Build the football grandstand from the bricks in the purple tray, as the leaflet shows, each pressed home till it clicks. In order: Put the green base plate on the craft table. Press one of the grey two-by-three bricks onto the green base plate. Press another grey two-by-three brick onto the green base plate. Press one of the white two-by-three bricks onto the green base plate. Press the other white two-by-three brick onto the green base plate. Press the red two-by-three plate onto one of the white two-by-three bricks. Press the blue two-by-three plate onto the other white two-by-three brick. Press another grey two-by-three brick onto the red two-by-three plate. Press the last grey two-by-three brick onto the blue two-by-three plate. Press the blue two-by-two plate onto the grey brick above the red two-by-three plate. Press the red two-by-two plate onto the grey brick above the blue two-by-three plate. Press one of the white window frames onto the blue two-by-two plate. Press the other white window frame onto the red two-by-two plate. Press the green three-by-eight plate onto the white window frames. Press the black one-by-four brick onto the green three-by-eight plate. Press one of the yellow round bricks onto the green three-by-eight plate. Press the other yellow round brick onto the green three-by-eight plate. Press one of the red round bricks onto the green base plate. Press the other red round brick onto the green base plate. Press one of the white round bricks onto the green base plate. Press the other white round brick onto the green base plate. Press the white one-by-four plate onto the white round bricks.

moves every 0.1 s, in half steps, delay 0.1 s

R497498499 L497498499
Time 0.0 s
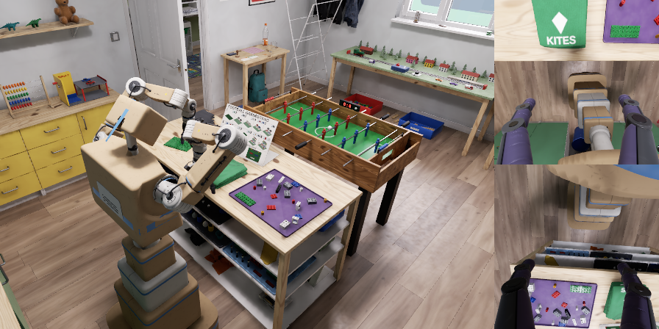C534 R453741563500600500428500570126t500426646i500574647e487660521 L431737635500600500572500431126t500575646i500426647e374659634

B501503503
B504510513
B509520525
B513531538
B517541550
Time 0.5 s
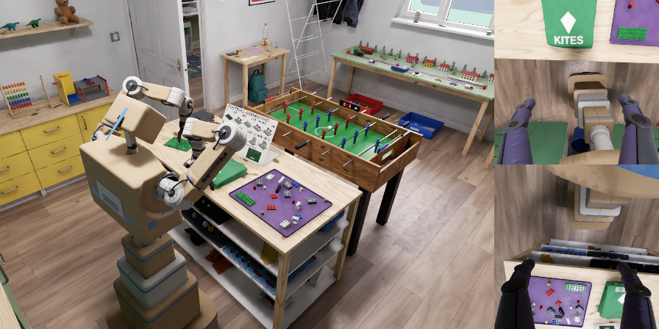C534 R450741571500600500425500566126t500426646i500574647e486660529 L424737642500600500575500434126t500575646i500426647e369659638

B520549560
B522556568
B523561575
B524565580
B525567582
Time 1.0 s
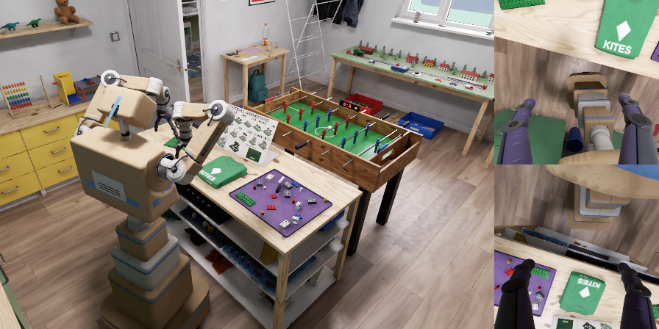C534 R428741612500600500412500547126t500426646i500574647e474660575 L386737675500600500588500453126t500575646i500426647e336659657

B525566580
B524563577
B523559572
B521553565
B517544554
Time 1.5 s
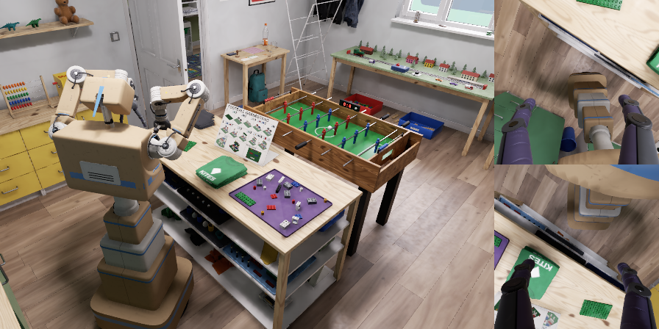C534 R390741651500600500402500521126t500426646i500574647e445660629 L333737700500600500598500479126t500575646i500426647e290659669

R506498494 B514536544
B510525530
B507515518
L505498497 B503506508
B505503507
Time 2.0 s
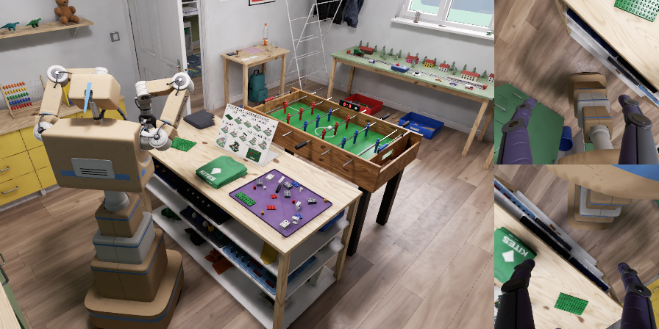C534 R371741664500600500400500510126t500426646i500574647e425660653 L308737707500600500600500491126t500575646i500426647e266659671

B510504512
B516507520
B521511527
B527514534
B532516540
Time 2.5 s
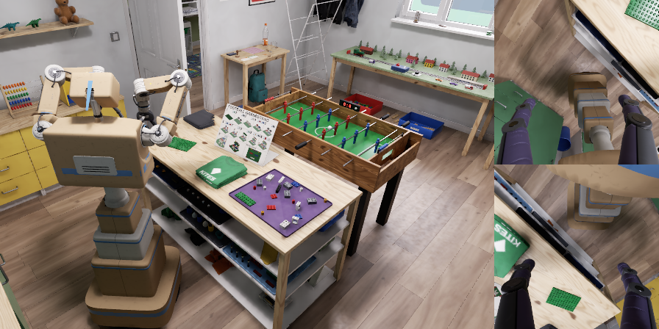C534 R364741675500600500400500503126t500426646i500574647e419660665 L299737713500600500600500497126t500575646i500426647e260659674

B537518547
B540521552
B542522555
B545524558
B547525561
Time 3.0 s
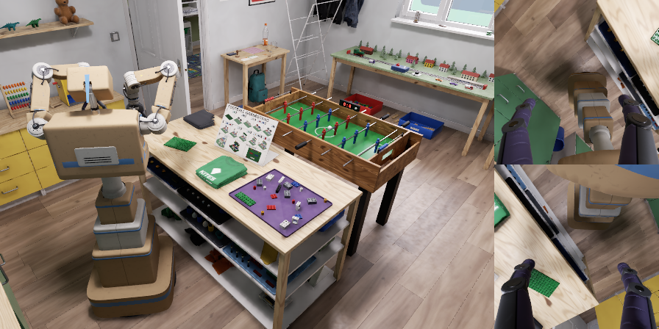C534 R343741700500600500401500485126t500426646i500574647e400660698 L272737726500600500599500515126t500575646i500426647e241659680

B548526561
B548525561
B547525560
B545524559
B542522554
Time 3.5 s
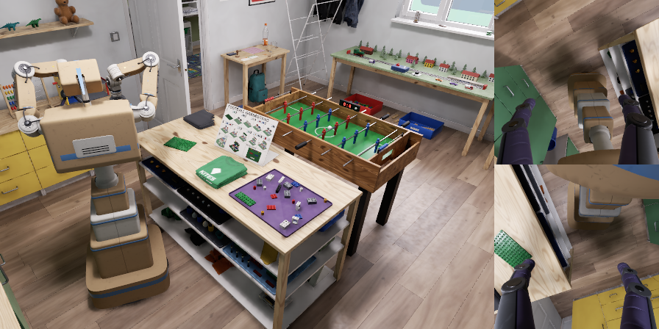C534 R310741725500600500407500464126t500426646i500574647e366660736 L236737735500600500593500536126t500575646i500426647e215659684

B539520550
B535518545
B531516540
B526514533
B521511527
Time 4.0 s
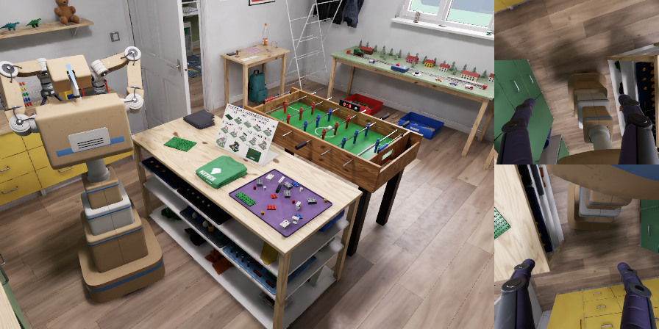C534 R282741739500600500414500449126t500426646i500574647e335660759 L207737736500600500586500551126t500575646i500426647e194659682

B515508519
B509504512
hold
hold
hold
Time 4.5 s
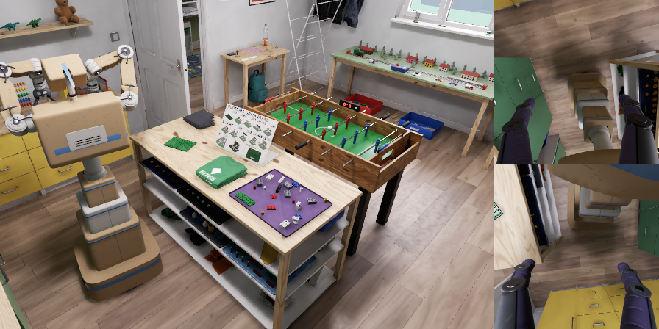C534 R273741742500600500416500445126t500426646i500574647e322660767 L198737736500600500583500555126t500575646i500426647e187659681

hold
hold
hold
hold
hold
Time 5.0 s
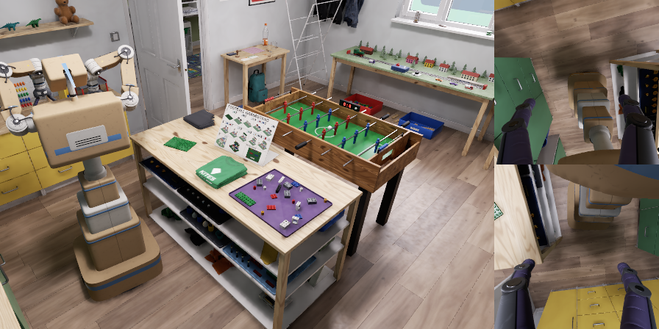C534 R274741742500600500416500445126t500426646i500574647e322660767 L199737736500600500583500555126t500575646i500426647e187659681

R501498497
R499500498497500502500
R496504498489500505500
R495506496482500509500
R493510497477502512500e531548544
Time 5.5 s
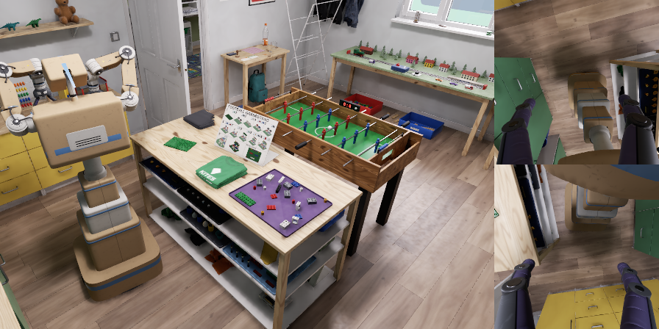C534 R273742742498600495416496445126t500426646i500574647e323662768 L199737736500600500583500555126t500575646i500426647e187659681

R493512500469504515500e539566554
R494516506466506517500e552578555
R494520513463510521500e564590552
R497526518461516525500e577602543
R504532528462522526500e590608530
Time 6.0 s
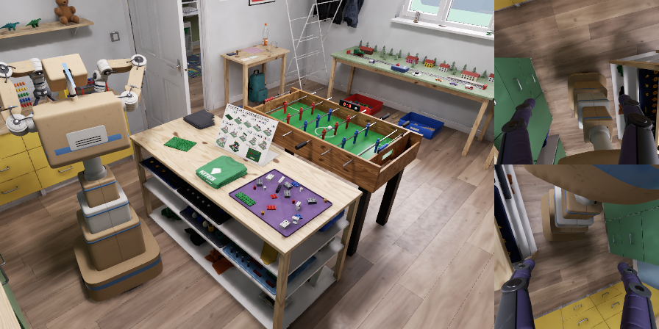C534 R271746743482593467416468455126t500426646i500574647e335678780 L199737736500600500583500555126t500575646i500426647e187659681

R515542538466528524500e602610515
R528552548469534522500e613606495
R543562556473540517500e617596475
R563574562478546514500e625586451
R587584563485548507500e624564430
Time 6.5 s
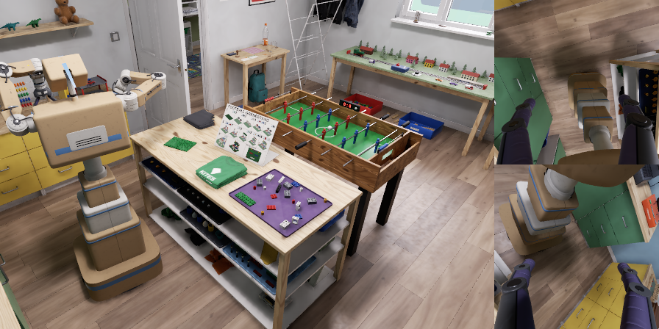C534 R277759755453575453418444492126t500426646i500574647e362705782 L199737736500600500583500555126t500575646i500426647e187659681

R612590561492550498500e619534415
R636590553500550488500
R657586542503548479500
R673572530508542471500e576454400
R687558518512536464500e556434405
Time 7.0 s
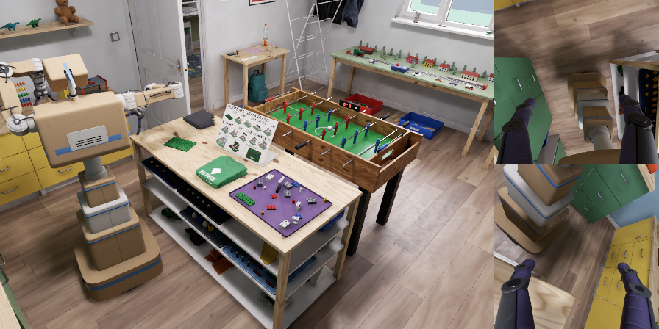C534 R310782770442577473419450530126t500426646i500574647e391712760 L199737736500600500583500555126t500575646i500426647e187659681

R690538507514528458500e537416417
R683518500513524456500e519412429
R679500495513518454500e504406438
R662482490513510456500e489410453
R641470491511506458500e480418465
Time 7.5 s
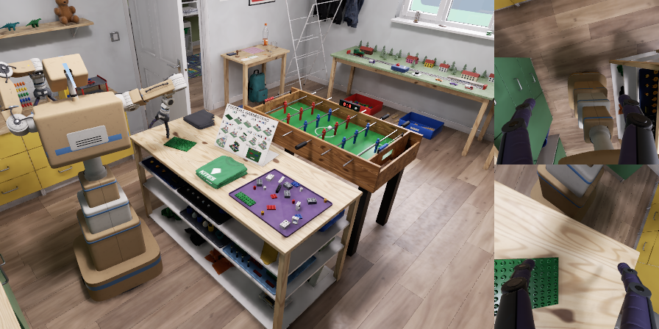C534 R358790772469595493414475544126t500426646i500574647e400691738 L199737736500600500584500555126t500575646i500426647e187659681

R622464491509504461500e475428476
R594462492506500468500e473442484
R573466492504498473500e476454492
R551474494503500482500e481468496
R526484496501500490500
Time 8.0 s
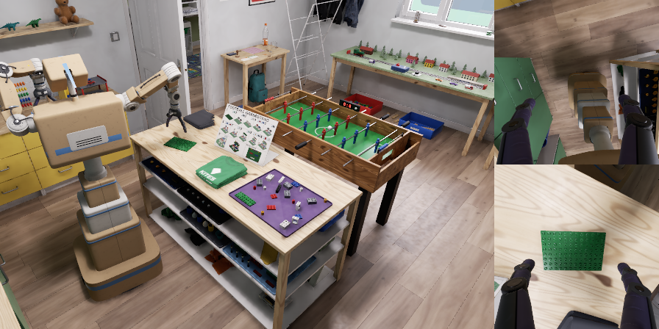C534 R385782770497600499410498544126t500426646i500574647e394673731 L199737736500600500583500555126t500575646i500426647e187659681

R510492496
hold
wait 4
R498494497
hold
hold
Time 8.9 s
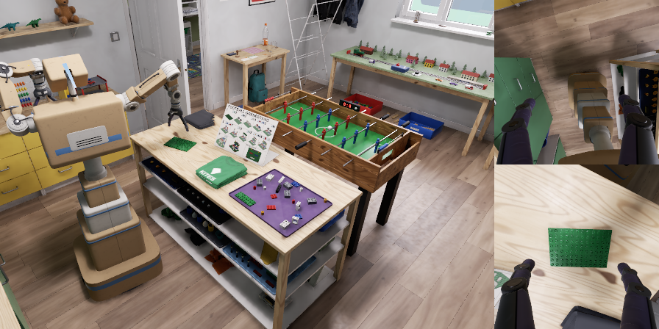C534 R387780770500600499410500544126t500426646i500574647e392671731 L199737736500600500583500555126t500575646i500426647e187659681

hold
R498498497 L500500496
R498508497e501512502 L501510497e497516507
R500522496e501528502 L499524498e495536510
R501530497e500536500 L498532497e493546512
R501526497e498530501 L500526496e492542510
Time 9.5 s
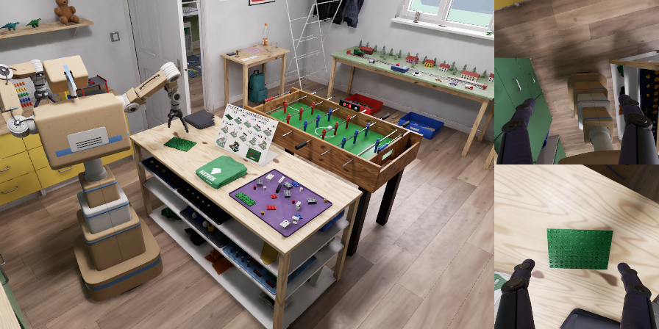C534 R387784770500600499410500544126t500426646i500574647e393673731 L199740736500600500583500555126t500575646i500426647e186663682

L500510496e495524508
Le500510507
hold
R499498498
hold
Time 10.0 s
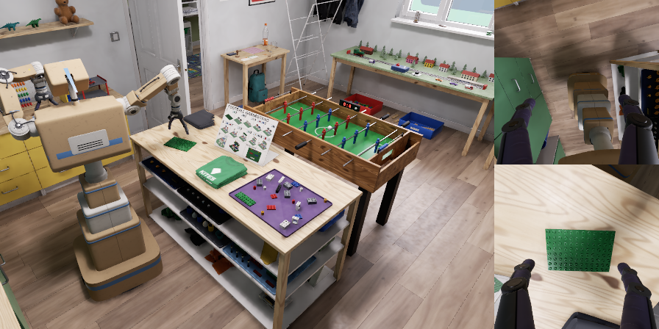C534 R387786770500600499410500544126t500426646i500574647e392676730 L199743736500600500583500555126t500575646i500426647e184668683

R499500498t500507500i500493500
R499504498t500512500i500488500
R500512500t500511500i500489500
R499520503t500509499i500490499
R499526506t500506500i500489500
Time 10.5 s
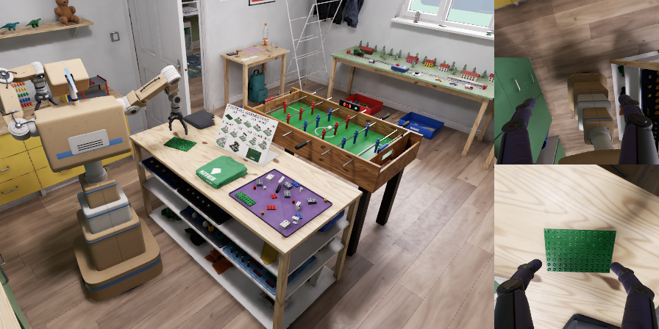C534 R387788770500600499410500544107t500438646i500561647e393678731 L199743736500600500583500555126t500575646i500426647e184668683

R500532507t500505500i500489500
R500534507502500499500t500506500i500490500
R500534507t500507500i500496500
R500536507t500508500i500497500
R499536506t500499500i500495500
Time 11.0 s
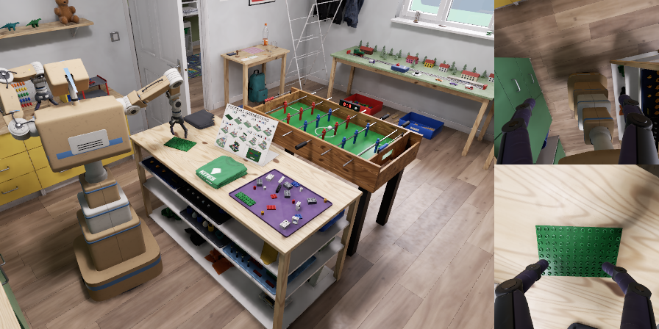C534 R387798773500600500410500544083t500448646i500548647e395684737 L199743736500600500583500555126t500575646i500426647e184668683

R499534506502498499500t500506501i500482499
R498534504t500502500i500499500
R498530501t500505500i500497500
R499524498t500500499i500508500
R501518497i500506500
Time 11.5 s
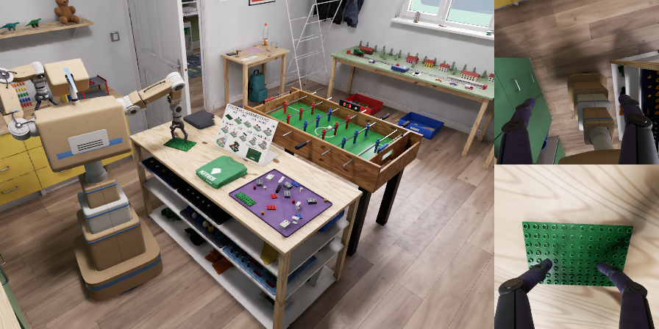C534 R386807774500600500410500543070t500454646i500541647e396691742 L199743736500600500583500555126t500575646i500426647e184668683

R501514497
R499512498
R501508497
R501504497
hold
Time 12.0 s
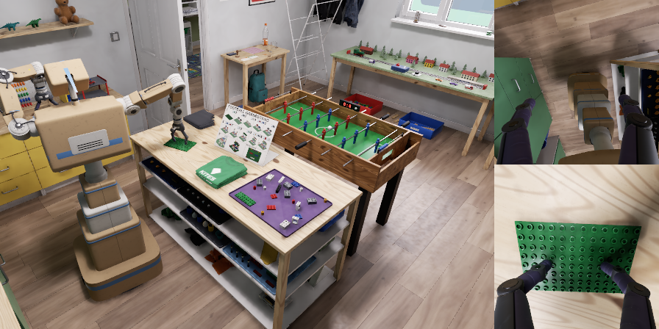C534 R387811774500600500410500543076t500453646i500546647e396694744 L199743736500600500583500555126t500575646i500426647e184668683

R499500498
R499500498
Rt500508501i500493500
Rt500512500i500488500
Rt500511500
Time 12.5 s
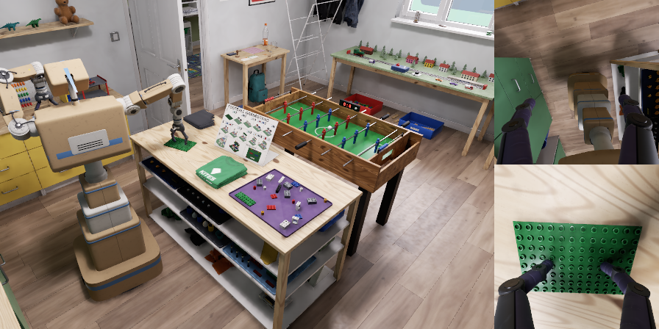C534 R387811774500600500410500543071t500456646i500544647e396695745 L199743736500600500583500555126t500575646i500426647e184668683

Rt500505499i500492499
Rt500512498i500479497
Rt500521495i500467492
Rt500523495i500465491
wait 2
R501490497
R501482497
R499466498
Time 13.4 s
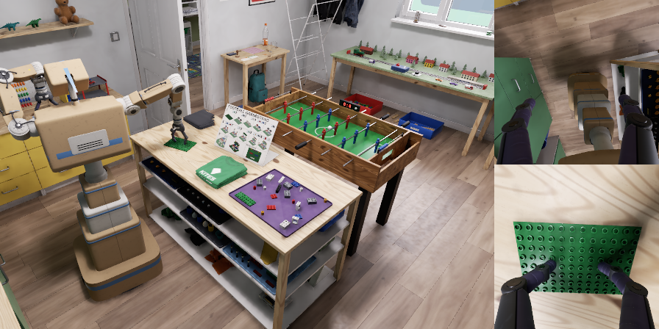C534 R387811774500600500410500543065t500460646i500542647e396694744 L199743736500600500583500555126t500575646i500426647e184668683

R498452497
R500440496
R500434496
R499438498
R499450498
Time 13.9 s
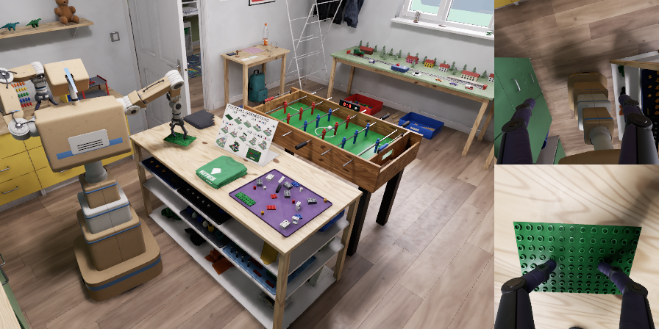C534 R387799774501600500410500543065t500460646i500542647e395686739 L199743736500600500583500555126t500575646i500426647e184668683

R500466500
R501482497
R501490497
hold
hold
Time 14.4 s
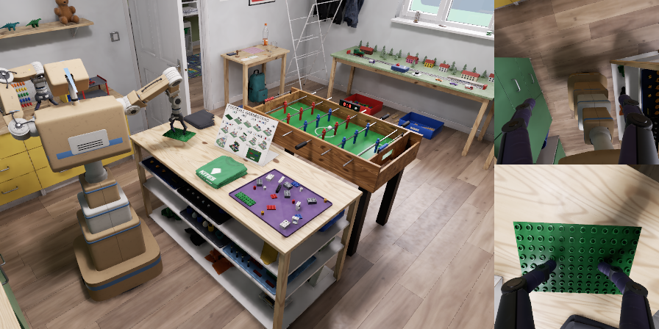C534 R387792774501600500410500543065t500460646i500542647e394681736 L199743736500600500583500555126t500575646i500426647e184668683

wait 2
B497500501
B492500501
B487500501
B484499502
B480499503
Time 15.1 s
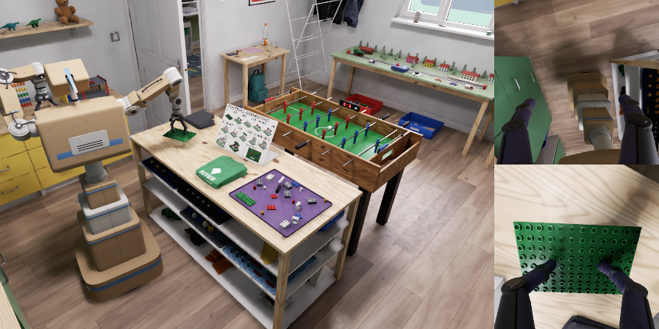C534 R388792772501600500410500543065t500460646i500542647e395681733 L200743734500600500583500555126t500575646i500426647e186668680

B476499503
B471499504
B467499505
B463499505
B459498505
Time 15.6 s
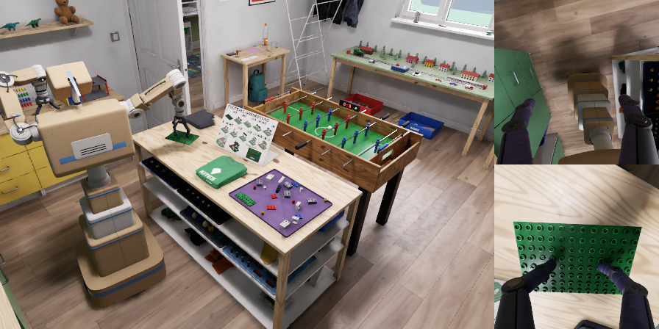C534 R394792763500600500409500542065t500460646i500542647e402681724 L207743722500600500583500556126t500575646i500426647e193668668

B455498505
B451498506
B449498507
B445497507
B443497507
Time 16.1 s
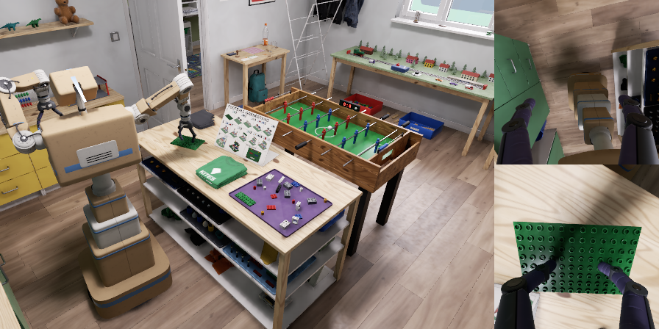C534 R406792746500600500408500540065t500460646i500542647e415681708 L220743701500600500581500558126t500575646i500426647e207668647

B439498508
B438498508
B434497509
B431497509
B430497509
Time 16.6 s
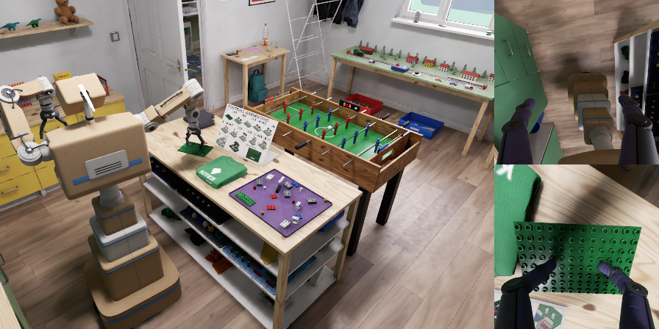C534 R422792725501600500407500537065t500460646i500542647e432681686 L237743674500600500580500560126t500575646i500426647e226668620

B426497510
B425496510
B425497510
B423497510
B422497510
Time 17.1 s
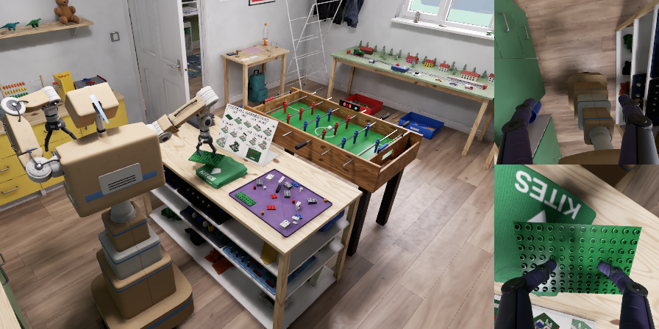C534 R443792699500600500406500534065t500460646i500542647e454681661 L260743642500600500578500563126t500575646i500426647e251668588

B420496510
B421496510
B419496510
B419496511
B419496511
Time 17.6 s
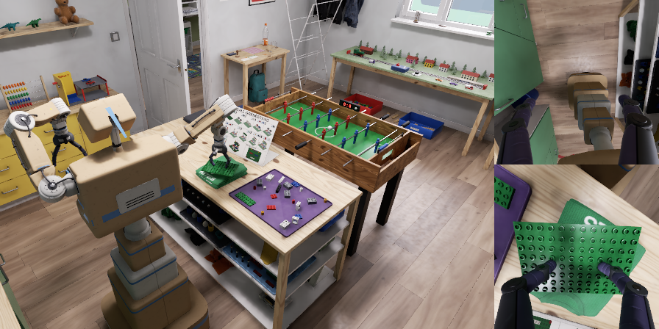C534 R466792673500600500405500531065t500460646i500542647e478681635 L285743609500600500575500566126t500575646i500426647e278668555

B419497511
B421497510
B419496510
B423496510
B424497510
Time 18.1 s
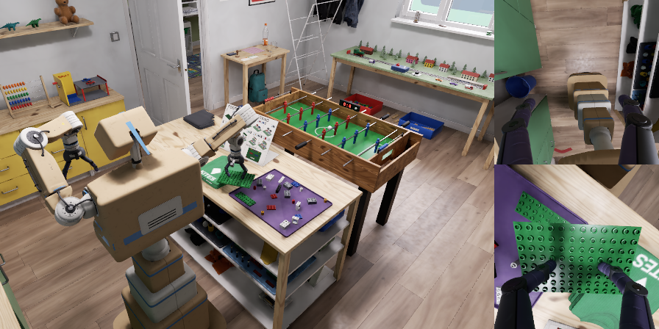C534 R490792646500600500404500527065t500460646i500542647e504681609 L312743576500600500573500569126t500575646i500426647e307668521

B425497510
R498496497 B425497510
B427497509
B429497509
B433497509
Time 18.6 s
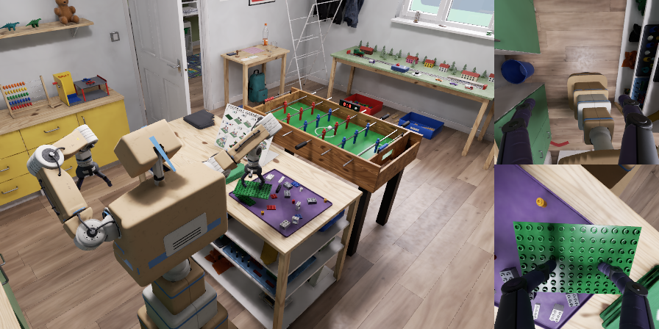C534 R514792622500600500403500524065t500460646i500542647e529681586 L338743546500600500570500571126t500575646i500426647e335668491

B433497509
B437497508
B440497508
B443498507
B445498507
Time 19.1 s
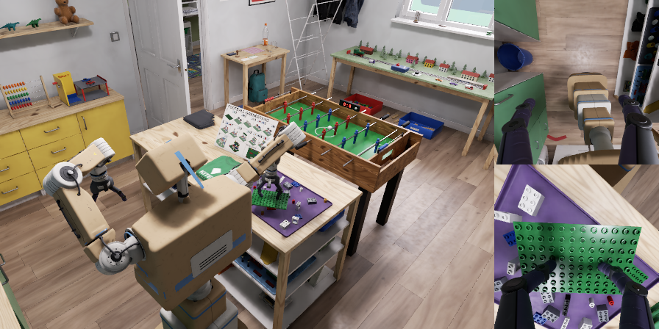C534 R535792603500600500402500521065t500460646i500542647e551681567 L362743521500600500568500573126t500575646i500426647e360668467

B450498507
B453498506
B457498505
B461498505
B464499505
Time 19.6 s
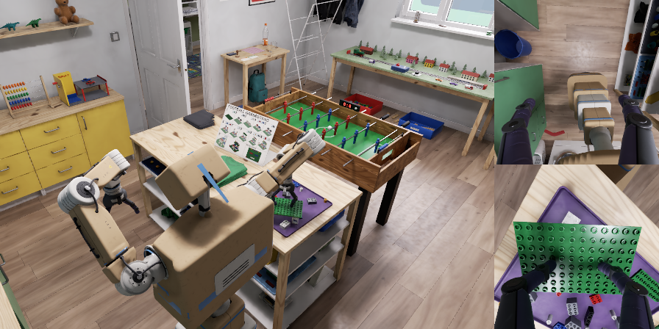C534 R551792588500600500402500519065t500460646i500542647e568681553 L380743503500600500566500575126t500575646i500426647e380668448

B468499504
B473499504
B477499503
B480499503
B484499502
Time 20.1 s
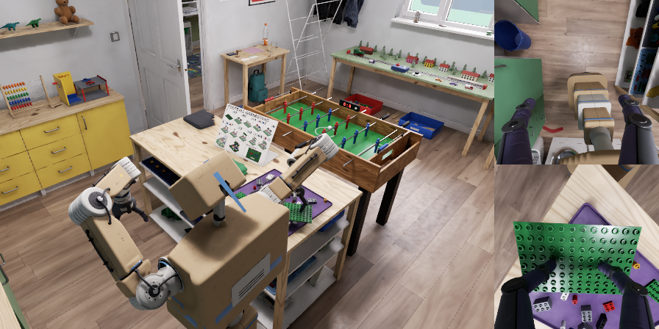C534 R562792579500600500401500517065t500460646i500542647e579681544 L391743491500600500565500576126t500575646i500426647e392668436

B489500501
B493500501
hold
B497499503
B494497506
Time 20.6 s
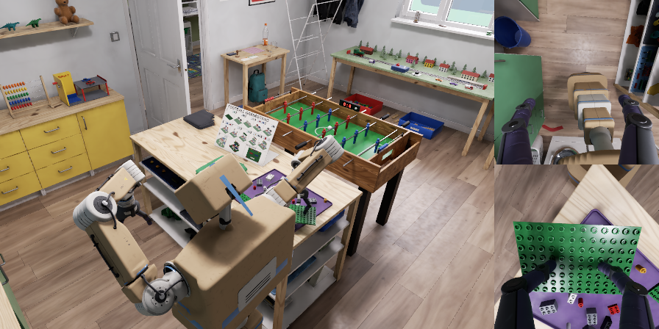C534 R565792576500600500401500517065t500460646i500542647e583681542 L395743487500600500565500576126t500575646i500426647e396668433

B489494511
B485492516
B480490521
B476488525
B471485530
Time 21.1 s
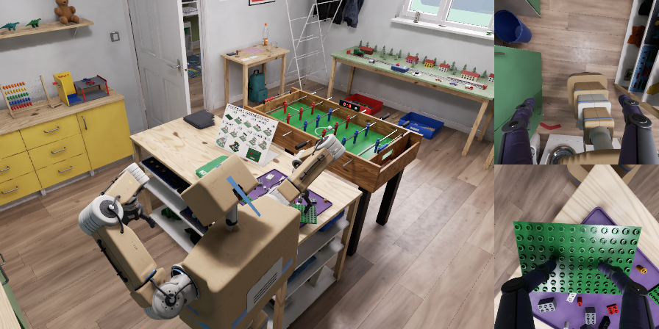C534 R566792578500600500401500512065t500460646i500542647e585681544 L401743482500600500562500579126t500575646i500426647e404668427

B468483534
B464480538
B460479541
B456476546
B453475549
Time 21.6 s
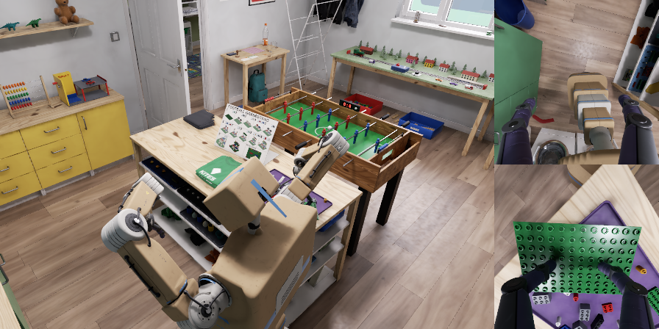C534 R568792583500600500400500500065t500460646i500542647e591681551 L416743467500600500551500586126t500575646i500426647e426668412

B450473552
B447470556
B446469557
B442468561
B441468562
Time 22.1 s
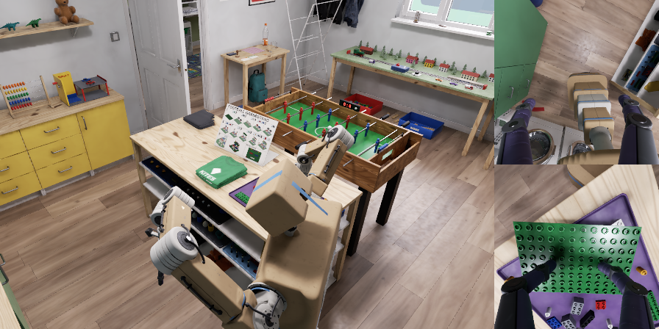C534 R570792591500600500402500481065t500460646i500542647e599681564 L443743448500600500534500594126t500575646i500426647e463668397

B438465565
B438465566
B435463569
B436464568
B435463569
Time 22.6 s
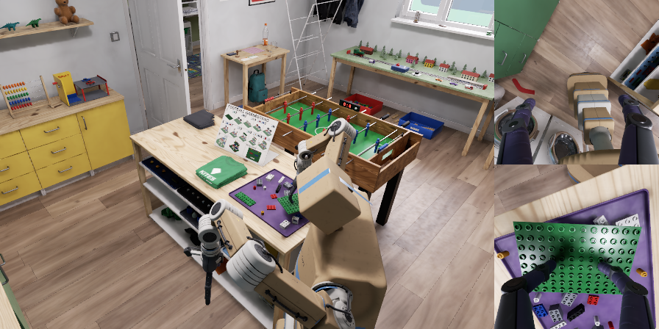C534 R571792600500600500409500459065t500460646i500542647e605681581 L480743432500600500511500599126t500575646i500426647e511668387

B435463569
B435463568
B435463568
B436464568
B438465566
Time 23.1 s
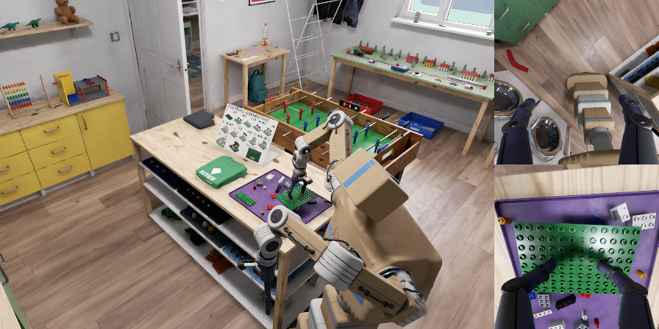C534 R569792611500600500422500438065t500460646i500542647e607681601 L522743425500600500487500599126t500575646i500426647e564668389

B438465566
B440466564
B440466563
B443468560
B446470557
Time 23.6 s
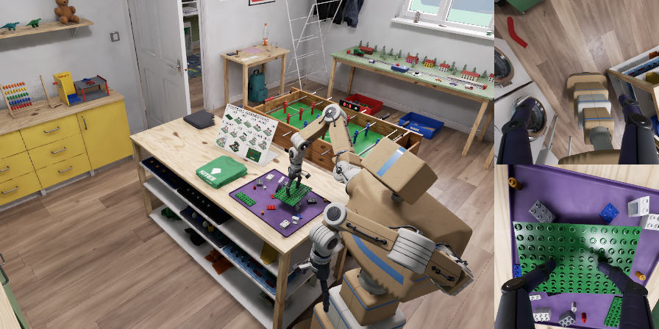C534 R565792620500600501438500421065t500460646i500542647e604681619 L562743428500600500464500593126t500575646i500426647e611668403

B447471555
B450473552
B454475548
B457476545
B461479540
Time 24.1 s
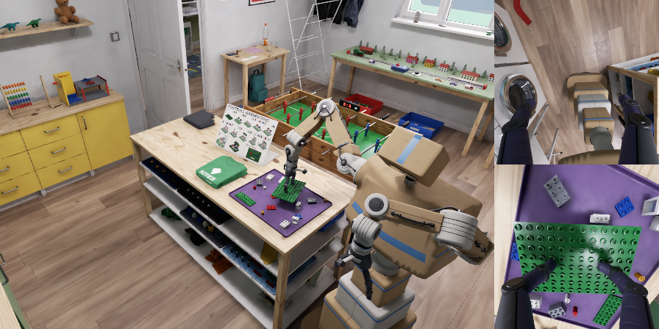C534 R560792626500600500454500411065t500460646i500542647e599681632 L594743438500600500447500585126t500575646i500426647e647668422

B466482536
B469484533
B474486528
B477488524
B481490519
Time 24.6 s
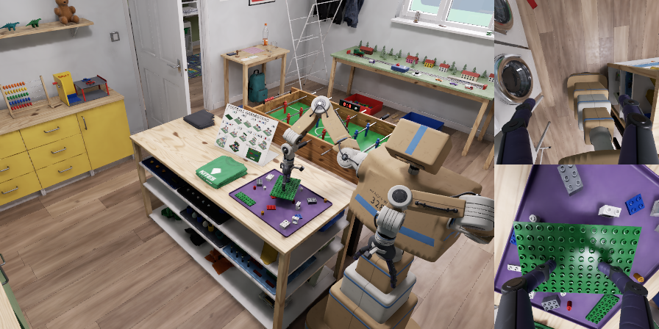C534 R556792630500600500466500406065t500460646i500542647e594681641 L614743447500600500437500577126t500575646i500426647e668668438

B486493514
B491495510
B495498505
hold
hold
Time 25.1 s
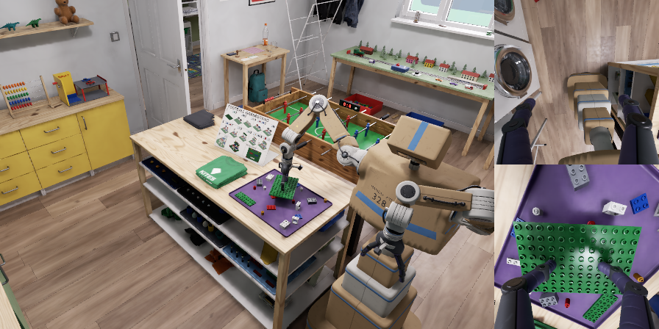C534 R555792631500600500471500404065t500460646i500542647e592681644 L621743452500600500433500574126t500575646i500426647e676668445

hold
hold
R515490519500490500500
R529484538500478500500
R543488560500468500500
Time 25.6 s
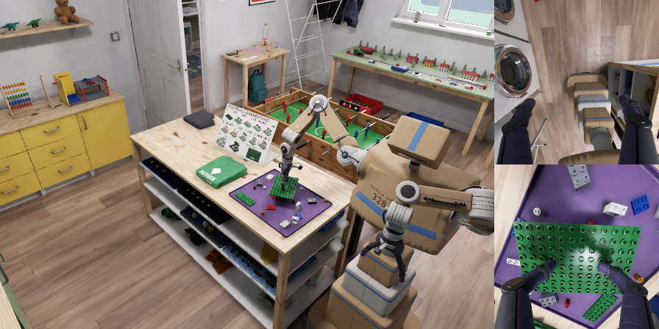C534 R556792633500600501473500404065t500460646i500542647e593681644 L621743452500600500433500574126t500575646i500426647e676668445

R552498574500460500500
R555508583500454500500
R555514583500454500500
R555518583500456500500
R554520582500456500500
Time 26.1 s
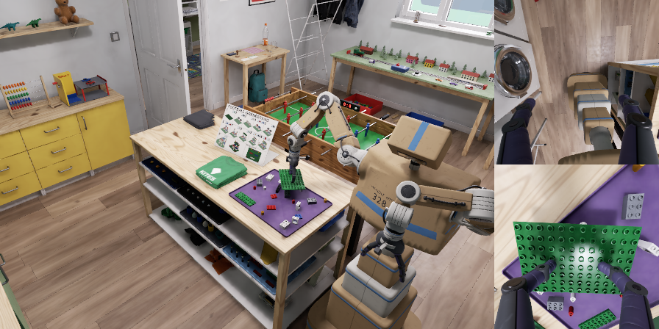C534 R568792651500600500508500400065t500460646i500542647e602677646 L621743452500600500433500574126t500575646i500426647e676668445

R554520582503456501500
R556524581503454501500
R556528581502456499500
R552530578500458500500
R548530571500460500500
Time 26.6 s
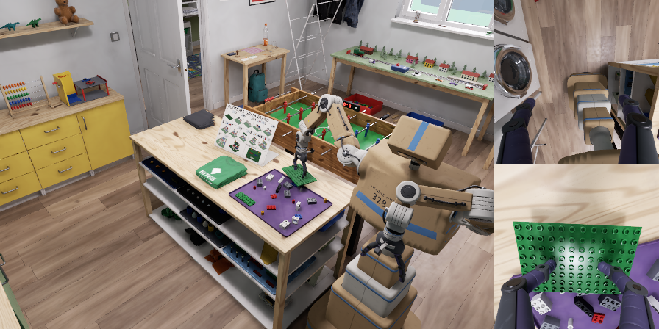C534 R581799672500600500545500411065t500460646i500542647e606682650 L621743452500600500433500574126t500575646i500426647e676668445

R541530557503466501500
R530526540503478501500
R517520523503488501500
R509518511
R505516504500498500500
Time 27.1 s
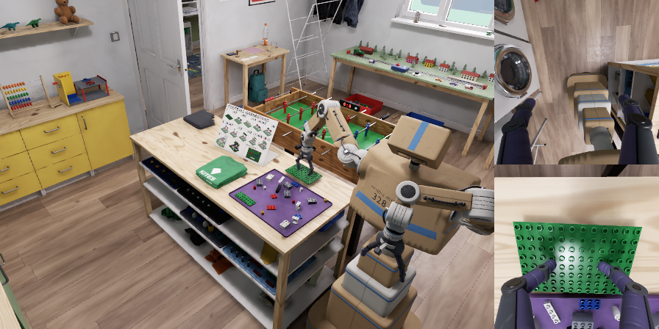C534 R590807685500600500566500425065t500460646i500542647e606690654 L621743452500600500433500574126t500575646i500426647e676668445

R503512501
R502508499
R502506499
hold
R503500501
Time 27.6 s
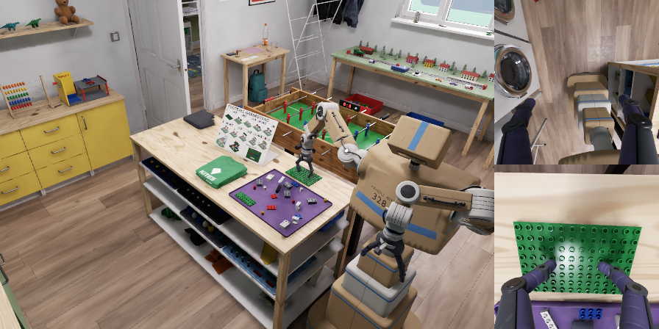C534 R590811686500600500567500426065t500460646i500542647e605694655 L621743452500600500433500574126t500575646i500426647e676668445

R503500501500500500500
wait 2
R503498501
R504496500
Rt500516497i500474495
Rt500503500i500491499
Rt500494500i500503500
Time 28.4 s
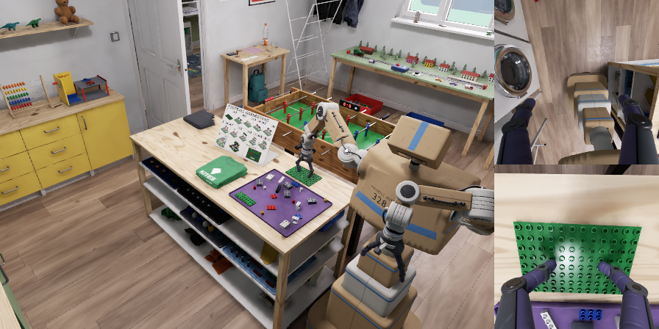C534 R590811686500600500567500426065t500460646i500542647e605694655 L621743452500600500433500574126t500575646i500426647e675668445

Rt500493500i500505500
Rt500493500i500506500
hold
Rt500499500i500501500
Rt500501500
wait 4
R501496502
hold
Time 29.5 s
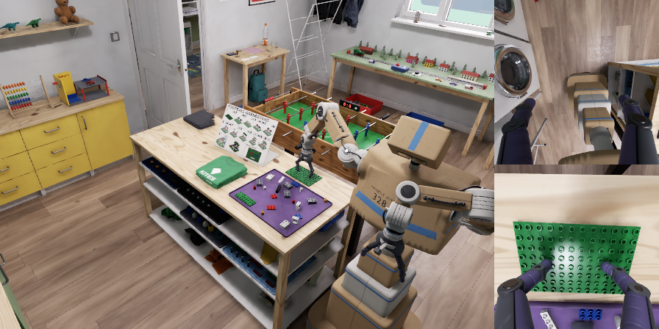C534 R590811686500600500567500426076t500453646i500546647e605693655 L621743452500600500433500574126t500575646i500426647e675668445

hold
hold
R503488501t500499500i500501500
R501476497
R488464481
R468454461500502500500t500505500i500495500
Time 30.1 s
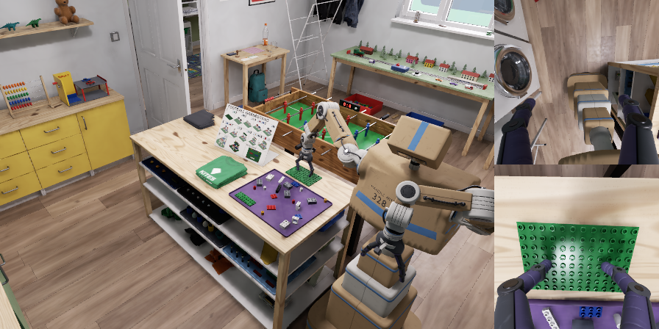C534 R590809686500600500567500426077t500453646i500547647e605692654 L621743452500600500433500574126t500575646i500426647e675668445

R449450438500504500500t500505500
R433452421498506501500i500495500
R424458411498506501500t500504500i500495500
R427468411t500504500i500495500e476478477
R434480419498504501500t500506499i500491499e476490485
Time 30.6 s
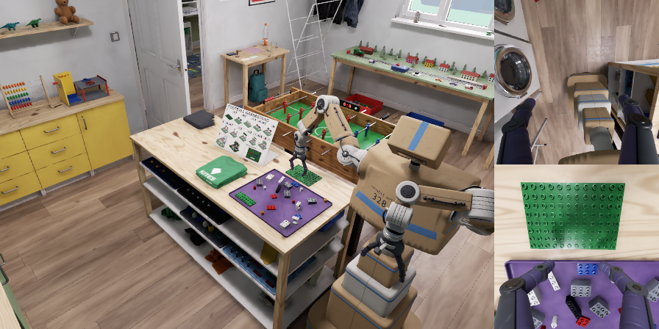C534 R576798670500600501564500423067t500458646i500541647e601680647 L621743452500600500433500574126t500575646i500426647e675668445

R446490435498504501500t500502500i500498500e473502491
R462502455
R477508472
R491510487500502500500
R497504495
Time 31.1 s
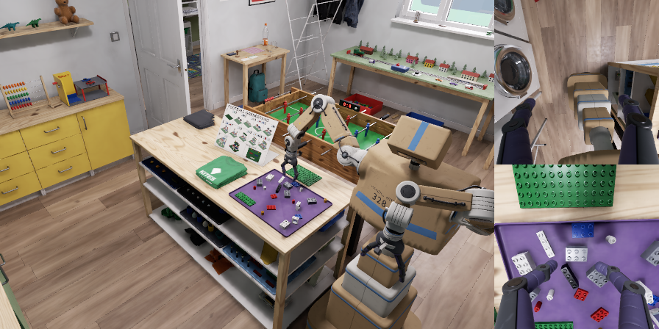C534 R563797655500600500562500422059t500462646i500537647e595680645 L621743452500600500433500574126t500575646i500426647e676668445

hold
hold
hold
R506516501498496501500
R505534504498494501500
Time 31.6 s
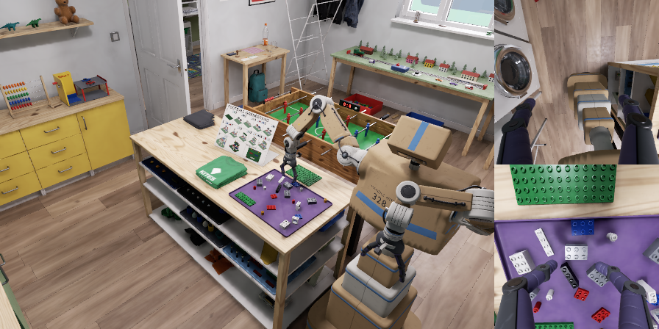C534 R562798654500600500562500422059t500462646i500537647e594681645 L621743452500600500433500574126t500575646i500426647e676668445

R504544502
R503544501500498500500
R502536499
R503526501
R503514501
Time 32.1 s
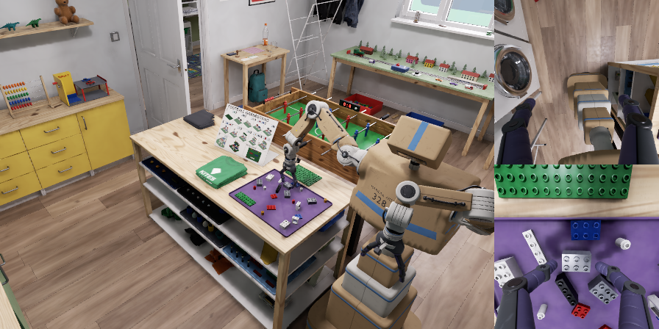C534 R563809655500600499564499423059t500462646i500537647e590688647 L621743452500600500433500574126t500575646i500426647e676668445

hold
hold
hold
Rt500512500i500489500
Rt500509499i500487498
Rt500503500i500496500
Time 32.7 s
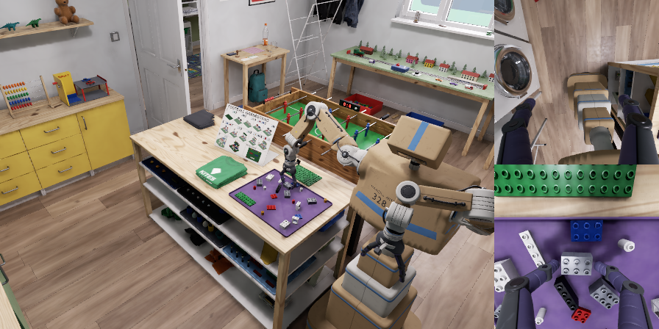C534 R563810655500600499564500423048t500468646i500532647e589690647 L621743452500600500433500574126t500575646i500426647e676668445

Rt500506499i500492499
Rt500521494i500474491
Rt500533487i500457479
R502498499t500534485i500453475
Rt500532486i500454477
Rt500531488i500456479
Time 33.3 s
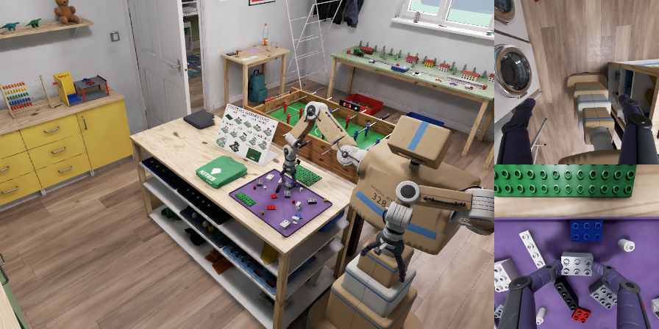C534 R563810655500600500564500423040t500472645i500529646e589690647 L621743452500600500433500574126t500575646i500426647e676668445

Rt500529488i500457480
Rt500529489i500458481
R504492500t500528489i500459481
R504484500
R507468507
R515452519
R530450543500498500500
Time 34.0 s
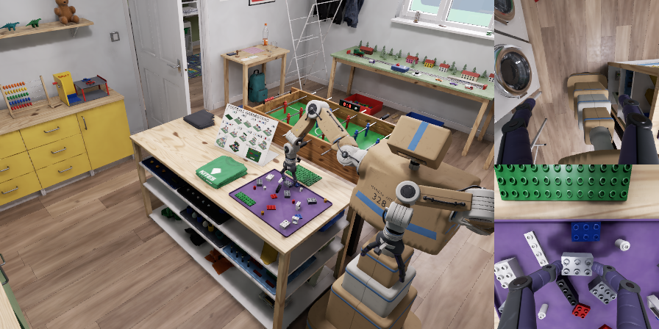C534 R563806656500600500564500423041t500472645i500529646e591688647 L621743452500600500433500574126t500575646i500426647e676668445

R549462578
R564478601500498500500
R571490611498498501500
R570498610
R569504608500498500500
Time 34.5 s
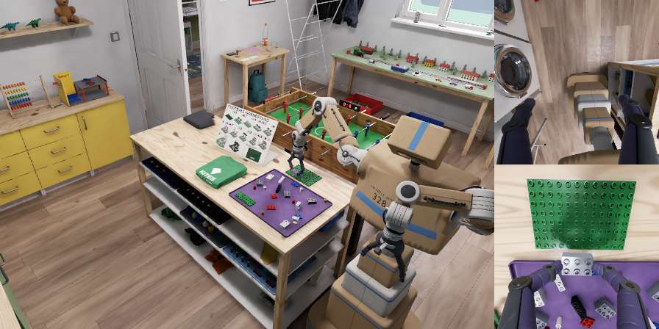C534 R577800678500600499565499424040t500472645i500529646e599684649 L621743452500600500433500574126t500575646i500426647e676668445

R565510598503496501500
R559516588
R544518565e522550524
R528518544e522544519
R514514522502500499500e515530512
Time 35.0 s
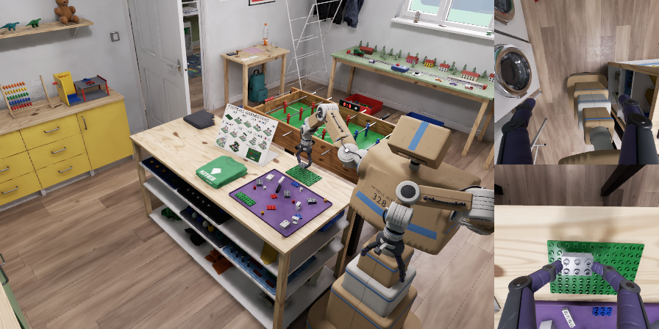C534 R591804700499600499567500426040t500472645i500529646e605695655 L621743452500600500433500574126t500575646i500426647e676668445

R507508507e509518506
R504502502e502510503
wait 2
R502498499
hold
R502502499
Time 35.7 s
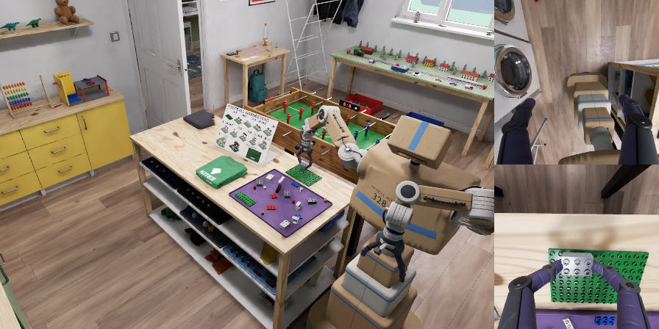C534 R592806702500600500567500426040t500472645i500529646e608699657 L621743452500600500433500574126t500575646i500426647e675668445

R503510498
R503512498
Re507510503
hold
hold
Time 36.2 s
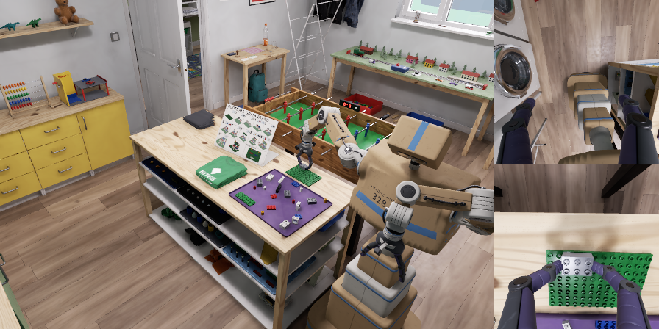C534 R592809702500600500567500426040t500472645i500529646e608701658 L621743452500600500433500574126t500575646i500426647e675668445

hold
hold
R503500501
R502504499
R502508499e502514503
R502510499e509516504
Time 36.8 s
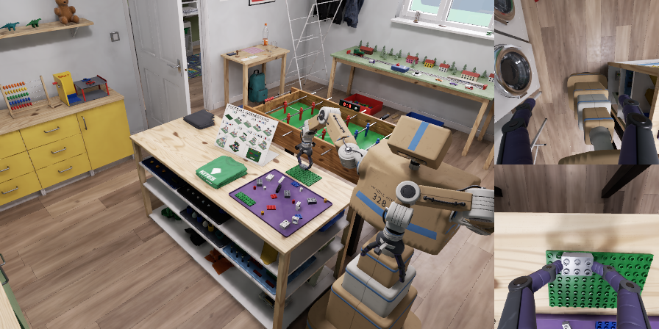C534 R592809702500600500567500426040t500472645i500529646e609702658 L621743452500600500433500574126t500575646i500426647e675668445

R502514499e508520505
R502518499e502520503
R502518499500500500500e502518503
R502516499t500529489i500457481e504514502
Rt500530488i500456480e501512502
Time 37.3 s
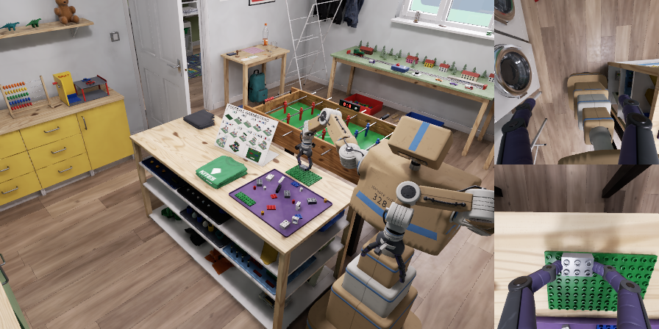C534 R592810702500600500567500426040t500472645i500529645e610704659 L621743451500600500433500574126t500575646i500426647e675668445

hold
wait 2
R502506499
R502498499t500523492i500465487
R502498499501500502500t500508498i500487497
Rt500499500i500501500
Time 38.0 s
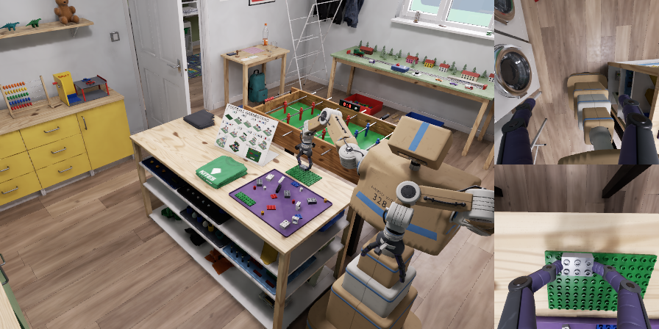C534 R592810702500600500567500426040t500472645i500529646e611704659 L621743452500600500433500574126t500575646i500426647e675668445

Rt500497500i500502500
Rt500496500i500504500
Rt500493500i500505500
Rt500494501i500506501
Ri500506501
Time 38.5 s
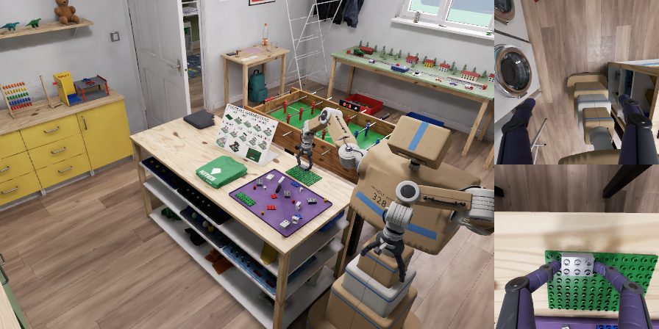C534 R592810702499600501567501426050t500467645i500533646e611703659 L621743452500600500433500574126t500575646i500426647e675669445

Ri500505501
Ri500505501
Ri500501501
Ri500498500
hold
R502494499t500498500i500500499
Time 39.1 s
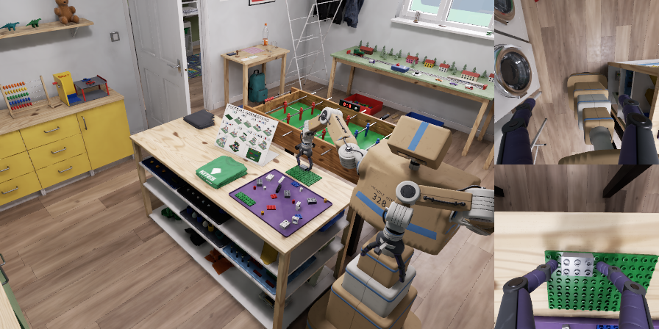C534 R592810702499600501567501426059t500463646i500538647e611703659 L621743452500600500433500574126t500575646i500426647e675669445

R503486501i500501500
R502478496i500501500
R492466477500508500500
R481460451500516500500t500501500i500498500
R466462420498526501500i500499500
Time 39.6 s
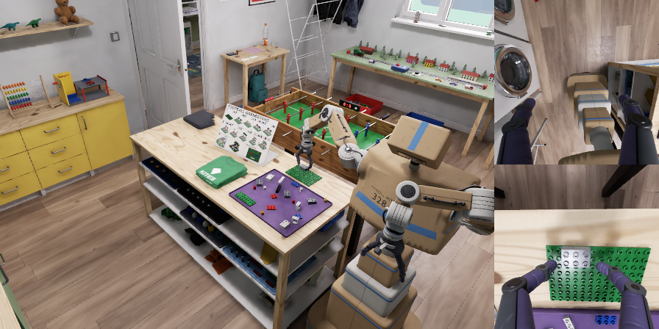C534 R590806699499600501564501423061t500461646i500539647e612699658 L621743452500600500433500574126t500575646i500426647e675669445

R452470395497534499500
R444478382497538499500e504472491
R445486381497540499500e497486495
R446490382498540501500e486496497
R445494381497540499500
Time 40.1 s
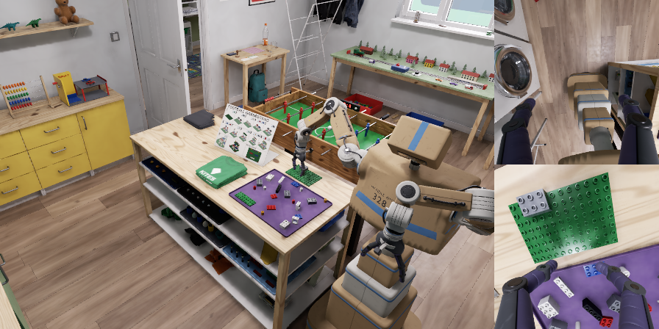C534 R577800671500600501537501407059t500462646i500538647e614689655 L621743452500600500433500574126t500575646i500426647e675668445

R446496382497538499500
R445500381497540499500
R452506395497536499500
R460510411498530501500
R474512436498520501500
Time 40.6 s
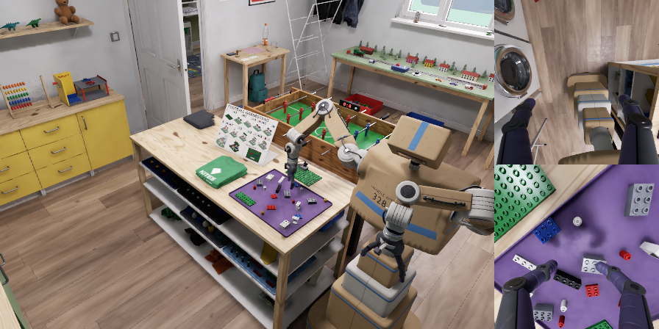C534 R563801643500600500505500400059t500462646i500538647e603692654 L621743452500600500433500574126t500575646i500426647e675668445

R483512459498514501500
R494510480
R500506493
R502500499500500500500
hold
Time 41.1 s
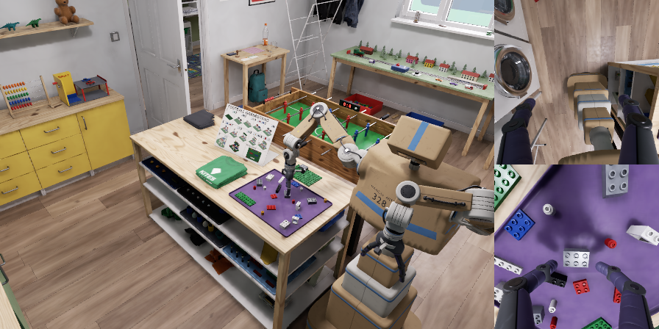C534 R560804635500600500497500400059t500462646i500538647e596696653 L621743452500600500433500574126t500575646i500426647e676668445

hold
hold
R503514501
R504528502
R501530502
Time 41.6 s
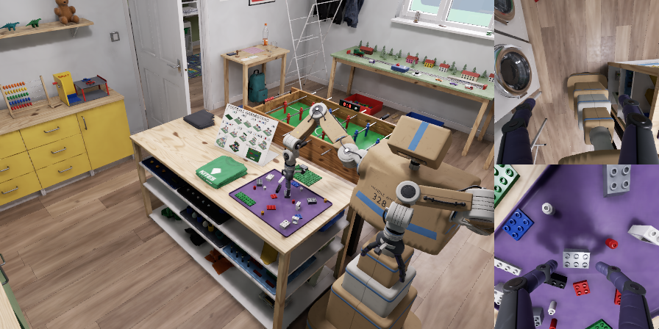C534 R560806635500600500497500400059t500462646i500538647e596696653 L621743452500600500433500574126t500575646i500426647e676668445

R503522501
R503510501
R502504499
hold
hold
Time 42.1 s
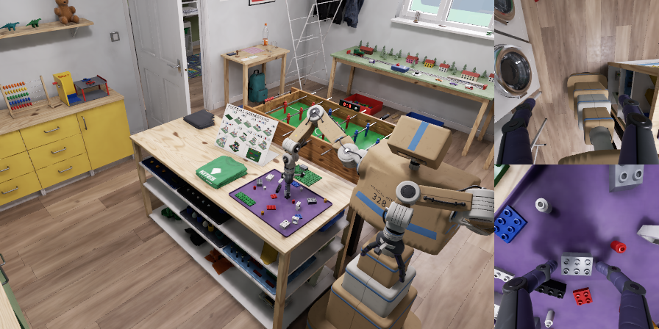C534 R560810635500600500497500400059t500462646i500538647e593699653 L621743452500600500433500574126t500575646i500426647e676668445

R503496501
Rt500511500i500488500
Rt500509499i500487498
Rt500503500i500497500
Rt500504499i500495499
Rt500519495i500475493
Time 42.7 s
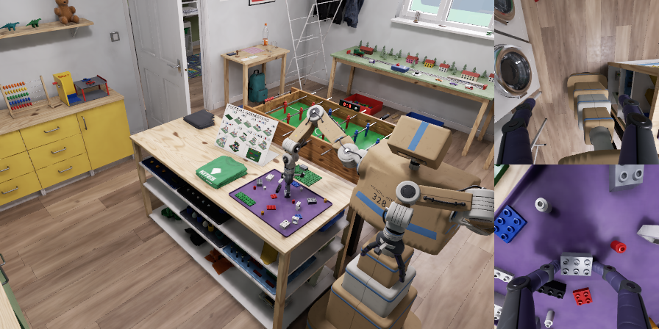C534 R560810635500600500497500400046t500468646i500531646e593699652 L621743452500600500433500574126t500575646i500426647e676668445

Rt500531488i500458481
Rt500535485i500452474
Rt500532486i500454476
Rt500531487i500455477
Rt500530488i500456479
Rt500529489i500457480
Ri500458480
Rt500528489i500458481
R503492501
R503484501
R513474509500496500500e520490506
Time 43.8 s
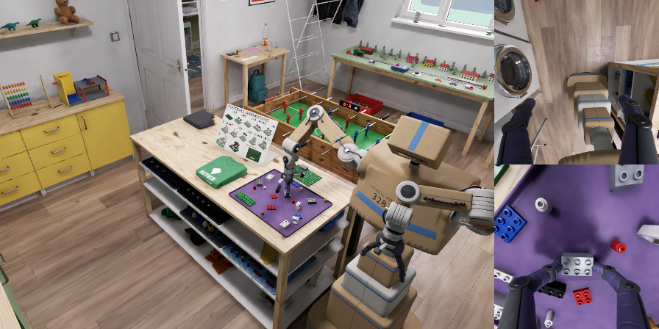C534 R560810635500600500497500400041t500472645i500529646e593699653 L621743452500600500433500574126t500575646i500426647e676668445

R529468527500488500500e539478509
R550466553500476500500e559466510
R570472576500468500500
R579480587500462500500
R583484594500460500500
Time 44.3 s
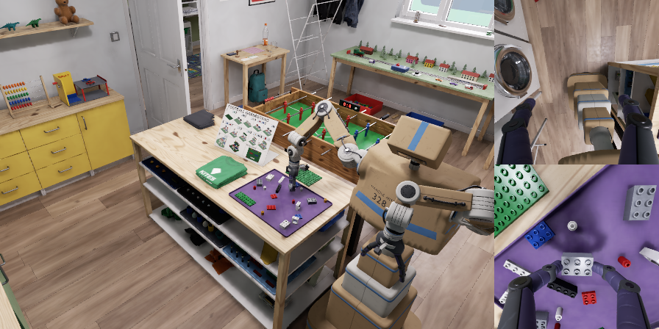C534 R569804645500600500511500401040t500472645i500529646e605692654 L621743452500600500433500574126t500575646i500426647e676668445

R583488594500460500500
R586494594500460500500t500527490i500459481
R585498593500460500500e533488496
R585502593500460500500e522494498
R579506587503462501500
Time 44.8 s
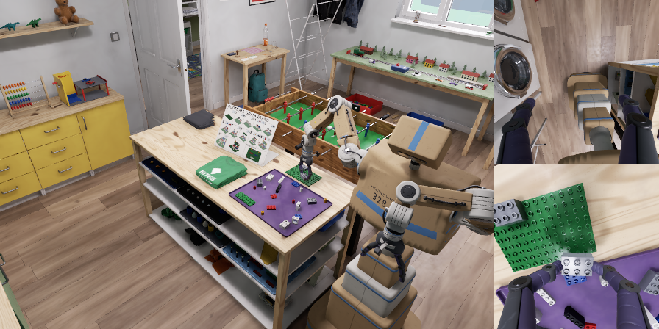C534 R590802669500600499545499411041t500472645i500529646e619686654 L621743452500600500433500574126t500575646i500426647e675668445

R566510574503468501500
R552512555502476499500
R533514533500484500500
R518512517
R507508507
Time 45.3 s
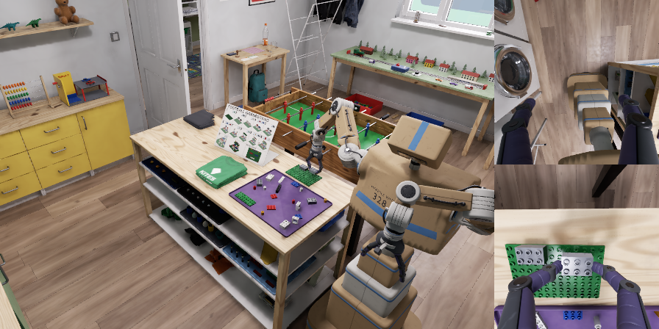C534 R605805686500600499566499425041t500472645i500529646e623689655 L621743452500600500433500574126t500575646i500426647e675668445

R504502502
R503498501502500499500
hold
R502498499
hold
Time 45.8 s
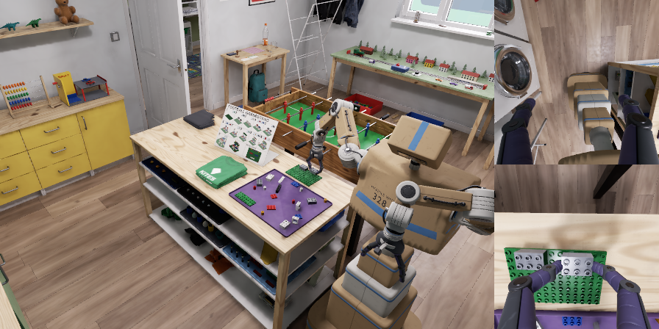C534 R606807687500600500567500426041t500472645i500529646e623691656 L621743452500600500433500574126t500575646i500426647e675668445

R502502499
R502508499499500503500
R502510499
hold
R502500499
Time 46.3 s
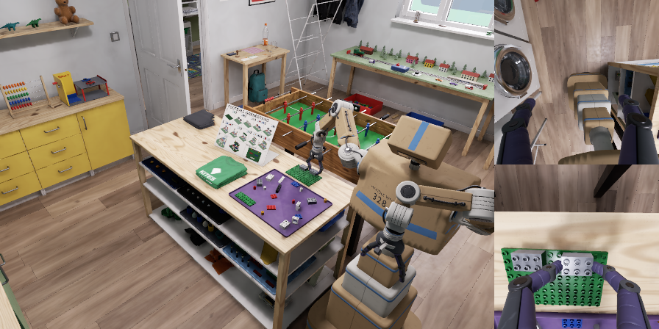C534 R606808687499600500567500426041t500472645i500529646e623692656 L621743452500600500433500574126t500575646i500426647e675668445

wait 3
R502498499
hold
R502502499
R502504499
R502508499
R502512499
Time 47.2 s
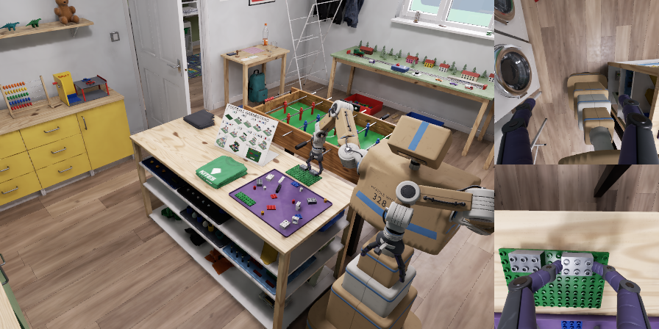C534 R605809687499600500567500426041t500472645i500529646e623693657 L621743452500600500433500574126t500575646i500426647e675668445

R503516501
R503518501t500529489i500458480
R503516501
R502516499
Rt500530488i500457480
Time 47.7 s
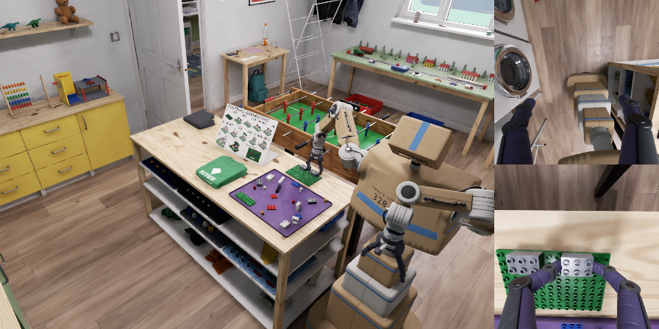C534 R605811687499600500567501426040t500472645i500529645e622694657 L621743451500600500433500574126t500575646i500426647e675668445

Ri500456480
Rt500531488
hold
R502514499
R502506499
R502498499t500524492i500465487
R502498499t500508498i500487497
R502500499501500502500t500499500i500501500
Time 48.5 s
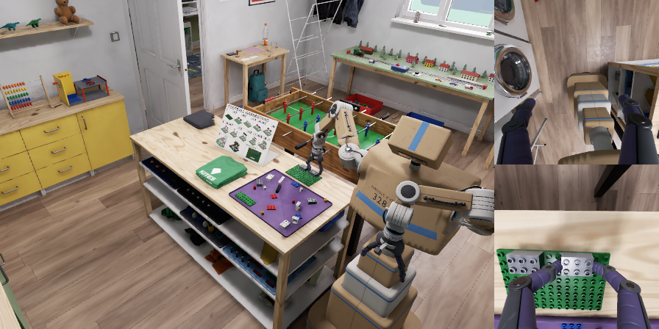C534 R605810687499600500567500426041t500472645i500529646e622694657 L621743452500600500433500574126t500575646i500426647e675668445

Rt500497500i500502500
Rt500495500i500504500
Rt500494501i500506501
Rt500494501i500507501
Rt500497501i500507502
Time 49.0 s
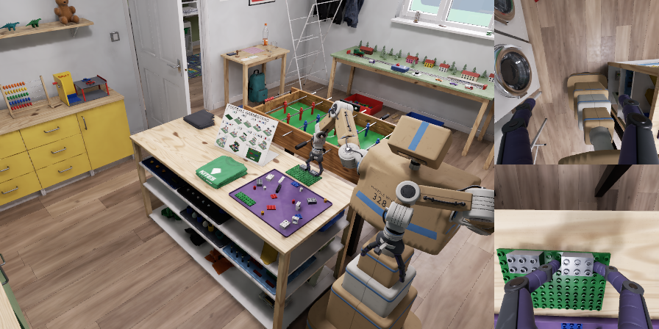C534 R605810687499600500567501426051t500465646i500533645e623694657 L621743452500600500433500574126t500575646i500426647e675668445

Rt500499500i500507501
Ri500507502
Ri500507501
hold
Ri500507501
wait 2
R504490500t500499500
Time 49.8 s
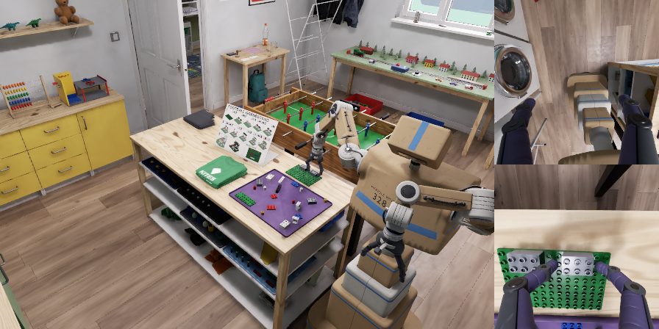C534 R605810687499600500567501426060t500463646i500539647e623694657 L621743452500600500433500574126t500575646i500426647e675668445

R499476498i500498500
R482464495500512500500
R456458490498526501500i500496499
R422462486498544501500
R394470479498558501500i500499500
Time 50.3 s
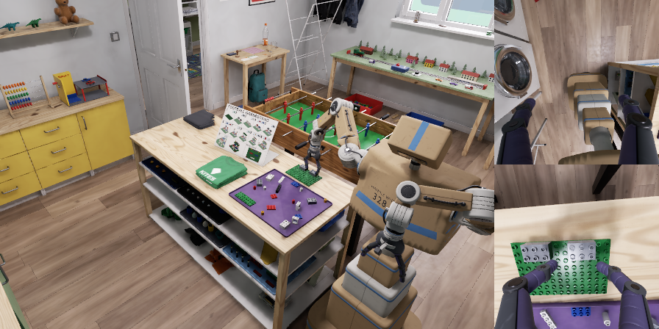C534 R599804685499600500557501418060t500462646i500538647e622689655 L621743452500600500433500574126t500575646i500426647e675668445

R382480478499568498500
R378484476499570498500
R381490476500570500500
R381492476500568500500
R378496476498568501500
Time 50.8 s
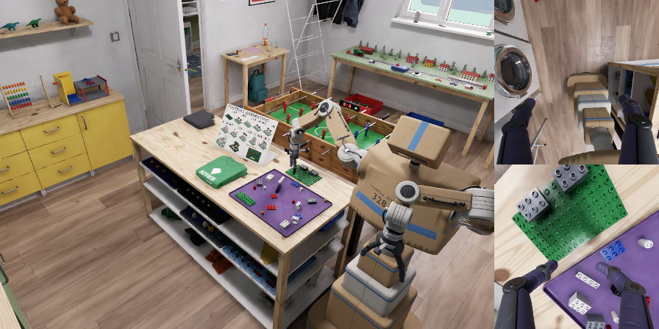C534 R568800680500600500501500400059t500462646i500538647e607692655 L621743452500600500433500574126t500575646i500426647e675668445

R382502475498568501500
R394508479500562500500
R414510484503550501500
R442512487501534502500
R467512493501520502500
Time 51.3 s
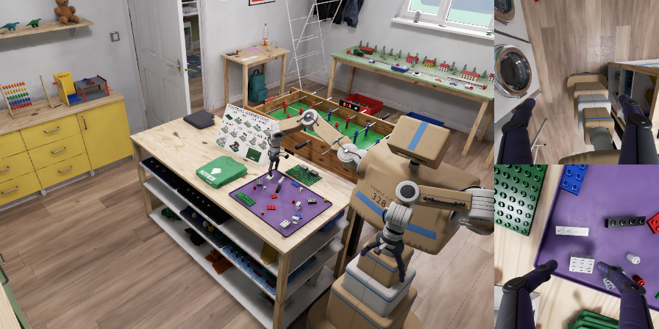C534 R541802675500600500451500413059t500462646i500538647e586704650 L621743452500600500433500574126t500575646i500426647e676668445

R486508497501508502500
R497504499
hold
R503498501500500500500
hold
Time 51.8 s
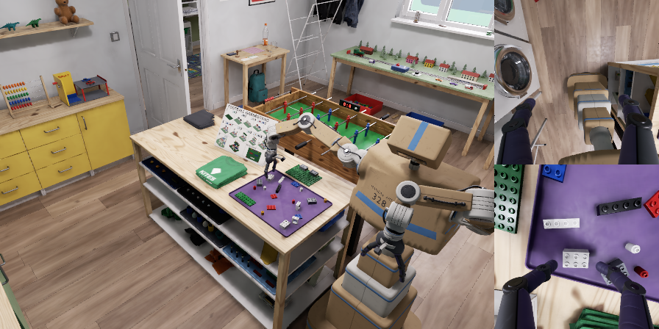C534 R538804674500600500446500416059t500462646i500538647e582708648 L621743452500600500433500574126t500575646i500426647e676668445

hold
R503512501
R504526502
R503528501
R503520501
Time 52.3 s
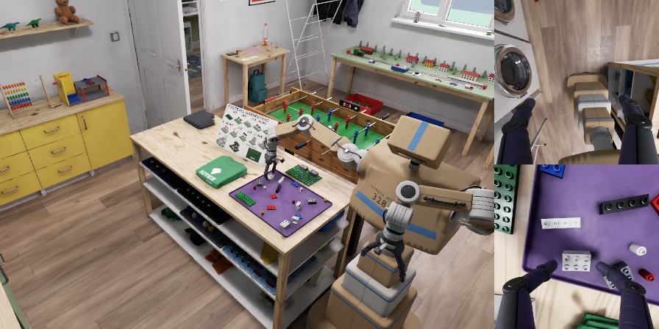C534 R538808674500600500446500416059t500462646i500538647e581709648 L621743452500600500433500574126t500575646i500426647e676668445

R503510501
R503504501
hold
hold
hold
Rt500511500i500488500
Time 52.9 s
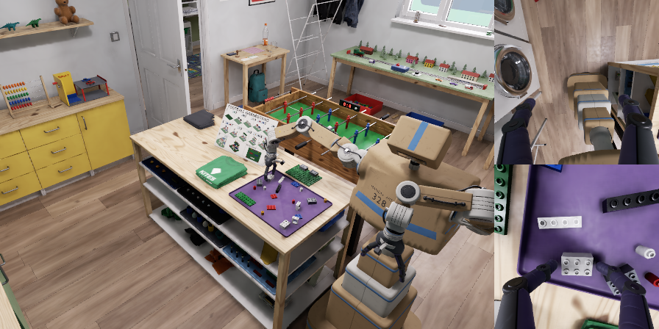C534 R538810675500600500446500416059t500462646i500538647e580711647 L621743452500600500433500574126t500575646i500426647e676668445

Rt500509499i500487498
Rt500503500i500496500
Rt500504499i500494499
Rt500519495i500475493
Rt500531488i500458481
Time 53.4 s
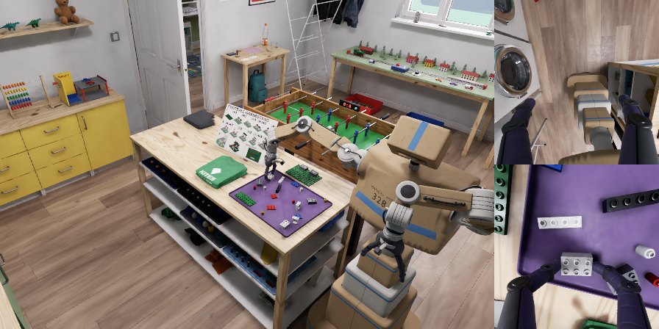C534 R538810675500600500446500416044t500470646i500530646e580711647 L621743452500600500433500574126t500575646i500426647e676668445

Rt500535485i500452474
Rt500532487i500455477
Rt500530488i500456479
Rt500529489i500457480
Rt500528489i500459481
Rt500527490i500460482
Ri500460483
R503492498t500526490i500461483
R503484498
R515472505500490500500
R535462513500474500500
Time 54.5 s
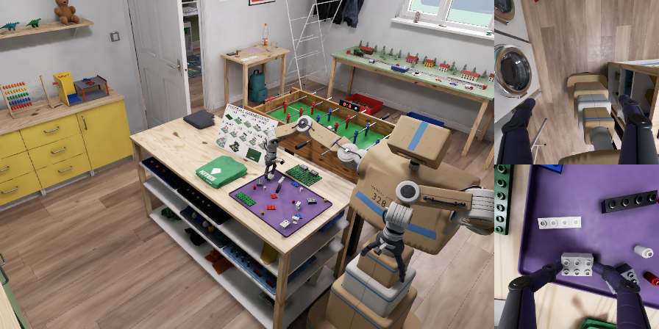C534 R538809674500600500446500416041t500472645i500529646e580711648 L621743452500600500433500574126t500575646i500426647e676668445

R562460527500454500500
R589464538500434500500e563452524
R607470546500422500500
R611478548500418500500
R611484548500416500500
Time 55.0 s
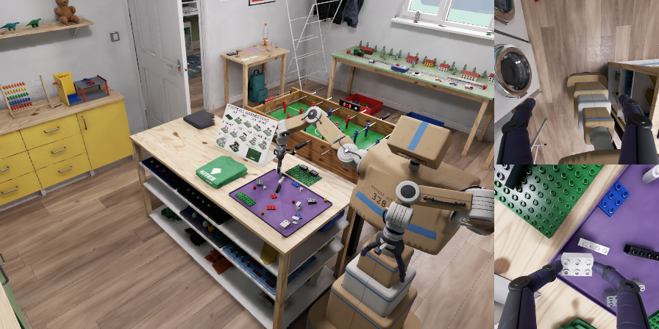C534 R555801682500600501488501401041t500472645i500529646e594699653 L621743452500600500433500574126t500575646i500426647e676668445

R612490550499414498500
R603496543499422498500
R586504535500434500500
R566510529500450500500
R542512518500470500500
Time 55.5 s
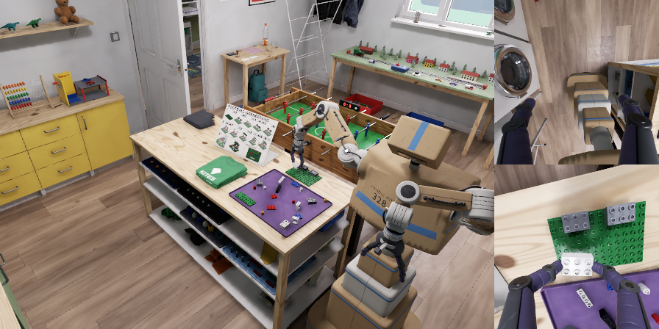C534 R580800693500600500554500416041t500472645i500529646e605692654 L621743452500600500433500574126t500575646i500426647e676668445

R523512509500484500500
R509506504
hold
R503498501
hold
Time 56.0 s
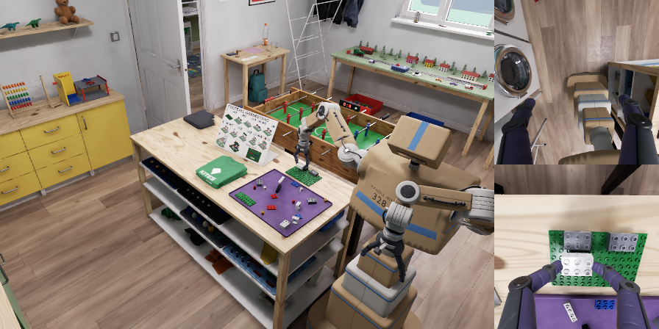C534 R586803696500600500566500425041t500472645i500529646e607694655 L621743452500600500433500574126t500575646i500426647e675668445

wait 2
R502502499
R502506499500498500500
R502514499
R503518501
R502520499
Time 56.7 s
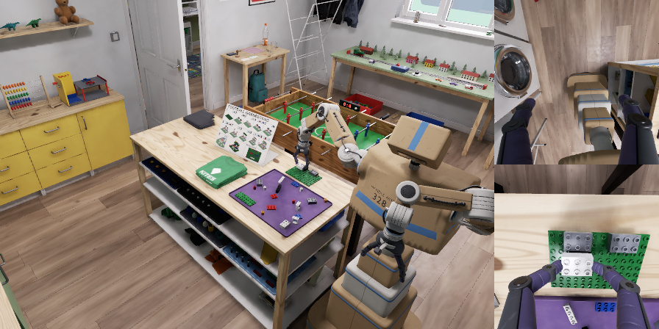C534 R586805696500600500567500426041t500472645i500529646e606696656 L621743452500600500433500574126t500575646i500426647e676668445

R503516501
R502508499
R504502500
hold
hold
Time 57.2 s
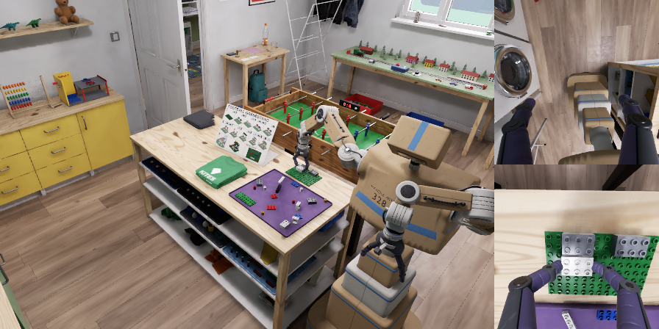C534 R586809696500600500567500426041t500472645i500529646e606699657 L621743452500600500433500574126t500575646i500426647e676668445

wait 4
R503498501
R503500501
R502504499
R503508498
R503512498
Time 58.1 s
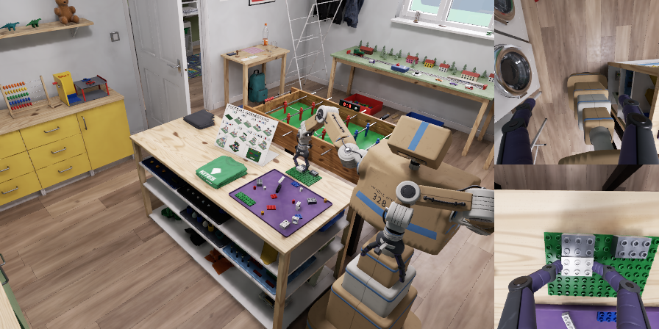C534 R586809696500600500567500426041t500472645i500529646e606699657 L621743452500600500433500574126t500575646i500426647e676668445

R502516499
R502520499500500500500t500527490i500460482
R502516499
R503516498t500529489i500458481
Rt500530488i500456480
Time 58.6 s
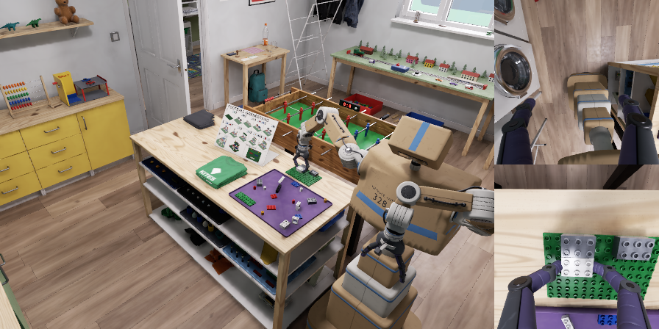C534 R586811696500600501567501426040t500472645i500529645e605701657 L621743451500600500433500574126t500575646i500426647e675668445

hold
Rt500531488
hold
R502514499
R502506499500500500500
R502498499t500523492i500465487
R502498499t500508498i500487497
R502498499t500499500i500501500
Rt500497500i500502500
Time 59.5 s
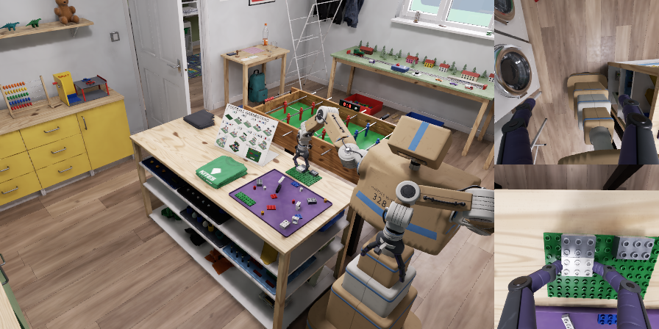C534 R586810696500600501567501426041t500472645i500530646e606700657 L621743452500600500433500574126t500575646i500426647e675668445

Rt500495500i500503500
Rt500493500i500505500
Rt500494501i500506501
Ri500506501
Ri500505501
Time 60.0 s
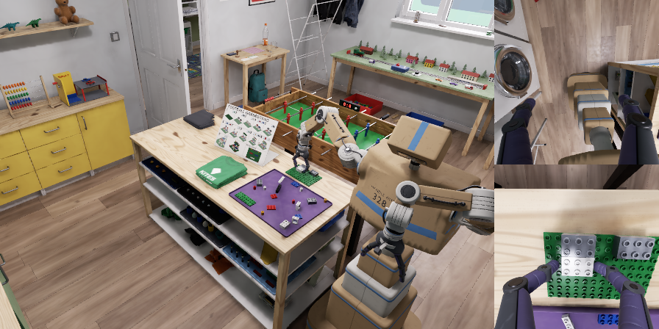C534 R586810696500600501567501426054t500464645i500535646e606700657 L621743452500600500433500574126t500575646i500426647e675668445

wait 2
Ri500499500
Ri500498500
Rt500498500i500499500
R503488501
R502478496500498500500i500501500
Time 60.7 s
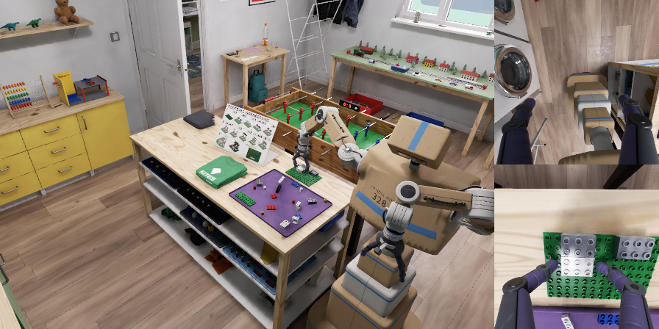C534 R586810696500600501567501426060t500462646i500538647e606700657 L621743452500600500433500574126t500575646i500426647e676668445

R496466474500490500500
R487464446500480500500t500501500i500498500
R477466412500466500500i500499500
R470474389500456500500e490444473
R467480377498452501500
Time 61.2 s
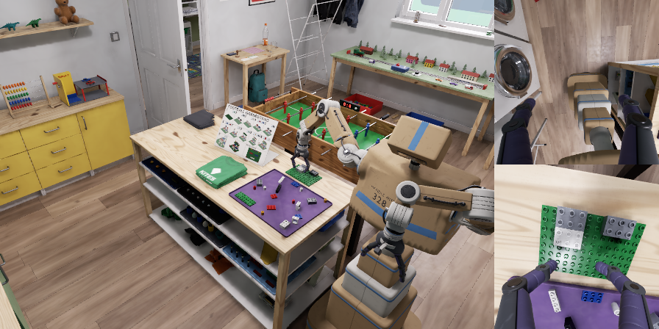C534 R582803683500600501579501439059t500461646i500537647e605689653 L621743452500600500433500574126t500575646i500426647e676668445

R468484376497452499500
R468486376497452499500
R466488372499450498500
R464488373498450501500
R467490374497450499500
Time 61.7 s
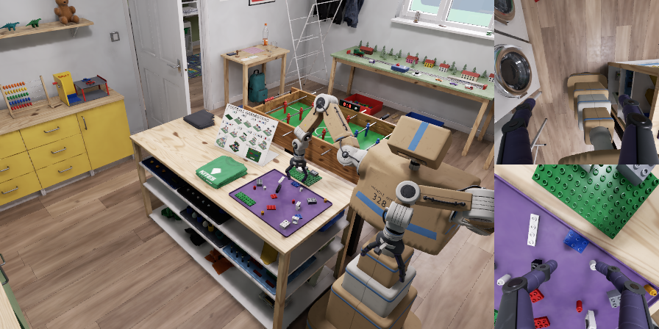C534 R573800651500600502598500478059t500462646i500537647e599679646 L621743452500600500433500574126t500575646i500426647e675668445

R467492374497450499500
R467494374499450498500e446520487
R465494375500452500500
R466494372498452501500
R466496372498452501500
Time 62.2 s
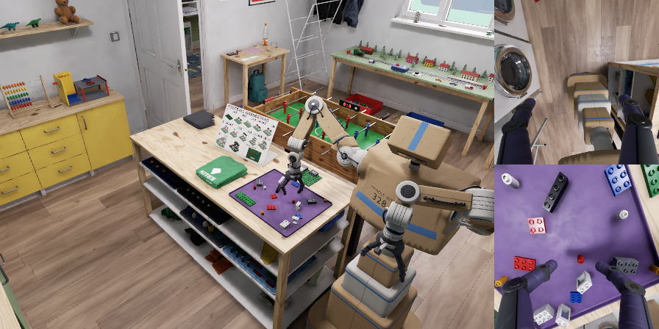C534 R564798618500600501597499522059t500462646i500537647e587681641 L621743452500600500433500574126t500575646i500426647e676668445

R469498380498454501500
R476498411498466501500
R485498443498478501500
R490498466498486501500e478554500
R492498469500488500500e478562500
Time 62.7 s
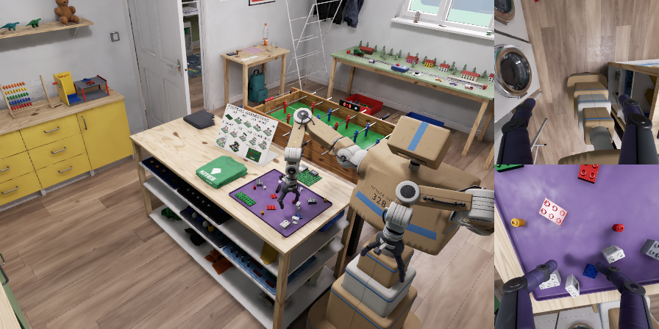C534 R557799596500600501586500551059t500462646i500537647e572697637 L621743452500600500433500574126t500575646i500426647e676668445

R493498467500486500500e477568493
R495498465500486500500e477572491
R493498474501490502500e478524481
R492498472501490502500e472446452
R486500448499480503500e457406414
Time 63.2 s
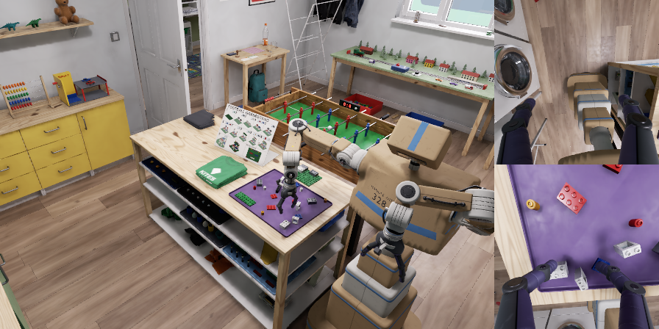C534 R555799588500600501580499559059t500462646i500537647e567710635 L621743452500600500433500574126t500575646i500426647e676668445

R482506424498470501500e450424392
R486512430497474499500
R492516458497484499500
R495510482
R501504494
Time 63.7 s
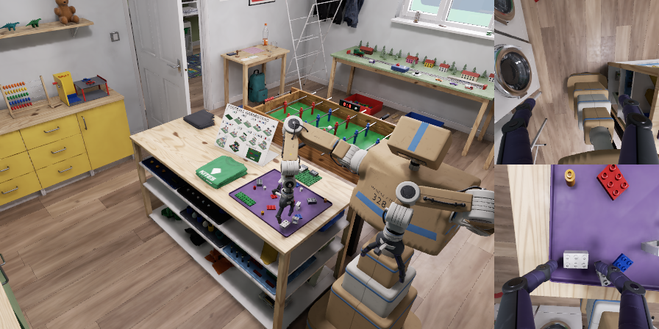C534 R551802575500600501568499573059t500462646i500537647e557696615 L621743451500600500433500574126t500575646i500426647e676668445

R502500499
hold
hold
hold
R506512501
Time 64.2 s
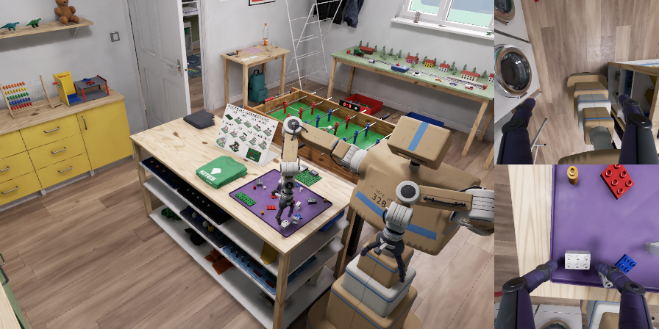C534 R551803574500600500568500573059t500462646i500537647e556696614 L621743452500600500433500574126t500575646i500426647e676668445

R507528503500498500500
R504532502
R503524501
R504512500
R503504501498500501500
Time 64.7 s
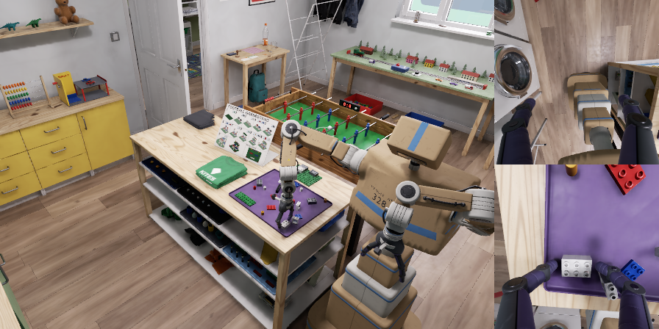C534 R551810575500600501568499574059t500462646i500537647e555699612 L621743452500600500433500574126t500575646i500426647e676668445

hold
hold
hold
Rt500512500i500489500
Rt500509499i500487498
Rt500503500i500496500
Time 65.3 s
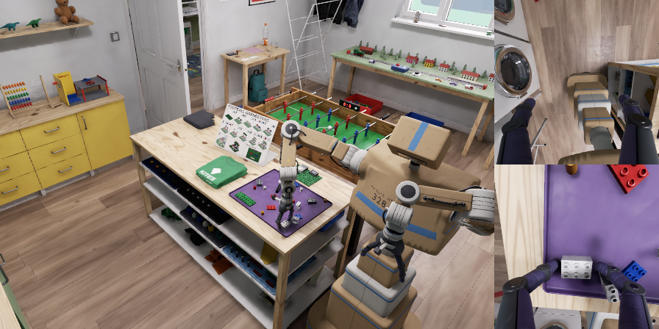C534 R551810575500600500568500574054t500465646i500535647e555700612 L621743452500600500433500574126t500575646i500426647e676668445

Rt500506499i500492498
Rt500521494i500474491
Rt500532487i500457479
Rt500534485i500452475
Rt500533486i500453476
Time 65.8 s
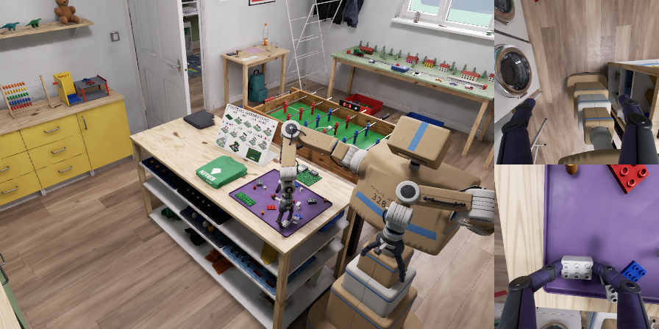C534 R551810575500600500568500574041t500472645i500529646e555700612 L621743452500600500433500574126t500575646i500426647e676668445

Rt500531487i500454478
Ri500455479
Rt500530488i500456480
R503492501t500529488i500457480
R503484501
R504464500
R503438501
R509436513500506500500
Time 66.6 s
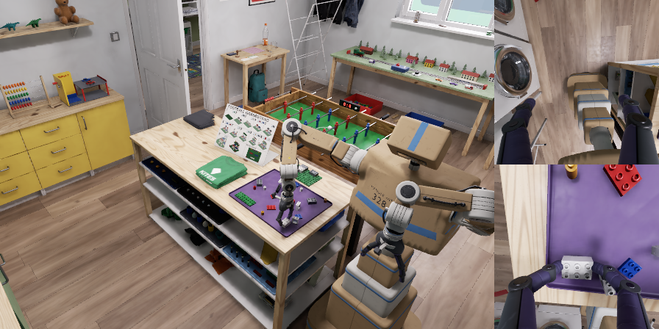C534 R551806575500600500568500574040t500472645i500529646e556698614 L621743452500600500433500574126t500575646i500426647e676668445

R519456538500516500500
R525476555502524499500e532528572
R529482560502526499500e537550576
R528486558502526499500e539538565
R528492551502522499500e536496541
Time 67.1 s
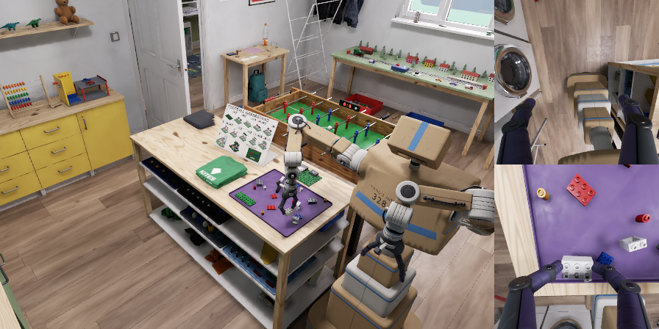C534 R556797585500600499579501562040t500472645i500529646e564702631 L621743452500600500433500574126t500575646i500426647e676668445

R528494551503522501500e533448519
R526494552503522501500e534432509
R525492555500524500500e539434509
R535494573500532500500e553436516
R547494600500542500500
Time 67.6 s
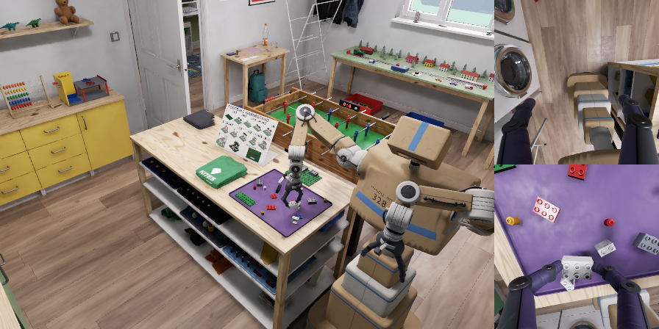C534 R562796598500600500590500544040t500472645i500529646e574691637 L621743451500600500433500574126t500575646i500426647e676668445

R555496617500550500500
R558496622499554498500
R558498617501552497500
R557500620502552499500
R558502617502552499500
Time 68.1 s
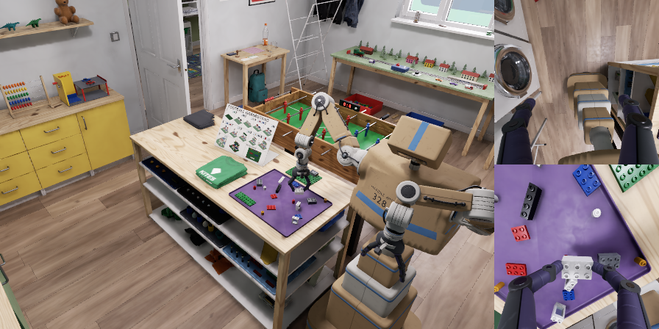C534 R575796628500600500600500501040t500472645i500529646e595677643 L621743452500600500433500574126t500575646i500426647e676668445

R558502617500552500500
R558502617500552500500
R557504620502552499500
R556508618502552499500e524516515
R556510618502552499500e516524518
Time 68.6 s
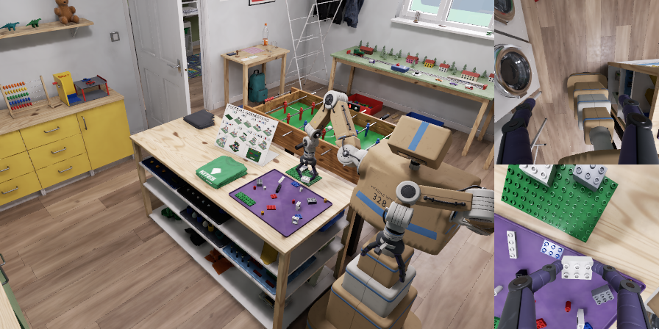C534 R589798658500600499590500456040t500472645i500529646e610675647 L621743452500600500433500574126t500575646i500426647e675668445

R552512607502546499500
R545514590502540499500
R531514563502528499500
R521512541502520499500
R511508521
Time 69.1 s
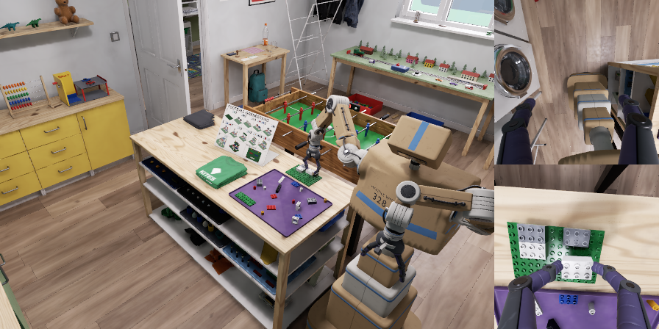C534 R600802681500600499570499428040t500472645i500529646e615683652 L621743452500600500433500574126t500575646i500426647e675668445

R505504508501504502500
hold
hold
R502498499
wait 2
R503502498
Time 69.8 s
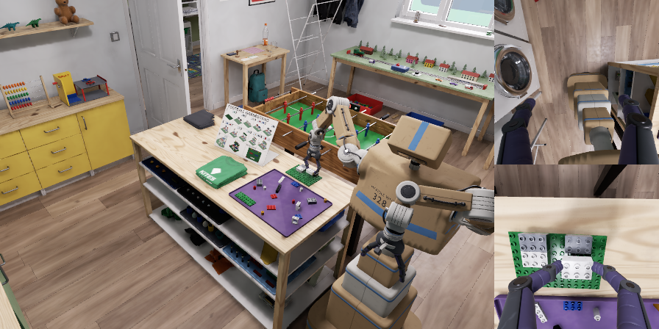C534 R600803683500600500567500426040t500472645i500529646e616685653 L621743452500600500433500574126t500575646i500426647e675668445

R502506496502500499500
R502512496
R502518499
R503520501
R503518501
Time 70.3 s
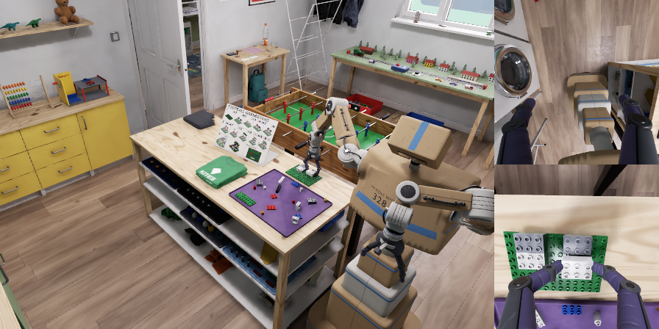C534 R600806682500600501567500426040t500472645i500529646e615687654 L621743452500600500433500574126t500575646i500426647e675668445

R502510499
hold
R503498501
R503498501
hold
hold
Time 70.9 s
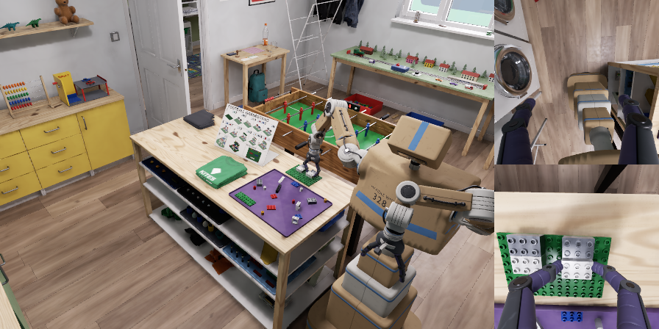C534 R600809682500600501567500426040t500472645i500529646e615690655 L621743452500600500433500574126t500575646i500426647e675668445

R504498502
R507496503
hold
hold
R502500499
R502504499
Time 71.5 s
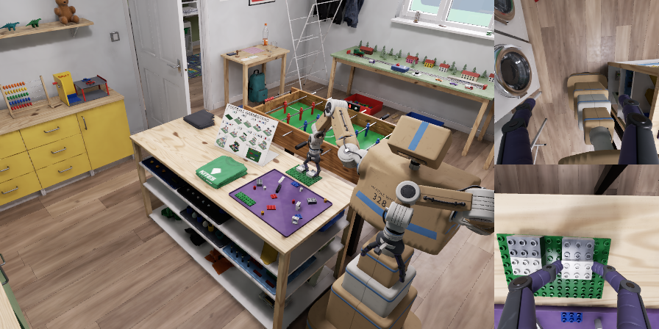C534 R601809683500600501567500426040t500472645i500529646e615690655 L621743452500600500433500574126t500575646i500426647e675668445

R503508501
R503512501
R502516499
R502518499
R502518499t500529488i500455479
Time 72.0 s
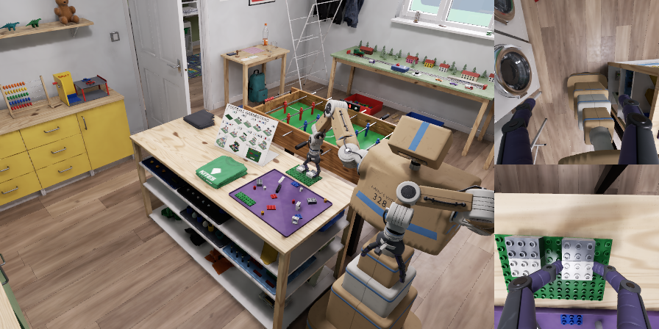C534 R601810683500600501567501426040t500472645i500529646e615691656 L621743451500600500433500574126t500575646i500426647e675668445

R502516499
Rt500531488i500455479
hold
hold
R502506499
R502498499t500524492i500464486
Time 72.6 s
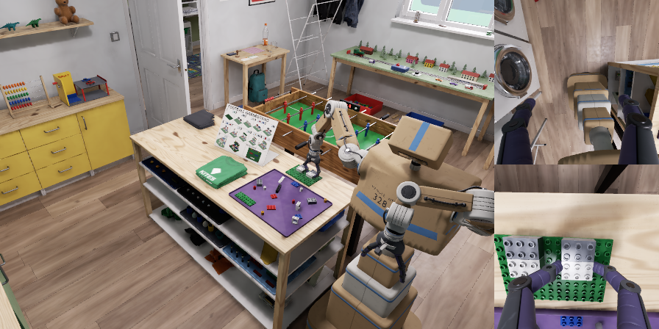C534 R601811683500600501567500426040t500472644i500529645e615692656 L621743451500600500433500574126t500575646i500426647e675668445

Rt500508498i500487497
R502500499t500499500i500501500
Rt500497500i500502500
Rt500496500i500504500
Rt500493500i500505500
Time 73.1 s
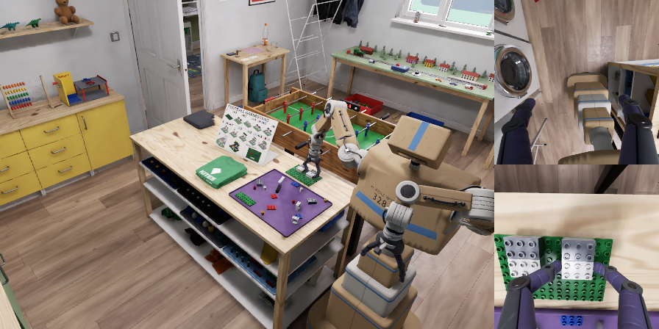C534 R601810683500600501567500426045t500470645i500532646e615691656 L621743452500600500433500574126t500575646i500426647e675668445

Rt500494501i500506501
Ri500506501
hold
Ri500504501
Ri500501500
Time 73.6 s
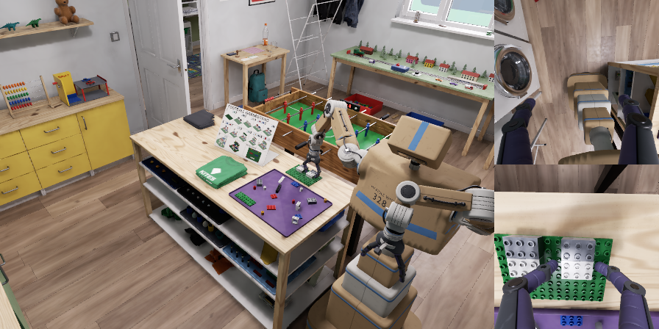C534 R601810682500600500567500426058t500463646i500537646e615691656 L621743452500600500433500574126t500575646i500426647e675668445

Ri500499500
Ri500498500
R503494501t500498500i500499500
R503478501i500501500
R500462496502498499500i500501500
R487458480502494499500
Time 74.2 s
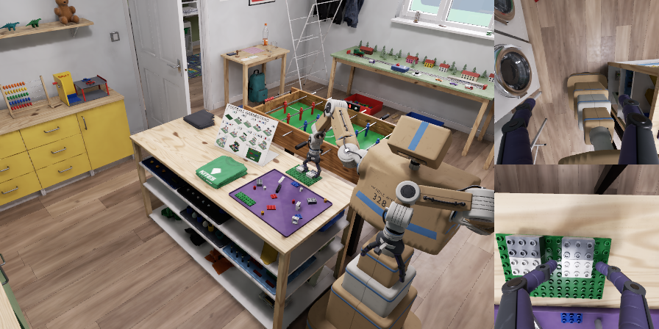C534 R601808683500600501567500426060t500461646i500538647e615690655 L621743452500600500433500574126t500575646i500426647e675668445

R470460460500488500500t500506500i500494500
R445470436498478501500t500512500i500488500
R426480414498472501500t500512500i500488500
R417490403498468501500t500508498i500487497e452486481
R418494401498468501500t500503500i500496500e452494483
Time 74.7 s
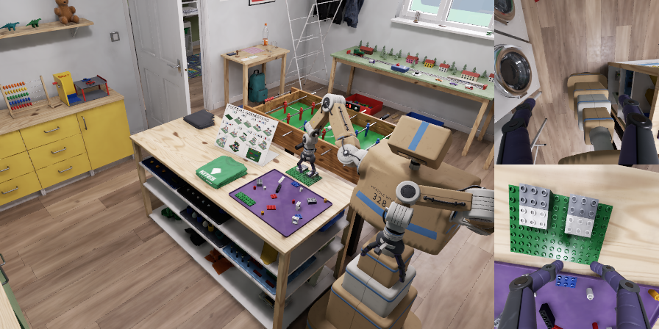C534 R588801668501600501579500438038t500473646i500527647e609680650 L621743452500600500433500574126t500575646i500426647e675668445

R418494401498468501500t500510498i500486496e447502484
R419496402499468498500t500498501i500501501e441508485
R417500403500468500500t500497501i500504501
R417502403498468501500
R417504403498468501500
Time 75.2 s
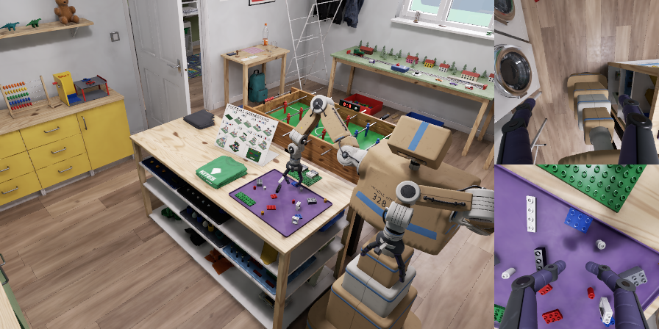C534 R566801643501600502593500463032t500474646i500523646e595681645 L621743452500600500433500574126t500575646i500426647e676668445

R419504402498468501500
R417508403498468501500
R417510403498468501500
R426514414499472503500
R442514428499478503500
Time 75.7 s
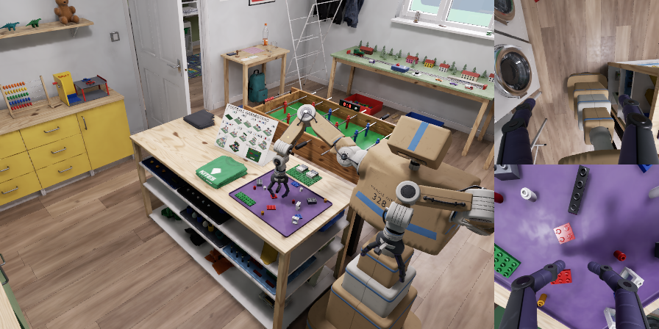C534 R544803618501600500600499491034t500474646i500525646e578693641 L621743452500600500433500574126t500575646i500426647e676668445

R461514449499484503500
R479512471500490500500
R491508487
R498504494
hold
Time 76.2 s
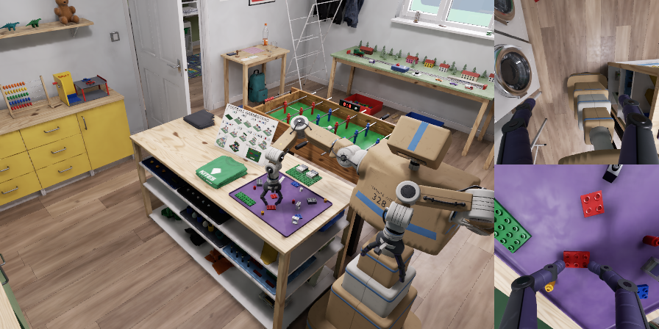C534 R536807608501600500600499501034t500474646i500525646e570708639 L621743452500600500433500574126t500575646i500426647e676668445

hold
R503496501
hold
R503498501
R506506501499498503500
R506512501
R504510500
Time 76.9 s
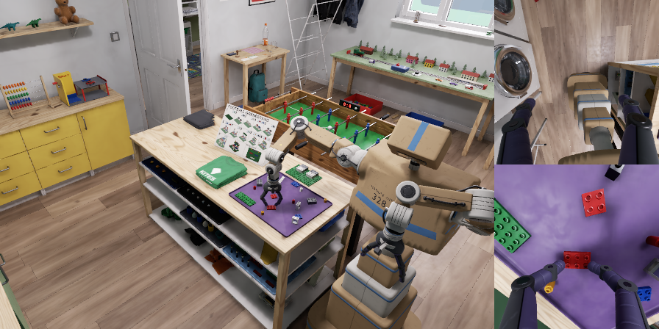C534 R536809609500600500600500502034t500474646i500525646e570708639 L621743452500600500433500574126t500575646i500426647e676668445

hold
R503500501
hold
Rt500512500i500489500
hold
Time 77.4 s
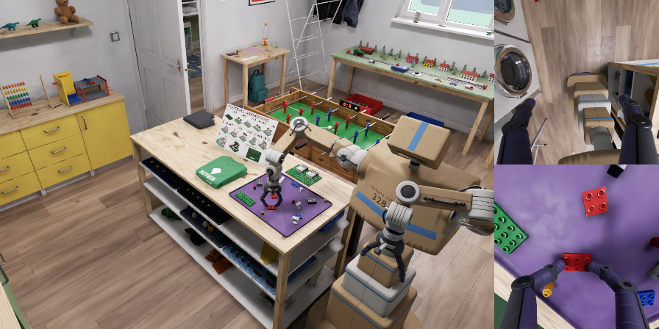C534 R536810609500600500600500502034t500474646i500525646e570709639 L621743452500600500433500574126t500575646i500426647e676668445

Rt500512500i500489500
Rt500502498i500494497
Rt500510495i500482492
Rt500517490i500471485
Rt500520491i500470485
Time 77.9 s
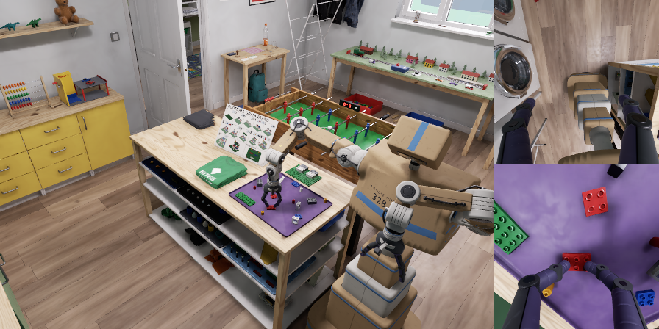C534 R536810609500600500600500502021t500482646i500520647e570709639 L621743452500600500433500574126t500575646i500426647e676668445

hold
Rt500520491
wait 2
R504488500t500516493i500475489
R505478504t500513494i500480491
R515468524500506500500t500511496i500483493
R529466546500512500500t500509496i500485494
R542468566500518500500t500508497i500487495
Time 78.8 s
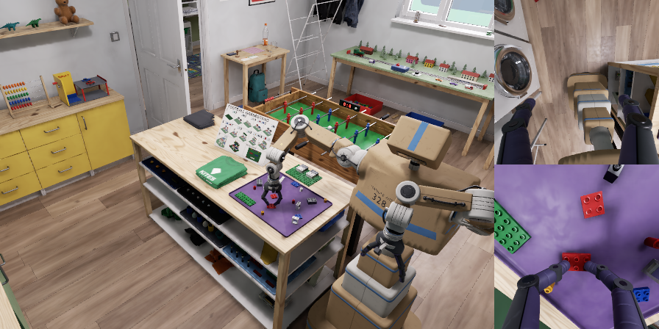C534 R537807610500600500600500501021t500482646i500520647e571705639 L621743452500600500433500574126t500575646i500426647e676668445

R549474580498522501500t500507497i500488495
R551480588498526501500i500489496
R551482588500526500500t500506498i500490497
R553484587500524500500i500491497
R553486587500524500500
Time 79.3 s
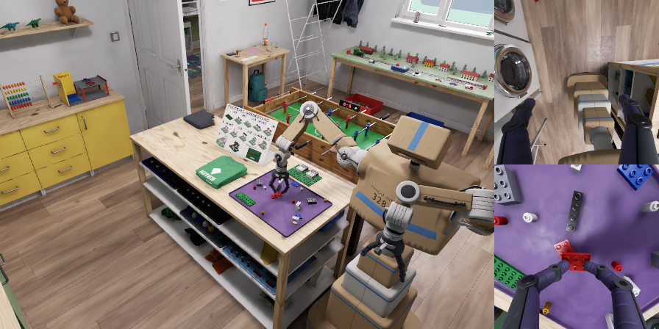C534 R549801630499600500598501481021t500481646i500519646e582687642 L621743452500600500433500574126t500575646i500426647e676668445

R551488588500524500500t500503499i500495498e543482515
R551488588499524498500t500502500i500497499e541488516
R552488590500524500500
R551490588502524499500t500502499
R553492587502524499500
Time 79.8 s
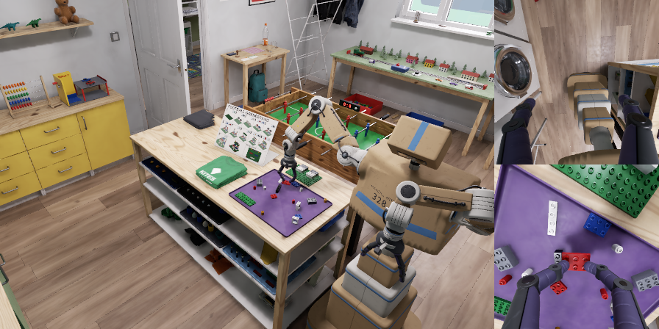C534 R562799653499600499592501460022t500481646i500519646e594682646 L621743452500600500433500574126t500575646i500426647e676668445

R553494587502526499500
R552494590500526500500
R552494590500524500500
R553496587501524502500
R552500585503524501500
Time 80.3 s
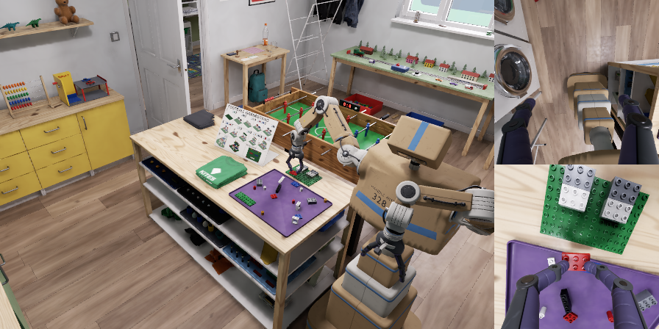C534 R575798676500600499581500441022t500481646i500519646e601683649 L621743452500600500433500574126t500575646i500426647e676668445

R548504579502522499500
R541506569500520500500
R531508549500514500500t500503499i500496498
R519510530502508499500t500502499i500497499
R510508515
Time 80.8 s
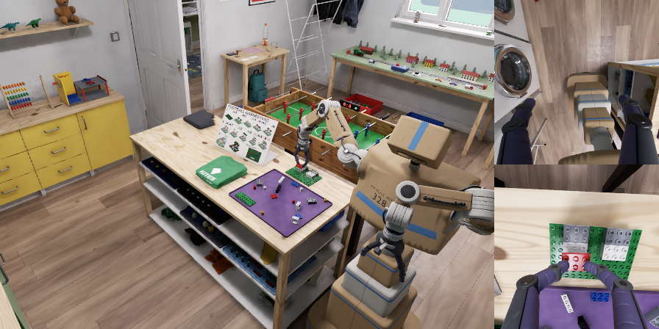C534 R585800694499600499569500427022t500481646i500519646e606691654 L621743452500600500433500574126t500575646i500426647e675668445

R506504506503502501500
hold
hold
hold
R503500501t500505499i500493498
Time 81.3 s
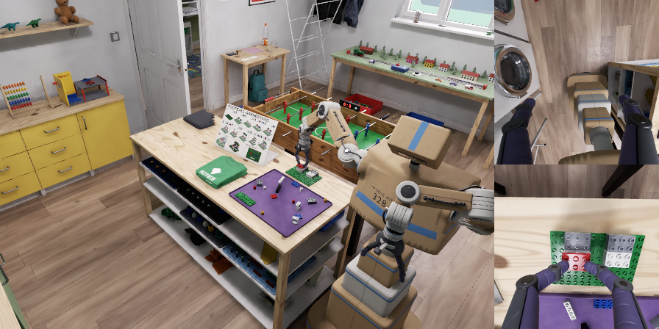C534 R587801696499600500567501426022t500481645i500519646e607692655 L621743452500600500433500574126t500575646i500426647e675668445

R504506500499502498500t500509498i500488496
R504508500t500509497i500487495
R503506501
R502504499
hold
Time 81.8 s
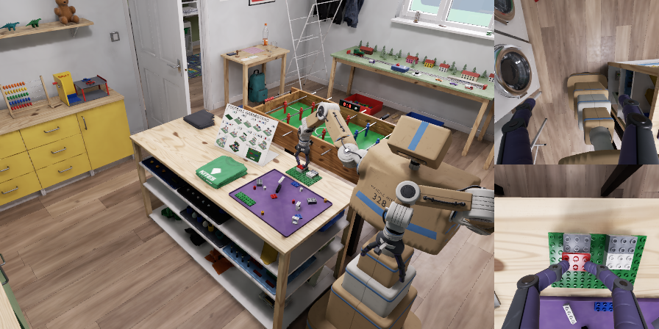C534 R587803697500600500567500425021t500481646i500519646e606694655 L621743452500600500433500574126t500575646i500426647e675668445

hold
hold
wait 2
R501496497500498500500
hold
R502498499
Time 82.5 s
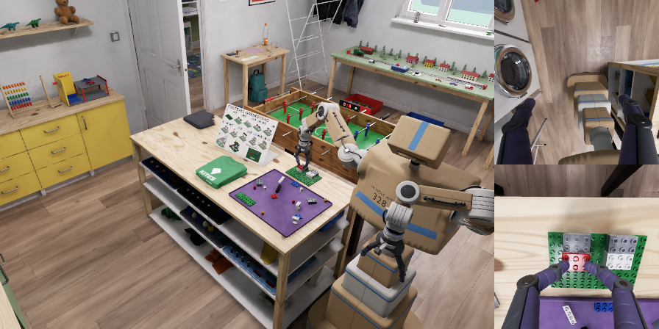C534 R587803696500600500567500426021t500481646i500519646e606694655 L621743452500600500433500574126t500575646i500426647e675668445

R503500498
R503504498
R502508499498500501500
R502512499t500511496i500484494
R502518499t500513495i500481492
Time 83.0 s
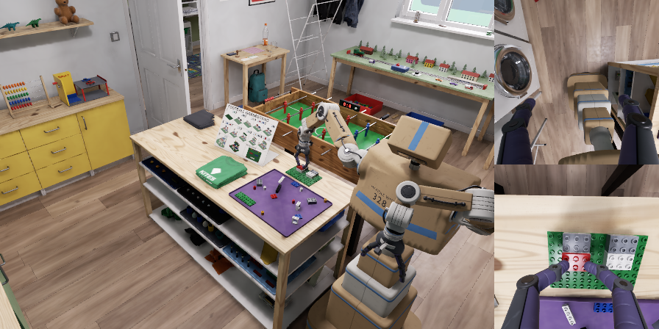C534 R587804696500600500567500426022t500481645i500519646e606695655 L621743451500600500433500574126t500575646i500426647e675668445

R502522499t500515494i500478491
R502518499t500517493i500475489
R503518498t500519492i500471487
Ri500470486
Rt500520492
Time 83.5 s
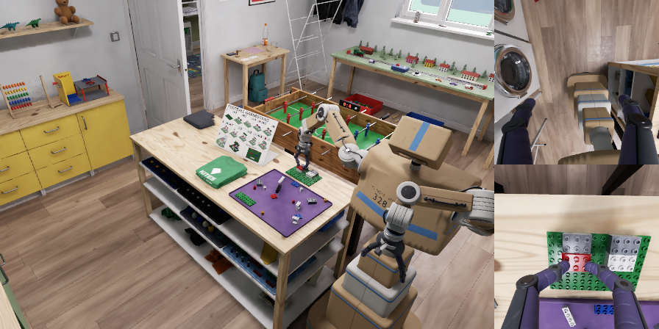C534 R587805696499600500567501426022t500481645i500520646e606696656 L621743451500600500433500574126t500575646i500426647e675668445

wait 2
R502508499
R500498500500500500500i500471487
R500496500t500514495i500478491
R502496499t500503499i500492498
Rt500495501i500503501
Rt500493501i500504501
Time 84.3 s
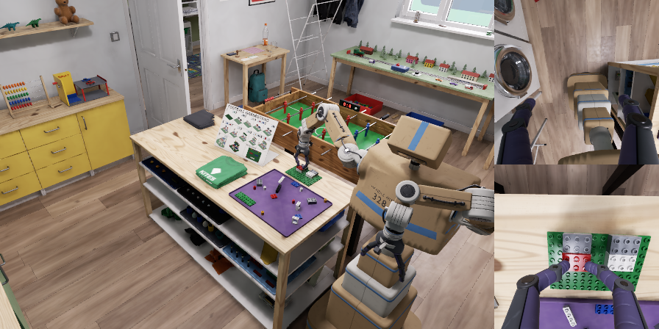C534 R586805696500600500567501426022t500482645i500520646e606695656 L621743452500600500433500574126t500575646i500426647e675668445

Rt500493501i500506501
Ri500503500
hold
Rt500501500
hold
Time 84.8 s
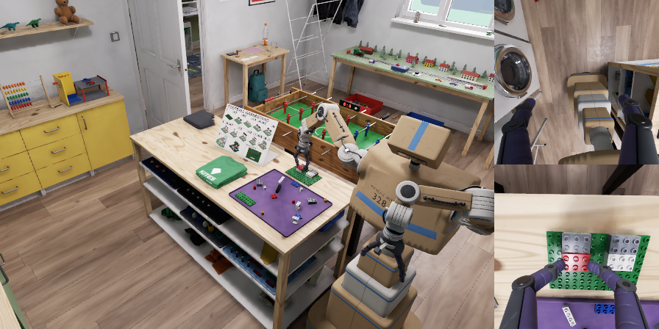C534 R586805696500600500567500426033t500475646i500524646e606695656 L621743452500600500433500574126t500575646i500426647e675668445

hold
R503488501t500499500i500501500
R502478496
R495470477i500501500
R486470452
R478478424
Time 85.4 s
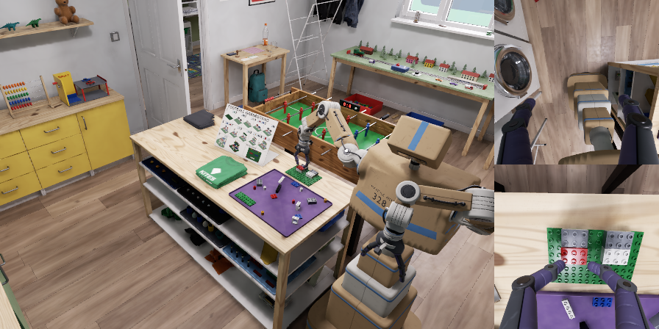C534 R585801693499600500567501426034t500474646i500525647e606692654 L621743452500600500433500574126t500575646i500426647e675668445

R472492404498498501500e499468484
R467506393e492480488
R468514394497498499500e486492492
R474520415
R480524435
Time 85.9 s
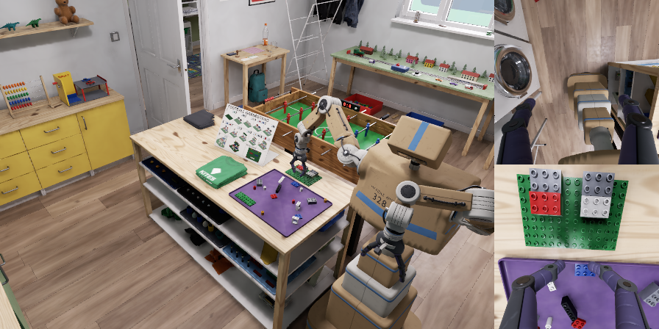C534 R578801669500600500568500427034t500474646i500525647e605684651 L621743452500600500433500574126t500575646i500426647e675668445

R489522460
R497518476
R500510493
R502504496
R502500499
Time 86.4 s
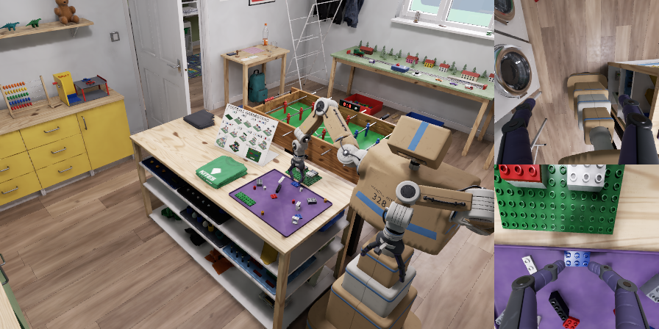C534 R575807661500600500568500427034t500474646i500525647e601686651 L621743452500600500433500574126t500575646i500426647e676668445

hold
hold
R503508501500496500500
R504518500502496499500
R504516500
R503508498
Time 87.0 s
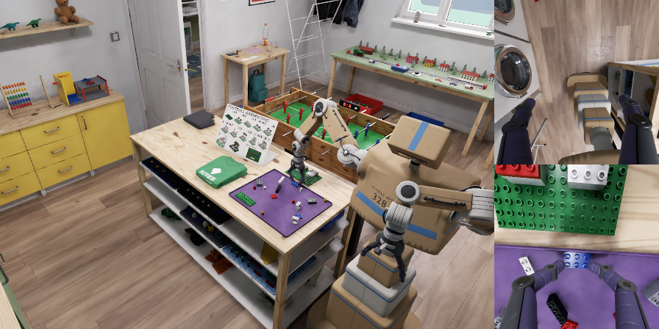C534 R575809661500600500570500428034t500474646i500525647e600688651 L621743452500600500433500574126t500575646i500426647e676668445

hold
hold
hold
Rt500512500i500488500
hold
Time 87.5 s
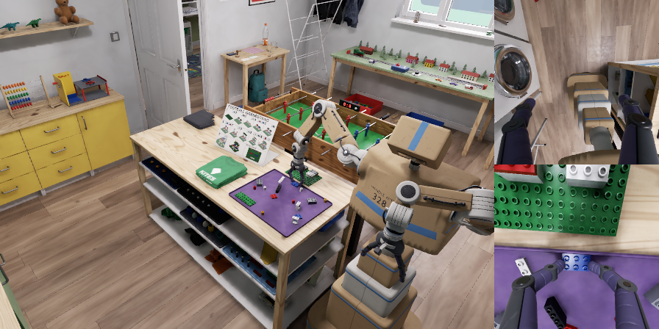C534 R575810661500600500569500428034t500474646i500525647e599689652 L621743452500600500433500574126t500575646i500426647e676668445

Rt500512500i500488500
Rt500506497i500489496
Rt500513493i500477489
Rt500520489i500468482
hold
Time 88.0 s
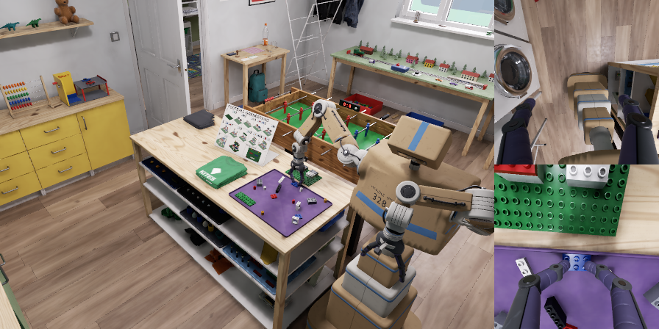C534 R575810661500600500569500428021t500482646i500519647e599689651 L621743452500600500433500574126t500575646i500426647e675668445

Ri500469484
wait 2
R503490501t500516493i500474488
R504478502t500513494i500479490
R513462509t500511495i500482492
R526450519t500510496i500484493
R547448537501502502500t500509497i500486495
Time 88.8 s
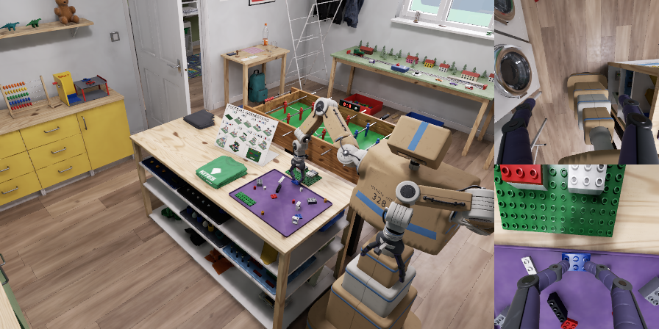C534 R576805662500600500569500428021t500481646i500519647e601686651 L621743452500600500433500574126t500575646i500426647e676668445

R564458552t500508497i500488495
R571472559498504501500
R573482563t500507498i500489496
R567494557500504500500i500490496
R559504548
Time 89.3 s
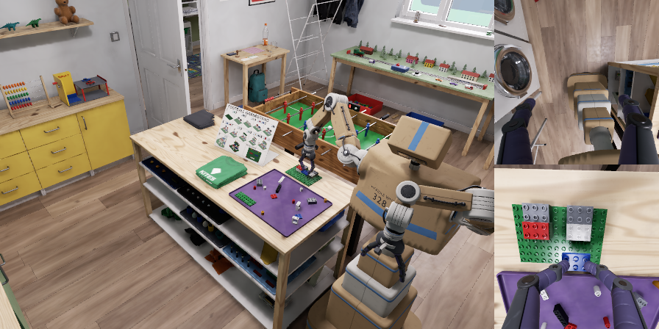C534 R592798676500600500568500426021t500481646i500519647e612680650 L621743452500600500433500574126t500575646i500426647e675668445

R542512533
R525514517t500506498i500491497
R512510507
R504504502
hold
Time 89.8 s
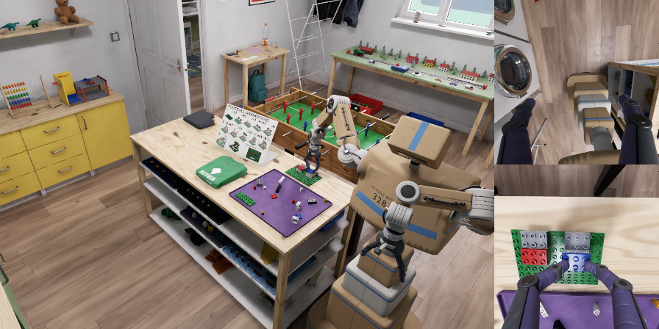C534 R600801682500600500567500426021t500481646i500519646e616683652 L621743452500600500433500574126t500575646i500426647e675668445

hold
hold
R504502500t500512495i500483493
R504508500499500498500t500519492i500473488
R502512499t500521490i500470485
R502510499
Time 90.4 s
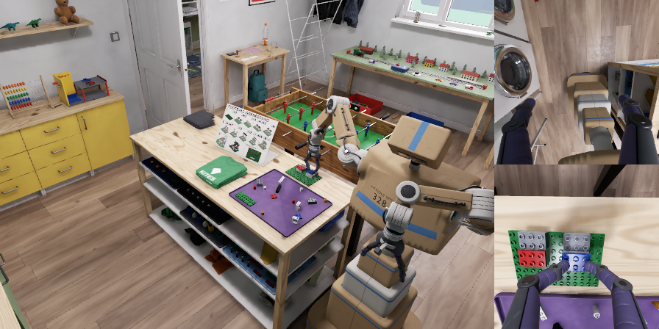C534 R600802682500600500567500426021t500481646i500519646e616684653 L621743452500600500433500574126t500575646i500426647e675668445

R503506501
hold
hold
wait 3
R502498499
R502500499
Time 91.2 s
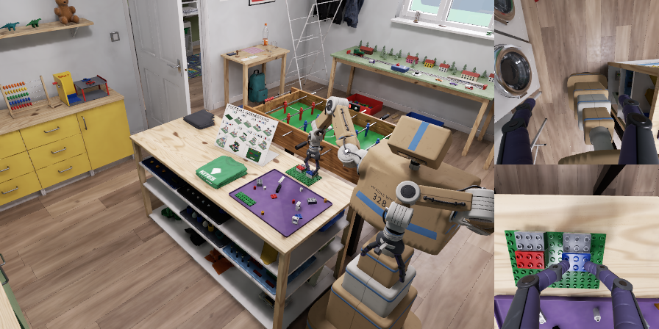C534 R600804682500600500567500426021t500481646i500519647e615686653 L621743452500600500433500574126t500575646i500426647e675668445

R502504499
R503508498
R503514498
R502518499
R502522499
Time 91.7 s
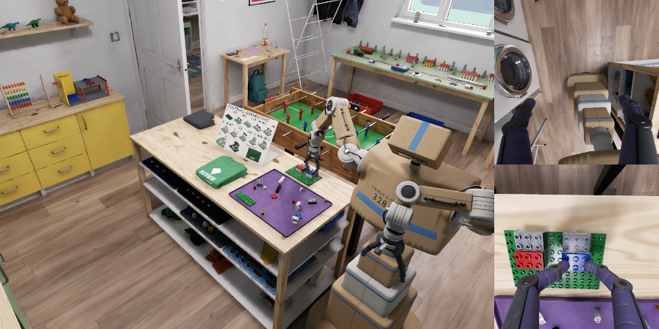C534 R600804682500600500567500426021t500481646i500519646e615686654 L621743451500600500433500574126t500575646i500426647e675668445

R502520499
R503520498
hold
R502520499
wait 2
R502508499
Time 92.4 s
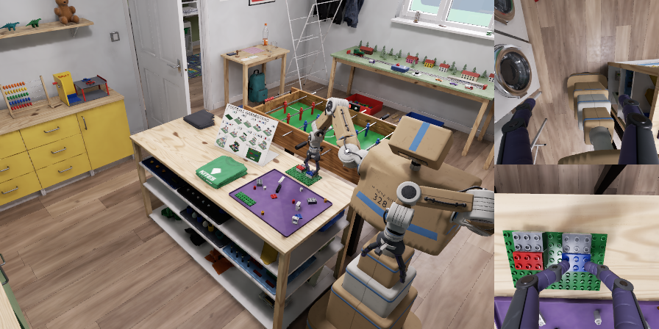C534 R600805682500600501567500426022t500481645i500520646e615687654 L621743451500600500433500574126t500575646i500426647e675668445

R502498499500500500500
R502496499t500515495i500477491
Rt500503499i500492497
Rt500495501i500503500
Rt500494501i500505501
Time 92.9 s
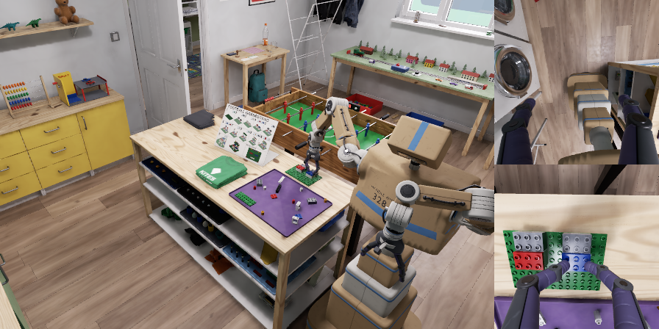C534 R600805682500600501567500426022t500481645i500519646e615686654 L621743452500600500433500574126t500575646i500426647e675668445

Rt500493501i500506501
R503498501i500503501
Rt500498500i500501500
Rt500501500
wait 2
R503488501t500499500
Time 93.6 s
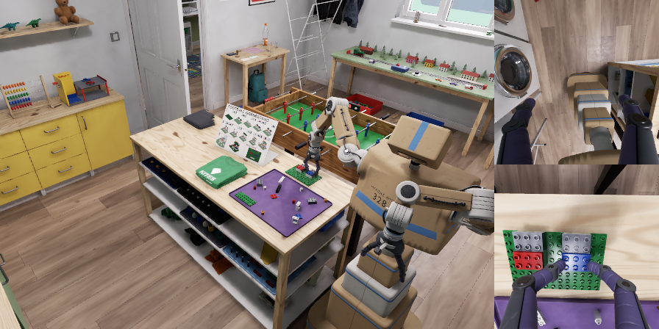C534 R600805682500600501567500426032t500475646i500524647e615686654 L621743452500600500433500574126t500575646i500426647e675668445

R499478498500502500500t500494500i500506500
R476476492500508500500t500487500i500514500e496488493
R447478484500516500500
R415480478500524500500t500493500
R395484472500528500500
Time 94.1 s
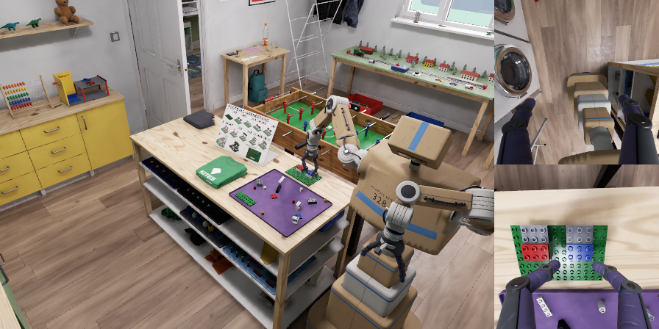C534 R594801680500600501563501422054t500464646i500535647e614684652 L621743452500600500433500574126t500575646i500426647e675669445

R384488470498530501500
R384492470498532501500
R385494469500532500500
R382496468500532500500
R385498469501532502500
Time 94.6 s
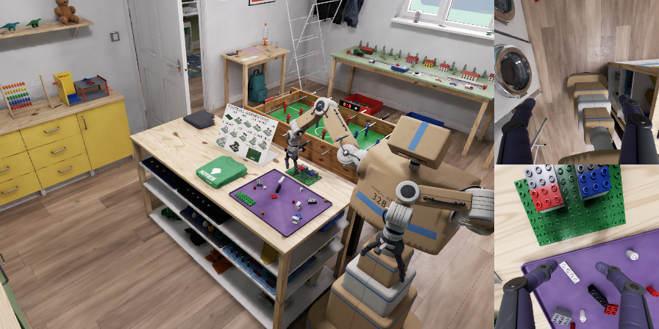C534 R565798673501600500540500408059t500462646i500538647e599687650 L621743452500600500433500574126t500575646i500426647e676668445

R382502468501532502500
R384504470501530502500
R388508469501530502500
R408510475501526502500
R428512480501520502500
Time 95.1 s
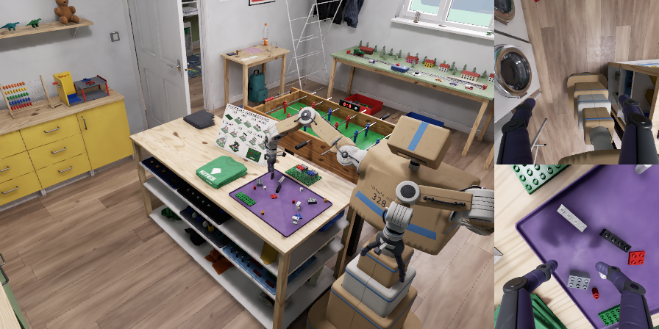C534 R535800665501600500513500401059t500462646i500538647e579700645 L621743452500600500433500574126t500575646i500426647e676668445

R447510484499512503500
R469514489499508503500
R488512496501506502500
R497506499
R502500499
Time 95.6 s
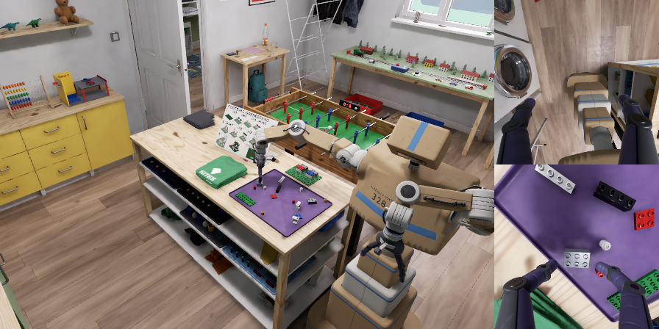C534 R522804662501600500501500400059t500462646i500538647e569712638 L621743452500600500433500574126t500575646i500426647e676668445

hold
R505496497498500501500
hold
hold
hold
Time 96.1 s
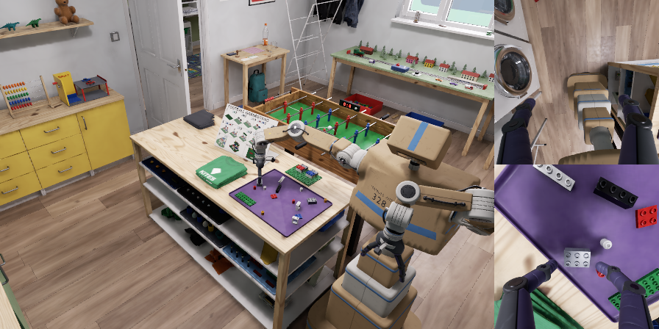C534 R521804662500600500500500400059t500462646i500538647e568713637 L621743452500600500433500574126t500575646i500426647e676668445

hold
R506510498
R508524497
R508526497503500501500
R506518498
R506508498
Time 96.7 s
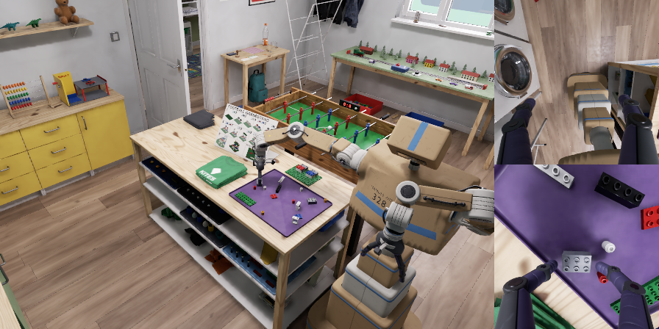C534 R522809662500600500500500400059t500462646i500538647e568715637 L621743452500600500433500574126t500575646i500426647e676668445

hold
hold
R506496498
Rt500511500i500488500
Rt500509499i500487498
Rt500503500i500496500
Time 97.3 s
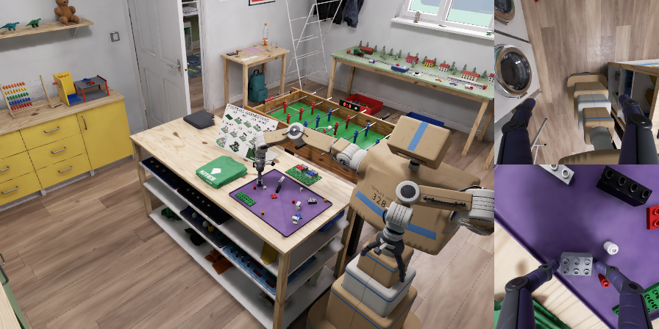C534 R521810662500600501500501400048t500468646i500532647e568716637 L621743452500600500433500574126t500575646i500426647e676668445

Rt500505499i500494499
Rt500519495i500475493
Rt500531488i500458481
Rt500534485i500453475
Rt500531487i500456478
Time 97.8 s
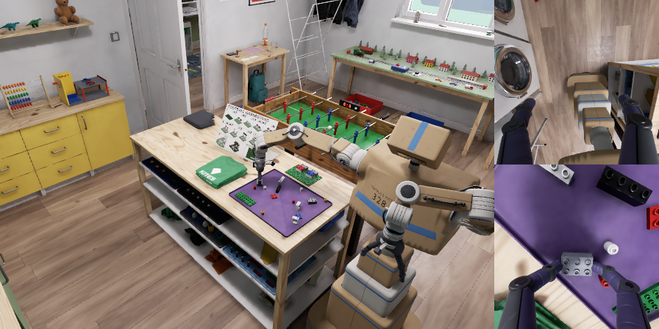C534 R521810662500600501500501400041t500472645i500529646e568716637 L621743452500600500433500574126t500575646i500426647e676668445

Rt500529489i500458480
Rt500527490i500459482
Ri500461483
Rt500526491
Rt500525491i500462484
hold
R506494498i500463485
R506486498
R507478500t500524492
R510476505
R519482507500498500500e509506511
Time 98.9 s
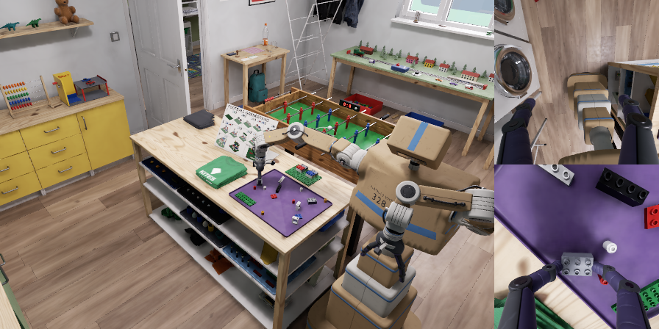C534 R521809662500600501500501400041t500472645i500529646e568715637 L621743452500600500433500574126t500575646i500426647e676668445

R522486505500496500500e511504514
R520488502500494500500
R522486505500494500500
R523488507
R523488507498496501500
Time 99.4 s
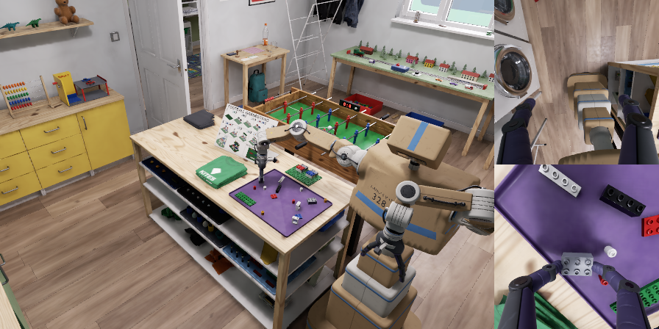C534 R524806664500600501504501400041t500472645i500529646e571712640 L621743452500600500433500574126t500575646i500426647e676668445

R530484514500492500500
R562476534500482500500
R593474552500474500500
R612476561498470501500
R615478562499468498500
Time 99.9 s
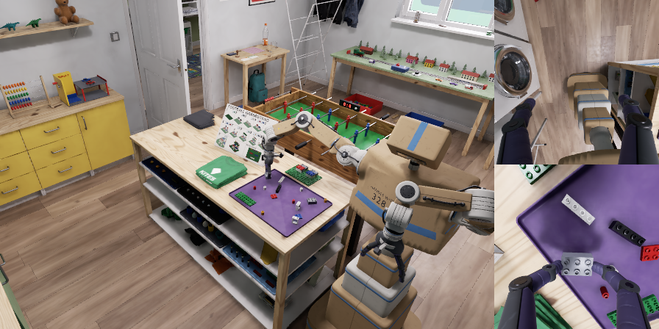C534 R536802670500600501516501401041t500472645i500529646e580701646 L621743452500600500433500574126t500575646i500426647e676668445

R612482561499468498500
R608484562500468500500
R608488562500468500500
R611490562500468500500e557492518
R612492564500466500500e555502519
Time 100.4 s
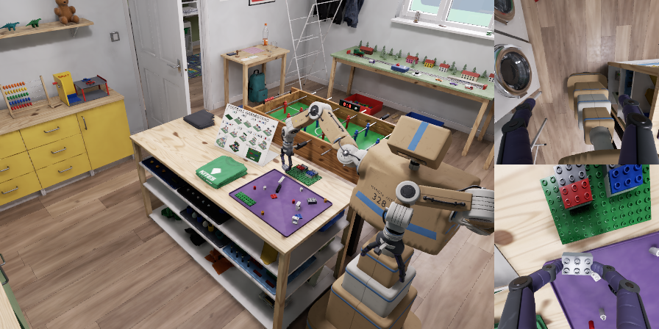C534 R564798686500600500543500410041t500472645i500529646e596691651 L621743452500600500433500574126t500575646i500426647e676668445

R604496559500468500500
R593502552501472497500
R573506541502480499500
R550510527502486499500
R531510516500492500500
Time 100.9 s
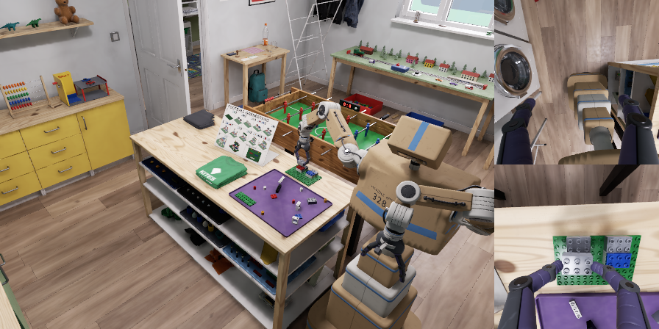C534 R589799700500600500564500423041t500472645i500529646e607693655 L621743452500600500433500574126t500575646i500426647e675669445

R514506508500496500500
R507502503
hold
R502498499
hold
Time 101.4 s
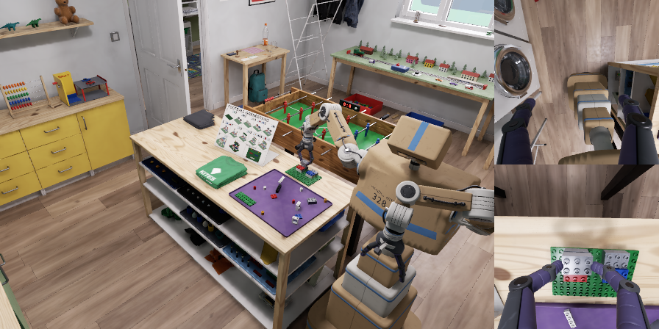C534 R593801703500600500567500426041t500472645i500529646e609695656 L621743452500600500433500574126t500575646i500426647e675669445

hold
R500502500
R499506498
R499508498
R502508499
R502504499
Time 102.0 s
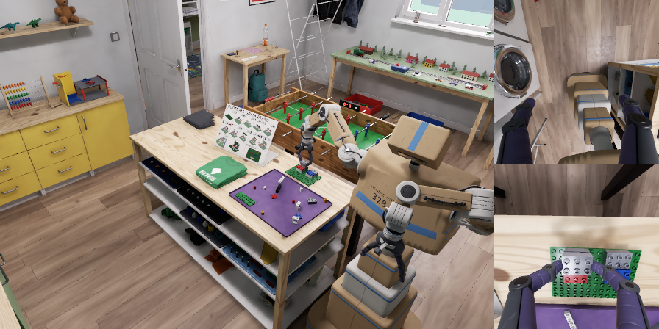C534 R592802702500600500567500426041t500472645i500529646e608696656 L621743452500600500433500574126t500575646i500426647e675669445

hold
hold
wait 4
R502500499
R502504499
R502508499
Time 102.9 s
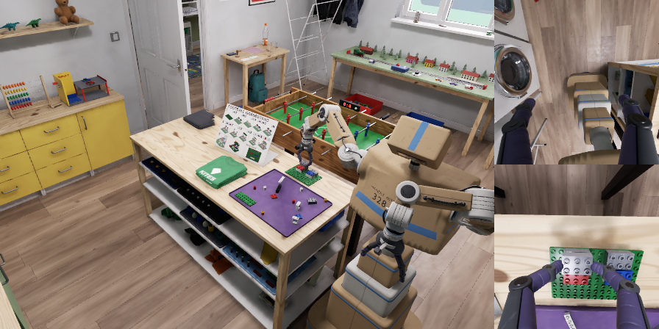C534 R592804702500600500567500426041t500472645i500529646e608697657 L621743452500600500433500574126t500575646i500426647e675669445

R503510501
R503516501
R503518501
R502518499e506518506
R503516501t500526491i500463485e510516505
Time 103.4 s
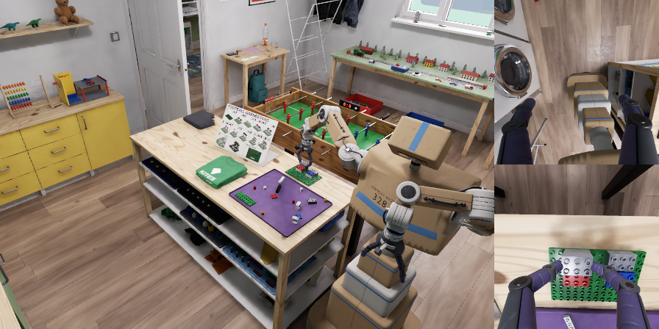C534 R592805702500600500567500426041t500472645i500529646e608699657 L621743451500600500433500574126t500575646i500426647e675668445

Re507512503
hold
Rt500527490i500461484
Rt500528490i500460483
Rt500528489i500459482
R502506499500500500500
R502498499t500522493i500468489
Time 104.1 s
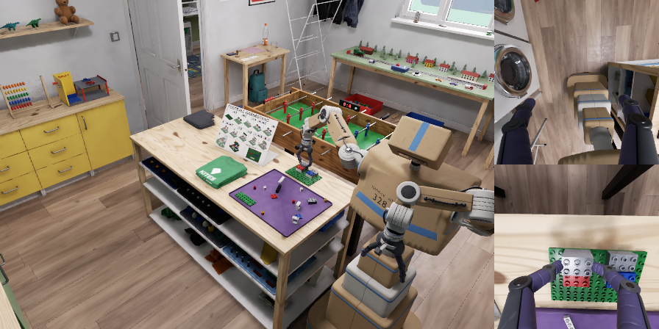C534 R592805702500600501567500426040t500472645i500529645e609700658 L621743451500600500433500574126t500575646i500426647e675668445

R502496499t500508498i500488498
Rt500499500i500501500
R502498499501500502500t500497500i500502500
Rt500495500i500504500
Rt500493500i500505500
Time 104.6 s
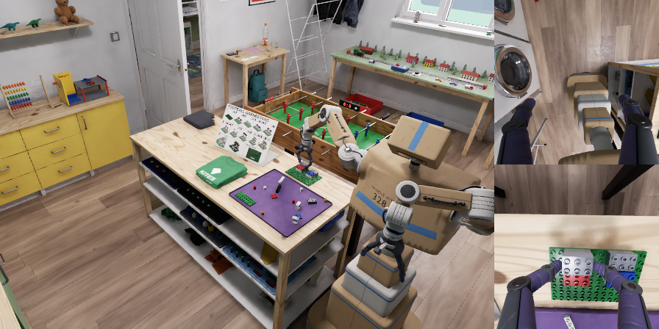C534 R592805702500600501567501426046t500469645i500532646e610699657 L621743452500600500433500574126t500575646i500426647e675668445

Ri500505500
Rt500497501i500503501
R504494500
R504480500
R502464499
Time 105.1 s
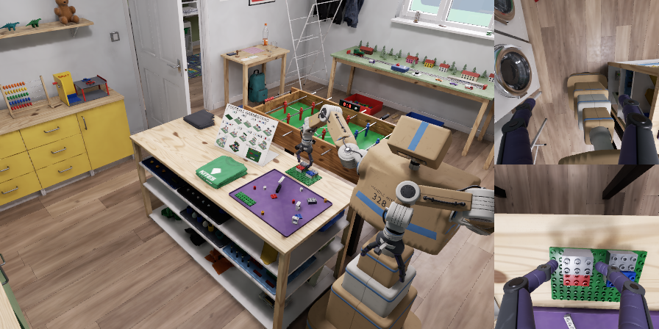C534 R592805702500600501567501426058t500463646i500537647e610698657 L621743452500600500433500574126t500575646i500426647e675668445

R502440499
R503424498
R504420500
R502430499
R503448501
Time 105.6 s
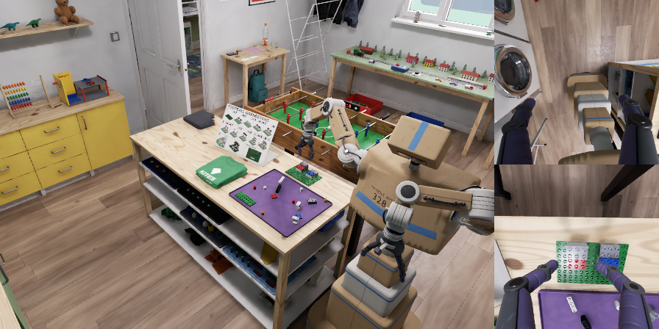C534 R592788702500600501567501426058t500463646i500537647e611688654 L621743452500600500433500574126t500575646i500426647e675668445

R502468499
R503480501
hold
R503494501
hold
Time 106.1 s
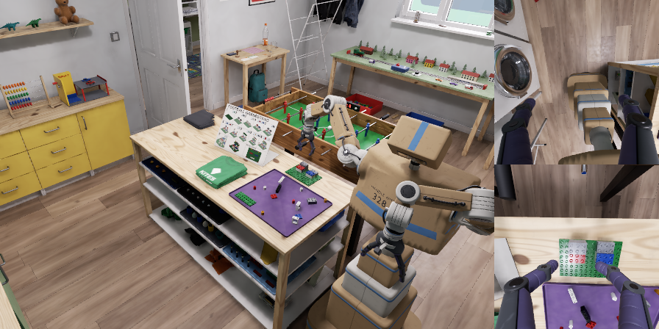C534 R592782702500600501567501426058t500463646i500537647e611683651 L621743452500600500433500574126t500575646i500426647e675668445

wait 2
B496501500
B484505500
B469510500
B458514501
B453515501
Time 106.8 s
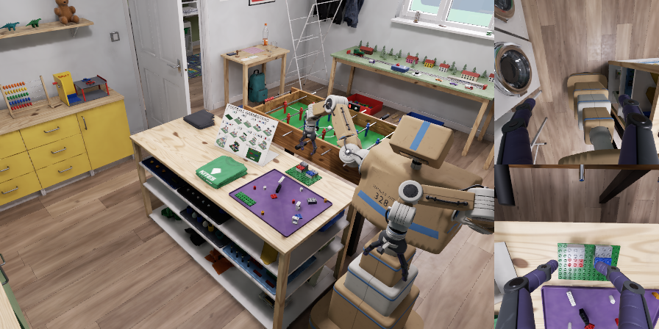C534 R597782705500600501567501426058t500463646i500537647e618683654 L626743454501600500433500574126t500575646i500426647e682668447

B457514500
B467511500
B484505500
hold
hold
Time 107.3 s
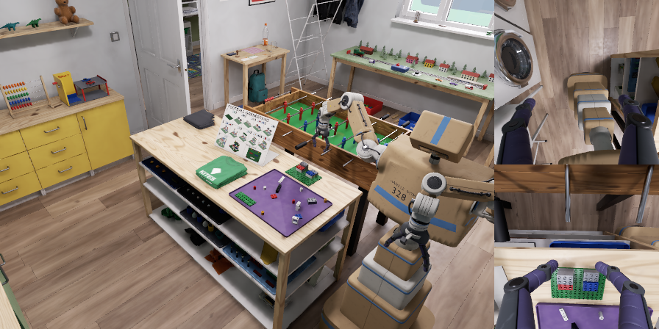C534 R616782713499600501567501426058t500463646i500537647e634683662 L646742463500600500433500574126t500575646i500426647e699669456

hold
hold
hold
hold
hold
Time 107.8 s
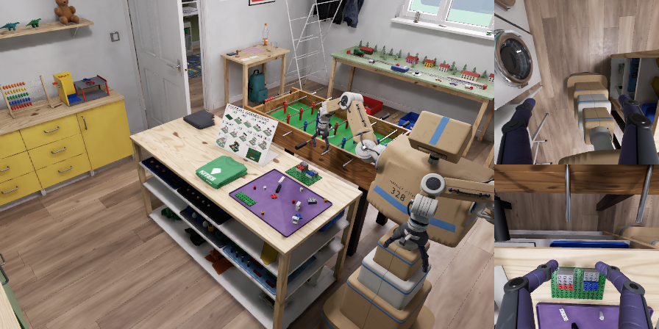C534 R615782713500600501567501426058t500463646i500537647e635683662 L645743462500600500433500574126t500575646i500426647e699668456

R497492476500492500500t500499500i500501500
R491486449500484500500
R483492414500476500500
R478504391500468500500
R474512381500464500500
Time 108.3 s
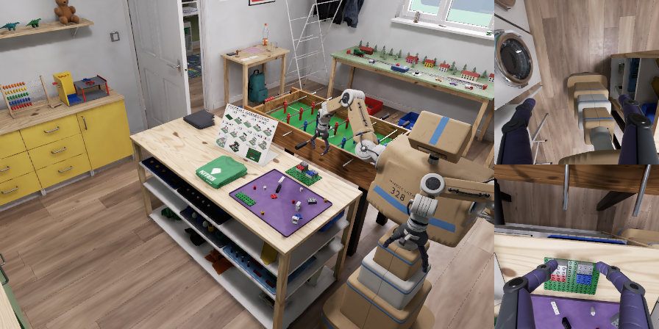C534 R612781703500600501574501433059t500462646i500538647e635676658 L644743462500600500433500574126t500575646i500426647e699668456

R474518377497462499500
R473522375497462499500
R474524377497464499500
R472524378498464501500
R472526378498464501500
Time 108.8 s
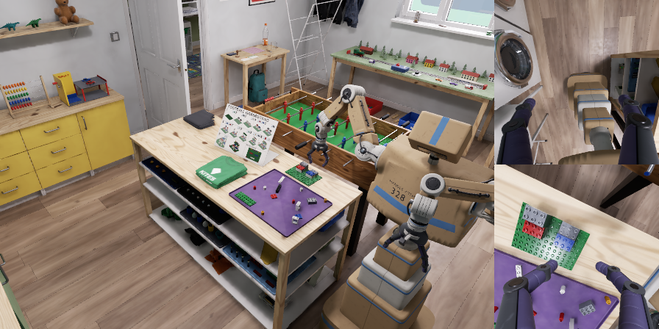C534 R605786672500600501592500461059t500462646i500538647e631669651 L644743462500600500433500574126t500575646i500426647e699668456

R475528379497464499500
R475530379497464499500
R473534380498464501500
R474536381498464501500
R479534397498468501500
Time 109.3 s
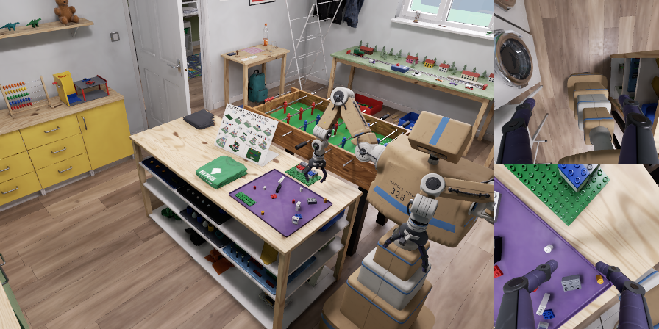C534 R597795641500600501600500492059t500462646i500538647e617672649 L644743462500600500433500574126t500575646i500426647e699668456

R483532418498476501500
R491526444498484501500
R495520465500490500500
R498510482500494500500
R500504493
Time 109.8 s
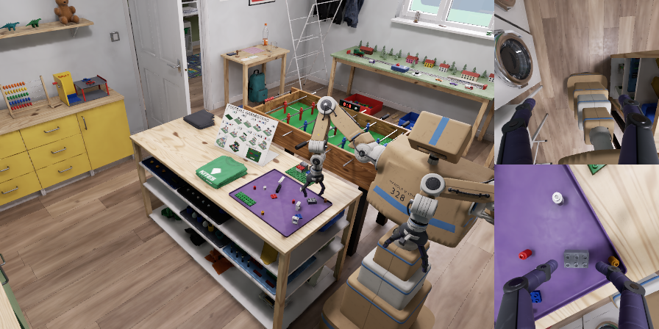C534 R593803622500600500599500512059t500462646i500538647e602684648 L644743462500600500433500574126t500575646i500426647e699668456

R502500499
hold
hold
R504512502
R507526503
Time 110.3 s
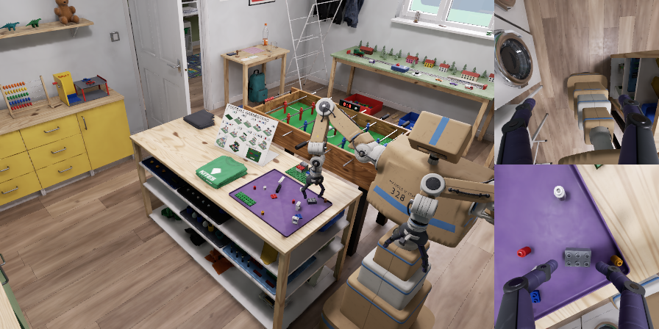C534 R593804621500600500599500513059t500462646i500538647e601686648 L644743462500600500433500574126t500575646i500426647e699668456

R507530503498500501500
R504522502
R504510500
R502502499
hold
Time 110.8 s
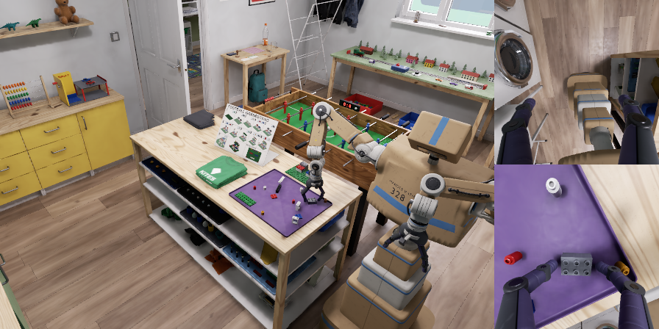C534 R593810621500600499599500513059t500462646i500538647e599692649 L644743462500600500433500574126t500575646i500426647e699668456

R503498501
hold
Rt500511500i500488500
Rt500509499i500487498
Rt500504500i500496500
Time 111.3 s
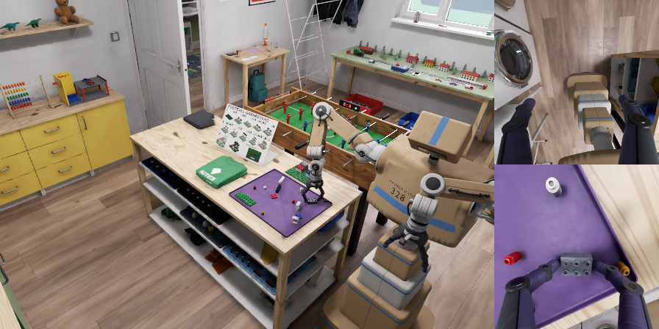C534 R593810621500600499599500513048t500468646i500532647e599692649 L644743462500600500433500574126t500575646i500426647e699668456

Rt500506498i500492498
Rt500520494i500474491
Rt500531488i500457480
Rt500534485i500453475
Rt500532486i500454477
Rt500531488i500455479
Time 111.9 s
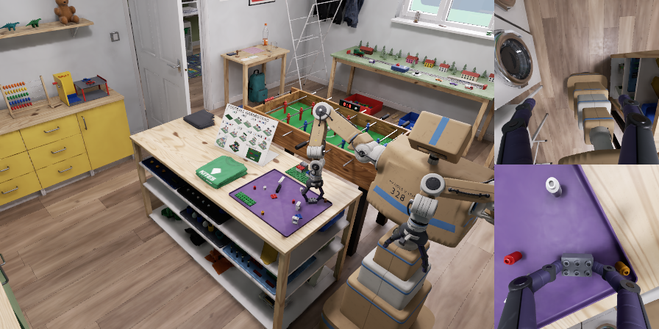C534 R593810621500600499599500513040t500472645i500529646e599692649 L644743462500600500433500574126t500575646i500426647e699668456

Rt500529488i500456479
Rt500529489i500457480
R502492499t500528489i500458481
R503484501
R506474513500506500500
R509464537500516500500
R516462566500528500500
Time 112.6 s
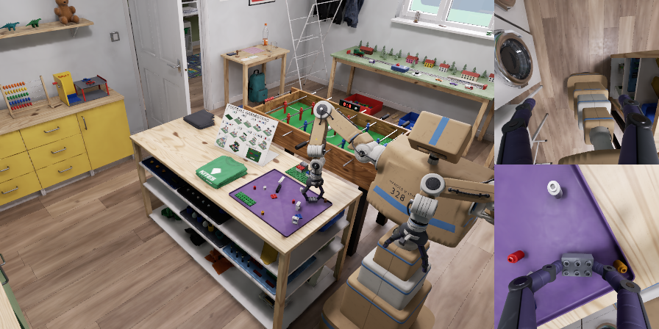C534 R593808622500600500599500512041t500472645i500529646e600689649 L644743462500600500433500574126t500575646i500426647e699668456

R521466596500538500500
R524470615500546500500
R523474623500550500500
R525480621500550500500
R525484621500550500500e543496520
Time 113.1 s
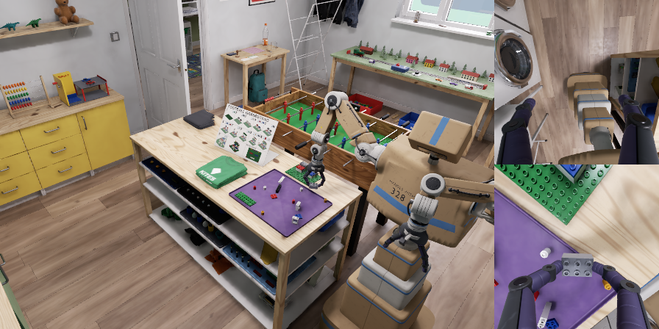C534 R598800646500600500597500477040t500472645i500529646e614676650 L644743462500600500433500574126t500575646i500426647e699668456

R526488623502552499500
R527492620502550499500
R523498611502546499500
R521504596501540502500
R515508571501530502500
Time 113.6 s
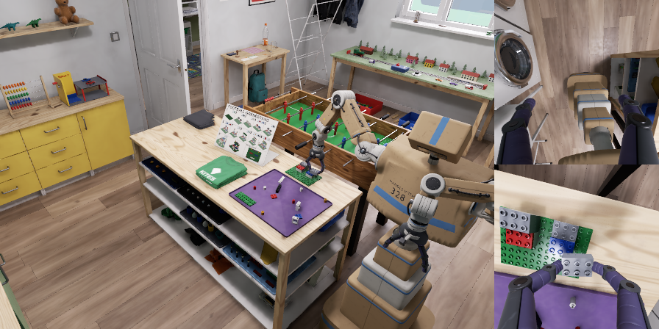C534 R604798677500600499578499438040t500472645i500529646e622678656 L644743462500600500433500574126t500575646i500426647e699668456

R511510547503518501500
R508510523502510499500
R505506508
hold
hold
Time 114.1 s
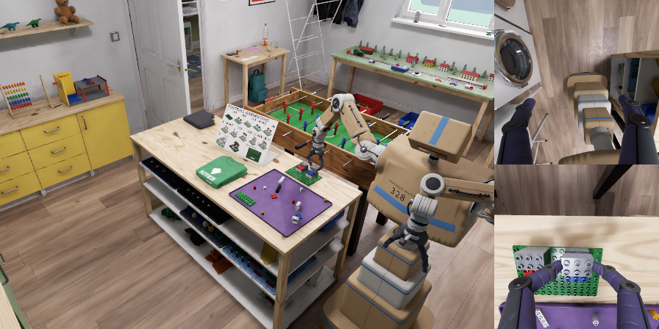C534 R606801688500600499567499426040t500472645i500529646e624683659 L644743462500600500433500574126t500575646i500426647e699669456

R502498499
hold
hold
R502502499
R501506497501500502500
R501510497
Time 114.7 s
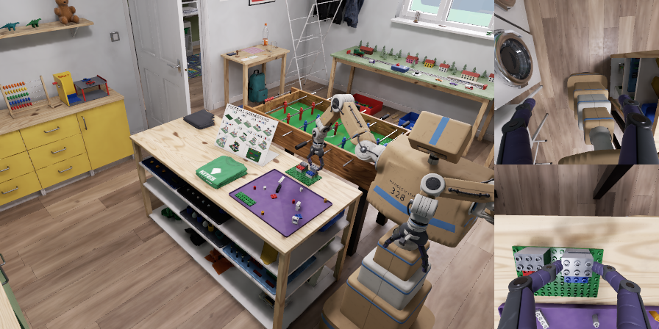C534 R606802688500600500567500426040t500472645i500529646e623684660 L644743462500600500433500574126t500575646i500426647e699668456

R502508499
R501504502
R503500501
hold
hold
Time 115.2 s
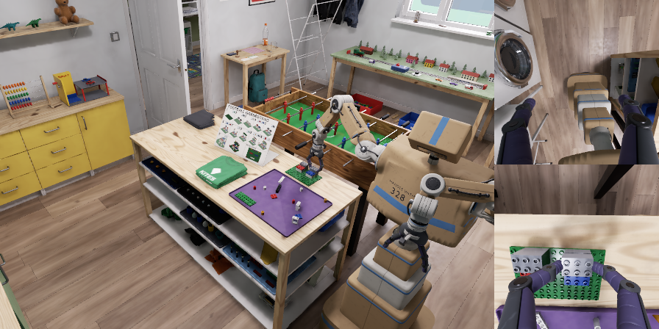C534 R606804688499600500567500426040t500472645i500529646e623685660 L644743462500600500433500574126t500575646i500426647e699668456

hold
R502498499
hold
R502500499
R502504499
R502508499
R502512499
R502516499
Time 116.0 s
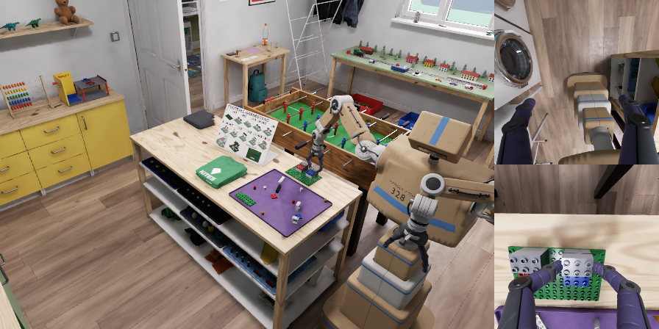C534 R605805688499600500567501426040t500472645i500529646e623686660 L644743462500600500433500574126t500575646i500426647e699668456

R502518499
R502518499
hold
R502516499t500529489i500457481
hold
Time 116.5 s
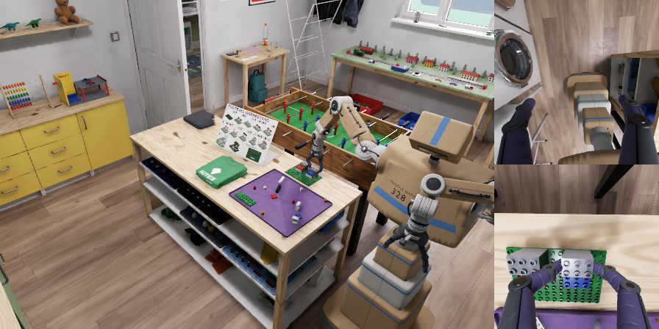C534 R605806688499600500567501426040t500472645i500529645e622687661 L644743462500600500433500574126t500575646i500426647e699668456

hold
R502506499
R502498499500500500500t500523492i500466487
R500498500t500508498i500487497
R500498500501500502500t500499500i500501500
R502498499t500497500i500502500
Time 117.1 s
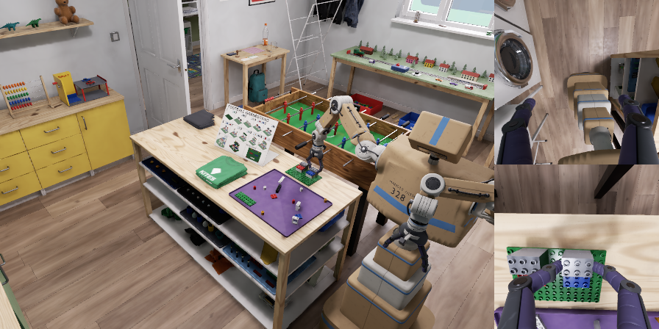C534 R605806688500600500567500426041t500472645i500530646e622687661 L644743462500600500433500574126t500575646i500426647e699668456

Rt500495500i500503500
Rt500493500i500505500
Rt500494501i500505501
Ri500503501
hold
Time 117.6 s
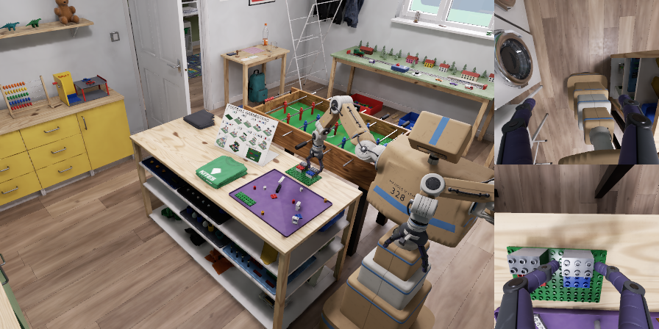C534 R605806688499600501567501426055t500464645i500536646e623687661 L644743462500600500433500574126t500575646i500426647e699668456

hold
R503478501t500499500
R502462496
R495454477500504500500
R486460452500508500500t500506500i500494500
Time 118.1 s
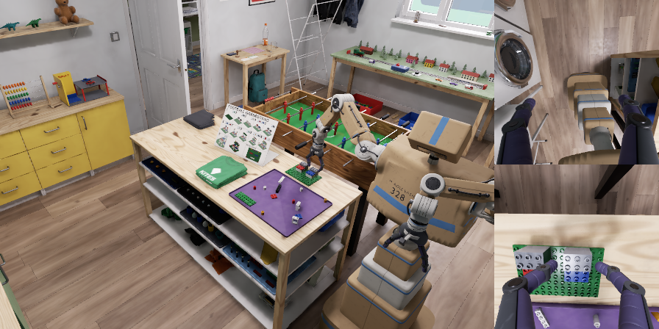C534 R605801687499600501567502426058t500462646i500537647e624683659 L644743462500600500433500574126t500575646i500426647e699668456

R474470422500512500500t500512500i500488500
R465480397497516499500t500512500i500488500
R461486383497518499500t500512500i500488500
R463490382497518499500t500503499i500494498
R461494380498518501500t500514495i500478492
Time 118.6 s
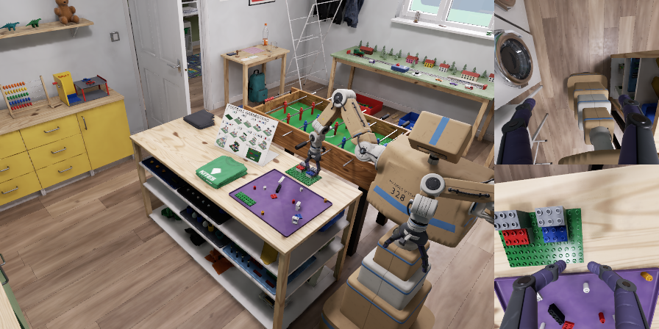C534 R597795664499600501557501418029t500477646i500523647e622675653 L644743462500600500433500574126t500575646i500426647e699668456

R463498382498518501500t500504499i500494499
R463498382497518499500t500514496i500481493
R461500383499520498500t500498503i500506504
R460502381500520500500t500504499i500493498
R461502383498518501500t500494503i500510505
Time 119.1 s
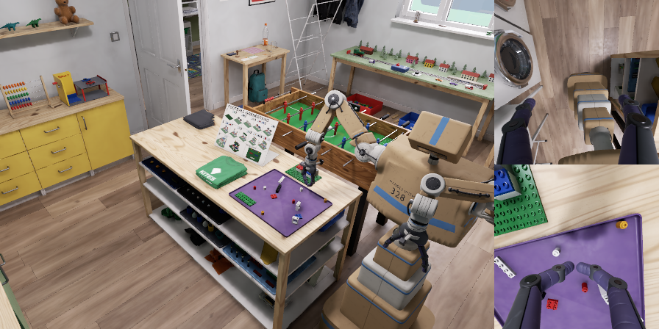C534 R586795634500600501542501409006t500487644i500510644e611676649 L644743462500600500433500574126t500575646i500426647e699668456

R460504378498518501500i500508503
R463506382498518501500
R465508392498518501500
R467508403498516501500
R470512415498514501500
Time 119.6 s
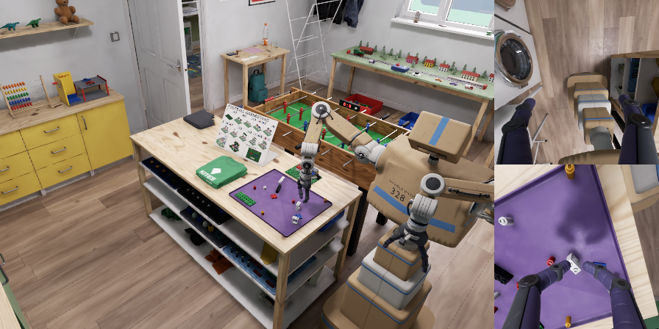C534 R576798605500600501528501404018t500483646i500517647e594690643 L644743462500600500433500574126t500575646i500426647e699668456

R475524428498512501500
R484534441498508501500
R493534467
R499524487497500502500
R503512498
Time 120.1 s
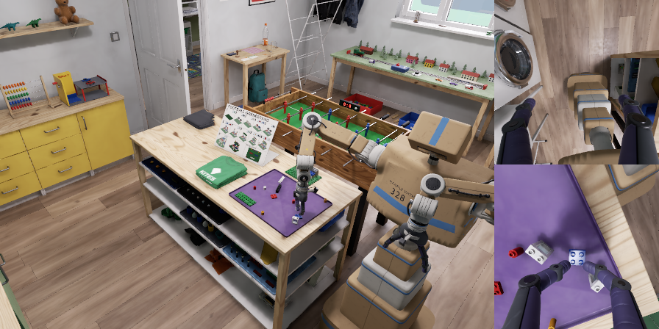C534 R571805591501600501520501402018t500482646i500517647e581698629 L644743462500600500433500574126t500575646i500426647e699668456

R503504501
hold
hold
hold
hold
hold
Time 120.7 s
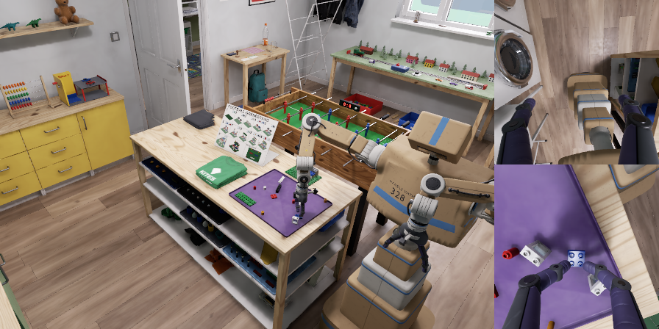C534 R571807591500600500520500402018t500482646i500517647e581699629 L644743462500600500433500574126t500575646i500426647e699668456

hold
R504496500
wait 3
R504508502
R502516503500498500500
R502514503
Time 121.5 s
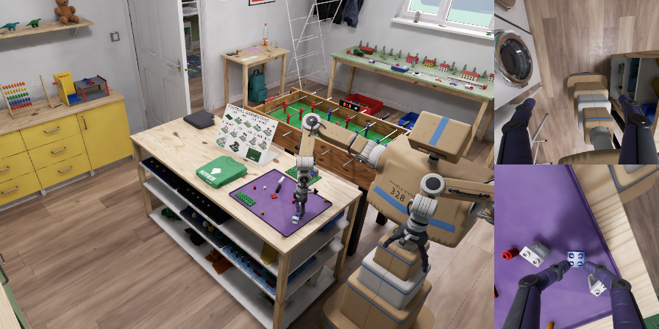C534 R572808591500600500521500402018t500482646i500517647e581699629 L644743462500600500433500574126t500575646i500426647e699668456

R502506499
hold
hold
R503496501
Rt500505500i500495500
hold
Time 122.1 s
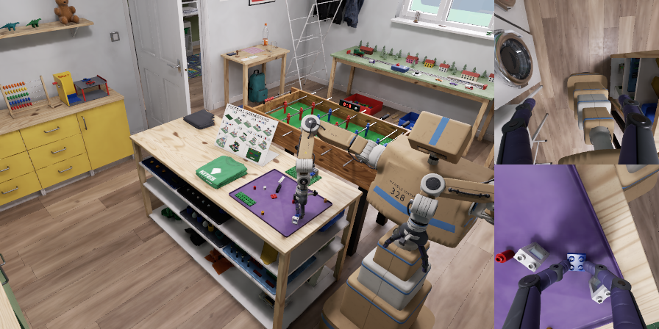C534 R571810591500600500521500402018t500482646i500517647e580700628 L644743462500600500433500574126t500575646i500426647e699668456

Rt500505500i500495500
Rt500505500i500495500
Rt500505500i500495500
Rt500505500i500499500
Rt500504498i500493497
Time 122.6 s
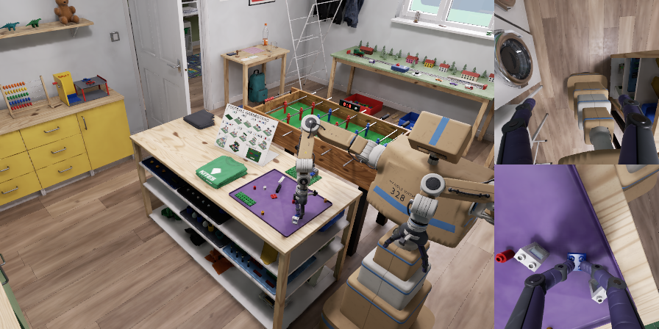C534 R571810591500600500521500402006t500490647i500512648e580700628 L644743462500600500433500574126t500575646i500426647e699668456

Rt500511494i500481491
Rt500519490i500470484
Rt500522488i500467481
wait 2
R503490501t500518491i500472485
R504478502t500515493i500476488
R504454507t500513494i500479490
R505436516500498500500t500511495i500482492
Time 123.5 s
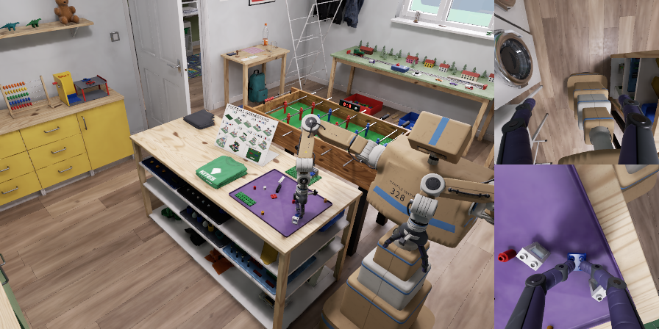C534 R572808591500600500521500402006t500490646i500512647e581700629 L644743462500600500433500574126t500575646i500426647e699668456

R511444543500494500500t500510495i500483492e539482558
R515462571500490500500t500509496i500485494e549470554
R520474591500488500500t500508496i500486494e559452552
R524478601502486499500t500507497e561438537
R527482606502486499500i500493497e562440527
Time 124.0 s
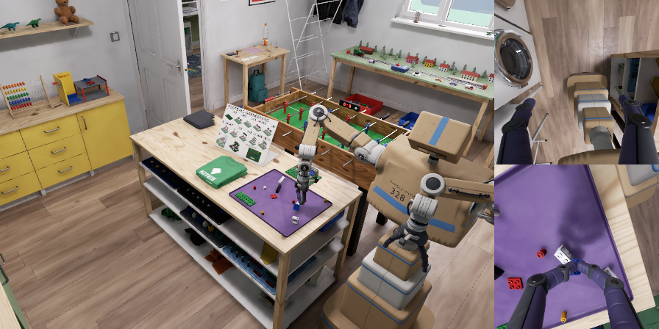C534 R574797604500600499527499404000t500494644i500506645e592692642 L644743462500600500433500574126t500575646i500426647e699668456

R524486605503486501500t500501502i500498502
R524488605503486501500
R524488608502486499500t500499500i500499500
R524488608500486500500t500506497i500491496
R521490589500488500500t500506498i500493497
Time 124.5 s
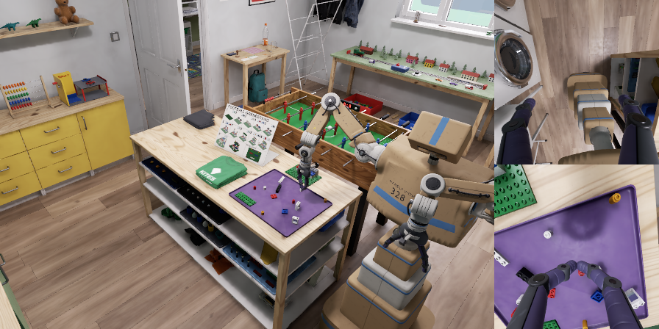C534 R579794631500600500539500408000t500493647i500507648e608679648 L644743462500600500433500574126t500575646i500426647e699668456

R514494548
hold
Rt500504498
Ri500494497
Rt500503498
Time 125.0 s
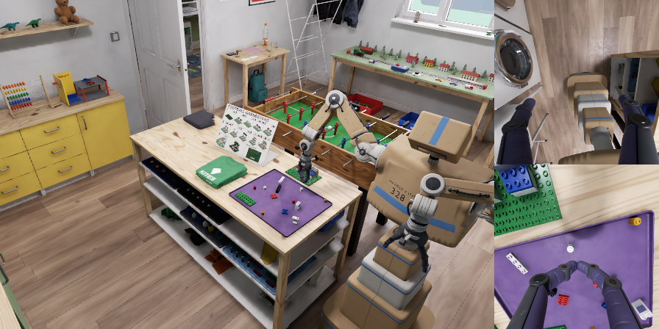C534 R582794643500600499544499410000t500494646i500507647e613676650 L644743462500600500433500574126t500575646i500426647e699668456

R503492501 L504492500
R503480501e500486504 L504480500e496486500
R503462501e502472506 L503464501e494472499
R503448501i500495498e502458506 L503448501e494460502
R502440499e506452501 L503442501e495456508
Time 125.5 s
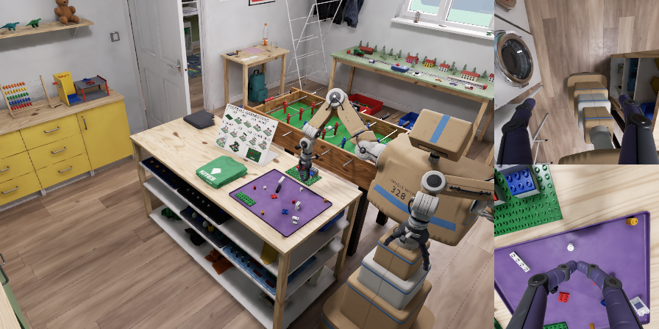C534 R582790643500600500544500410000t500493646i500506647e614673650 L644739462500600500433500574126t500575646i500426647e699665455

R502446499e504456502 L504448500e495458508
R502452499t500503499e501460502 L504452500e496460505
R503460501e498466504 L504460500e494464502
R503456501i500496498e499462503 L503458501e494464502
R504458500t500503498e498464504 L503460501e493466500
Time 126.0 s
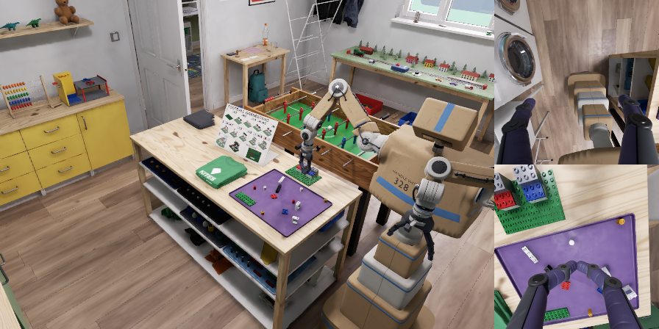C534 R582777643500600500544500410000t500493646i500506647e615662651 L644726462500600500433500574126t500575646i500426647e699655456

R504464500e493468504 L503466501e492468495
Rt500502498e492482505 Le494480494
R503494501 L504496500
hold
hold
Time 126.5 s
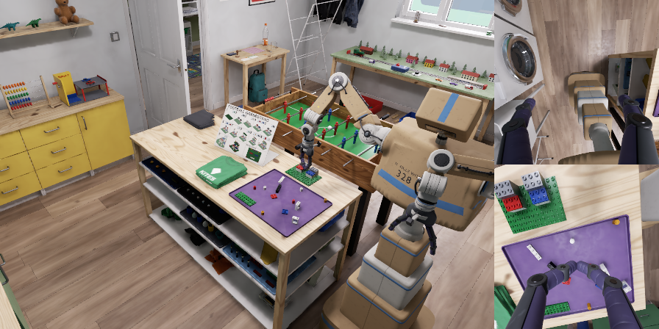C534 R582771643500600500544500410000t500493645i500506646e614655652 L644721462500600500433500574126t500575646i500426647e698649455

hold
R493498478500508512500
R483504451502518522500t500496500i500503500
R472526423503530534500t500484501i500516501
R464548407500536545500t500476501i500525501
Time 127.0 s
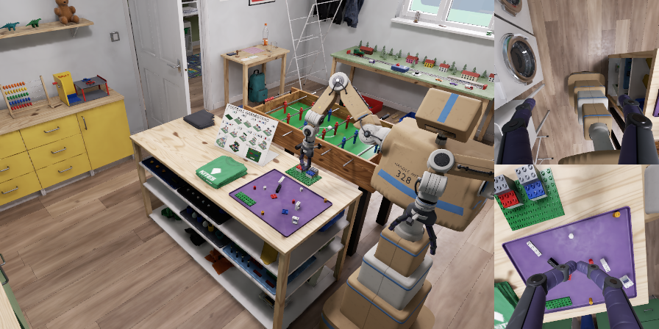C534 R580772638493600501539503408000t500492645i500507646e614656652 L644721462500600500433500574126t500575646i500426647e698648455

R459564398497540552500t500480500i500522500
R460570400494538551500
R461578397492536550500t500497500
R464578402489534550500i500502500
R473566420491526541500
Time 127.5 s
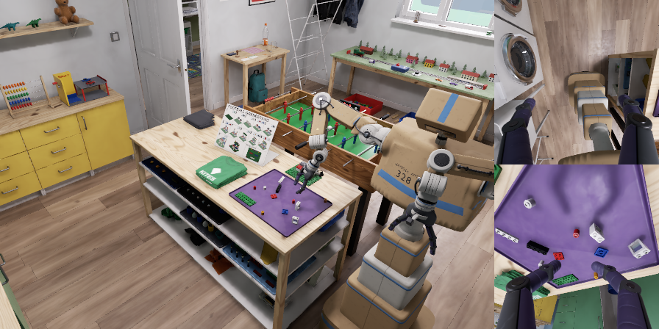C534 R568788614456589506504509401048t500467646i500532647e596687652 L644721462500600500433500574126t500575646i500426647e698648455

R481552441492518531500i500499500
R487544454493514523500t500501500e493566474
R492540469495510518500e491526475
R494532480497506514500e482510471
R495516492e483504477
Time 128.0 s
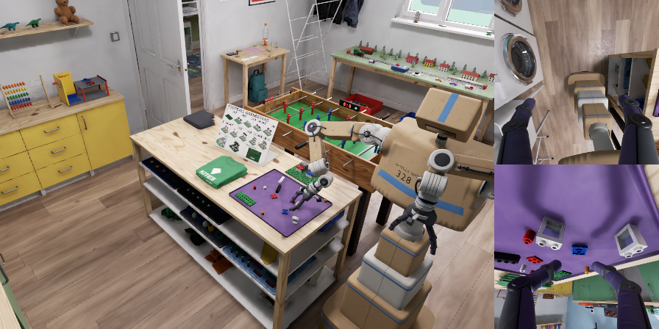C534 R562803599436576510486501401047t500468646i500531647e591715643 L644720462500600500433500574126t500575646i500426647e698648455

R494502499
R499500498
hold
hold
hold
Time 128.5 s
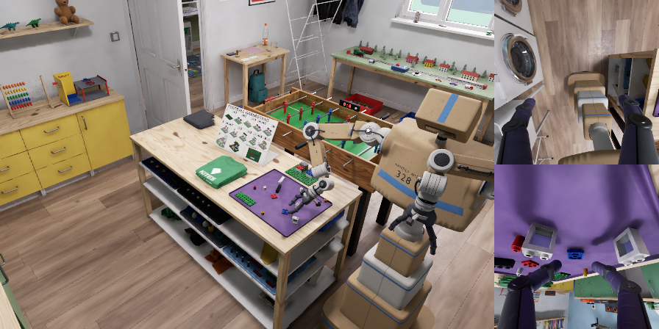C534 R561805598434574510485500401046t500468646i500531647e588715640 L644720462500600500433500574126t500575646i500426647e698648455

R492512505
R481526507
R477530508
R481526507
R489516505
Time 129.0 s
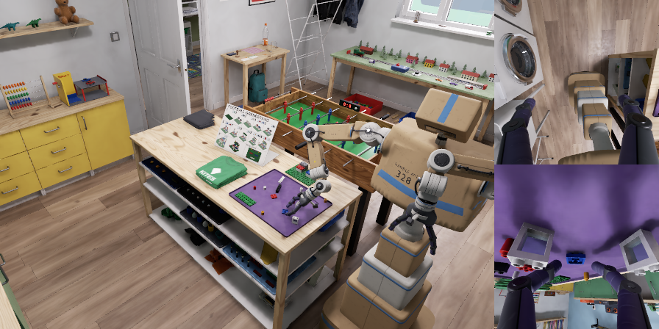C534 R557810599434574510485500401046t500468646i500531647e588716638 L644721462500600500433500574126t500575646i500426647e698648455

R497506502
hold
hold
Ri500499500
Rt500506500i500494500
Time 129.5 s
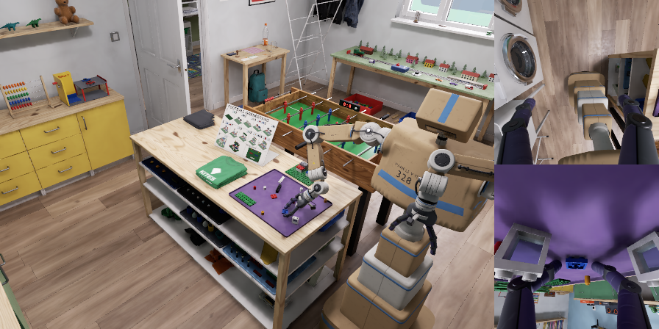C534 R555812599434574510485500401046t500468646i500531647e588718638 L644720462500600500433500574126t500575646i500426647e698648455

R501500502t500512500i500488500
R501500502500500500500t500512500i500488500
Rt500503499i500496499
R502500499500500500500t500506498i500492497
Ri500492497
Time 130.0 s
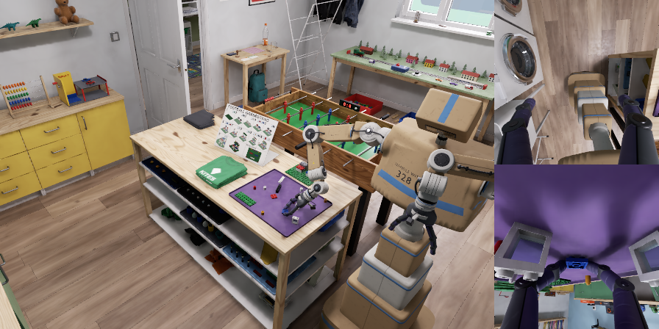C534 R555812599434574510485500401029t500477646i500522647e588717638 L644721462500600500433500574126t500575646i500426647e698649455

hold
Ri500494499
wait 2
R503476498
R504452500
R504434500t500504499
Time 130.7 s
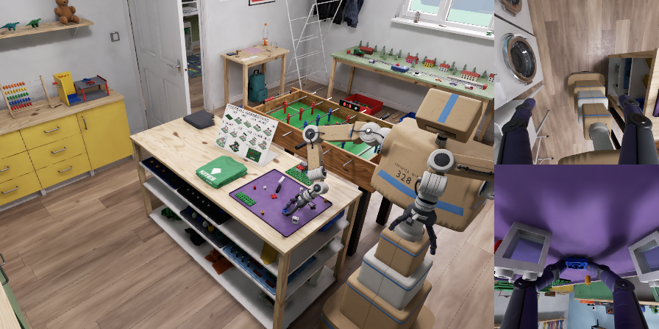C534 R555811599434574510485500401027t500477646i500521646e588717638 L644721462500600500433500574126t500575646i500426647e698649455

R506434498499500498500t500505499i500493498
R509452504499504491500e502506503
R515472512498508482500e501514494
R521488518496514474500
R523494518496516472500
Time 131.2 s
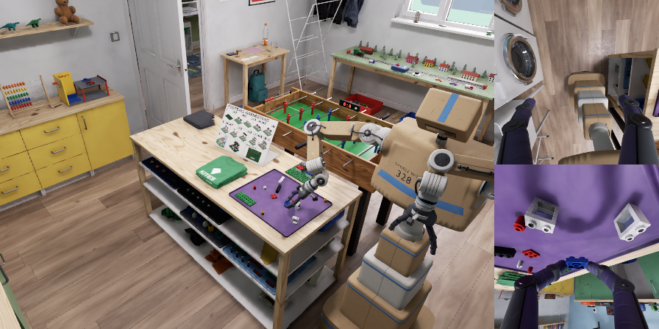C534 R557798599439578509483499401027t500478646i500522646e589714642 L644720462500600500433500574126t500575646i500426647e698648455

R525496517495516470500
R527498513494516468500
R527496513492514469500
R526496512492514469500
R527496513490514469500
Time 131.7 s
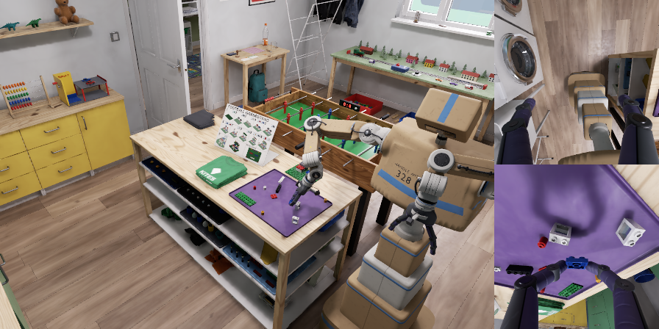C534 R564798603462592511471499404027t500478646i500522646e589709643 L644720462500600500433500574126t500575646i500426647e698648455

R529496512488514470500t500504499i500494498
R529496515488514470500i500493498
R527496513488512470500t500505499
R527496513486514471500
R527496513486514471500t500505498
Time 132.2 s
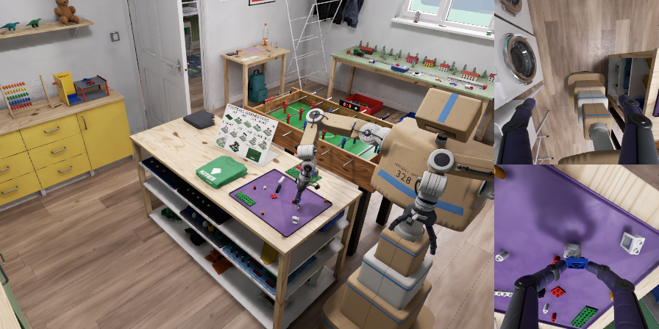C534 R571798606488599505459500409027t500477646i500522646e591701647 L644720462500600500433500574126t500575646i500426647e698648455

R529496515485514472500t500504498i500494498
R529496515483514470500i500493498
R529498515483512473500t500505499
R529498515483512473500t500504499i500494498
R529498515483514473500t500503500i500496499
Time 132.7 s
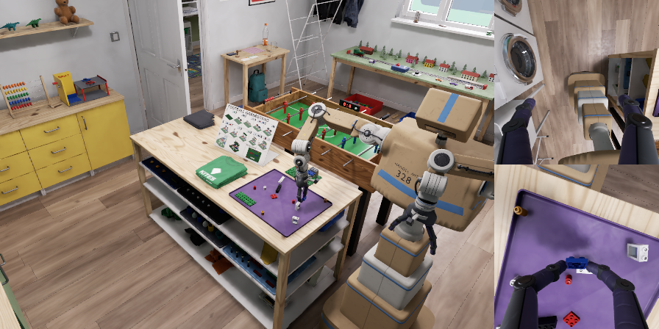C534 R578798610513599491448500415027t500477646i500522646e593694650 L644720462500600500433500574126t500575646i500426647e698648455

R529498515483514473500
R529498515481514474500t500503499
R529498515479514475500
R529498515481514477500
R529498515481512477500
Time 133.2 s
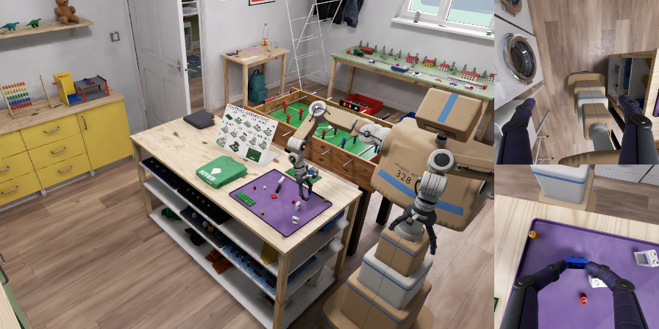C534 R585798613533591473438500422028t500477646i500522646e594692651 L644720462500600500433500574126t500575646i500426647e698648455

R521498510485508484500
hold
hold
hold
hold
hold
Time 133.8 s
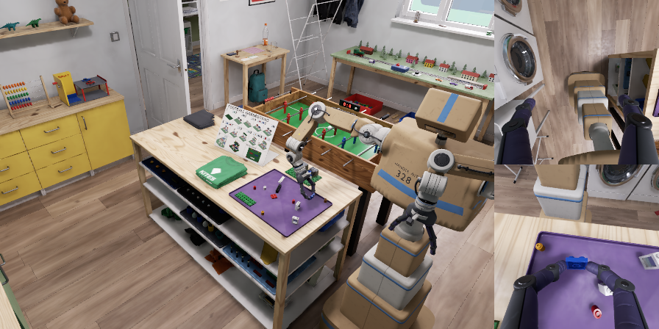C534 R589798615541583462433499425028t500477646i500522646e594694651 L644720462500600500433500574126t500575646i500426647e698648455

hold
R503498498
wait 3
R513498506492506491500
R525498513484512482500
R530500517480514480500
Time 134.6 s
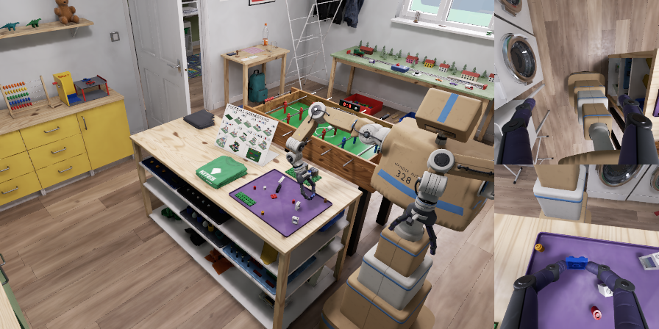C534 R590798614542581460432499426028t500477646i500522646e594694651 L644720462500600500433500574126t500575646i500426647e698648455

R529498515478512481500
R530500514478512481500
R529500512478514481500
R526508512479512482500
R524518511483510485500
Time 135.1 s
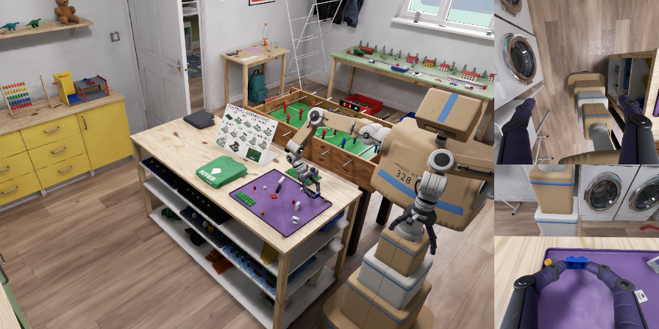C534 R596799618550564441424500435028t500477646i500522646e594700651 L644720462500600500433500574126t500575646i500426647e698648455

R516538506
R508554502496502498500
R504550500
R503538498
R502520499
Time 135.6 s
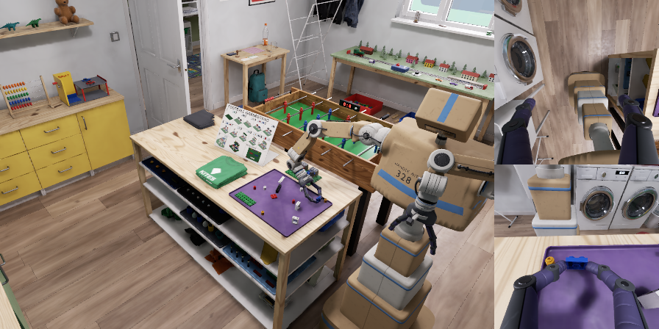C534 R599809619552554434421500438028t500477646i500522646e595715647 L644721462500600500433500574126t500575646i500426647e698648455

R502508499
R501502502
R502500503
R500500504
R497500507
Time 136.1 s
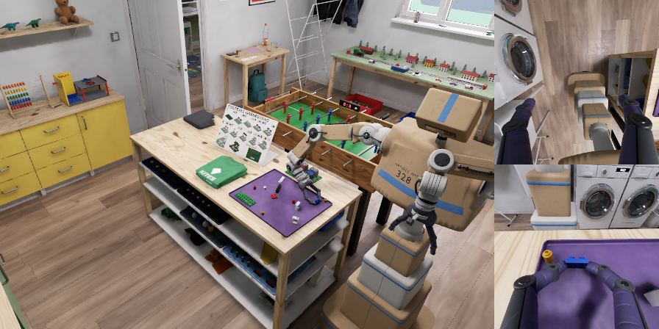C534 R599812619551555434421500438028t500477646i500522646e595719645 L644720462500600500433500574126t500575646i500426647e698648455

R496498509
R496498509
R495500510
R494500509
R494500509
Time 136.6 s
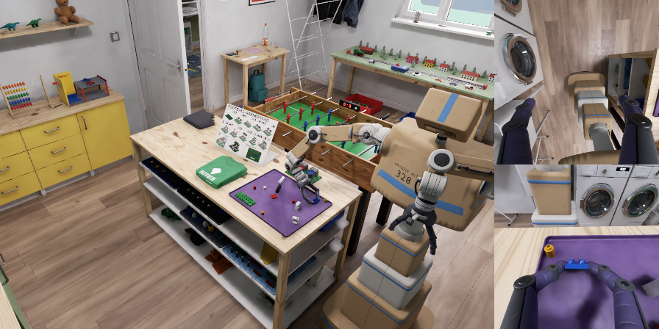C534 R597812622551555434421500438028t500477646i500522646e594721644 L644720462500600500433500574126t500575646i500426647e698648455

R496500509
R496500509
R496500509
R497502507
R500502504i500494498
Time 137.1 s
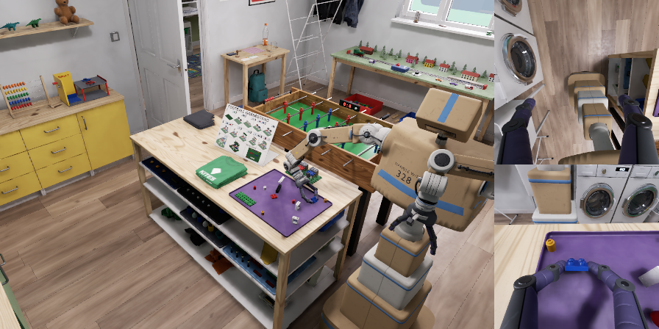C534 R595813624552555434421500438028t500477646i500522646e594724642 L644721462500600500433500574126t500575646i500426647e698648455

Rt500504499i500493498
R501502502t500505499
Ri500492498
hold
Rt500504499i500494499
Rt500501500i500498500
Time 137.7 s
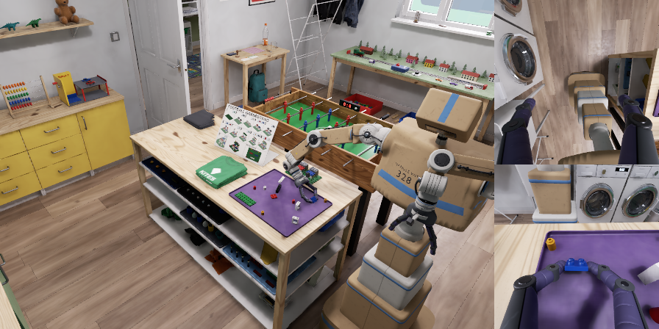C534 R595813624552554434421500438028t500477646i500521646e594725641 L644721462500600500433500574126t500575646i500426647e698648455

Rt500499500i500501500
Rt500497500i500504500
Rt500494500i500506500
Rt500491500i500509500
Rt500490501i500510501
Rt500490501i500510501
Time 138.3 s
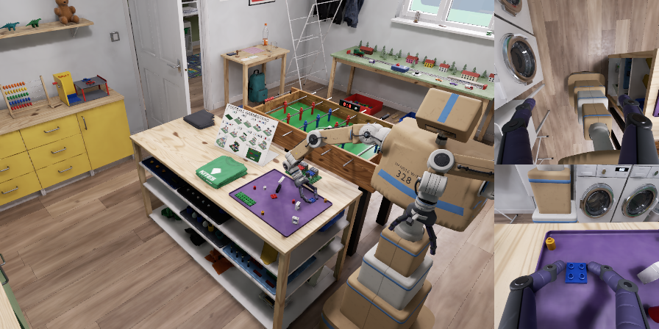C534 R595813624552555434421500438037t500472645i500526646e594725641 L644721462500600500433500574126t500575646i500426647e698648455

R504500502t500492501i500508501
R496492512t500493501i500507501
R486482523502500503500t500496501i500503501
R481470526509500506500t500505500i500493499
R485466524517500513500t500509499i500488498
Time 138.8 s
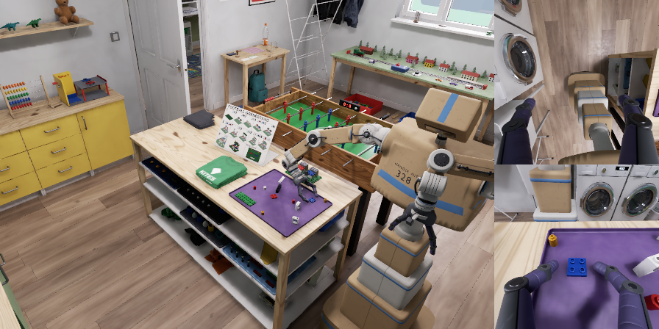C534 R592811628551556435421500438054t500464646i500534647e594724641 L644720462500600500433500574126t500575646i500426647e698648455

R497468514528500522500t500504500i500498500
R503470505538500530500
R505470497543498534500
R503470493544500536500
R505472492544500536500e512402504
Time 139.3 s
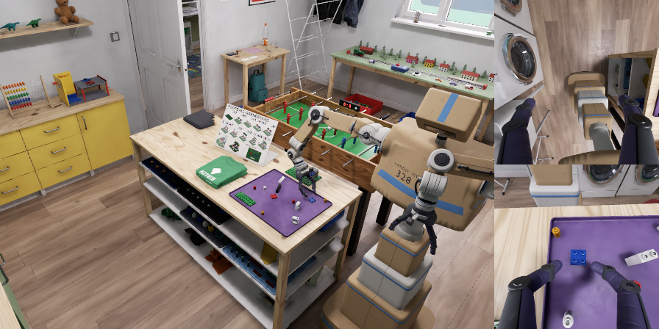C534 R591805631535582456422500438044t500469646i500530647e595697652 L644720462500600500433500574126t500575646i500426647e698648455

R506474494545500538500
R506476494543500534500
R507476496540500534500
R506480498533500526500
R503486498525500520500
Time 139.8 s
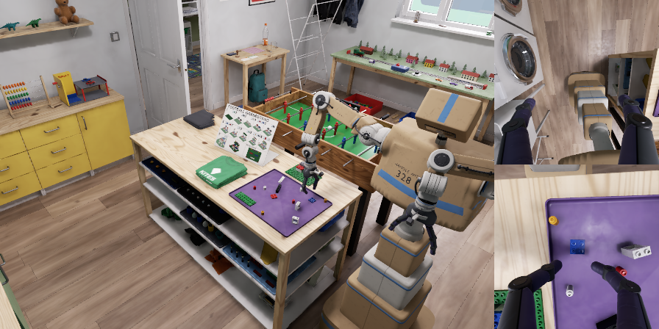C534 R591800630507599491421500438045t500469646i500531647e598678652 L644720462500600500433500574126t500575646i500426647e698648455

R502492499515500512500
hold
hold
hold
R511512488501498502500t500513500i500488500
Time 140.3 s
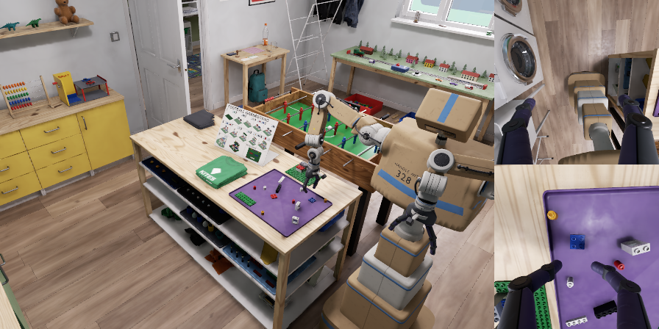C534 R591799630500600500421500438045t500469646i500531647e598677652 L644720462500600500433500574126t500575646i500426647e698648455

R518528477501496502500
R518536477t500502499i500497499
R515534486t500505498i500492498
R508522495t500503500i500496500
R505510497t500504499i500495499
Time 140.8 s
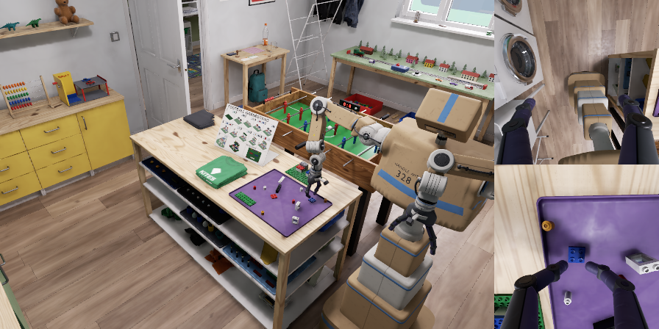C534 R594806626500600500422500437022t500480645i500519646e596685652 L644721462500600500433500574126t500575646i500426647e698648455

Rt500505499i500494498
Rt500499500i500500501
Rt500501500i500497500
Rt500498501i500502501
R503498501
R504506500499498498500
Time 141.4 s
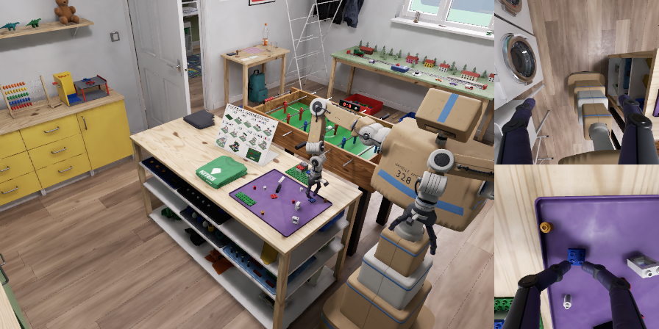C534 R594807626499600500422500437016t500483645i500515646e596687652 L644720462500600500433500574126t500575646i500426647e698648455

R507516496
R507514496
R503506498
hold
hold
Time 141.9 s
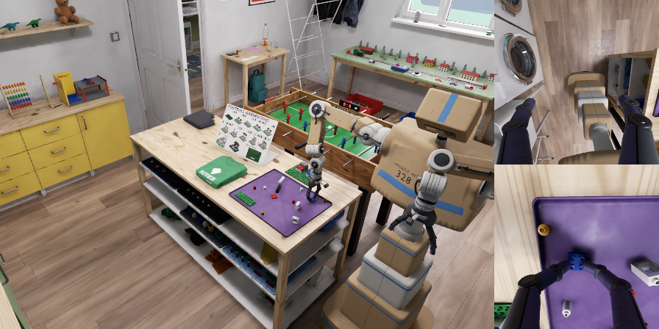C534 R594810625500600500423500436018t500482646i500517646e595690652 L644720462500600500433500574126t500575646i500426647e698648455

Rt500504500i500496500
hold
R503498501t500504500i500496500
Rt500504500i500496500
Rt500504500i500496500
Rt500504500i500501500
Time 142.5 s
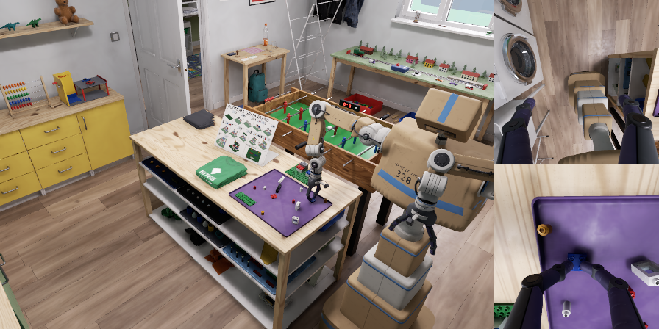C534 R594810625500600500423500436009t500487646i500513646e595690652 L644720462500600500433500574126t500575646i500426647e698648455

Rt500505500
Rt500505500
Rt500505500
Rt500507496i500487495
Rt500514492i500475489
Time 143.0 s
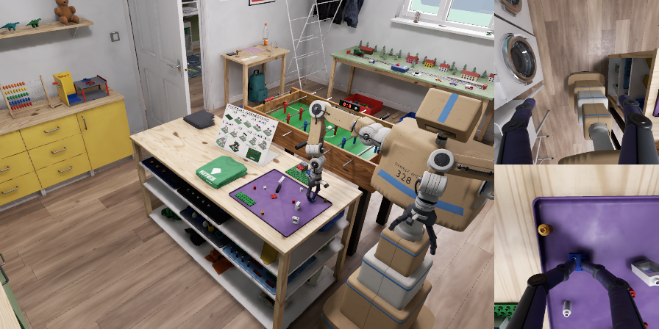C534 R594810625500600500423500436006t500493647i500515647e595690652 L644720462500600500433500574126t500575646i500426647e698648455

Rt500519488i500467482
hold
Rt500518490i500471485
Rt500513493i500478490
Rt500509496i500484494
hold
R503496501t500508496i500485494
R503488501
R502480503t500505497i500490496
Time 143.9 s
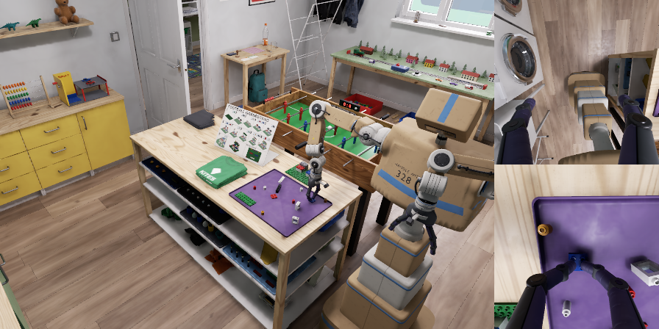C534 R594810625500600500423500436006t500491646i500514647e595690652 L644721462500600500433500574126t500575646i500426647e698648455

R502470522t500505498i500491497
R503462546t500504498i500492497
R502462570i500493498
R501466587500498500500t500504499
R500470597t500503499i500494498
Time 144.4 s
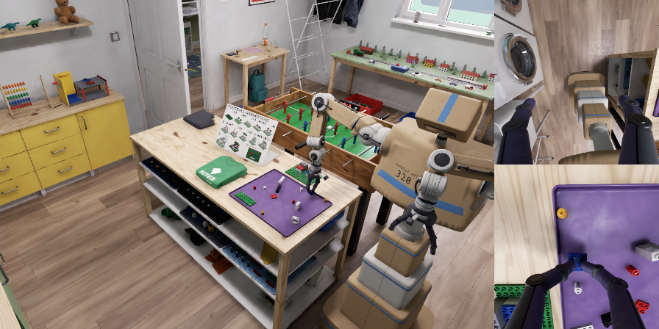C534 R594802636500600500423500436006t500491646i500514647e597680652 L644720462500600500433500574126t500575646i500426647e698648455

R500472597500498500500
R501476599500498500500
R502478596
R501480599500498500500i500495498
R502482596501498502500
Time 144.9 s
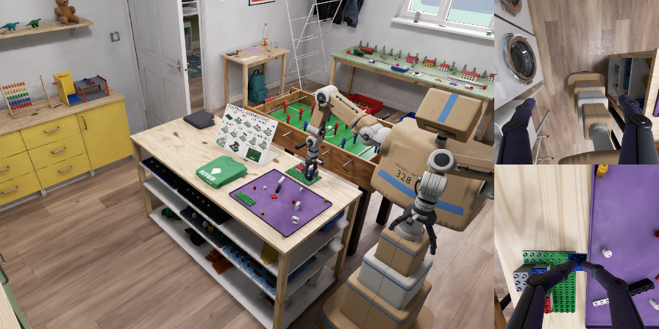C534 R594797661501600500424500435006t500491646i500513647e601671651 L644721462500600500433500574126t500575646i500426647e698648455

R503484598501498502500
R502486596501498502500
R501490599
R502492596500498500500
R502498589
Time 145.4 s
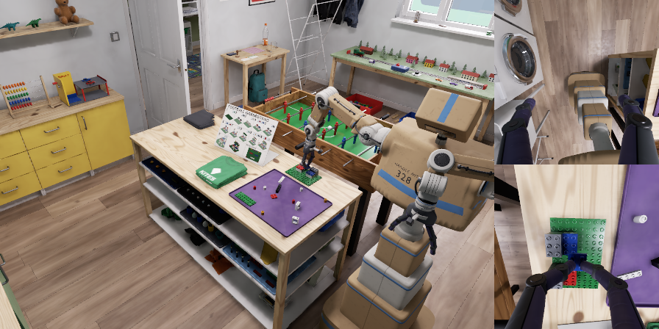C534 R594794686500600500425500433006t500491646i500513647e602675654 L644721462500600500433500574126t500575646i500426647e698649455

R502502574501498502500
R502506556
R502508532
R502506515
R503502505
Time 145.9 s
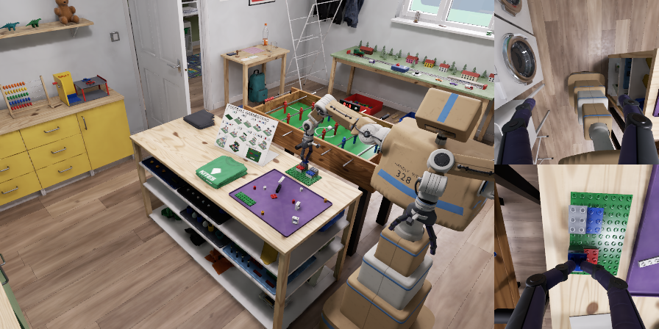C534 R593796701500600500426500433006t500491646i500513647e603687658 L644720462500600500433500574126t500575646i500426647e698649455

R503500501
hold
hold
hold
R503506501t500506497i500490496
R504514500500498500500t500510496i500486494e488532496
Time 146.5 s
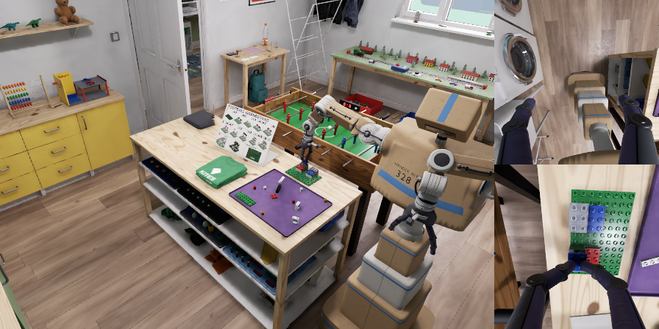C534 R593796701500600500426500433006t500491646i500513647e603688658 L644721462500600500433500574126t500575646i500426647e698649455

R503512498i500485493
Rt500510495
hold
hold
hold
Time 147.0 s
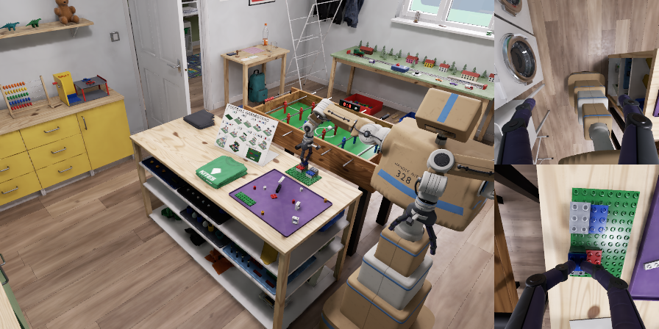C534 R594799701500600500427500432006t500491646i500513647e602693657 L644721462500600500433500574126t500575646i500426647e698649455

hold
R502496496
R503500498500502500500
R503502498e498518497
R502508499500500500500e491530494
R502512499t500512495i500482492e490536492
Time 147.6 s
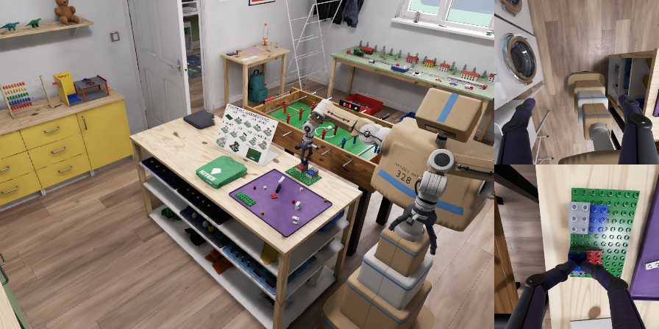C534 R594799701500600500426500433006t500491646i500513647e602693657 L644720462500600500433500574126t500575646i500426647e698649455

R502516496t500514493i500479490e495534496
R502520496t500516492i500475488
R502518496t500518491i500473486
R502520496t500520490i500470484
Rt500521489i500468483
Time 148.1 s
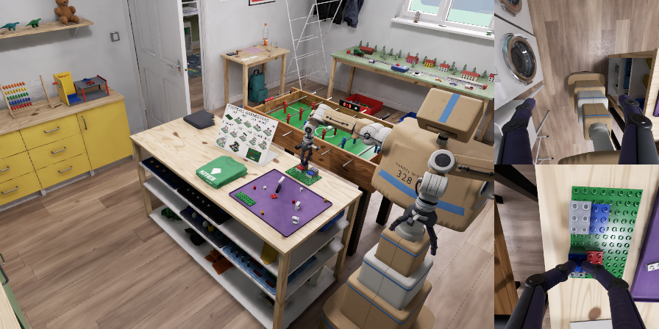C534 R594800701500600501426501432006t500491645i500514646e600699656 L645721462500600500433500574126t500575646i500426647e698648455

hold
hold
R502508499500500500500
R503498501t500520489i500469483
R503496501t500514492i500476488
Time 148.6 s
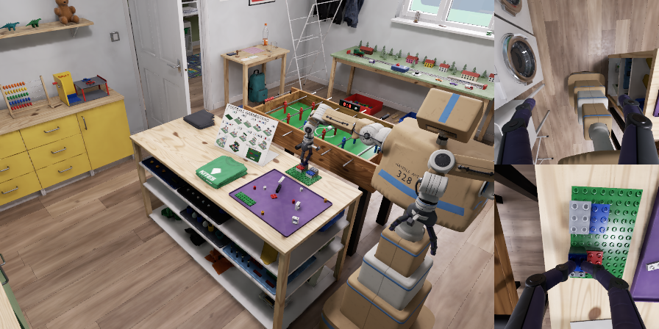C534 R594800701500600501426500433006t500491645i500514646e600699656 L644721462500600500433500574126t500575646i500426647e698648455

Rt500502498i500490496
R503496498t500493501i500501500
Rt500492501i500503500
Rt500492501
hold
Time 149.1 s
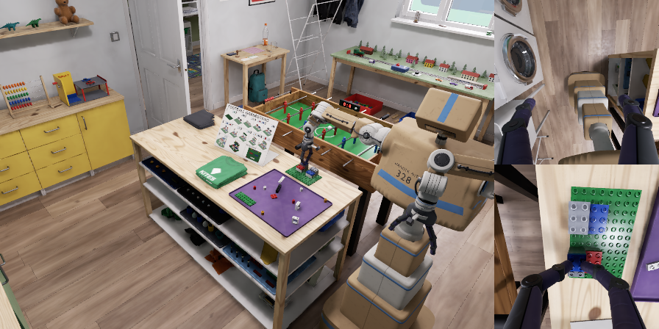C534 R594800701500600501426500432014t500484646i500515646e601696656 L644720462500600500433500574126t500575646i500426647e698648455

Rt500499500
Rt500502500
Rt500502500
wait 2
R503486498t500499500
R503478498
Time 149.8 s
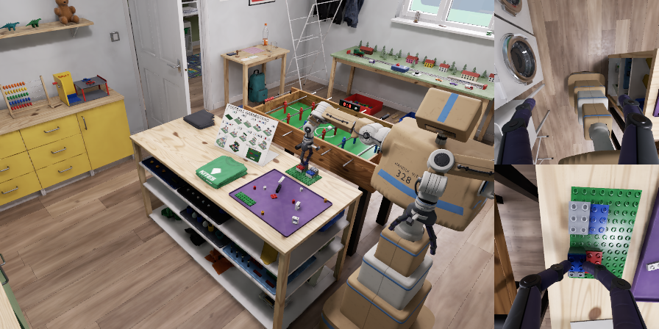C534 R594800701500600501426501432016t500484646i500516646e601696656 L644721462500600500433500574126t500575646i500426647e698648455

R502482499
Re505490504
hold
R503496498e513482509
Re516480511
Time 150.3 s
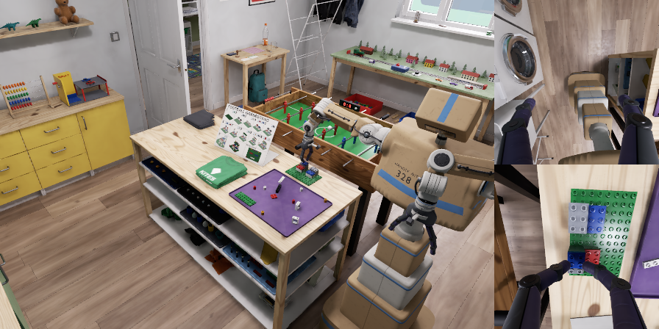C534 R594798701500600501426501432017t500483646i500516646e602691657 L644721462500600500433500574126t500575646i500426647e698649455

Re519482512
Re519486512
Re519490512
R500494496502498499500t500499500i500501500e513490509
R483490473500488500500e500478496
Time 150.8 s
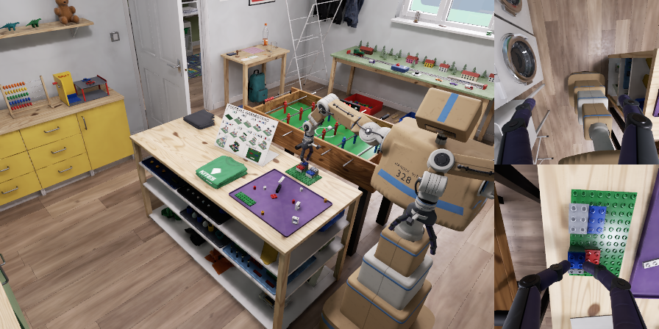C534 R594797701500600500426500432017t500482646i500516646e607687660 L644721462500600500433500574126t500575646i500426647e698648455

R461484446500474500500
R441486419500462500500
R431492402500456500500
R423500395500452500500
R423504395499452498500
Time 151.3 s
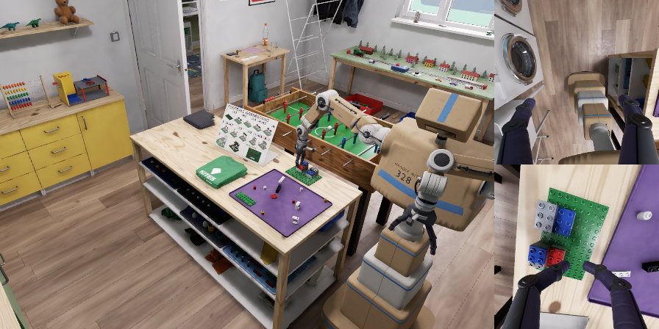C534 R581795684500600501448501414019t500482646i500517646e603679656 L644721462500600500433500574126t500575646i500426647e698649455

R423508395499452498500
R425510396498452501500
R423512395498452501500
R423512395498452501500
R423516397500454500500
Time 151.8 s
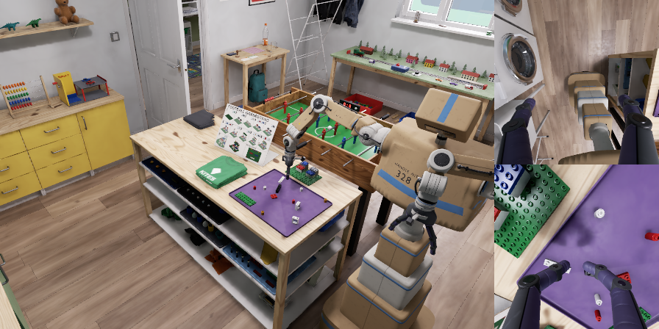C534 R560799657500600501489501401019t500482646i500517646e596682651 L644720462500600500433500574126t500575646i500426647e698648455

R424520399501454502500
R436522410500460500500
R453520426500466500500
R473518446500476500500
R483516466501486502500
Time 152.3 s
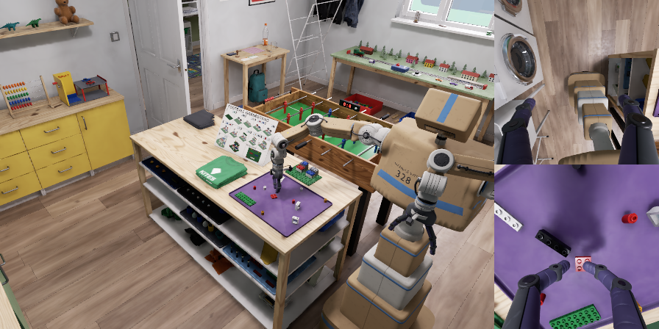C534 R543805635500600500524500403019t500482646i500517646e591708645 L644720462500600500433500574126t500575646i500426647e698648455

R493510485501494502500
R498504494
hold
R503496501500500500500
hold
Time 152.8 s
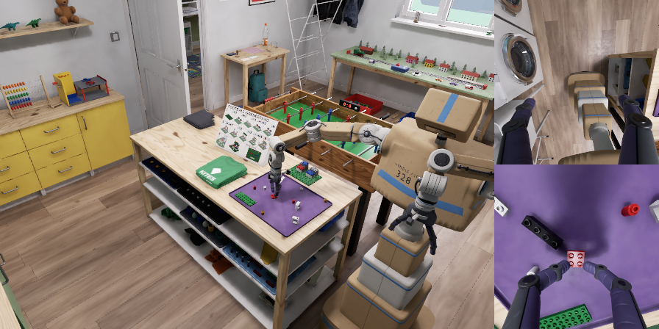C534 R541807632500600500529500404019t500482646i500517646e588713641 L644720462500600500433500574126t500575646i500426647e698648455

hold
R504506502
R504516502
R504514502
R503504501
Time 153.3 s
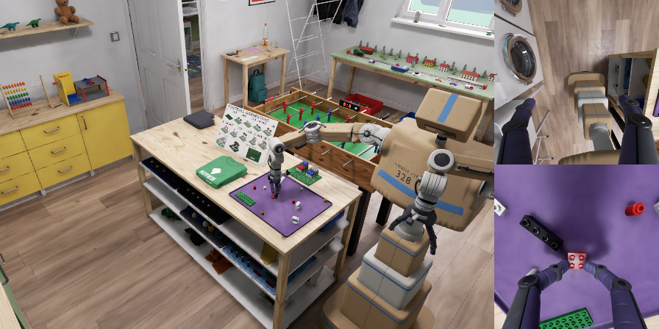C534 R541810632501600500529500404019t500482646i500517646e588715639 L644720462500600500433500574126t500575646i500426647e698648455

R504498500
hold
R504496500
Rt500505500i500495500
hold
Rt500505500
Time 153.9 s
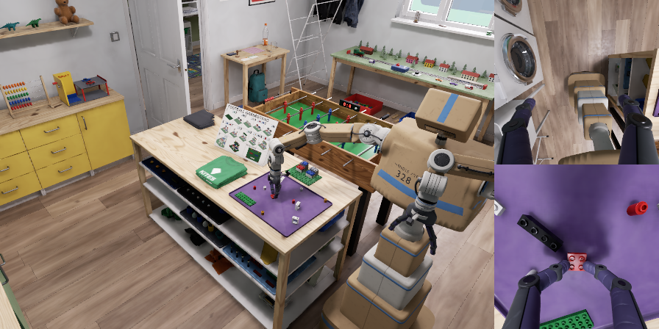C534 R541810632500600500529500404017t500483646i500517646e588716639 L644720462500600500433500574126t500575646i500426647e698648455

Rt500505500i500495500
Rt500506500i500495500
Rt500501500i500497500
Rt500507497i500491496
Rt500507496i500490495
Ri500489495
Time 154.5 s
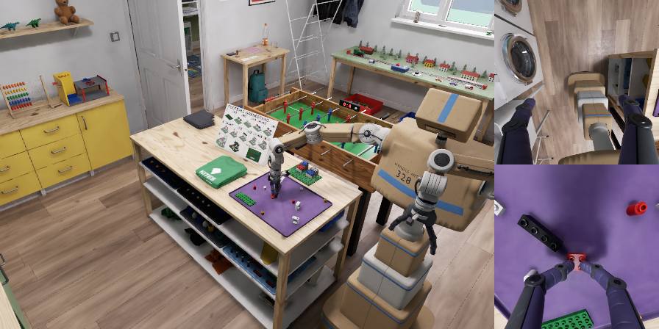C534 R541810632500600500529500404006t500489646i500512647e588715639 L644721462500600500433500574126t500575646i500426647e698648455

Rt500507497i500488495
Rt500508496i500487494
Rt500509496i500486494
hold
Rt500508496i500487494
R504488500t500507497i500489495
R507478503t500505498i500491496
R519464514499498503500i500492497
R534458528499494503500t500504498i500493497
R551458546500490500500
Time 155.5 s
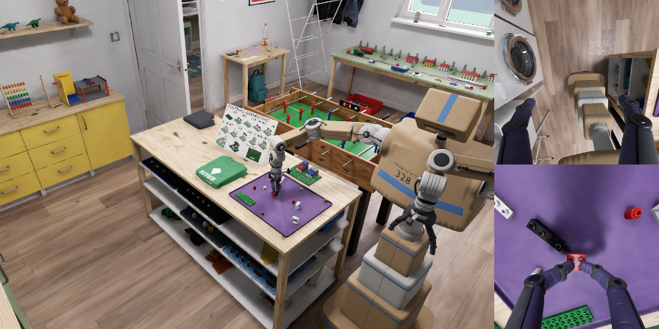C534 R543806634499600500530500404006t500489646i500512647e589712642 L644721462500600500433500574126t500575646i500426647e698648455

R564464556500488500500
R575470562499486498500t500505498i500492497e514380517
R582474562499484498500t500506498e518402510
R577478565497486499500t500505498i500493497e521428508
R579480568497486499500t500504499i500494498
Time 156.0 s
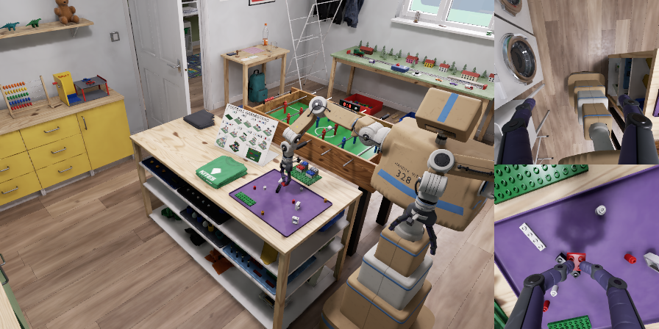C534 R559799649499600501541501409006t500489646i500512646e594685650 L644721462500600500433500574126t500575646i500426647e698648455

R576480568499486498500i500493497
R574484564500484500500i500494498
R576486568500484500500t500503499i500496499
R575486566500486500500
R575488566500486500500t500502499i500498499
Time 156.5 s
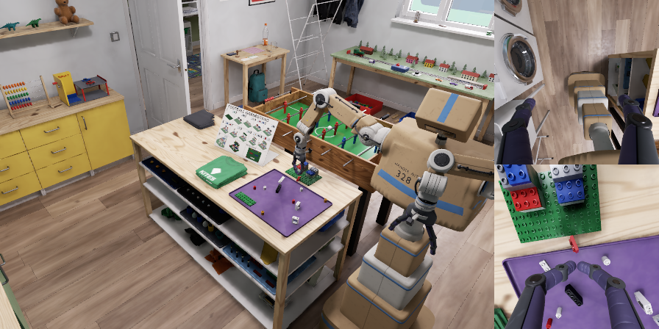C534 R579795666500600500552500415000t500491645i500508645e599673651 L644720462500600500433500574126t500575646i500426647e698648455

R573490567500484500500t500503501i500498501
R576492568500484500500
R575496566500486500500t500503501i500497501
R568500559500488500500t500502499i500498499
R556502547500488500500t500506497i500492496
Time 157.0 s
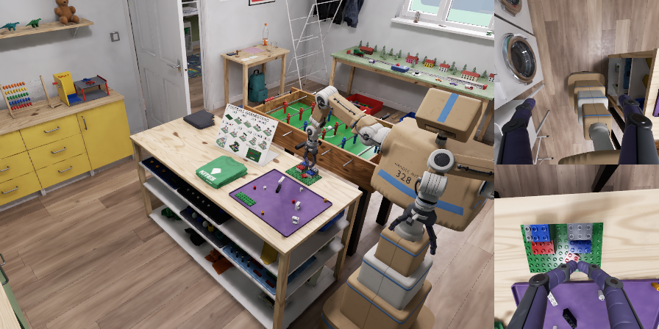C534 R597794683500600500563500422000t500494647i500508647e602674653 L644720462500600500433500574126t500575646i500426647e698649455

R533500526t500505498i500494497
R513498509i500494498
hold
hold
R491492494500512500500t500502498i500496498
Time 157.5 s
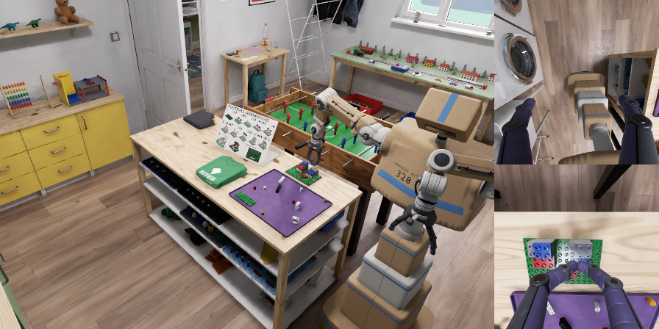C534 R602794688500600500566500425000t500494646i500507647e602677655 L644721462500600500433500574126t500575646i500426647e698649455

R478490488500528500500t500496499i500501499
R463506479500546500500t500490500i500508500
R452530473500558500500t500488500i500511500
R453542475500556500500
R464544480500544500500t500497500i500504500
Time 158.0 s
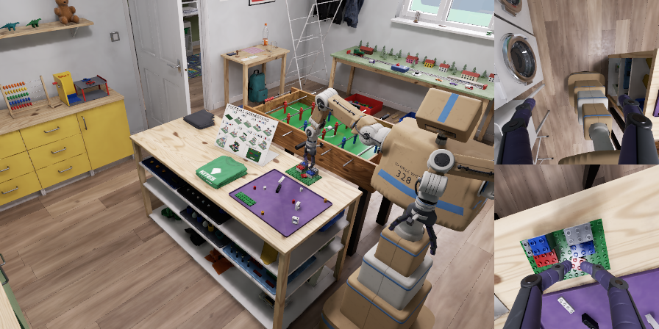C534 R594798683500600500537500407015t500483646i500515646e602677655 L644721462500600500433500574126t500575646i500426647e698649455

R480534487501528502500
R493522493501514502500
R499510498
R503504501
R503500501
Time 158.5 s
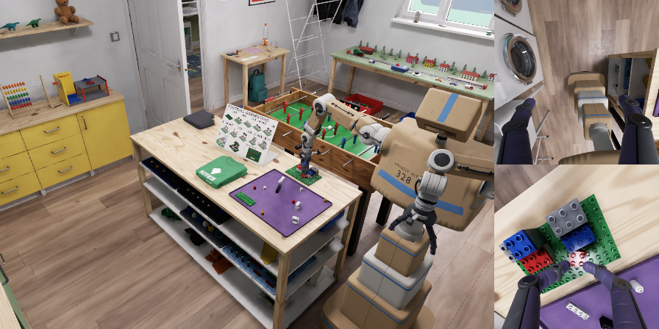C534 R589805681500600500520500402018t500482646i500517646e601684655 L644720462500600500433500574126t500575646i500426647e698649455

hold
hold
hold
R503506498500502500500
R504516495
R502514496
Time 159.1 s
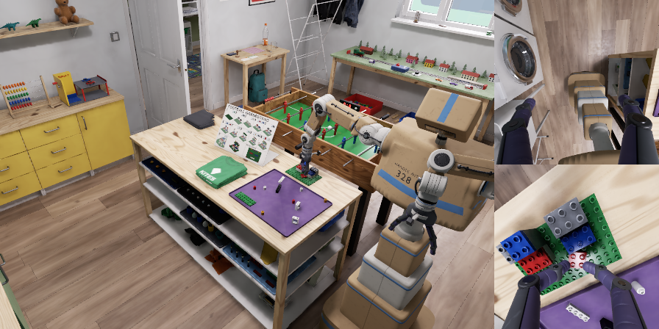C534 R590806681500600500519500402018t500482646i500517646e600685655 L644721462500600500433500574126t500575646i500426647e698649455

R502506499
R503500501
hold
hold
Rt500504500i500496500
hold
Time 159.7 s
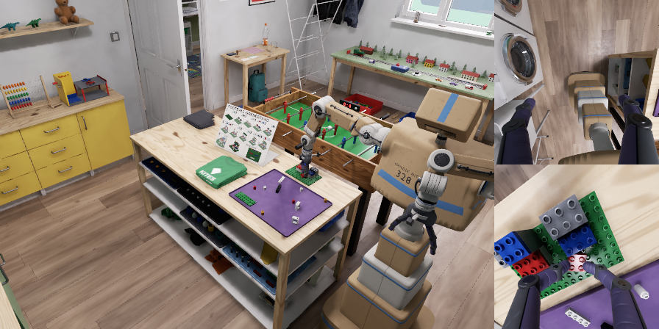C534 R590808681500600500519500402018t500482646i500517646e600687655 L644720462500600500433500574126t500575646i500426647e698649455

Rt500505500i500496500
Rt500504500i500496500
Rt500504500i500496500
Rt500505500i500501500
Rt500505500i500501500
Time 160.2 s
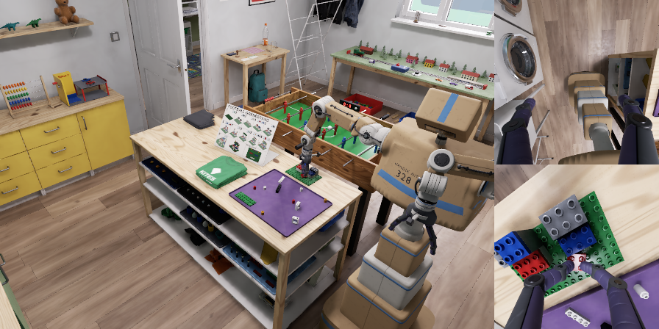C534 R590808680500600500519500402007t500489646i500512647e600687655 L644721462500600500433500574126t500575646i500426647e698649455

Rt500503499i500494498
Rt500510495i500481492
Rt500517490i500470485
Rt500520488i500467481
Ri500468482
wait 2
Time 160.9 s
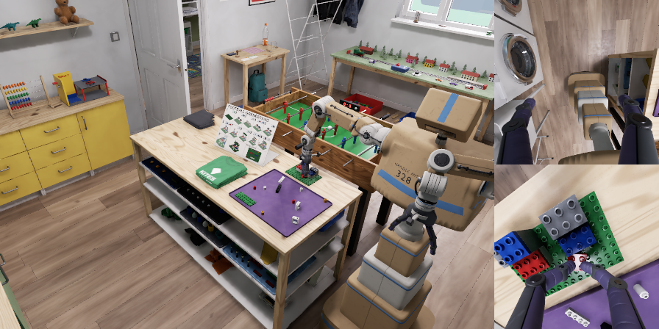C534 R590808680500600500519500402006t500490646i500513647e600687655 L644721462500600500433500574126t500575646i500426647e698649455

R502490499t500516491i500473486
R501482497t500513493i500477489
R498470497t500511495i500480491
R502460499500498500500t500510495i500483492
R513450506500488500500t500509496i500484493
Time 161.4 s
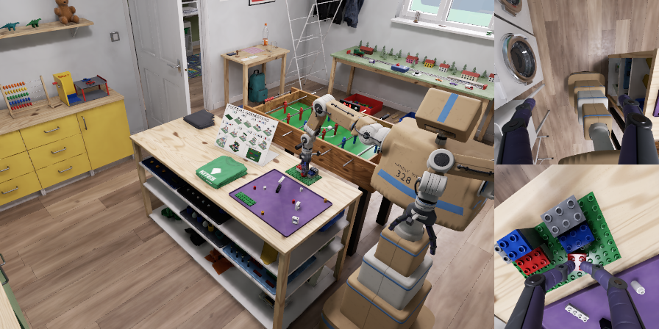C534 R589805680500600500519500402006t500490646i500513647e600684655 L644720462500600500433500574126t500575646i500426647e698649455

R530446517500474500500t500508496i500486494
R543452527500460500500t500508497
R550464534500450500500t500507497i500487495
R552478533500448500500
R549490533500452500500i500488495
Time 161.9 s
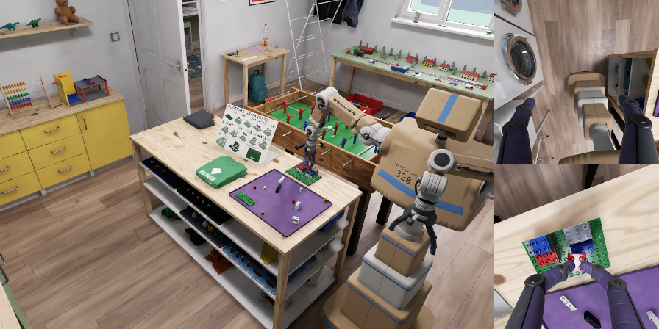C534 R596794685500600500544500410006t500490646i500513647e603675655 L644720462500600500433500574126t500575646i500426647e698648455

R537504524498466501500t500507497
R526512514498480501500
R513510506500490500500i500489495
R506506501
R503500501
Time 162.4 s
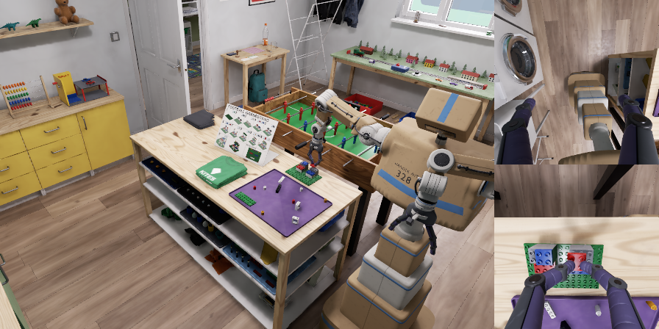C534 R604795690500600500566500425006t500490646i500513647e602680656 L644720462500600500433500574126t500575646i500426647e698649455

hold
hold
R503504498500498500500t500512495i500482492
R503510498t500518491i500472485
R503512498t500521489i500469482
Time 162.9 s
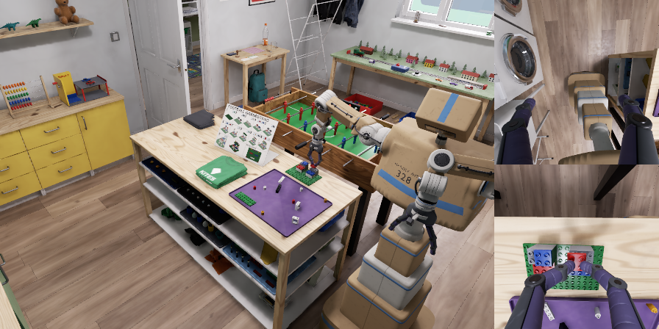C534 R604797690500600500567500426006t500490646i500512647e602680656 L644721462500600500433500574126t500575646i500426647e698649455

R503510501
hold
hold
R502498499
hold
hold
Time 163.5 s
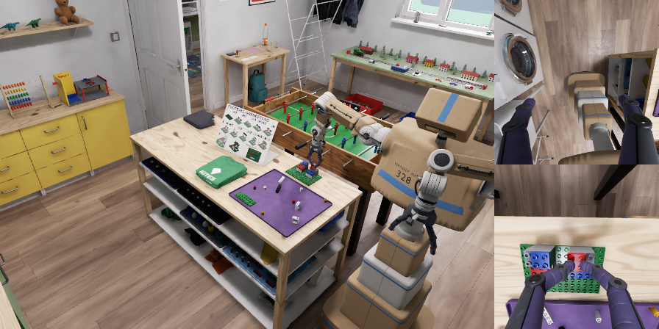C534 R604799690500600500567500426006t500490646i500512647e602683656 L644721462500600500433500574126t500575646i500426647e698649455

R502498496
R502496496
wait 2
R503500501
R503504501
R502508499
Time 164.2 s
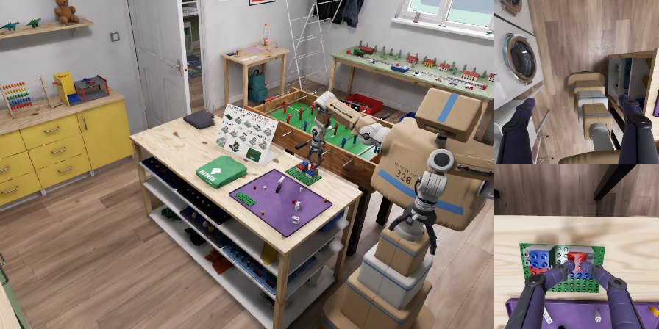C534 R604799690500600500567500426006t500490646i500512647e602683656 L644721462500600500433500574126t500575646i500426647e698649455

R502512499
R502518499
R502520499
R502520499
R502522499
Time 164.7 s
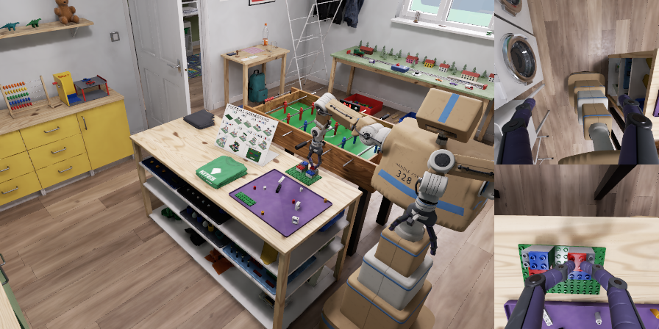C534 R604800690500600500567500426006t500490646i500513647e601685656 L644721462500600500433500574126t500575646i500426647e698648455

hold
hold
R503508498500500500500
R503498501t500520489
R503496501t500514493i500476488
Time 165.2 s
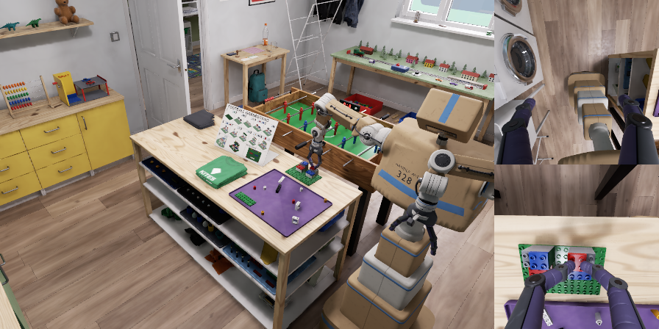C534 R604800690500600501567501426006t500490646i500513646e601685656 L644721462500600500433500574126t500575646i500426647e698649455

Rt500503498i500491496
Rt500494500i500502500
Rt500493500i500503500
Rt500493501i500505501
Rt500497501i500503501
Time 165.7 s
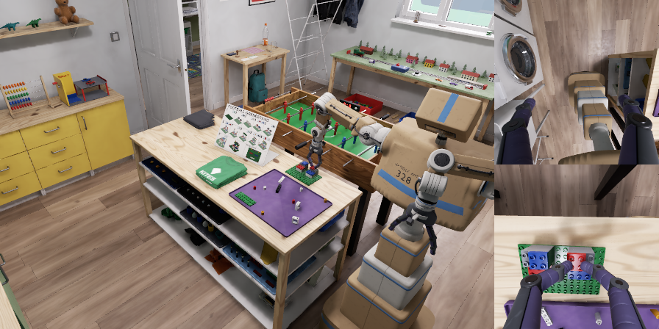C534 R604800690500600501567500426013t500484646i500514646e602684656 L644720462500600500433500574126t500575646i500426647e698649455

Ri500501500
Rt500501500
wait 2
R502488499
R501478494500496500500t500494500i500506500
R491474470500482500500t500486500i500514500
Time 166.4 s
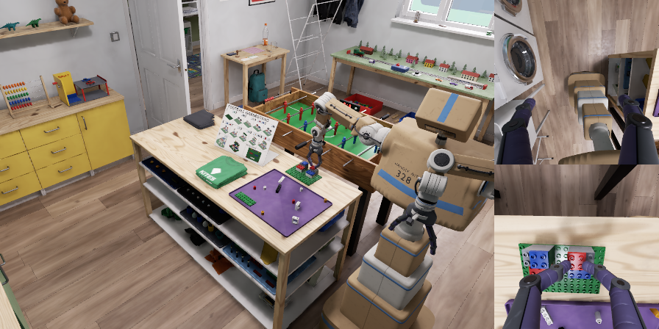C534 R604799690500600501567501426016t500483646i500516647e602683656 L644720462500600500433500574126t500575646i500426647e698649455

R480478439500462500500
R468482409500442500500
R458482389500430500500
R454486380500424500500
R453490378499422498500
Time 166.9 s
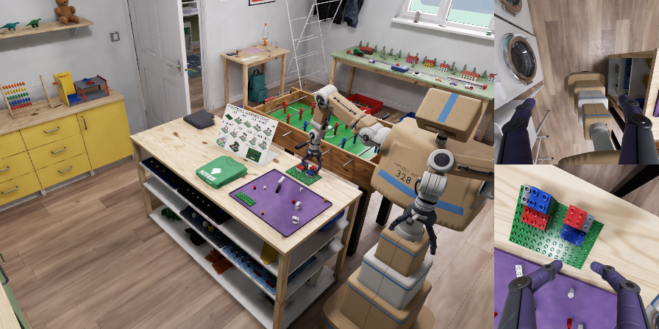C534 R596794670499600501593501462043t500469646i500530647e600671651 L644721462500600500433500574126t500575646i500426647e698649455

R455494377499420498500
R454496380499422498500
R453498378497422499500
R452500376498422501500
R455504377500422500500
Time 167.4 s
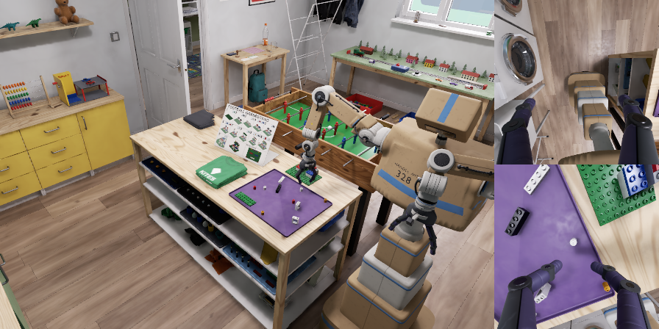C534 R584794638500600500595500532044t500469646i500530647e595668645 L644720462500600500433500574126t500575646i500426647e698648455

R455506381500424500500
R460510393498432501500
R464512407498442501500e490612518
R474512433498460501500e512640537
R485510465501478502500e530650536
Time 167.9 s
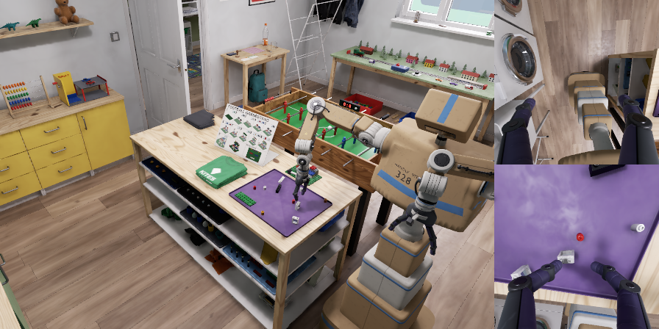C534 R573797611500600500560500580044t500469646i500530647e590685645 L644721462500600500433500574126t500575646i500426647e698649455

R495506482501488502500e523608518
R504506500e513554506
R503500501500498500500
hold
R503496501
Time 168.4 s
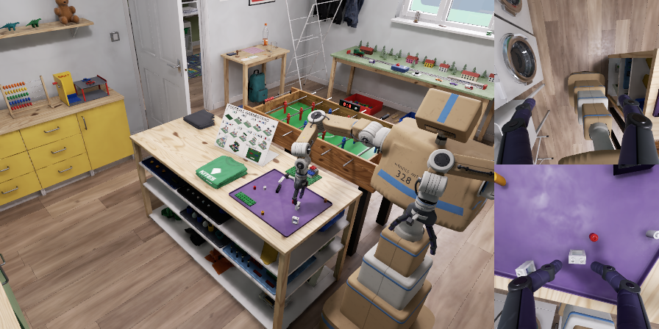C534 R571799607500600500553500585044t500469646i500530647e593705649 L644720462500600500433500574126t500575646i500426647e698649455

hold
hold
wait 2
R504496502
hold
hold
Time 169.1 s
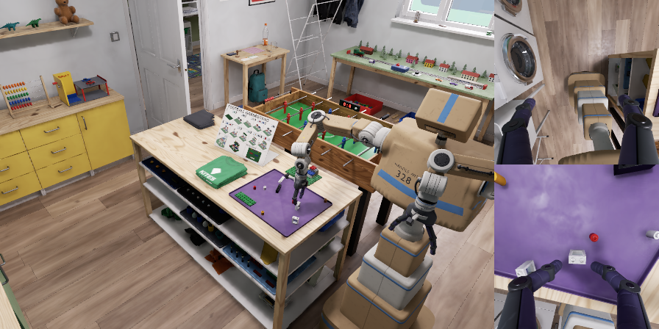C534 R571799608500600500553500585044t500469646i500530647e594705649 L644720462500600500433500574126t500575646i500426647e698648455

R504494502
hold
R504496502
R504508502
R507524503501500502500
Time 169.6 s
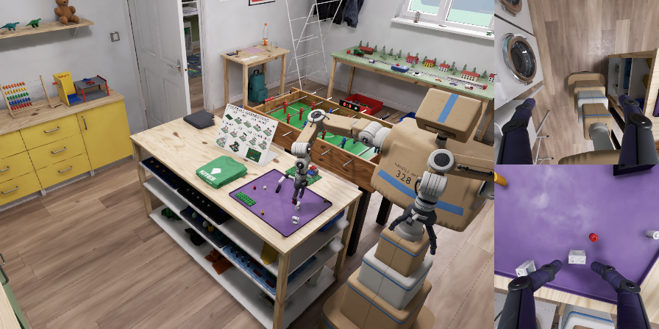C534 R571799608500600500553500585044t500469646i500530647e593704649 L644720462500600500433500574126t500575646i500426647e698648455

R508532502
R506532501
R504522500
R503510501
R503500501
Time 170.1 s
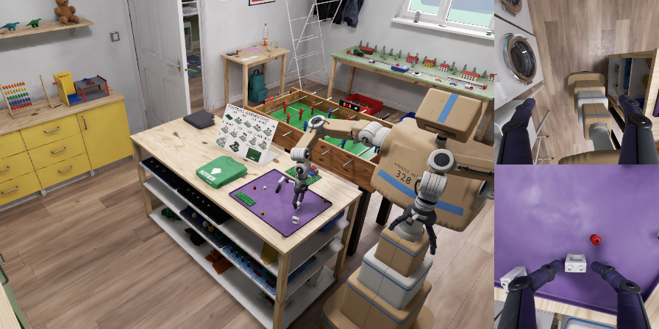C534 R572807608500600500553500585044t500469646i500530647e595712649 L644720462500600500433500574126t500575646i500426647e698649455

hold
Rt500506500i500494500
Rt500502500i500497500
Rt500507498i500489497
Rt500505500i500495500
Ri500496501
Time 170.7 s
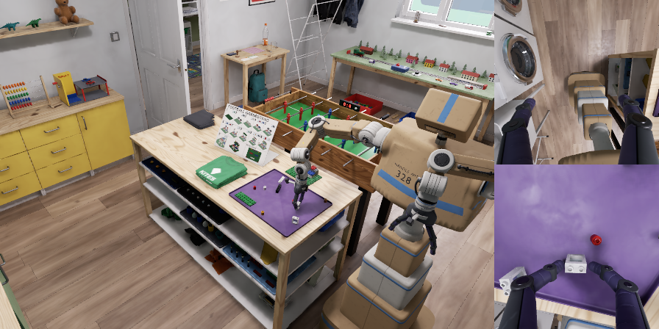C534 R572807608500600500553500585034t500474646i500525646e595712649 L644720462500600500433500574126t500575646i500426647e698649455

Rt500501500i500499500
Rt500507498i500488496
Rt500513495i500479491
Rt500515494i500477490
Rt500517494i500476491
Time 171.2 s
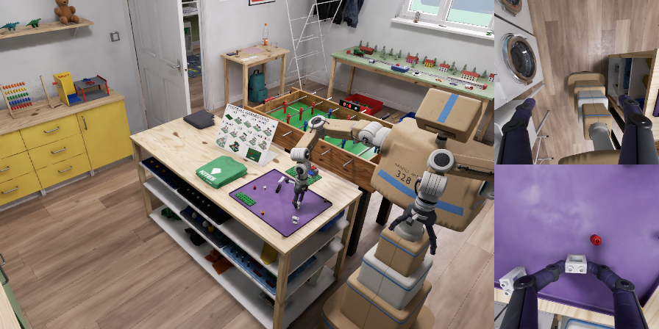C534 R572807608499600500553500585026t500477646i500520645e595712649 L644720462500600500433500574126t500575646i500426647e698649455

Ri500477491
hold
hold
R503488501t500515495i500479492
R503478505t500513495i500481493
R504470526500504500500t500512496i500482494e479412501
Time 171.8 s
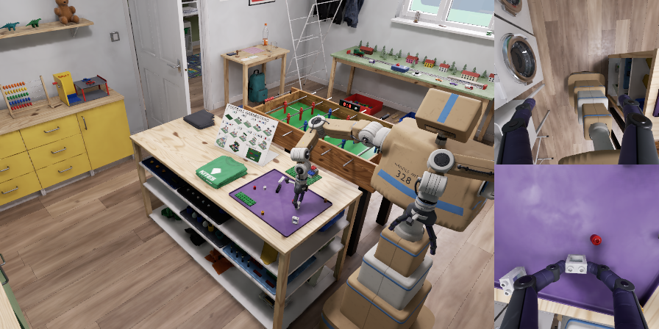C534 R572806608499600500553500585026t500478645i500520645e595712649 L644721462500600500433500574126t500575646i500426647e698649455

R512468545i500483494e464350480
R518468569500504500500t500511497i500484495e462326455
R522466595499506498500e487352461
R522464616497510499500e511400484
R523468630498512501500t500510497i500484495
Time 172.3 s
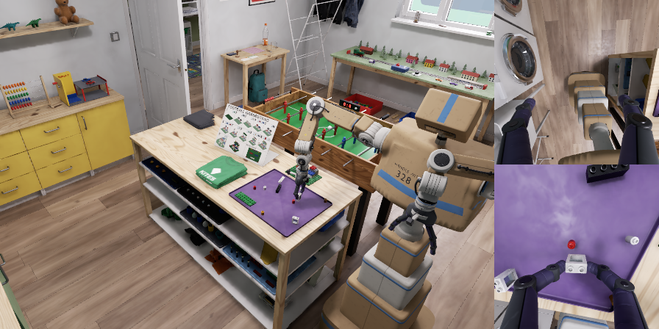C534 R575800621500600501556499583026t500478646i500520646e589680643 L644721462500600500433500574126t500575646i500426647e698649455

R525472633500510500500
R525478629500510500500i500485495
R524478627500510500500
R525480629500510500500
R528484629500510500500
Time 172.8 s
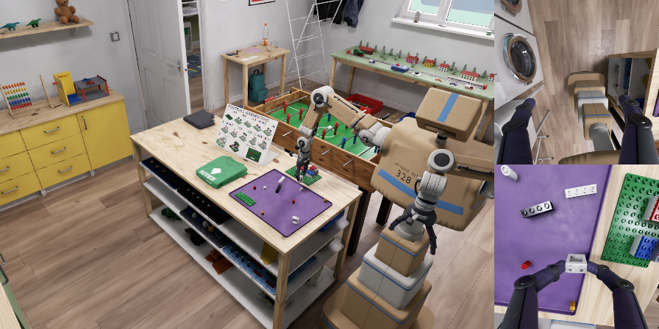C534 R580793654500600500564500577026t500478646i500520646e594668644 L644721462500600500433500574126t500575646i500426647e698648455

R528486629501510502500
R527488628501510502500
R525490629501510502500
R523494614501510502500
R519496590503508501500
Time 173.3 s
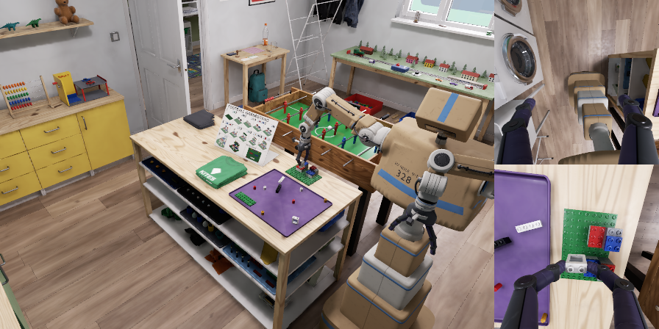C534 R586790687500600500571501571026t500478646i500520646e598676652 L644720462500600500433500574126t500575646i500426647e698648455

R517498572503506501500
R513500554e522550524
R505504537e529520524
R502504529e547494529
R510504515500502500500e545488526
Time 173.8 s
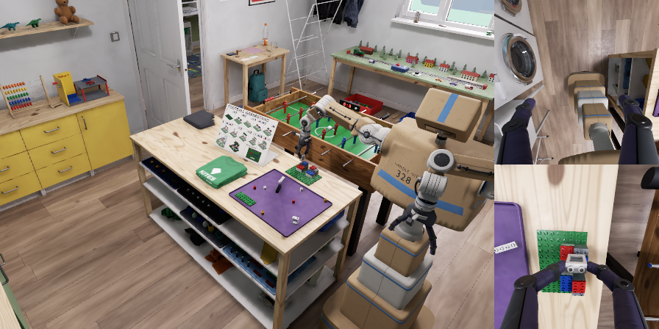C534 R588791705500600500573500568026t500478646i500520646e604688658 L644721462500600500433500574126t500575646i500426647e698649455

R513506501e526498514
hold
hold
hold
hold
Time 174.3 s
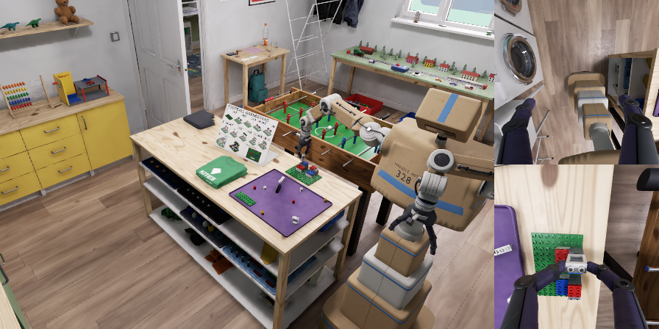C534 R589793707500600500574500567026t500478646i500520646e610686662 L644721462500600500433500574126t500575646i500426647e698649455

hold
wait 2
R502496496
hold
hold
R502502499
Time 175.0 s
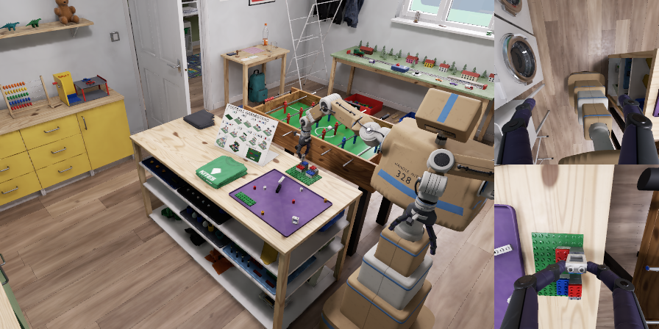C534 R589793706500600500574500567026t500478646i500520646e610686662 L644721462500600500433500574126t500575646i500426647e698649455

R501508497t500515495i500478491
R501510497t500516494i500476490e507514507
R503510498500502500500t500517494i500475490e516512511
hold
R503500498
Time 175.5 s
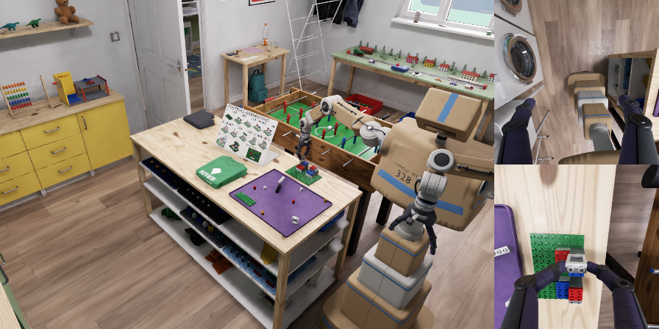C534 R589795706499600500575500567025t500478646i500520646e612688663 L644721462500600500433500574126t500575646i500426647e698649455

hold
hold
hold
R504496500500498500500
hold
R506496498
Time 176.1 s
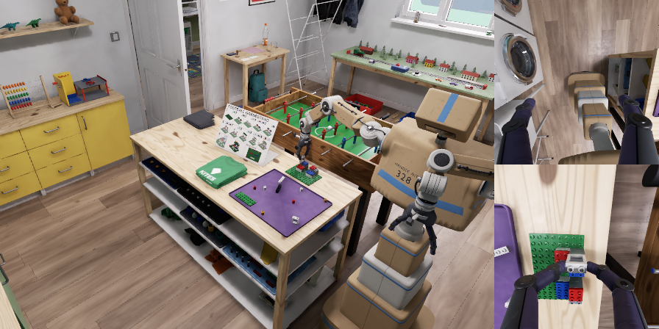C534 R589795706500600500574500567025t500478646i500520646e612688663 L644721462500600500433500574126t500575646i500426647e698649455

hold
R503498501
R503502501e508510505
R502506499e514514508
R502508499e515520509
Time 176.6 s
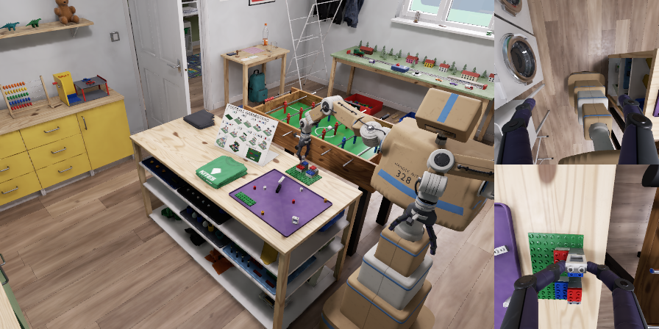C534 R590796706500600500574500567025t500478646i500520646e613689664 L644721462500600500433500574126t500575646i500426647e698649455

R502512499e510520505
R503512498e512524507
hold
R501512497
hold
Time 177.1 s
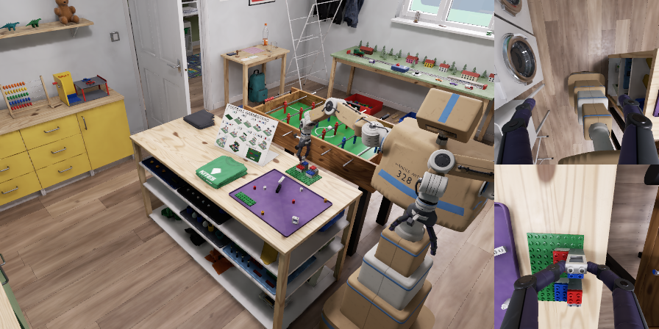C534 R590797706499600500574500567025t500478645i500520646e617692666 L644721462500600500433500574126t500575646i500426647e698649455

hold
hold
R502504499
R502498499500500500500t500513496i500481494
R502498499t500505499i500493499
R502498499t500499500i500501500
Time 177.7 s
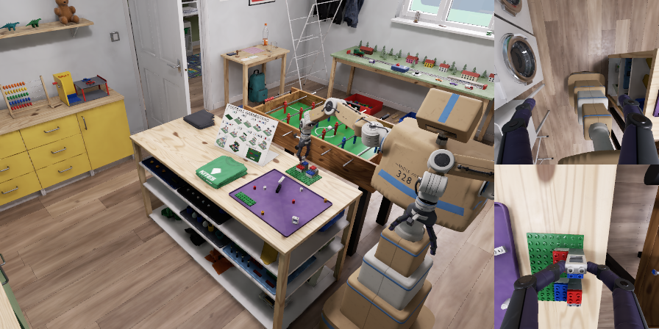C534 R590797706500600500574500567025t500478646i500520646e616692666 L644721462500600500433500574126t500575646i500426647e698649455

Rt500497500i500503500
Rt500495500i500504500
Rt500494500i500506500
Rt500496500i500506500
hold
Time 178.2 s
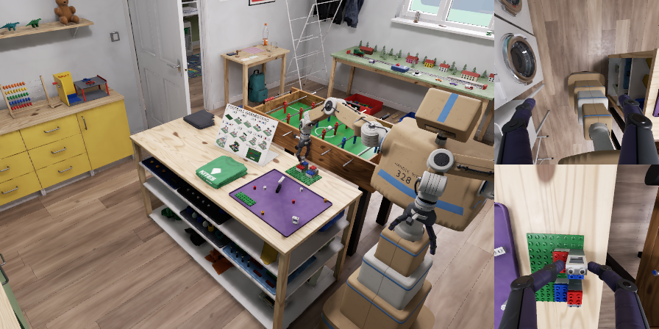C534 R589797706500600500574500567036t500472646i500525646e617692666 L644720462500600500433500574126t500575646i500426647e698649455

hold
hold
hold
R504478500t500499500i500501500
R504462495501502502500
R499456472501508502500
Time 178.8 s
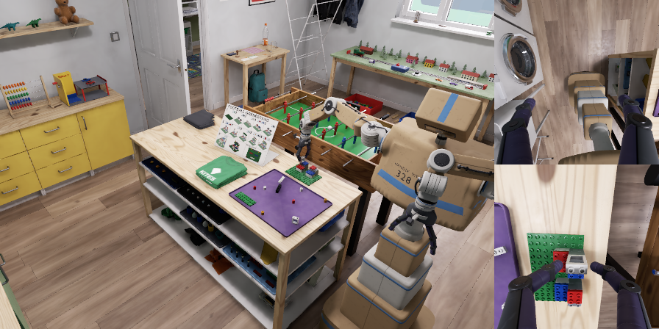C534 R590796706500600500574500567042t500470646i500529646e617691666 L644721462500600500433500574126t500575646i500426647e698649455

R491464442498516501500
R484474408497524499500e522460500
R481484384497530499500
R478492372498532501500
R478496369500534500500
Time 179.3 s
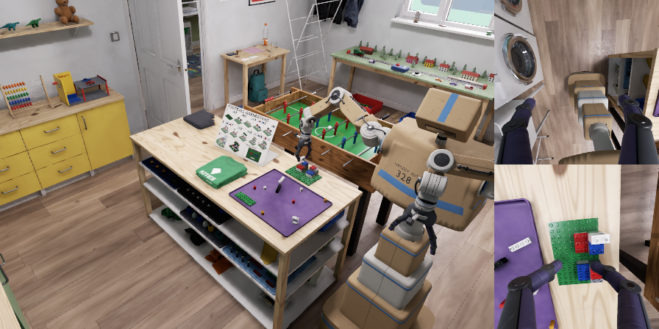C534 R586789689499600501584500554044t500469646i500530646e622679666 L644721462500600500433500574126t500575646i500426647e698649455

R477498367497534499500
R477502370497534499500e476520496
R476504369497536499500e465530494
R477504367499536498500e452534488
R479504371499534498500
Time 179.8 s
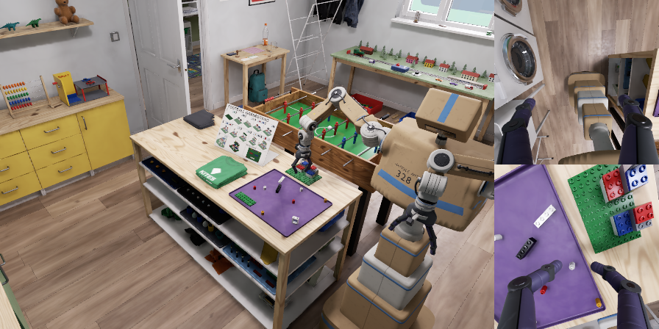C534 R580789656499600501596501527044t500469646i500530646e619681665 L644720462500600500433500574126t500575646i500426647e698649455

R478504369498534501500
R479506371498534501500
R479508371500534500500
R477510370499534498500
R477510370499534498500
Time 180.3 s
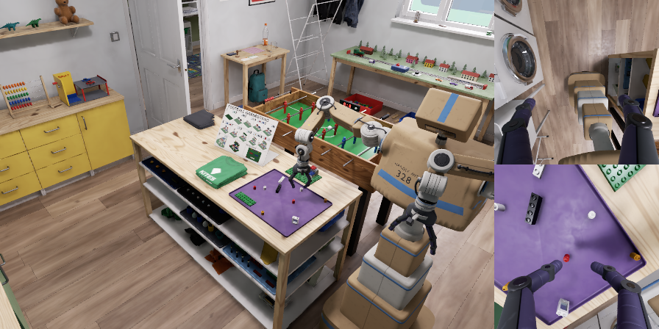C534 R574791622499600501600501497044t500469646i500530646e602691657 L644720462500600500433500574126t500575646i500426647e698648455

R478512369498536501500
R480512375498534501500
R481514384500532500500
R485516403500526500500
R489516431499518503500
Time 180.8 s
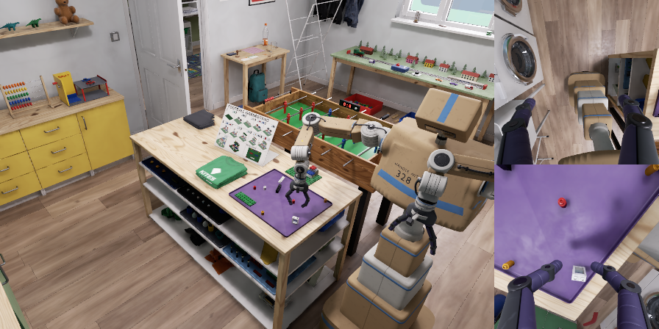C534 R567795590500600500595500467044t500469646i500530646e583704635 L644721462500600500433500574126t500575646i500426647e698648455

R495514458499512503500e482512457
R500508481
R502504492
hold
R503498501500500500500
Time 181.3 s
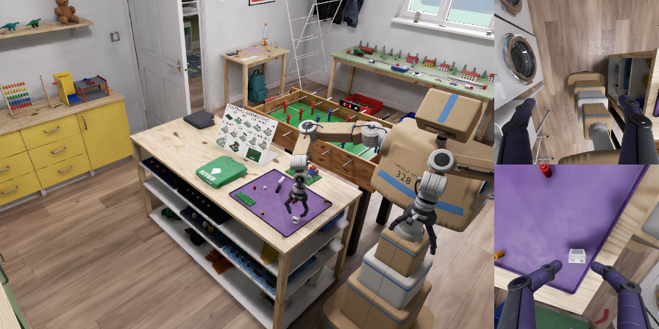C534 R565799579499600500591501458044t500469646i500530646e579707626 L644720462500600500433500574126t500575646i500426647e698648455

hold
hold
R503514501
R504532500
R504536500
R503526501
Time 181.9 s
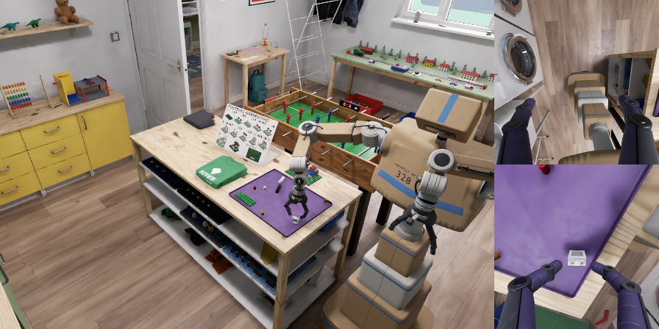C534 R565802579500600500591500458044t500469646i500530646e579709625 L644720462500600500433500574126t500575646i500426647e698648455

R503514501
R503504501
hold
hold
Rt500506500i500495500
Rt500512500i500489500
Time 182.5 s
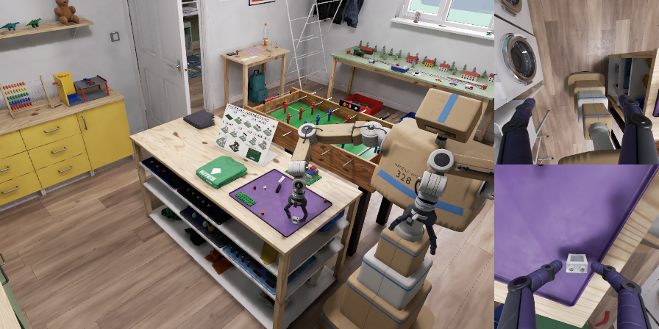C534 R565807579500600500591500458044t500469646i500530646e579711624 L644720462500600500433500574126t500575646i500426647e698648455

Rt500508500i500492501
R504498500t500504499i500493499
Rt500509496i500485494
Rt500516493i500476490
Rt500516494
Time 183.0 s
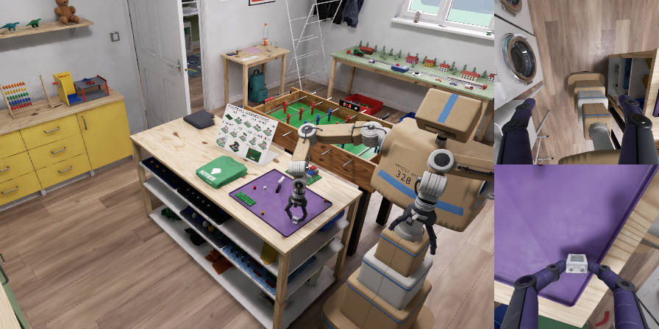C534 R565807579500600500591500458027t500478646i500522646e579711624 L644720462500600500433500574126t500575646i500426647e698648455

Rt500517494i500477491
hold
Rt500516494
Ri500476491
R503494501t500515495i500478492
R503488501t500513496i500480493
R503478505500502500500t500512496i500481494
R512470526500514500500i500482494
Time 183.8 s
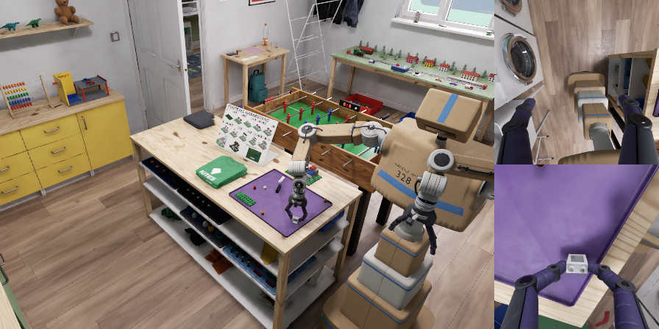C534 R565806580500600500591500458026t500479645i500521646e579710624 L644720462500600500433500574126t500575646i500426647e698648455

R524464553500530500500t500511496i500483494
R539464587500546500500i500484494
R547468608499556498500t500510497i500484495
R553472620499564498500
R553476620499566498500
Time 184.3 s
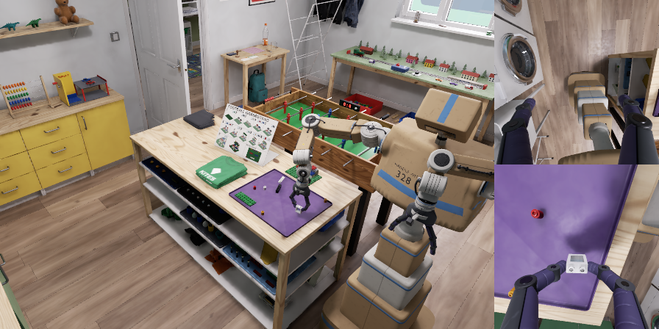C534 R572799596499600500575500434026t500479645i500522646e586703640 L644720462500600500433500574126t500575646i500426647e698648455

R553478620500566500500
R550480620500564500500i500485495
R550480620500564500500e590442559
R550482620499564498500
R554484622499566498500
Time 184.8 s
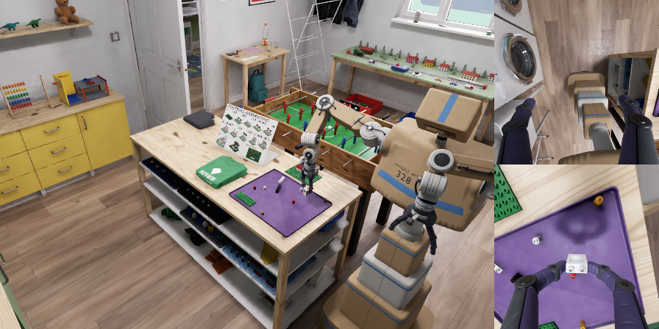C534 R585794626499600500526500404026t500478646i500521646e607686660 L644720462500600500433500574126t500575646i500426647e698649455

R554484622499564498500
R552486619500564500500
R550488620500564500500e575478517
R551492621500564500500e571488514
R552494619500562500500e559498510
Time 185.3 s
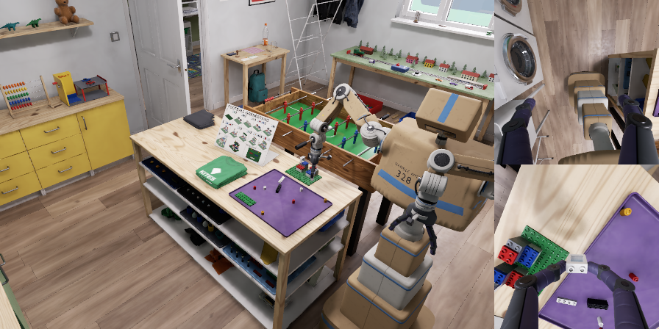C534 R598791658500600500468500405026t500478646i500521646e629676667 L644721462500600500433500574126t500575646i500426647e698649455

R548498609502558499500
R539500591502550499500
R529504564503536501500
R519508540503522501500
R510506520
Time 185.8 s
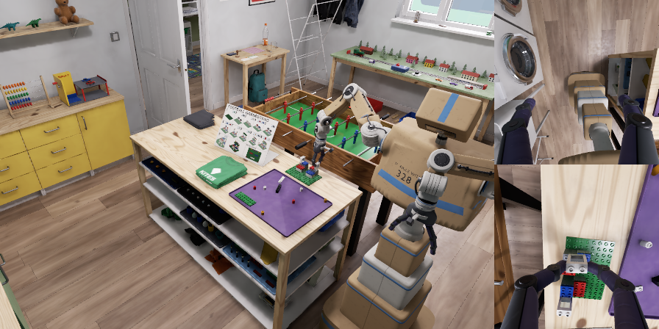C534 R608791683500600500429500429026t500478646i500521646e640677669 L644720462500600500433500574126t500575646i500426647e698649455

R504502507500504500500
hold
hold
R503498498
hold
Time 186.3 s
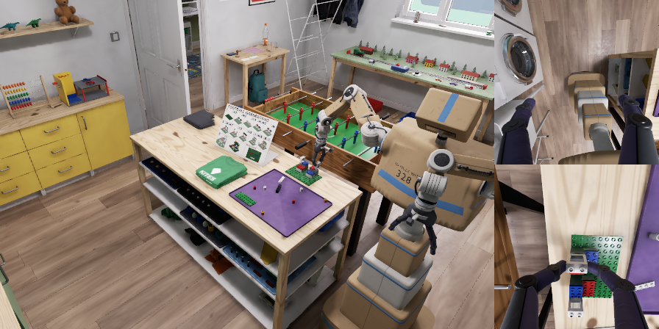C534 R609793685500600500426500433026t500478646i500521646e640678670 L644721462500600500433500574126t500575646i500426647e698649455

R503498501t500512496i500482494
R501502502t500516494i500477491
R498508501
R498510501501498502500t500517493i500476490
R500510500
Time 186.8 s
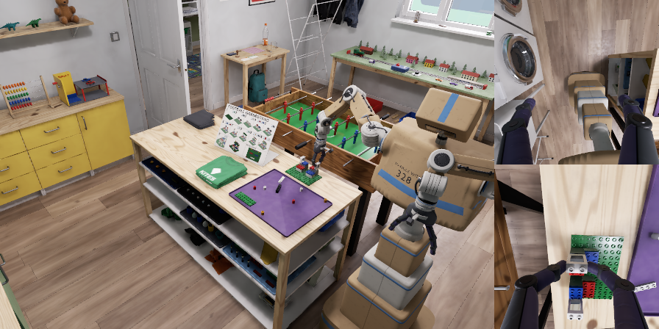C534 R609794685500600500426500433026t500479646i500521646e640679670 L644721462500600500433500574126t500575646i500426647e698649455

Rt500517494i500475490
hold
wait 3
R501498502500502500500
hold
hold
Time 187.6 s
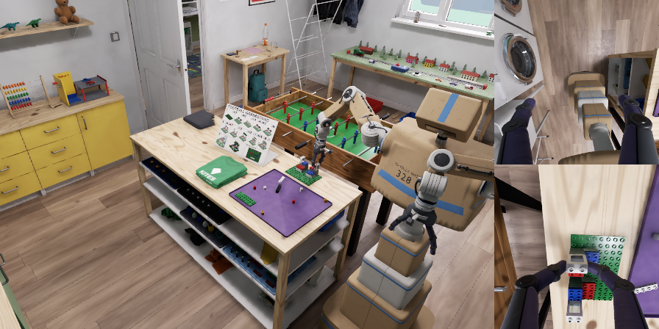C534 R608795686500600500426500433025t500479646i500521646e639680670 L644721462500600500433500574126t500575646i500426647e698649455

R502496499
R502500499
R502504499
R502506499
R502508499
R502512499
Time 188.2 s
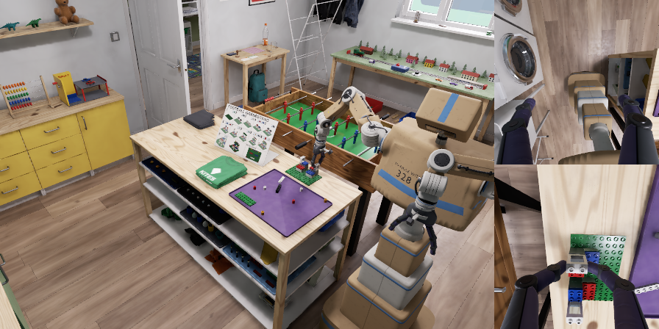C534 R608796686500600500426500433025t500479645i500521646e639681670 L644721462500600500433500574126t500575646i500426647e698649455

R503512501
R502512499
R502512499
hold
hold
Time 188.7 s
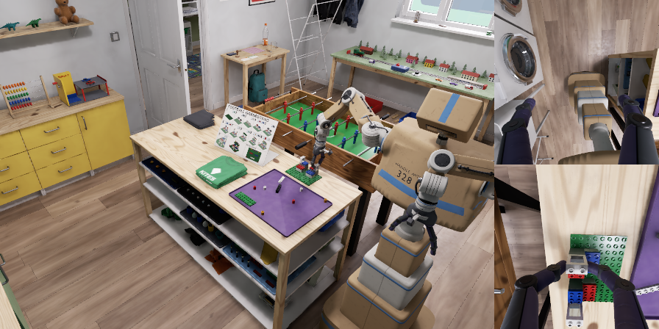C534 R608797686500600501426500433025t500479645i500521645e638682670 L644721462500600500433500574126t500575646i500426647e698649455

R502504499
R502498499t500513496i500481494
R502498499t500505499i500493499
R503498501501500502500t500499500i500501500
Rt500497500i500503500
Rt500496500i500504500
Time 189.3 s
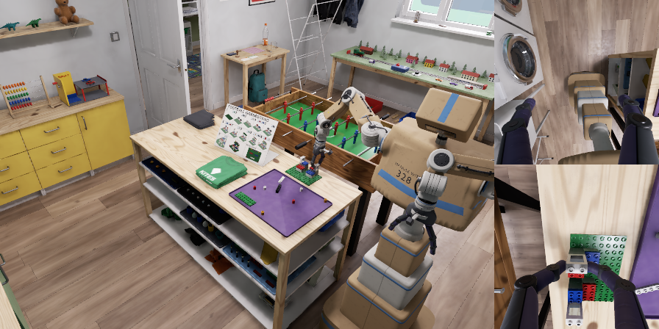C534 R608797686499600501426500433029t500477646i500523646e639681670 L644721462500600500433500574126t500575646i500426647e698649455

Rt500494500i500506500
hold
hold
R503494498i500501501
R503482498
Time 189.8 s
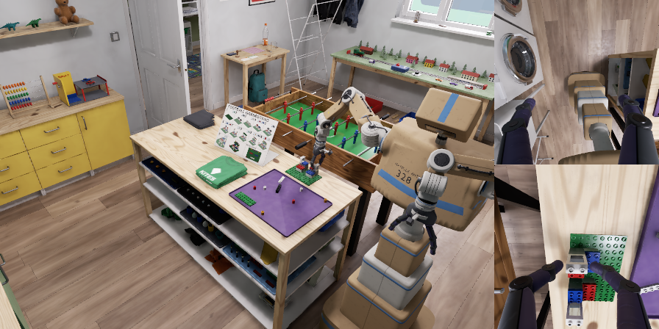C534 R608797686499600501426500433041t500471646i500529646e639682670 L644720462500600500433500574126t500575646i500426647e698649455

R504468500
R503454501
R503450501
R502458499
R502470499
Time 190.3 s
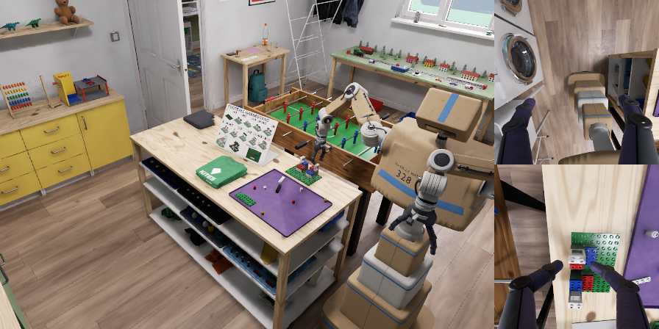C534 R608788686499600501426500433041t500471646i500529647e641675669 L644721462500600500433500574126t500575646i500426647e698649455

R503482501
hold
hold
R502496499
hold
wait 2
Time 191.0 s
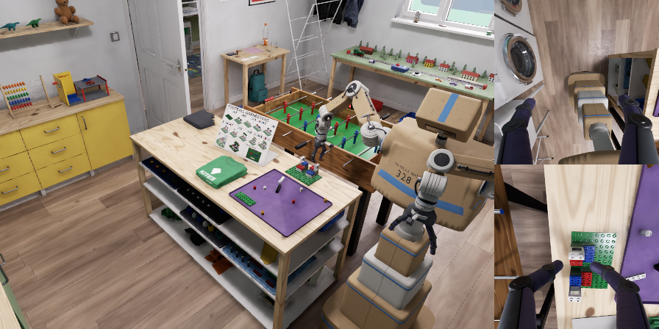C534 R608785686499600501426500433041t500471646i500529647e642672668 L644721462500600500433500574126t500575646i500426647e698649455

B506498500
B517494500
R499498498 B528491500
B537488500
B543486500
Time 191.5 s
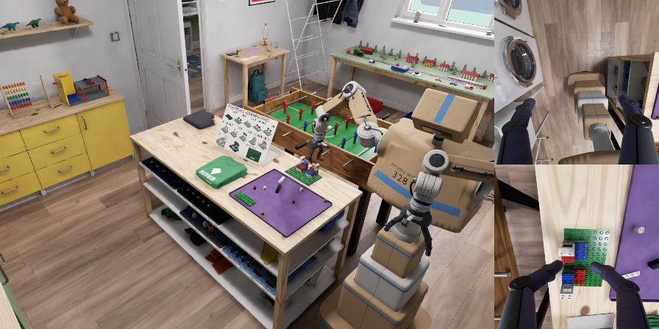C534 R601785683499600501426500433041t500471646i500529647e636672666 L637720459500600500433500574126t500575646i500426647e692649453

B545485500
B541486500
B535488500
B526492500
B515496500
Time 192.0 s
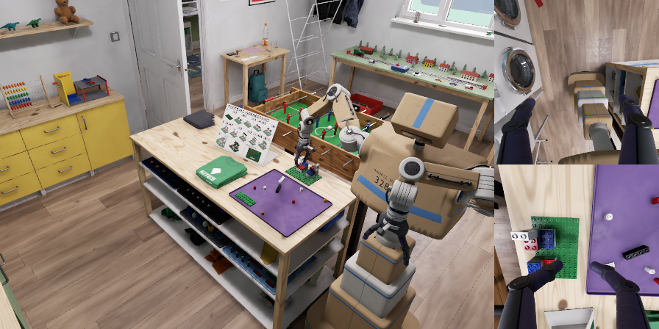C534 R581785674499600501426500433041t500471646i500529647e616672657 L617721450500600500433500574126t500575646i500426647e672649444

hold
hold
hold
hold
hold
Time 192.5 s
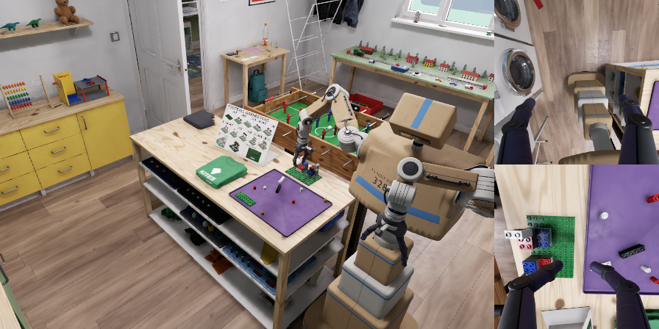C534 R580785673499600501426500433041t500471646i500529647e613672655 L616720449500600500433500574126t500575646i500426647e669648442

hold
hold
R486486490500490500500t500498500i500502500
R464476478500478500500t500486500i500514500
R435474458500460500500t500483500i500517500
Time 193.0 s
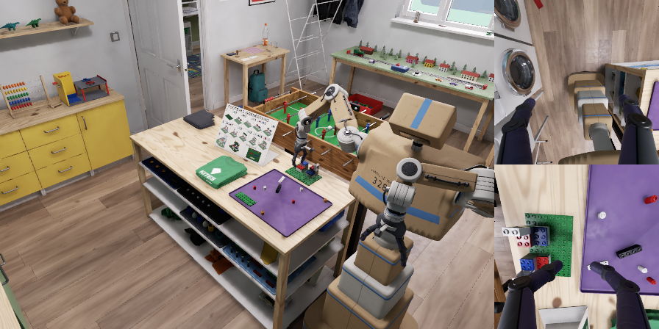C534 R577784672499600501429500430044t500469646i500530647e612672655 L615720449500600500433500574126t500575646i500426647e669649442

R415478448500448500500
R402482439500440500500
R399486439500438500500
R398490437500438500500
R399492439500438500500
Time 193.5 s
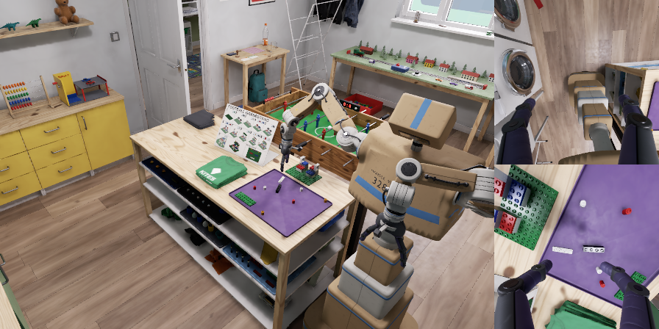C534 R554780658499600501469501405075t500453646i500546647e596669651 L615721449500600500433500574126t500575646i500426647e669649442

R399494439500438500500i500501500
R398496437500438500500
R397500435500438500500
R401502437501440502500
R404502442501442502500
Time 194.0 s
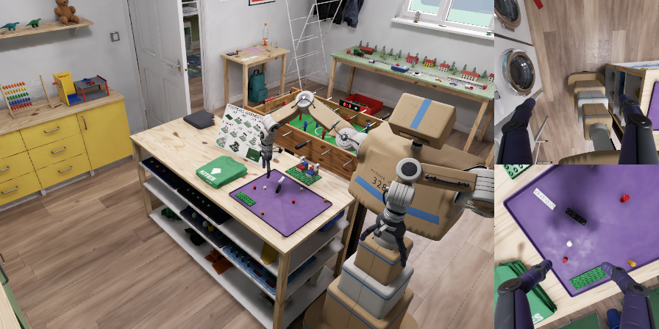C534 R527779642500600500524500403076t500453646i500546647e575677644 L615721449500600500433500574126t500575646i500426647e669649442

R407504448502446503500
R438510459500460500500e446612452
R466510469499472498500e457574454
R471502473500478500500e463526453
R471500481501482502500e466510450
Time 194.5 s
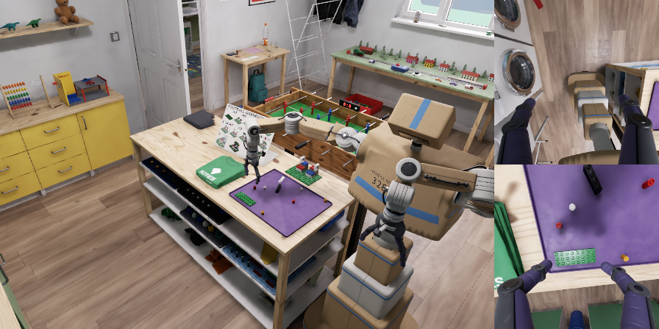C534 R509782631501600499558499418076t500453646i500546647e560699633 L615720449500600500433500574126t500575646i500426647e669648442

R473500484501484502500
R480506487501486502500
R486508490501490502500
R494506494
R501500497503498501500
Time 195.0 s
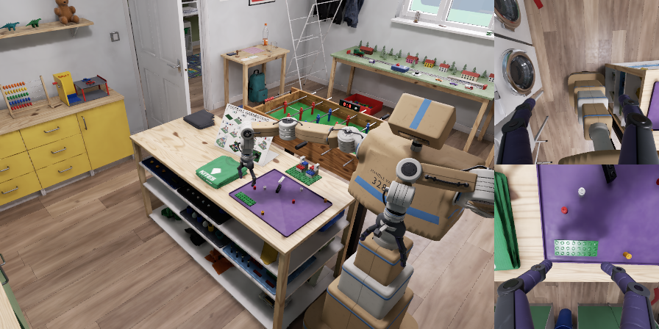C534 R502784627500600499567499426076t500453646i500546647e553701622 L615721449500600500433500574126t500575646i500426647e669648442

hold
R506496498
hold
hold
R506500498 L503502501
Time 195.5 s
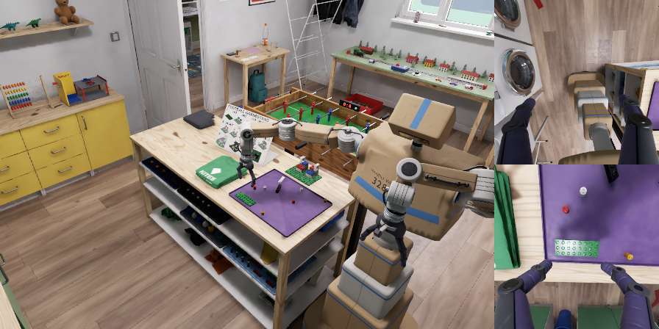C534 R502784627500600500568500427076t500453646i500546647e553701621 L615720449500600500433500574126t500575646i500426647e669648442

R506512498e499514498 L503514501e493516504
R506528498e499532498 L504530500e493534504
R504542500e497550495 L504544500e494548502
R506552501e496558493 L504552500e493554497
R506554498e497556492 L504556500e492554495
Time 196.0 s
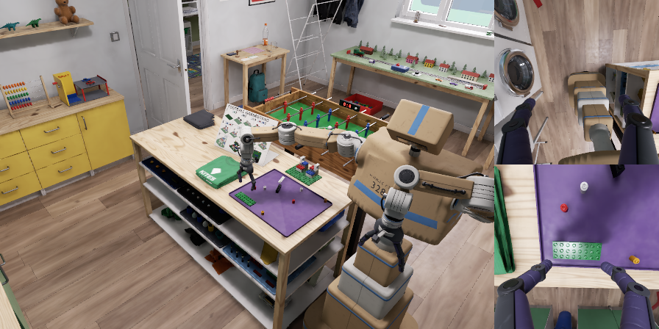C534 R502792627500600500568500426076t500453646i500546647e553707621 L615728449500600500433500574126t500575646i500426647e669654441

R506548498e497552495 L504550500e494548499
R506542498e497550495 L506546501e494548502
R504538500e498546497 L504540502e493544504
R506534498e499544498 L503536501e494542506
R506522498e498536501 L504524500e495534508
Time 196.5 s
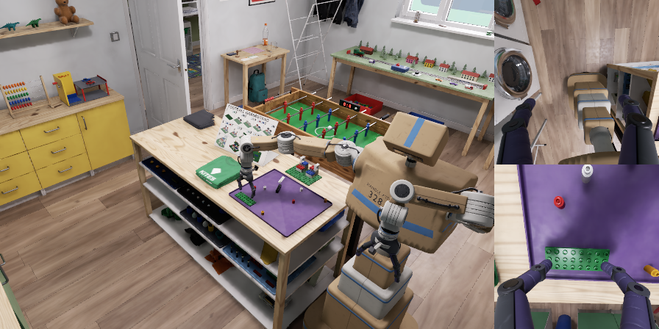C534 R502805627500600500568500426076t500453646i500546647e553720621 L615741449500600500433500574126t500575646i500426647e669667440

hold
R504498500
hold
hold
hold
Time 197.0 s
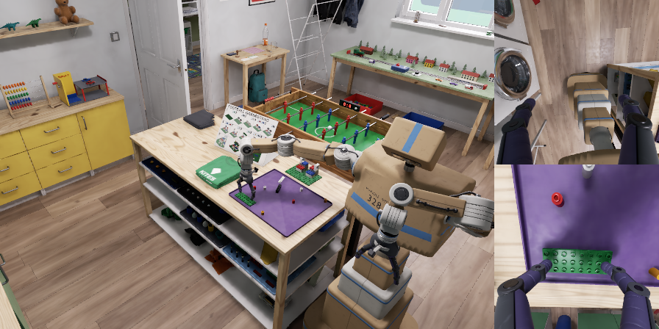C534 R502807627500600500568500427076t500453646i500546647e553724622 L615743449500600500433500574126t500575646i500426647e669671441

R507510500
R509520499498500501500
R508518497
R506508498
hold
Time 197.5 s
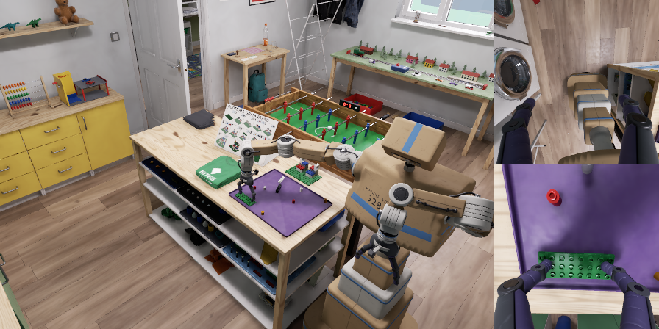C534 R503810627500600500568500426076t500453646i500546647e553726622 L615743449500600500433500574126t500575646i500426647e669671441

Rt500506500i500494500
Rt500512500i500488500
hold
Rt500504500i500494500
Rt500512498i500481497
Rt500520496i500468493
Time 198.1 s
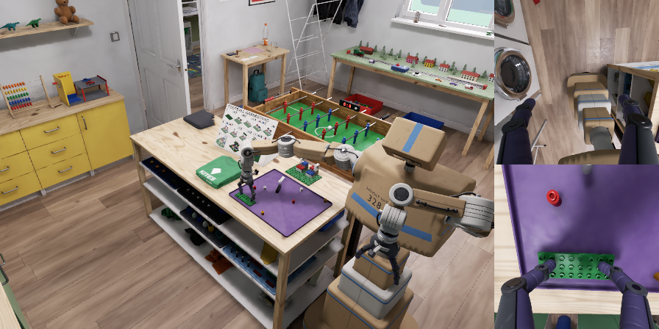C534 R503810627500600500568500426065t500460646i500541647e553726622 L615743449500600500433500574126t500575646i500426647e669671441

Rt500523495i500465491
L503498501
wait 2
R503492498
R507482500e505486508
R527468516
R551460532
R573458548
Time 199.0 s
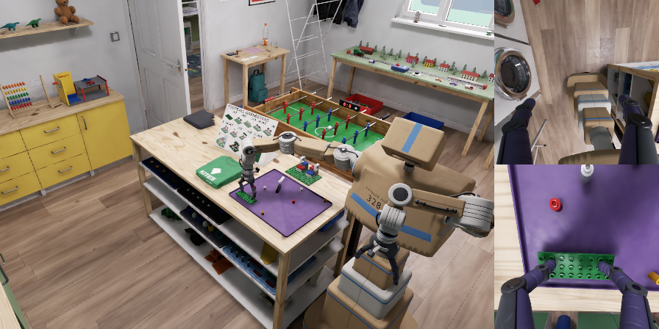C534 R505806629500600500568500427065t500460646i500541647e555723626 L615743449500600500433500574126t500575646i500426647e669671441

R583462556
R588466560
R590470559
R589472557
R591472561
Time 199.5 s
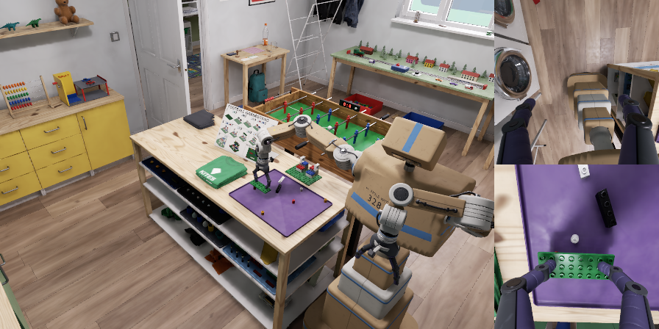C534 R526799644499600500568500427065t500460646i500541647e574709645 L615743449500600500433500574126t500575646i500426647e669671441

R586474561
R590474563
R588476560
R589476562500502500500
R589478562
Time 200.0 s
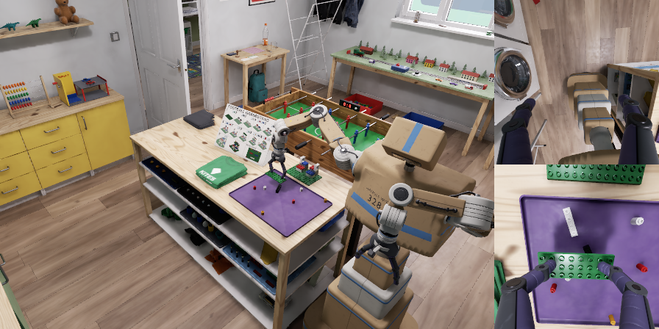C534 R549793659499600500568500426065t500460646i500541647e595699653 L615743449500600500433500574126t500575646i500426647e669671441

R586480561
R589480562
R589480562
R589480562
R587482563
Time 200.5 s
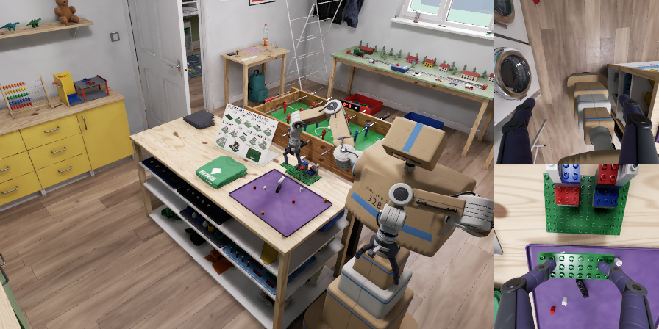C534 R571788675499600500567500426065t500460646i500541647e614693654 L615743449500600500433500574126t500575646i500426647e668671441

R590484563
R590488563e521476489
R584492558e500466486
R577492553e492472488
R559498541502500499500e498492497
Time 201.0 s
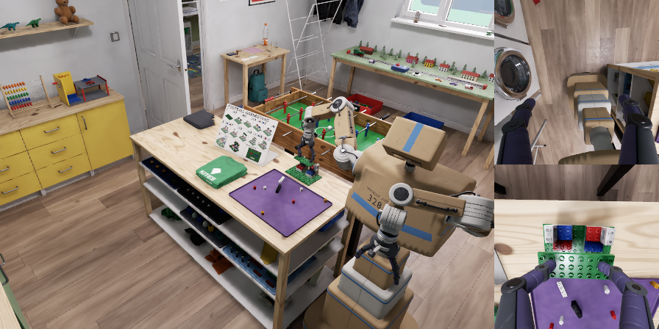C534 R592786691500600499567500426065t500460646i500541647e622687651 L615743449500600500433500574126t500575646i500426647e668671441

R540502526e502506503
R520506513e502508503
R510504505
R503500501
hold
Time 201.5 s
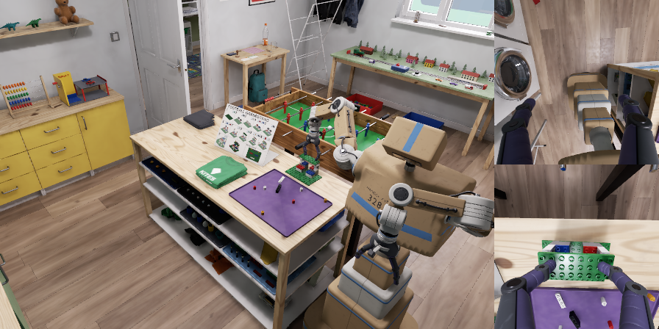C534 R599787696500600500567500426065t500460646i500541647e622687651 L615743449500600500433500574126t500575646i500426647e668671441

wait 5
R503498501
hold
hold
R502498499
hold
R502502499
R502504499
R502506499
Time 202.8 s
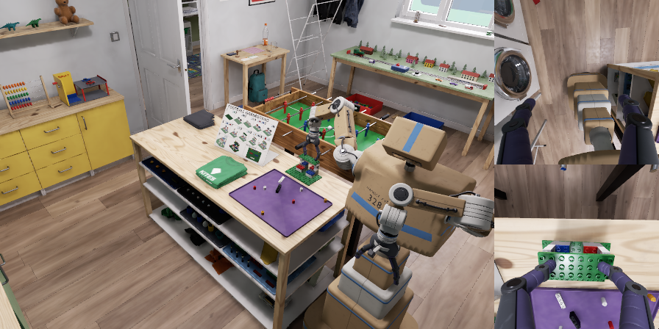C534 R599787696500600500567500426065t500460646i500541647e622687651 L615743449500600500433500574126t500575646i500426647e668671441

R502506499
hold
hold
R502498499
hold
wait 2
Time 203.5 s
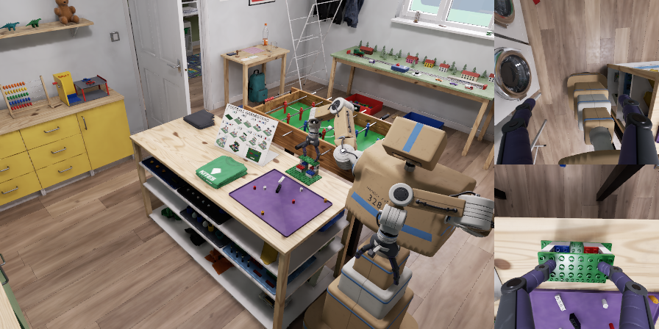C534 R599789696500600500567500426065t500460646i500541647e621688652 L615743449500600500433500574126t500575646i500426647e668671441

hold
R502500499
R502504499
R502510499
R502516499
R502524499
R502526499
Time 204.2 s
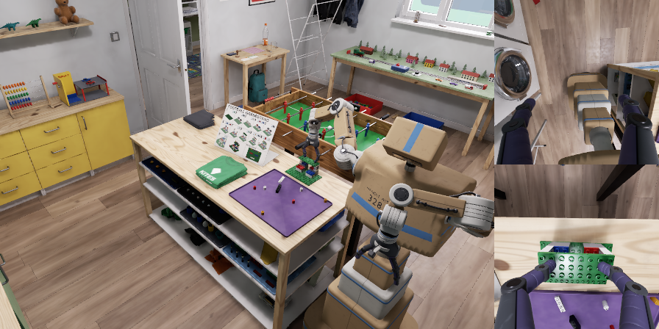C534 R599790696500600500567500426065t500460646i500541647e621689652 L615743449500600500433500574126t500575646i500426647e668671441

R502528499
R502530499
R501530502
hold
hold
hold
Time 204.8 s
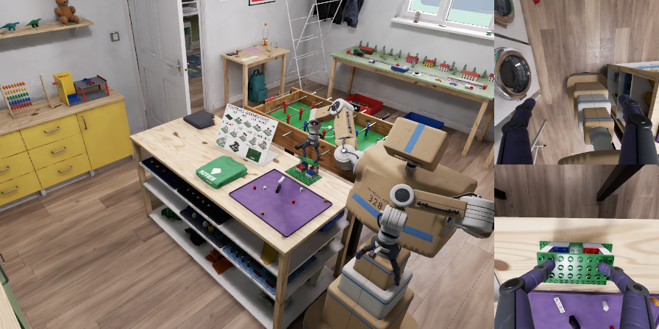C534 R599791696500600500567500426065t500459645i500541645e621690653 L616743448500600500433500574126t500575646i500426647e668671441

R502514499
R502500499t500523496i500467493
R502498499t500517498i500475496
Rt500504500i500492500
Rt500495501i500504501
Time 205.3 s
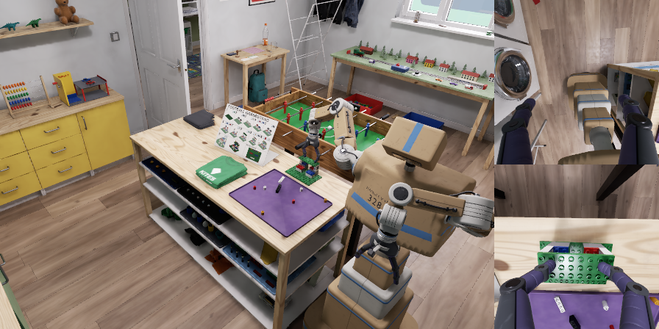C534 R599791696500600500567500426065t500459645i500541646e621689652 L615743449500600500433500574126t500575646i500426647e668671441

R503498498501500502500t500493501i500506501
Rt500493500i500507500
Rt500493500i500505500
hold
Ri500504500
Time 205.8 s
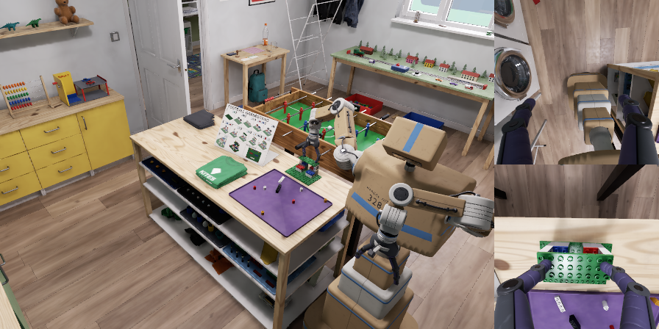C534 R599790696500600500567501426077t500451646i500545646e622689652 L615743449500600500433500574126t500575646i500426647e668671441

Rt500499500
Rt500499500
Rt500501500i500505500
hold
R502498499i500506500
R502490499
R500482496t500499500
R482478479500496500500
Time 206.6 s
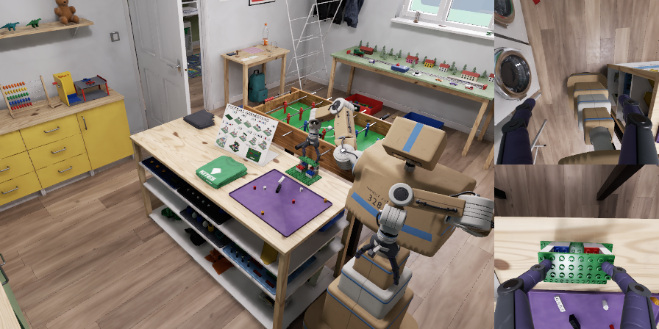C534 R599790695500600500567500426079t500453646i500548647e622688652 L615743449500600500433500574126t500575646i500426647e668671441

R459482458500488500500t500505500i500495500
R433492436500482500500t500512500i500488500
R416504421500478500500i500488500
R410514415498476501500t500511500i500488500
R409520413498476501500t500511500i500488500
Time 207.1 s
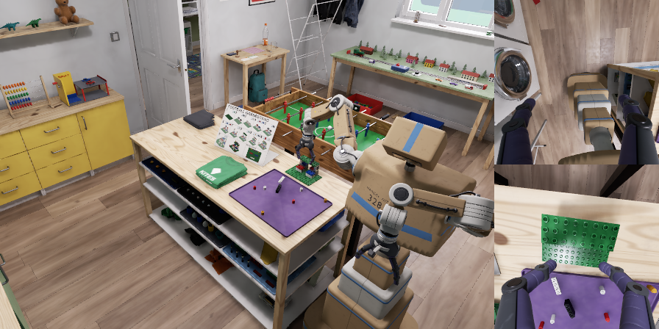C534 R586788684500600501575501434062t500462646i500541647e618683650 L615743449500600500433500574126t500575646i500426647e668671441

R413524415498476501500t500512500i500488500
R413526415498476501500t500505500i500488500
R416530416498476501500t500505500i500495500
R414534417500476500500i500495500
R429534429500480500500t500504499i500495499
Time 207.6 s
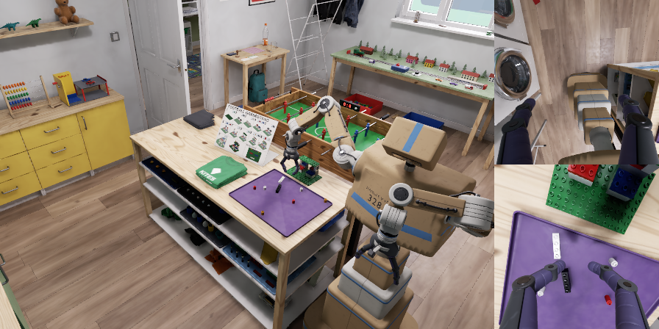C534 R563795662500600500588500452034t500475646i500525647e602686650 L615743449500600500433500574126t500575646i500426647e668671441

R442532442498484501500t500510497i500485496
R462526463499490503500t500503499i500496499
R478520476501494502500t500497501i500503501
R491512489e487520501
Rt500497501
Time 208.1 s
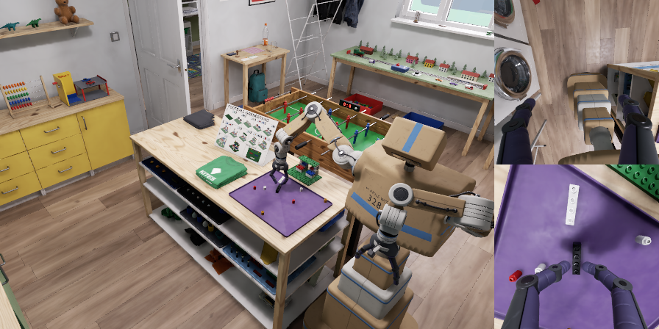C534 R549803649500600500593500463020t500481645i500518645e589693649 L615743449500600500433500574126t500575646i500426647e669671441

R503500501
hold
hold
hold
R506510501
R509524499498498501500
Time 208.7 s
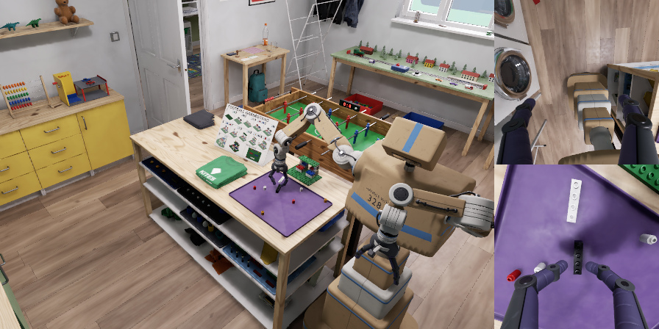C534 R548804648500600500593500463027t500478646i500522646e588695649 L615743449500600500433500574126t500575646i500426647e669671441

R507528500
R504520500
R503510501
R502502499
hold
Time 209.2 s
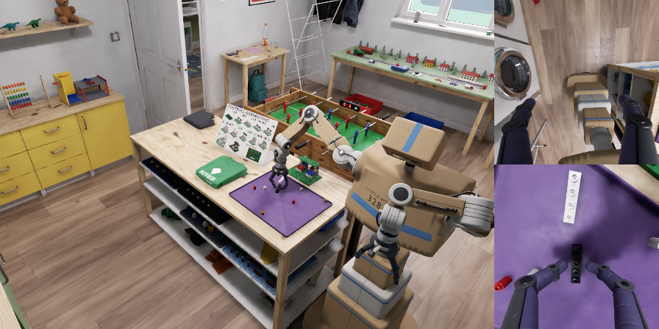C534 R549810648500600499593500464027t500478646i500522646e587698649 L615743449500600500433500574126t500575646i500426647e669671441

hold
Rt500511500i500489500
Rt500508498i500489497
Rt500503500i500497500
Rt500502499i500498499
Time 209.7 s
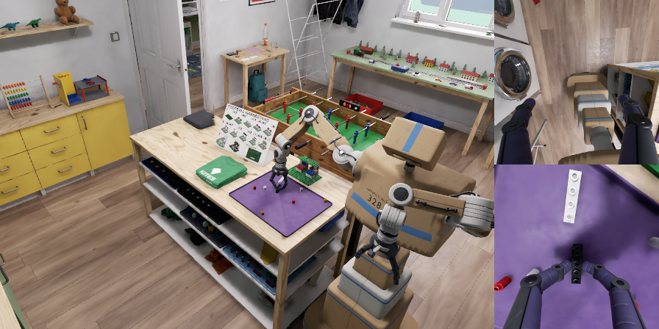C534 R549810648500600499593500464013t500485645i500514646e586698649 L615743449500600500433500574126t500575646i500426647e669671441

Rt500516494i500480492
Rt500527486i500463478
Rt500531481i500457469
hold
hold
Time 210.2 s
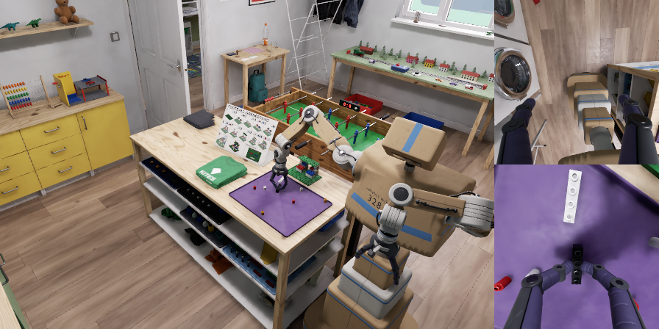C534 R549810648500600499593500464008t500488644i500513645e586698649 L615743449500600500433500574126t500575646i500426647e669671441

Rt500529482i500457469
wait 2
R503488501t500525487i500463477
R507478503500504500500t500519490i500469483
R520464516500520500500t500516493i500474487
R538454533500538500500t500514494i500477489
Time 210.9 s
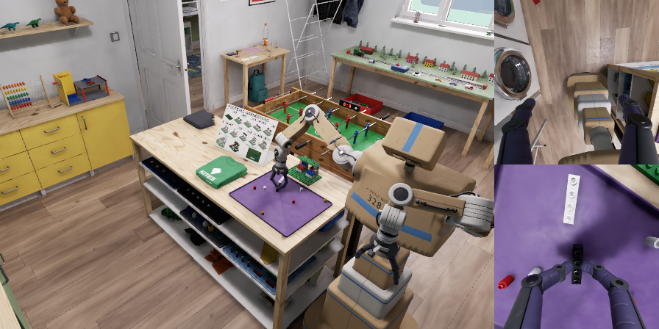C534 R549808649500600499593500462009t500488645i500513645e587697649 L615743449500600500433500574126t500575646i500426647e669671441

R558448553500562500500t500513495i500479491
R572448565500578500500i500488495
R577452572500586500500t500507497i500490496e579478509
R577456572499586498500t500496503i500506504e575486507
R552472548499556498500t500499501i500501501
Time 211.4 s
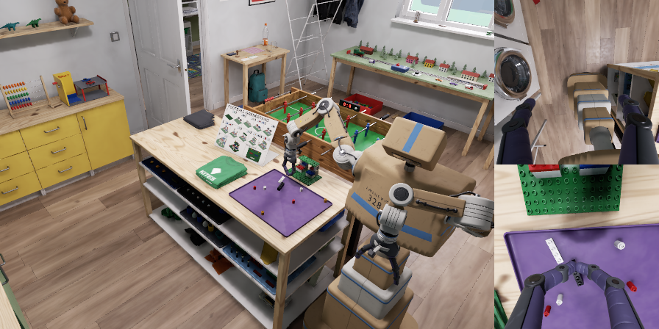C534 R565796664499600500554500416000t500493643i500505643e604689651 L615743449500600500433500574126t500575646i500426647e669671441

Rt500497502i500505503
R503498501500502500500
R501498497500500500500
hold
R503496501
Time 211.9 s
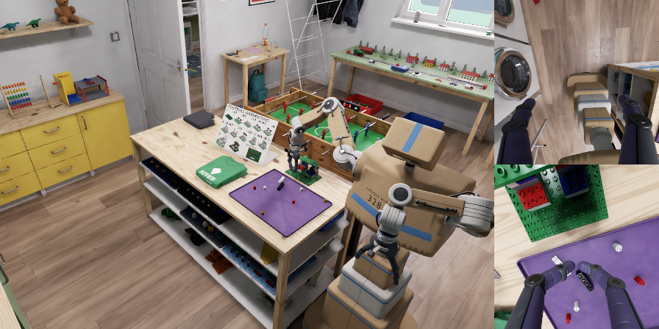C534 R569794668500600499538500408004t500489646i500510646e610688652 L615743449500600500433500574126t500575646i500426647e668671441

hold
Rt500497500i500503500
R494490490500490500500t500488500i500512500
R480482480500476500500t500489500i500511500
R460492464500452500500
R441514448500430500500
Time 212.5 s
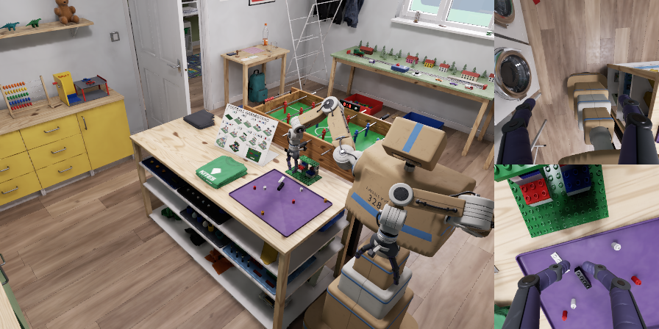C534 R567792666500600500545500411022t500480646i500519647e609687651 L615743449500600500433500574126t500575646i500426647e668671441

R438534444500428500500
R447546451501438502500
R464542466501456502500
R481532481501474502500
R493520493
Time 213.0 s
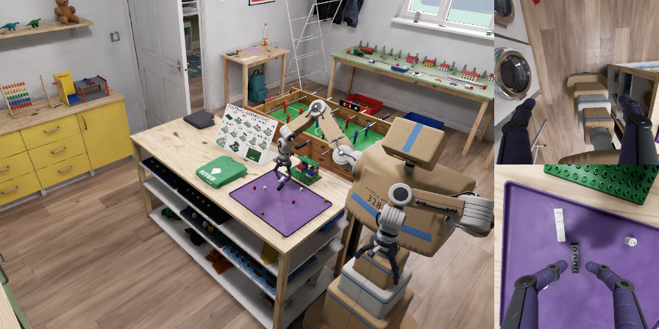C534 R554801654501600500584500446027t500478646i500522647e594691650 L615743449500600500433500574126t500575646i500426647e669671441

R501510497
hold
R502498499500500500500
hold
hold
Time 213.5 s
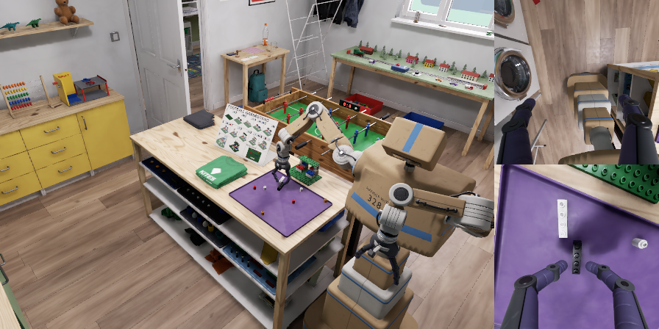C534 R552804653500600500587500451027t500478646i500522647e591693649 L615743449500600500433500574126t500575646i500426647e669671441

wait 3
R506496501
hold
R503496501
hold
hold
R504514500498500501500
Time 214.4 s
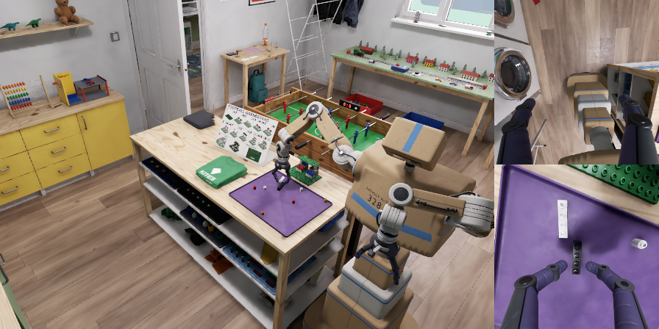C534 R553804653500600500587500451027t500478646i500522647e591693649 L615743449500600500433500574126t500575646i500426647e669671441

R504528500
R502530499
R502522499
R504512500
R503504501
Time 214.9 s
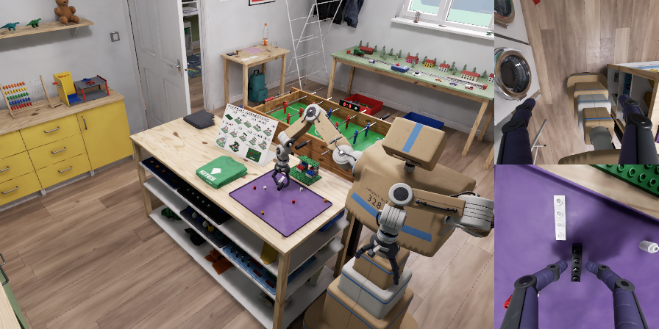C534 R553810653500600499587500451027t500478646i500522647e589696650 L615743449500600500433500574126t500575646i500426647e669671441

hold
hold
hold
Rt500512500i500488500
Rt500508497i500488496
Rt500503500i500496500
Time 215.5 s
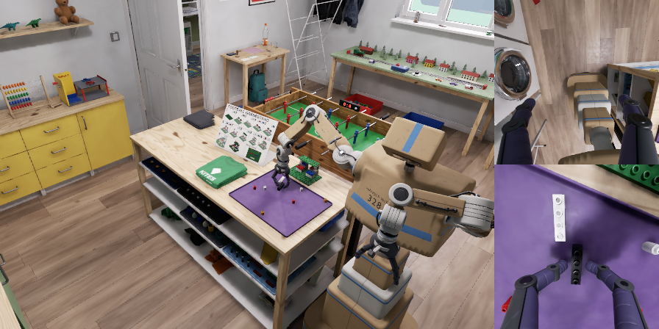C534 R553811653500600499587500451022t500480646i500520647e589697650 L615743449500600500433500574126t500575646i500426647e669671441

Rt500503499i500495498
Rt500517493i500478490
Rt500529485i500462477
Rt500532481i500457469
Rt500530481
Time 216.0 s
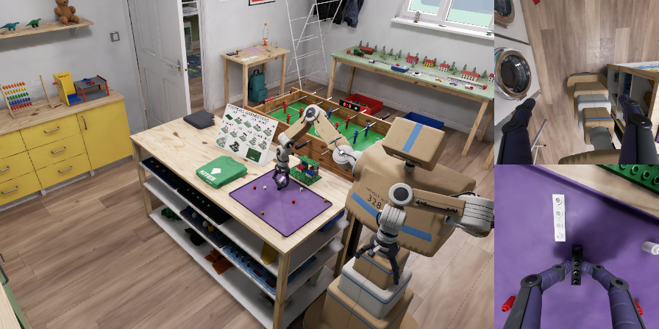C534 R553811653500600500587500451009t500487645i500513645e589697650 L615743449500600500433500574126t500575646i500426647e669671441

hold
Rt500529482
hold
hold
R503488498t500526485i500460474
R506476501500504500500t500524487i500463477
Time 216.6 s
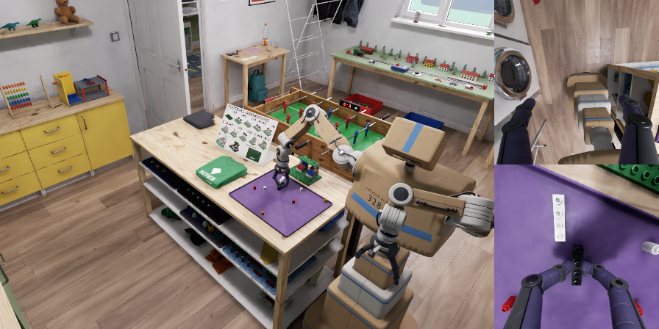C534 R553811653500600500587500451008t500488644i500513645e589697650 L615743449500600500433500574126t500575646i500426647e669671441

R519464514500518500500t500522488i500465479
R533454529500536500500t500521489i500467481e546478509
R553448547500556500500t500520490i500468482
R566448560500572500500i500469483
R575452569500582500500t500519490
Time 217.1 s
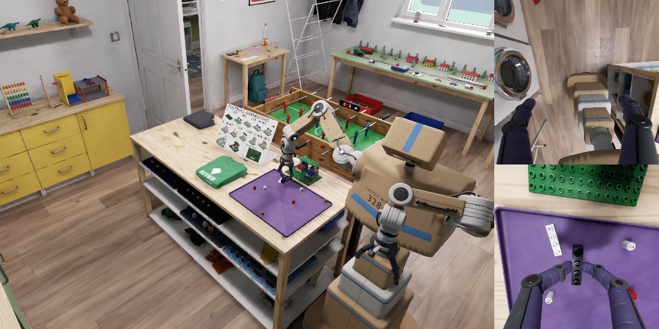C534 R560801660500600500568500427009t500488645i500513645e598692651 L615743449500600500433500574126t500575646i500426647e669671441

R573456567500582500500t500519491i500470484
R573460567499582498500
R573462567497582499500i500471484
R573466567500582500500
R575468566500582500500
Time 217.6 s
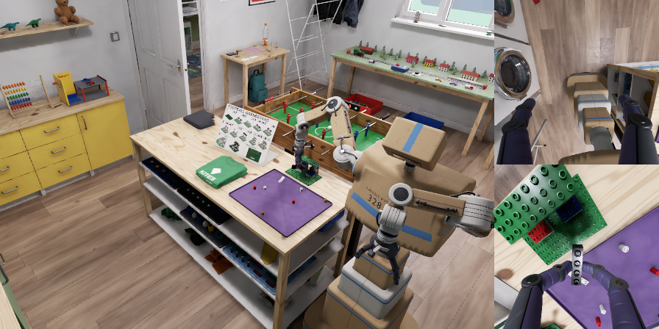C534 R579790678499600499501499400009t500487645i500513646e615687651 L615743449500600500433500574126t500575646i500426647e668671441

R575470569500582500500e521492496
R572476565499578498500e500484493
R563482557501568497500e495492496
R551490546502556499500e501506502
R537498531502538499500
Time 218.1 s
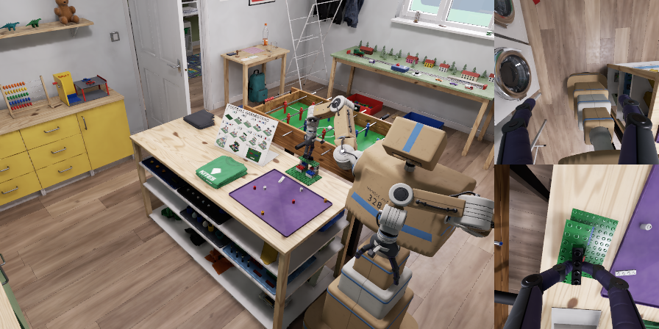C534 R596785694500600499438499421009t500487645i500513646e621685650 L615743449500600500433500574126t500575646i500426647e668671441

R525504520500524500500
R513504509500512500500
R507502503
hold
hold
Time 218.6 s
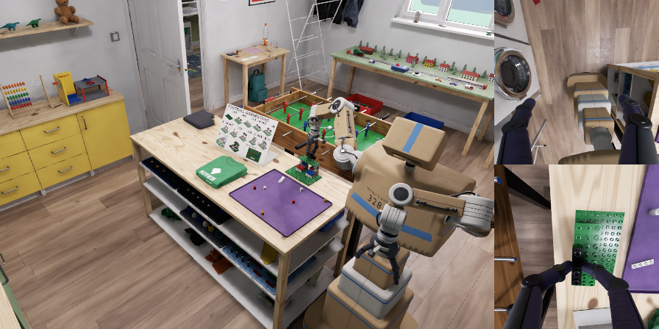C534 R600786698500600499426499432009t500487645i500513646e622688651 L615743449500600500433500574126t500575646i500426647e668671441

R502498499
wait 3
R502502499t500527484i500461474
R501506497501502502500t500530482i500458470
R502508499t500530481i500457469
R503506498
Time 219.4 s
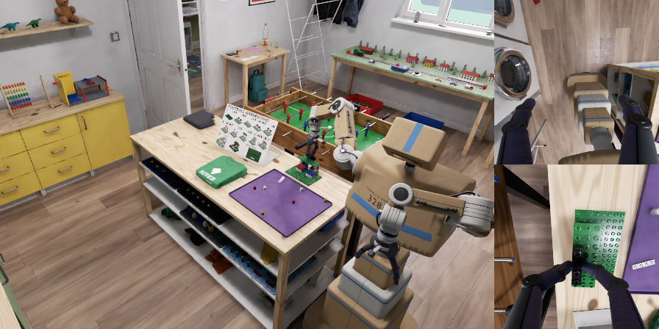C534 R600787697499600500426499433008t500488645i500513645e622688652 L615743449500600500433500574126t500575646i500426647e668671441

R504504500
Rt500529482
hold
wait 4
R502502499
R502504499
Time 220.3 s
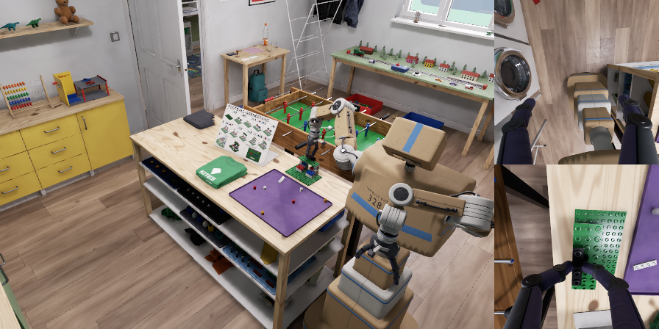C534 R600788697499600500426499433008t500488644i500513645e623689652 L615743449500600500433500574126t500575646i500426647e668671441

R503508501
R503512501
R502516499
R502518499
R502516499
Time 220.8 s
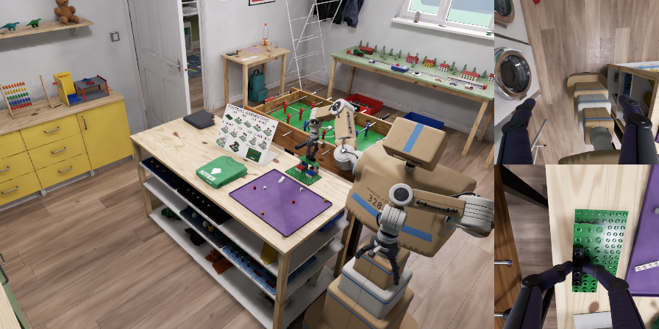C534 R600790697499600500426500433008t500488644i500513645e622690653 L615743449500600500433500574126t500575646i500426647e668671441

R502516499
hold
R502516499
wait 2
R502506499
R502498499500500500500t500522488i500465480
R503498501t500508497i500487495
Rt500499500i500501500
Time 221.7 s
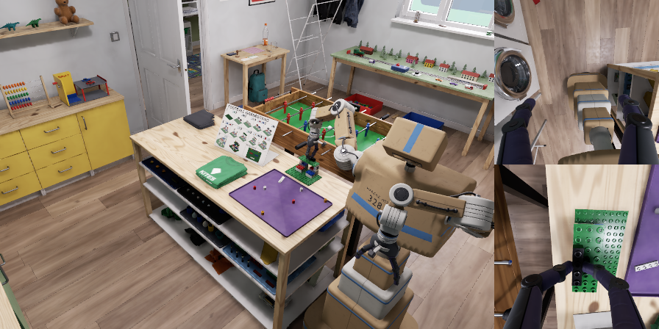C534 R600790697499600500426499433008t500488644i500513645e623690652 L615743449500600500433500574126t500575646i500426647e668671441

Rt500497500i500502500
R502500499t500497500i500503500
Ri500502500
hold
Ri500502501
Ri500503501
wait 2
R502482499i500503501
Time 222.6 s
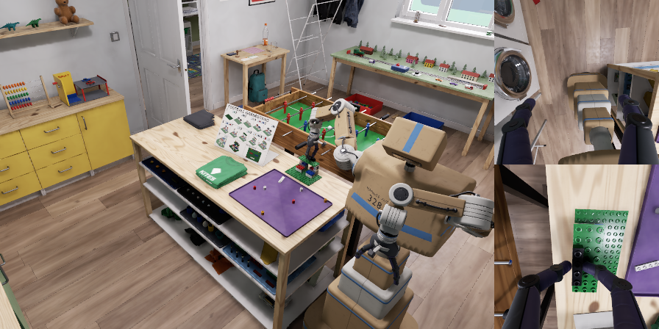C534 R600790697499600500426500433015t500484644i500516645e623690652 L615743449500600500433500574126t500575646i500426647e668671441

R500468496t500497500i500507502e487468487
R486462478501496502500t500495501e473446477
R470470453500490500500t500494501e465440470
R450484425500484500500e463446471
R433496405498480501500t500497501e461454473
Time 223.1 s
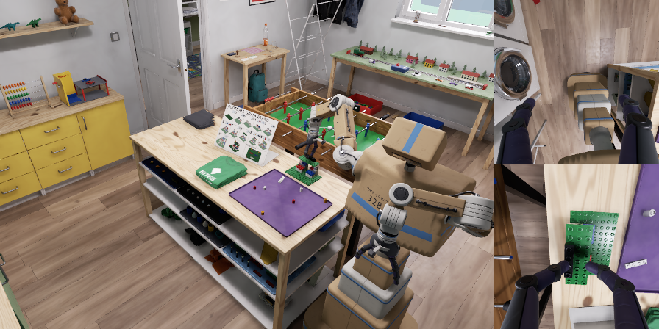C534 R597784693499600501428500430026t500480645i500522646e619681648 L615743449500600500433500574126t500575646i500426647e668671441

R423504395498478501500e448460471
R423508395498478501500e448472474
R425510394498478501500
R425512394498478501500
R423514395498476501500
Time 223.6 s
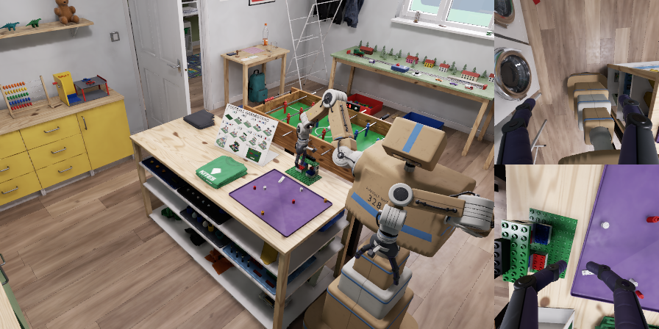C534 R578785667499600501442500418029t500477646i500523647e607671641 L615743449500600500433500574126t500575646i500426647e668671441

R423516395498476501500
R422516393500478500500
R425516394500478500500
R425518394498478501500
R427518397498478501500
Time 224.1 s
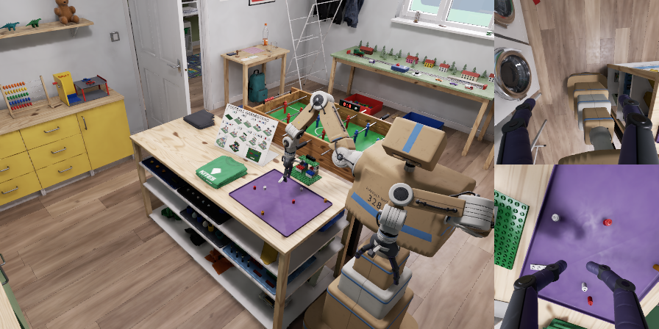C534 R557790640500600501460501408029t500477646i500523647e591673638 L615743449500600500433500574126t500575646i500426647e668671441

R425520396498478501500
R425522396498478501500
R425524396499478503500
R428524399499478503500
R434524404500480500500e426582469
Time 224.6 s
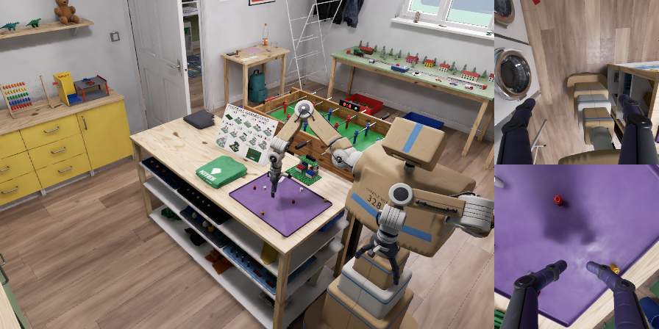C534 R538796614500600501479500402029t500477646i500523647e571686634 L615743449500600500433500574126t500575646i500426647e669671441

R445522421500484500500e438566462
R462520444499488503500
R477516465498492504500
R489508483
R497502492
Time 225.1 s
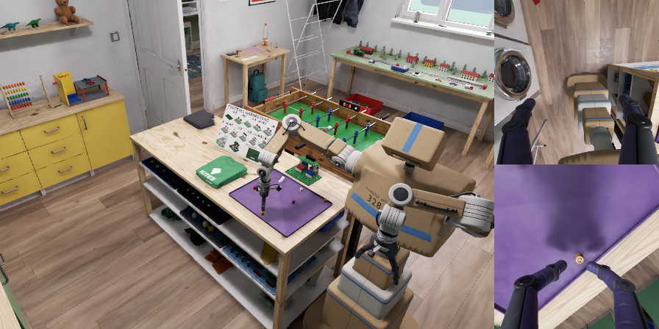C534 R525803596500600501491501400029t500477646i500523647e557700625 L615743449500600500433500574126t500575646i500426647e669671441

R501498497
hold
hold
hold
R504512500
R506526501
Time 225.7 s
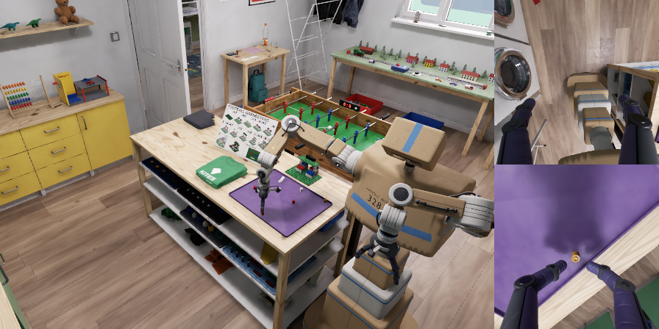C534 R524804595499600500492500400029t500477646i500523647e556700625 L615743449500600500433500574126t500575646i500426647e669671441

R504528502500498500500
R503518501
R503508501500500500500
R503502501
hold
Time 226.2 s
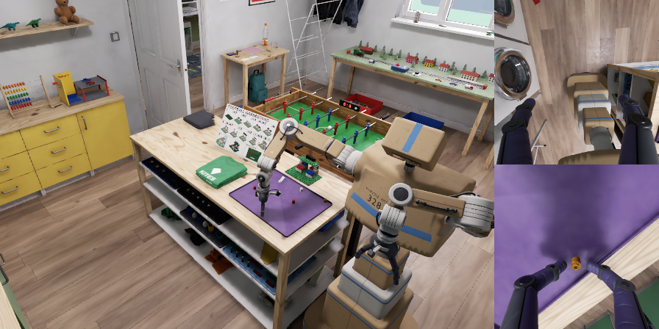C534 R524810595500600500493500400029t500477646i500523647e555703623 L615743449500600500433500574126t500575646i500426647e669671441

hold
Rt500506500i500494500
Rt500512500i500488500
Rt500507500i500494500
Rt500504499i500493498
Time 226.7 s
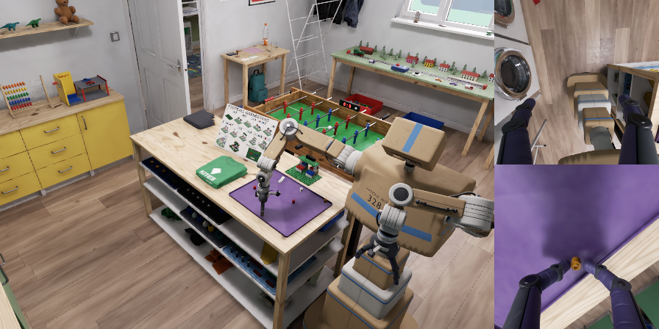C534 R524810595500600500493500400014t500485646i500516647e555703623 L615743449500600500433500574126t500575646i500426647e669671441

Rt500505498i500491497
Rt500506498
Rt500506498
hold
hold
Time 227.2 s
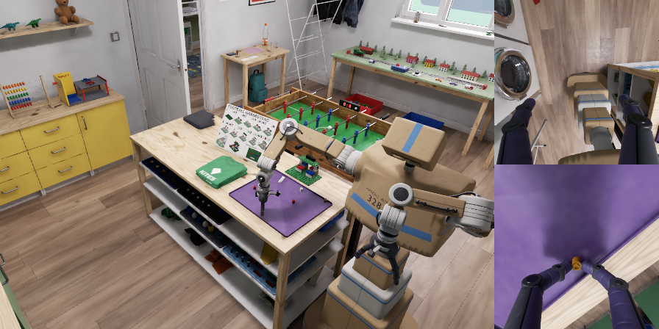C534 R524810595500600500493500400011t500486646i500514646e555703623 L615743449500600500433500574126t500575646i500426647e669671441

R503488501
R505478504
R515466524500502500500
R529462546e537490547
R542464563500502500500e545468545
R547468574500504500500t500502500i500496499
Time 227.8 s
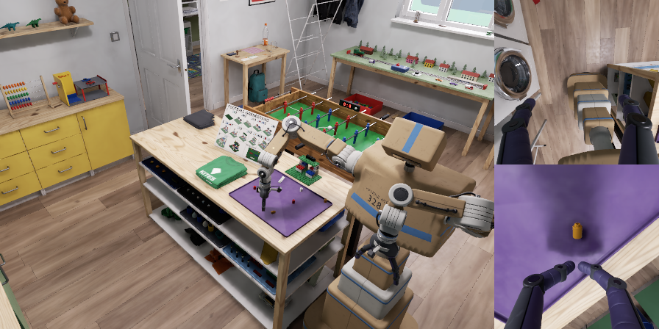C534 R526805599500600500492500400001t500490644i500508645e559701629 L615743449500600500433500574126t500575646i500426647e669671441

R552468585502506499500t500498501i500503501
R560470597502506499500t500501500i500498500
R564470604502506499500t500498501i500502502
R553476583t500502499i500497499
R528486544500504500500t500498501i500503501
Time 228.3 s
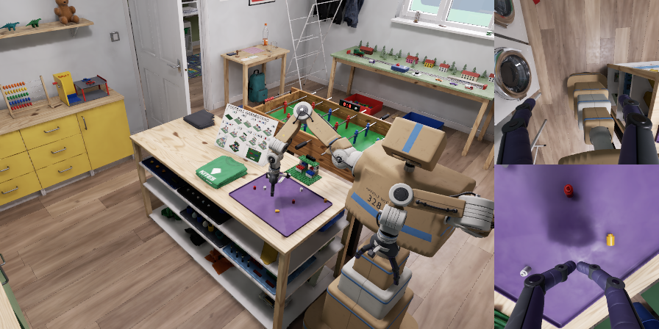C534 R539798621499600500488500401000t500491645i500507645e574685635 L615743449500600500433500574126t500575646i500426647e669671441

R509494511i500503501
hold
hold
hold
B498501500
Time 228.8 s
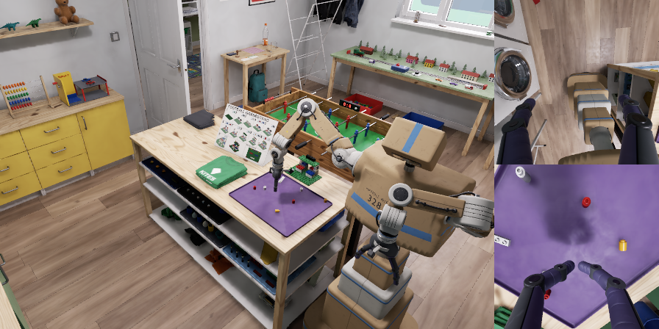C534 R543796627499600500486500401004t500489646i500510646e577682636 L615743449500600500433500574126t500575646i500426647e669671441

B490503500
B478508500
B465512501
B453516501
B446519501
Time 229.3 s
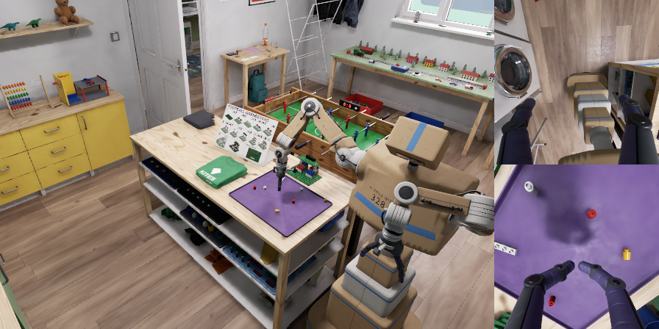C534 R550797630500600500486500401004t500489646i500510646e586681640 L623743452501600500433500574126t500575646i500426647e677671444

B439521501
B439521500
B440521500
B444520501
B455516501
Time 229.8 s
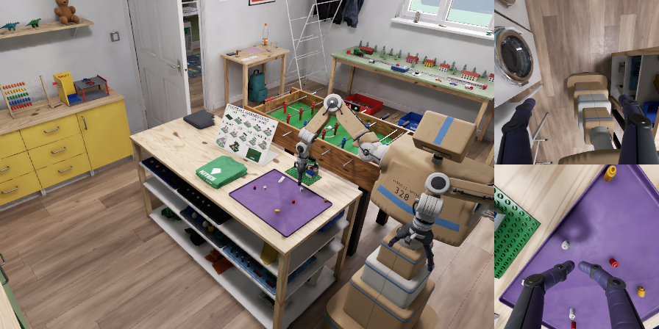C534 R580796642500600500486500401004t500489646i500510646e614682652 L652743465500600500433500574126t500575646i500426647e706671456

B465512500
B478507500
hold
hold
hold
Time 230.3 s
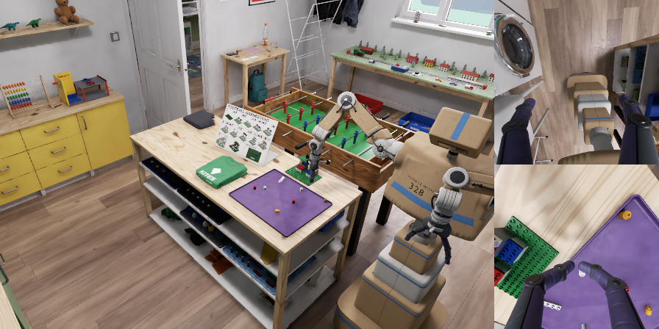C534 R595796649499600500486500401004t500489646i500510646e628682658 L668743471500600500433500574126t500575646i500426647e721671463

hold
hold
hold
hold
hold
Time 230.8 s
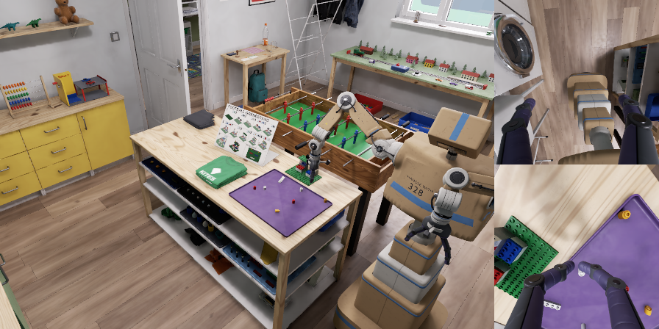C534 R594796648499600500486500401004t500489646i500510646e629682658 L668743471500600500433500574126t500575646i500426647e721671463

hold
hold
R490486485500498507500t500497500i500504500
R473480465499496517500t500488500i500513500
R451482441499494532500
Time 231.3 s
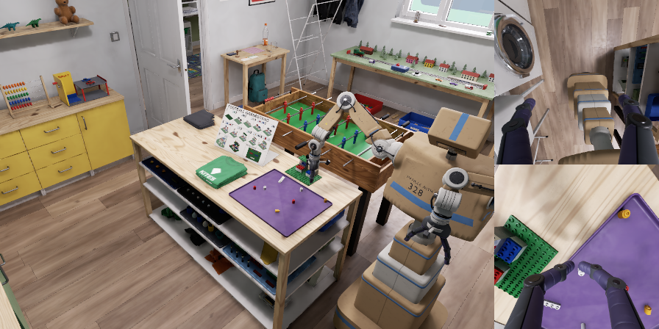C534 R593796647498600500487500401006t500488646i500511646e629681658 L667743471500600500433500574126t500575646i500426647e721671463

R434494423500492540500
R427504411499490543500
R424510411500490545500
R423514409500490548500
R425518408501490549500
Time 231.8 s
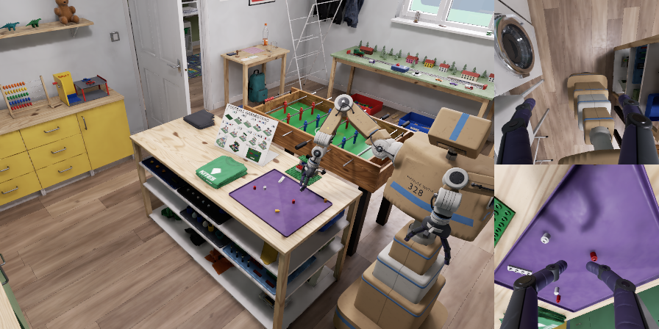C534 R576795628467594499495497400029t500477646i500523646e624688658 L667743471500600500433500574126t500575646i500426647e721671463

R427522411502490548500
R427528411504492547500
R437530424503494538500
R451530438502494532500
R471524462502496522500
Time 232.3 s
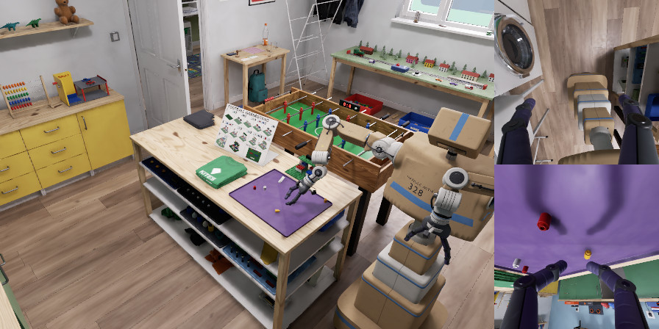C534 R555802606434575496504498400029t500477646i500523646e614718657 L667743471500600500433500574126t500575646i500426647e721671463

R484520479502498515500
R494512490501500509500
hold
R502500499
hold
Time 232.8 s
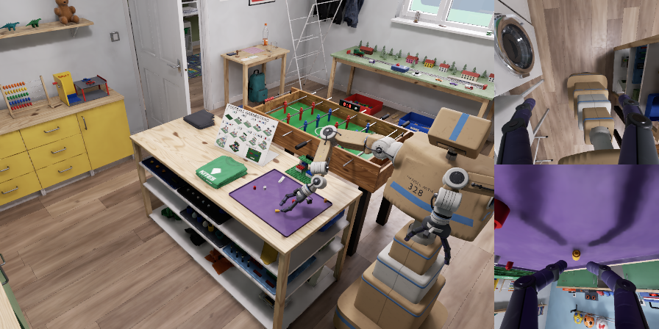C534 R550806600426567496505500400029t500477646i500523646e614729655 L667743471500600500433500574126t500575646i500426647e721671463

hold
hold
R490508499
R476520499
R473524498
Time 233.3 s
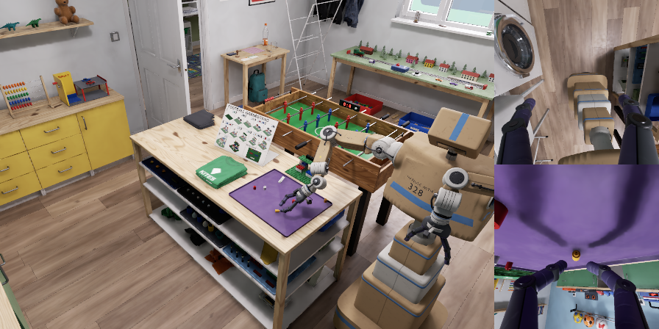C534 R549807600426567496505500400029t500477646i500523646e614730655 L667743471500600500433500574126t500575646i500426647e721671463

R476520499500498500500
R487510499
R496502500
R501498502
hold
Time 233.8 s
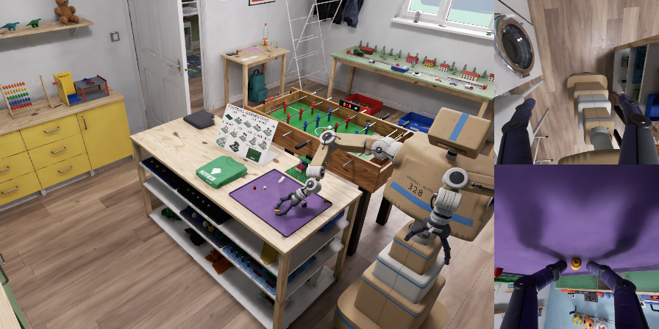C534 R544812600426567495506500400029t500477646i500523646e614735653 L667743471500600500433500574126t500575646i500426647e721671463

hold
Rt500504500i500496500
hold
Rt500504500i500496500
Rt500504500i500496500
Rt500504500i500496500
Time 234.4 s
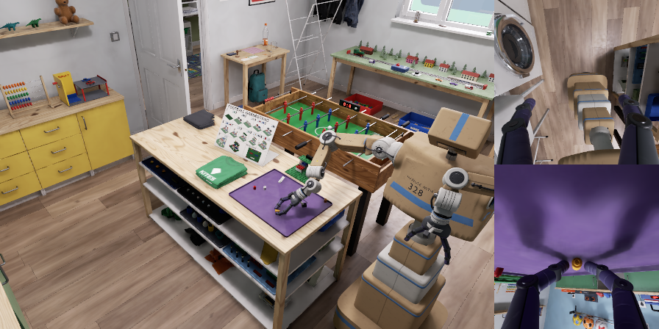C534 R544812600426567495506500400021t500481646i500519646e614735653 L667743471500600500433500574126t500575646i500426647e721671463

Rt500504500i500496500
Rt500504500i500496500
Rt500504500i500496500
Rt500502500i500499500
R502498499t500503499i500496499
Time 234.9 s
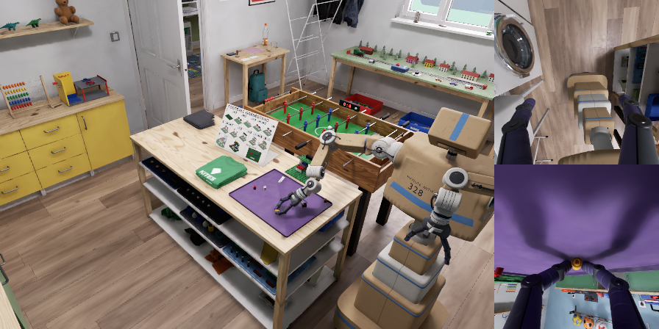C534 R544812600426567495506500400013t500485646i500515647e614735653 L667743471500600500433500574126t500575646i500426647e721671463

Rt500505498i500492497
hold
Rt500506498i500492497
hold
hold
R503474501
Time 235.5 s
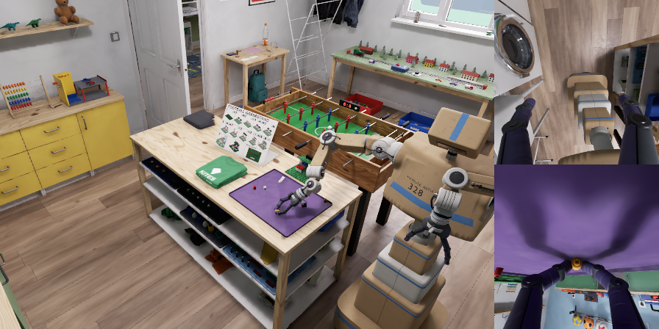C534 R544812600426567495506500400011t500486646i500514646e614736653 L667743471500600500433500574126t500575646i500426647e721671463

R503450501
R501438502502498499500
R502442503502494496500t500505498
R505460511504486491500
R507484519505478485500i500493498
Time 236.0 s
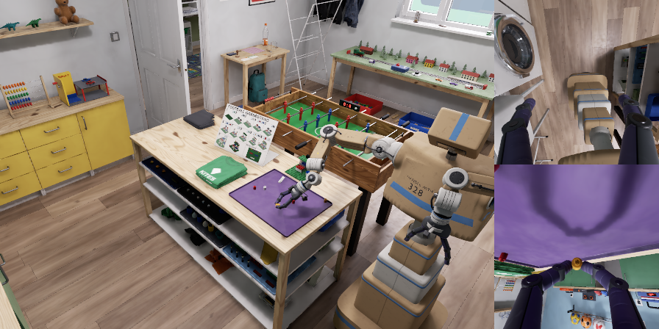C534 R544801601427568493510501400011t500486646i500514646e613728655 L667743471500600500433500574126t500575646i500426647e721671463

R508494521504474483500t500504499i500494498
R508496521504472483500i500493498
R508494521504470483500i500494498
R508494521502470485500t500503498i500495498
R510494520505470485500
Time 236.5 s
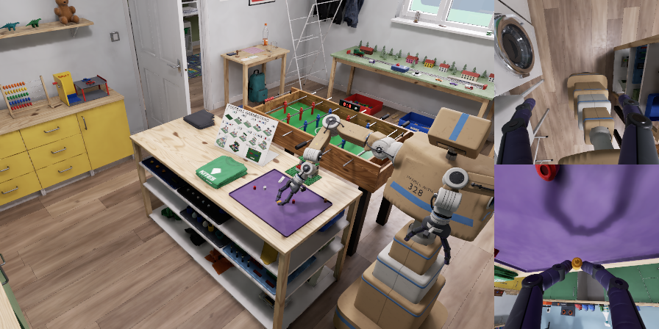C534 R546801605441578480533501406011t500486646i500514647e614714657 L667743471500600500433500574126t500575646i500426647e721671463

R510494522509468485500t500503499
R508494523511468484500
R508494521511468484500
R508496521509468485500
R510496522509468485500
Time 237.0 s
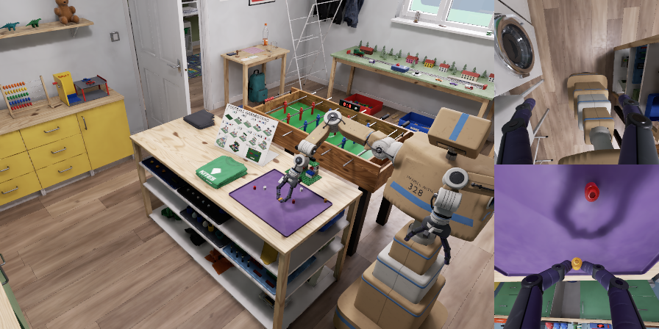C534 R548800610459587473558502418011t500485646i500514646e615709657 L667743471500600500433500574126t500575646i500426647e721671463

R510496522512466485500
R511496521516466488500
R510494522517466489500
R513496527517468489500t500504498
R517498527515466486500t500505498i500494498
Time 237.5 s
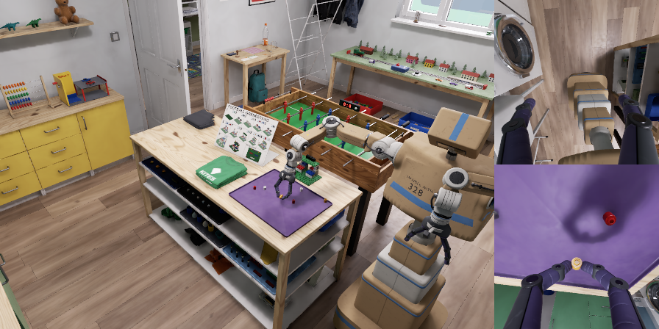C534 R549800616477594474579502439011t500485646i500514646e613716656 L667743471500600500433500574126t500575646i500426647e721671463

R520498520516462485500i500493498e469560451
R519496514519462488500t500506498i500492497e465514453
R515494519523462495500e472482468
R512496523523464495500t500505499i500493498e476470470
R512496523521466496500t500503499i500495498e478472473
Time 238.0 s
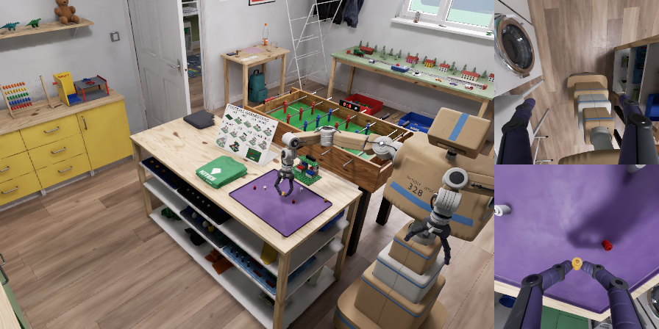C534 R553801622493598484595501468011t500486646i500514646e608725649 L667743471500600500433500574126t500575646i500426647e721671463

R511494524521466496500e481476474
R512496523521464496500e485482476
R514496522522462498500e489486483
R513496520522464500500e495486492
R511496514515476502500
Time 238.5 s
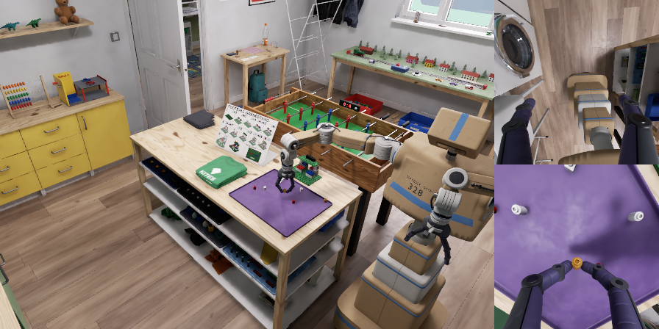C534 R555801628499600501600501500011t500486646i500514646e604719644 L667743471500600500433500574126t500575646i500426647e721671463

hold
hold
hold
R508496509509484499500
R514496517517470501500
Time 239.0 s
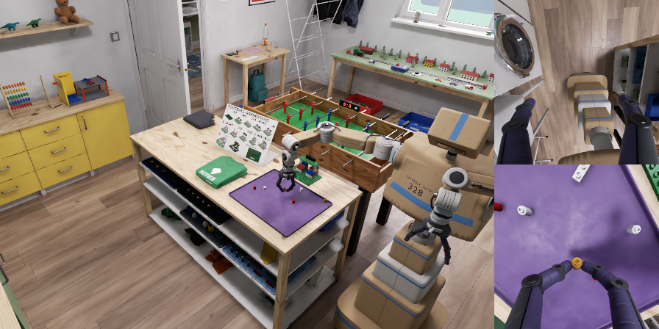C534 R556801630498600506600501508011t500486646i500514646e605718645 L667743471500600500433500574126t500575646i500426647e721671463

R514496522521462503500
R514496522519464507500
R514496522520462509500
R516498521520464509500
R516498521520464509500
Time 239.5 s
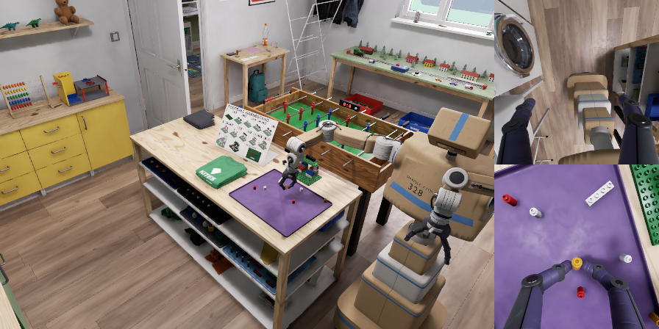C534 R559800636489597521592502540011t500486646i500514646e607718648 L667743471500600500433500574126t500575646i500426647e721671463

R516498521519464507500
R514498522516464511500
R514498522513466513500
R515496524513468513500
R516496521513468513500
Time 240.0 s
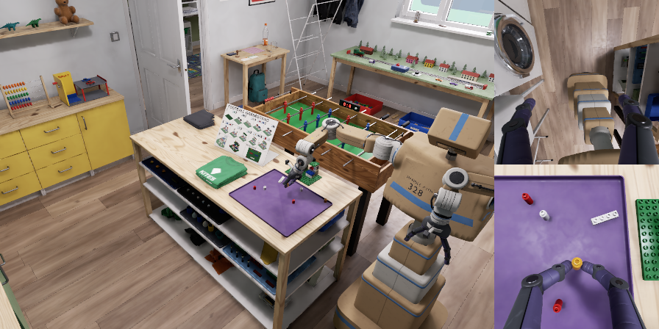C534 R561801641472591529575501567011t500486646i500514646e613719656 L667743471500600500433500574126t500575646i500426647e721671463

R515498519513466513500
R514498522513466513500e545506538
R514498522510468515500e556510543
R513498520505470516500e566512548
R515498519505470516500e571506545
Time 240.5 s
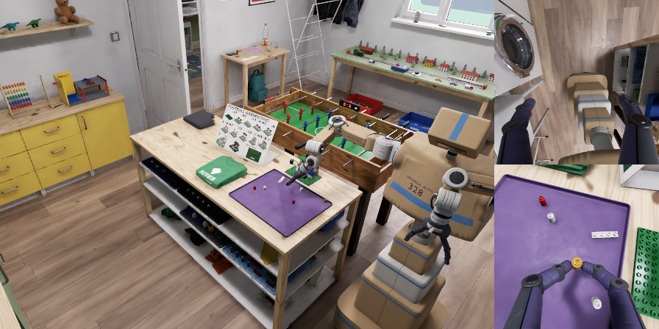C534 R564801647453584528552501585011t500486646i500514646e624720666 L667743471500600500433500574126t500575646i500426647e721671463

R515498519506470517500
R513498520508470516500t500504498i500494498
R512504519508472516500t500505498i500493498
R508526512i500492497
R503548505500494504500t500506498
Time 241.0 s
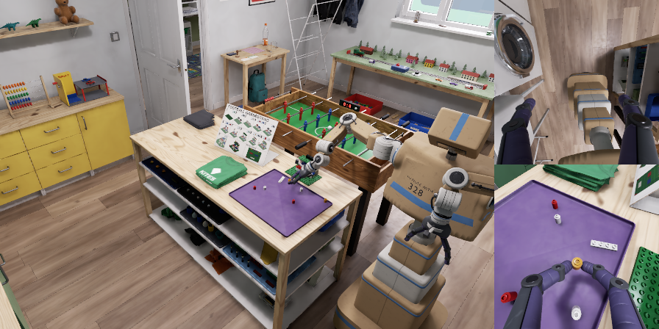C534 R566802651437575520530500595011t500486646i500514646e642720675 L668743471500600500433500574126t500575646i500426647e721671463

R500550500499498503500e469498492
R503536501e467490485
R506520501t500505498e471486488
R504506500i500493498e480490491
R502500499t500503499i500495498
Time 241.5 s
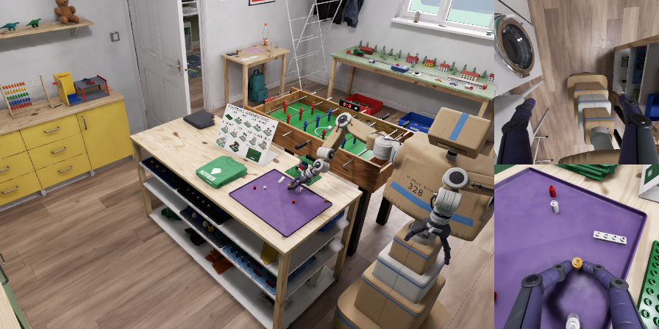C534 R566812652436574519529500596011t500486646i500514646e638719674 L667743471500600500433500574126t500575646i500426647e721671463

hold
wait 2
R503498501
R503500501t500502500i500496499
Rt500501500i500499500e490496495
Rt500499500i500501500
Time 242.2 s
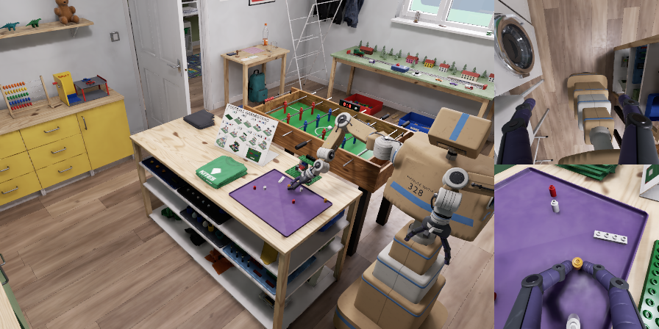C534 R566812652436574519529500596011t500486646i500514647e637719673 L668743471500600500433500574126t500575646i500426647e721671463

Rt500497500i500503500
Rt500494500i500505500
Rt500490500i500509500
Rt500489500i500510500
Rt500491501i500509501
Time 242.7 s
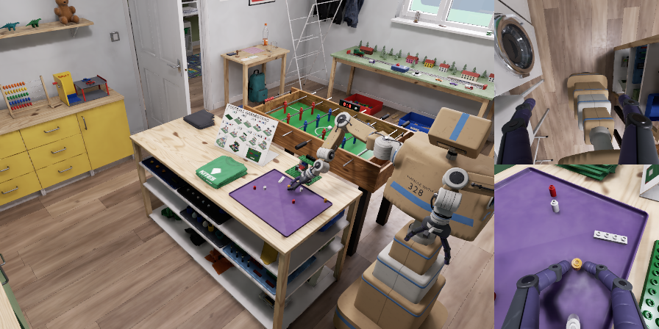C534 R566812652436574519529500596023t500480645i500519646e636718673 L667743471500600500433500574126t500575646i500426647e721671463

R504496500t500494501i500507501
R514486496t500496501i500504501
R523474495499500498500t500503499i500495499
R522466493496500490500t500507499i500490498
R516466495494502483500t500507499i500490498
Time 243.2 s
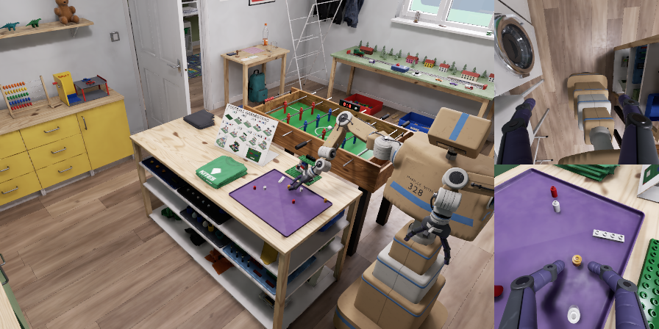C534 R569809651437575519529500596032t500475646i500523646e638717674 L667743471500600500433500574126t500575646i500426647e721671463

R503470501490504473500t500500501i500499500
R492478505487506465500t500498501i500505502
R487482506486508459500
R487482506486508459500i500503501
R487486506486508459500
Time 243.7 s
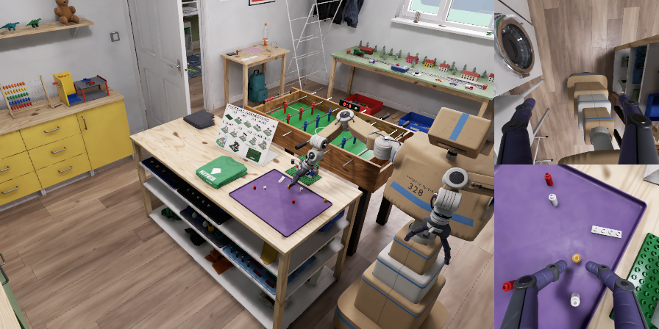C534 R568804651459591512532502595028t500477646i500522647e636715673 L667743471500600500433500574126t500575646i500426647e721671463

R486492504486508459500
R486496504487508461500
R488498503488508463500
R492498503493506471500
R496496500494504480500
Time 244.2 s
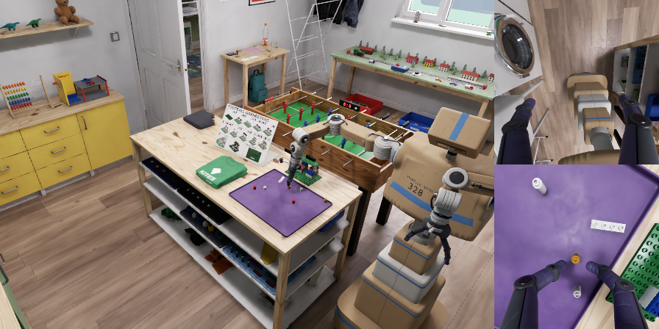C534 R565804652493600502539501592029t500477646i500522647e621716664 L667743471500600500433500574126t500575646i500426647e721671463

R500496500498502489500
R502496499500502496500
hold
hold
hold
R503490501500514500500
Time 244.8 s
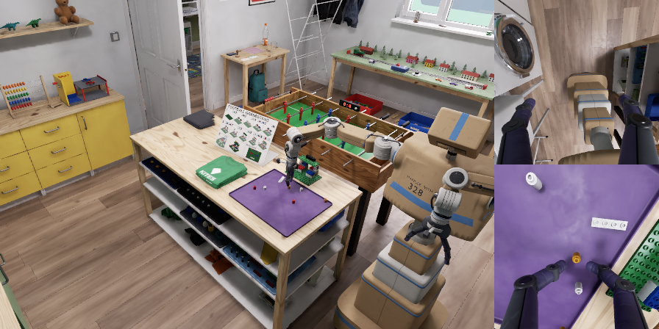C534 R564804652500600500541500591029t500477646i500522647e615718658 L667743471500600500433500574126t500575646i500426647e721671463

R503484501500528500500
R503486501500538500500
R504496500500540500500
R504504500500534500500
R503508501500522500500
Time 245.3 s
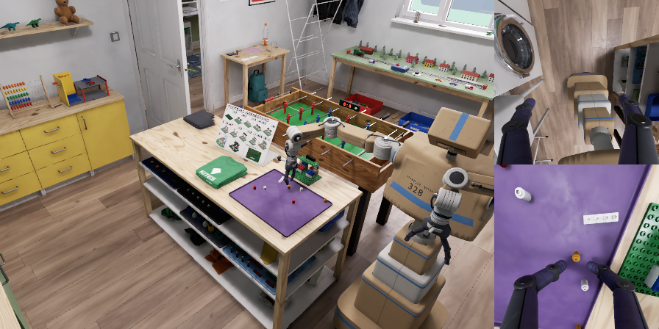C534 R564802652500600500561500579029t500477646i500522647e615718658 L667743471500600500433500574126t500575646i500426647e721671463

R503506501500512500500
hold
hold
hold
R504512500501500502500
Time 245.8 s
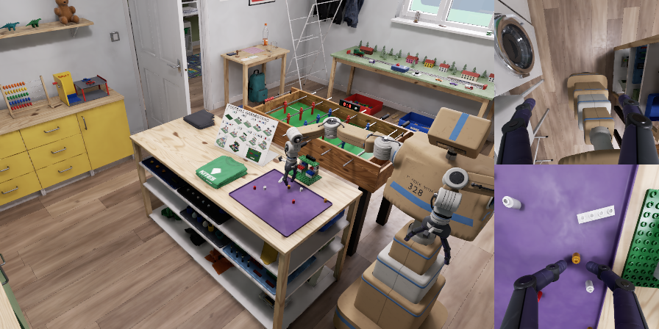C534 R564804652500600500569500572029t500477646i500522647e615718658 L667743471500600500433500574126t500575646i500426647e721671463

R503528498
R504530500
R503520501
R503508501
R503502501
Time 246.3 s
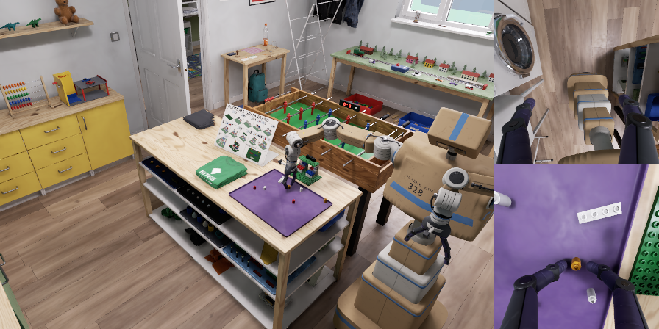C534 R564810652500600500569500572029t500477646i500522647e614719657 L667743471500600500433500574126t500575646i500426647e721671463

hold
hold
hold
Rt500512500i500488500
hold
Rt500502499i500496499
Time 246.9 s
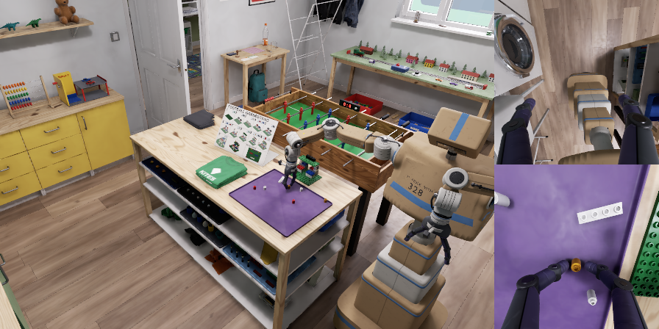C534 R564810652500600500569500572017t500483646i500517647e614719657 L667743471500600500433500574126t500575646i500426647e721671463

Rt500505498i500491497
Ri500491496
Rt500506498
hold
hold
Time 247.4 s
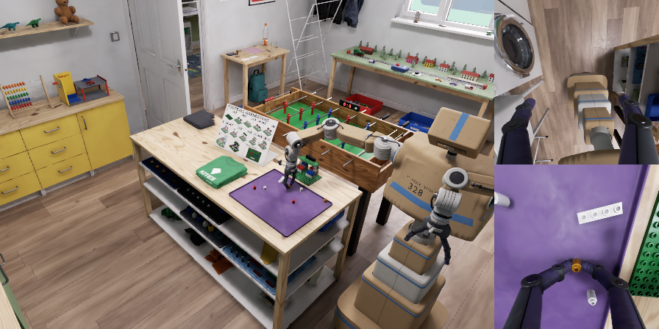C534 R564810652500600500569500572011t500486646i500514646e614719657 L667743471500600500433500574126t500575646i500426647e721671463

R503488498
R506476501500502500500
R511462517500506500500
R521452537500512500500
R535446566500520500500
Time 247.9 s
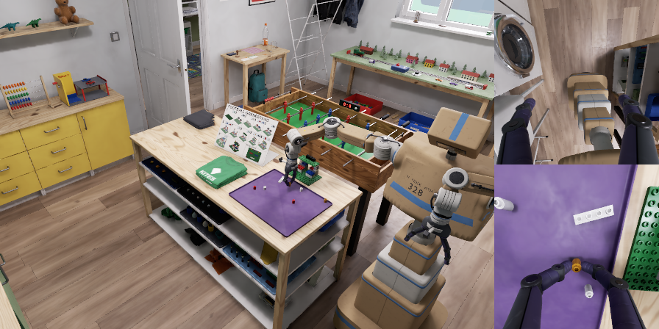C534 R565805655500600500571500570011t500486646i500513646e615718658 L667743471500600500433500574126t500575646i500426647e721671463

R545444585500526500500
R550444596500530500500
R551448598500530500500e536466522
R551454598500530500500e530458517
R551456603502530499500e521452508
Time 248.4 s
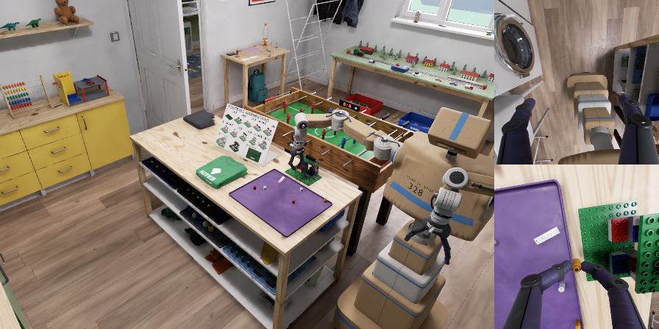C534 R576792677500600500586500551011t500486646i500513646e626712667 L667743471500600500433500574126t500575646i500426647e721671463

R551460603500532500500e513460501
R550464601500532500500e500464493
R543472586503526501500e492478491
R536482572503520501500e486492490
R524496549500514500500e486506492
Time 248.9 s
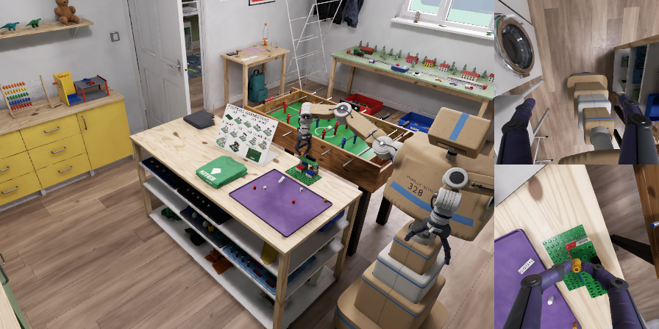C534 R588784702500600500596500528011t500486646i500513646e630702668 L667743471500600500433500574126t500575646i500426647e721671463

R517504530500510500500e487512494
R511504514e492514498
R506502506e494510499
R504500500
hold
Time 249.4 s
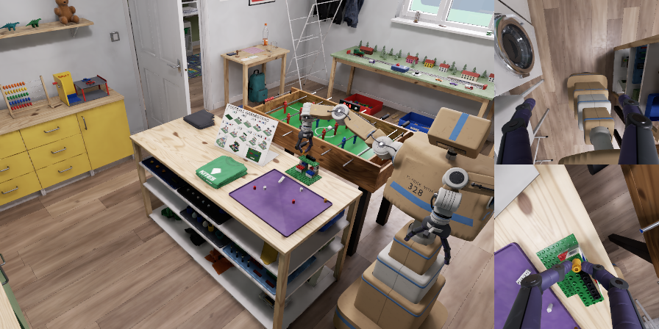C534 R590785708500600500598500522011t500486646i500513646e628704667 L667743471500600500433500574126t500575646i500426647e721671463

hold
hold
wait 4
R505502497t500510496i500486494
R506508498t500517492i500476488
R506510498t500521490i500471485
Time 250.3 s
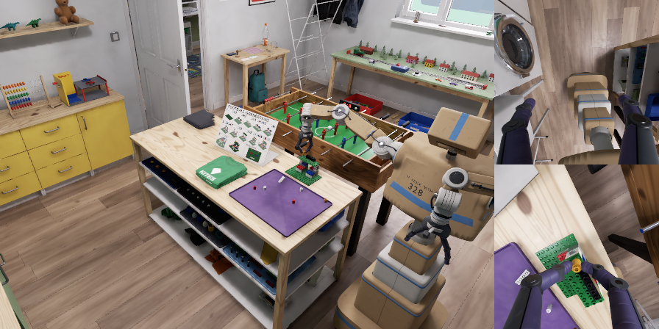C534 R590786707500600500598500522010t500486645i500513646e628704667 L667743471500600500433500574126t500575646i500426647e721671463

R504508500t500520490i500471484
R503504498
hold
hold
R504496500
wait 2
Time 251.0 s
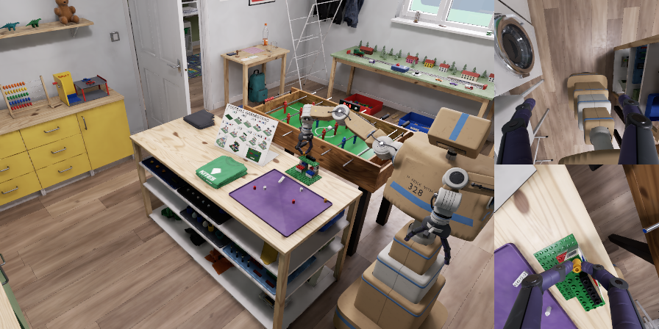C534 R591788707500600500598500522009t500487645i500513646e629705668 L667743471500600500433500574126t500575646i500426647e721671463

hold
R503496501
hold
hold
R503498501500502500500
R504500500
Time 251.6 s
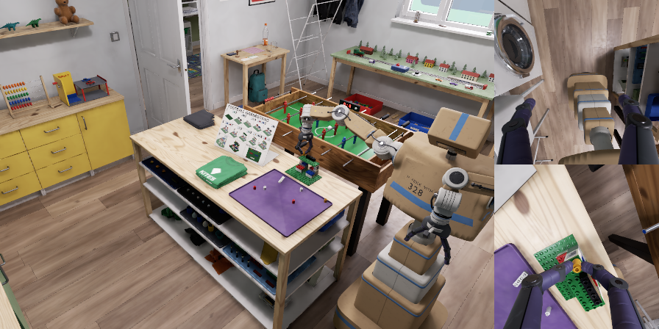C534 R591788708500600500598500522009t500487645i500513646e628705667 L667743471500600500433500574126t500575646i500426647e721671463

R503504498500500500500
R503508498
R503512498
R503514498
R504514500
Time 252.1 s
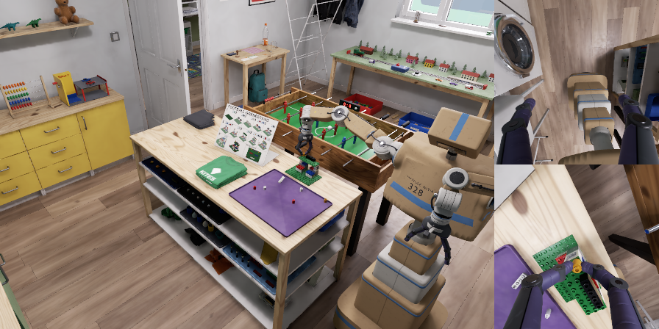C534 R591790708500600500598500521009t500487645i500513645e628706667 L668743471500600500433500574126t500575646i500426647e721671463

hold
R502512499
hold
hold
R503504498
R503498498500500500500t500515494i500478490
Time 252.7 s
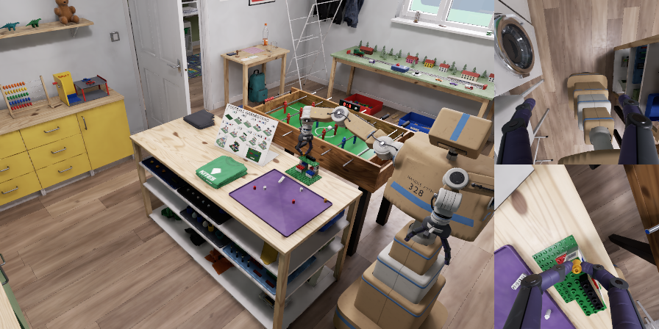C534 R591790708500600500598500521008t500487645i500512645e628707667 L668743471500600500433500574126t500575646i500426647e721671463

R503498498t500505498i500492497
Rt500499500i500501500
Rt500497500i500503500
Rt500496500i500504500
hold
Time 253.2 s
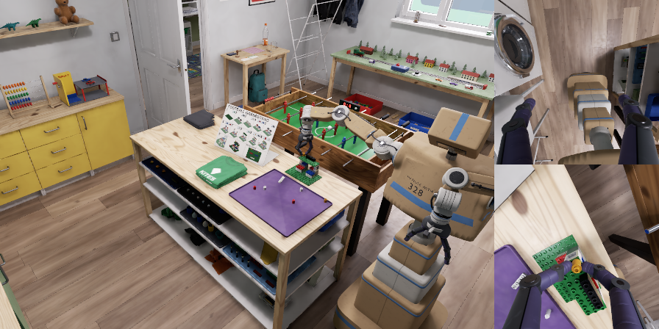C534 R591790708500600500598500521013t500485645i500515646e629706668 L667743471500600500433500574126t500575646i500426647e721671463

hold
Rt500498500i500503500
Rt500497501i500503501
hold
Ri500502501
hold
Rt500499500
R503494498
R503482498
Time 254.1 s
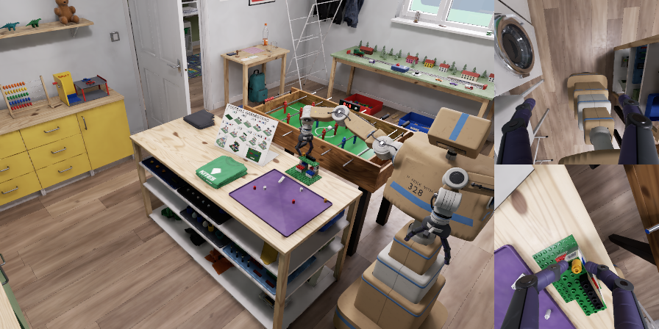C534 R591790708500600500598500521025t500479646i500521647e629706668 L667743471500600500433500574126t500575646i500426647e721671463

R506470494500502500500t500498500i500502500
R509468477500510500500
R515472453500518500500i500502500e547466518
R523484421500530500500e570460524
R530496398498538501500e571466521
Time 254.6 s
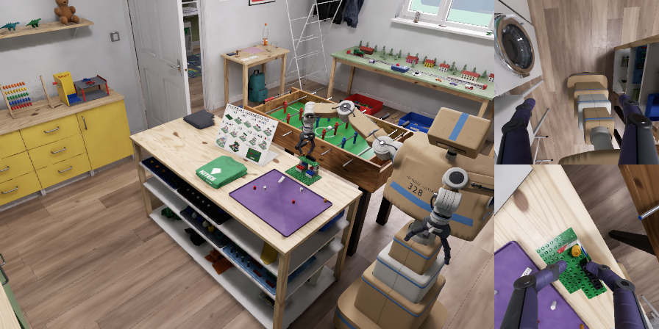C534 R592784701500600501599500512029t500477646i500523647e634700670 L667743471500600500433500574126t500575646i500426647e721671463

R532508382498544501500e561484518
R531514381498546501500e541496512
R532518382497546499500e521504508
R533522384496544498500e509510506
R532524382497546499500
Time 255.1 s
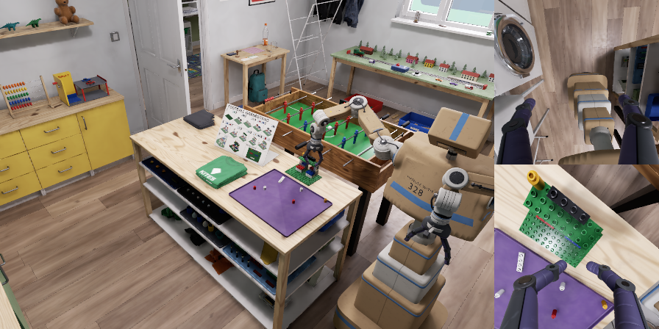C534 R599787672499600502596501474030t500477646i500523647e649695674 L667743471500600500433500574126t500575646i500426647e721671463

R531524381497546499500e483512499
R531526385497544499500e467506493
R533528384497544499500
R531530385497544499500
R530534391497544499500
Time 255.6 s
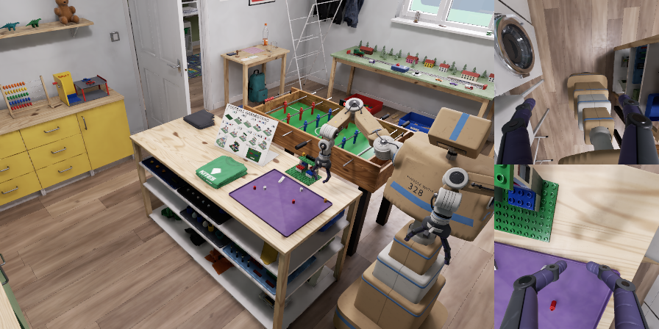C534 R607795643499600502579502439030t500477646i500523647e644698673 L667743471500600500433500574126t500575646i500426647e721671463

R527534405497538499500
R520528428497530499500
R514522451497520499500
R511518472497512499500
R506510487
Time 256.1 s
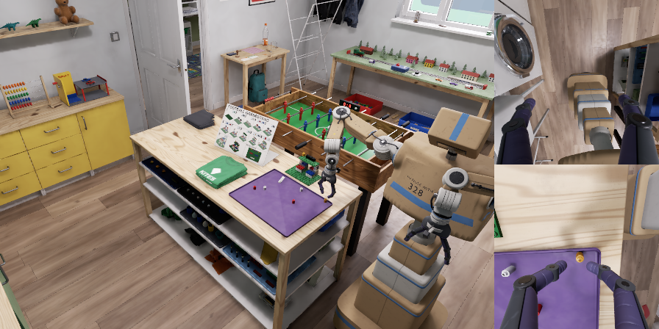C534 R611803623500600500560500420030t500477646i500523647e628707668 L667743471500600500433500574126t500575646i500426647e721671463

R504504495500502500500
hold
hold
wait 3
R501496502
hold
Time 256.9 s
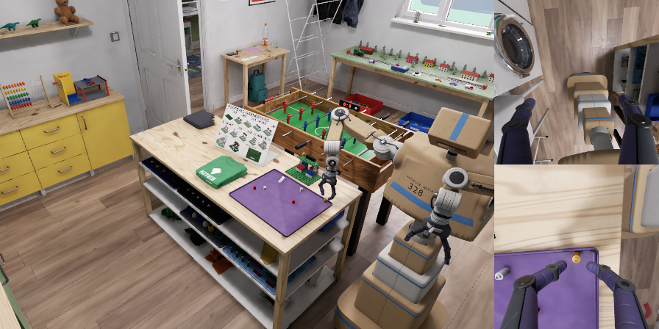C534 R612804622500600500559500419030t500477646i500523647e626709666 L667743471500600500433500574126t500575646i500426647e721671463

hold
hold
R503514501
R504528502
R503528501
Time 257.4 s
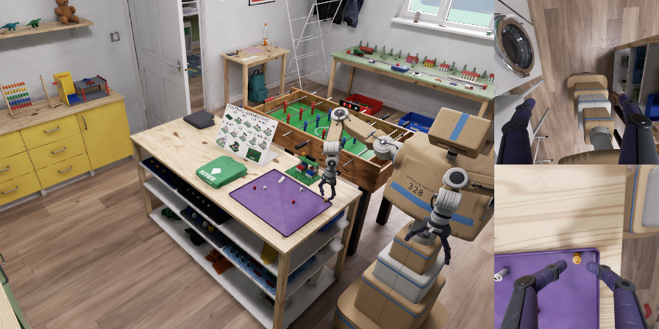C534 R612806622500600500559500419030t500477646i500523647e626709666 L668743471500600500433500574126t500575646i500426647e721671463

R503520501
R504510500
R503502501
hold
R502498499
Rt500506500i500494500
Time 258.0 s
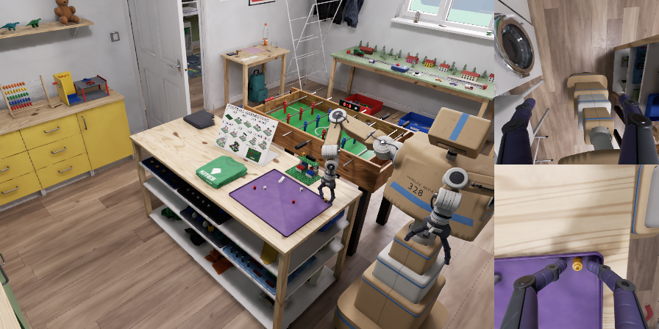C534 R612810623500600500559500419030t500477646i500523647e624710665 L667743471500600500433500574126t500575646i500426647e721671463

Rt500512500i500488500
Rt500509500i500491500
Rt500503499i500493498
Rt500505498i500491496
hold
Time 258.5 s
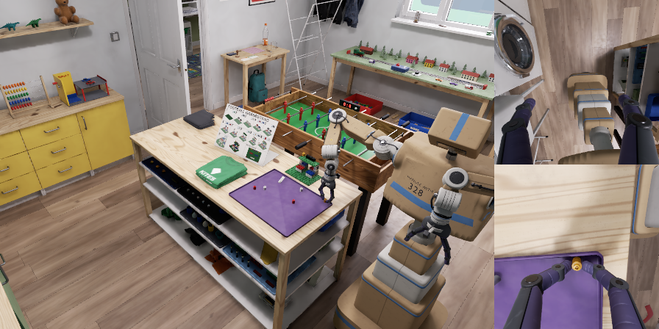C534 R612810623500600500559500419012t500485646i500514647e624710665 L667743471500600500433500574126t500575646i500426647e721671463

Rt500506498i500493498
Rt500506498
hold
Ri500492497
hold
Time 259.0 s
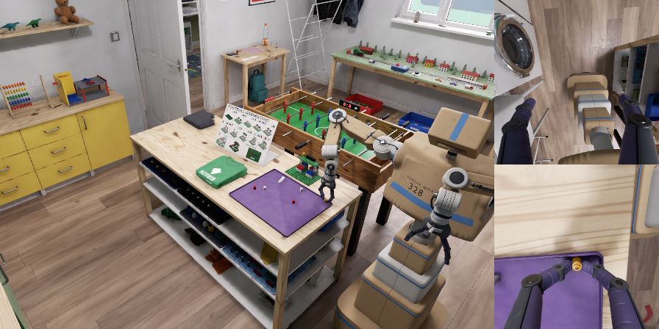C534 R612810623500600500559500419011t500486646i500514647e624710665 L667743471500600500433500574126t500575646i500426647e721671463

R503496501
R503488501
R502478503
R502462518500508500500
R501450539500518500500
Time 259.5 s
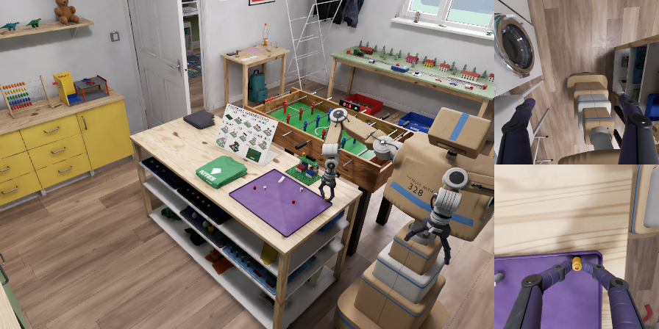C534 R612808623500600500558500419011t500486646i500514646e625709666 L667743471500600500433500574126t500575646i500426647e721671463

R500442571500530500500e579456538
R500442597500540500500
R500448612500546500500
R498452615500548500500
R497456618500550500500
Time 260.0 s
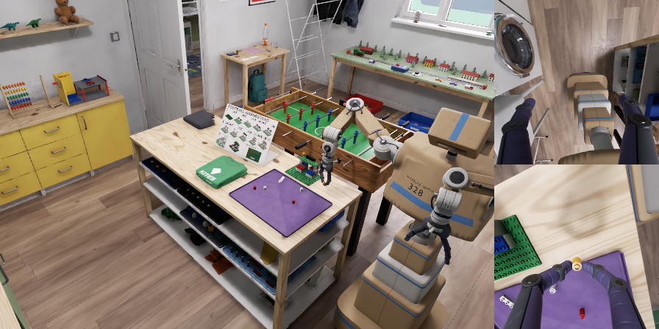C534 R611794645500600500530500405011t500486646i500514646e645698674 L668743471500600500433500574126t500575646i500426647e721671463

R499458617500550500500
R500462619503548501500e540486503
R499466617503548501500
R498476605500544500500
R499486588500538500500
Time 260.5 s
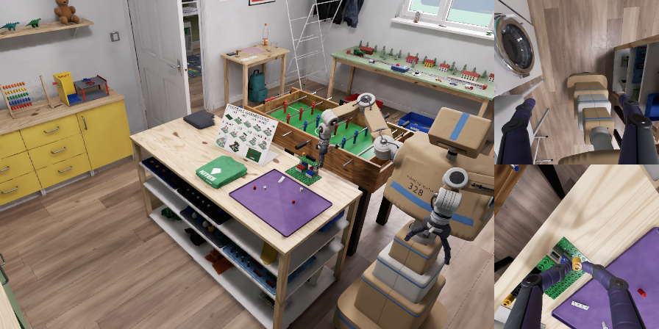C534 R610785675500600499487499401011t500486646i500514646e659692675 L667743471500600500433500574126t500575646i500426647e721671463

R501496561503526501500
R500502538503516501500
R502504518
R502502506
R503500501503500501500
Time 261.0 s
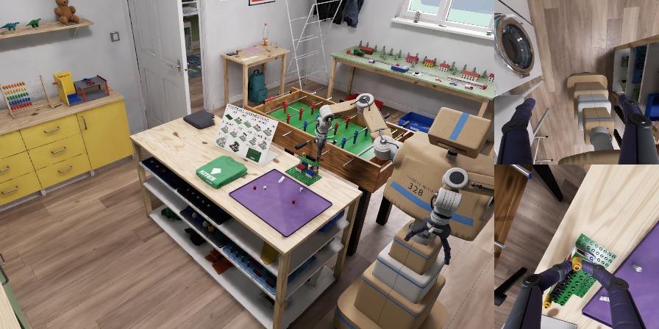C534 R610785687500600499470499405011t500486646i500514646e658692675 L667743471500600500433500574126t500575646i500426647e721671463

hold
hold
hold
R500502500t500510496i500484494
R498506501t500517492i500475488
R498510501t500521490i500470484
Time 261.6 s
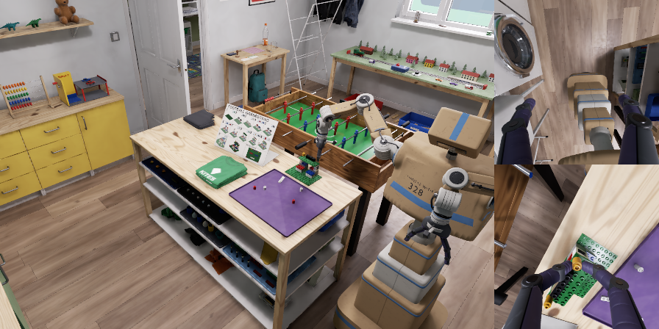C534 R610786687500600500470500405010t500486646i500514646e658693675 L667743471500600500433500574126t500575646i500426647e721671463

R500508500498502501500
Rt500520490i500470484
R504500500500500500500
R504498500
hold
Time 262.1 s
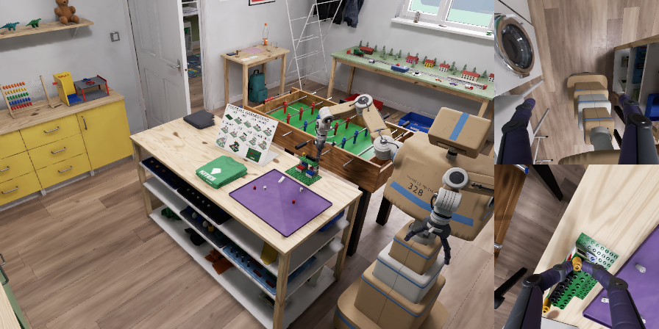C534 R609788687500600500469500405009t500488645i500513646e657694675 L667743471500600500433500574126t500575646i500426647e721671463

hold
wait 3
R504496500
R504498500
R504502500
R502508499
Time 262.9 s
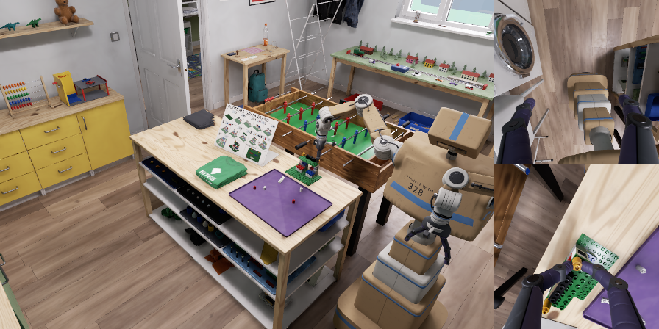C534 R609788687500600500470500405009t500488645i500513646e657694675 L667743471500600500433500574126t500575646i500426647e721671463

R502514499
R502514499
R502514499
hold
R503514501
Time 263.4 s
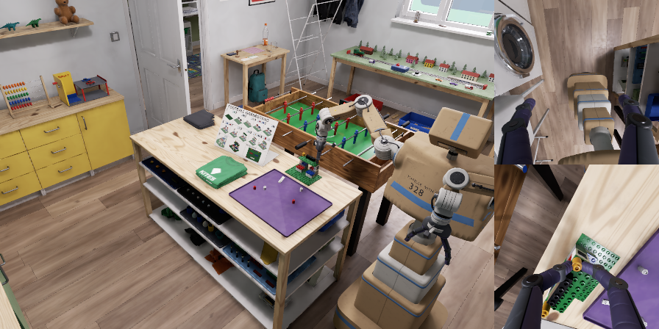C534 R609790687499600500469500405008t500488645i500513645e657695676 L668743471500600500433500574126t500575646i500426647e721671463

R503514501499500498500
hold
hold
R502504499
R502498499500500500500t500515493i500477489
R502498499t500505498i500492497
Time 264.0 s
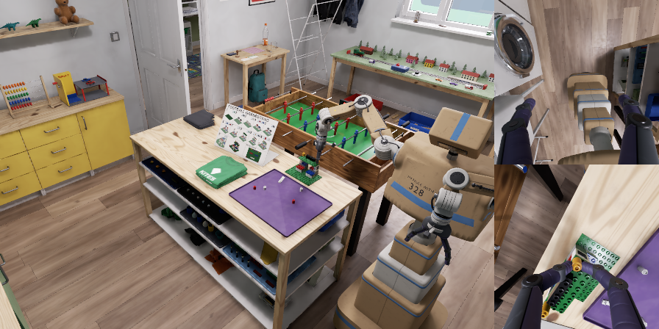C534 R609790687500600500469500405008t500487645i500513646e656695676 L668743471500600500433500574126t500575646i500426647e721671463

Rt500499500i500501500
Rt500497500i500502500
Rt500495500i500504500
Rt500494500i500506500
Rt500495501i500507501
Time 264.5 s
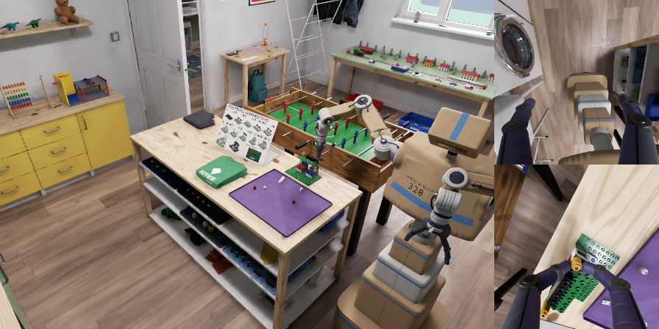C534 R609790687500600500469500405016t500483645i500516645e657695676 L667743471500600500433500574126t500575646i500426647e721671463

Ri500507501
R503494498i500507501
R502484499i500505501
R503470501i500500501
R503458501i500498500
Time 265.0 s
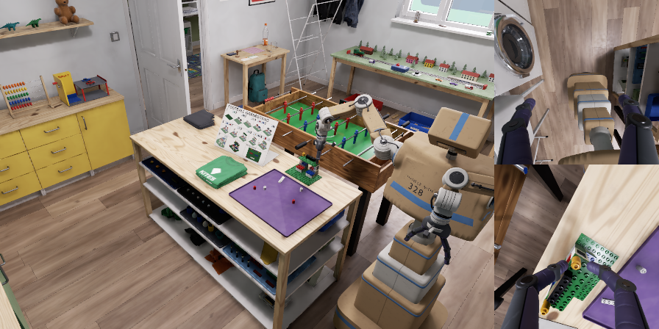C534 R609788687500600500469500405028t500479646i500524647e657694675 L667743471500600500433500574126t500575646i500426647e721671463

R503454501i500497500
R504460500
R503472501
R503486501
R503492501
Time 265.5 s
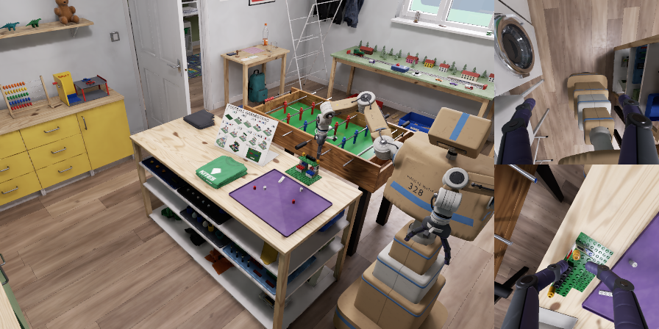C534 R609779687500600500469500405026t500479646i500521647e658689674 L668743471500600500433500574126t500575646i500426647e721671463

hold
hold
hold
B502499500
B509496500
B519492500
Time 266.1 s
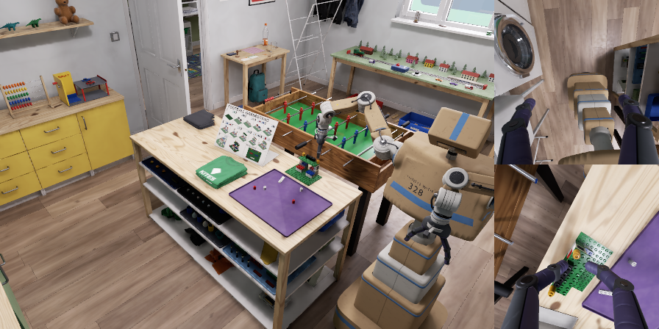C534 R609779687500600500469500405026t500479646i500521647e658689674 L667743471500600500433500574126t500575646i500426647e721671463

B529488500
B538484501
B544481501
B547480501
B549480500
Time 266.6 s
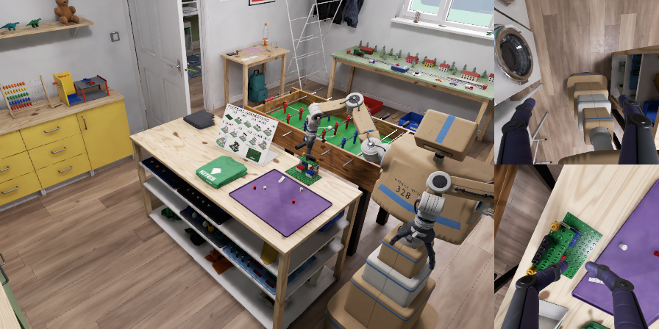C534 R590779680500600500469500405026t500479646i500521647e642689668 L649743464500600500432500574126t500575646i500426647e705671457

B547480500
B543481501
B536485501
B528489500
B519492500
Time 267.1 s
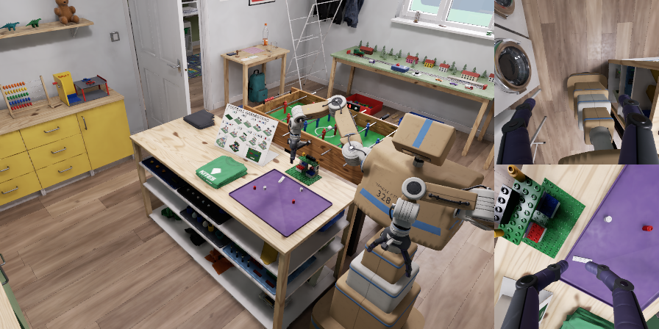C534 R568779672500600500470500405026t500479646i500521647e619689660 L627743456500600500432500574126t500575646i500426647e682671449

hold
hold
hold
hold
hold
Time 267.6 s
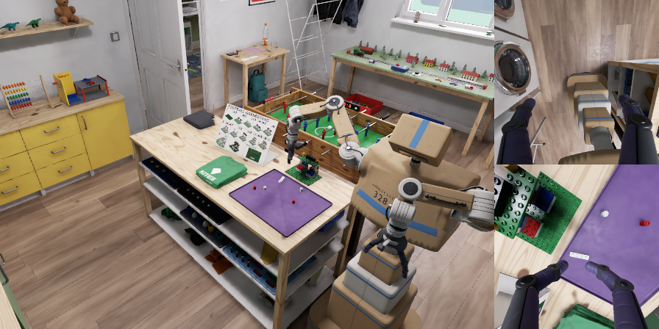C534 R565779671500600500470500405026t500479646i500521647e615689658 L624743455500600500432500574126t500575646i500426647e678671447

hold
hold
hold
hold
hold
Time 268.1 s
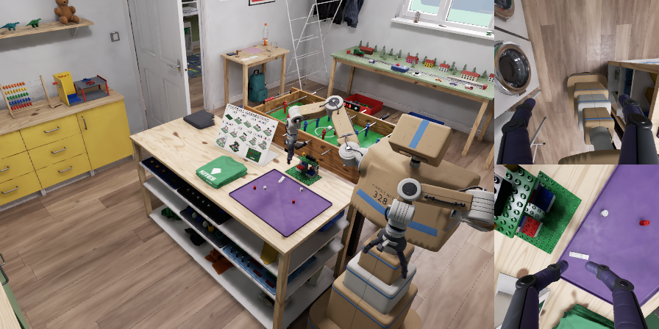C534 R565779671500600500470500405026t500479646i500521647e614689658 L624743455500600500432500574126t500575646i500426647e677671447

R499496498t500499500i500501500
R485492491500494500500t500498500i500502500
R465492482500486500500
R437504471500478500500
R414520462500472500500
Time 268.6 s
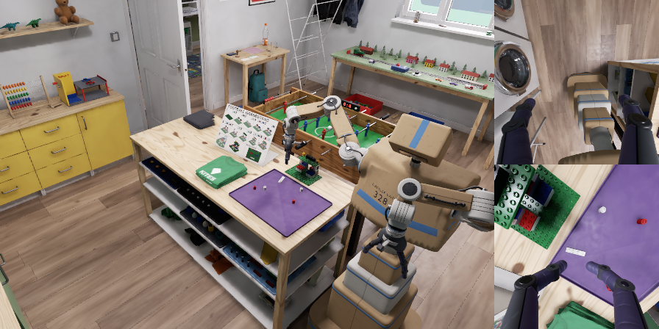C534 R560778669500600500476500403029t500477646i500523647e611689657 L624743455500600500432500574126t500575646i500426647e677671447

R406532456501468502500
R404538457501466502500
R404542457501466502500
R407544458501468502500
R424540463501474502500
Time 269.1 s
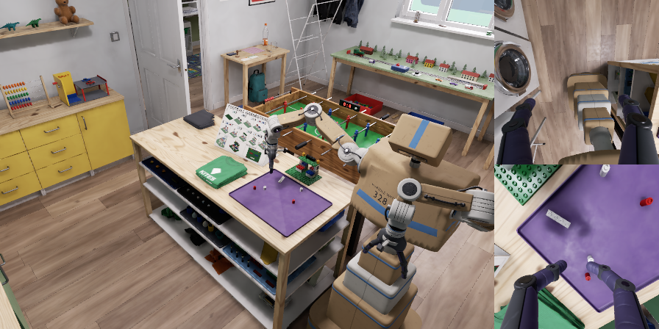C534 R534788658501600500504500400029t500477646i500523647e587696651 L624743455500600500432500574126t500575646i500426647e677671447

R441534471501480502500
R446528478502482503500
R461522484501486502500
R483516492
R491512494500496500500e486518485
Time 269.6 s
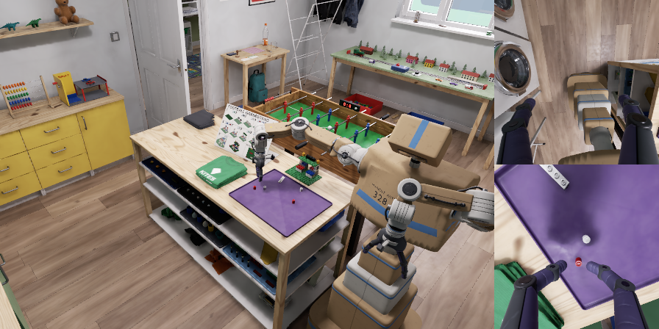C534 R520797652501600500521500402029t500477646i500523647e571711642 L624743455500600500432500574126t500575646i500426647e678671447

R491506494501496502500e485492484
R492506495501496502500e486484483
R494508490500496500500e484486479
R492506491498496501500
R493506493498496501500
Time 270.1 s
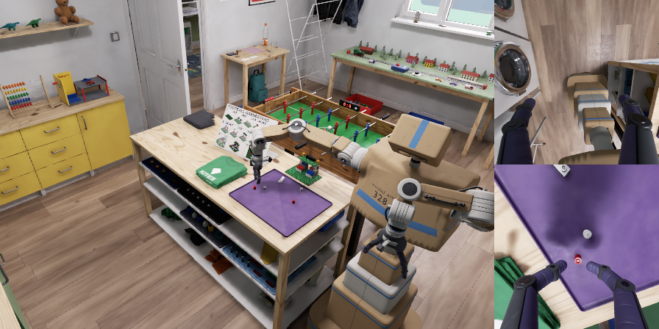C534 R517800650500600500524500403029t500477646i500523647e567712638 L624743455500600500432500574126t500575646i500426647e678671447

R494504494499496503500
R494510494501496502500
R494514494500496500500
R498510497500496500500
hold
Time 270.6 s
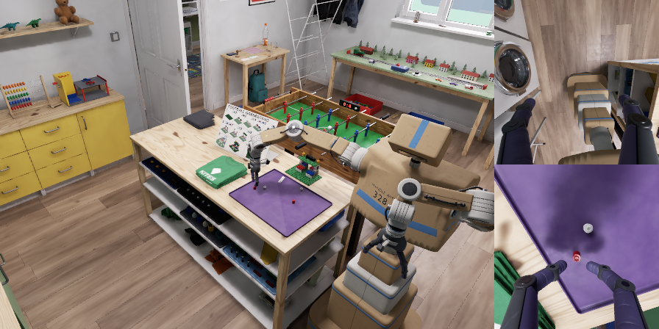C534 R514804649501600500527500404029t500477646i500523647e564711634 L624743455500600500432500574126t500575646i500426647e678671447

R504496500
hold
hold
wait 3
R506494498
R508494497
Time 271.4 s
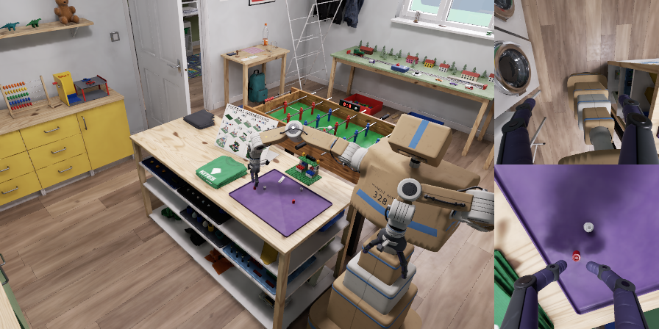C534 R514804649500600500528500404029t500477646i500523647e564711634 L624743455500600500432500574126t500575646i500426647e678671447

hold
hold
hold
R508510502
R511524502
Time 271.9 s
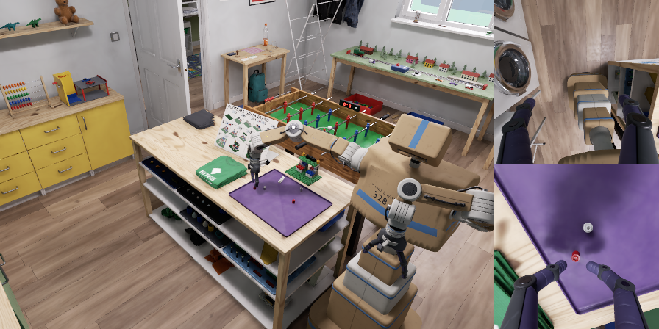C534 R514804649500600500528500404029t500477646i500523647e564711634 L624743455500600500432500574126t500575646i500426647e678671447

R511528502
R507520500
R504510500
R504502500
hold
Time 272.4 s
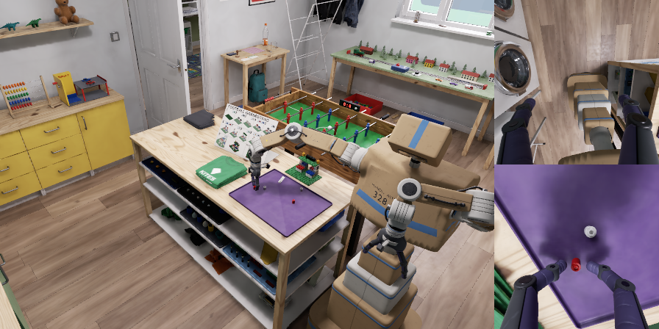C534 R515810649500600500528500404029t500477646i500523647e564713634 L624743455500600500432500574126t500575646i500426647e678671447

hold
hold
Rt500512500i500488500
hold
Rt500502499i500496499
Rt500505498i500492497
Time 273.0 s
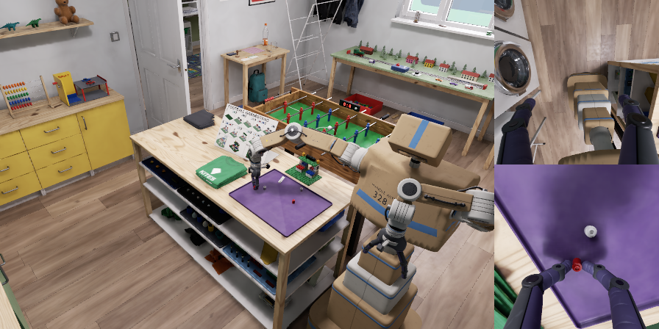C534 R515810649500600500528500404013t500486647i500515647e564713634 L624743455500600500432500574126t500575646i500426647e678671447

Rt500506497i500491496
hold
hold
hold
hold
Re497488492
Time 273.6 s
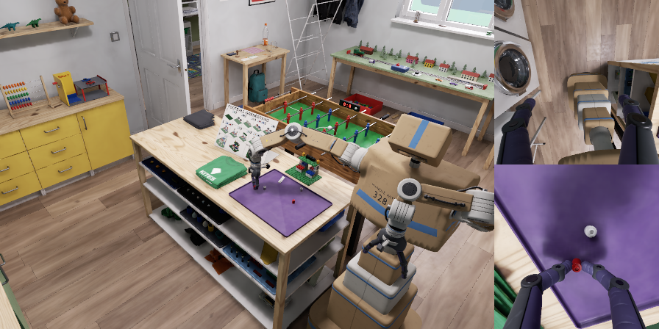C534 R515810649500600500528500404011t500486645i500514646e564713634 L624743455500600500432500574126t500575646i500426647e678671447

hold
Re495482489
R504492500
R506482498
R512468507e507476503
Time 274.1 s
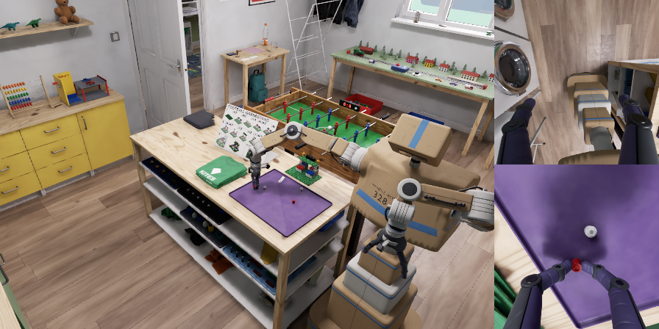C534 R515810649500600500528500404011t500486645i500514646e563710633 L624743455500600500432500574126t500575646i500426647e678671447

R525452517500496500500e517464515
R543446534500490500500e530456528
R559452548500484500500e542452537
R574464560500482500500e543454534
R583472571501480497500
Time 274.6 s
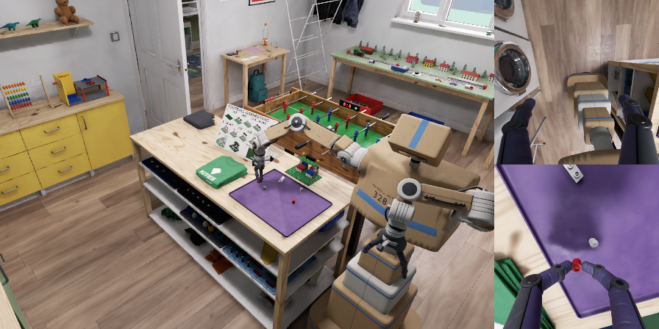C534 R521801655499600500534500406011t500486645i500514646e570700639 L624743455500600500432500574126t500575646i500426647e678671447

R594478580501478497500
R600486586500476500500
R602492589500476500500
R602502589500474500500
R598510587502474499500
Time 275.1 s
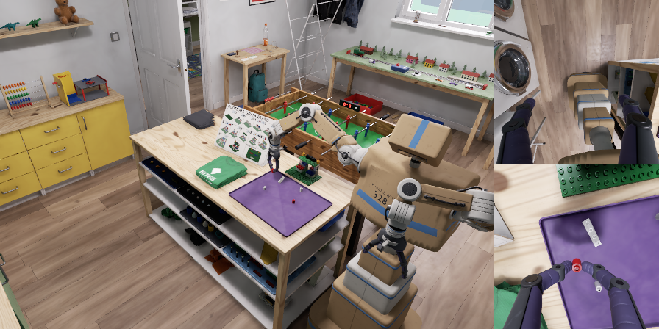C534 R544796676499600500552500414011t500486645i500514646e583691646 L624743455500600500432500574126t500575646i500426647e678671447

R587520577502478499500
R574530564502482499500
R552532545500488500500
R531528526500494500500
R514520510502498499500
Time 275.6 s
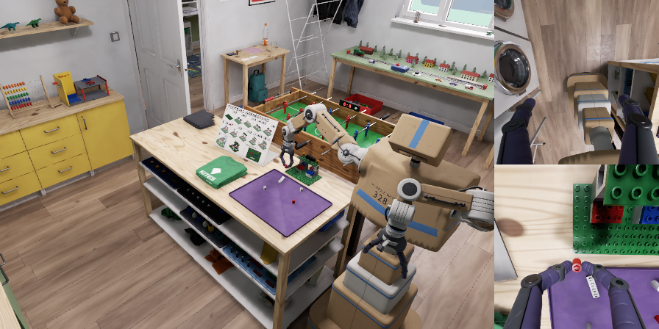C534 R564803693500600499566500425011t500486645i500514646e590696653 L624743455500600500432500574126t500575646i500426647e677671447

R507510503
hold
hold
hold
hold
hold
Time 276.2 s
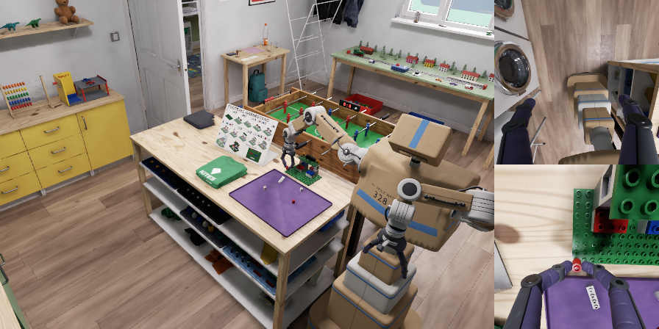C534 R565806695500600500567500426011t500486645i500514646e590699654 L624743455500600500432500574126t500575646i500426647e677671447

R500498500
hold
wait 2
R499502498499498503500t500506498i500489496
R497506499t500513495i500480491
R499510498t500520490i500471484
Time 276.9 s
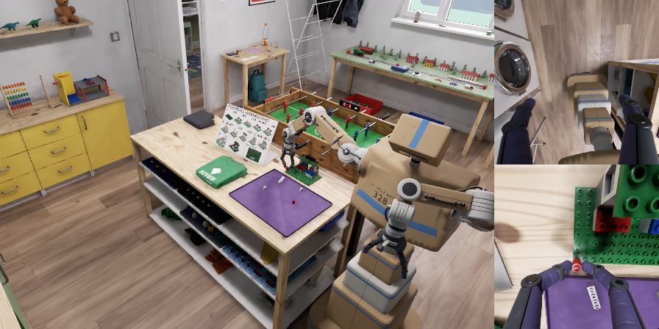C534 R565807695500600500568500426011t500486645i500514646e589699654 L624743455500600500432500574126t500575646i500426647e677671447

R501508497i500471484
R502504499t500520490i500471484
R503500501
hold
hold
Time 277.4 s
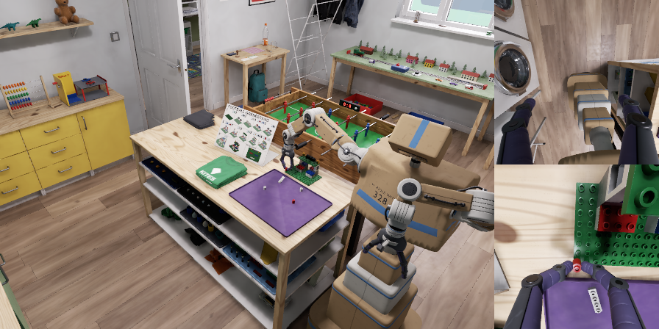C534 R564809695500600500568500426009t500487645i500513646e589701654 L624743455500600500432500574126t500575646i500426647e677671447

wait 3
R503496498
R505494497
hold
R504498500
R504502500
R503504498
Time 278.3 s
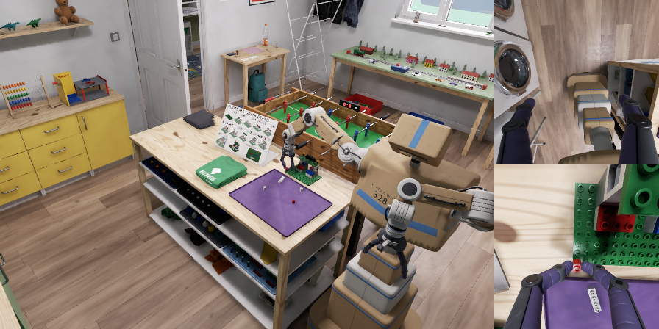C534 R565809695499600500568500426009t500487645i500513646e589701654 L624743455500600500432500574126t500575646i500426647e677671447

R502508499
R502512499
R502514499
R502512499
R502512499
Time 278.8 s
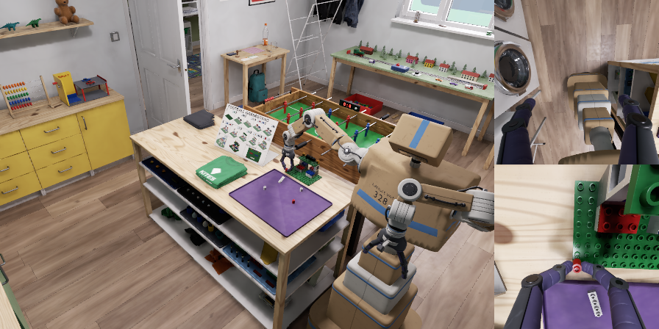C534 R565811695499600500568500426009t500487645i500513645e589703654 L624743455500600500432500574126t500575646i500426647e677671447

hold
hold
hold
R502504499
R502498499t500514494i500477490
R502498499t500505498i500492497
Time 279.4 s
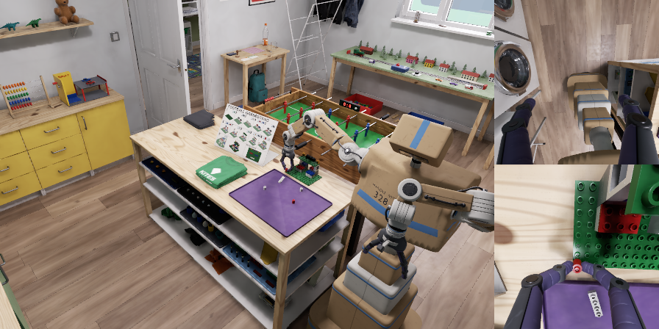C534 R565811695499600500568500426009t500488645i500513645e589703654 L624743455500600500432500574126t500575646i500426647e677671448

R502498499501500502500t500499500i500501500
Rt500497500i500502500
Rt500496500i500503500
hold
Ri500503500
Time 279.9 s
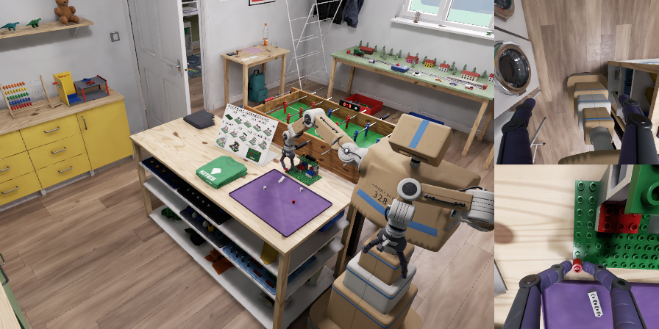C534 R565811695499600500568501426015t500484645i500516645e589702654 L624743455500600500432500574126t500575646i500426647e677671447

hold
hold
Ri500502501
hold
Ri500502501
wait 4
R504498500
hold
hold
hold
R502490499
R502478496t500496500i500505500
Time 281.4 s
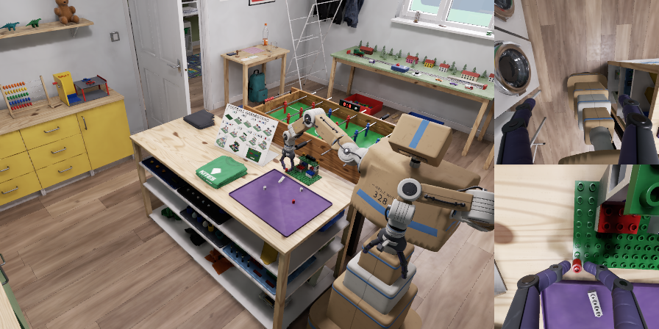C534 R565810695499600500568501426019t500483645i500518645e589702654 L624743455500600500432500574126t500575646i500426647e677671447

R504464481t500495501i500504501
R505460456
R507464425500504500500t500497501
R507472399497506499500
R507478384497506499500
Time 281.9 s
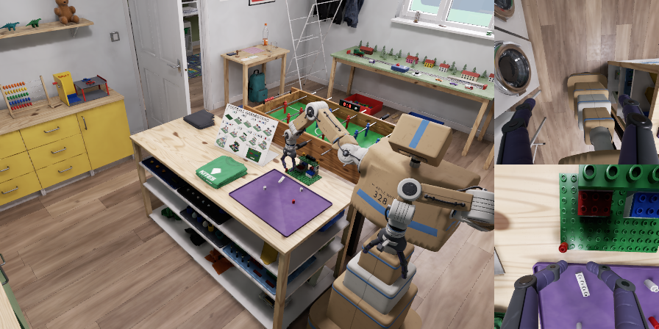C534 R565803683499600501566502425029t500477646i500523647e591691651 L624743455500600500432500574126t500575646i500426647e677671447

R509484383497504499500
R508488381499504498500
R508490381499506498500
R508494381497506499500
R508496381497506499500
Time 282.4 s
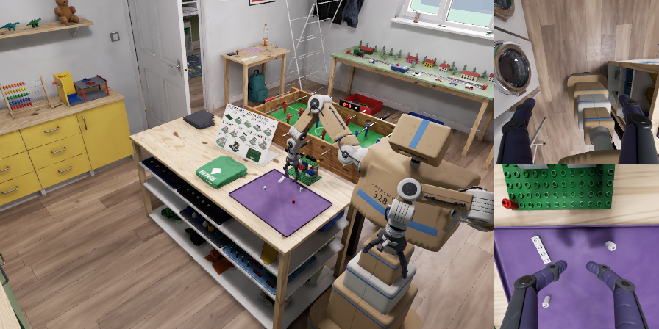C534 R566800653499600501563501422029t500477646i500523647e592679645 L624743455500600500432500574126t500575646i500426647e677671447

R509500383497506499500
R510504385499506498500
R506508401
R506510423500504500500
R506512449
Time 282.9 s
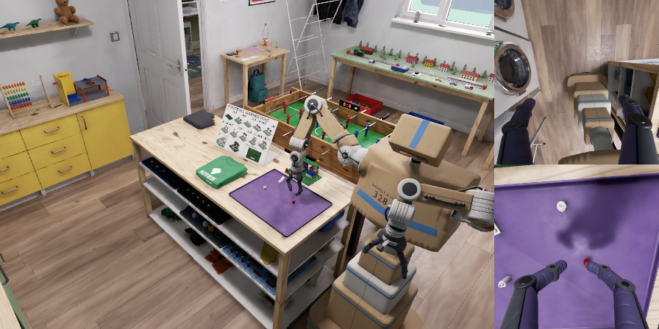C534 R568801625500600501560501420029t500477646i500523647e586680643 L624743455500600500432500574126t500575646i500426647e677671447

R504512469498502501500
R503508486
R502502496
hold
R503498501
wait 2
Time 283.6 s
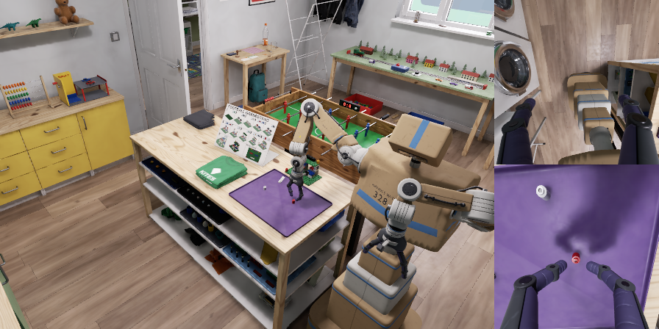C534 R568804619500600500558500419029t500477646i500523647e582685642 L624743455500600500432500574126t500575646i500426647e677671447

R502512499
R500526500501500497500
R501530502
R503520501500500500500
R504510500
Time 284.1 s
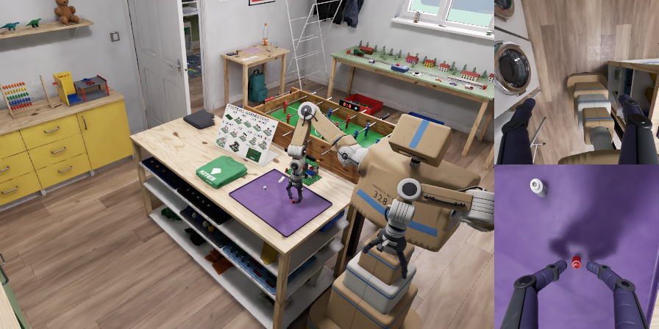C534 R568809620501600500558499419029t500477646i500523647e580689643 L624743455500600500432500574126t500575646i500426647e677671447

hold
R502498499
hold
Rt500512500i500488500
R503498501
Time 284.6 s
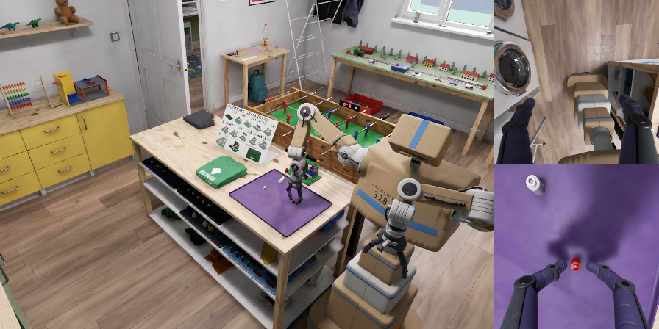C534 R568810619500600500558500419028t500477646i500522647e579691643 L624743455500600500432500574126t500575646i500426647e677671447

Rt500502499i500496499
Rt500504498i500492497
Rt500506497i500491496
Rt500506498
hold
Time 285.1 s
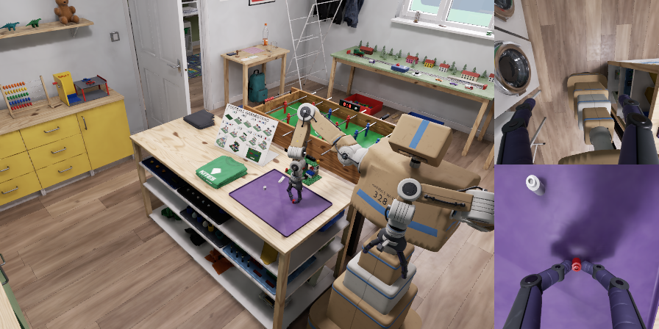C534 R568810619500600500558500419011t500486645i500514646e579691643 L624743455500600500432500574126t500575646i500426647e677671447

hold
R503488501
R505478504
R515468519
R526464538500496500500
R544468565500494500500
R556474585500492500500
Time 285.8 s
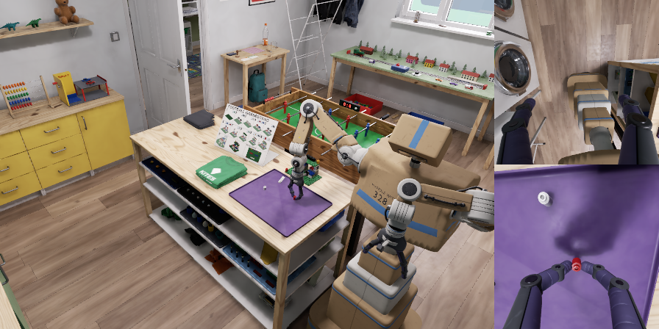C534 R570805623500600500559500419011t500486645i500514646e583684643 L624743455500600500432500574126t500575646i500426647e677671447

R562482598498492501500
R564488601500492500500
R566496600500492500500
R563502595500492500500
R554508582500494500500
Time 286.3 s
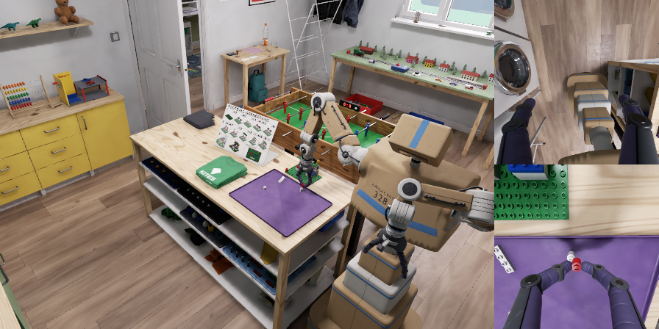C534 R585802647500600500565500424011t500486645i500514646e596676646 L624743455500600500432500574126t500575646i500426647e677671447

R544512565502496499500e520518520
R527516539502496499500
R517514523
R509510511
hold
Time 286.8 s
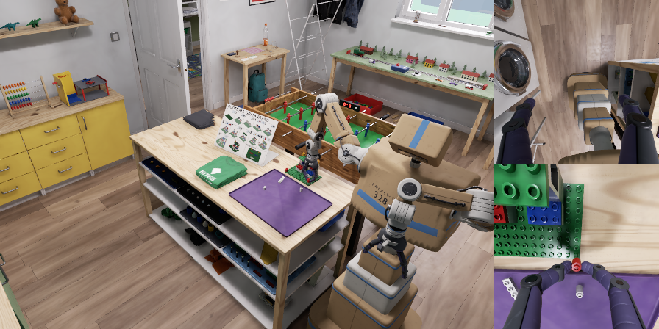C534 R594805662500600500568499426011t500486645i500514646e601680650 L624743455500600500432500574126t500575646i500426647e677671447

hold
hold
hold
R502508499t500507498i500490497
R502516499501500502500t500513495i500481492
R502512499t500520490i500471484
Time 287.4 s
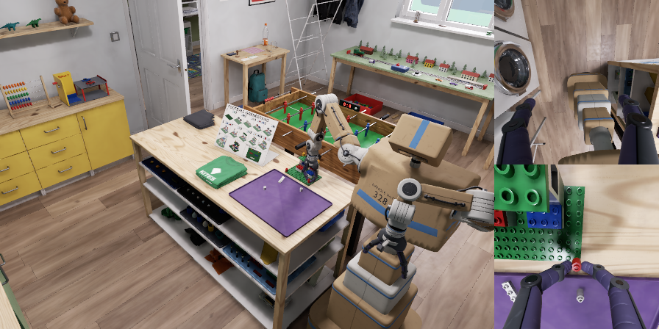C534 R594807662501600500568500426011t500486645i500514646e601681651 L624743455500600500432500574126t500575646i500426647e677671447

R503502501t500520490i500471484
Ri500471484
hold
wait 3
R503500501
R503504501
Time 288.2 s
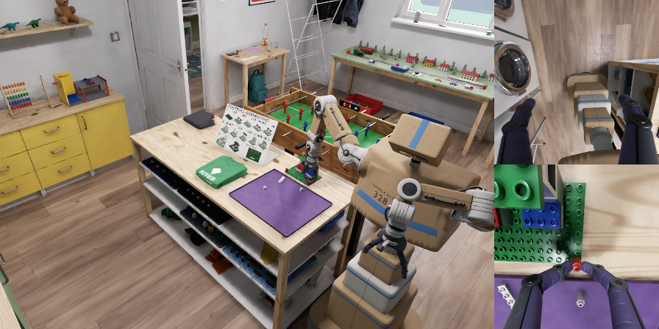C534 R594809662500600500568500426009t500487645i500513646e600683652 L624743455500600500432500574126t500575646i500426647e677671447

R502510499
R502514499
R502514499
R503514501
R503514501
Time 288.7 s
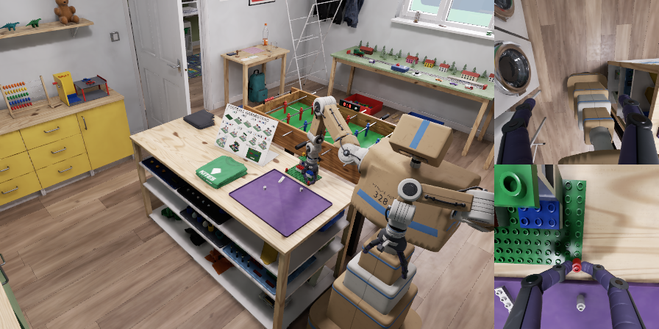C534 R594811662500600501568501426009t500487645i500513645e599685652 L624743455500600500432500574126t500575646i500426647e677671448

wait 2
R502506499
R502498499500500500500t500515494i500477490
R502498499t500505498i500492497
Rt500499500i500501500
Rt500497500i500503500
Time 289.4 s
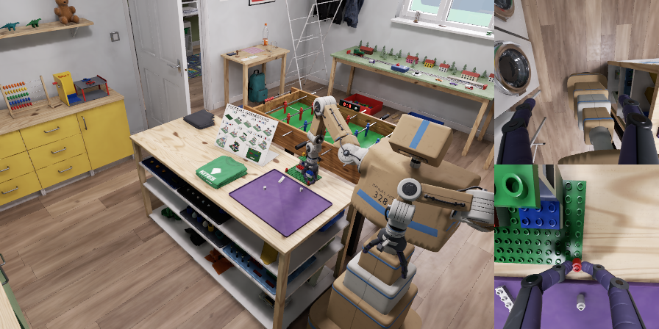C534 R594810662500600501568501426010t500487645i500513646e599684652 L624743455500600500432500574126t500575646i500426647e677671448

Rt500496500i500503500
hold
hold
Rt500498500
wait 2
Ri500501500
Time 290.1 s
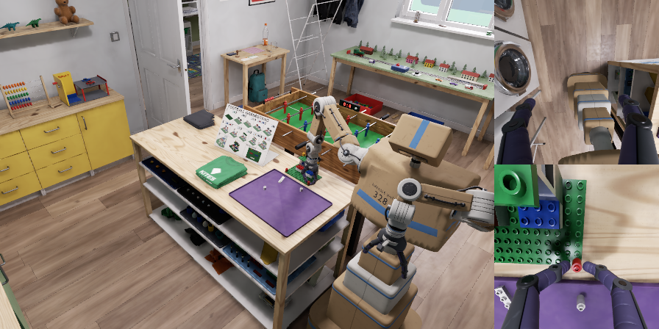C534 R594811662500600501568501426019t500482645i500517646e599685652 L624743455500600500432500574126t500575646i500426647e677671448

Rt500499501i500502501
Rt500498501i500503501
R503496501t500498501
R503488501
R501476497t500497500i500503500
R494462490500502500500t500497500
R484454479500506500500
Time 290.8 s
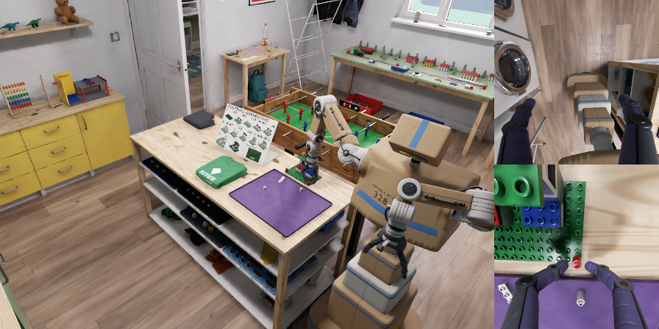C534 R594808662500600501568501426026t500478646i500521647e600683651 L624743455500600500432500574126t500575646i500426647e677671447

R465458456498510501500
R450470440498514501500
R450488440500514500500
R461502454500510500500
R477510472498506501500
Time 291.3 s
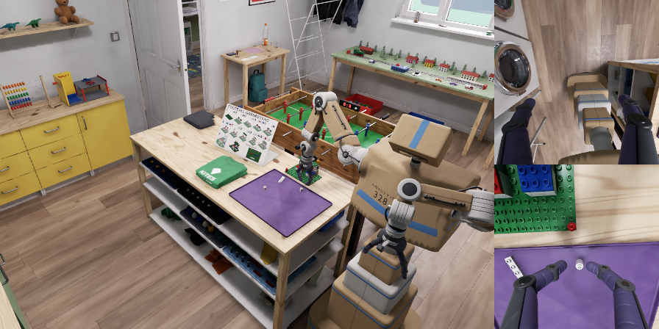C534 R583801650500600501560501420029t500477646i500522647e598676646 L624743455500600500432500574126t500575646i500426647e677671448

R490512485
R497508495
R502504499
hold
hold
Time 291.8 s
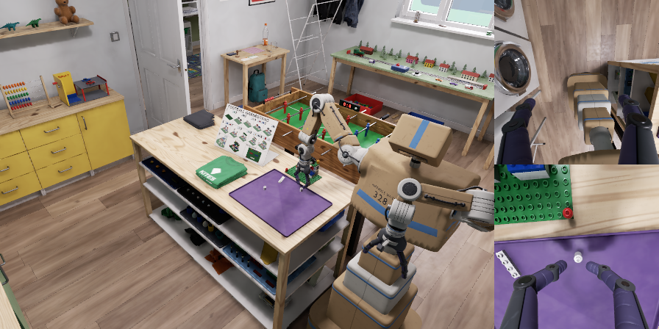C534 R581804647500600500559501419029t500477646i500522647e594678646 L624743455500600500432500574126t500575646i500426647e677671447

hold
R504512500
R506526498499500498500
R505530497
R504522500
R504510500
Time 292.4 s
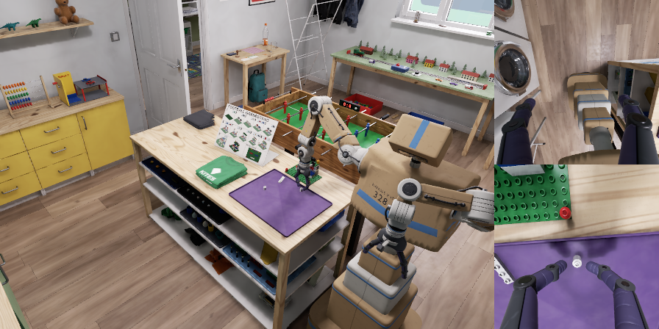C534 R581808647500600500559499419029t500477646i500522647e592682648 L624743455500600500432500574126t500575646i500426647e677671447

R504504500
hold
hold
hold
Rt500511500i500488500
hold
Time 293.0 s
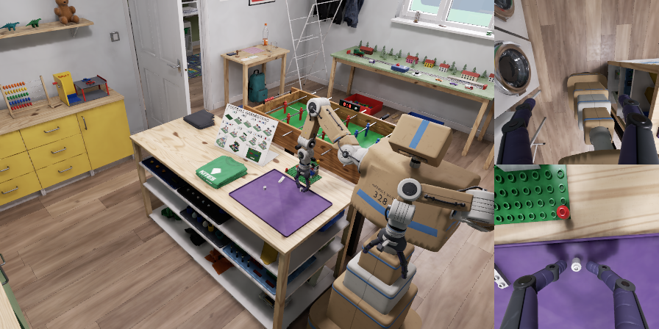C534 R582810646500600500559500419029t500477646i500522647e591684648 L624743455500600500432500574126t500575646i500426647e677671447

Rt500503500i500498500
Rt500504498i500493497
Rt500505498i500491497
Rt500506498i500491497
hold
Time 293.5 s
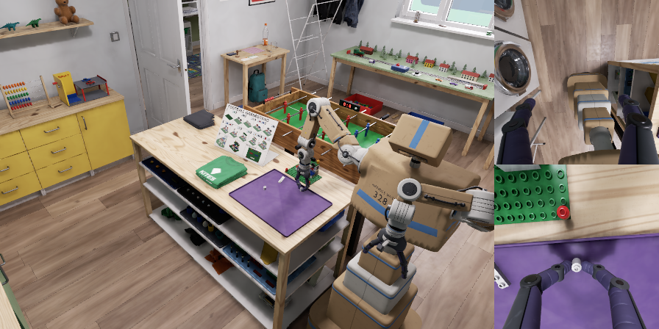C534 R582810647500600500559500419012t500485645i500514646e591684648 L624743455500600500432500574126t500575646i500426647e677671447

hold
R502488499
R502478503
R500466522500498500500
R497462544500496500500
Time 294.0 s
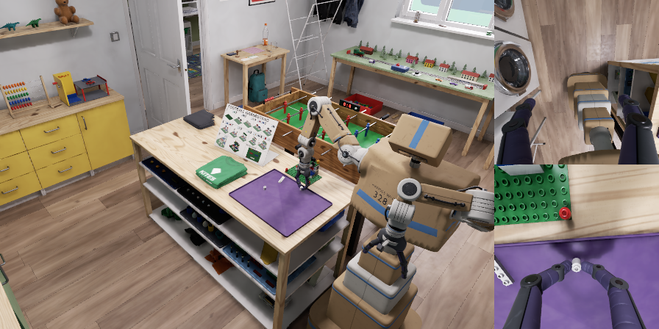C534 R582808647500600500559500419011t500485645i500513646e592682648 L624743455500600500432500574126t500575646i500426647e677671447

R496466579500494500500
R494474603500492500500
R493486616498490501500
R492496614500490500500
R495506596501492502500
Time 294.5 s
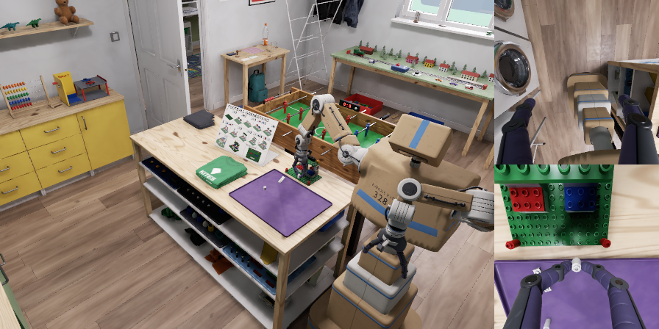C534 R580802670500600499564499423011t500485645i500513646e596680648 L624743455500600500432500574126t500575646i500426647e677671448

R496512579501492502500
R498516549
R500516526503498501500
R502510511
R502504503
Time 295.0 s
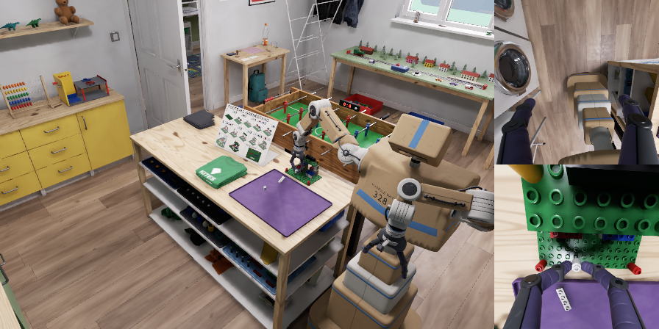C534 R578806685500600499568499426011t500485645i500513646e594689652 L624743455500600500432500574126t500575646i500426647e677671447

hold
R503498501
hold
hold
R503502501t500507498i500490496
R504506500t500513494i500481491
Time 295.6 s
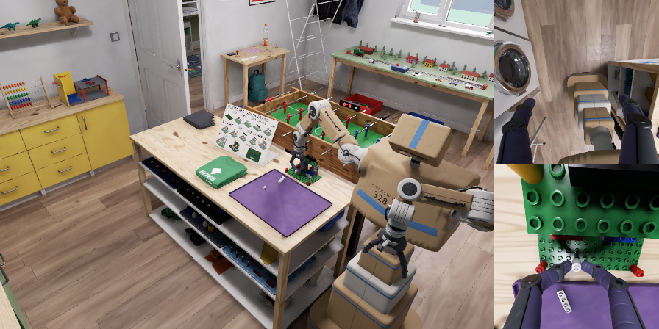C534 R578806685500600500568500426011t500486645i500513646e594690653 L624743455500600500432500574126t500575646i500426647e677671447

R504508500t500520490i500471484
R503508501t500520490i500471484
hold
hold
Ri500471484
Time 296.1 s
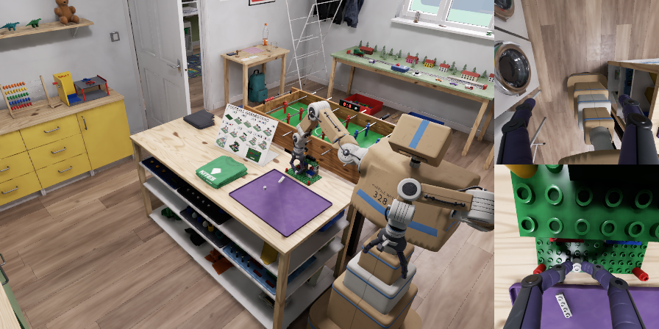C534 R578809686500600500568500426009t500487645i500513646e594692653 L624743455500600500432500574126t500575646i500426647e677671447

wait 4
R503500498
R503504498
R502510499
R503512501
R502514499
R502514499
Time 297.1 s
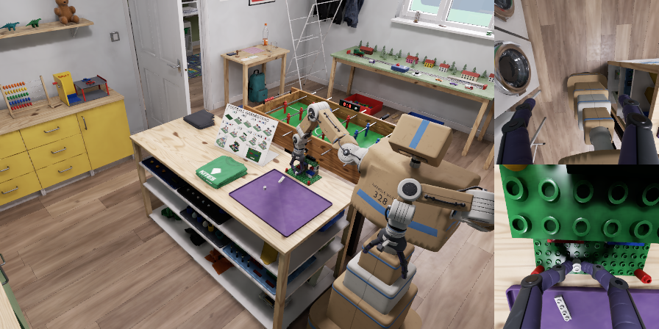C534 R579810685500600500568500426009t500487645i500513645e593693654 L624743455500600500432500574126t500575646i500426647e677671447

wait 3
R503512498
hold
hold
R502504499
R502498499500500500500t500514494i500478490
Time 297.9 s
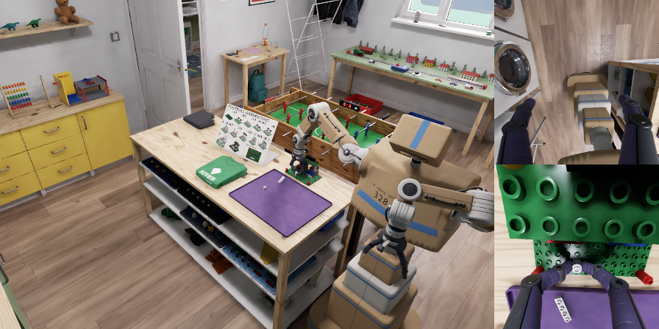C534 R579811685500600500567500426009t500487644i500513645e593694654 L624743455500600500432500574126t500575646i500426647e677671448

R502498499t500505498i500492497
R502498499t500499500i500501500
Rt500497500i500502500
Rt500496500i500503500
hold
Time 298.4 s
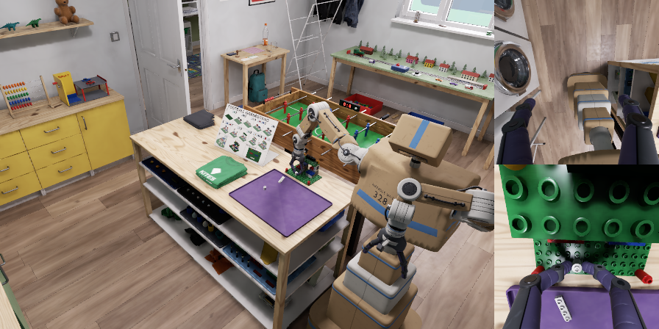C534 R579810685500600500567500426013t500485645i500515646e593693653 L624743455500600500432500574126t500575646i500426647e677671448

Ri500502500
hold
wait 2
R503488501
R499476498t500497500i500503500
R488464489t500496501i500504501
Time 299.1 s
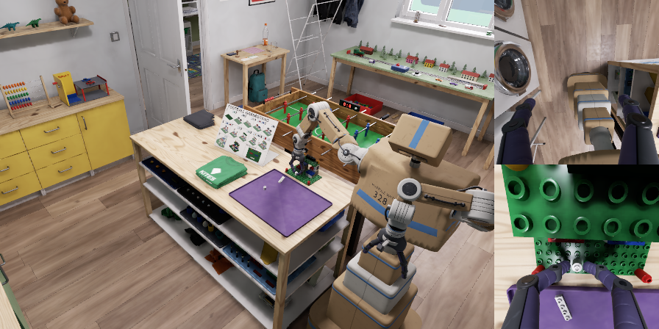C534 R578809685500600501567501426019t500482645i500518645e593693653 L624743455500600500432500574126t500575646i500426647e677671447

R472460475500502500500t500496501i500504501
R446462456500504500500t500497501i500503501
R424470440500506500500
R412478433498506501500
R407484429498506501500i500501500
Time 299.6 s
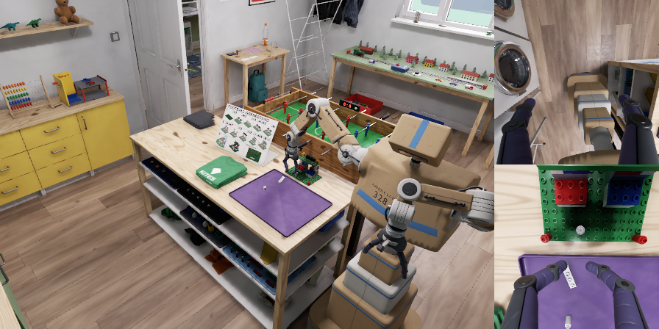C534 R565801675500600501565501424028t500477646i500522646e591685649 L624743455500600500432500574126t500575646i500426647e677671447

R408490430500506500500
R407492429500506500500
R411498431498506501500
R412502433498506501500
R427506442498506501500
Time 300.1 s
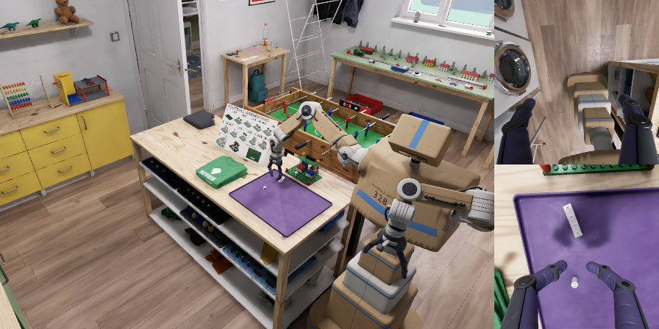C534 R541800658500600500561500421029t500477646i500523646e581687643 L624743455500600500432500574126t500575646i500426647e677671447

R445510454
R465512470
R480512484501502502500
R493508493
R499502498500500500500
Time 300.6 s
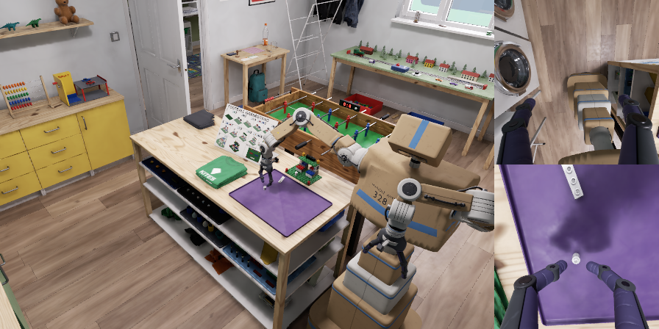C534 R529803649500600500558500419029t500477646i500523646e574695640 L624743455500600500432500574126t500575646i500426647e678671447

hold
hold
hold
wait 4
R503510501
R502526499
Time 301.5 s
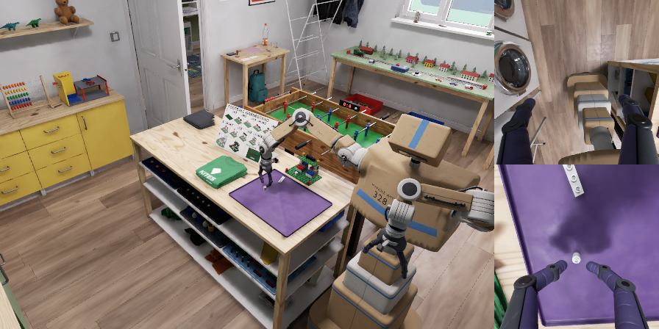C534 R529804649500600500559500419029t500477646i500523646e573696640 L624743455500600500432500574126t500575646i500426647e678671447

R502530499
R503520501
R503510501
hold
hold
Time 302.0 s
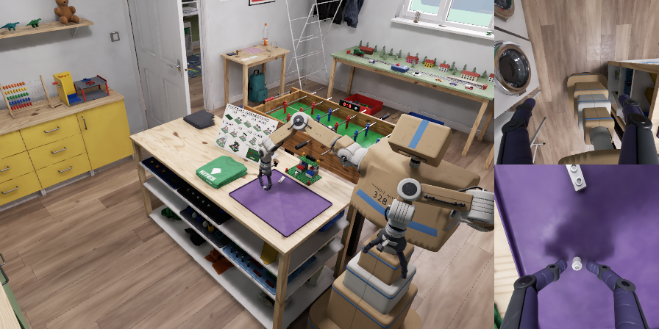C534 R529810649500600500559500419029t500477646i500523646e572701641 L624743455500600500432500574126t500575646i500426647e678671447

hold
Rt500512500i500488500
hold
Rt500503500i500497500
Rt500503498i500493497
Rt500505497i500491496
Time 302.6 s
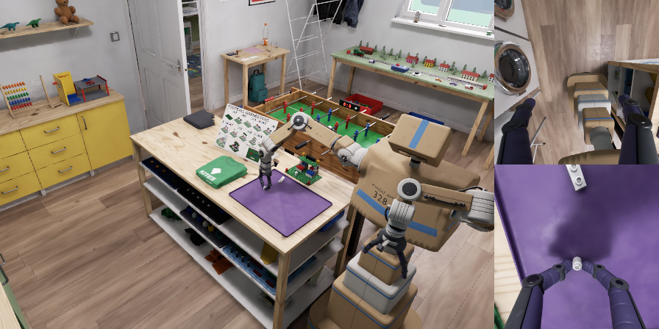C534 R529810649500600500559500419013t500485646i500516647e572701641 L624743455500600500432500574126t500575646i500426647e678671447

Ri500492497
hold
hold
R504488500
R508478502
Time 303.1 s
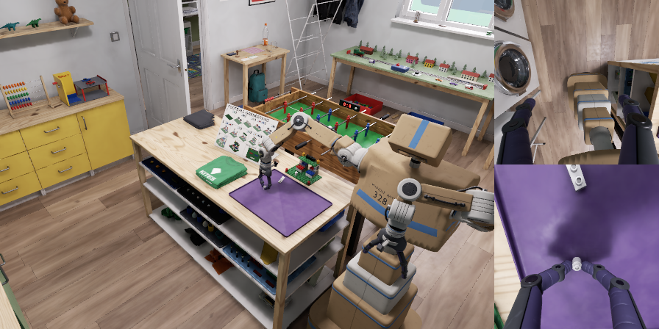C534 R529810649500600500559500419011t500486645i500514646e572701641 L624743455500600500432500574126t500575646i500426647e678671447

R524470511501498502500
R546466520
R574468534498496501500
R597474545497494499500
R610480551499494498500
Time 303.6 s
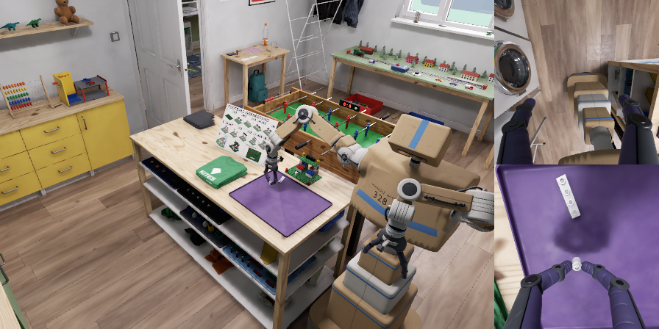C534 R540803654499600500560501420011t500486645i500514646e577692642 L624743455500600500432500574126t500575646i500426647e678671447

R610486551500494500500
R609492552500494500500
R609496552500494500500
R609500552499494498500
R606504551499494498500
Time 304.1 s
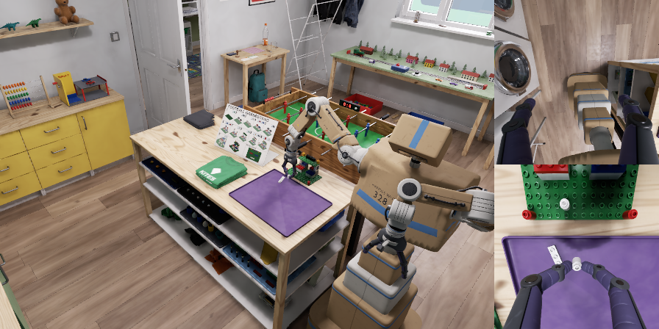C534 R567801667499600500565501424011t500486645i500514646e589682646 L624743455500600500432500574126t500575646i500426647e677671447

R591508542
R571510533502496499500
R547512522e515514516
R529514512
R515510505
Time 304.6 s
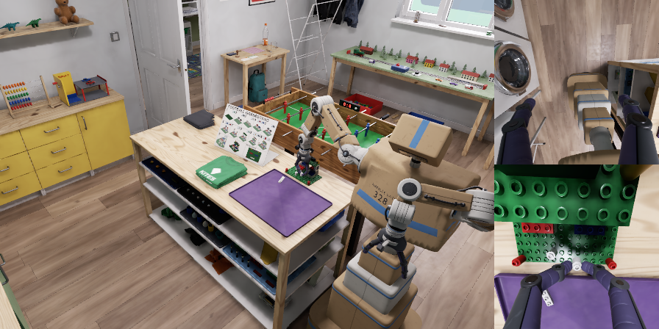C534 R585805676500600500567500426011t500486645i500514646e596683650 L624743455500600500432500574126t500575646i500426647e677671447

hold
hold
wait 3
R502500499
hold
hold
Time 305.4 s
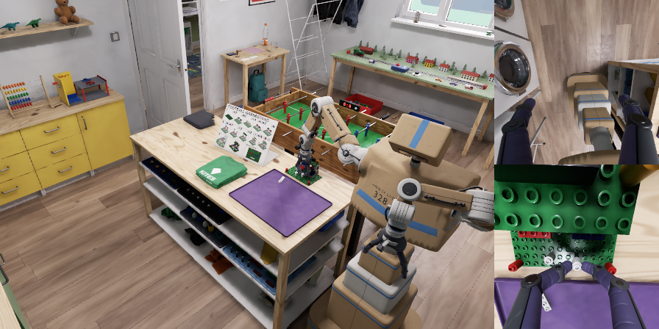C534 R586806676500600500567500426011t500486645i500514646e596685651 L624743455500600500432500574126t500575646i500426647e677671447

hold
R501502502498498501500t500509496i500486494
R501506502t500516493i500476488
R503508501t500520491i500471485
R503508501
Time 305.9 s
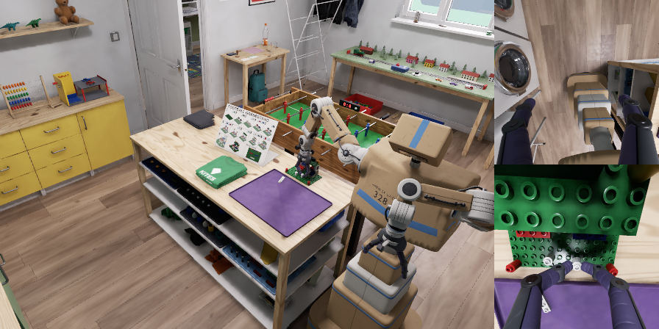C534 R586807676500600499568500427009t500487645i500513645e596686652 L624743455500600500432500574126t500575646i500426647e677671447

hold
Ri500471485
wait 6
R506496501
hold
R503498501
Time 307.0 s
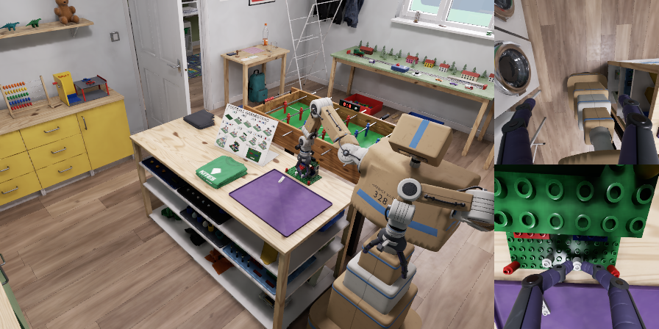C534 R586808676500600500568500427009t500488645i500513646e596687652 L624743455500600500432500574126t500575646i500426647e677671447

R502502499
R502504499
R503508501
R503512501
R503516501
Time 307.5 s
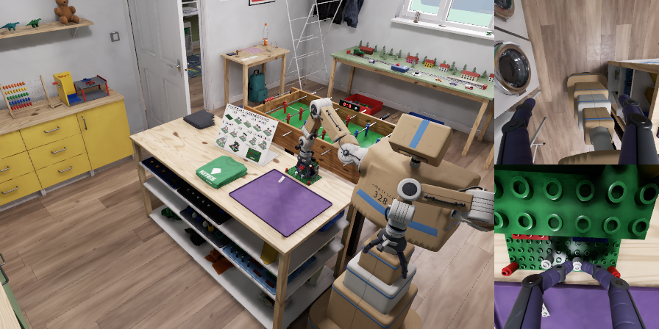C534 R586809676500600500568500427009t500488645i500513646e596688652 L624743455500600500432500574126t500575646i500426647e677671447

R503514501
R503514501
hold
hold
R502504499
R500496500498500501500t500514494i500478490
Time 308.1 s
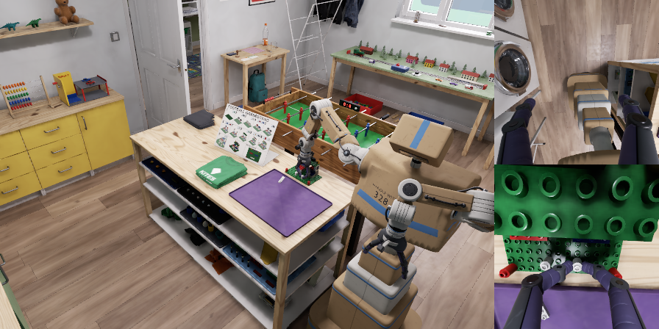C534 R586810676499600500568500427009t500488645i500513645e595689653 L624743455500600500432500574126t500575646i500426647e677671448

Rt500505498i500492497
Rt500499500i500501500
R502498499t500497500i500502500
Rt500495500i500504500
hold
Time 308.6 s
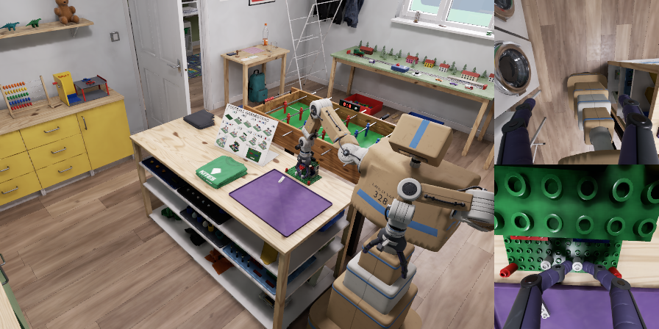C534 R586810676499600499568500427013t500486645i500516646e596688653 L624743455500600500432500574126t500575646i500426647e677671448

Rt500498500
Rt500498500i500502500
Rt500497501i500502501
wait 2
R503480501t500499500i500501500
R500464500501502502500t500494500i500506500
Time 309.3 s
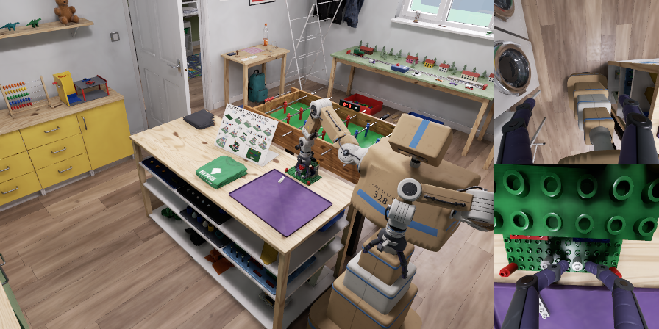C534 R586810676499600499568500427024t500479646i500520647e596688653 L624743455500600500432500574126t500575646i500426647e677671447

R491454496500514500500t500486500i500514500
R475456494500532500500t500487500i500513500
R457468492500554500500
R441480490500570500500
R433490488499580498500
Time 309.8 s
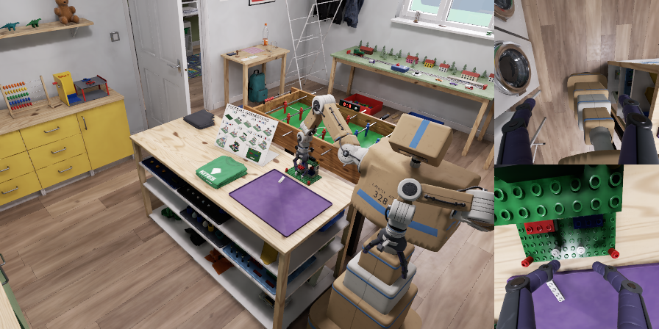C534 R581801675499600500551501414051t500465646i500533647e597681650 L624743455500600500432500574126t500575646i500426647e677671447

R430498487499584498500
R431506489500584500500
R434510490500580500500
R443514489500568500500
R454518491501556502500
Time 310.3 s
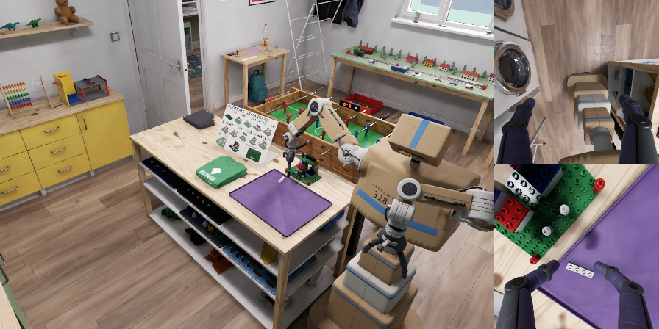C534 R563802673500600500482500402053t500465646i500535647e593686651 L624743455500600500432500574126t500575646i500426647e677671447

R472518494501536502500
R483516496501522502500
R494512499500510500500
R500506500500504500500
hold
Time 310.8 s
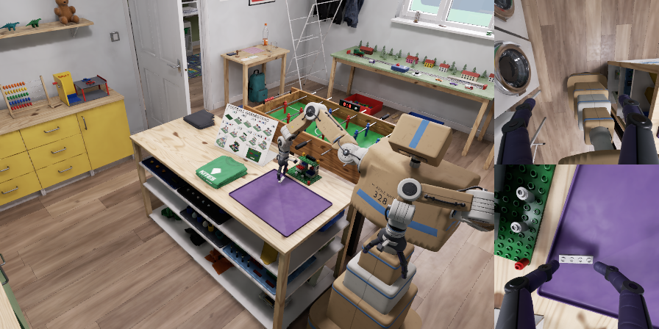C534 R555807671500600500452500412053t500465646i500535647e589693651 L624743455500600500432500574126t500575646i500426647e677671447

hold
hold
R503506501
R502516503500498500500
R502516503
R503508501
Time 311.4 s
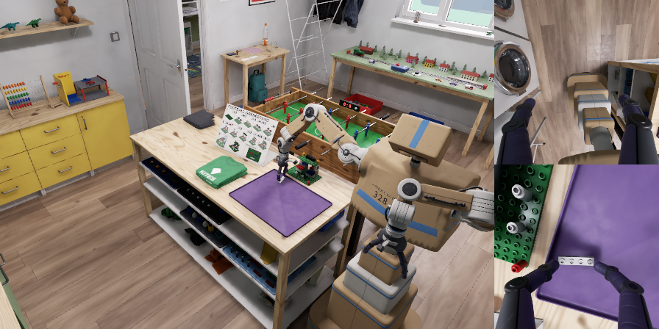C534 R555809672500600500452500412053t500465646i500535647e588695652 L624743455500600500432500574126t500575646i500426647e677671447

R502500499501500502500
hold
hold
Rt500506500i500494500
Rt500512500i500488500
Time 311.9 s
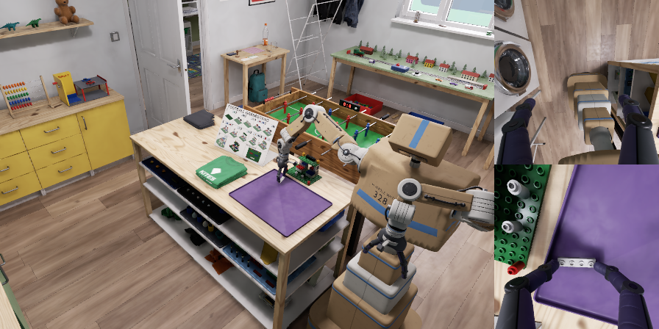C534 R555810672500600500453500412053t500465646i500535647e588696652 L624743455500600500432500574126t500575646i500426647e677671447

Rt500512500i500488500
Rt500503499i500493498
Rt500507498i500487497
Rt500508498i500487497
Rt500509498i500486497
Rt500510497i500484496
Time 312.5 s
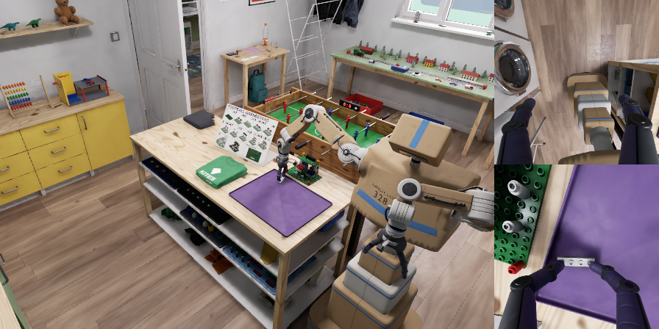C534 R555810672500600500453500412038t500473646i500528647e588696652 L624743455500600500432500574126t500575646i500426647e677671447

Rt500510497i500483495
R503498501t500511497i500481495
R504490500t500512497i500480495
R506480501500498500500t500513496i500479494
R514468503500486500500t500514496i500478493
R525462506500472500500t500515496i500477493
R534462509500460500500t500514496i500478493
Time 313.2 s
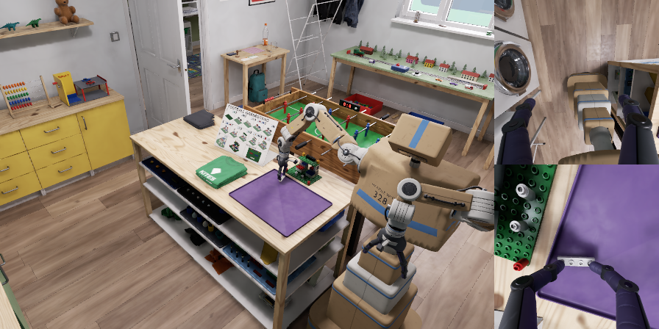C534 R556807672500600500456500410038t500473646i500528647e589693651 L624743455500600500432500574126t500575646i500426647e677671447

R539468513500454500500i500479493
R542476514500450500500t500513496i500480494
R541480512500448500500
R544482513500448500500
R544484513500448500500i500481494
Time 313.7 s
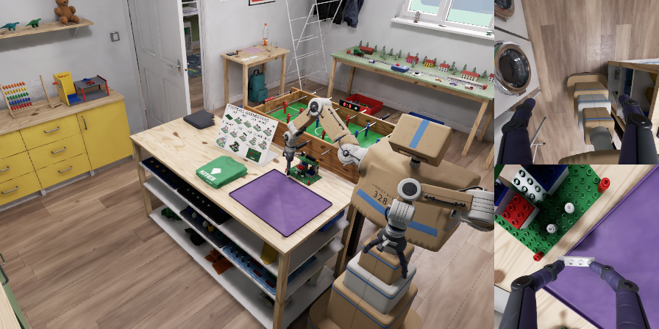C534 R565800675499600501495501400038t500473646i500528647e594685650 L624743455500600500432500574126t500575646i500426647e677671447

R542488511499448498500
R542490514499450498500t500512496
R542492514500450500500
R542496514500450500500
R538500511500454500500
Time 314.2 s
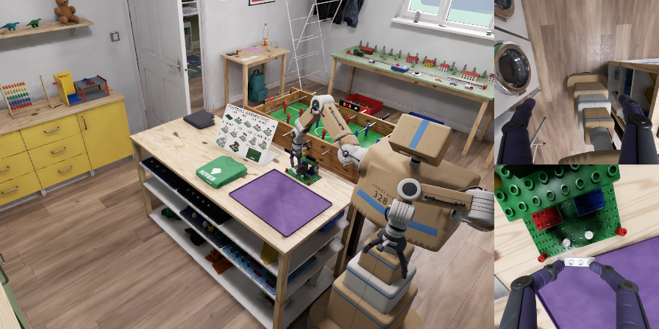C534 R575798678500600500540500408038t500473646i500528647e596681649 L624743455500600500432500574126t500575646i500426647e677671447

R534504509500460500500
R525508506501470502500
R517512504500480500500
R509510504
R506504501500498500500
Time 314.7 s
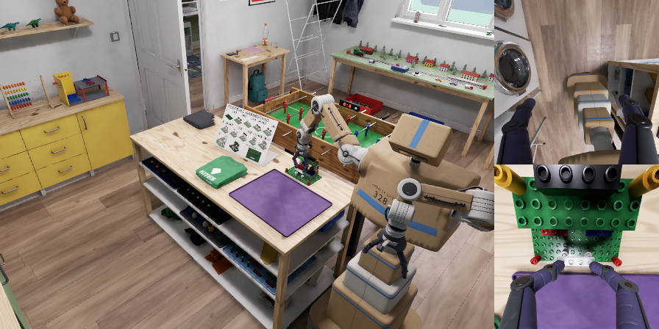C534 R582800680500600500567500426038t500473646i500528647e596682649 L624743455500600500432500574126t500575646i500426647e677671447

hold
hold
hold
R501504502t500518494i500473490
R501508502t500522492i500467486
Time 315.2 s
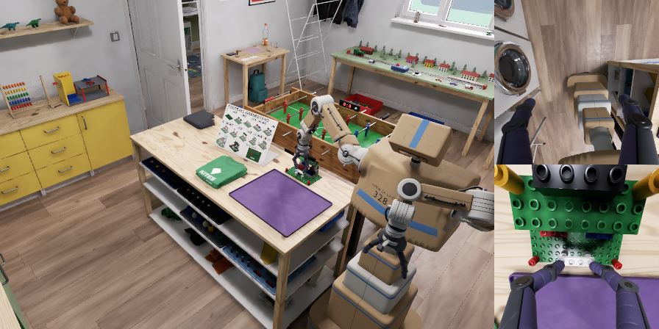C534 R583800681500600500568500426038t500473646i500528647e596682650 L624743455500600500432500574126t500575646i500426647e677671447

R500512500t500523492i500466486
R502510499
hold
R503500501
hold
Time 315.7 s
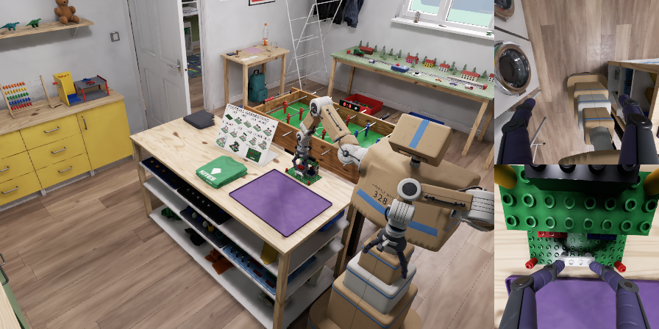C534 R583803681500600500568500426038t500473646i500528647e595685651 L624743455500600500432500574126t500575646i500426647e677671447

hold
hold
R503500501
R503502501
R503510501
R503518501
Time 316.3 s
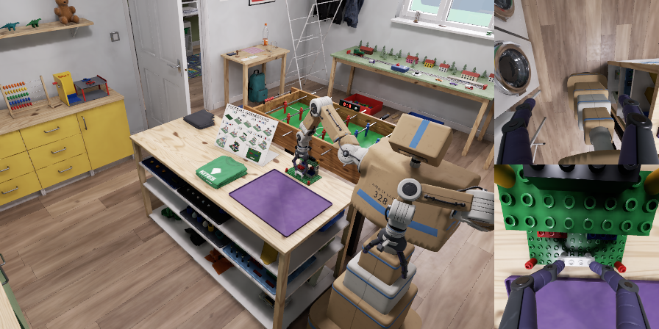C534 R583804681500600500568500426038t500473646i500528647e595685651 L624743455500600500432500574126t500575646i500426647e677671447

R503522501
R502528499
R502530499
R503532501
hold
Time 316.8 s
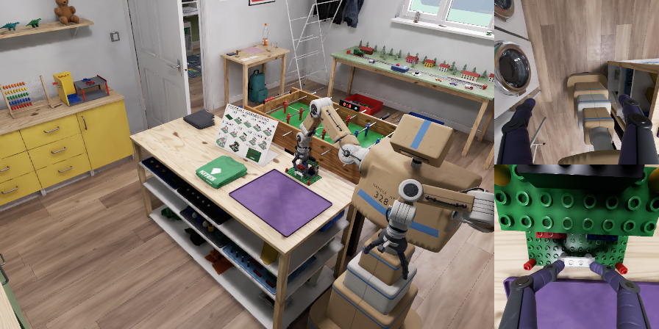C534 R583805681499600501567501426039t500473646i500528646e595687651 L624743455500600500432500574126t500575646i500426647e677671448

hold
R502514499
R502500499500500500500i500466488
R502498499t500516495i500475493
R502498499t500503499i500491499
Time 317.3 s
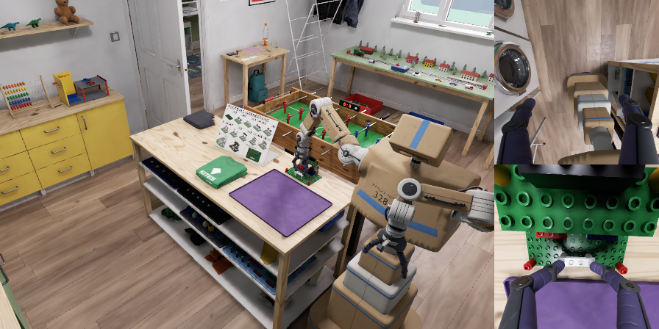C534 R583805681499600500567501426038t500473646i500528646e595686651 L624743456500600500432500574126t500575646i500426647e677671448

Rt500494500i500503500
R502498499t500492500i500505500
Rt500492501i500506501
Ri500506501
Rt500499500i500502500
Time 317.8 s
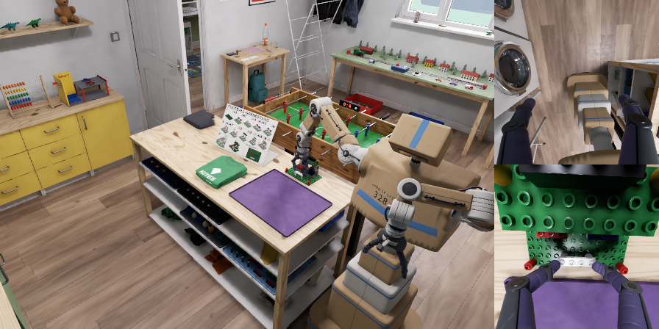C534 R582805681499600501567501426051t500466646i500533647e595686651 L624743455500600500432500574126t500575646i500426647e677671447

Rt500501500
Ri500499500
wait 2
R501472497t500499500
R497450488t500494500i500506500
R493446459t500488500i500512500
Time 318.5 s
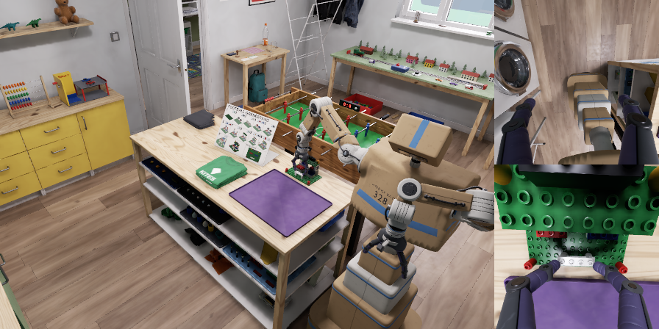C534 R582803680499600501568501426051t500466646i500534647e595684650 L624743455500600500432500574126t500575646i500426647e677671447

R486458430
R484464415
R486464414
R487466420
R488468425
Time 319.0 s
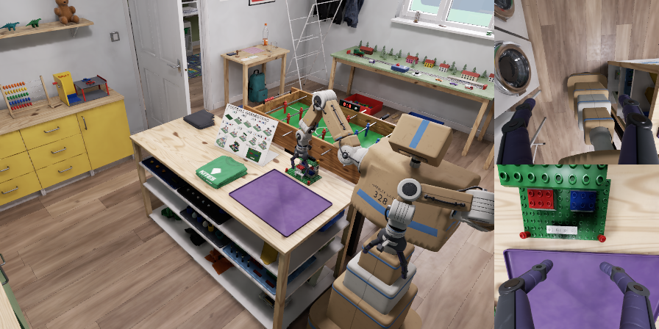C534 R579792664499600502567502426074t500454646i500545647e596671641 L624743455500600500432500574126t500575646i500426647e677671447

R492476443
R494484461
R499492479
R499494491
hold
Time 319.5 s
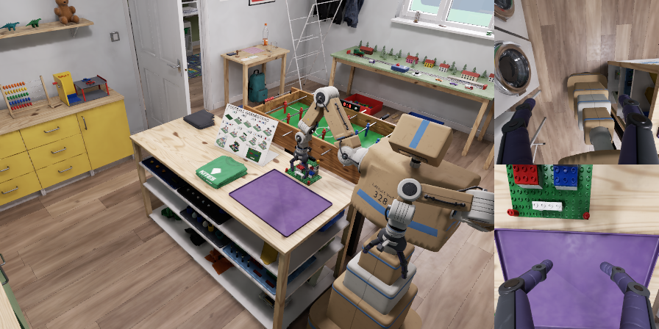C534 R576787651499600501568501426074t500454646i500545647e596665635 L624743455500600500432500574126t500575646i500426647e677671447

hold
hold
hold
hold
hold
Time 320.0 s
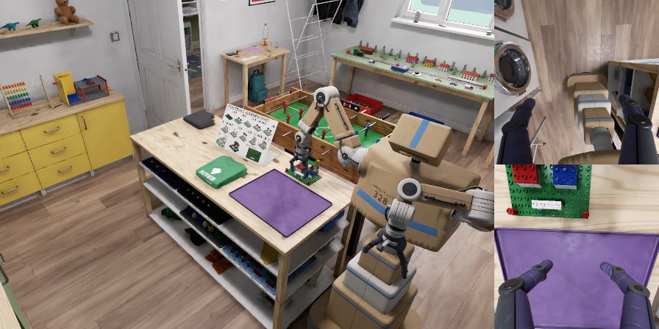C534 R576787651499600501567501426074t500454646i500545647e596665635 L624743455500600500432500574126t500575646i500426647e677671447

hold
hold
hold
hold
hold
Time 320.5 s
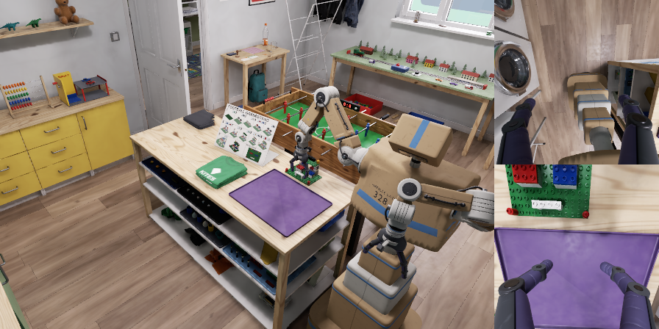C534 R576787651499600501567501426074t500454646i500545647e596665635 L624743455500600500432500574126t500575646i500426647e677671447

done
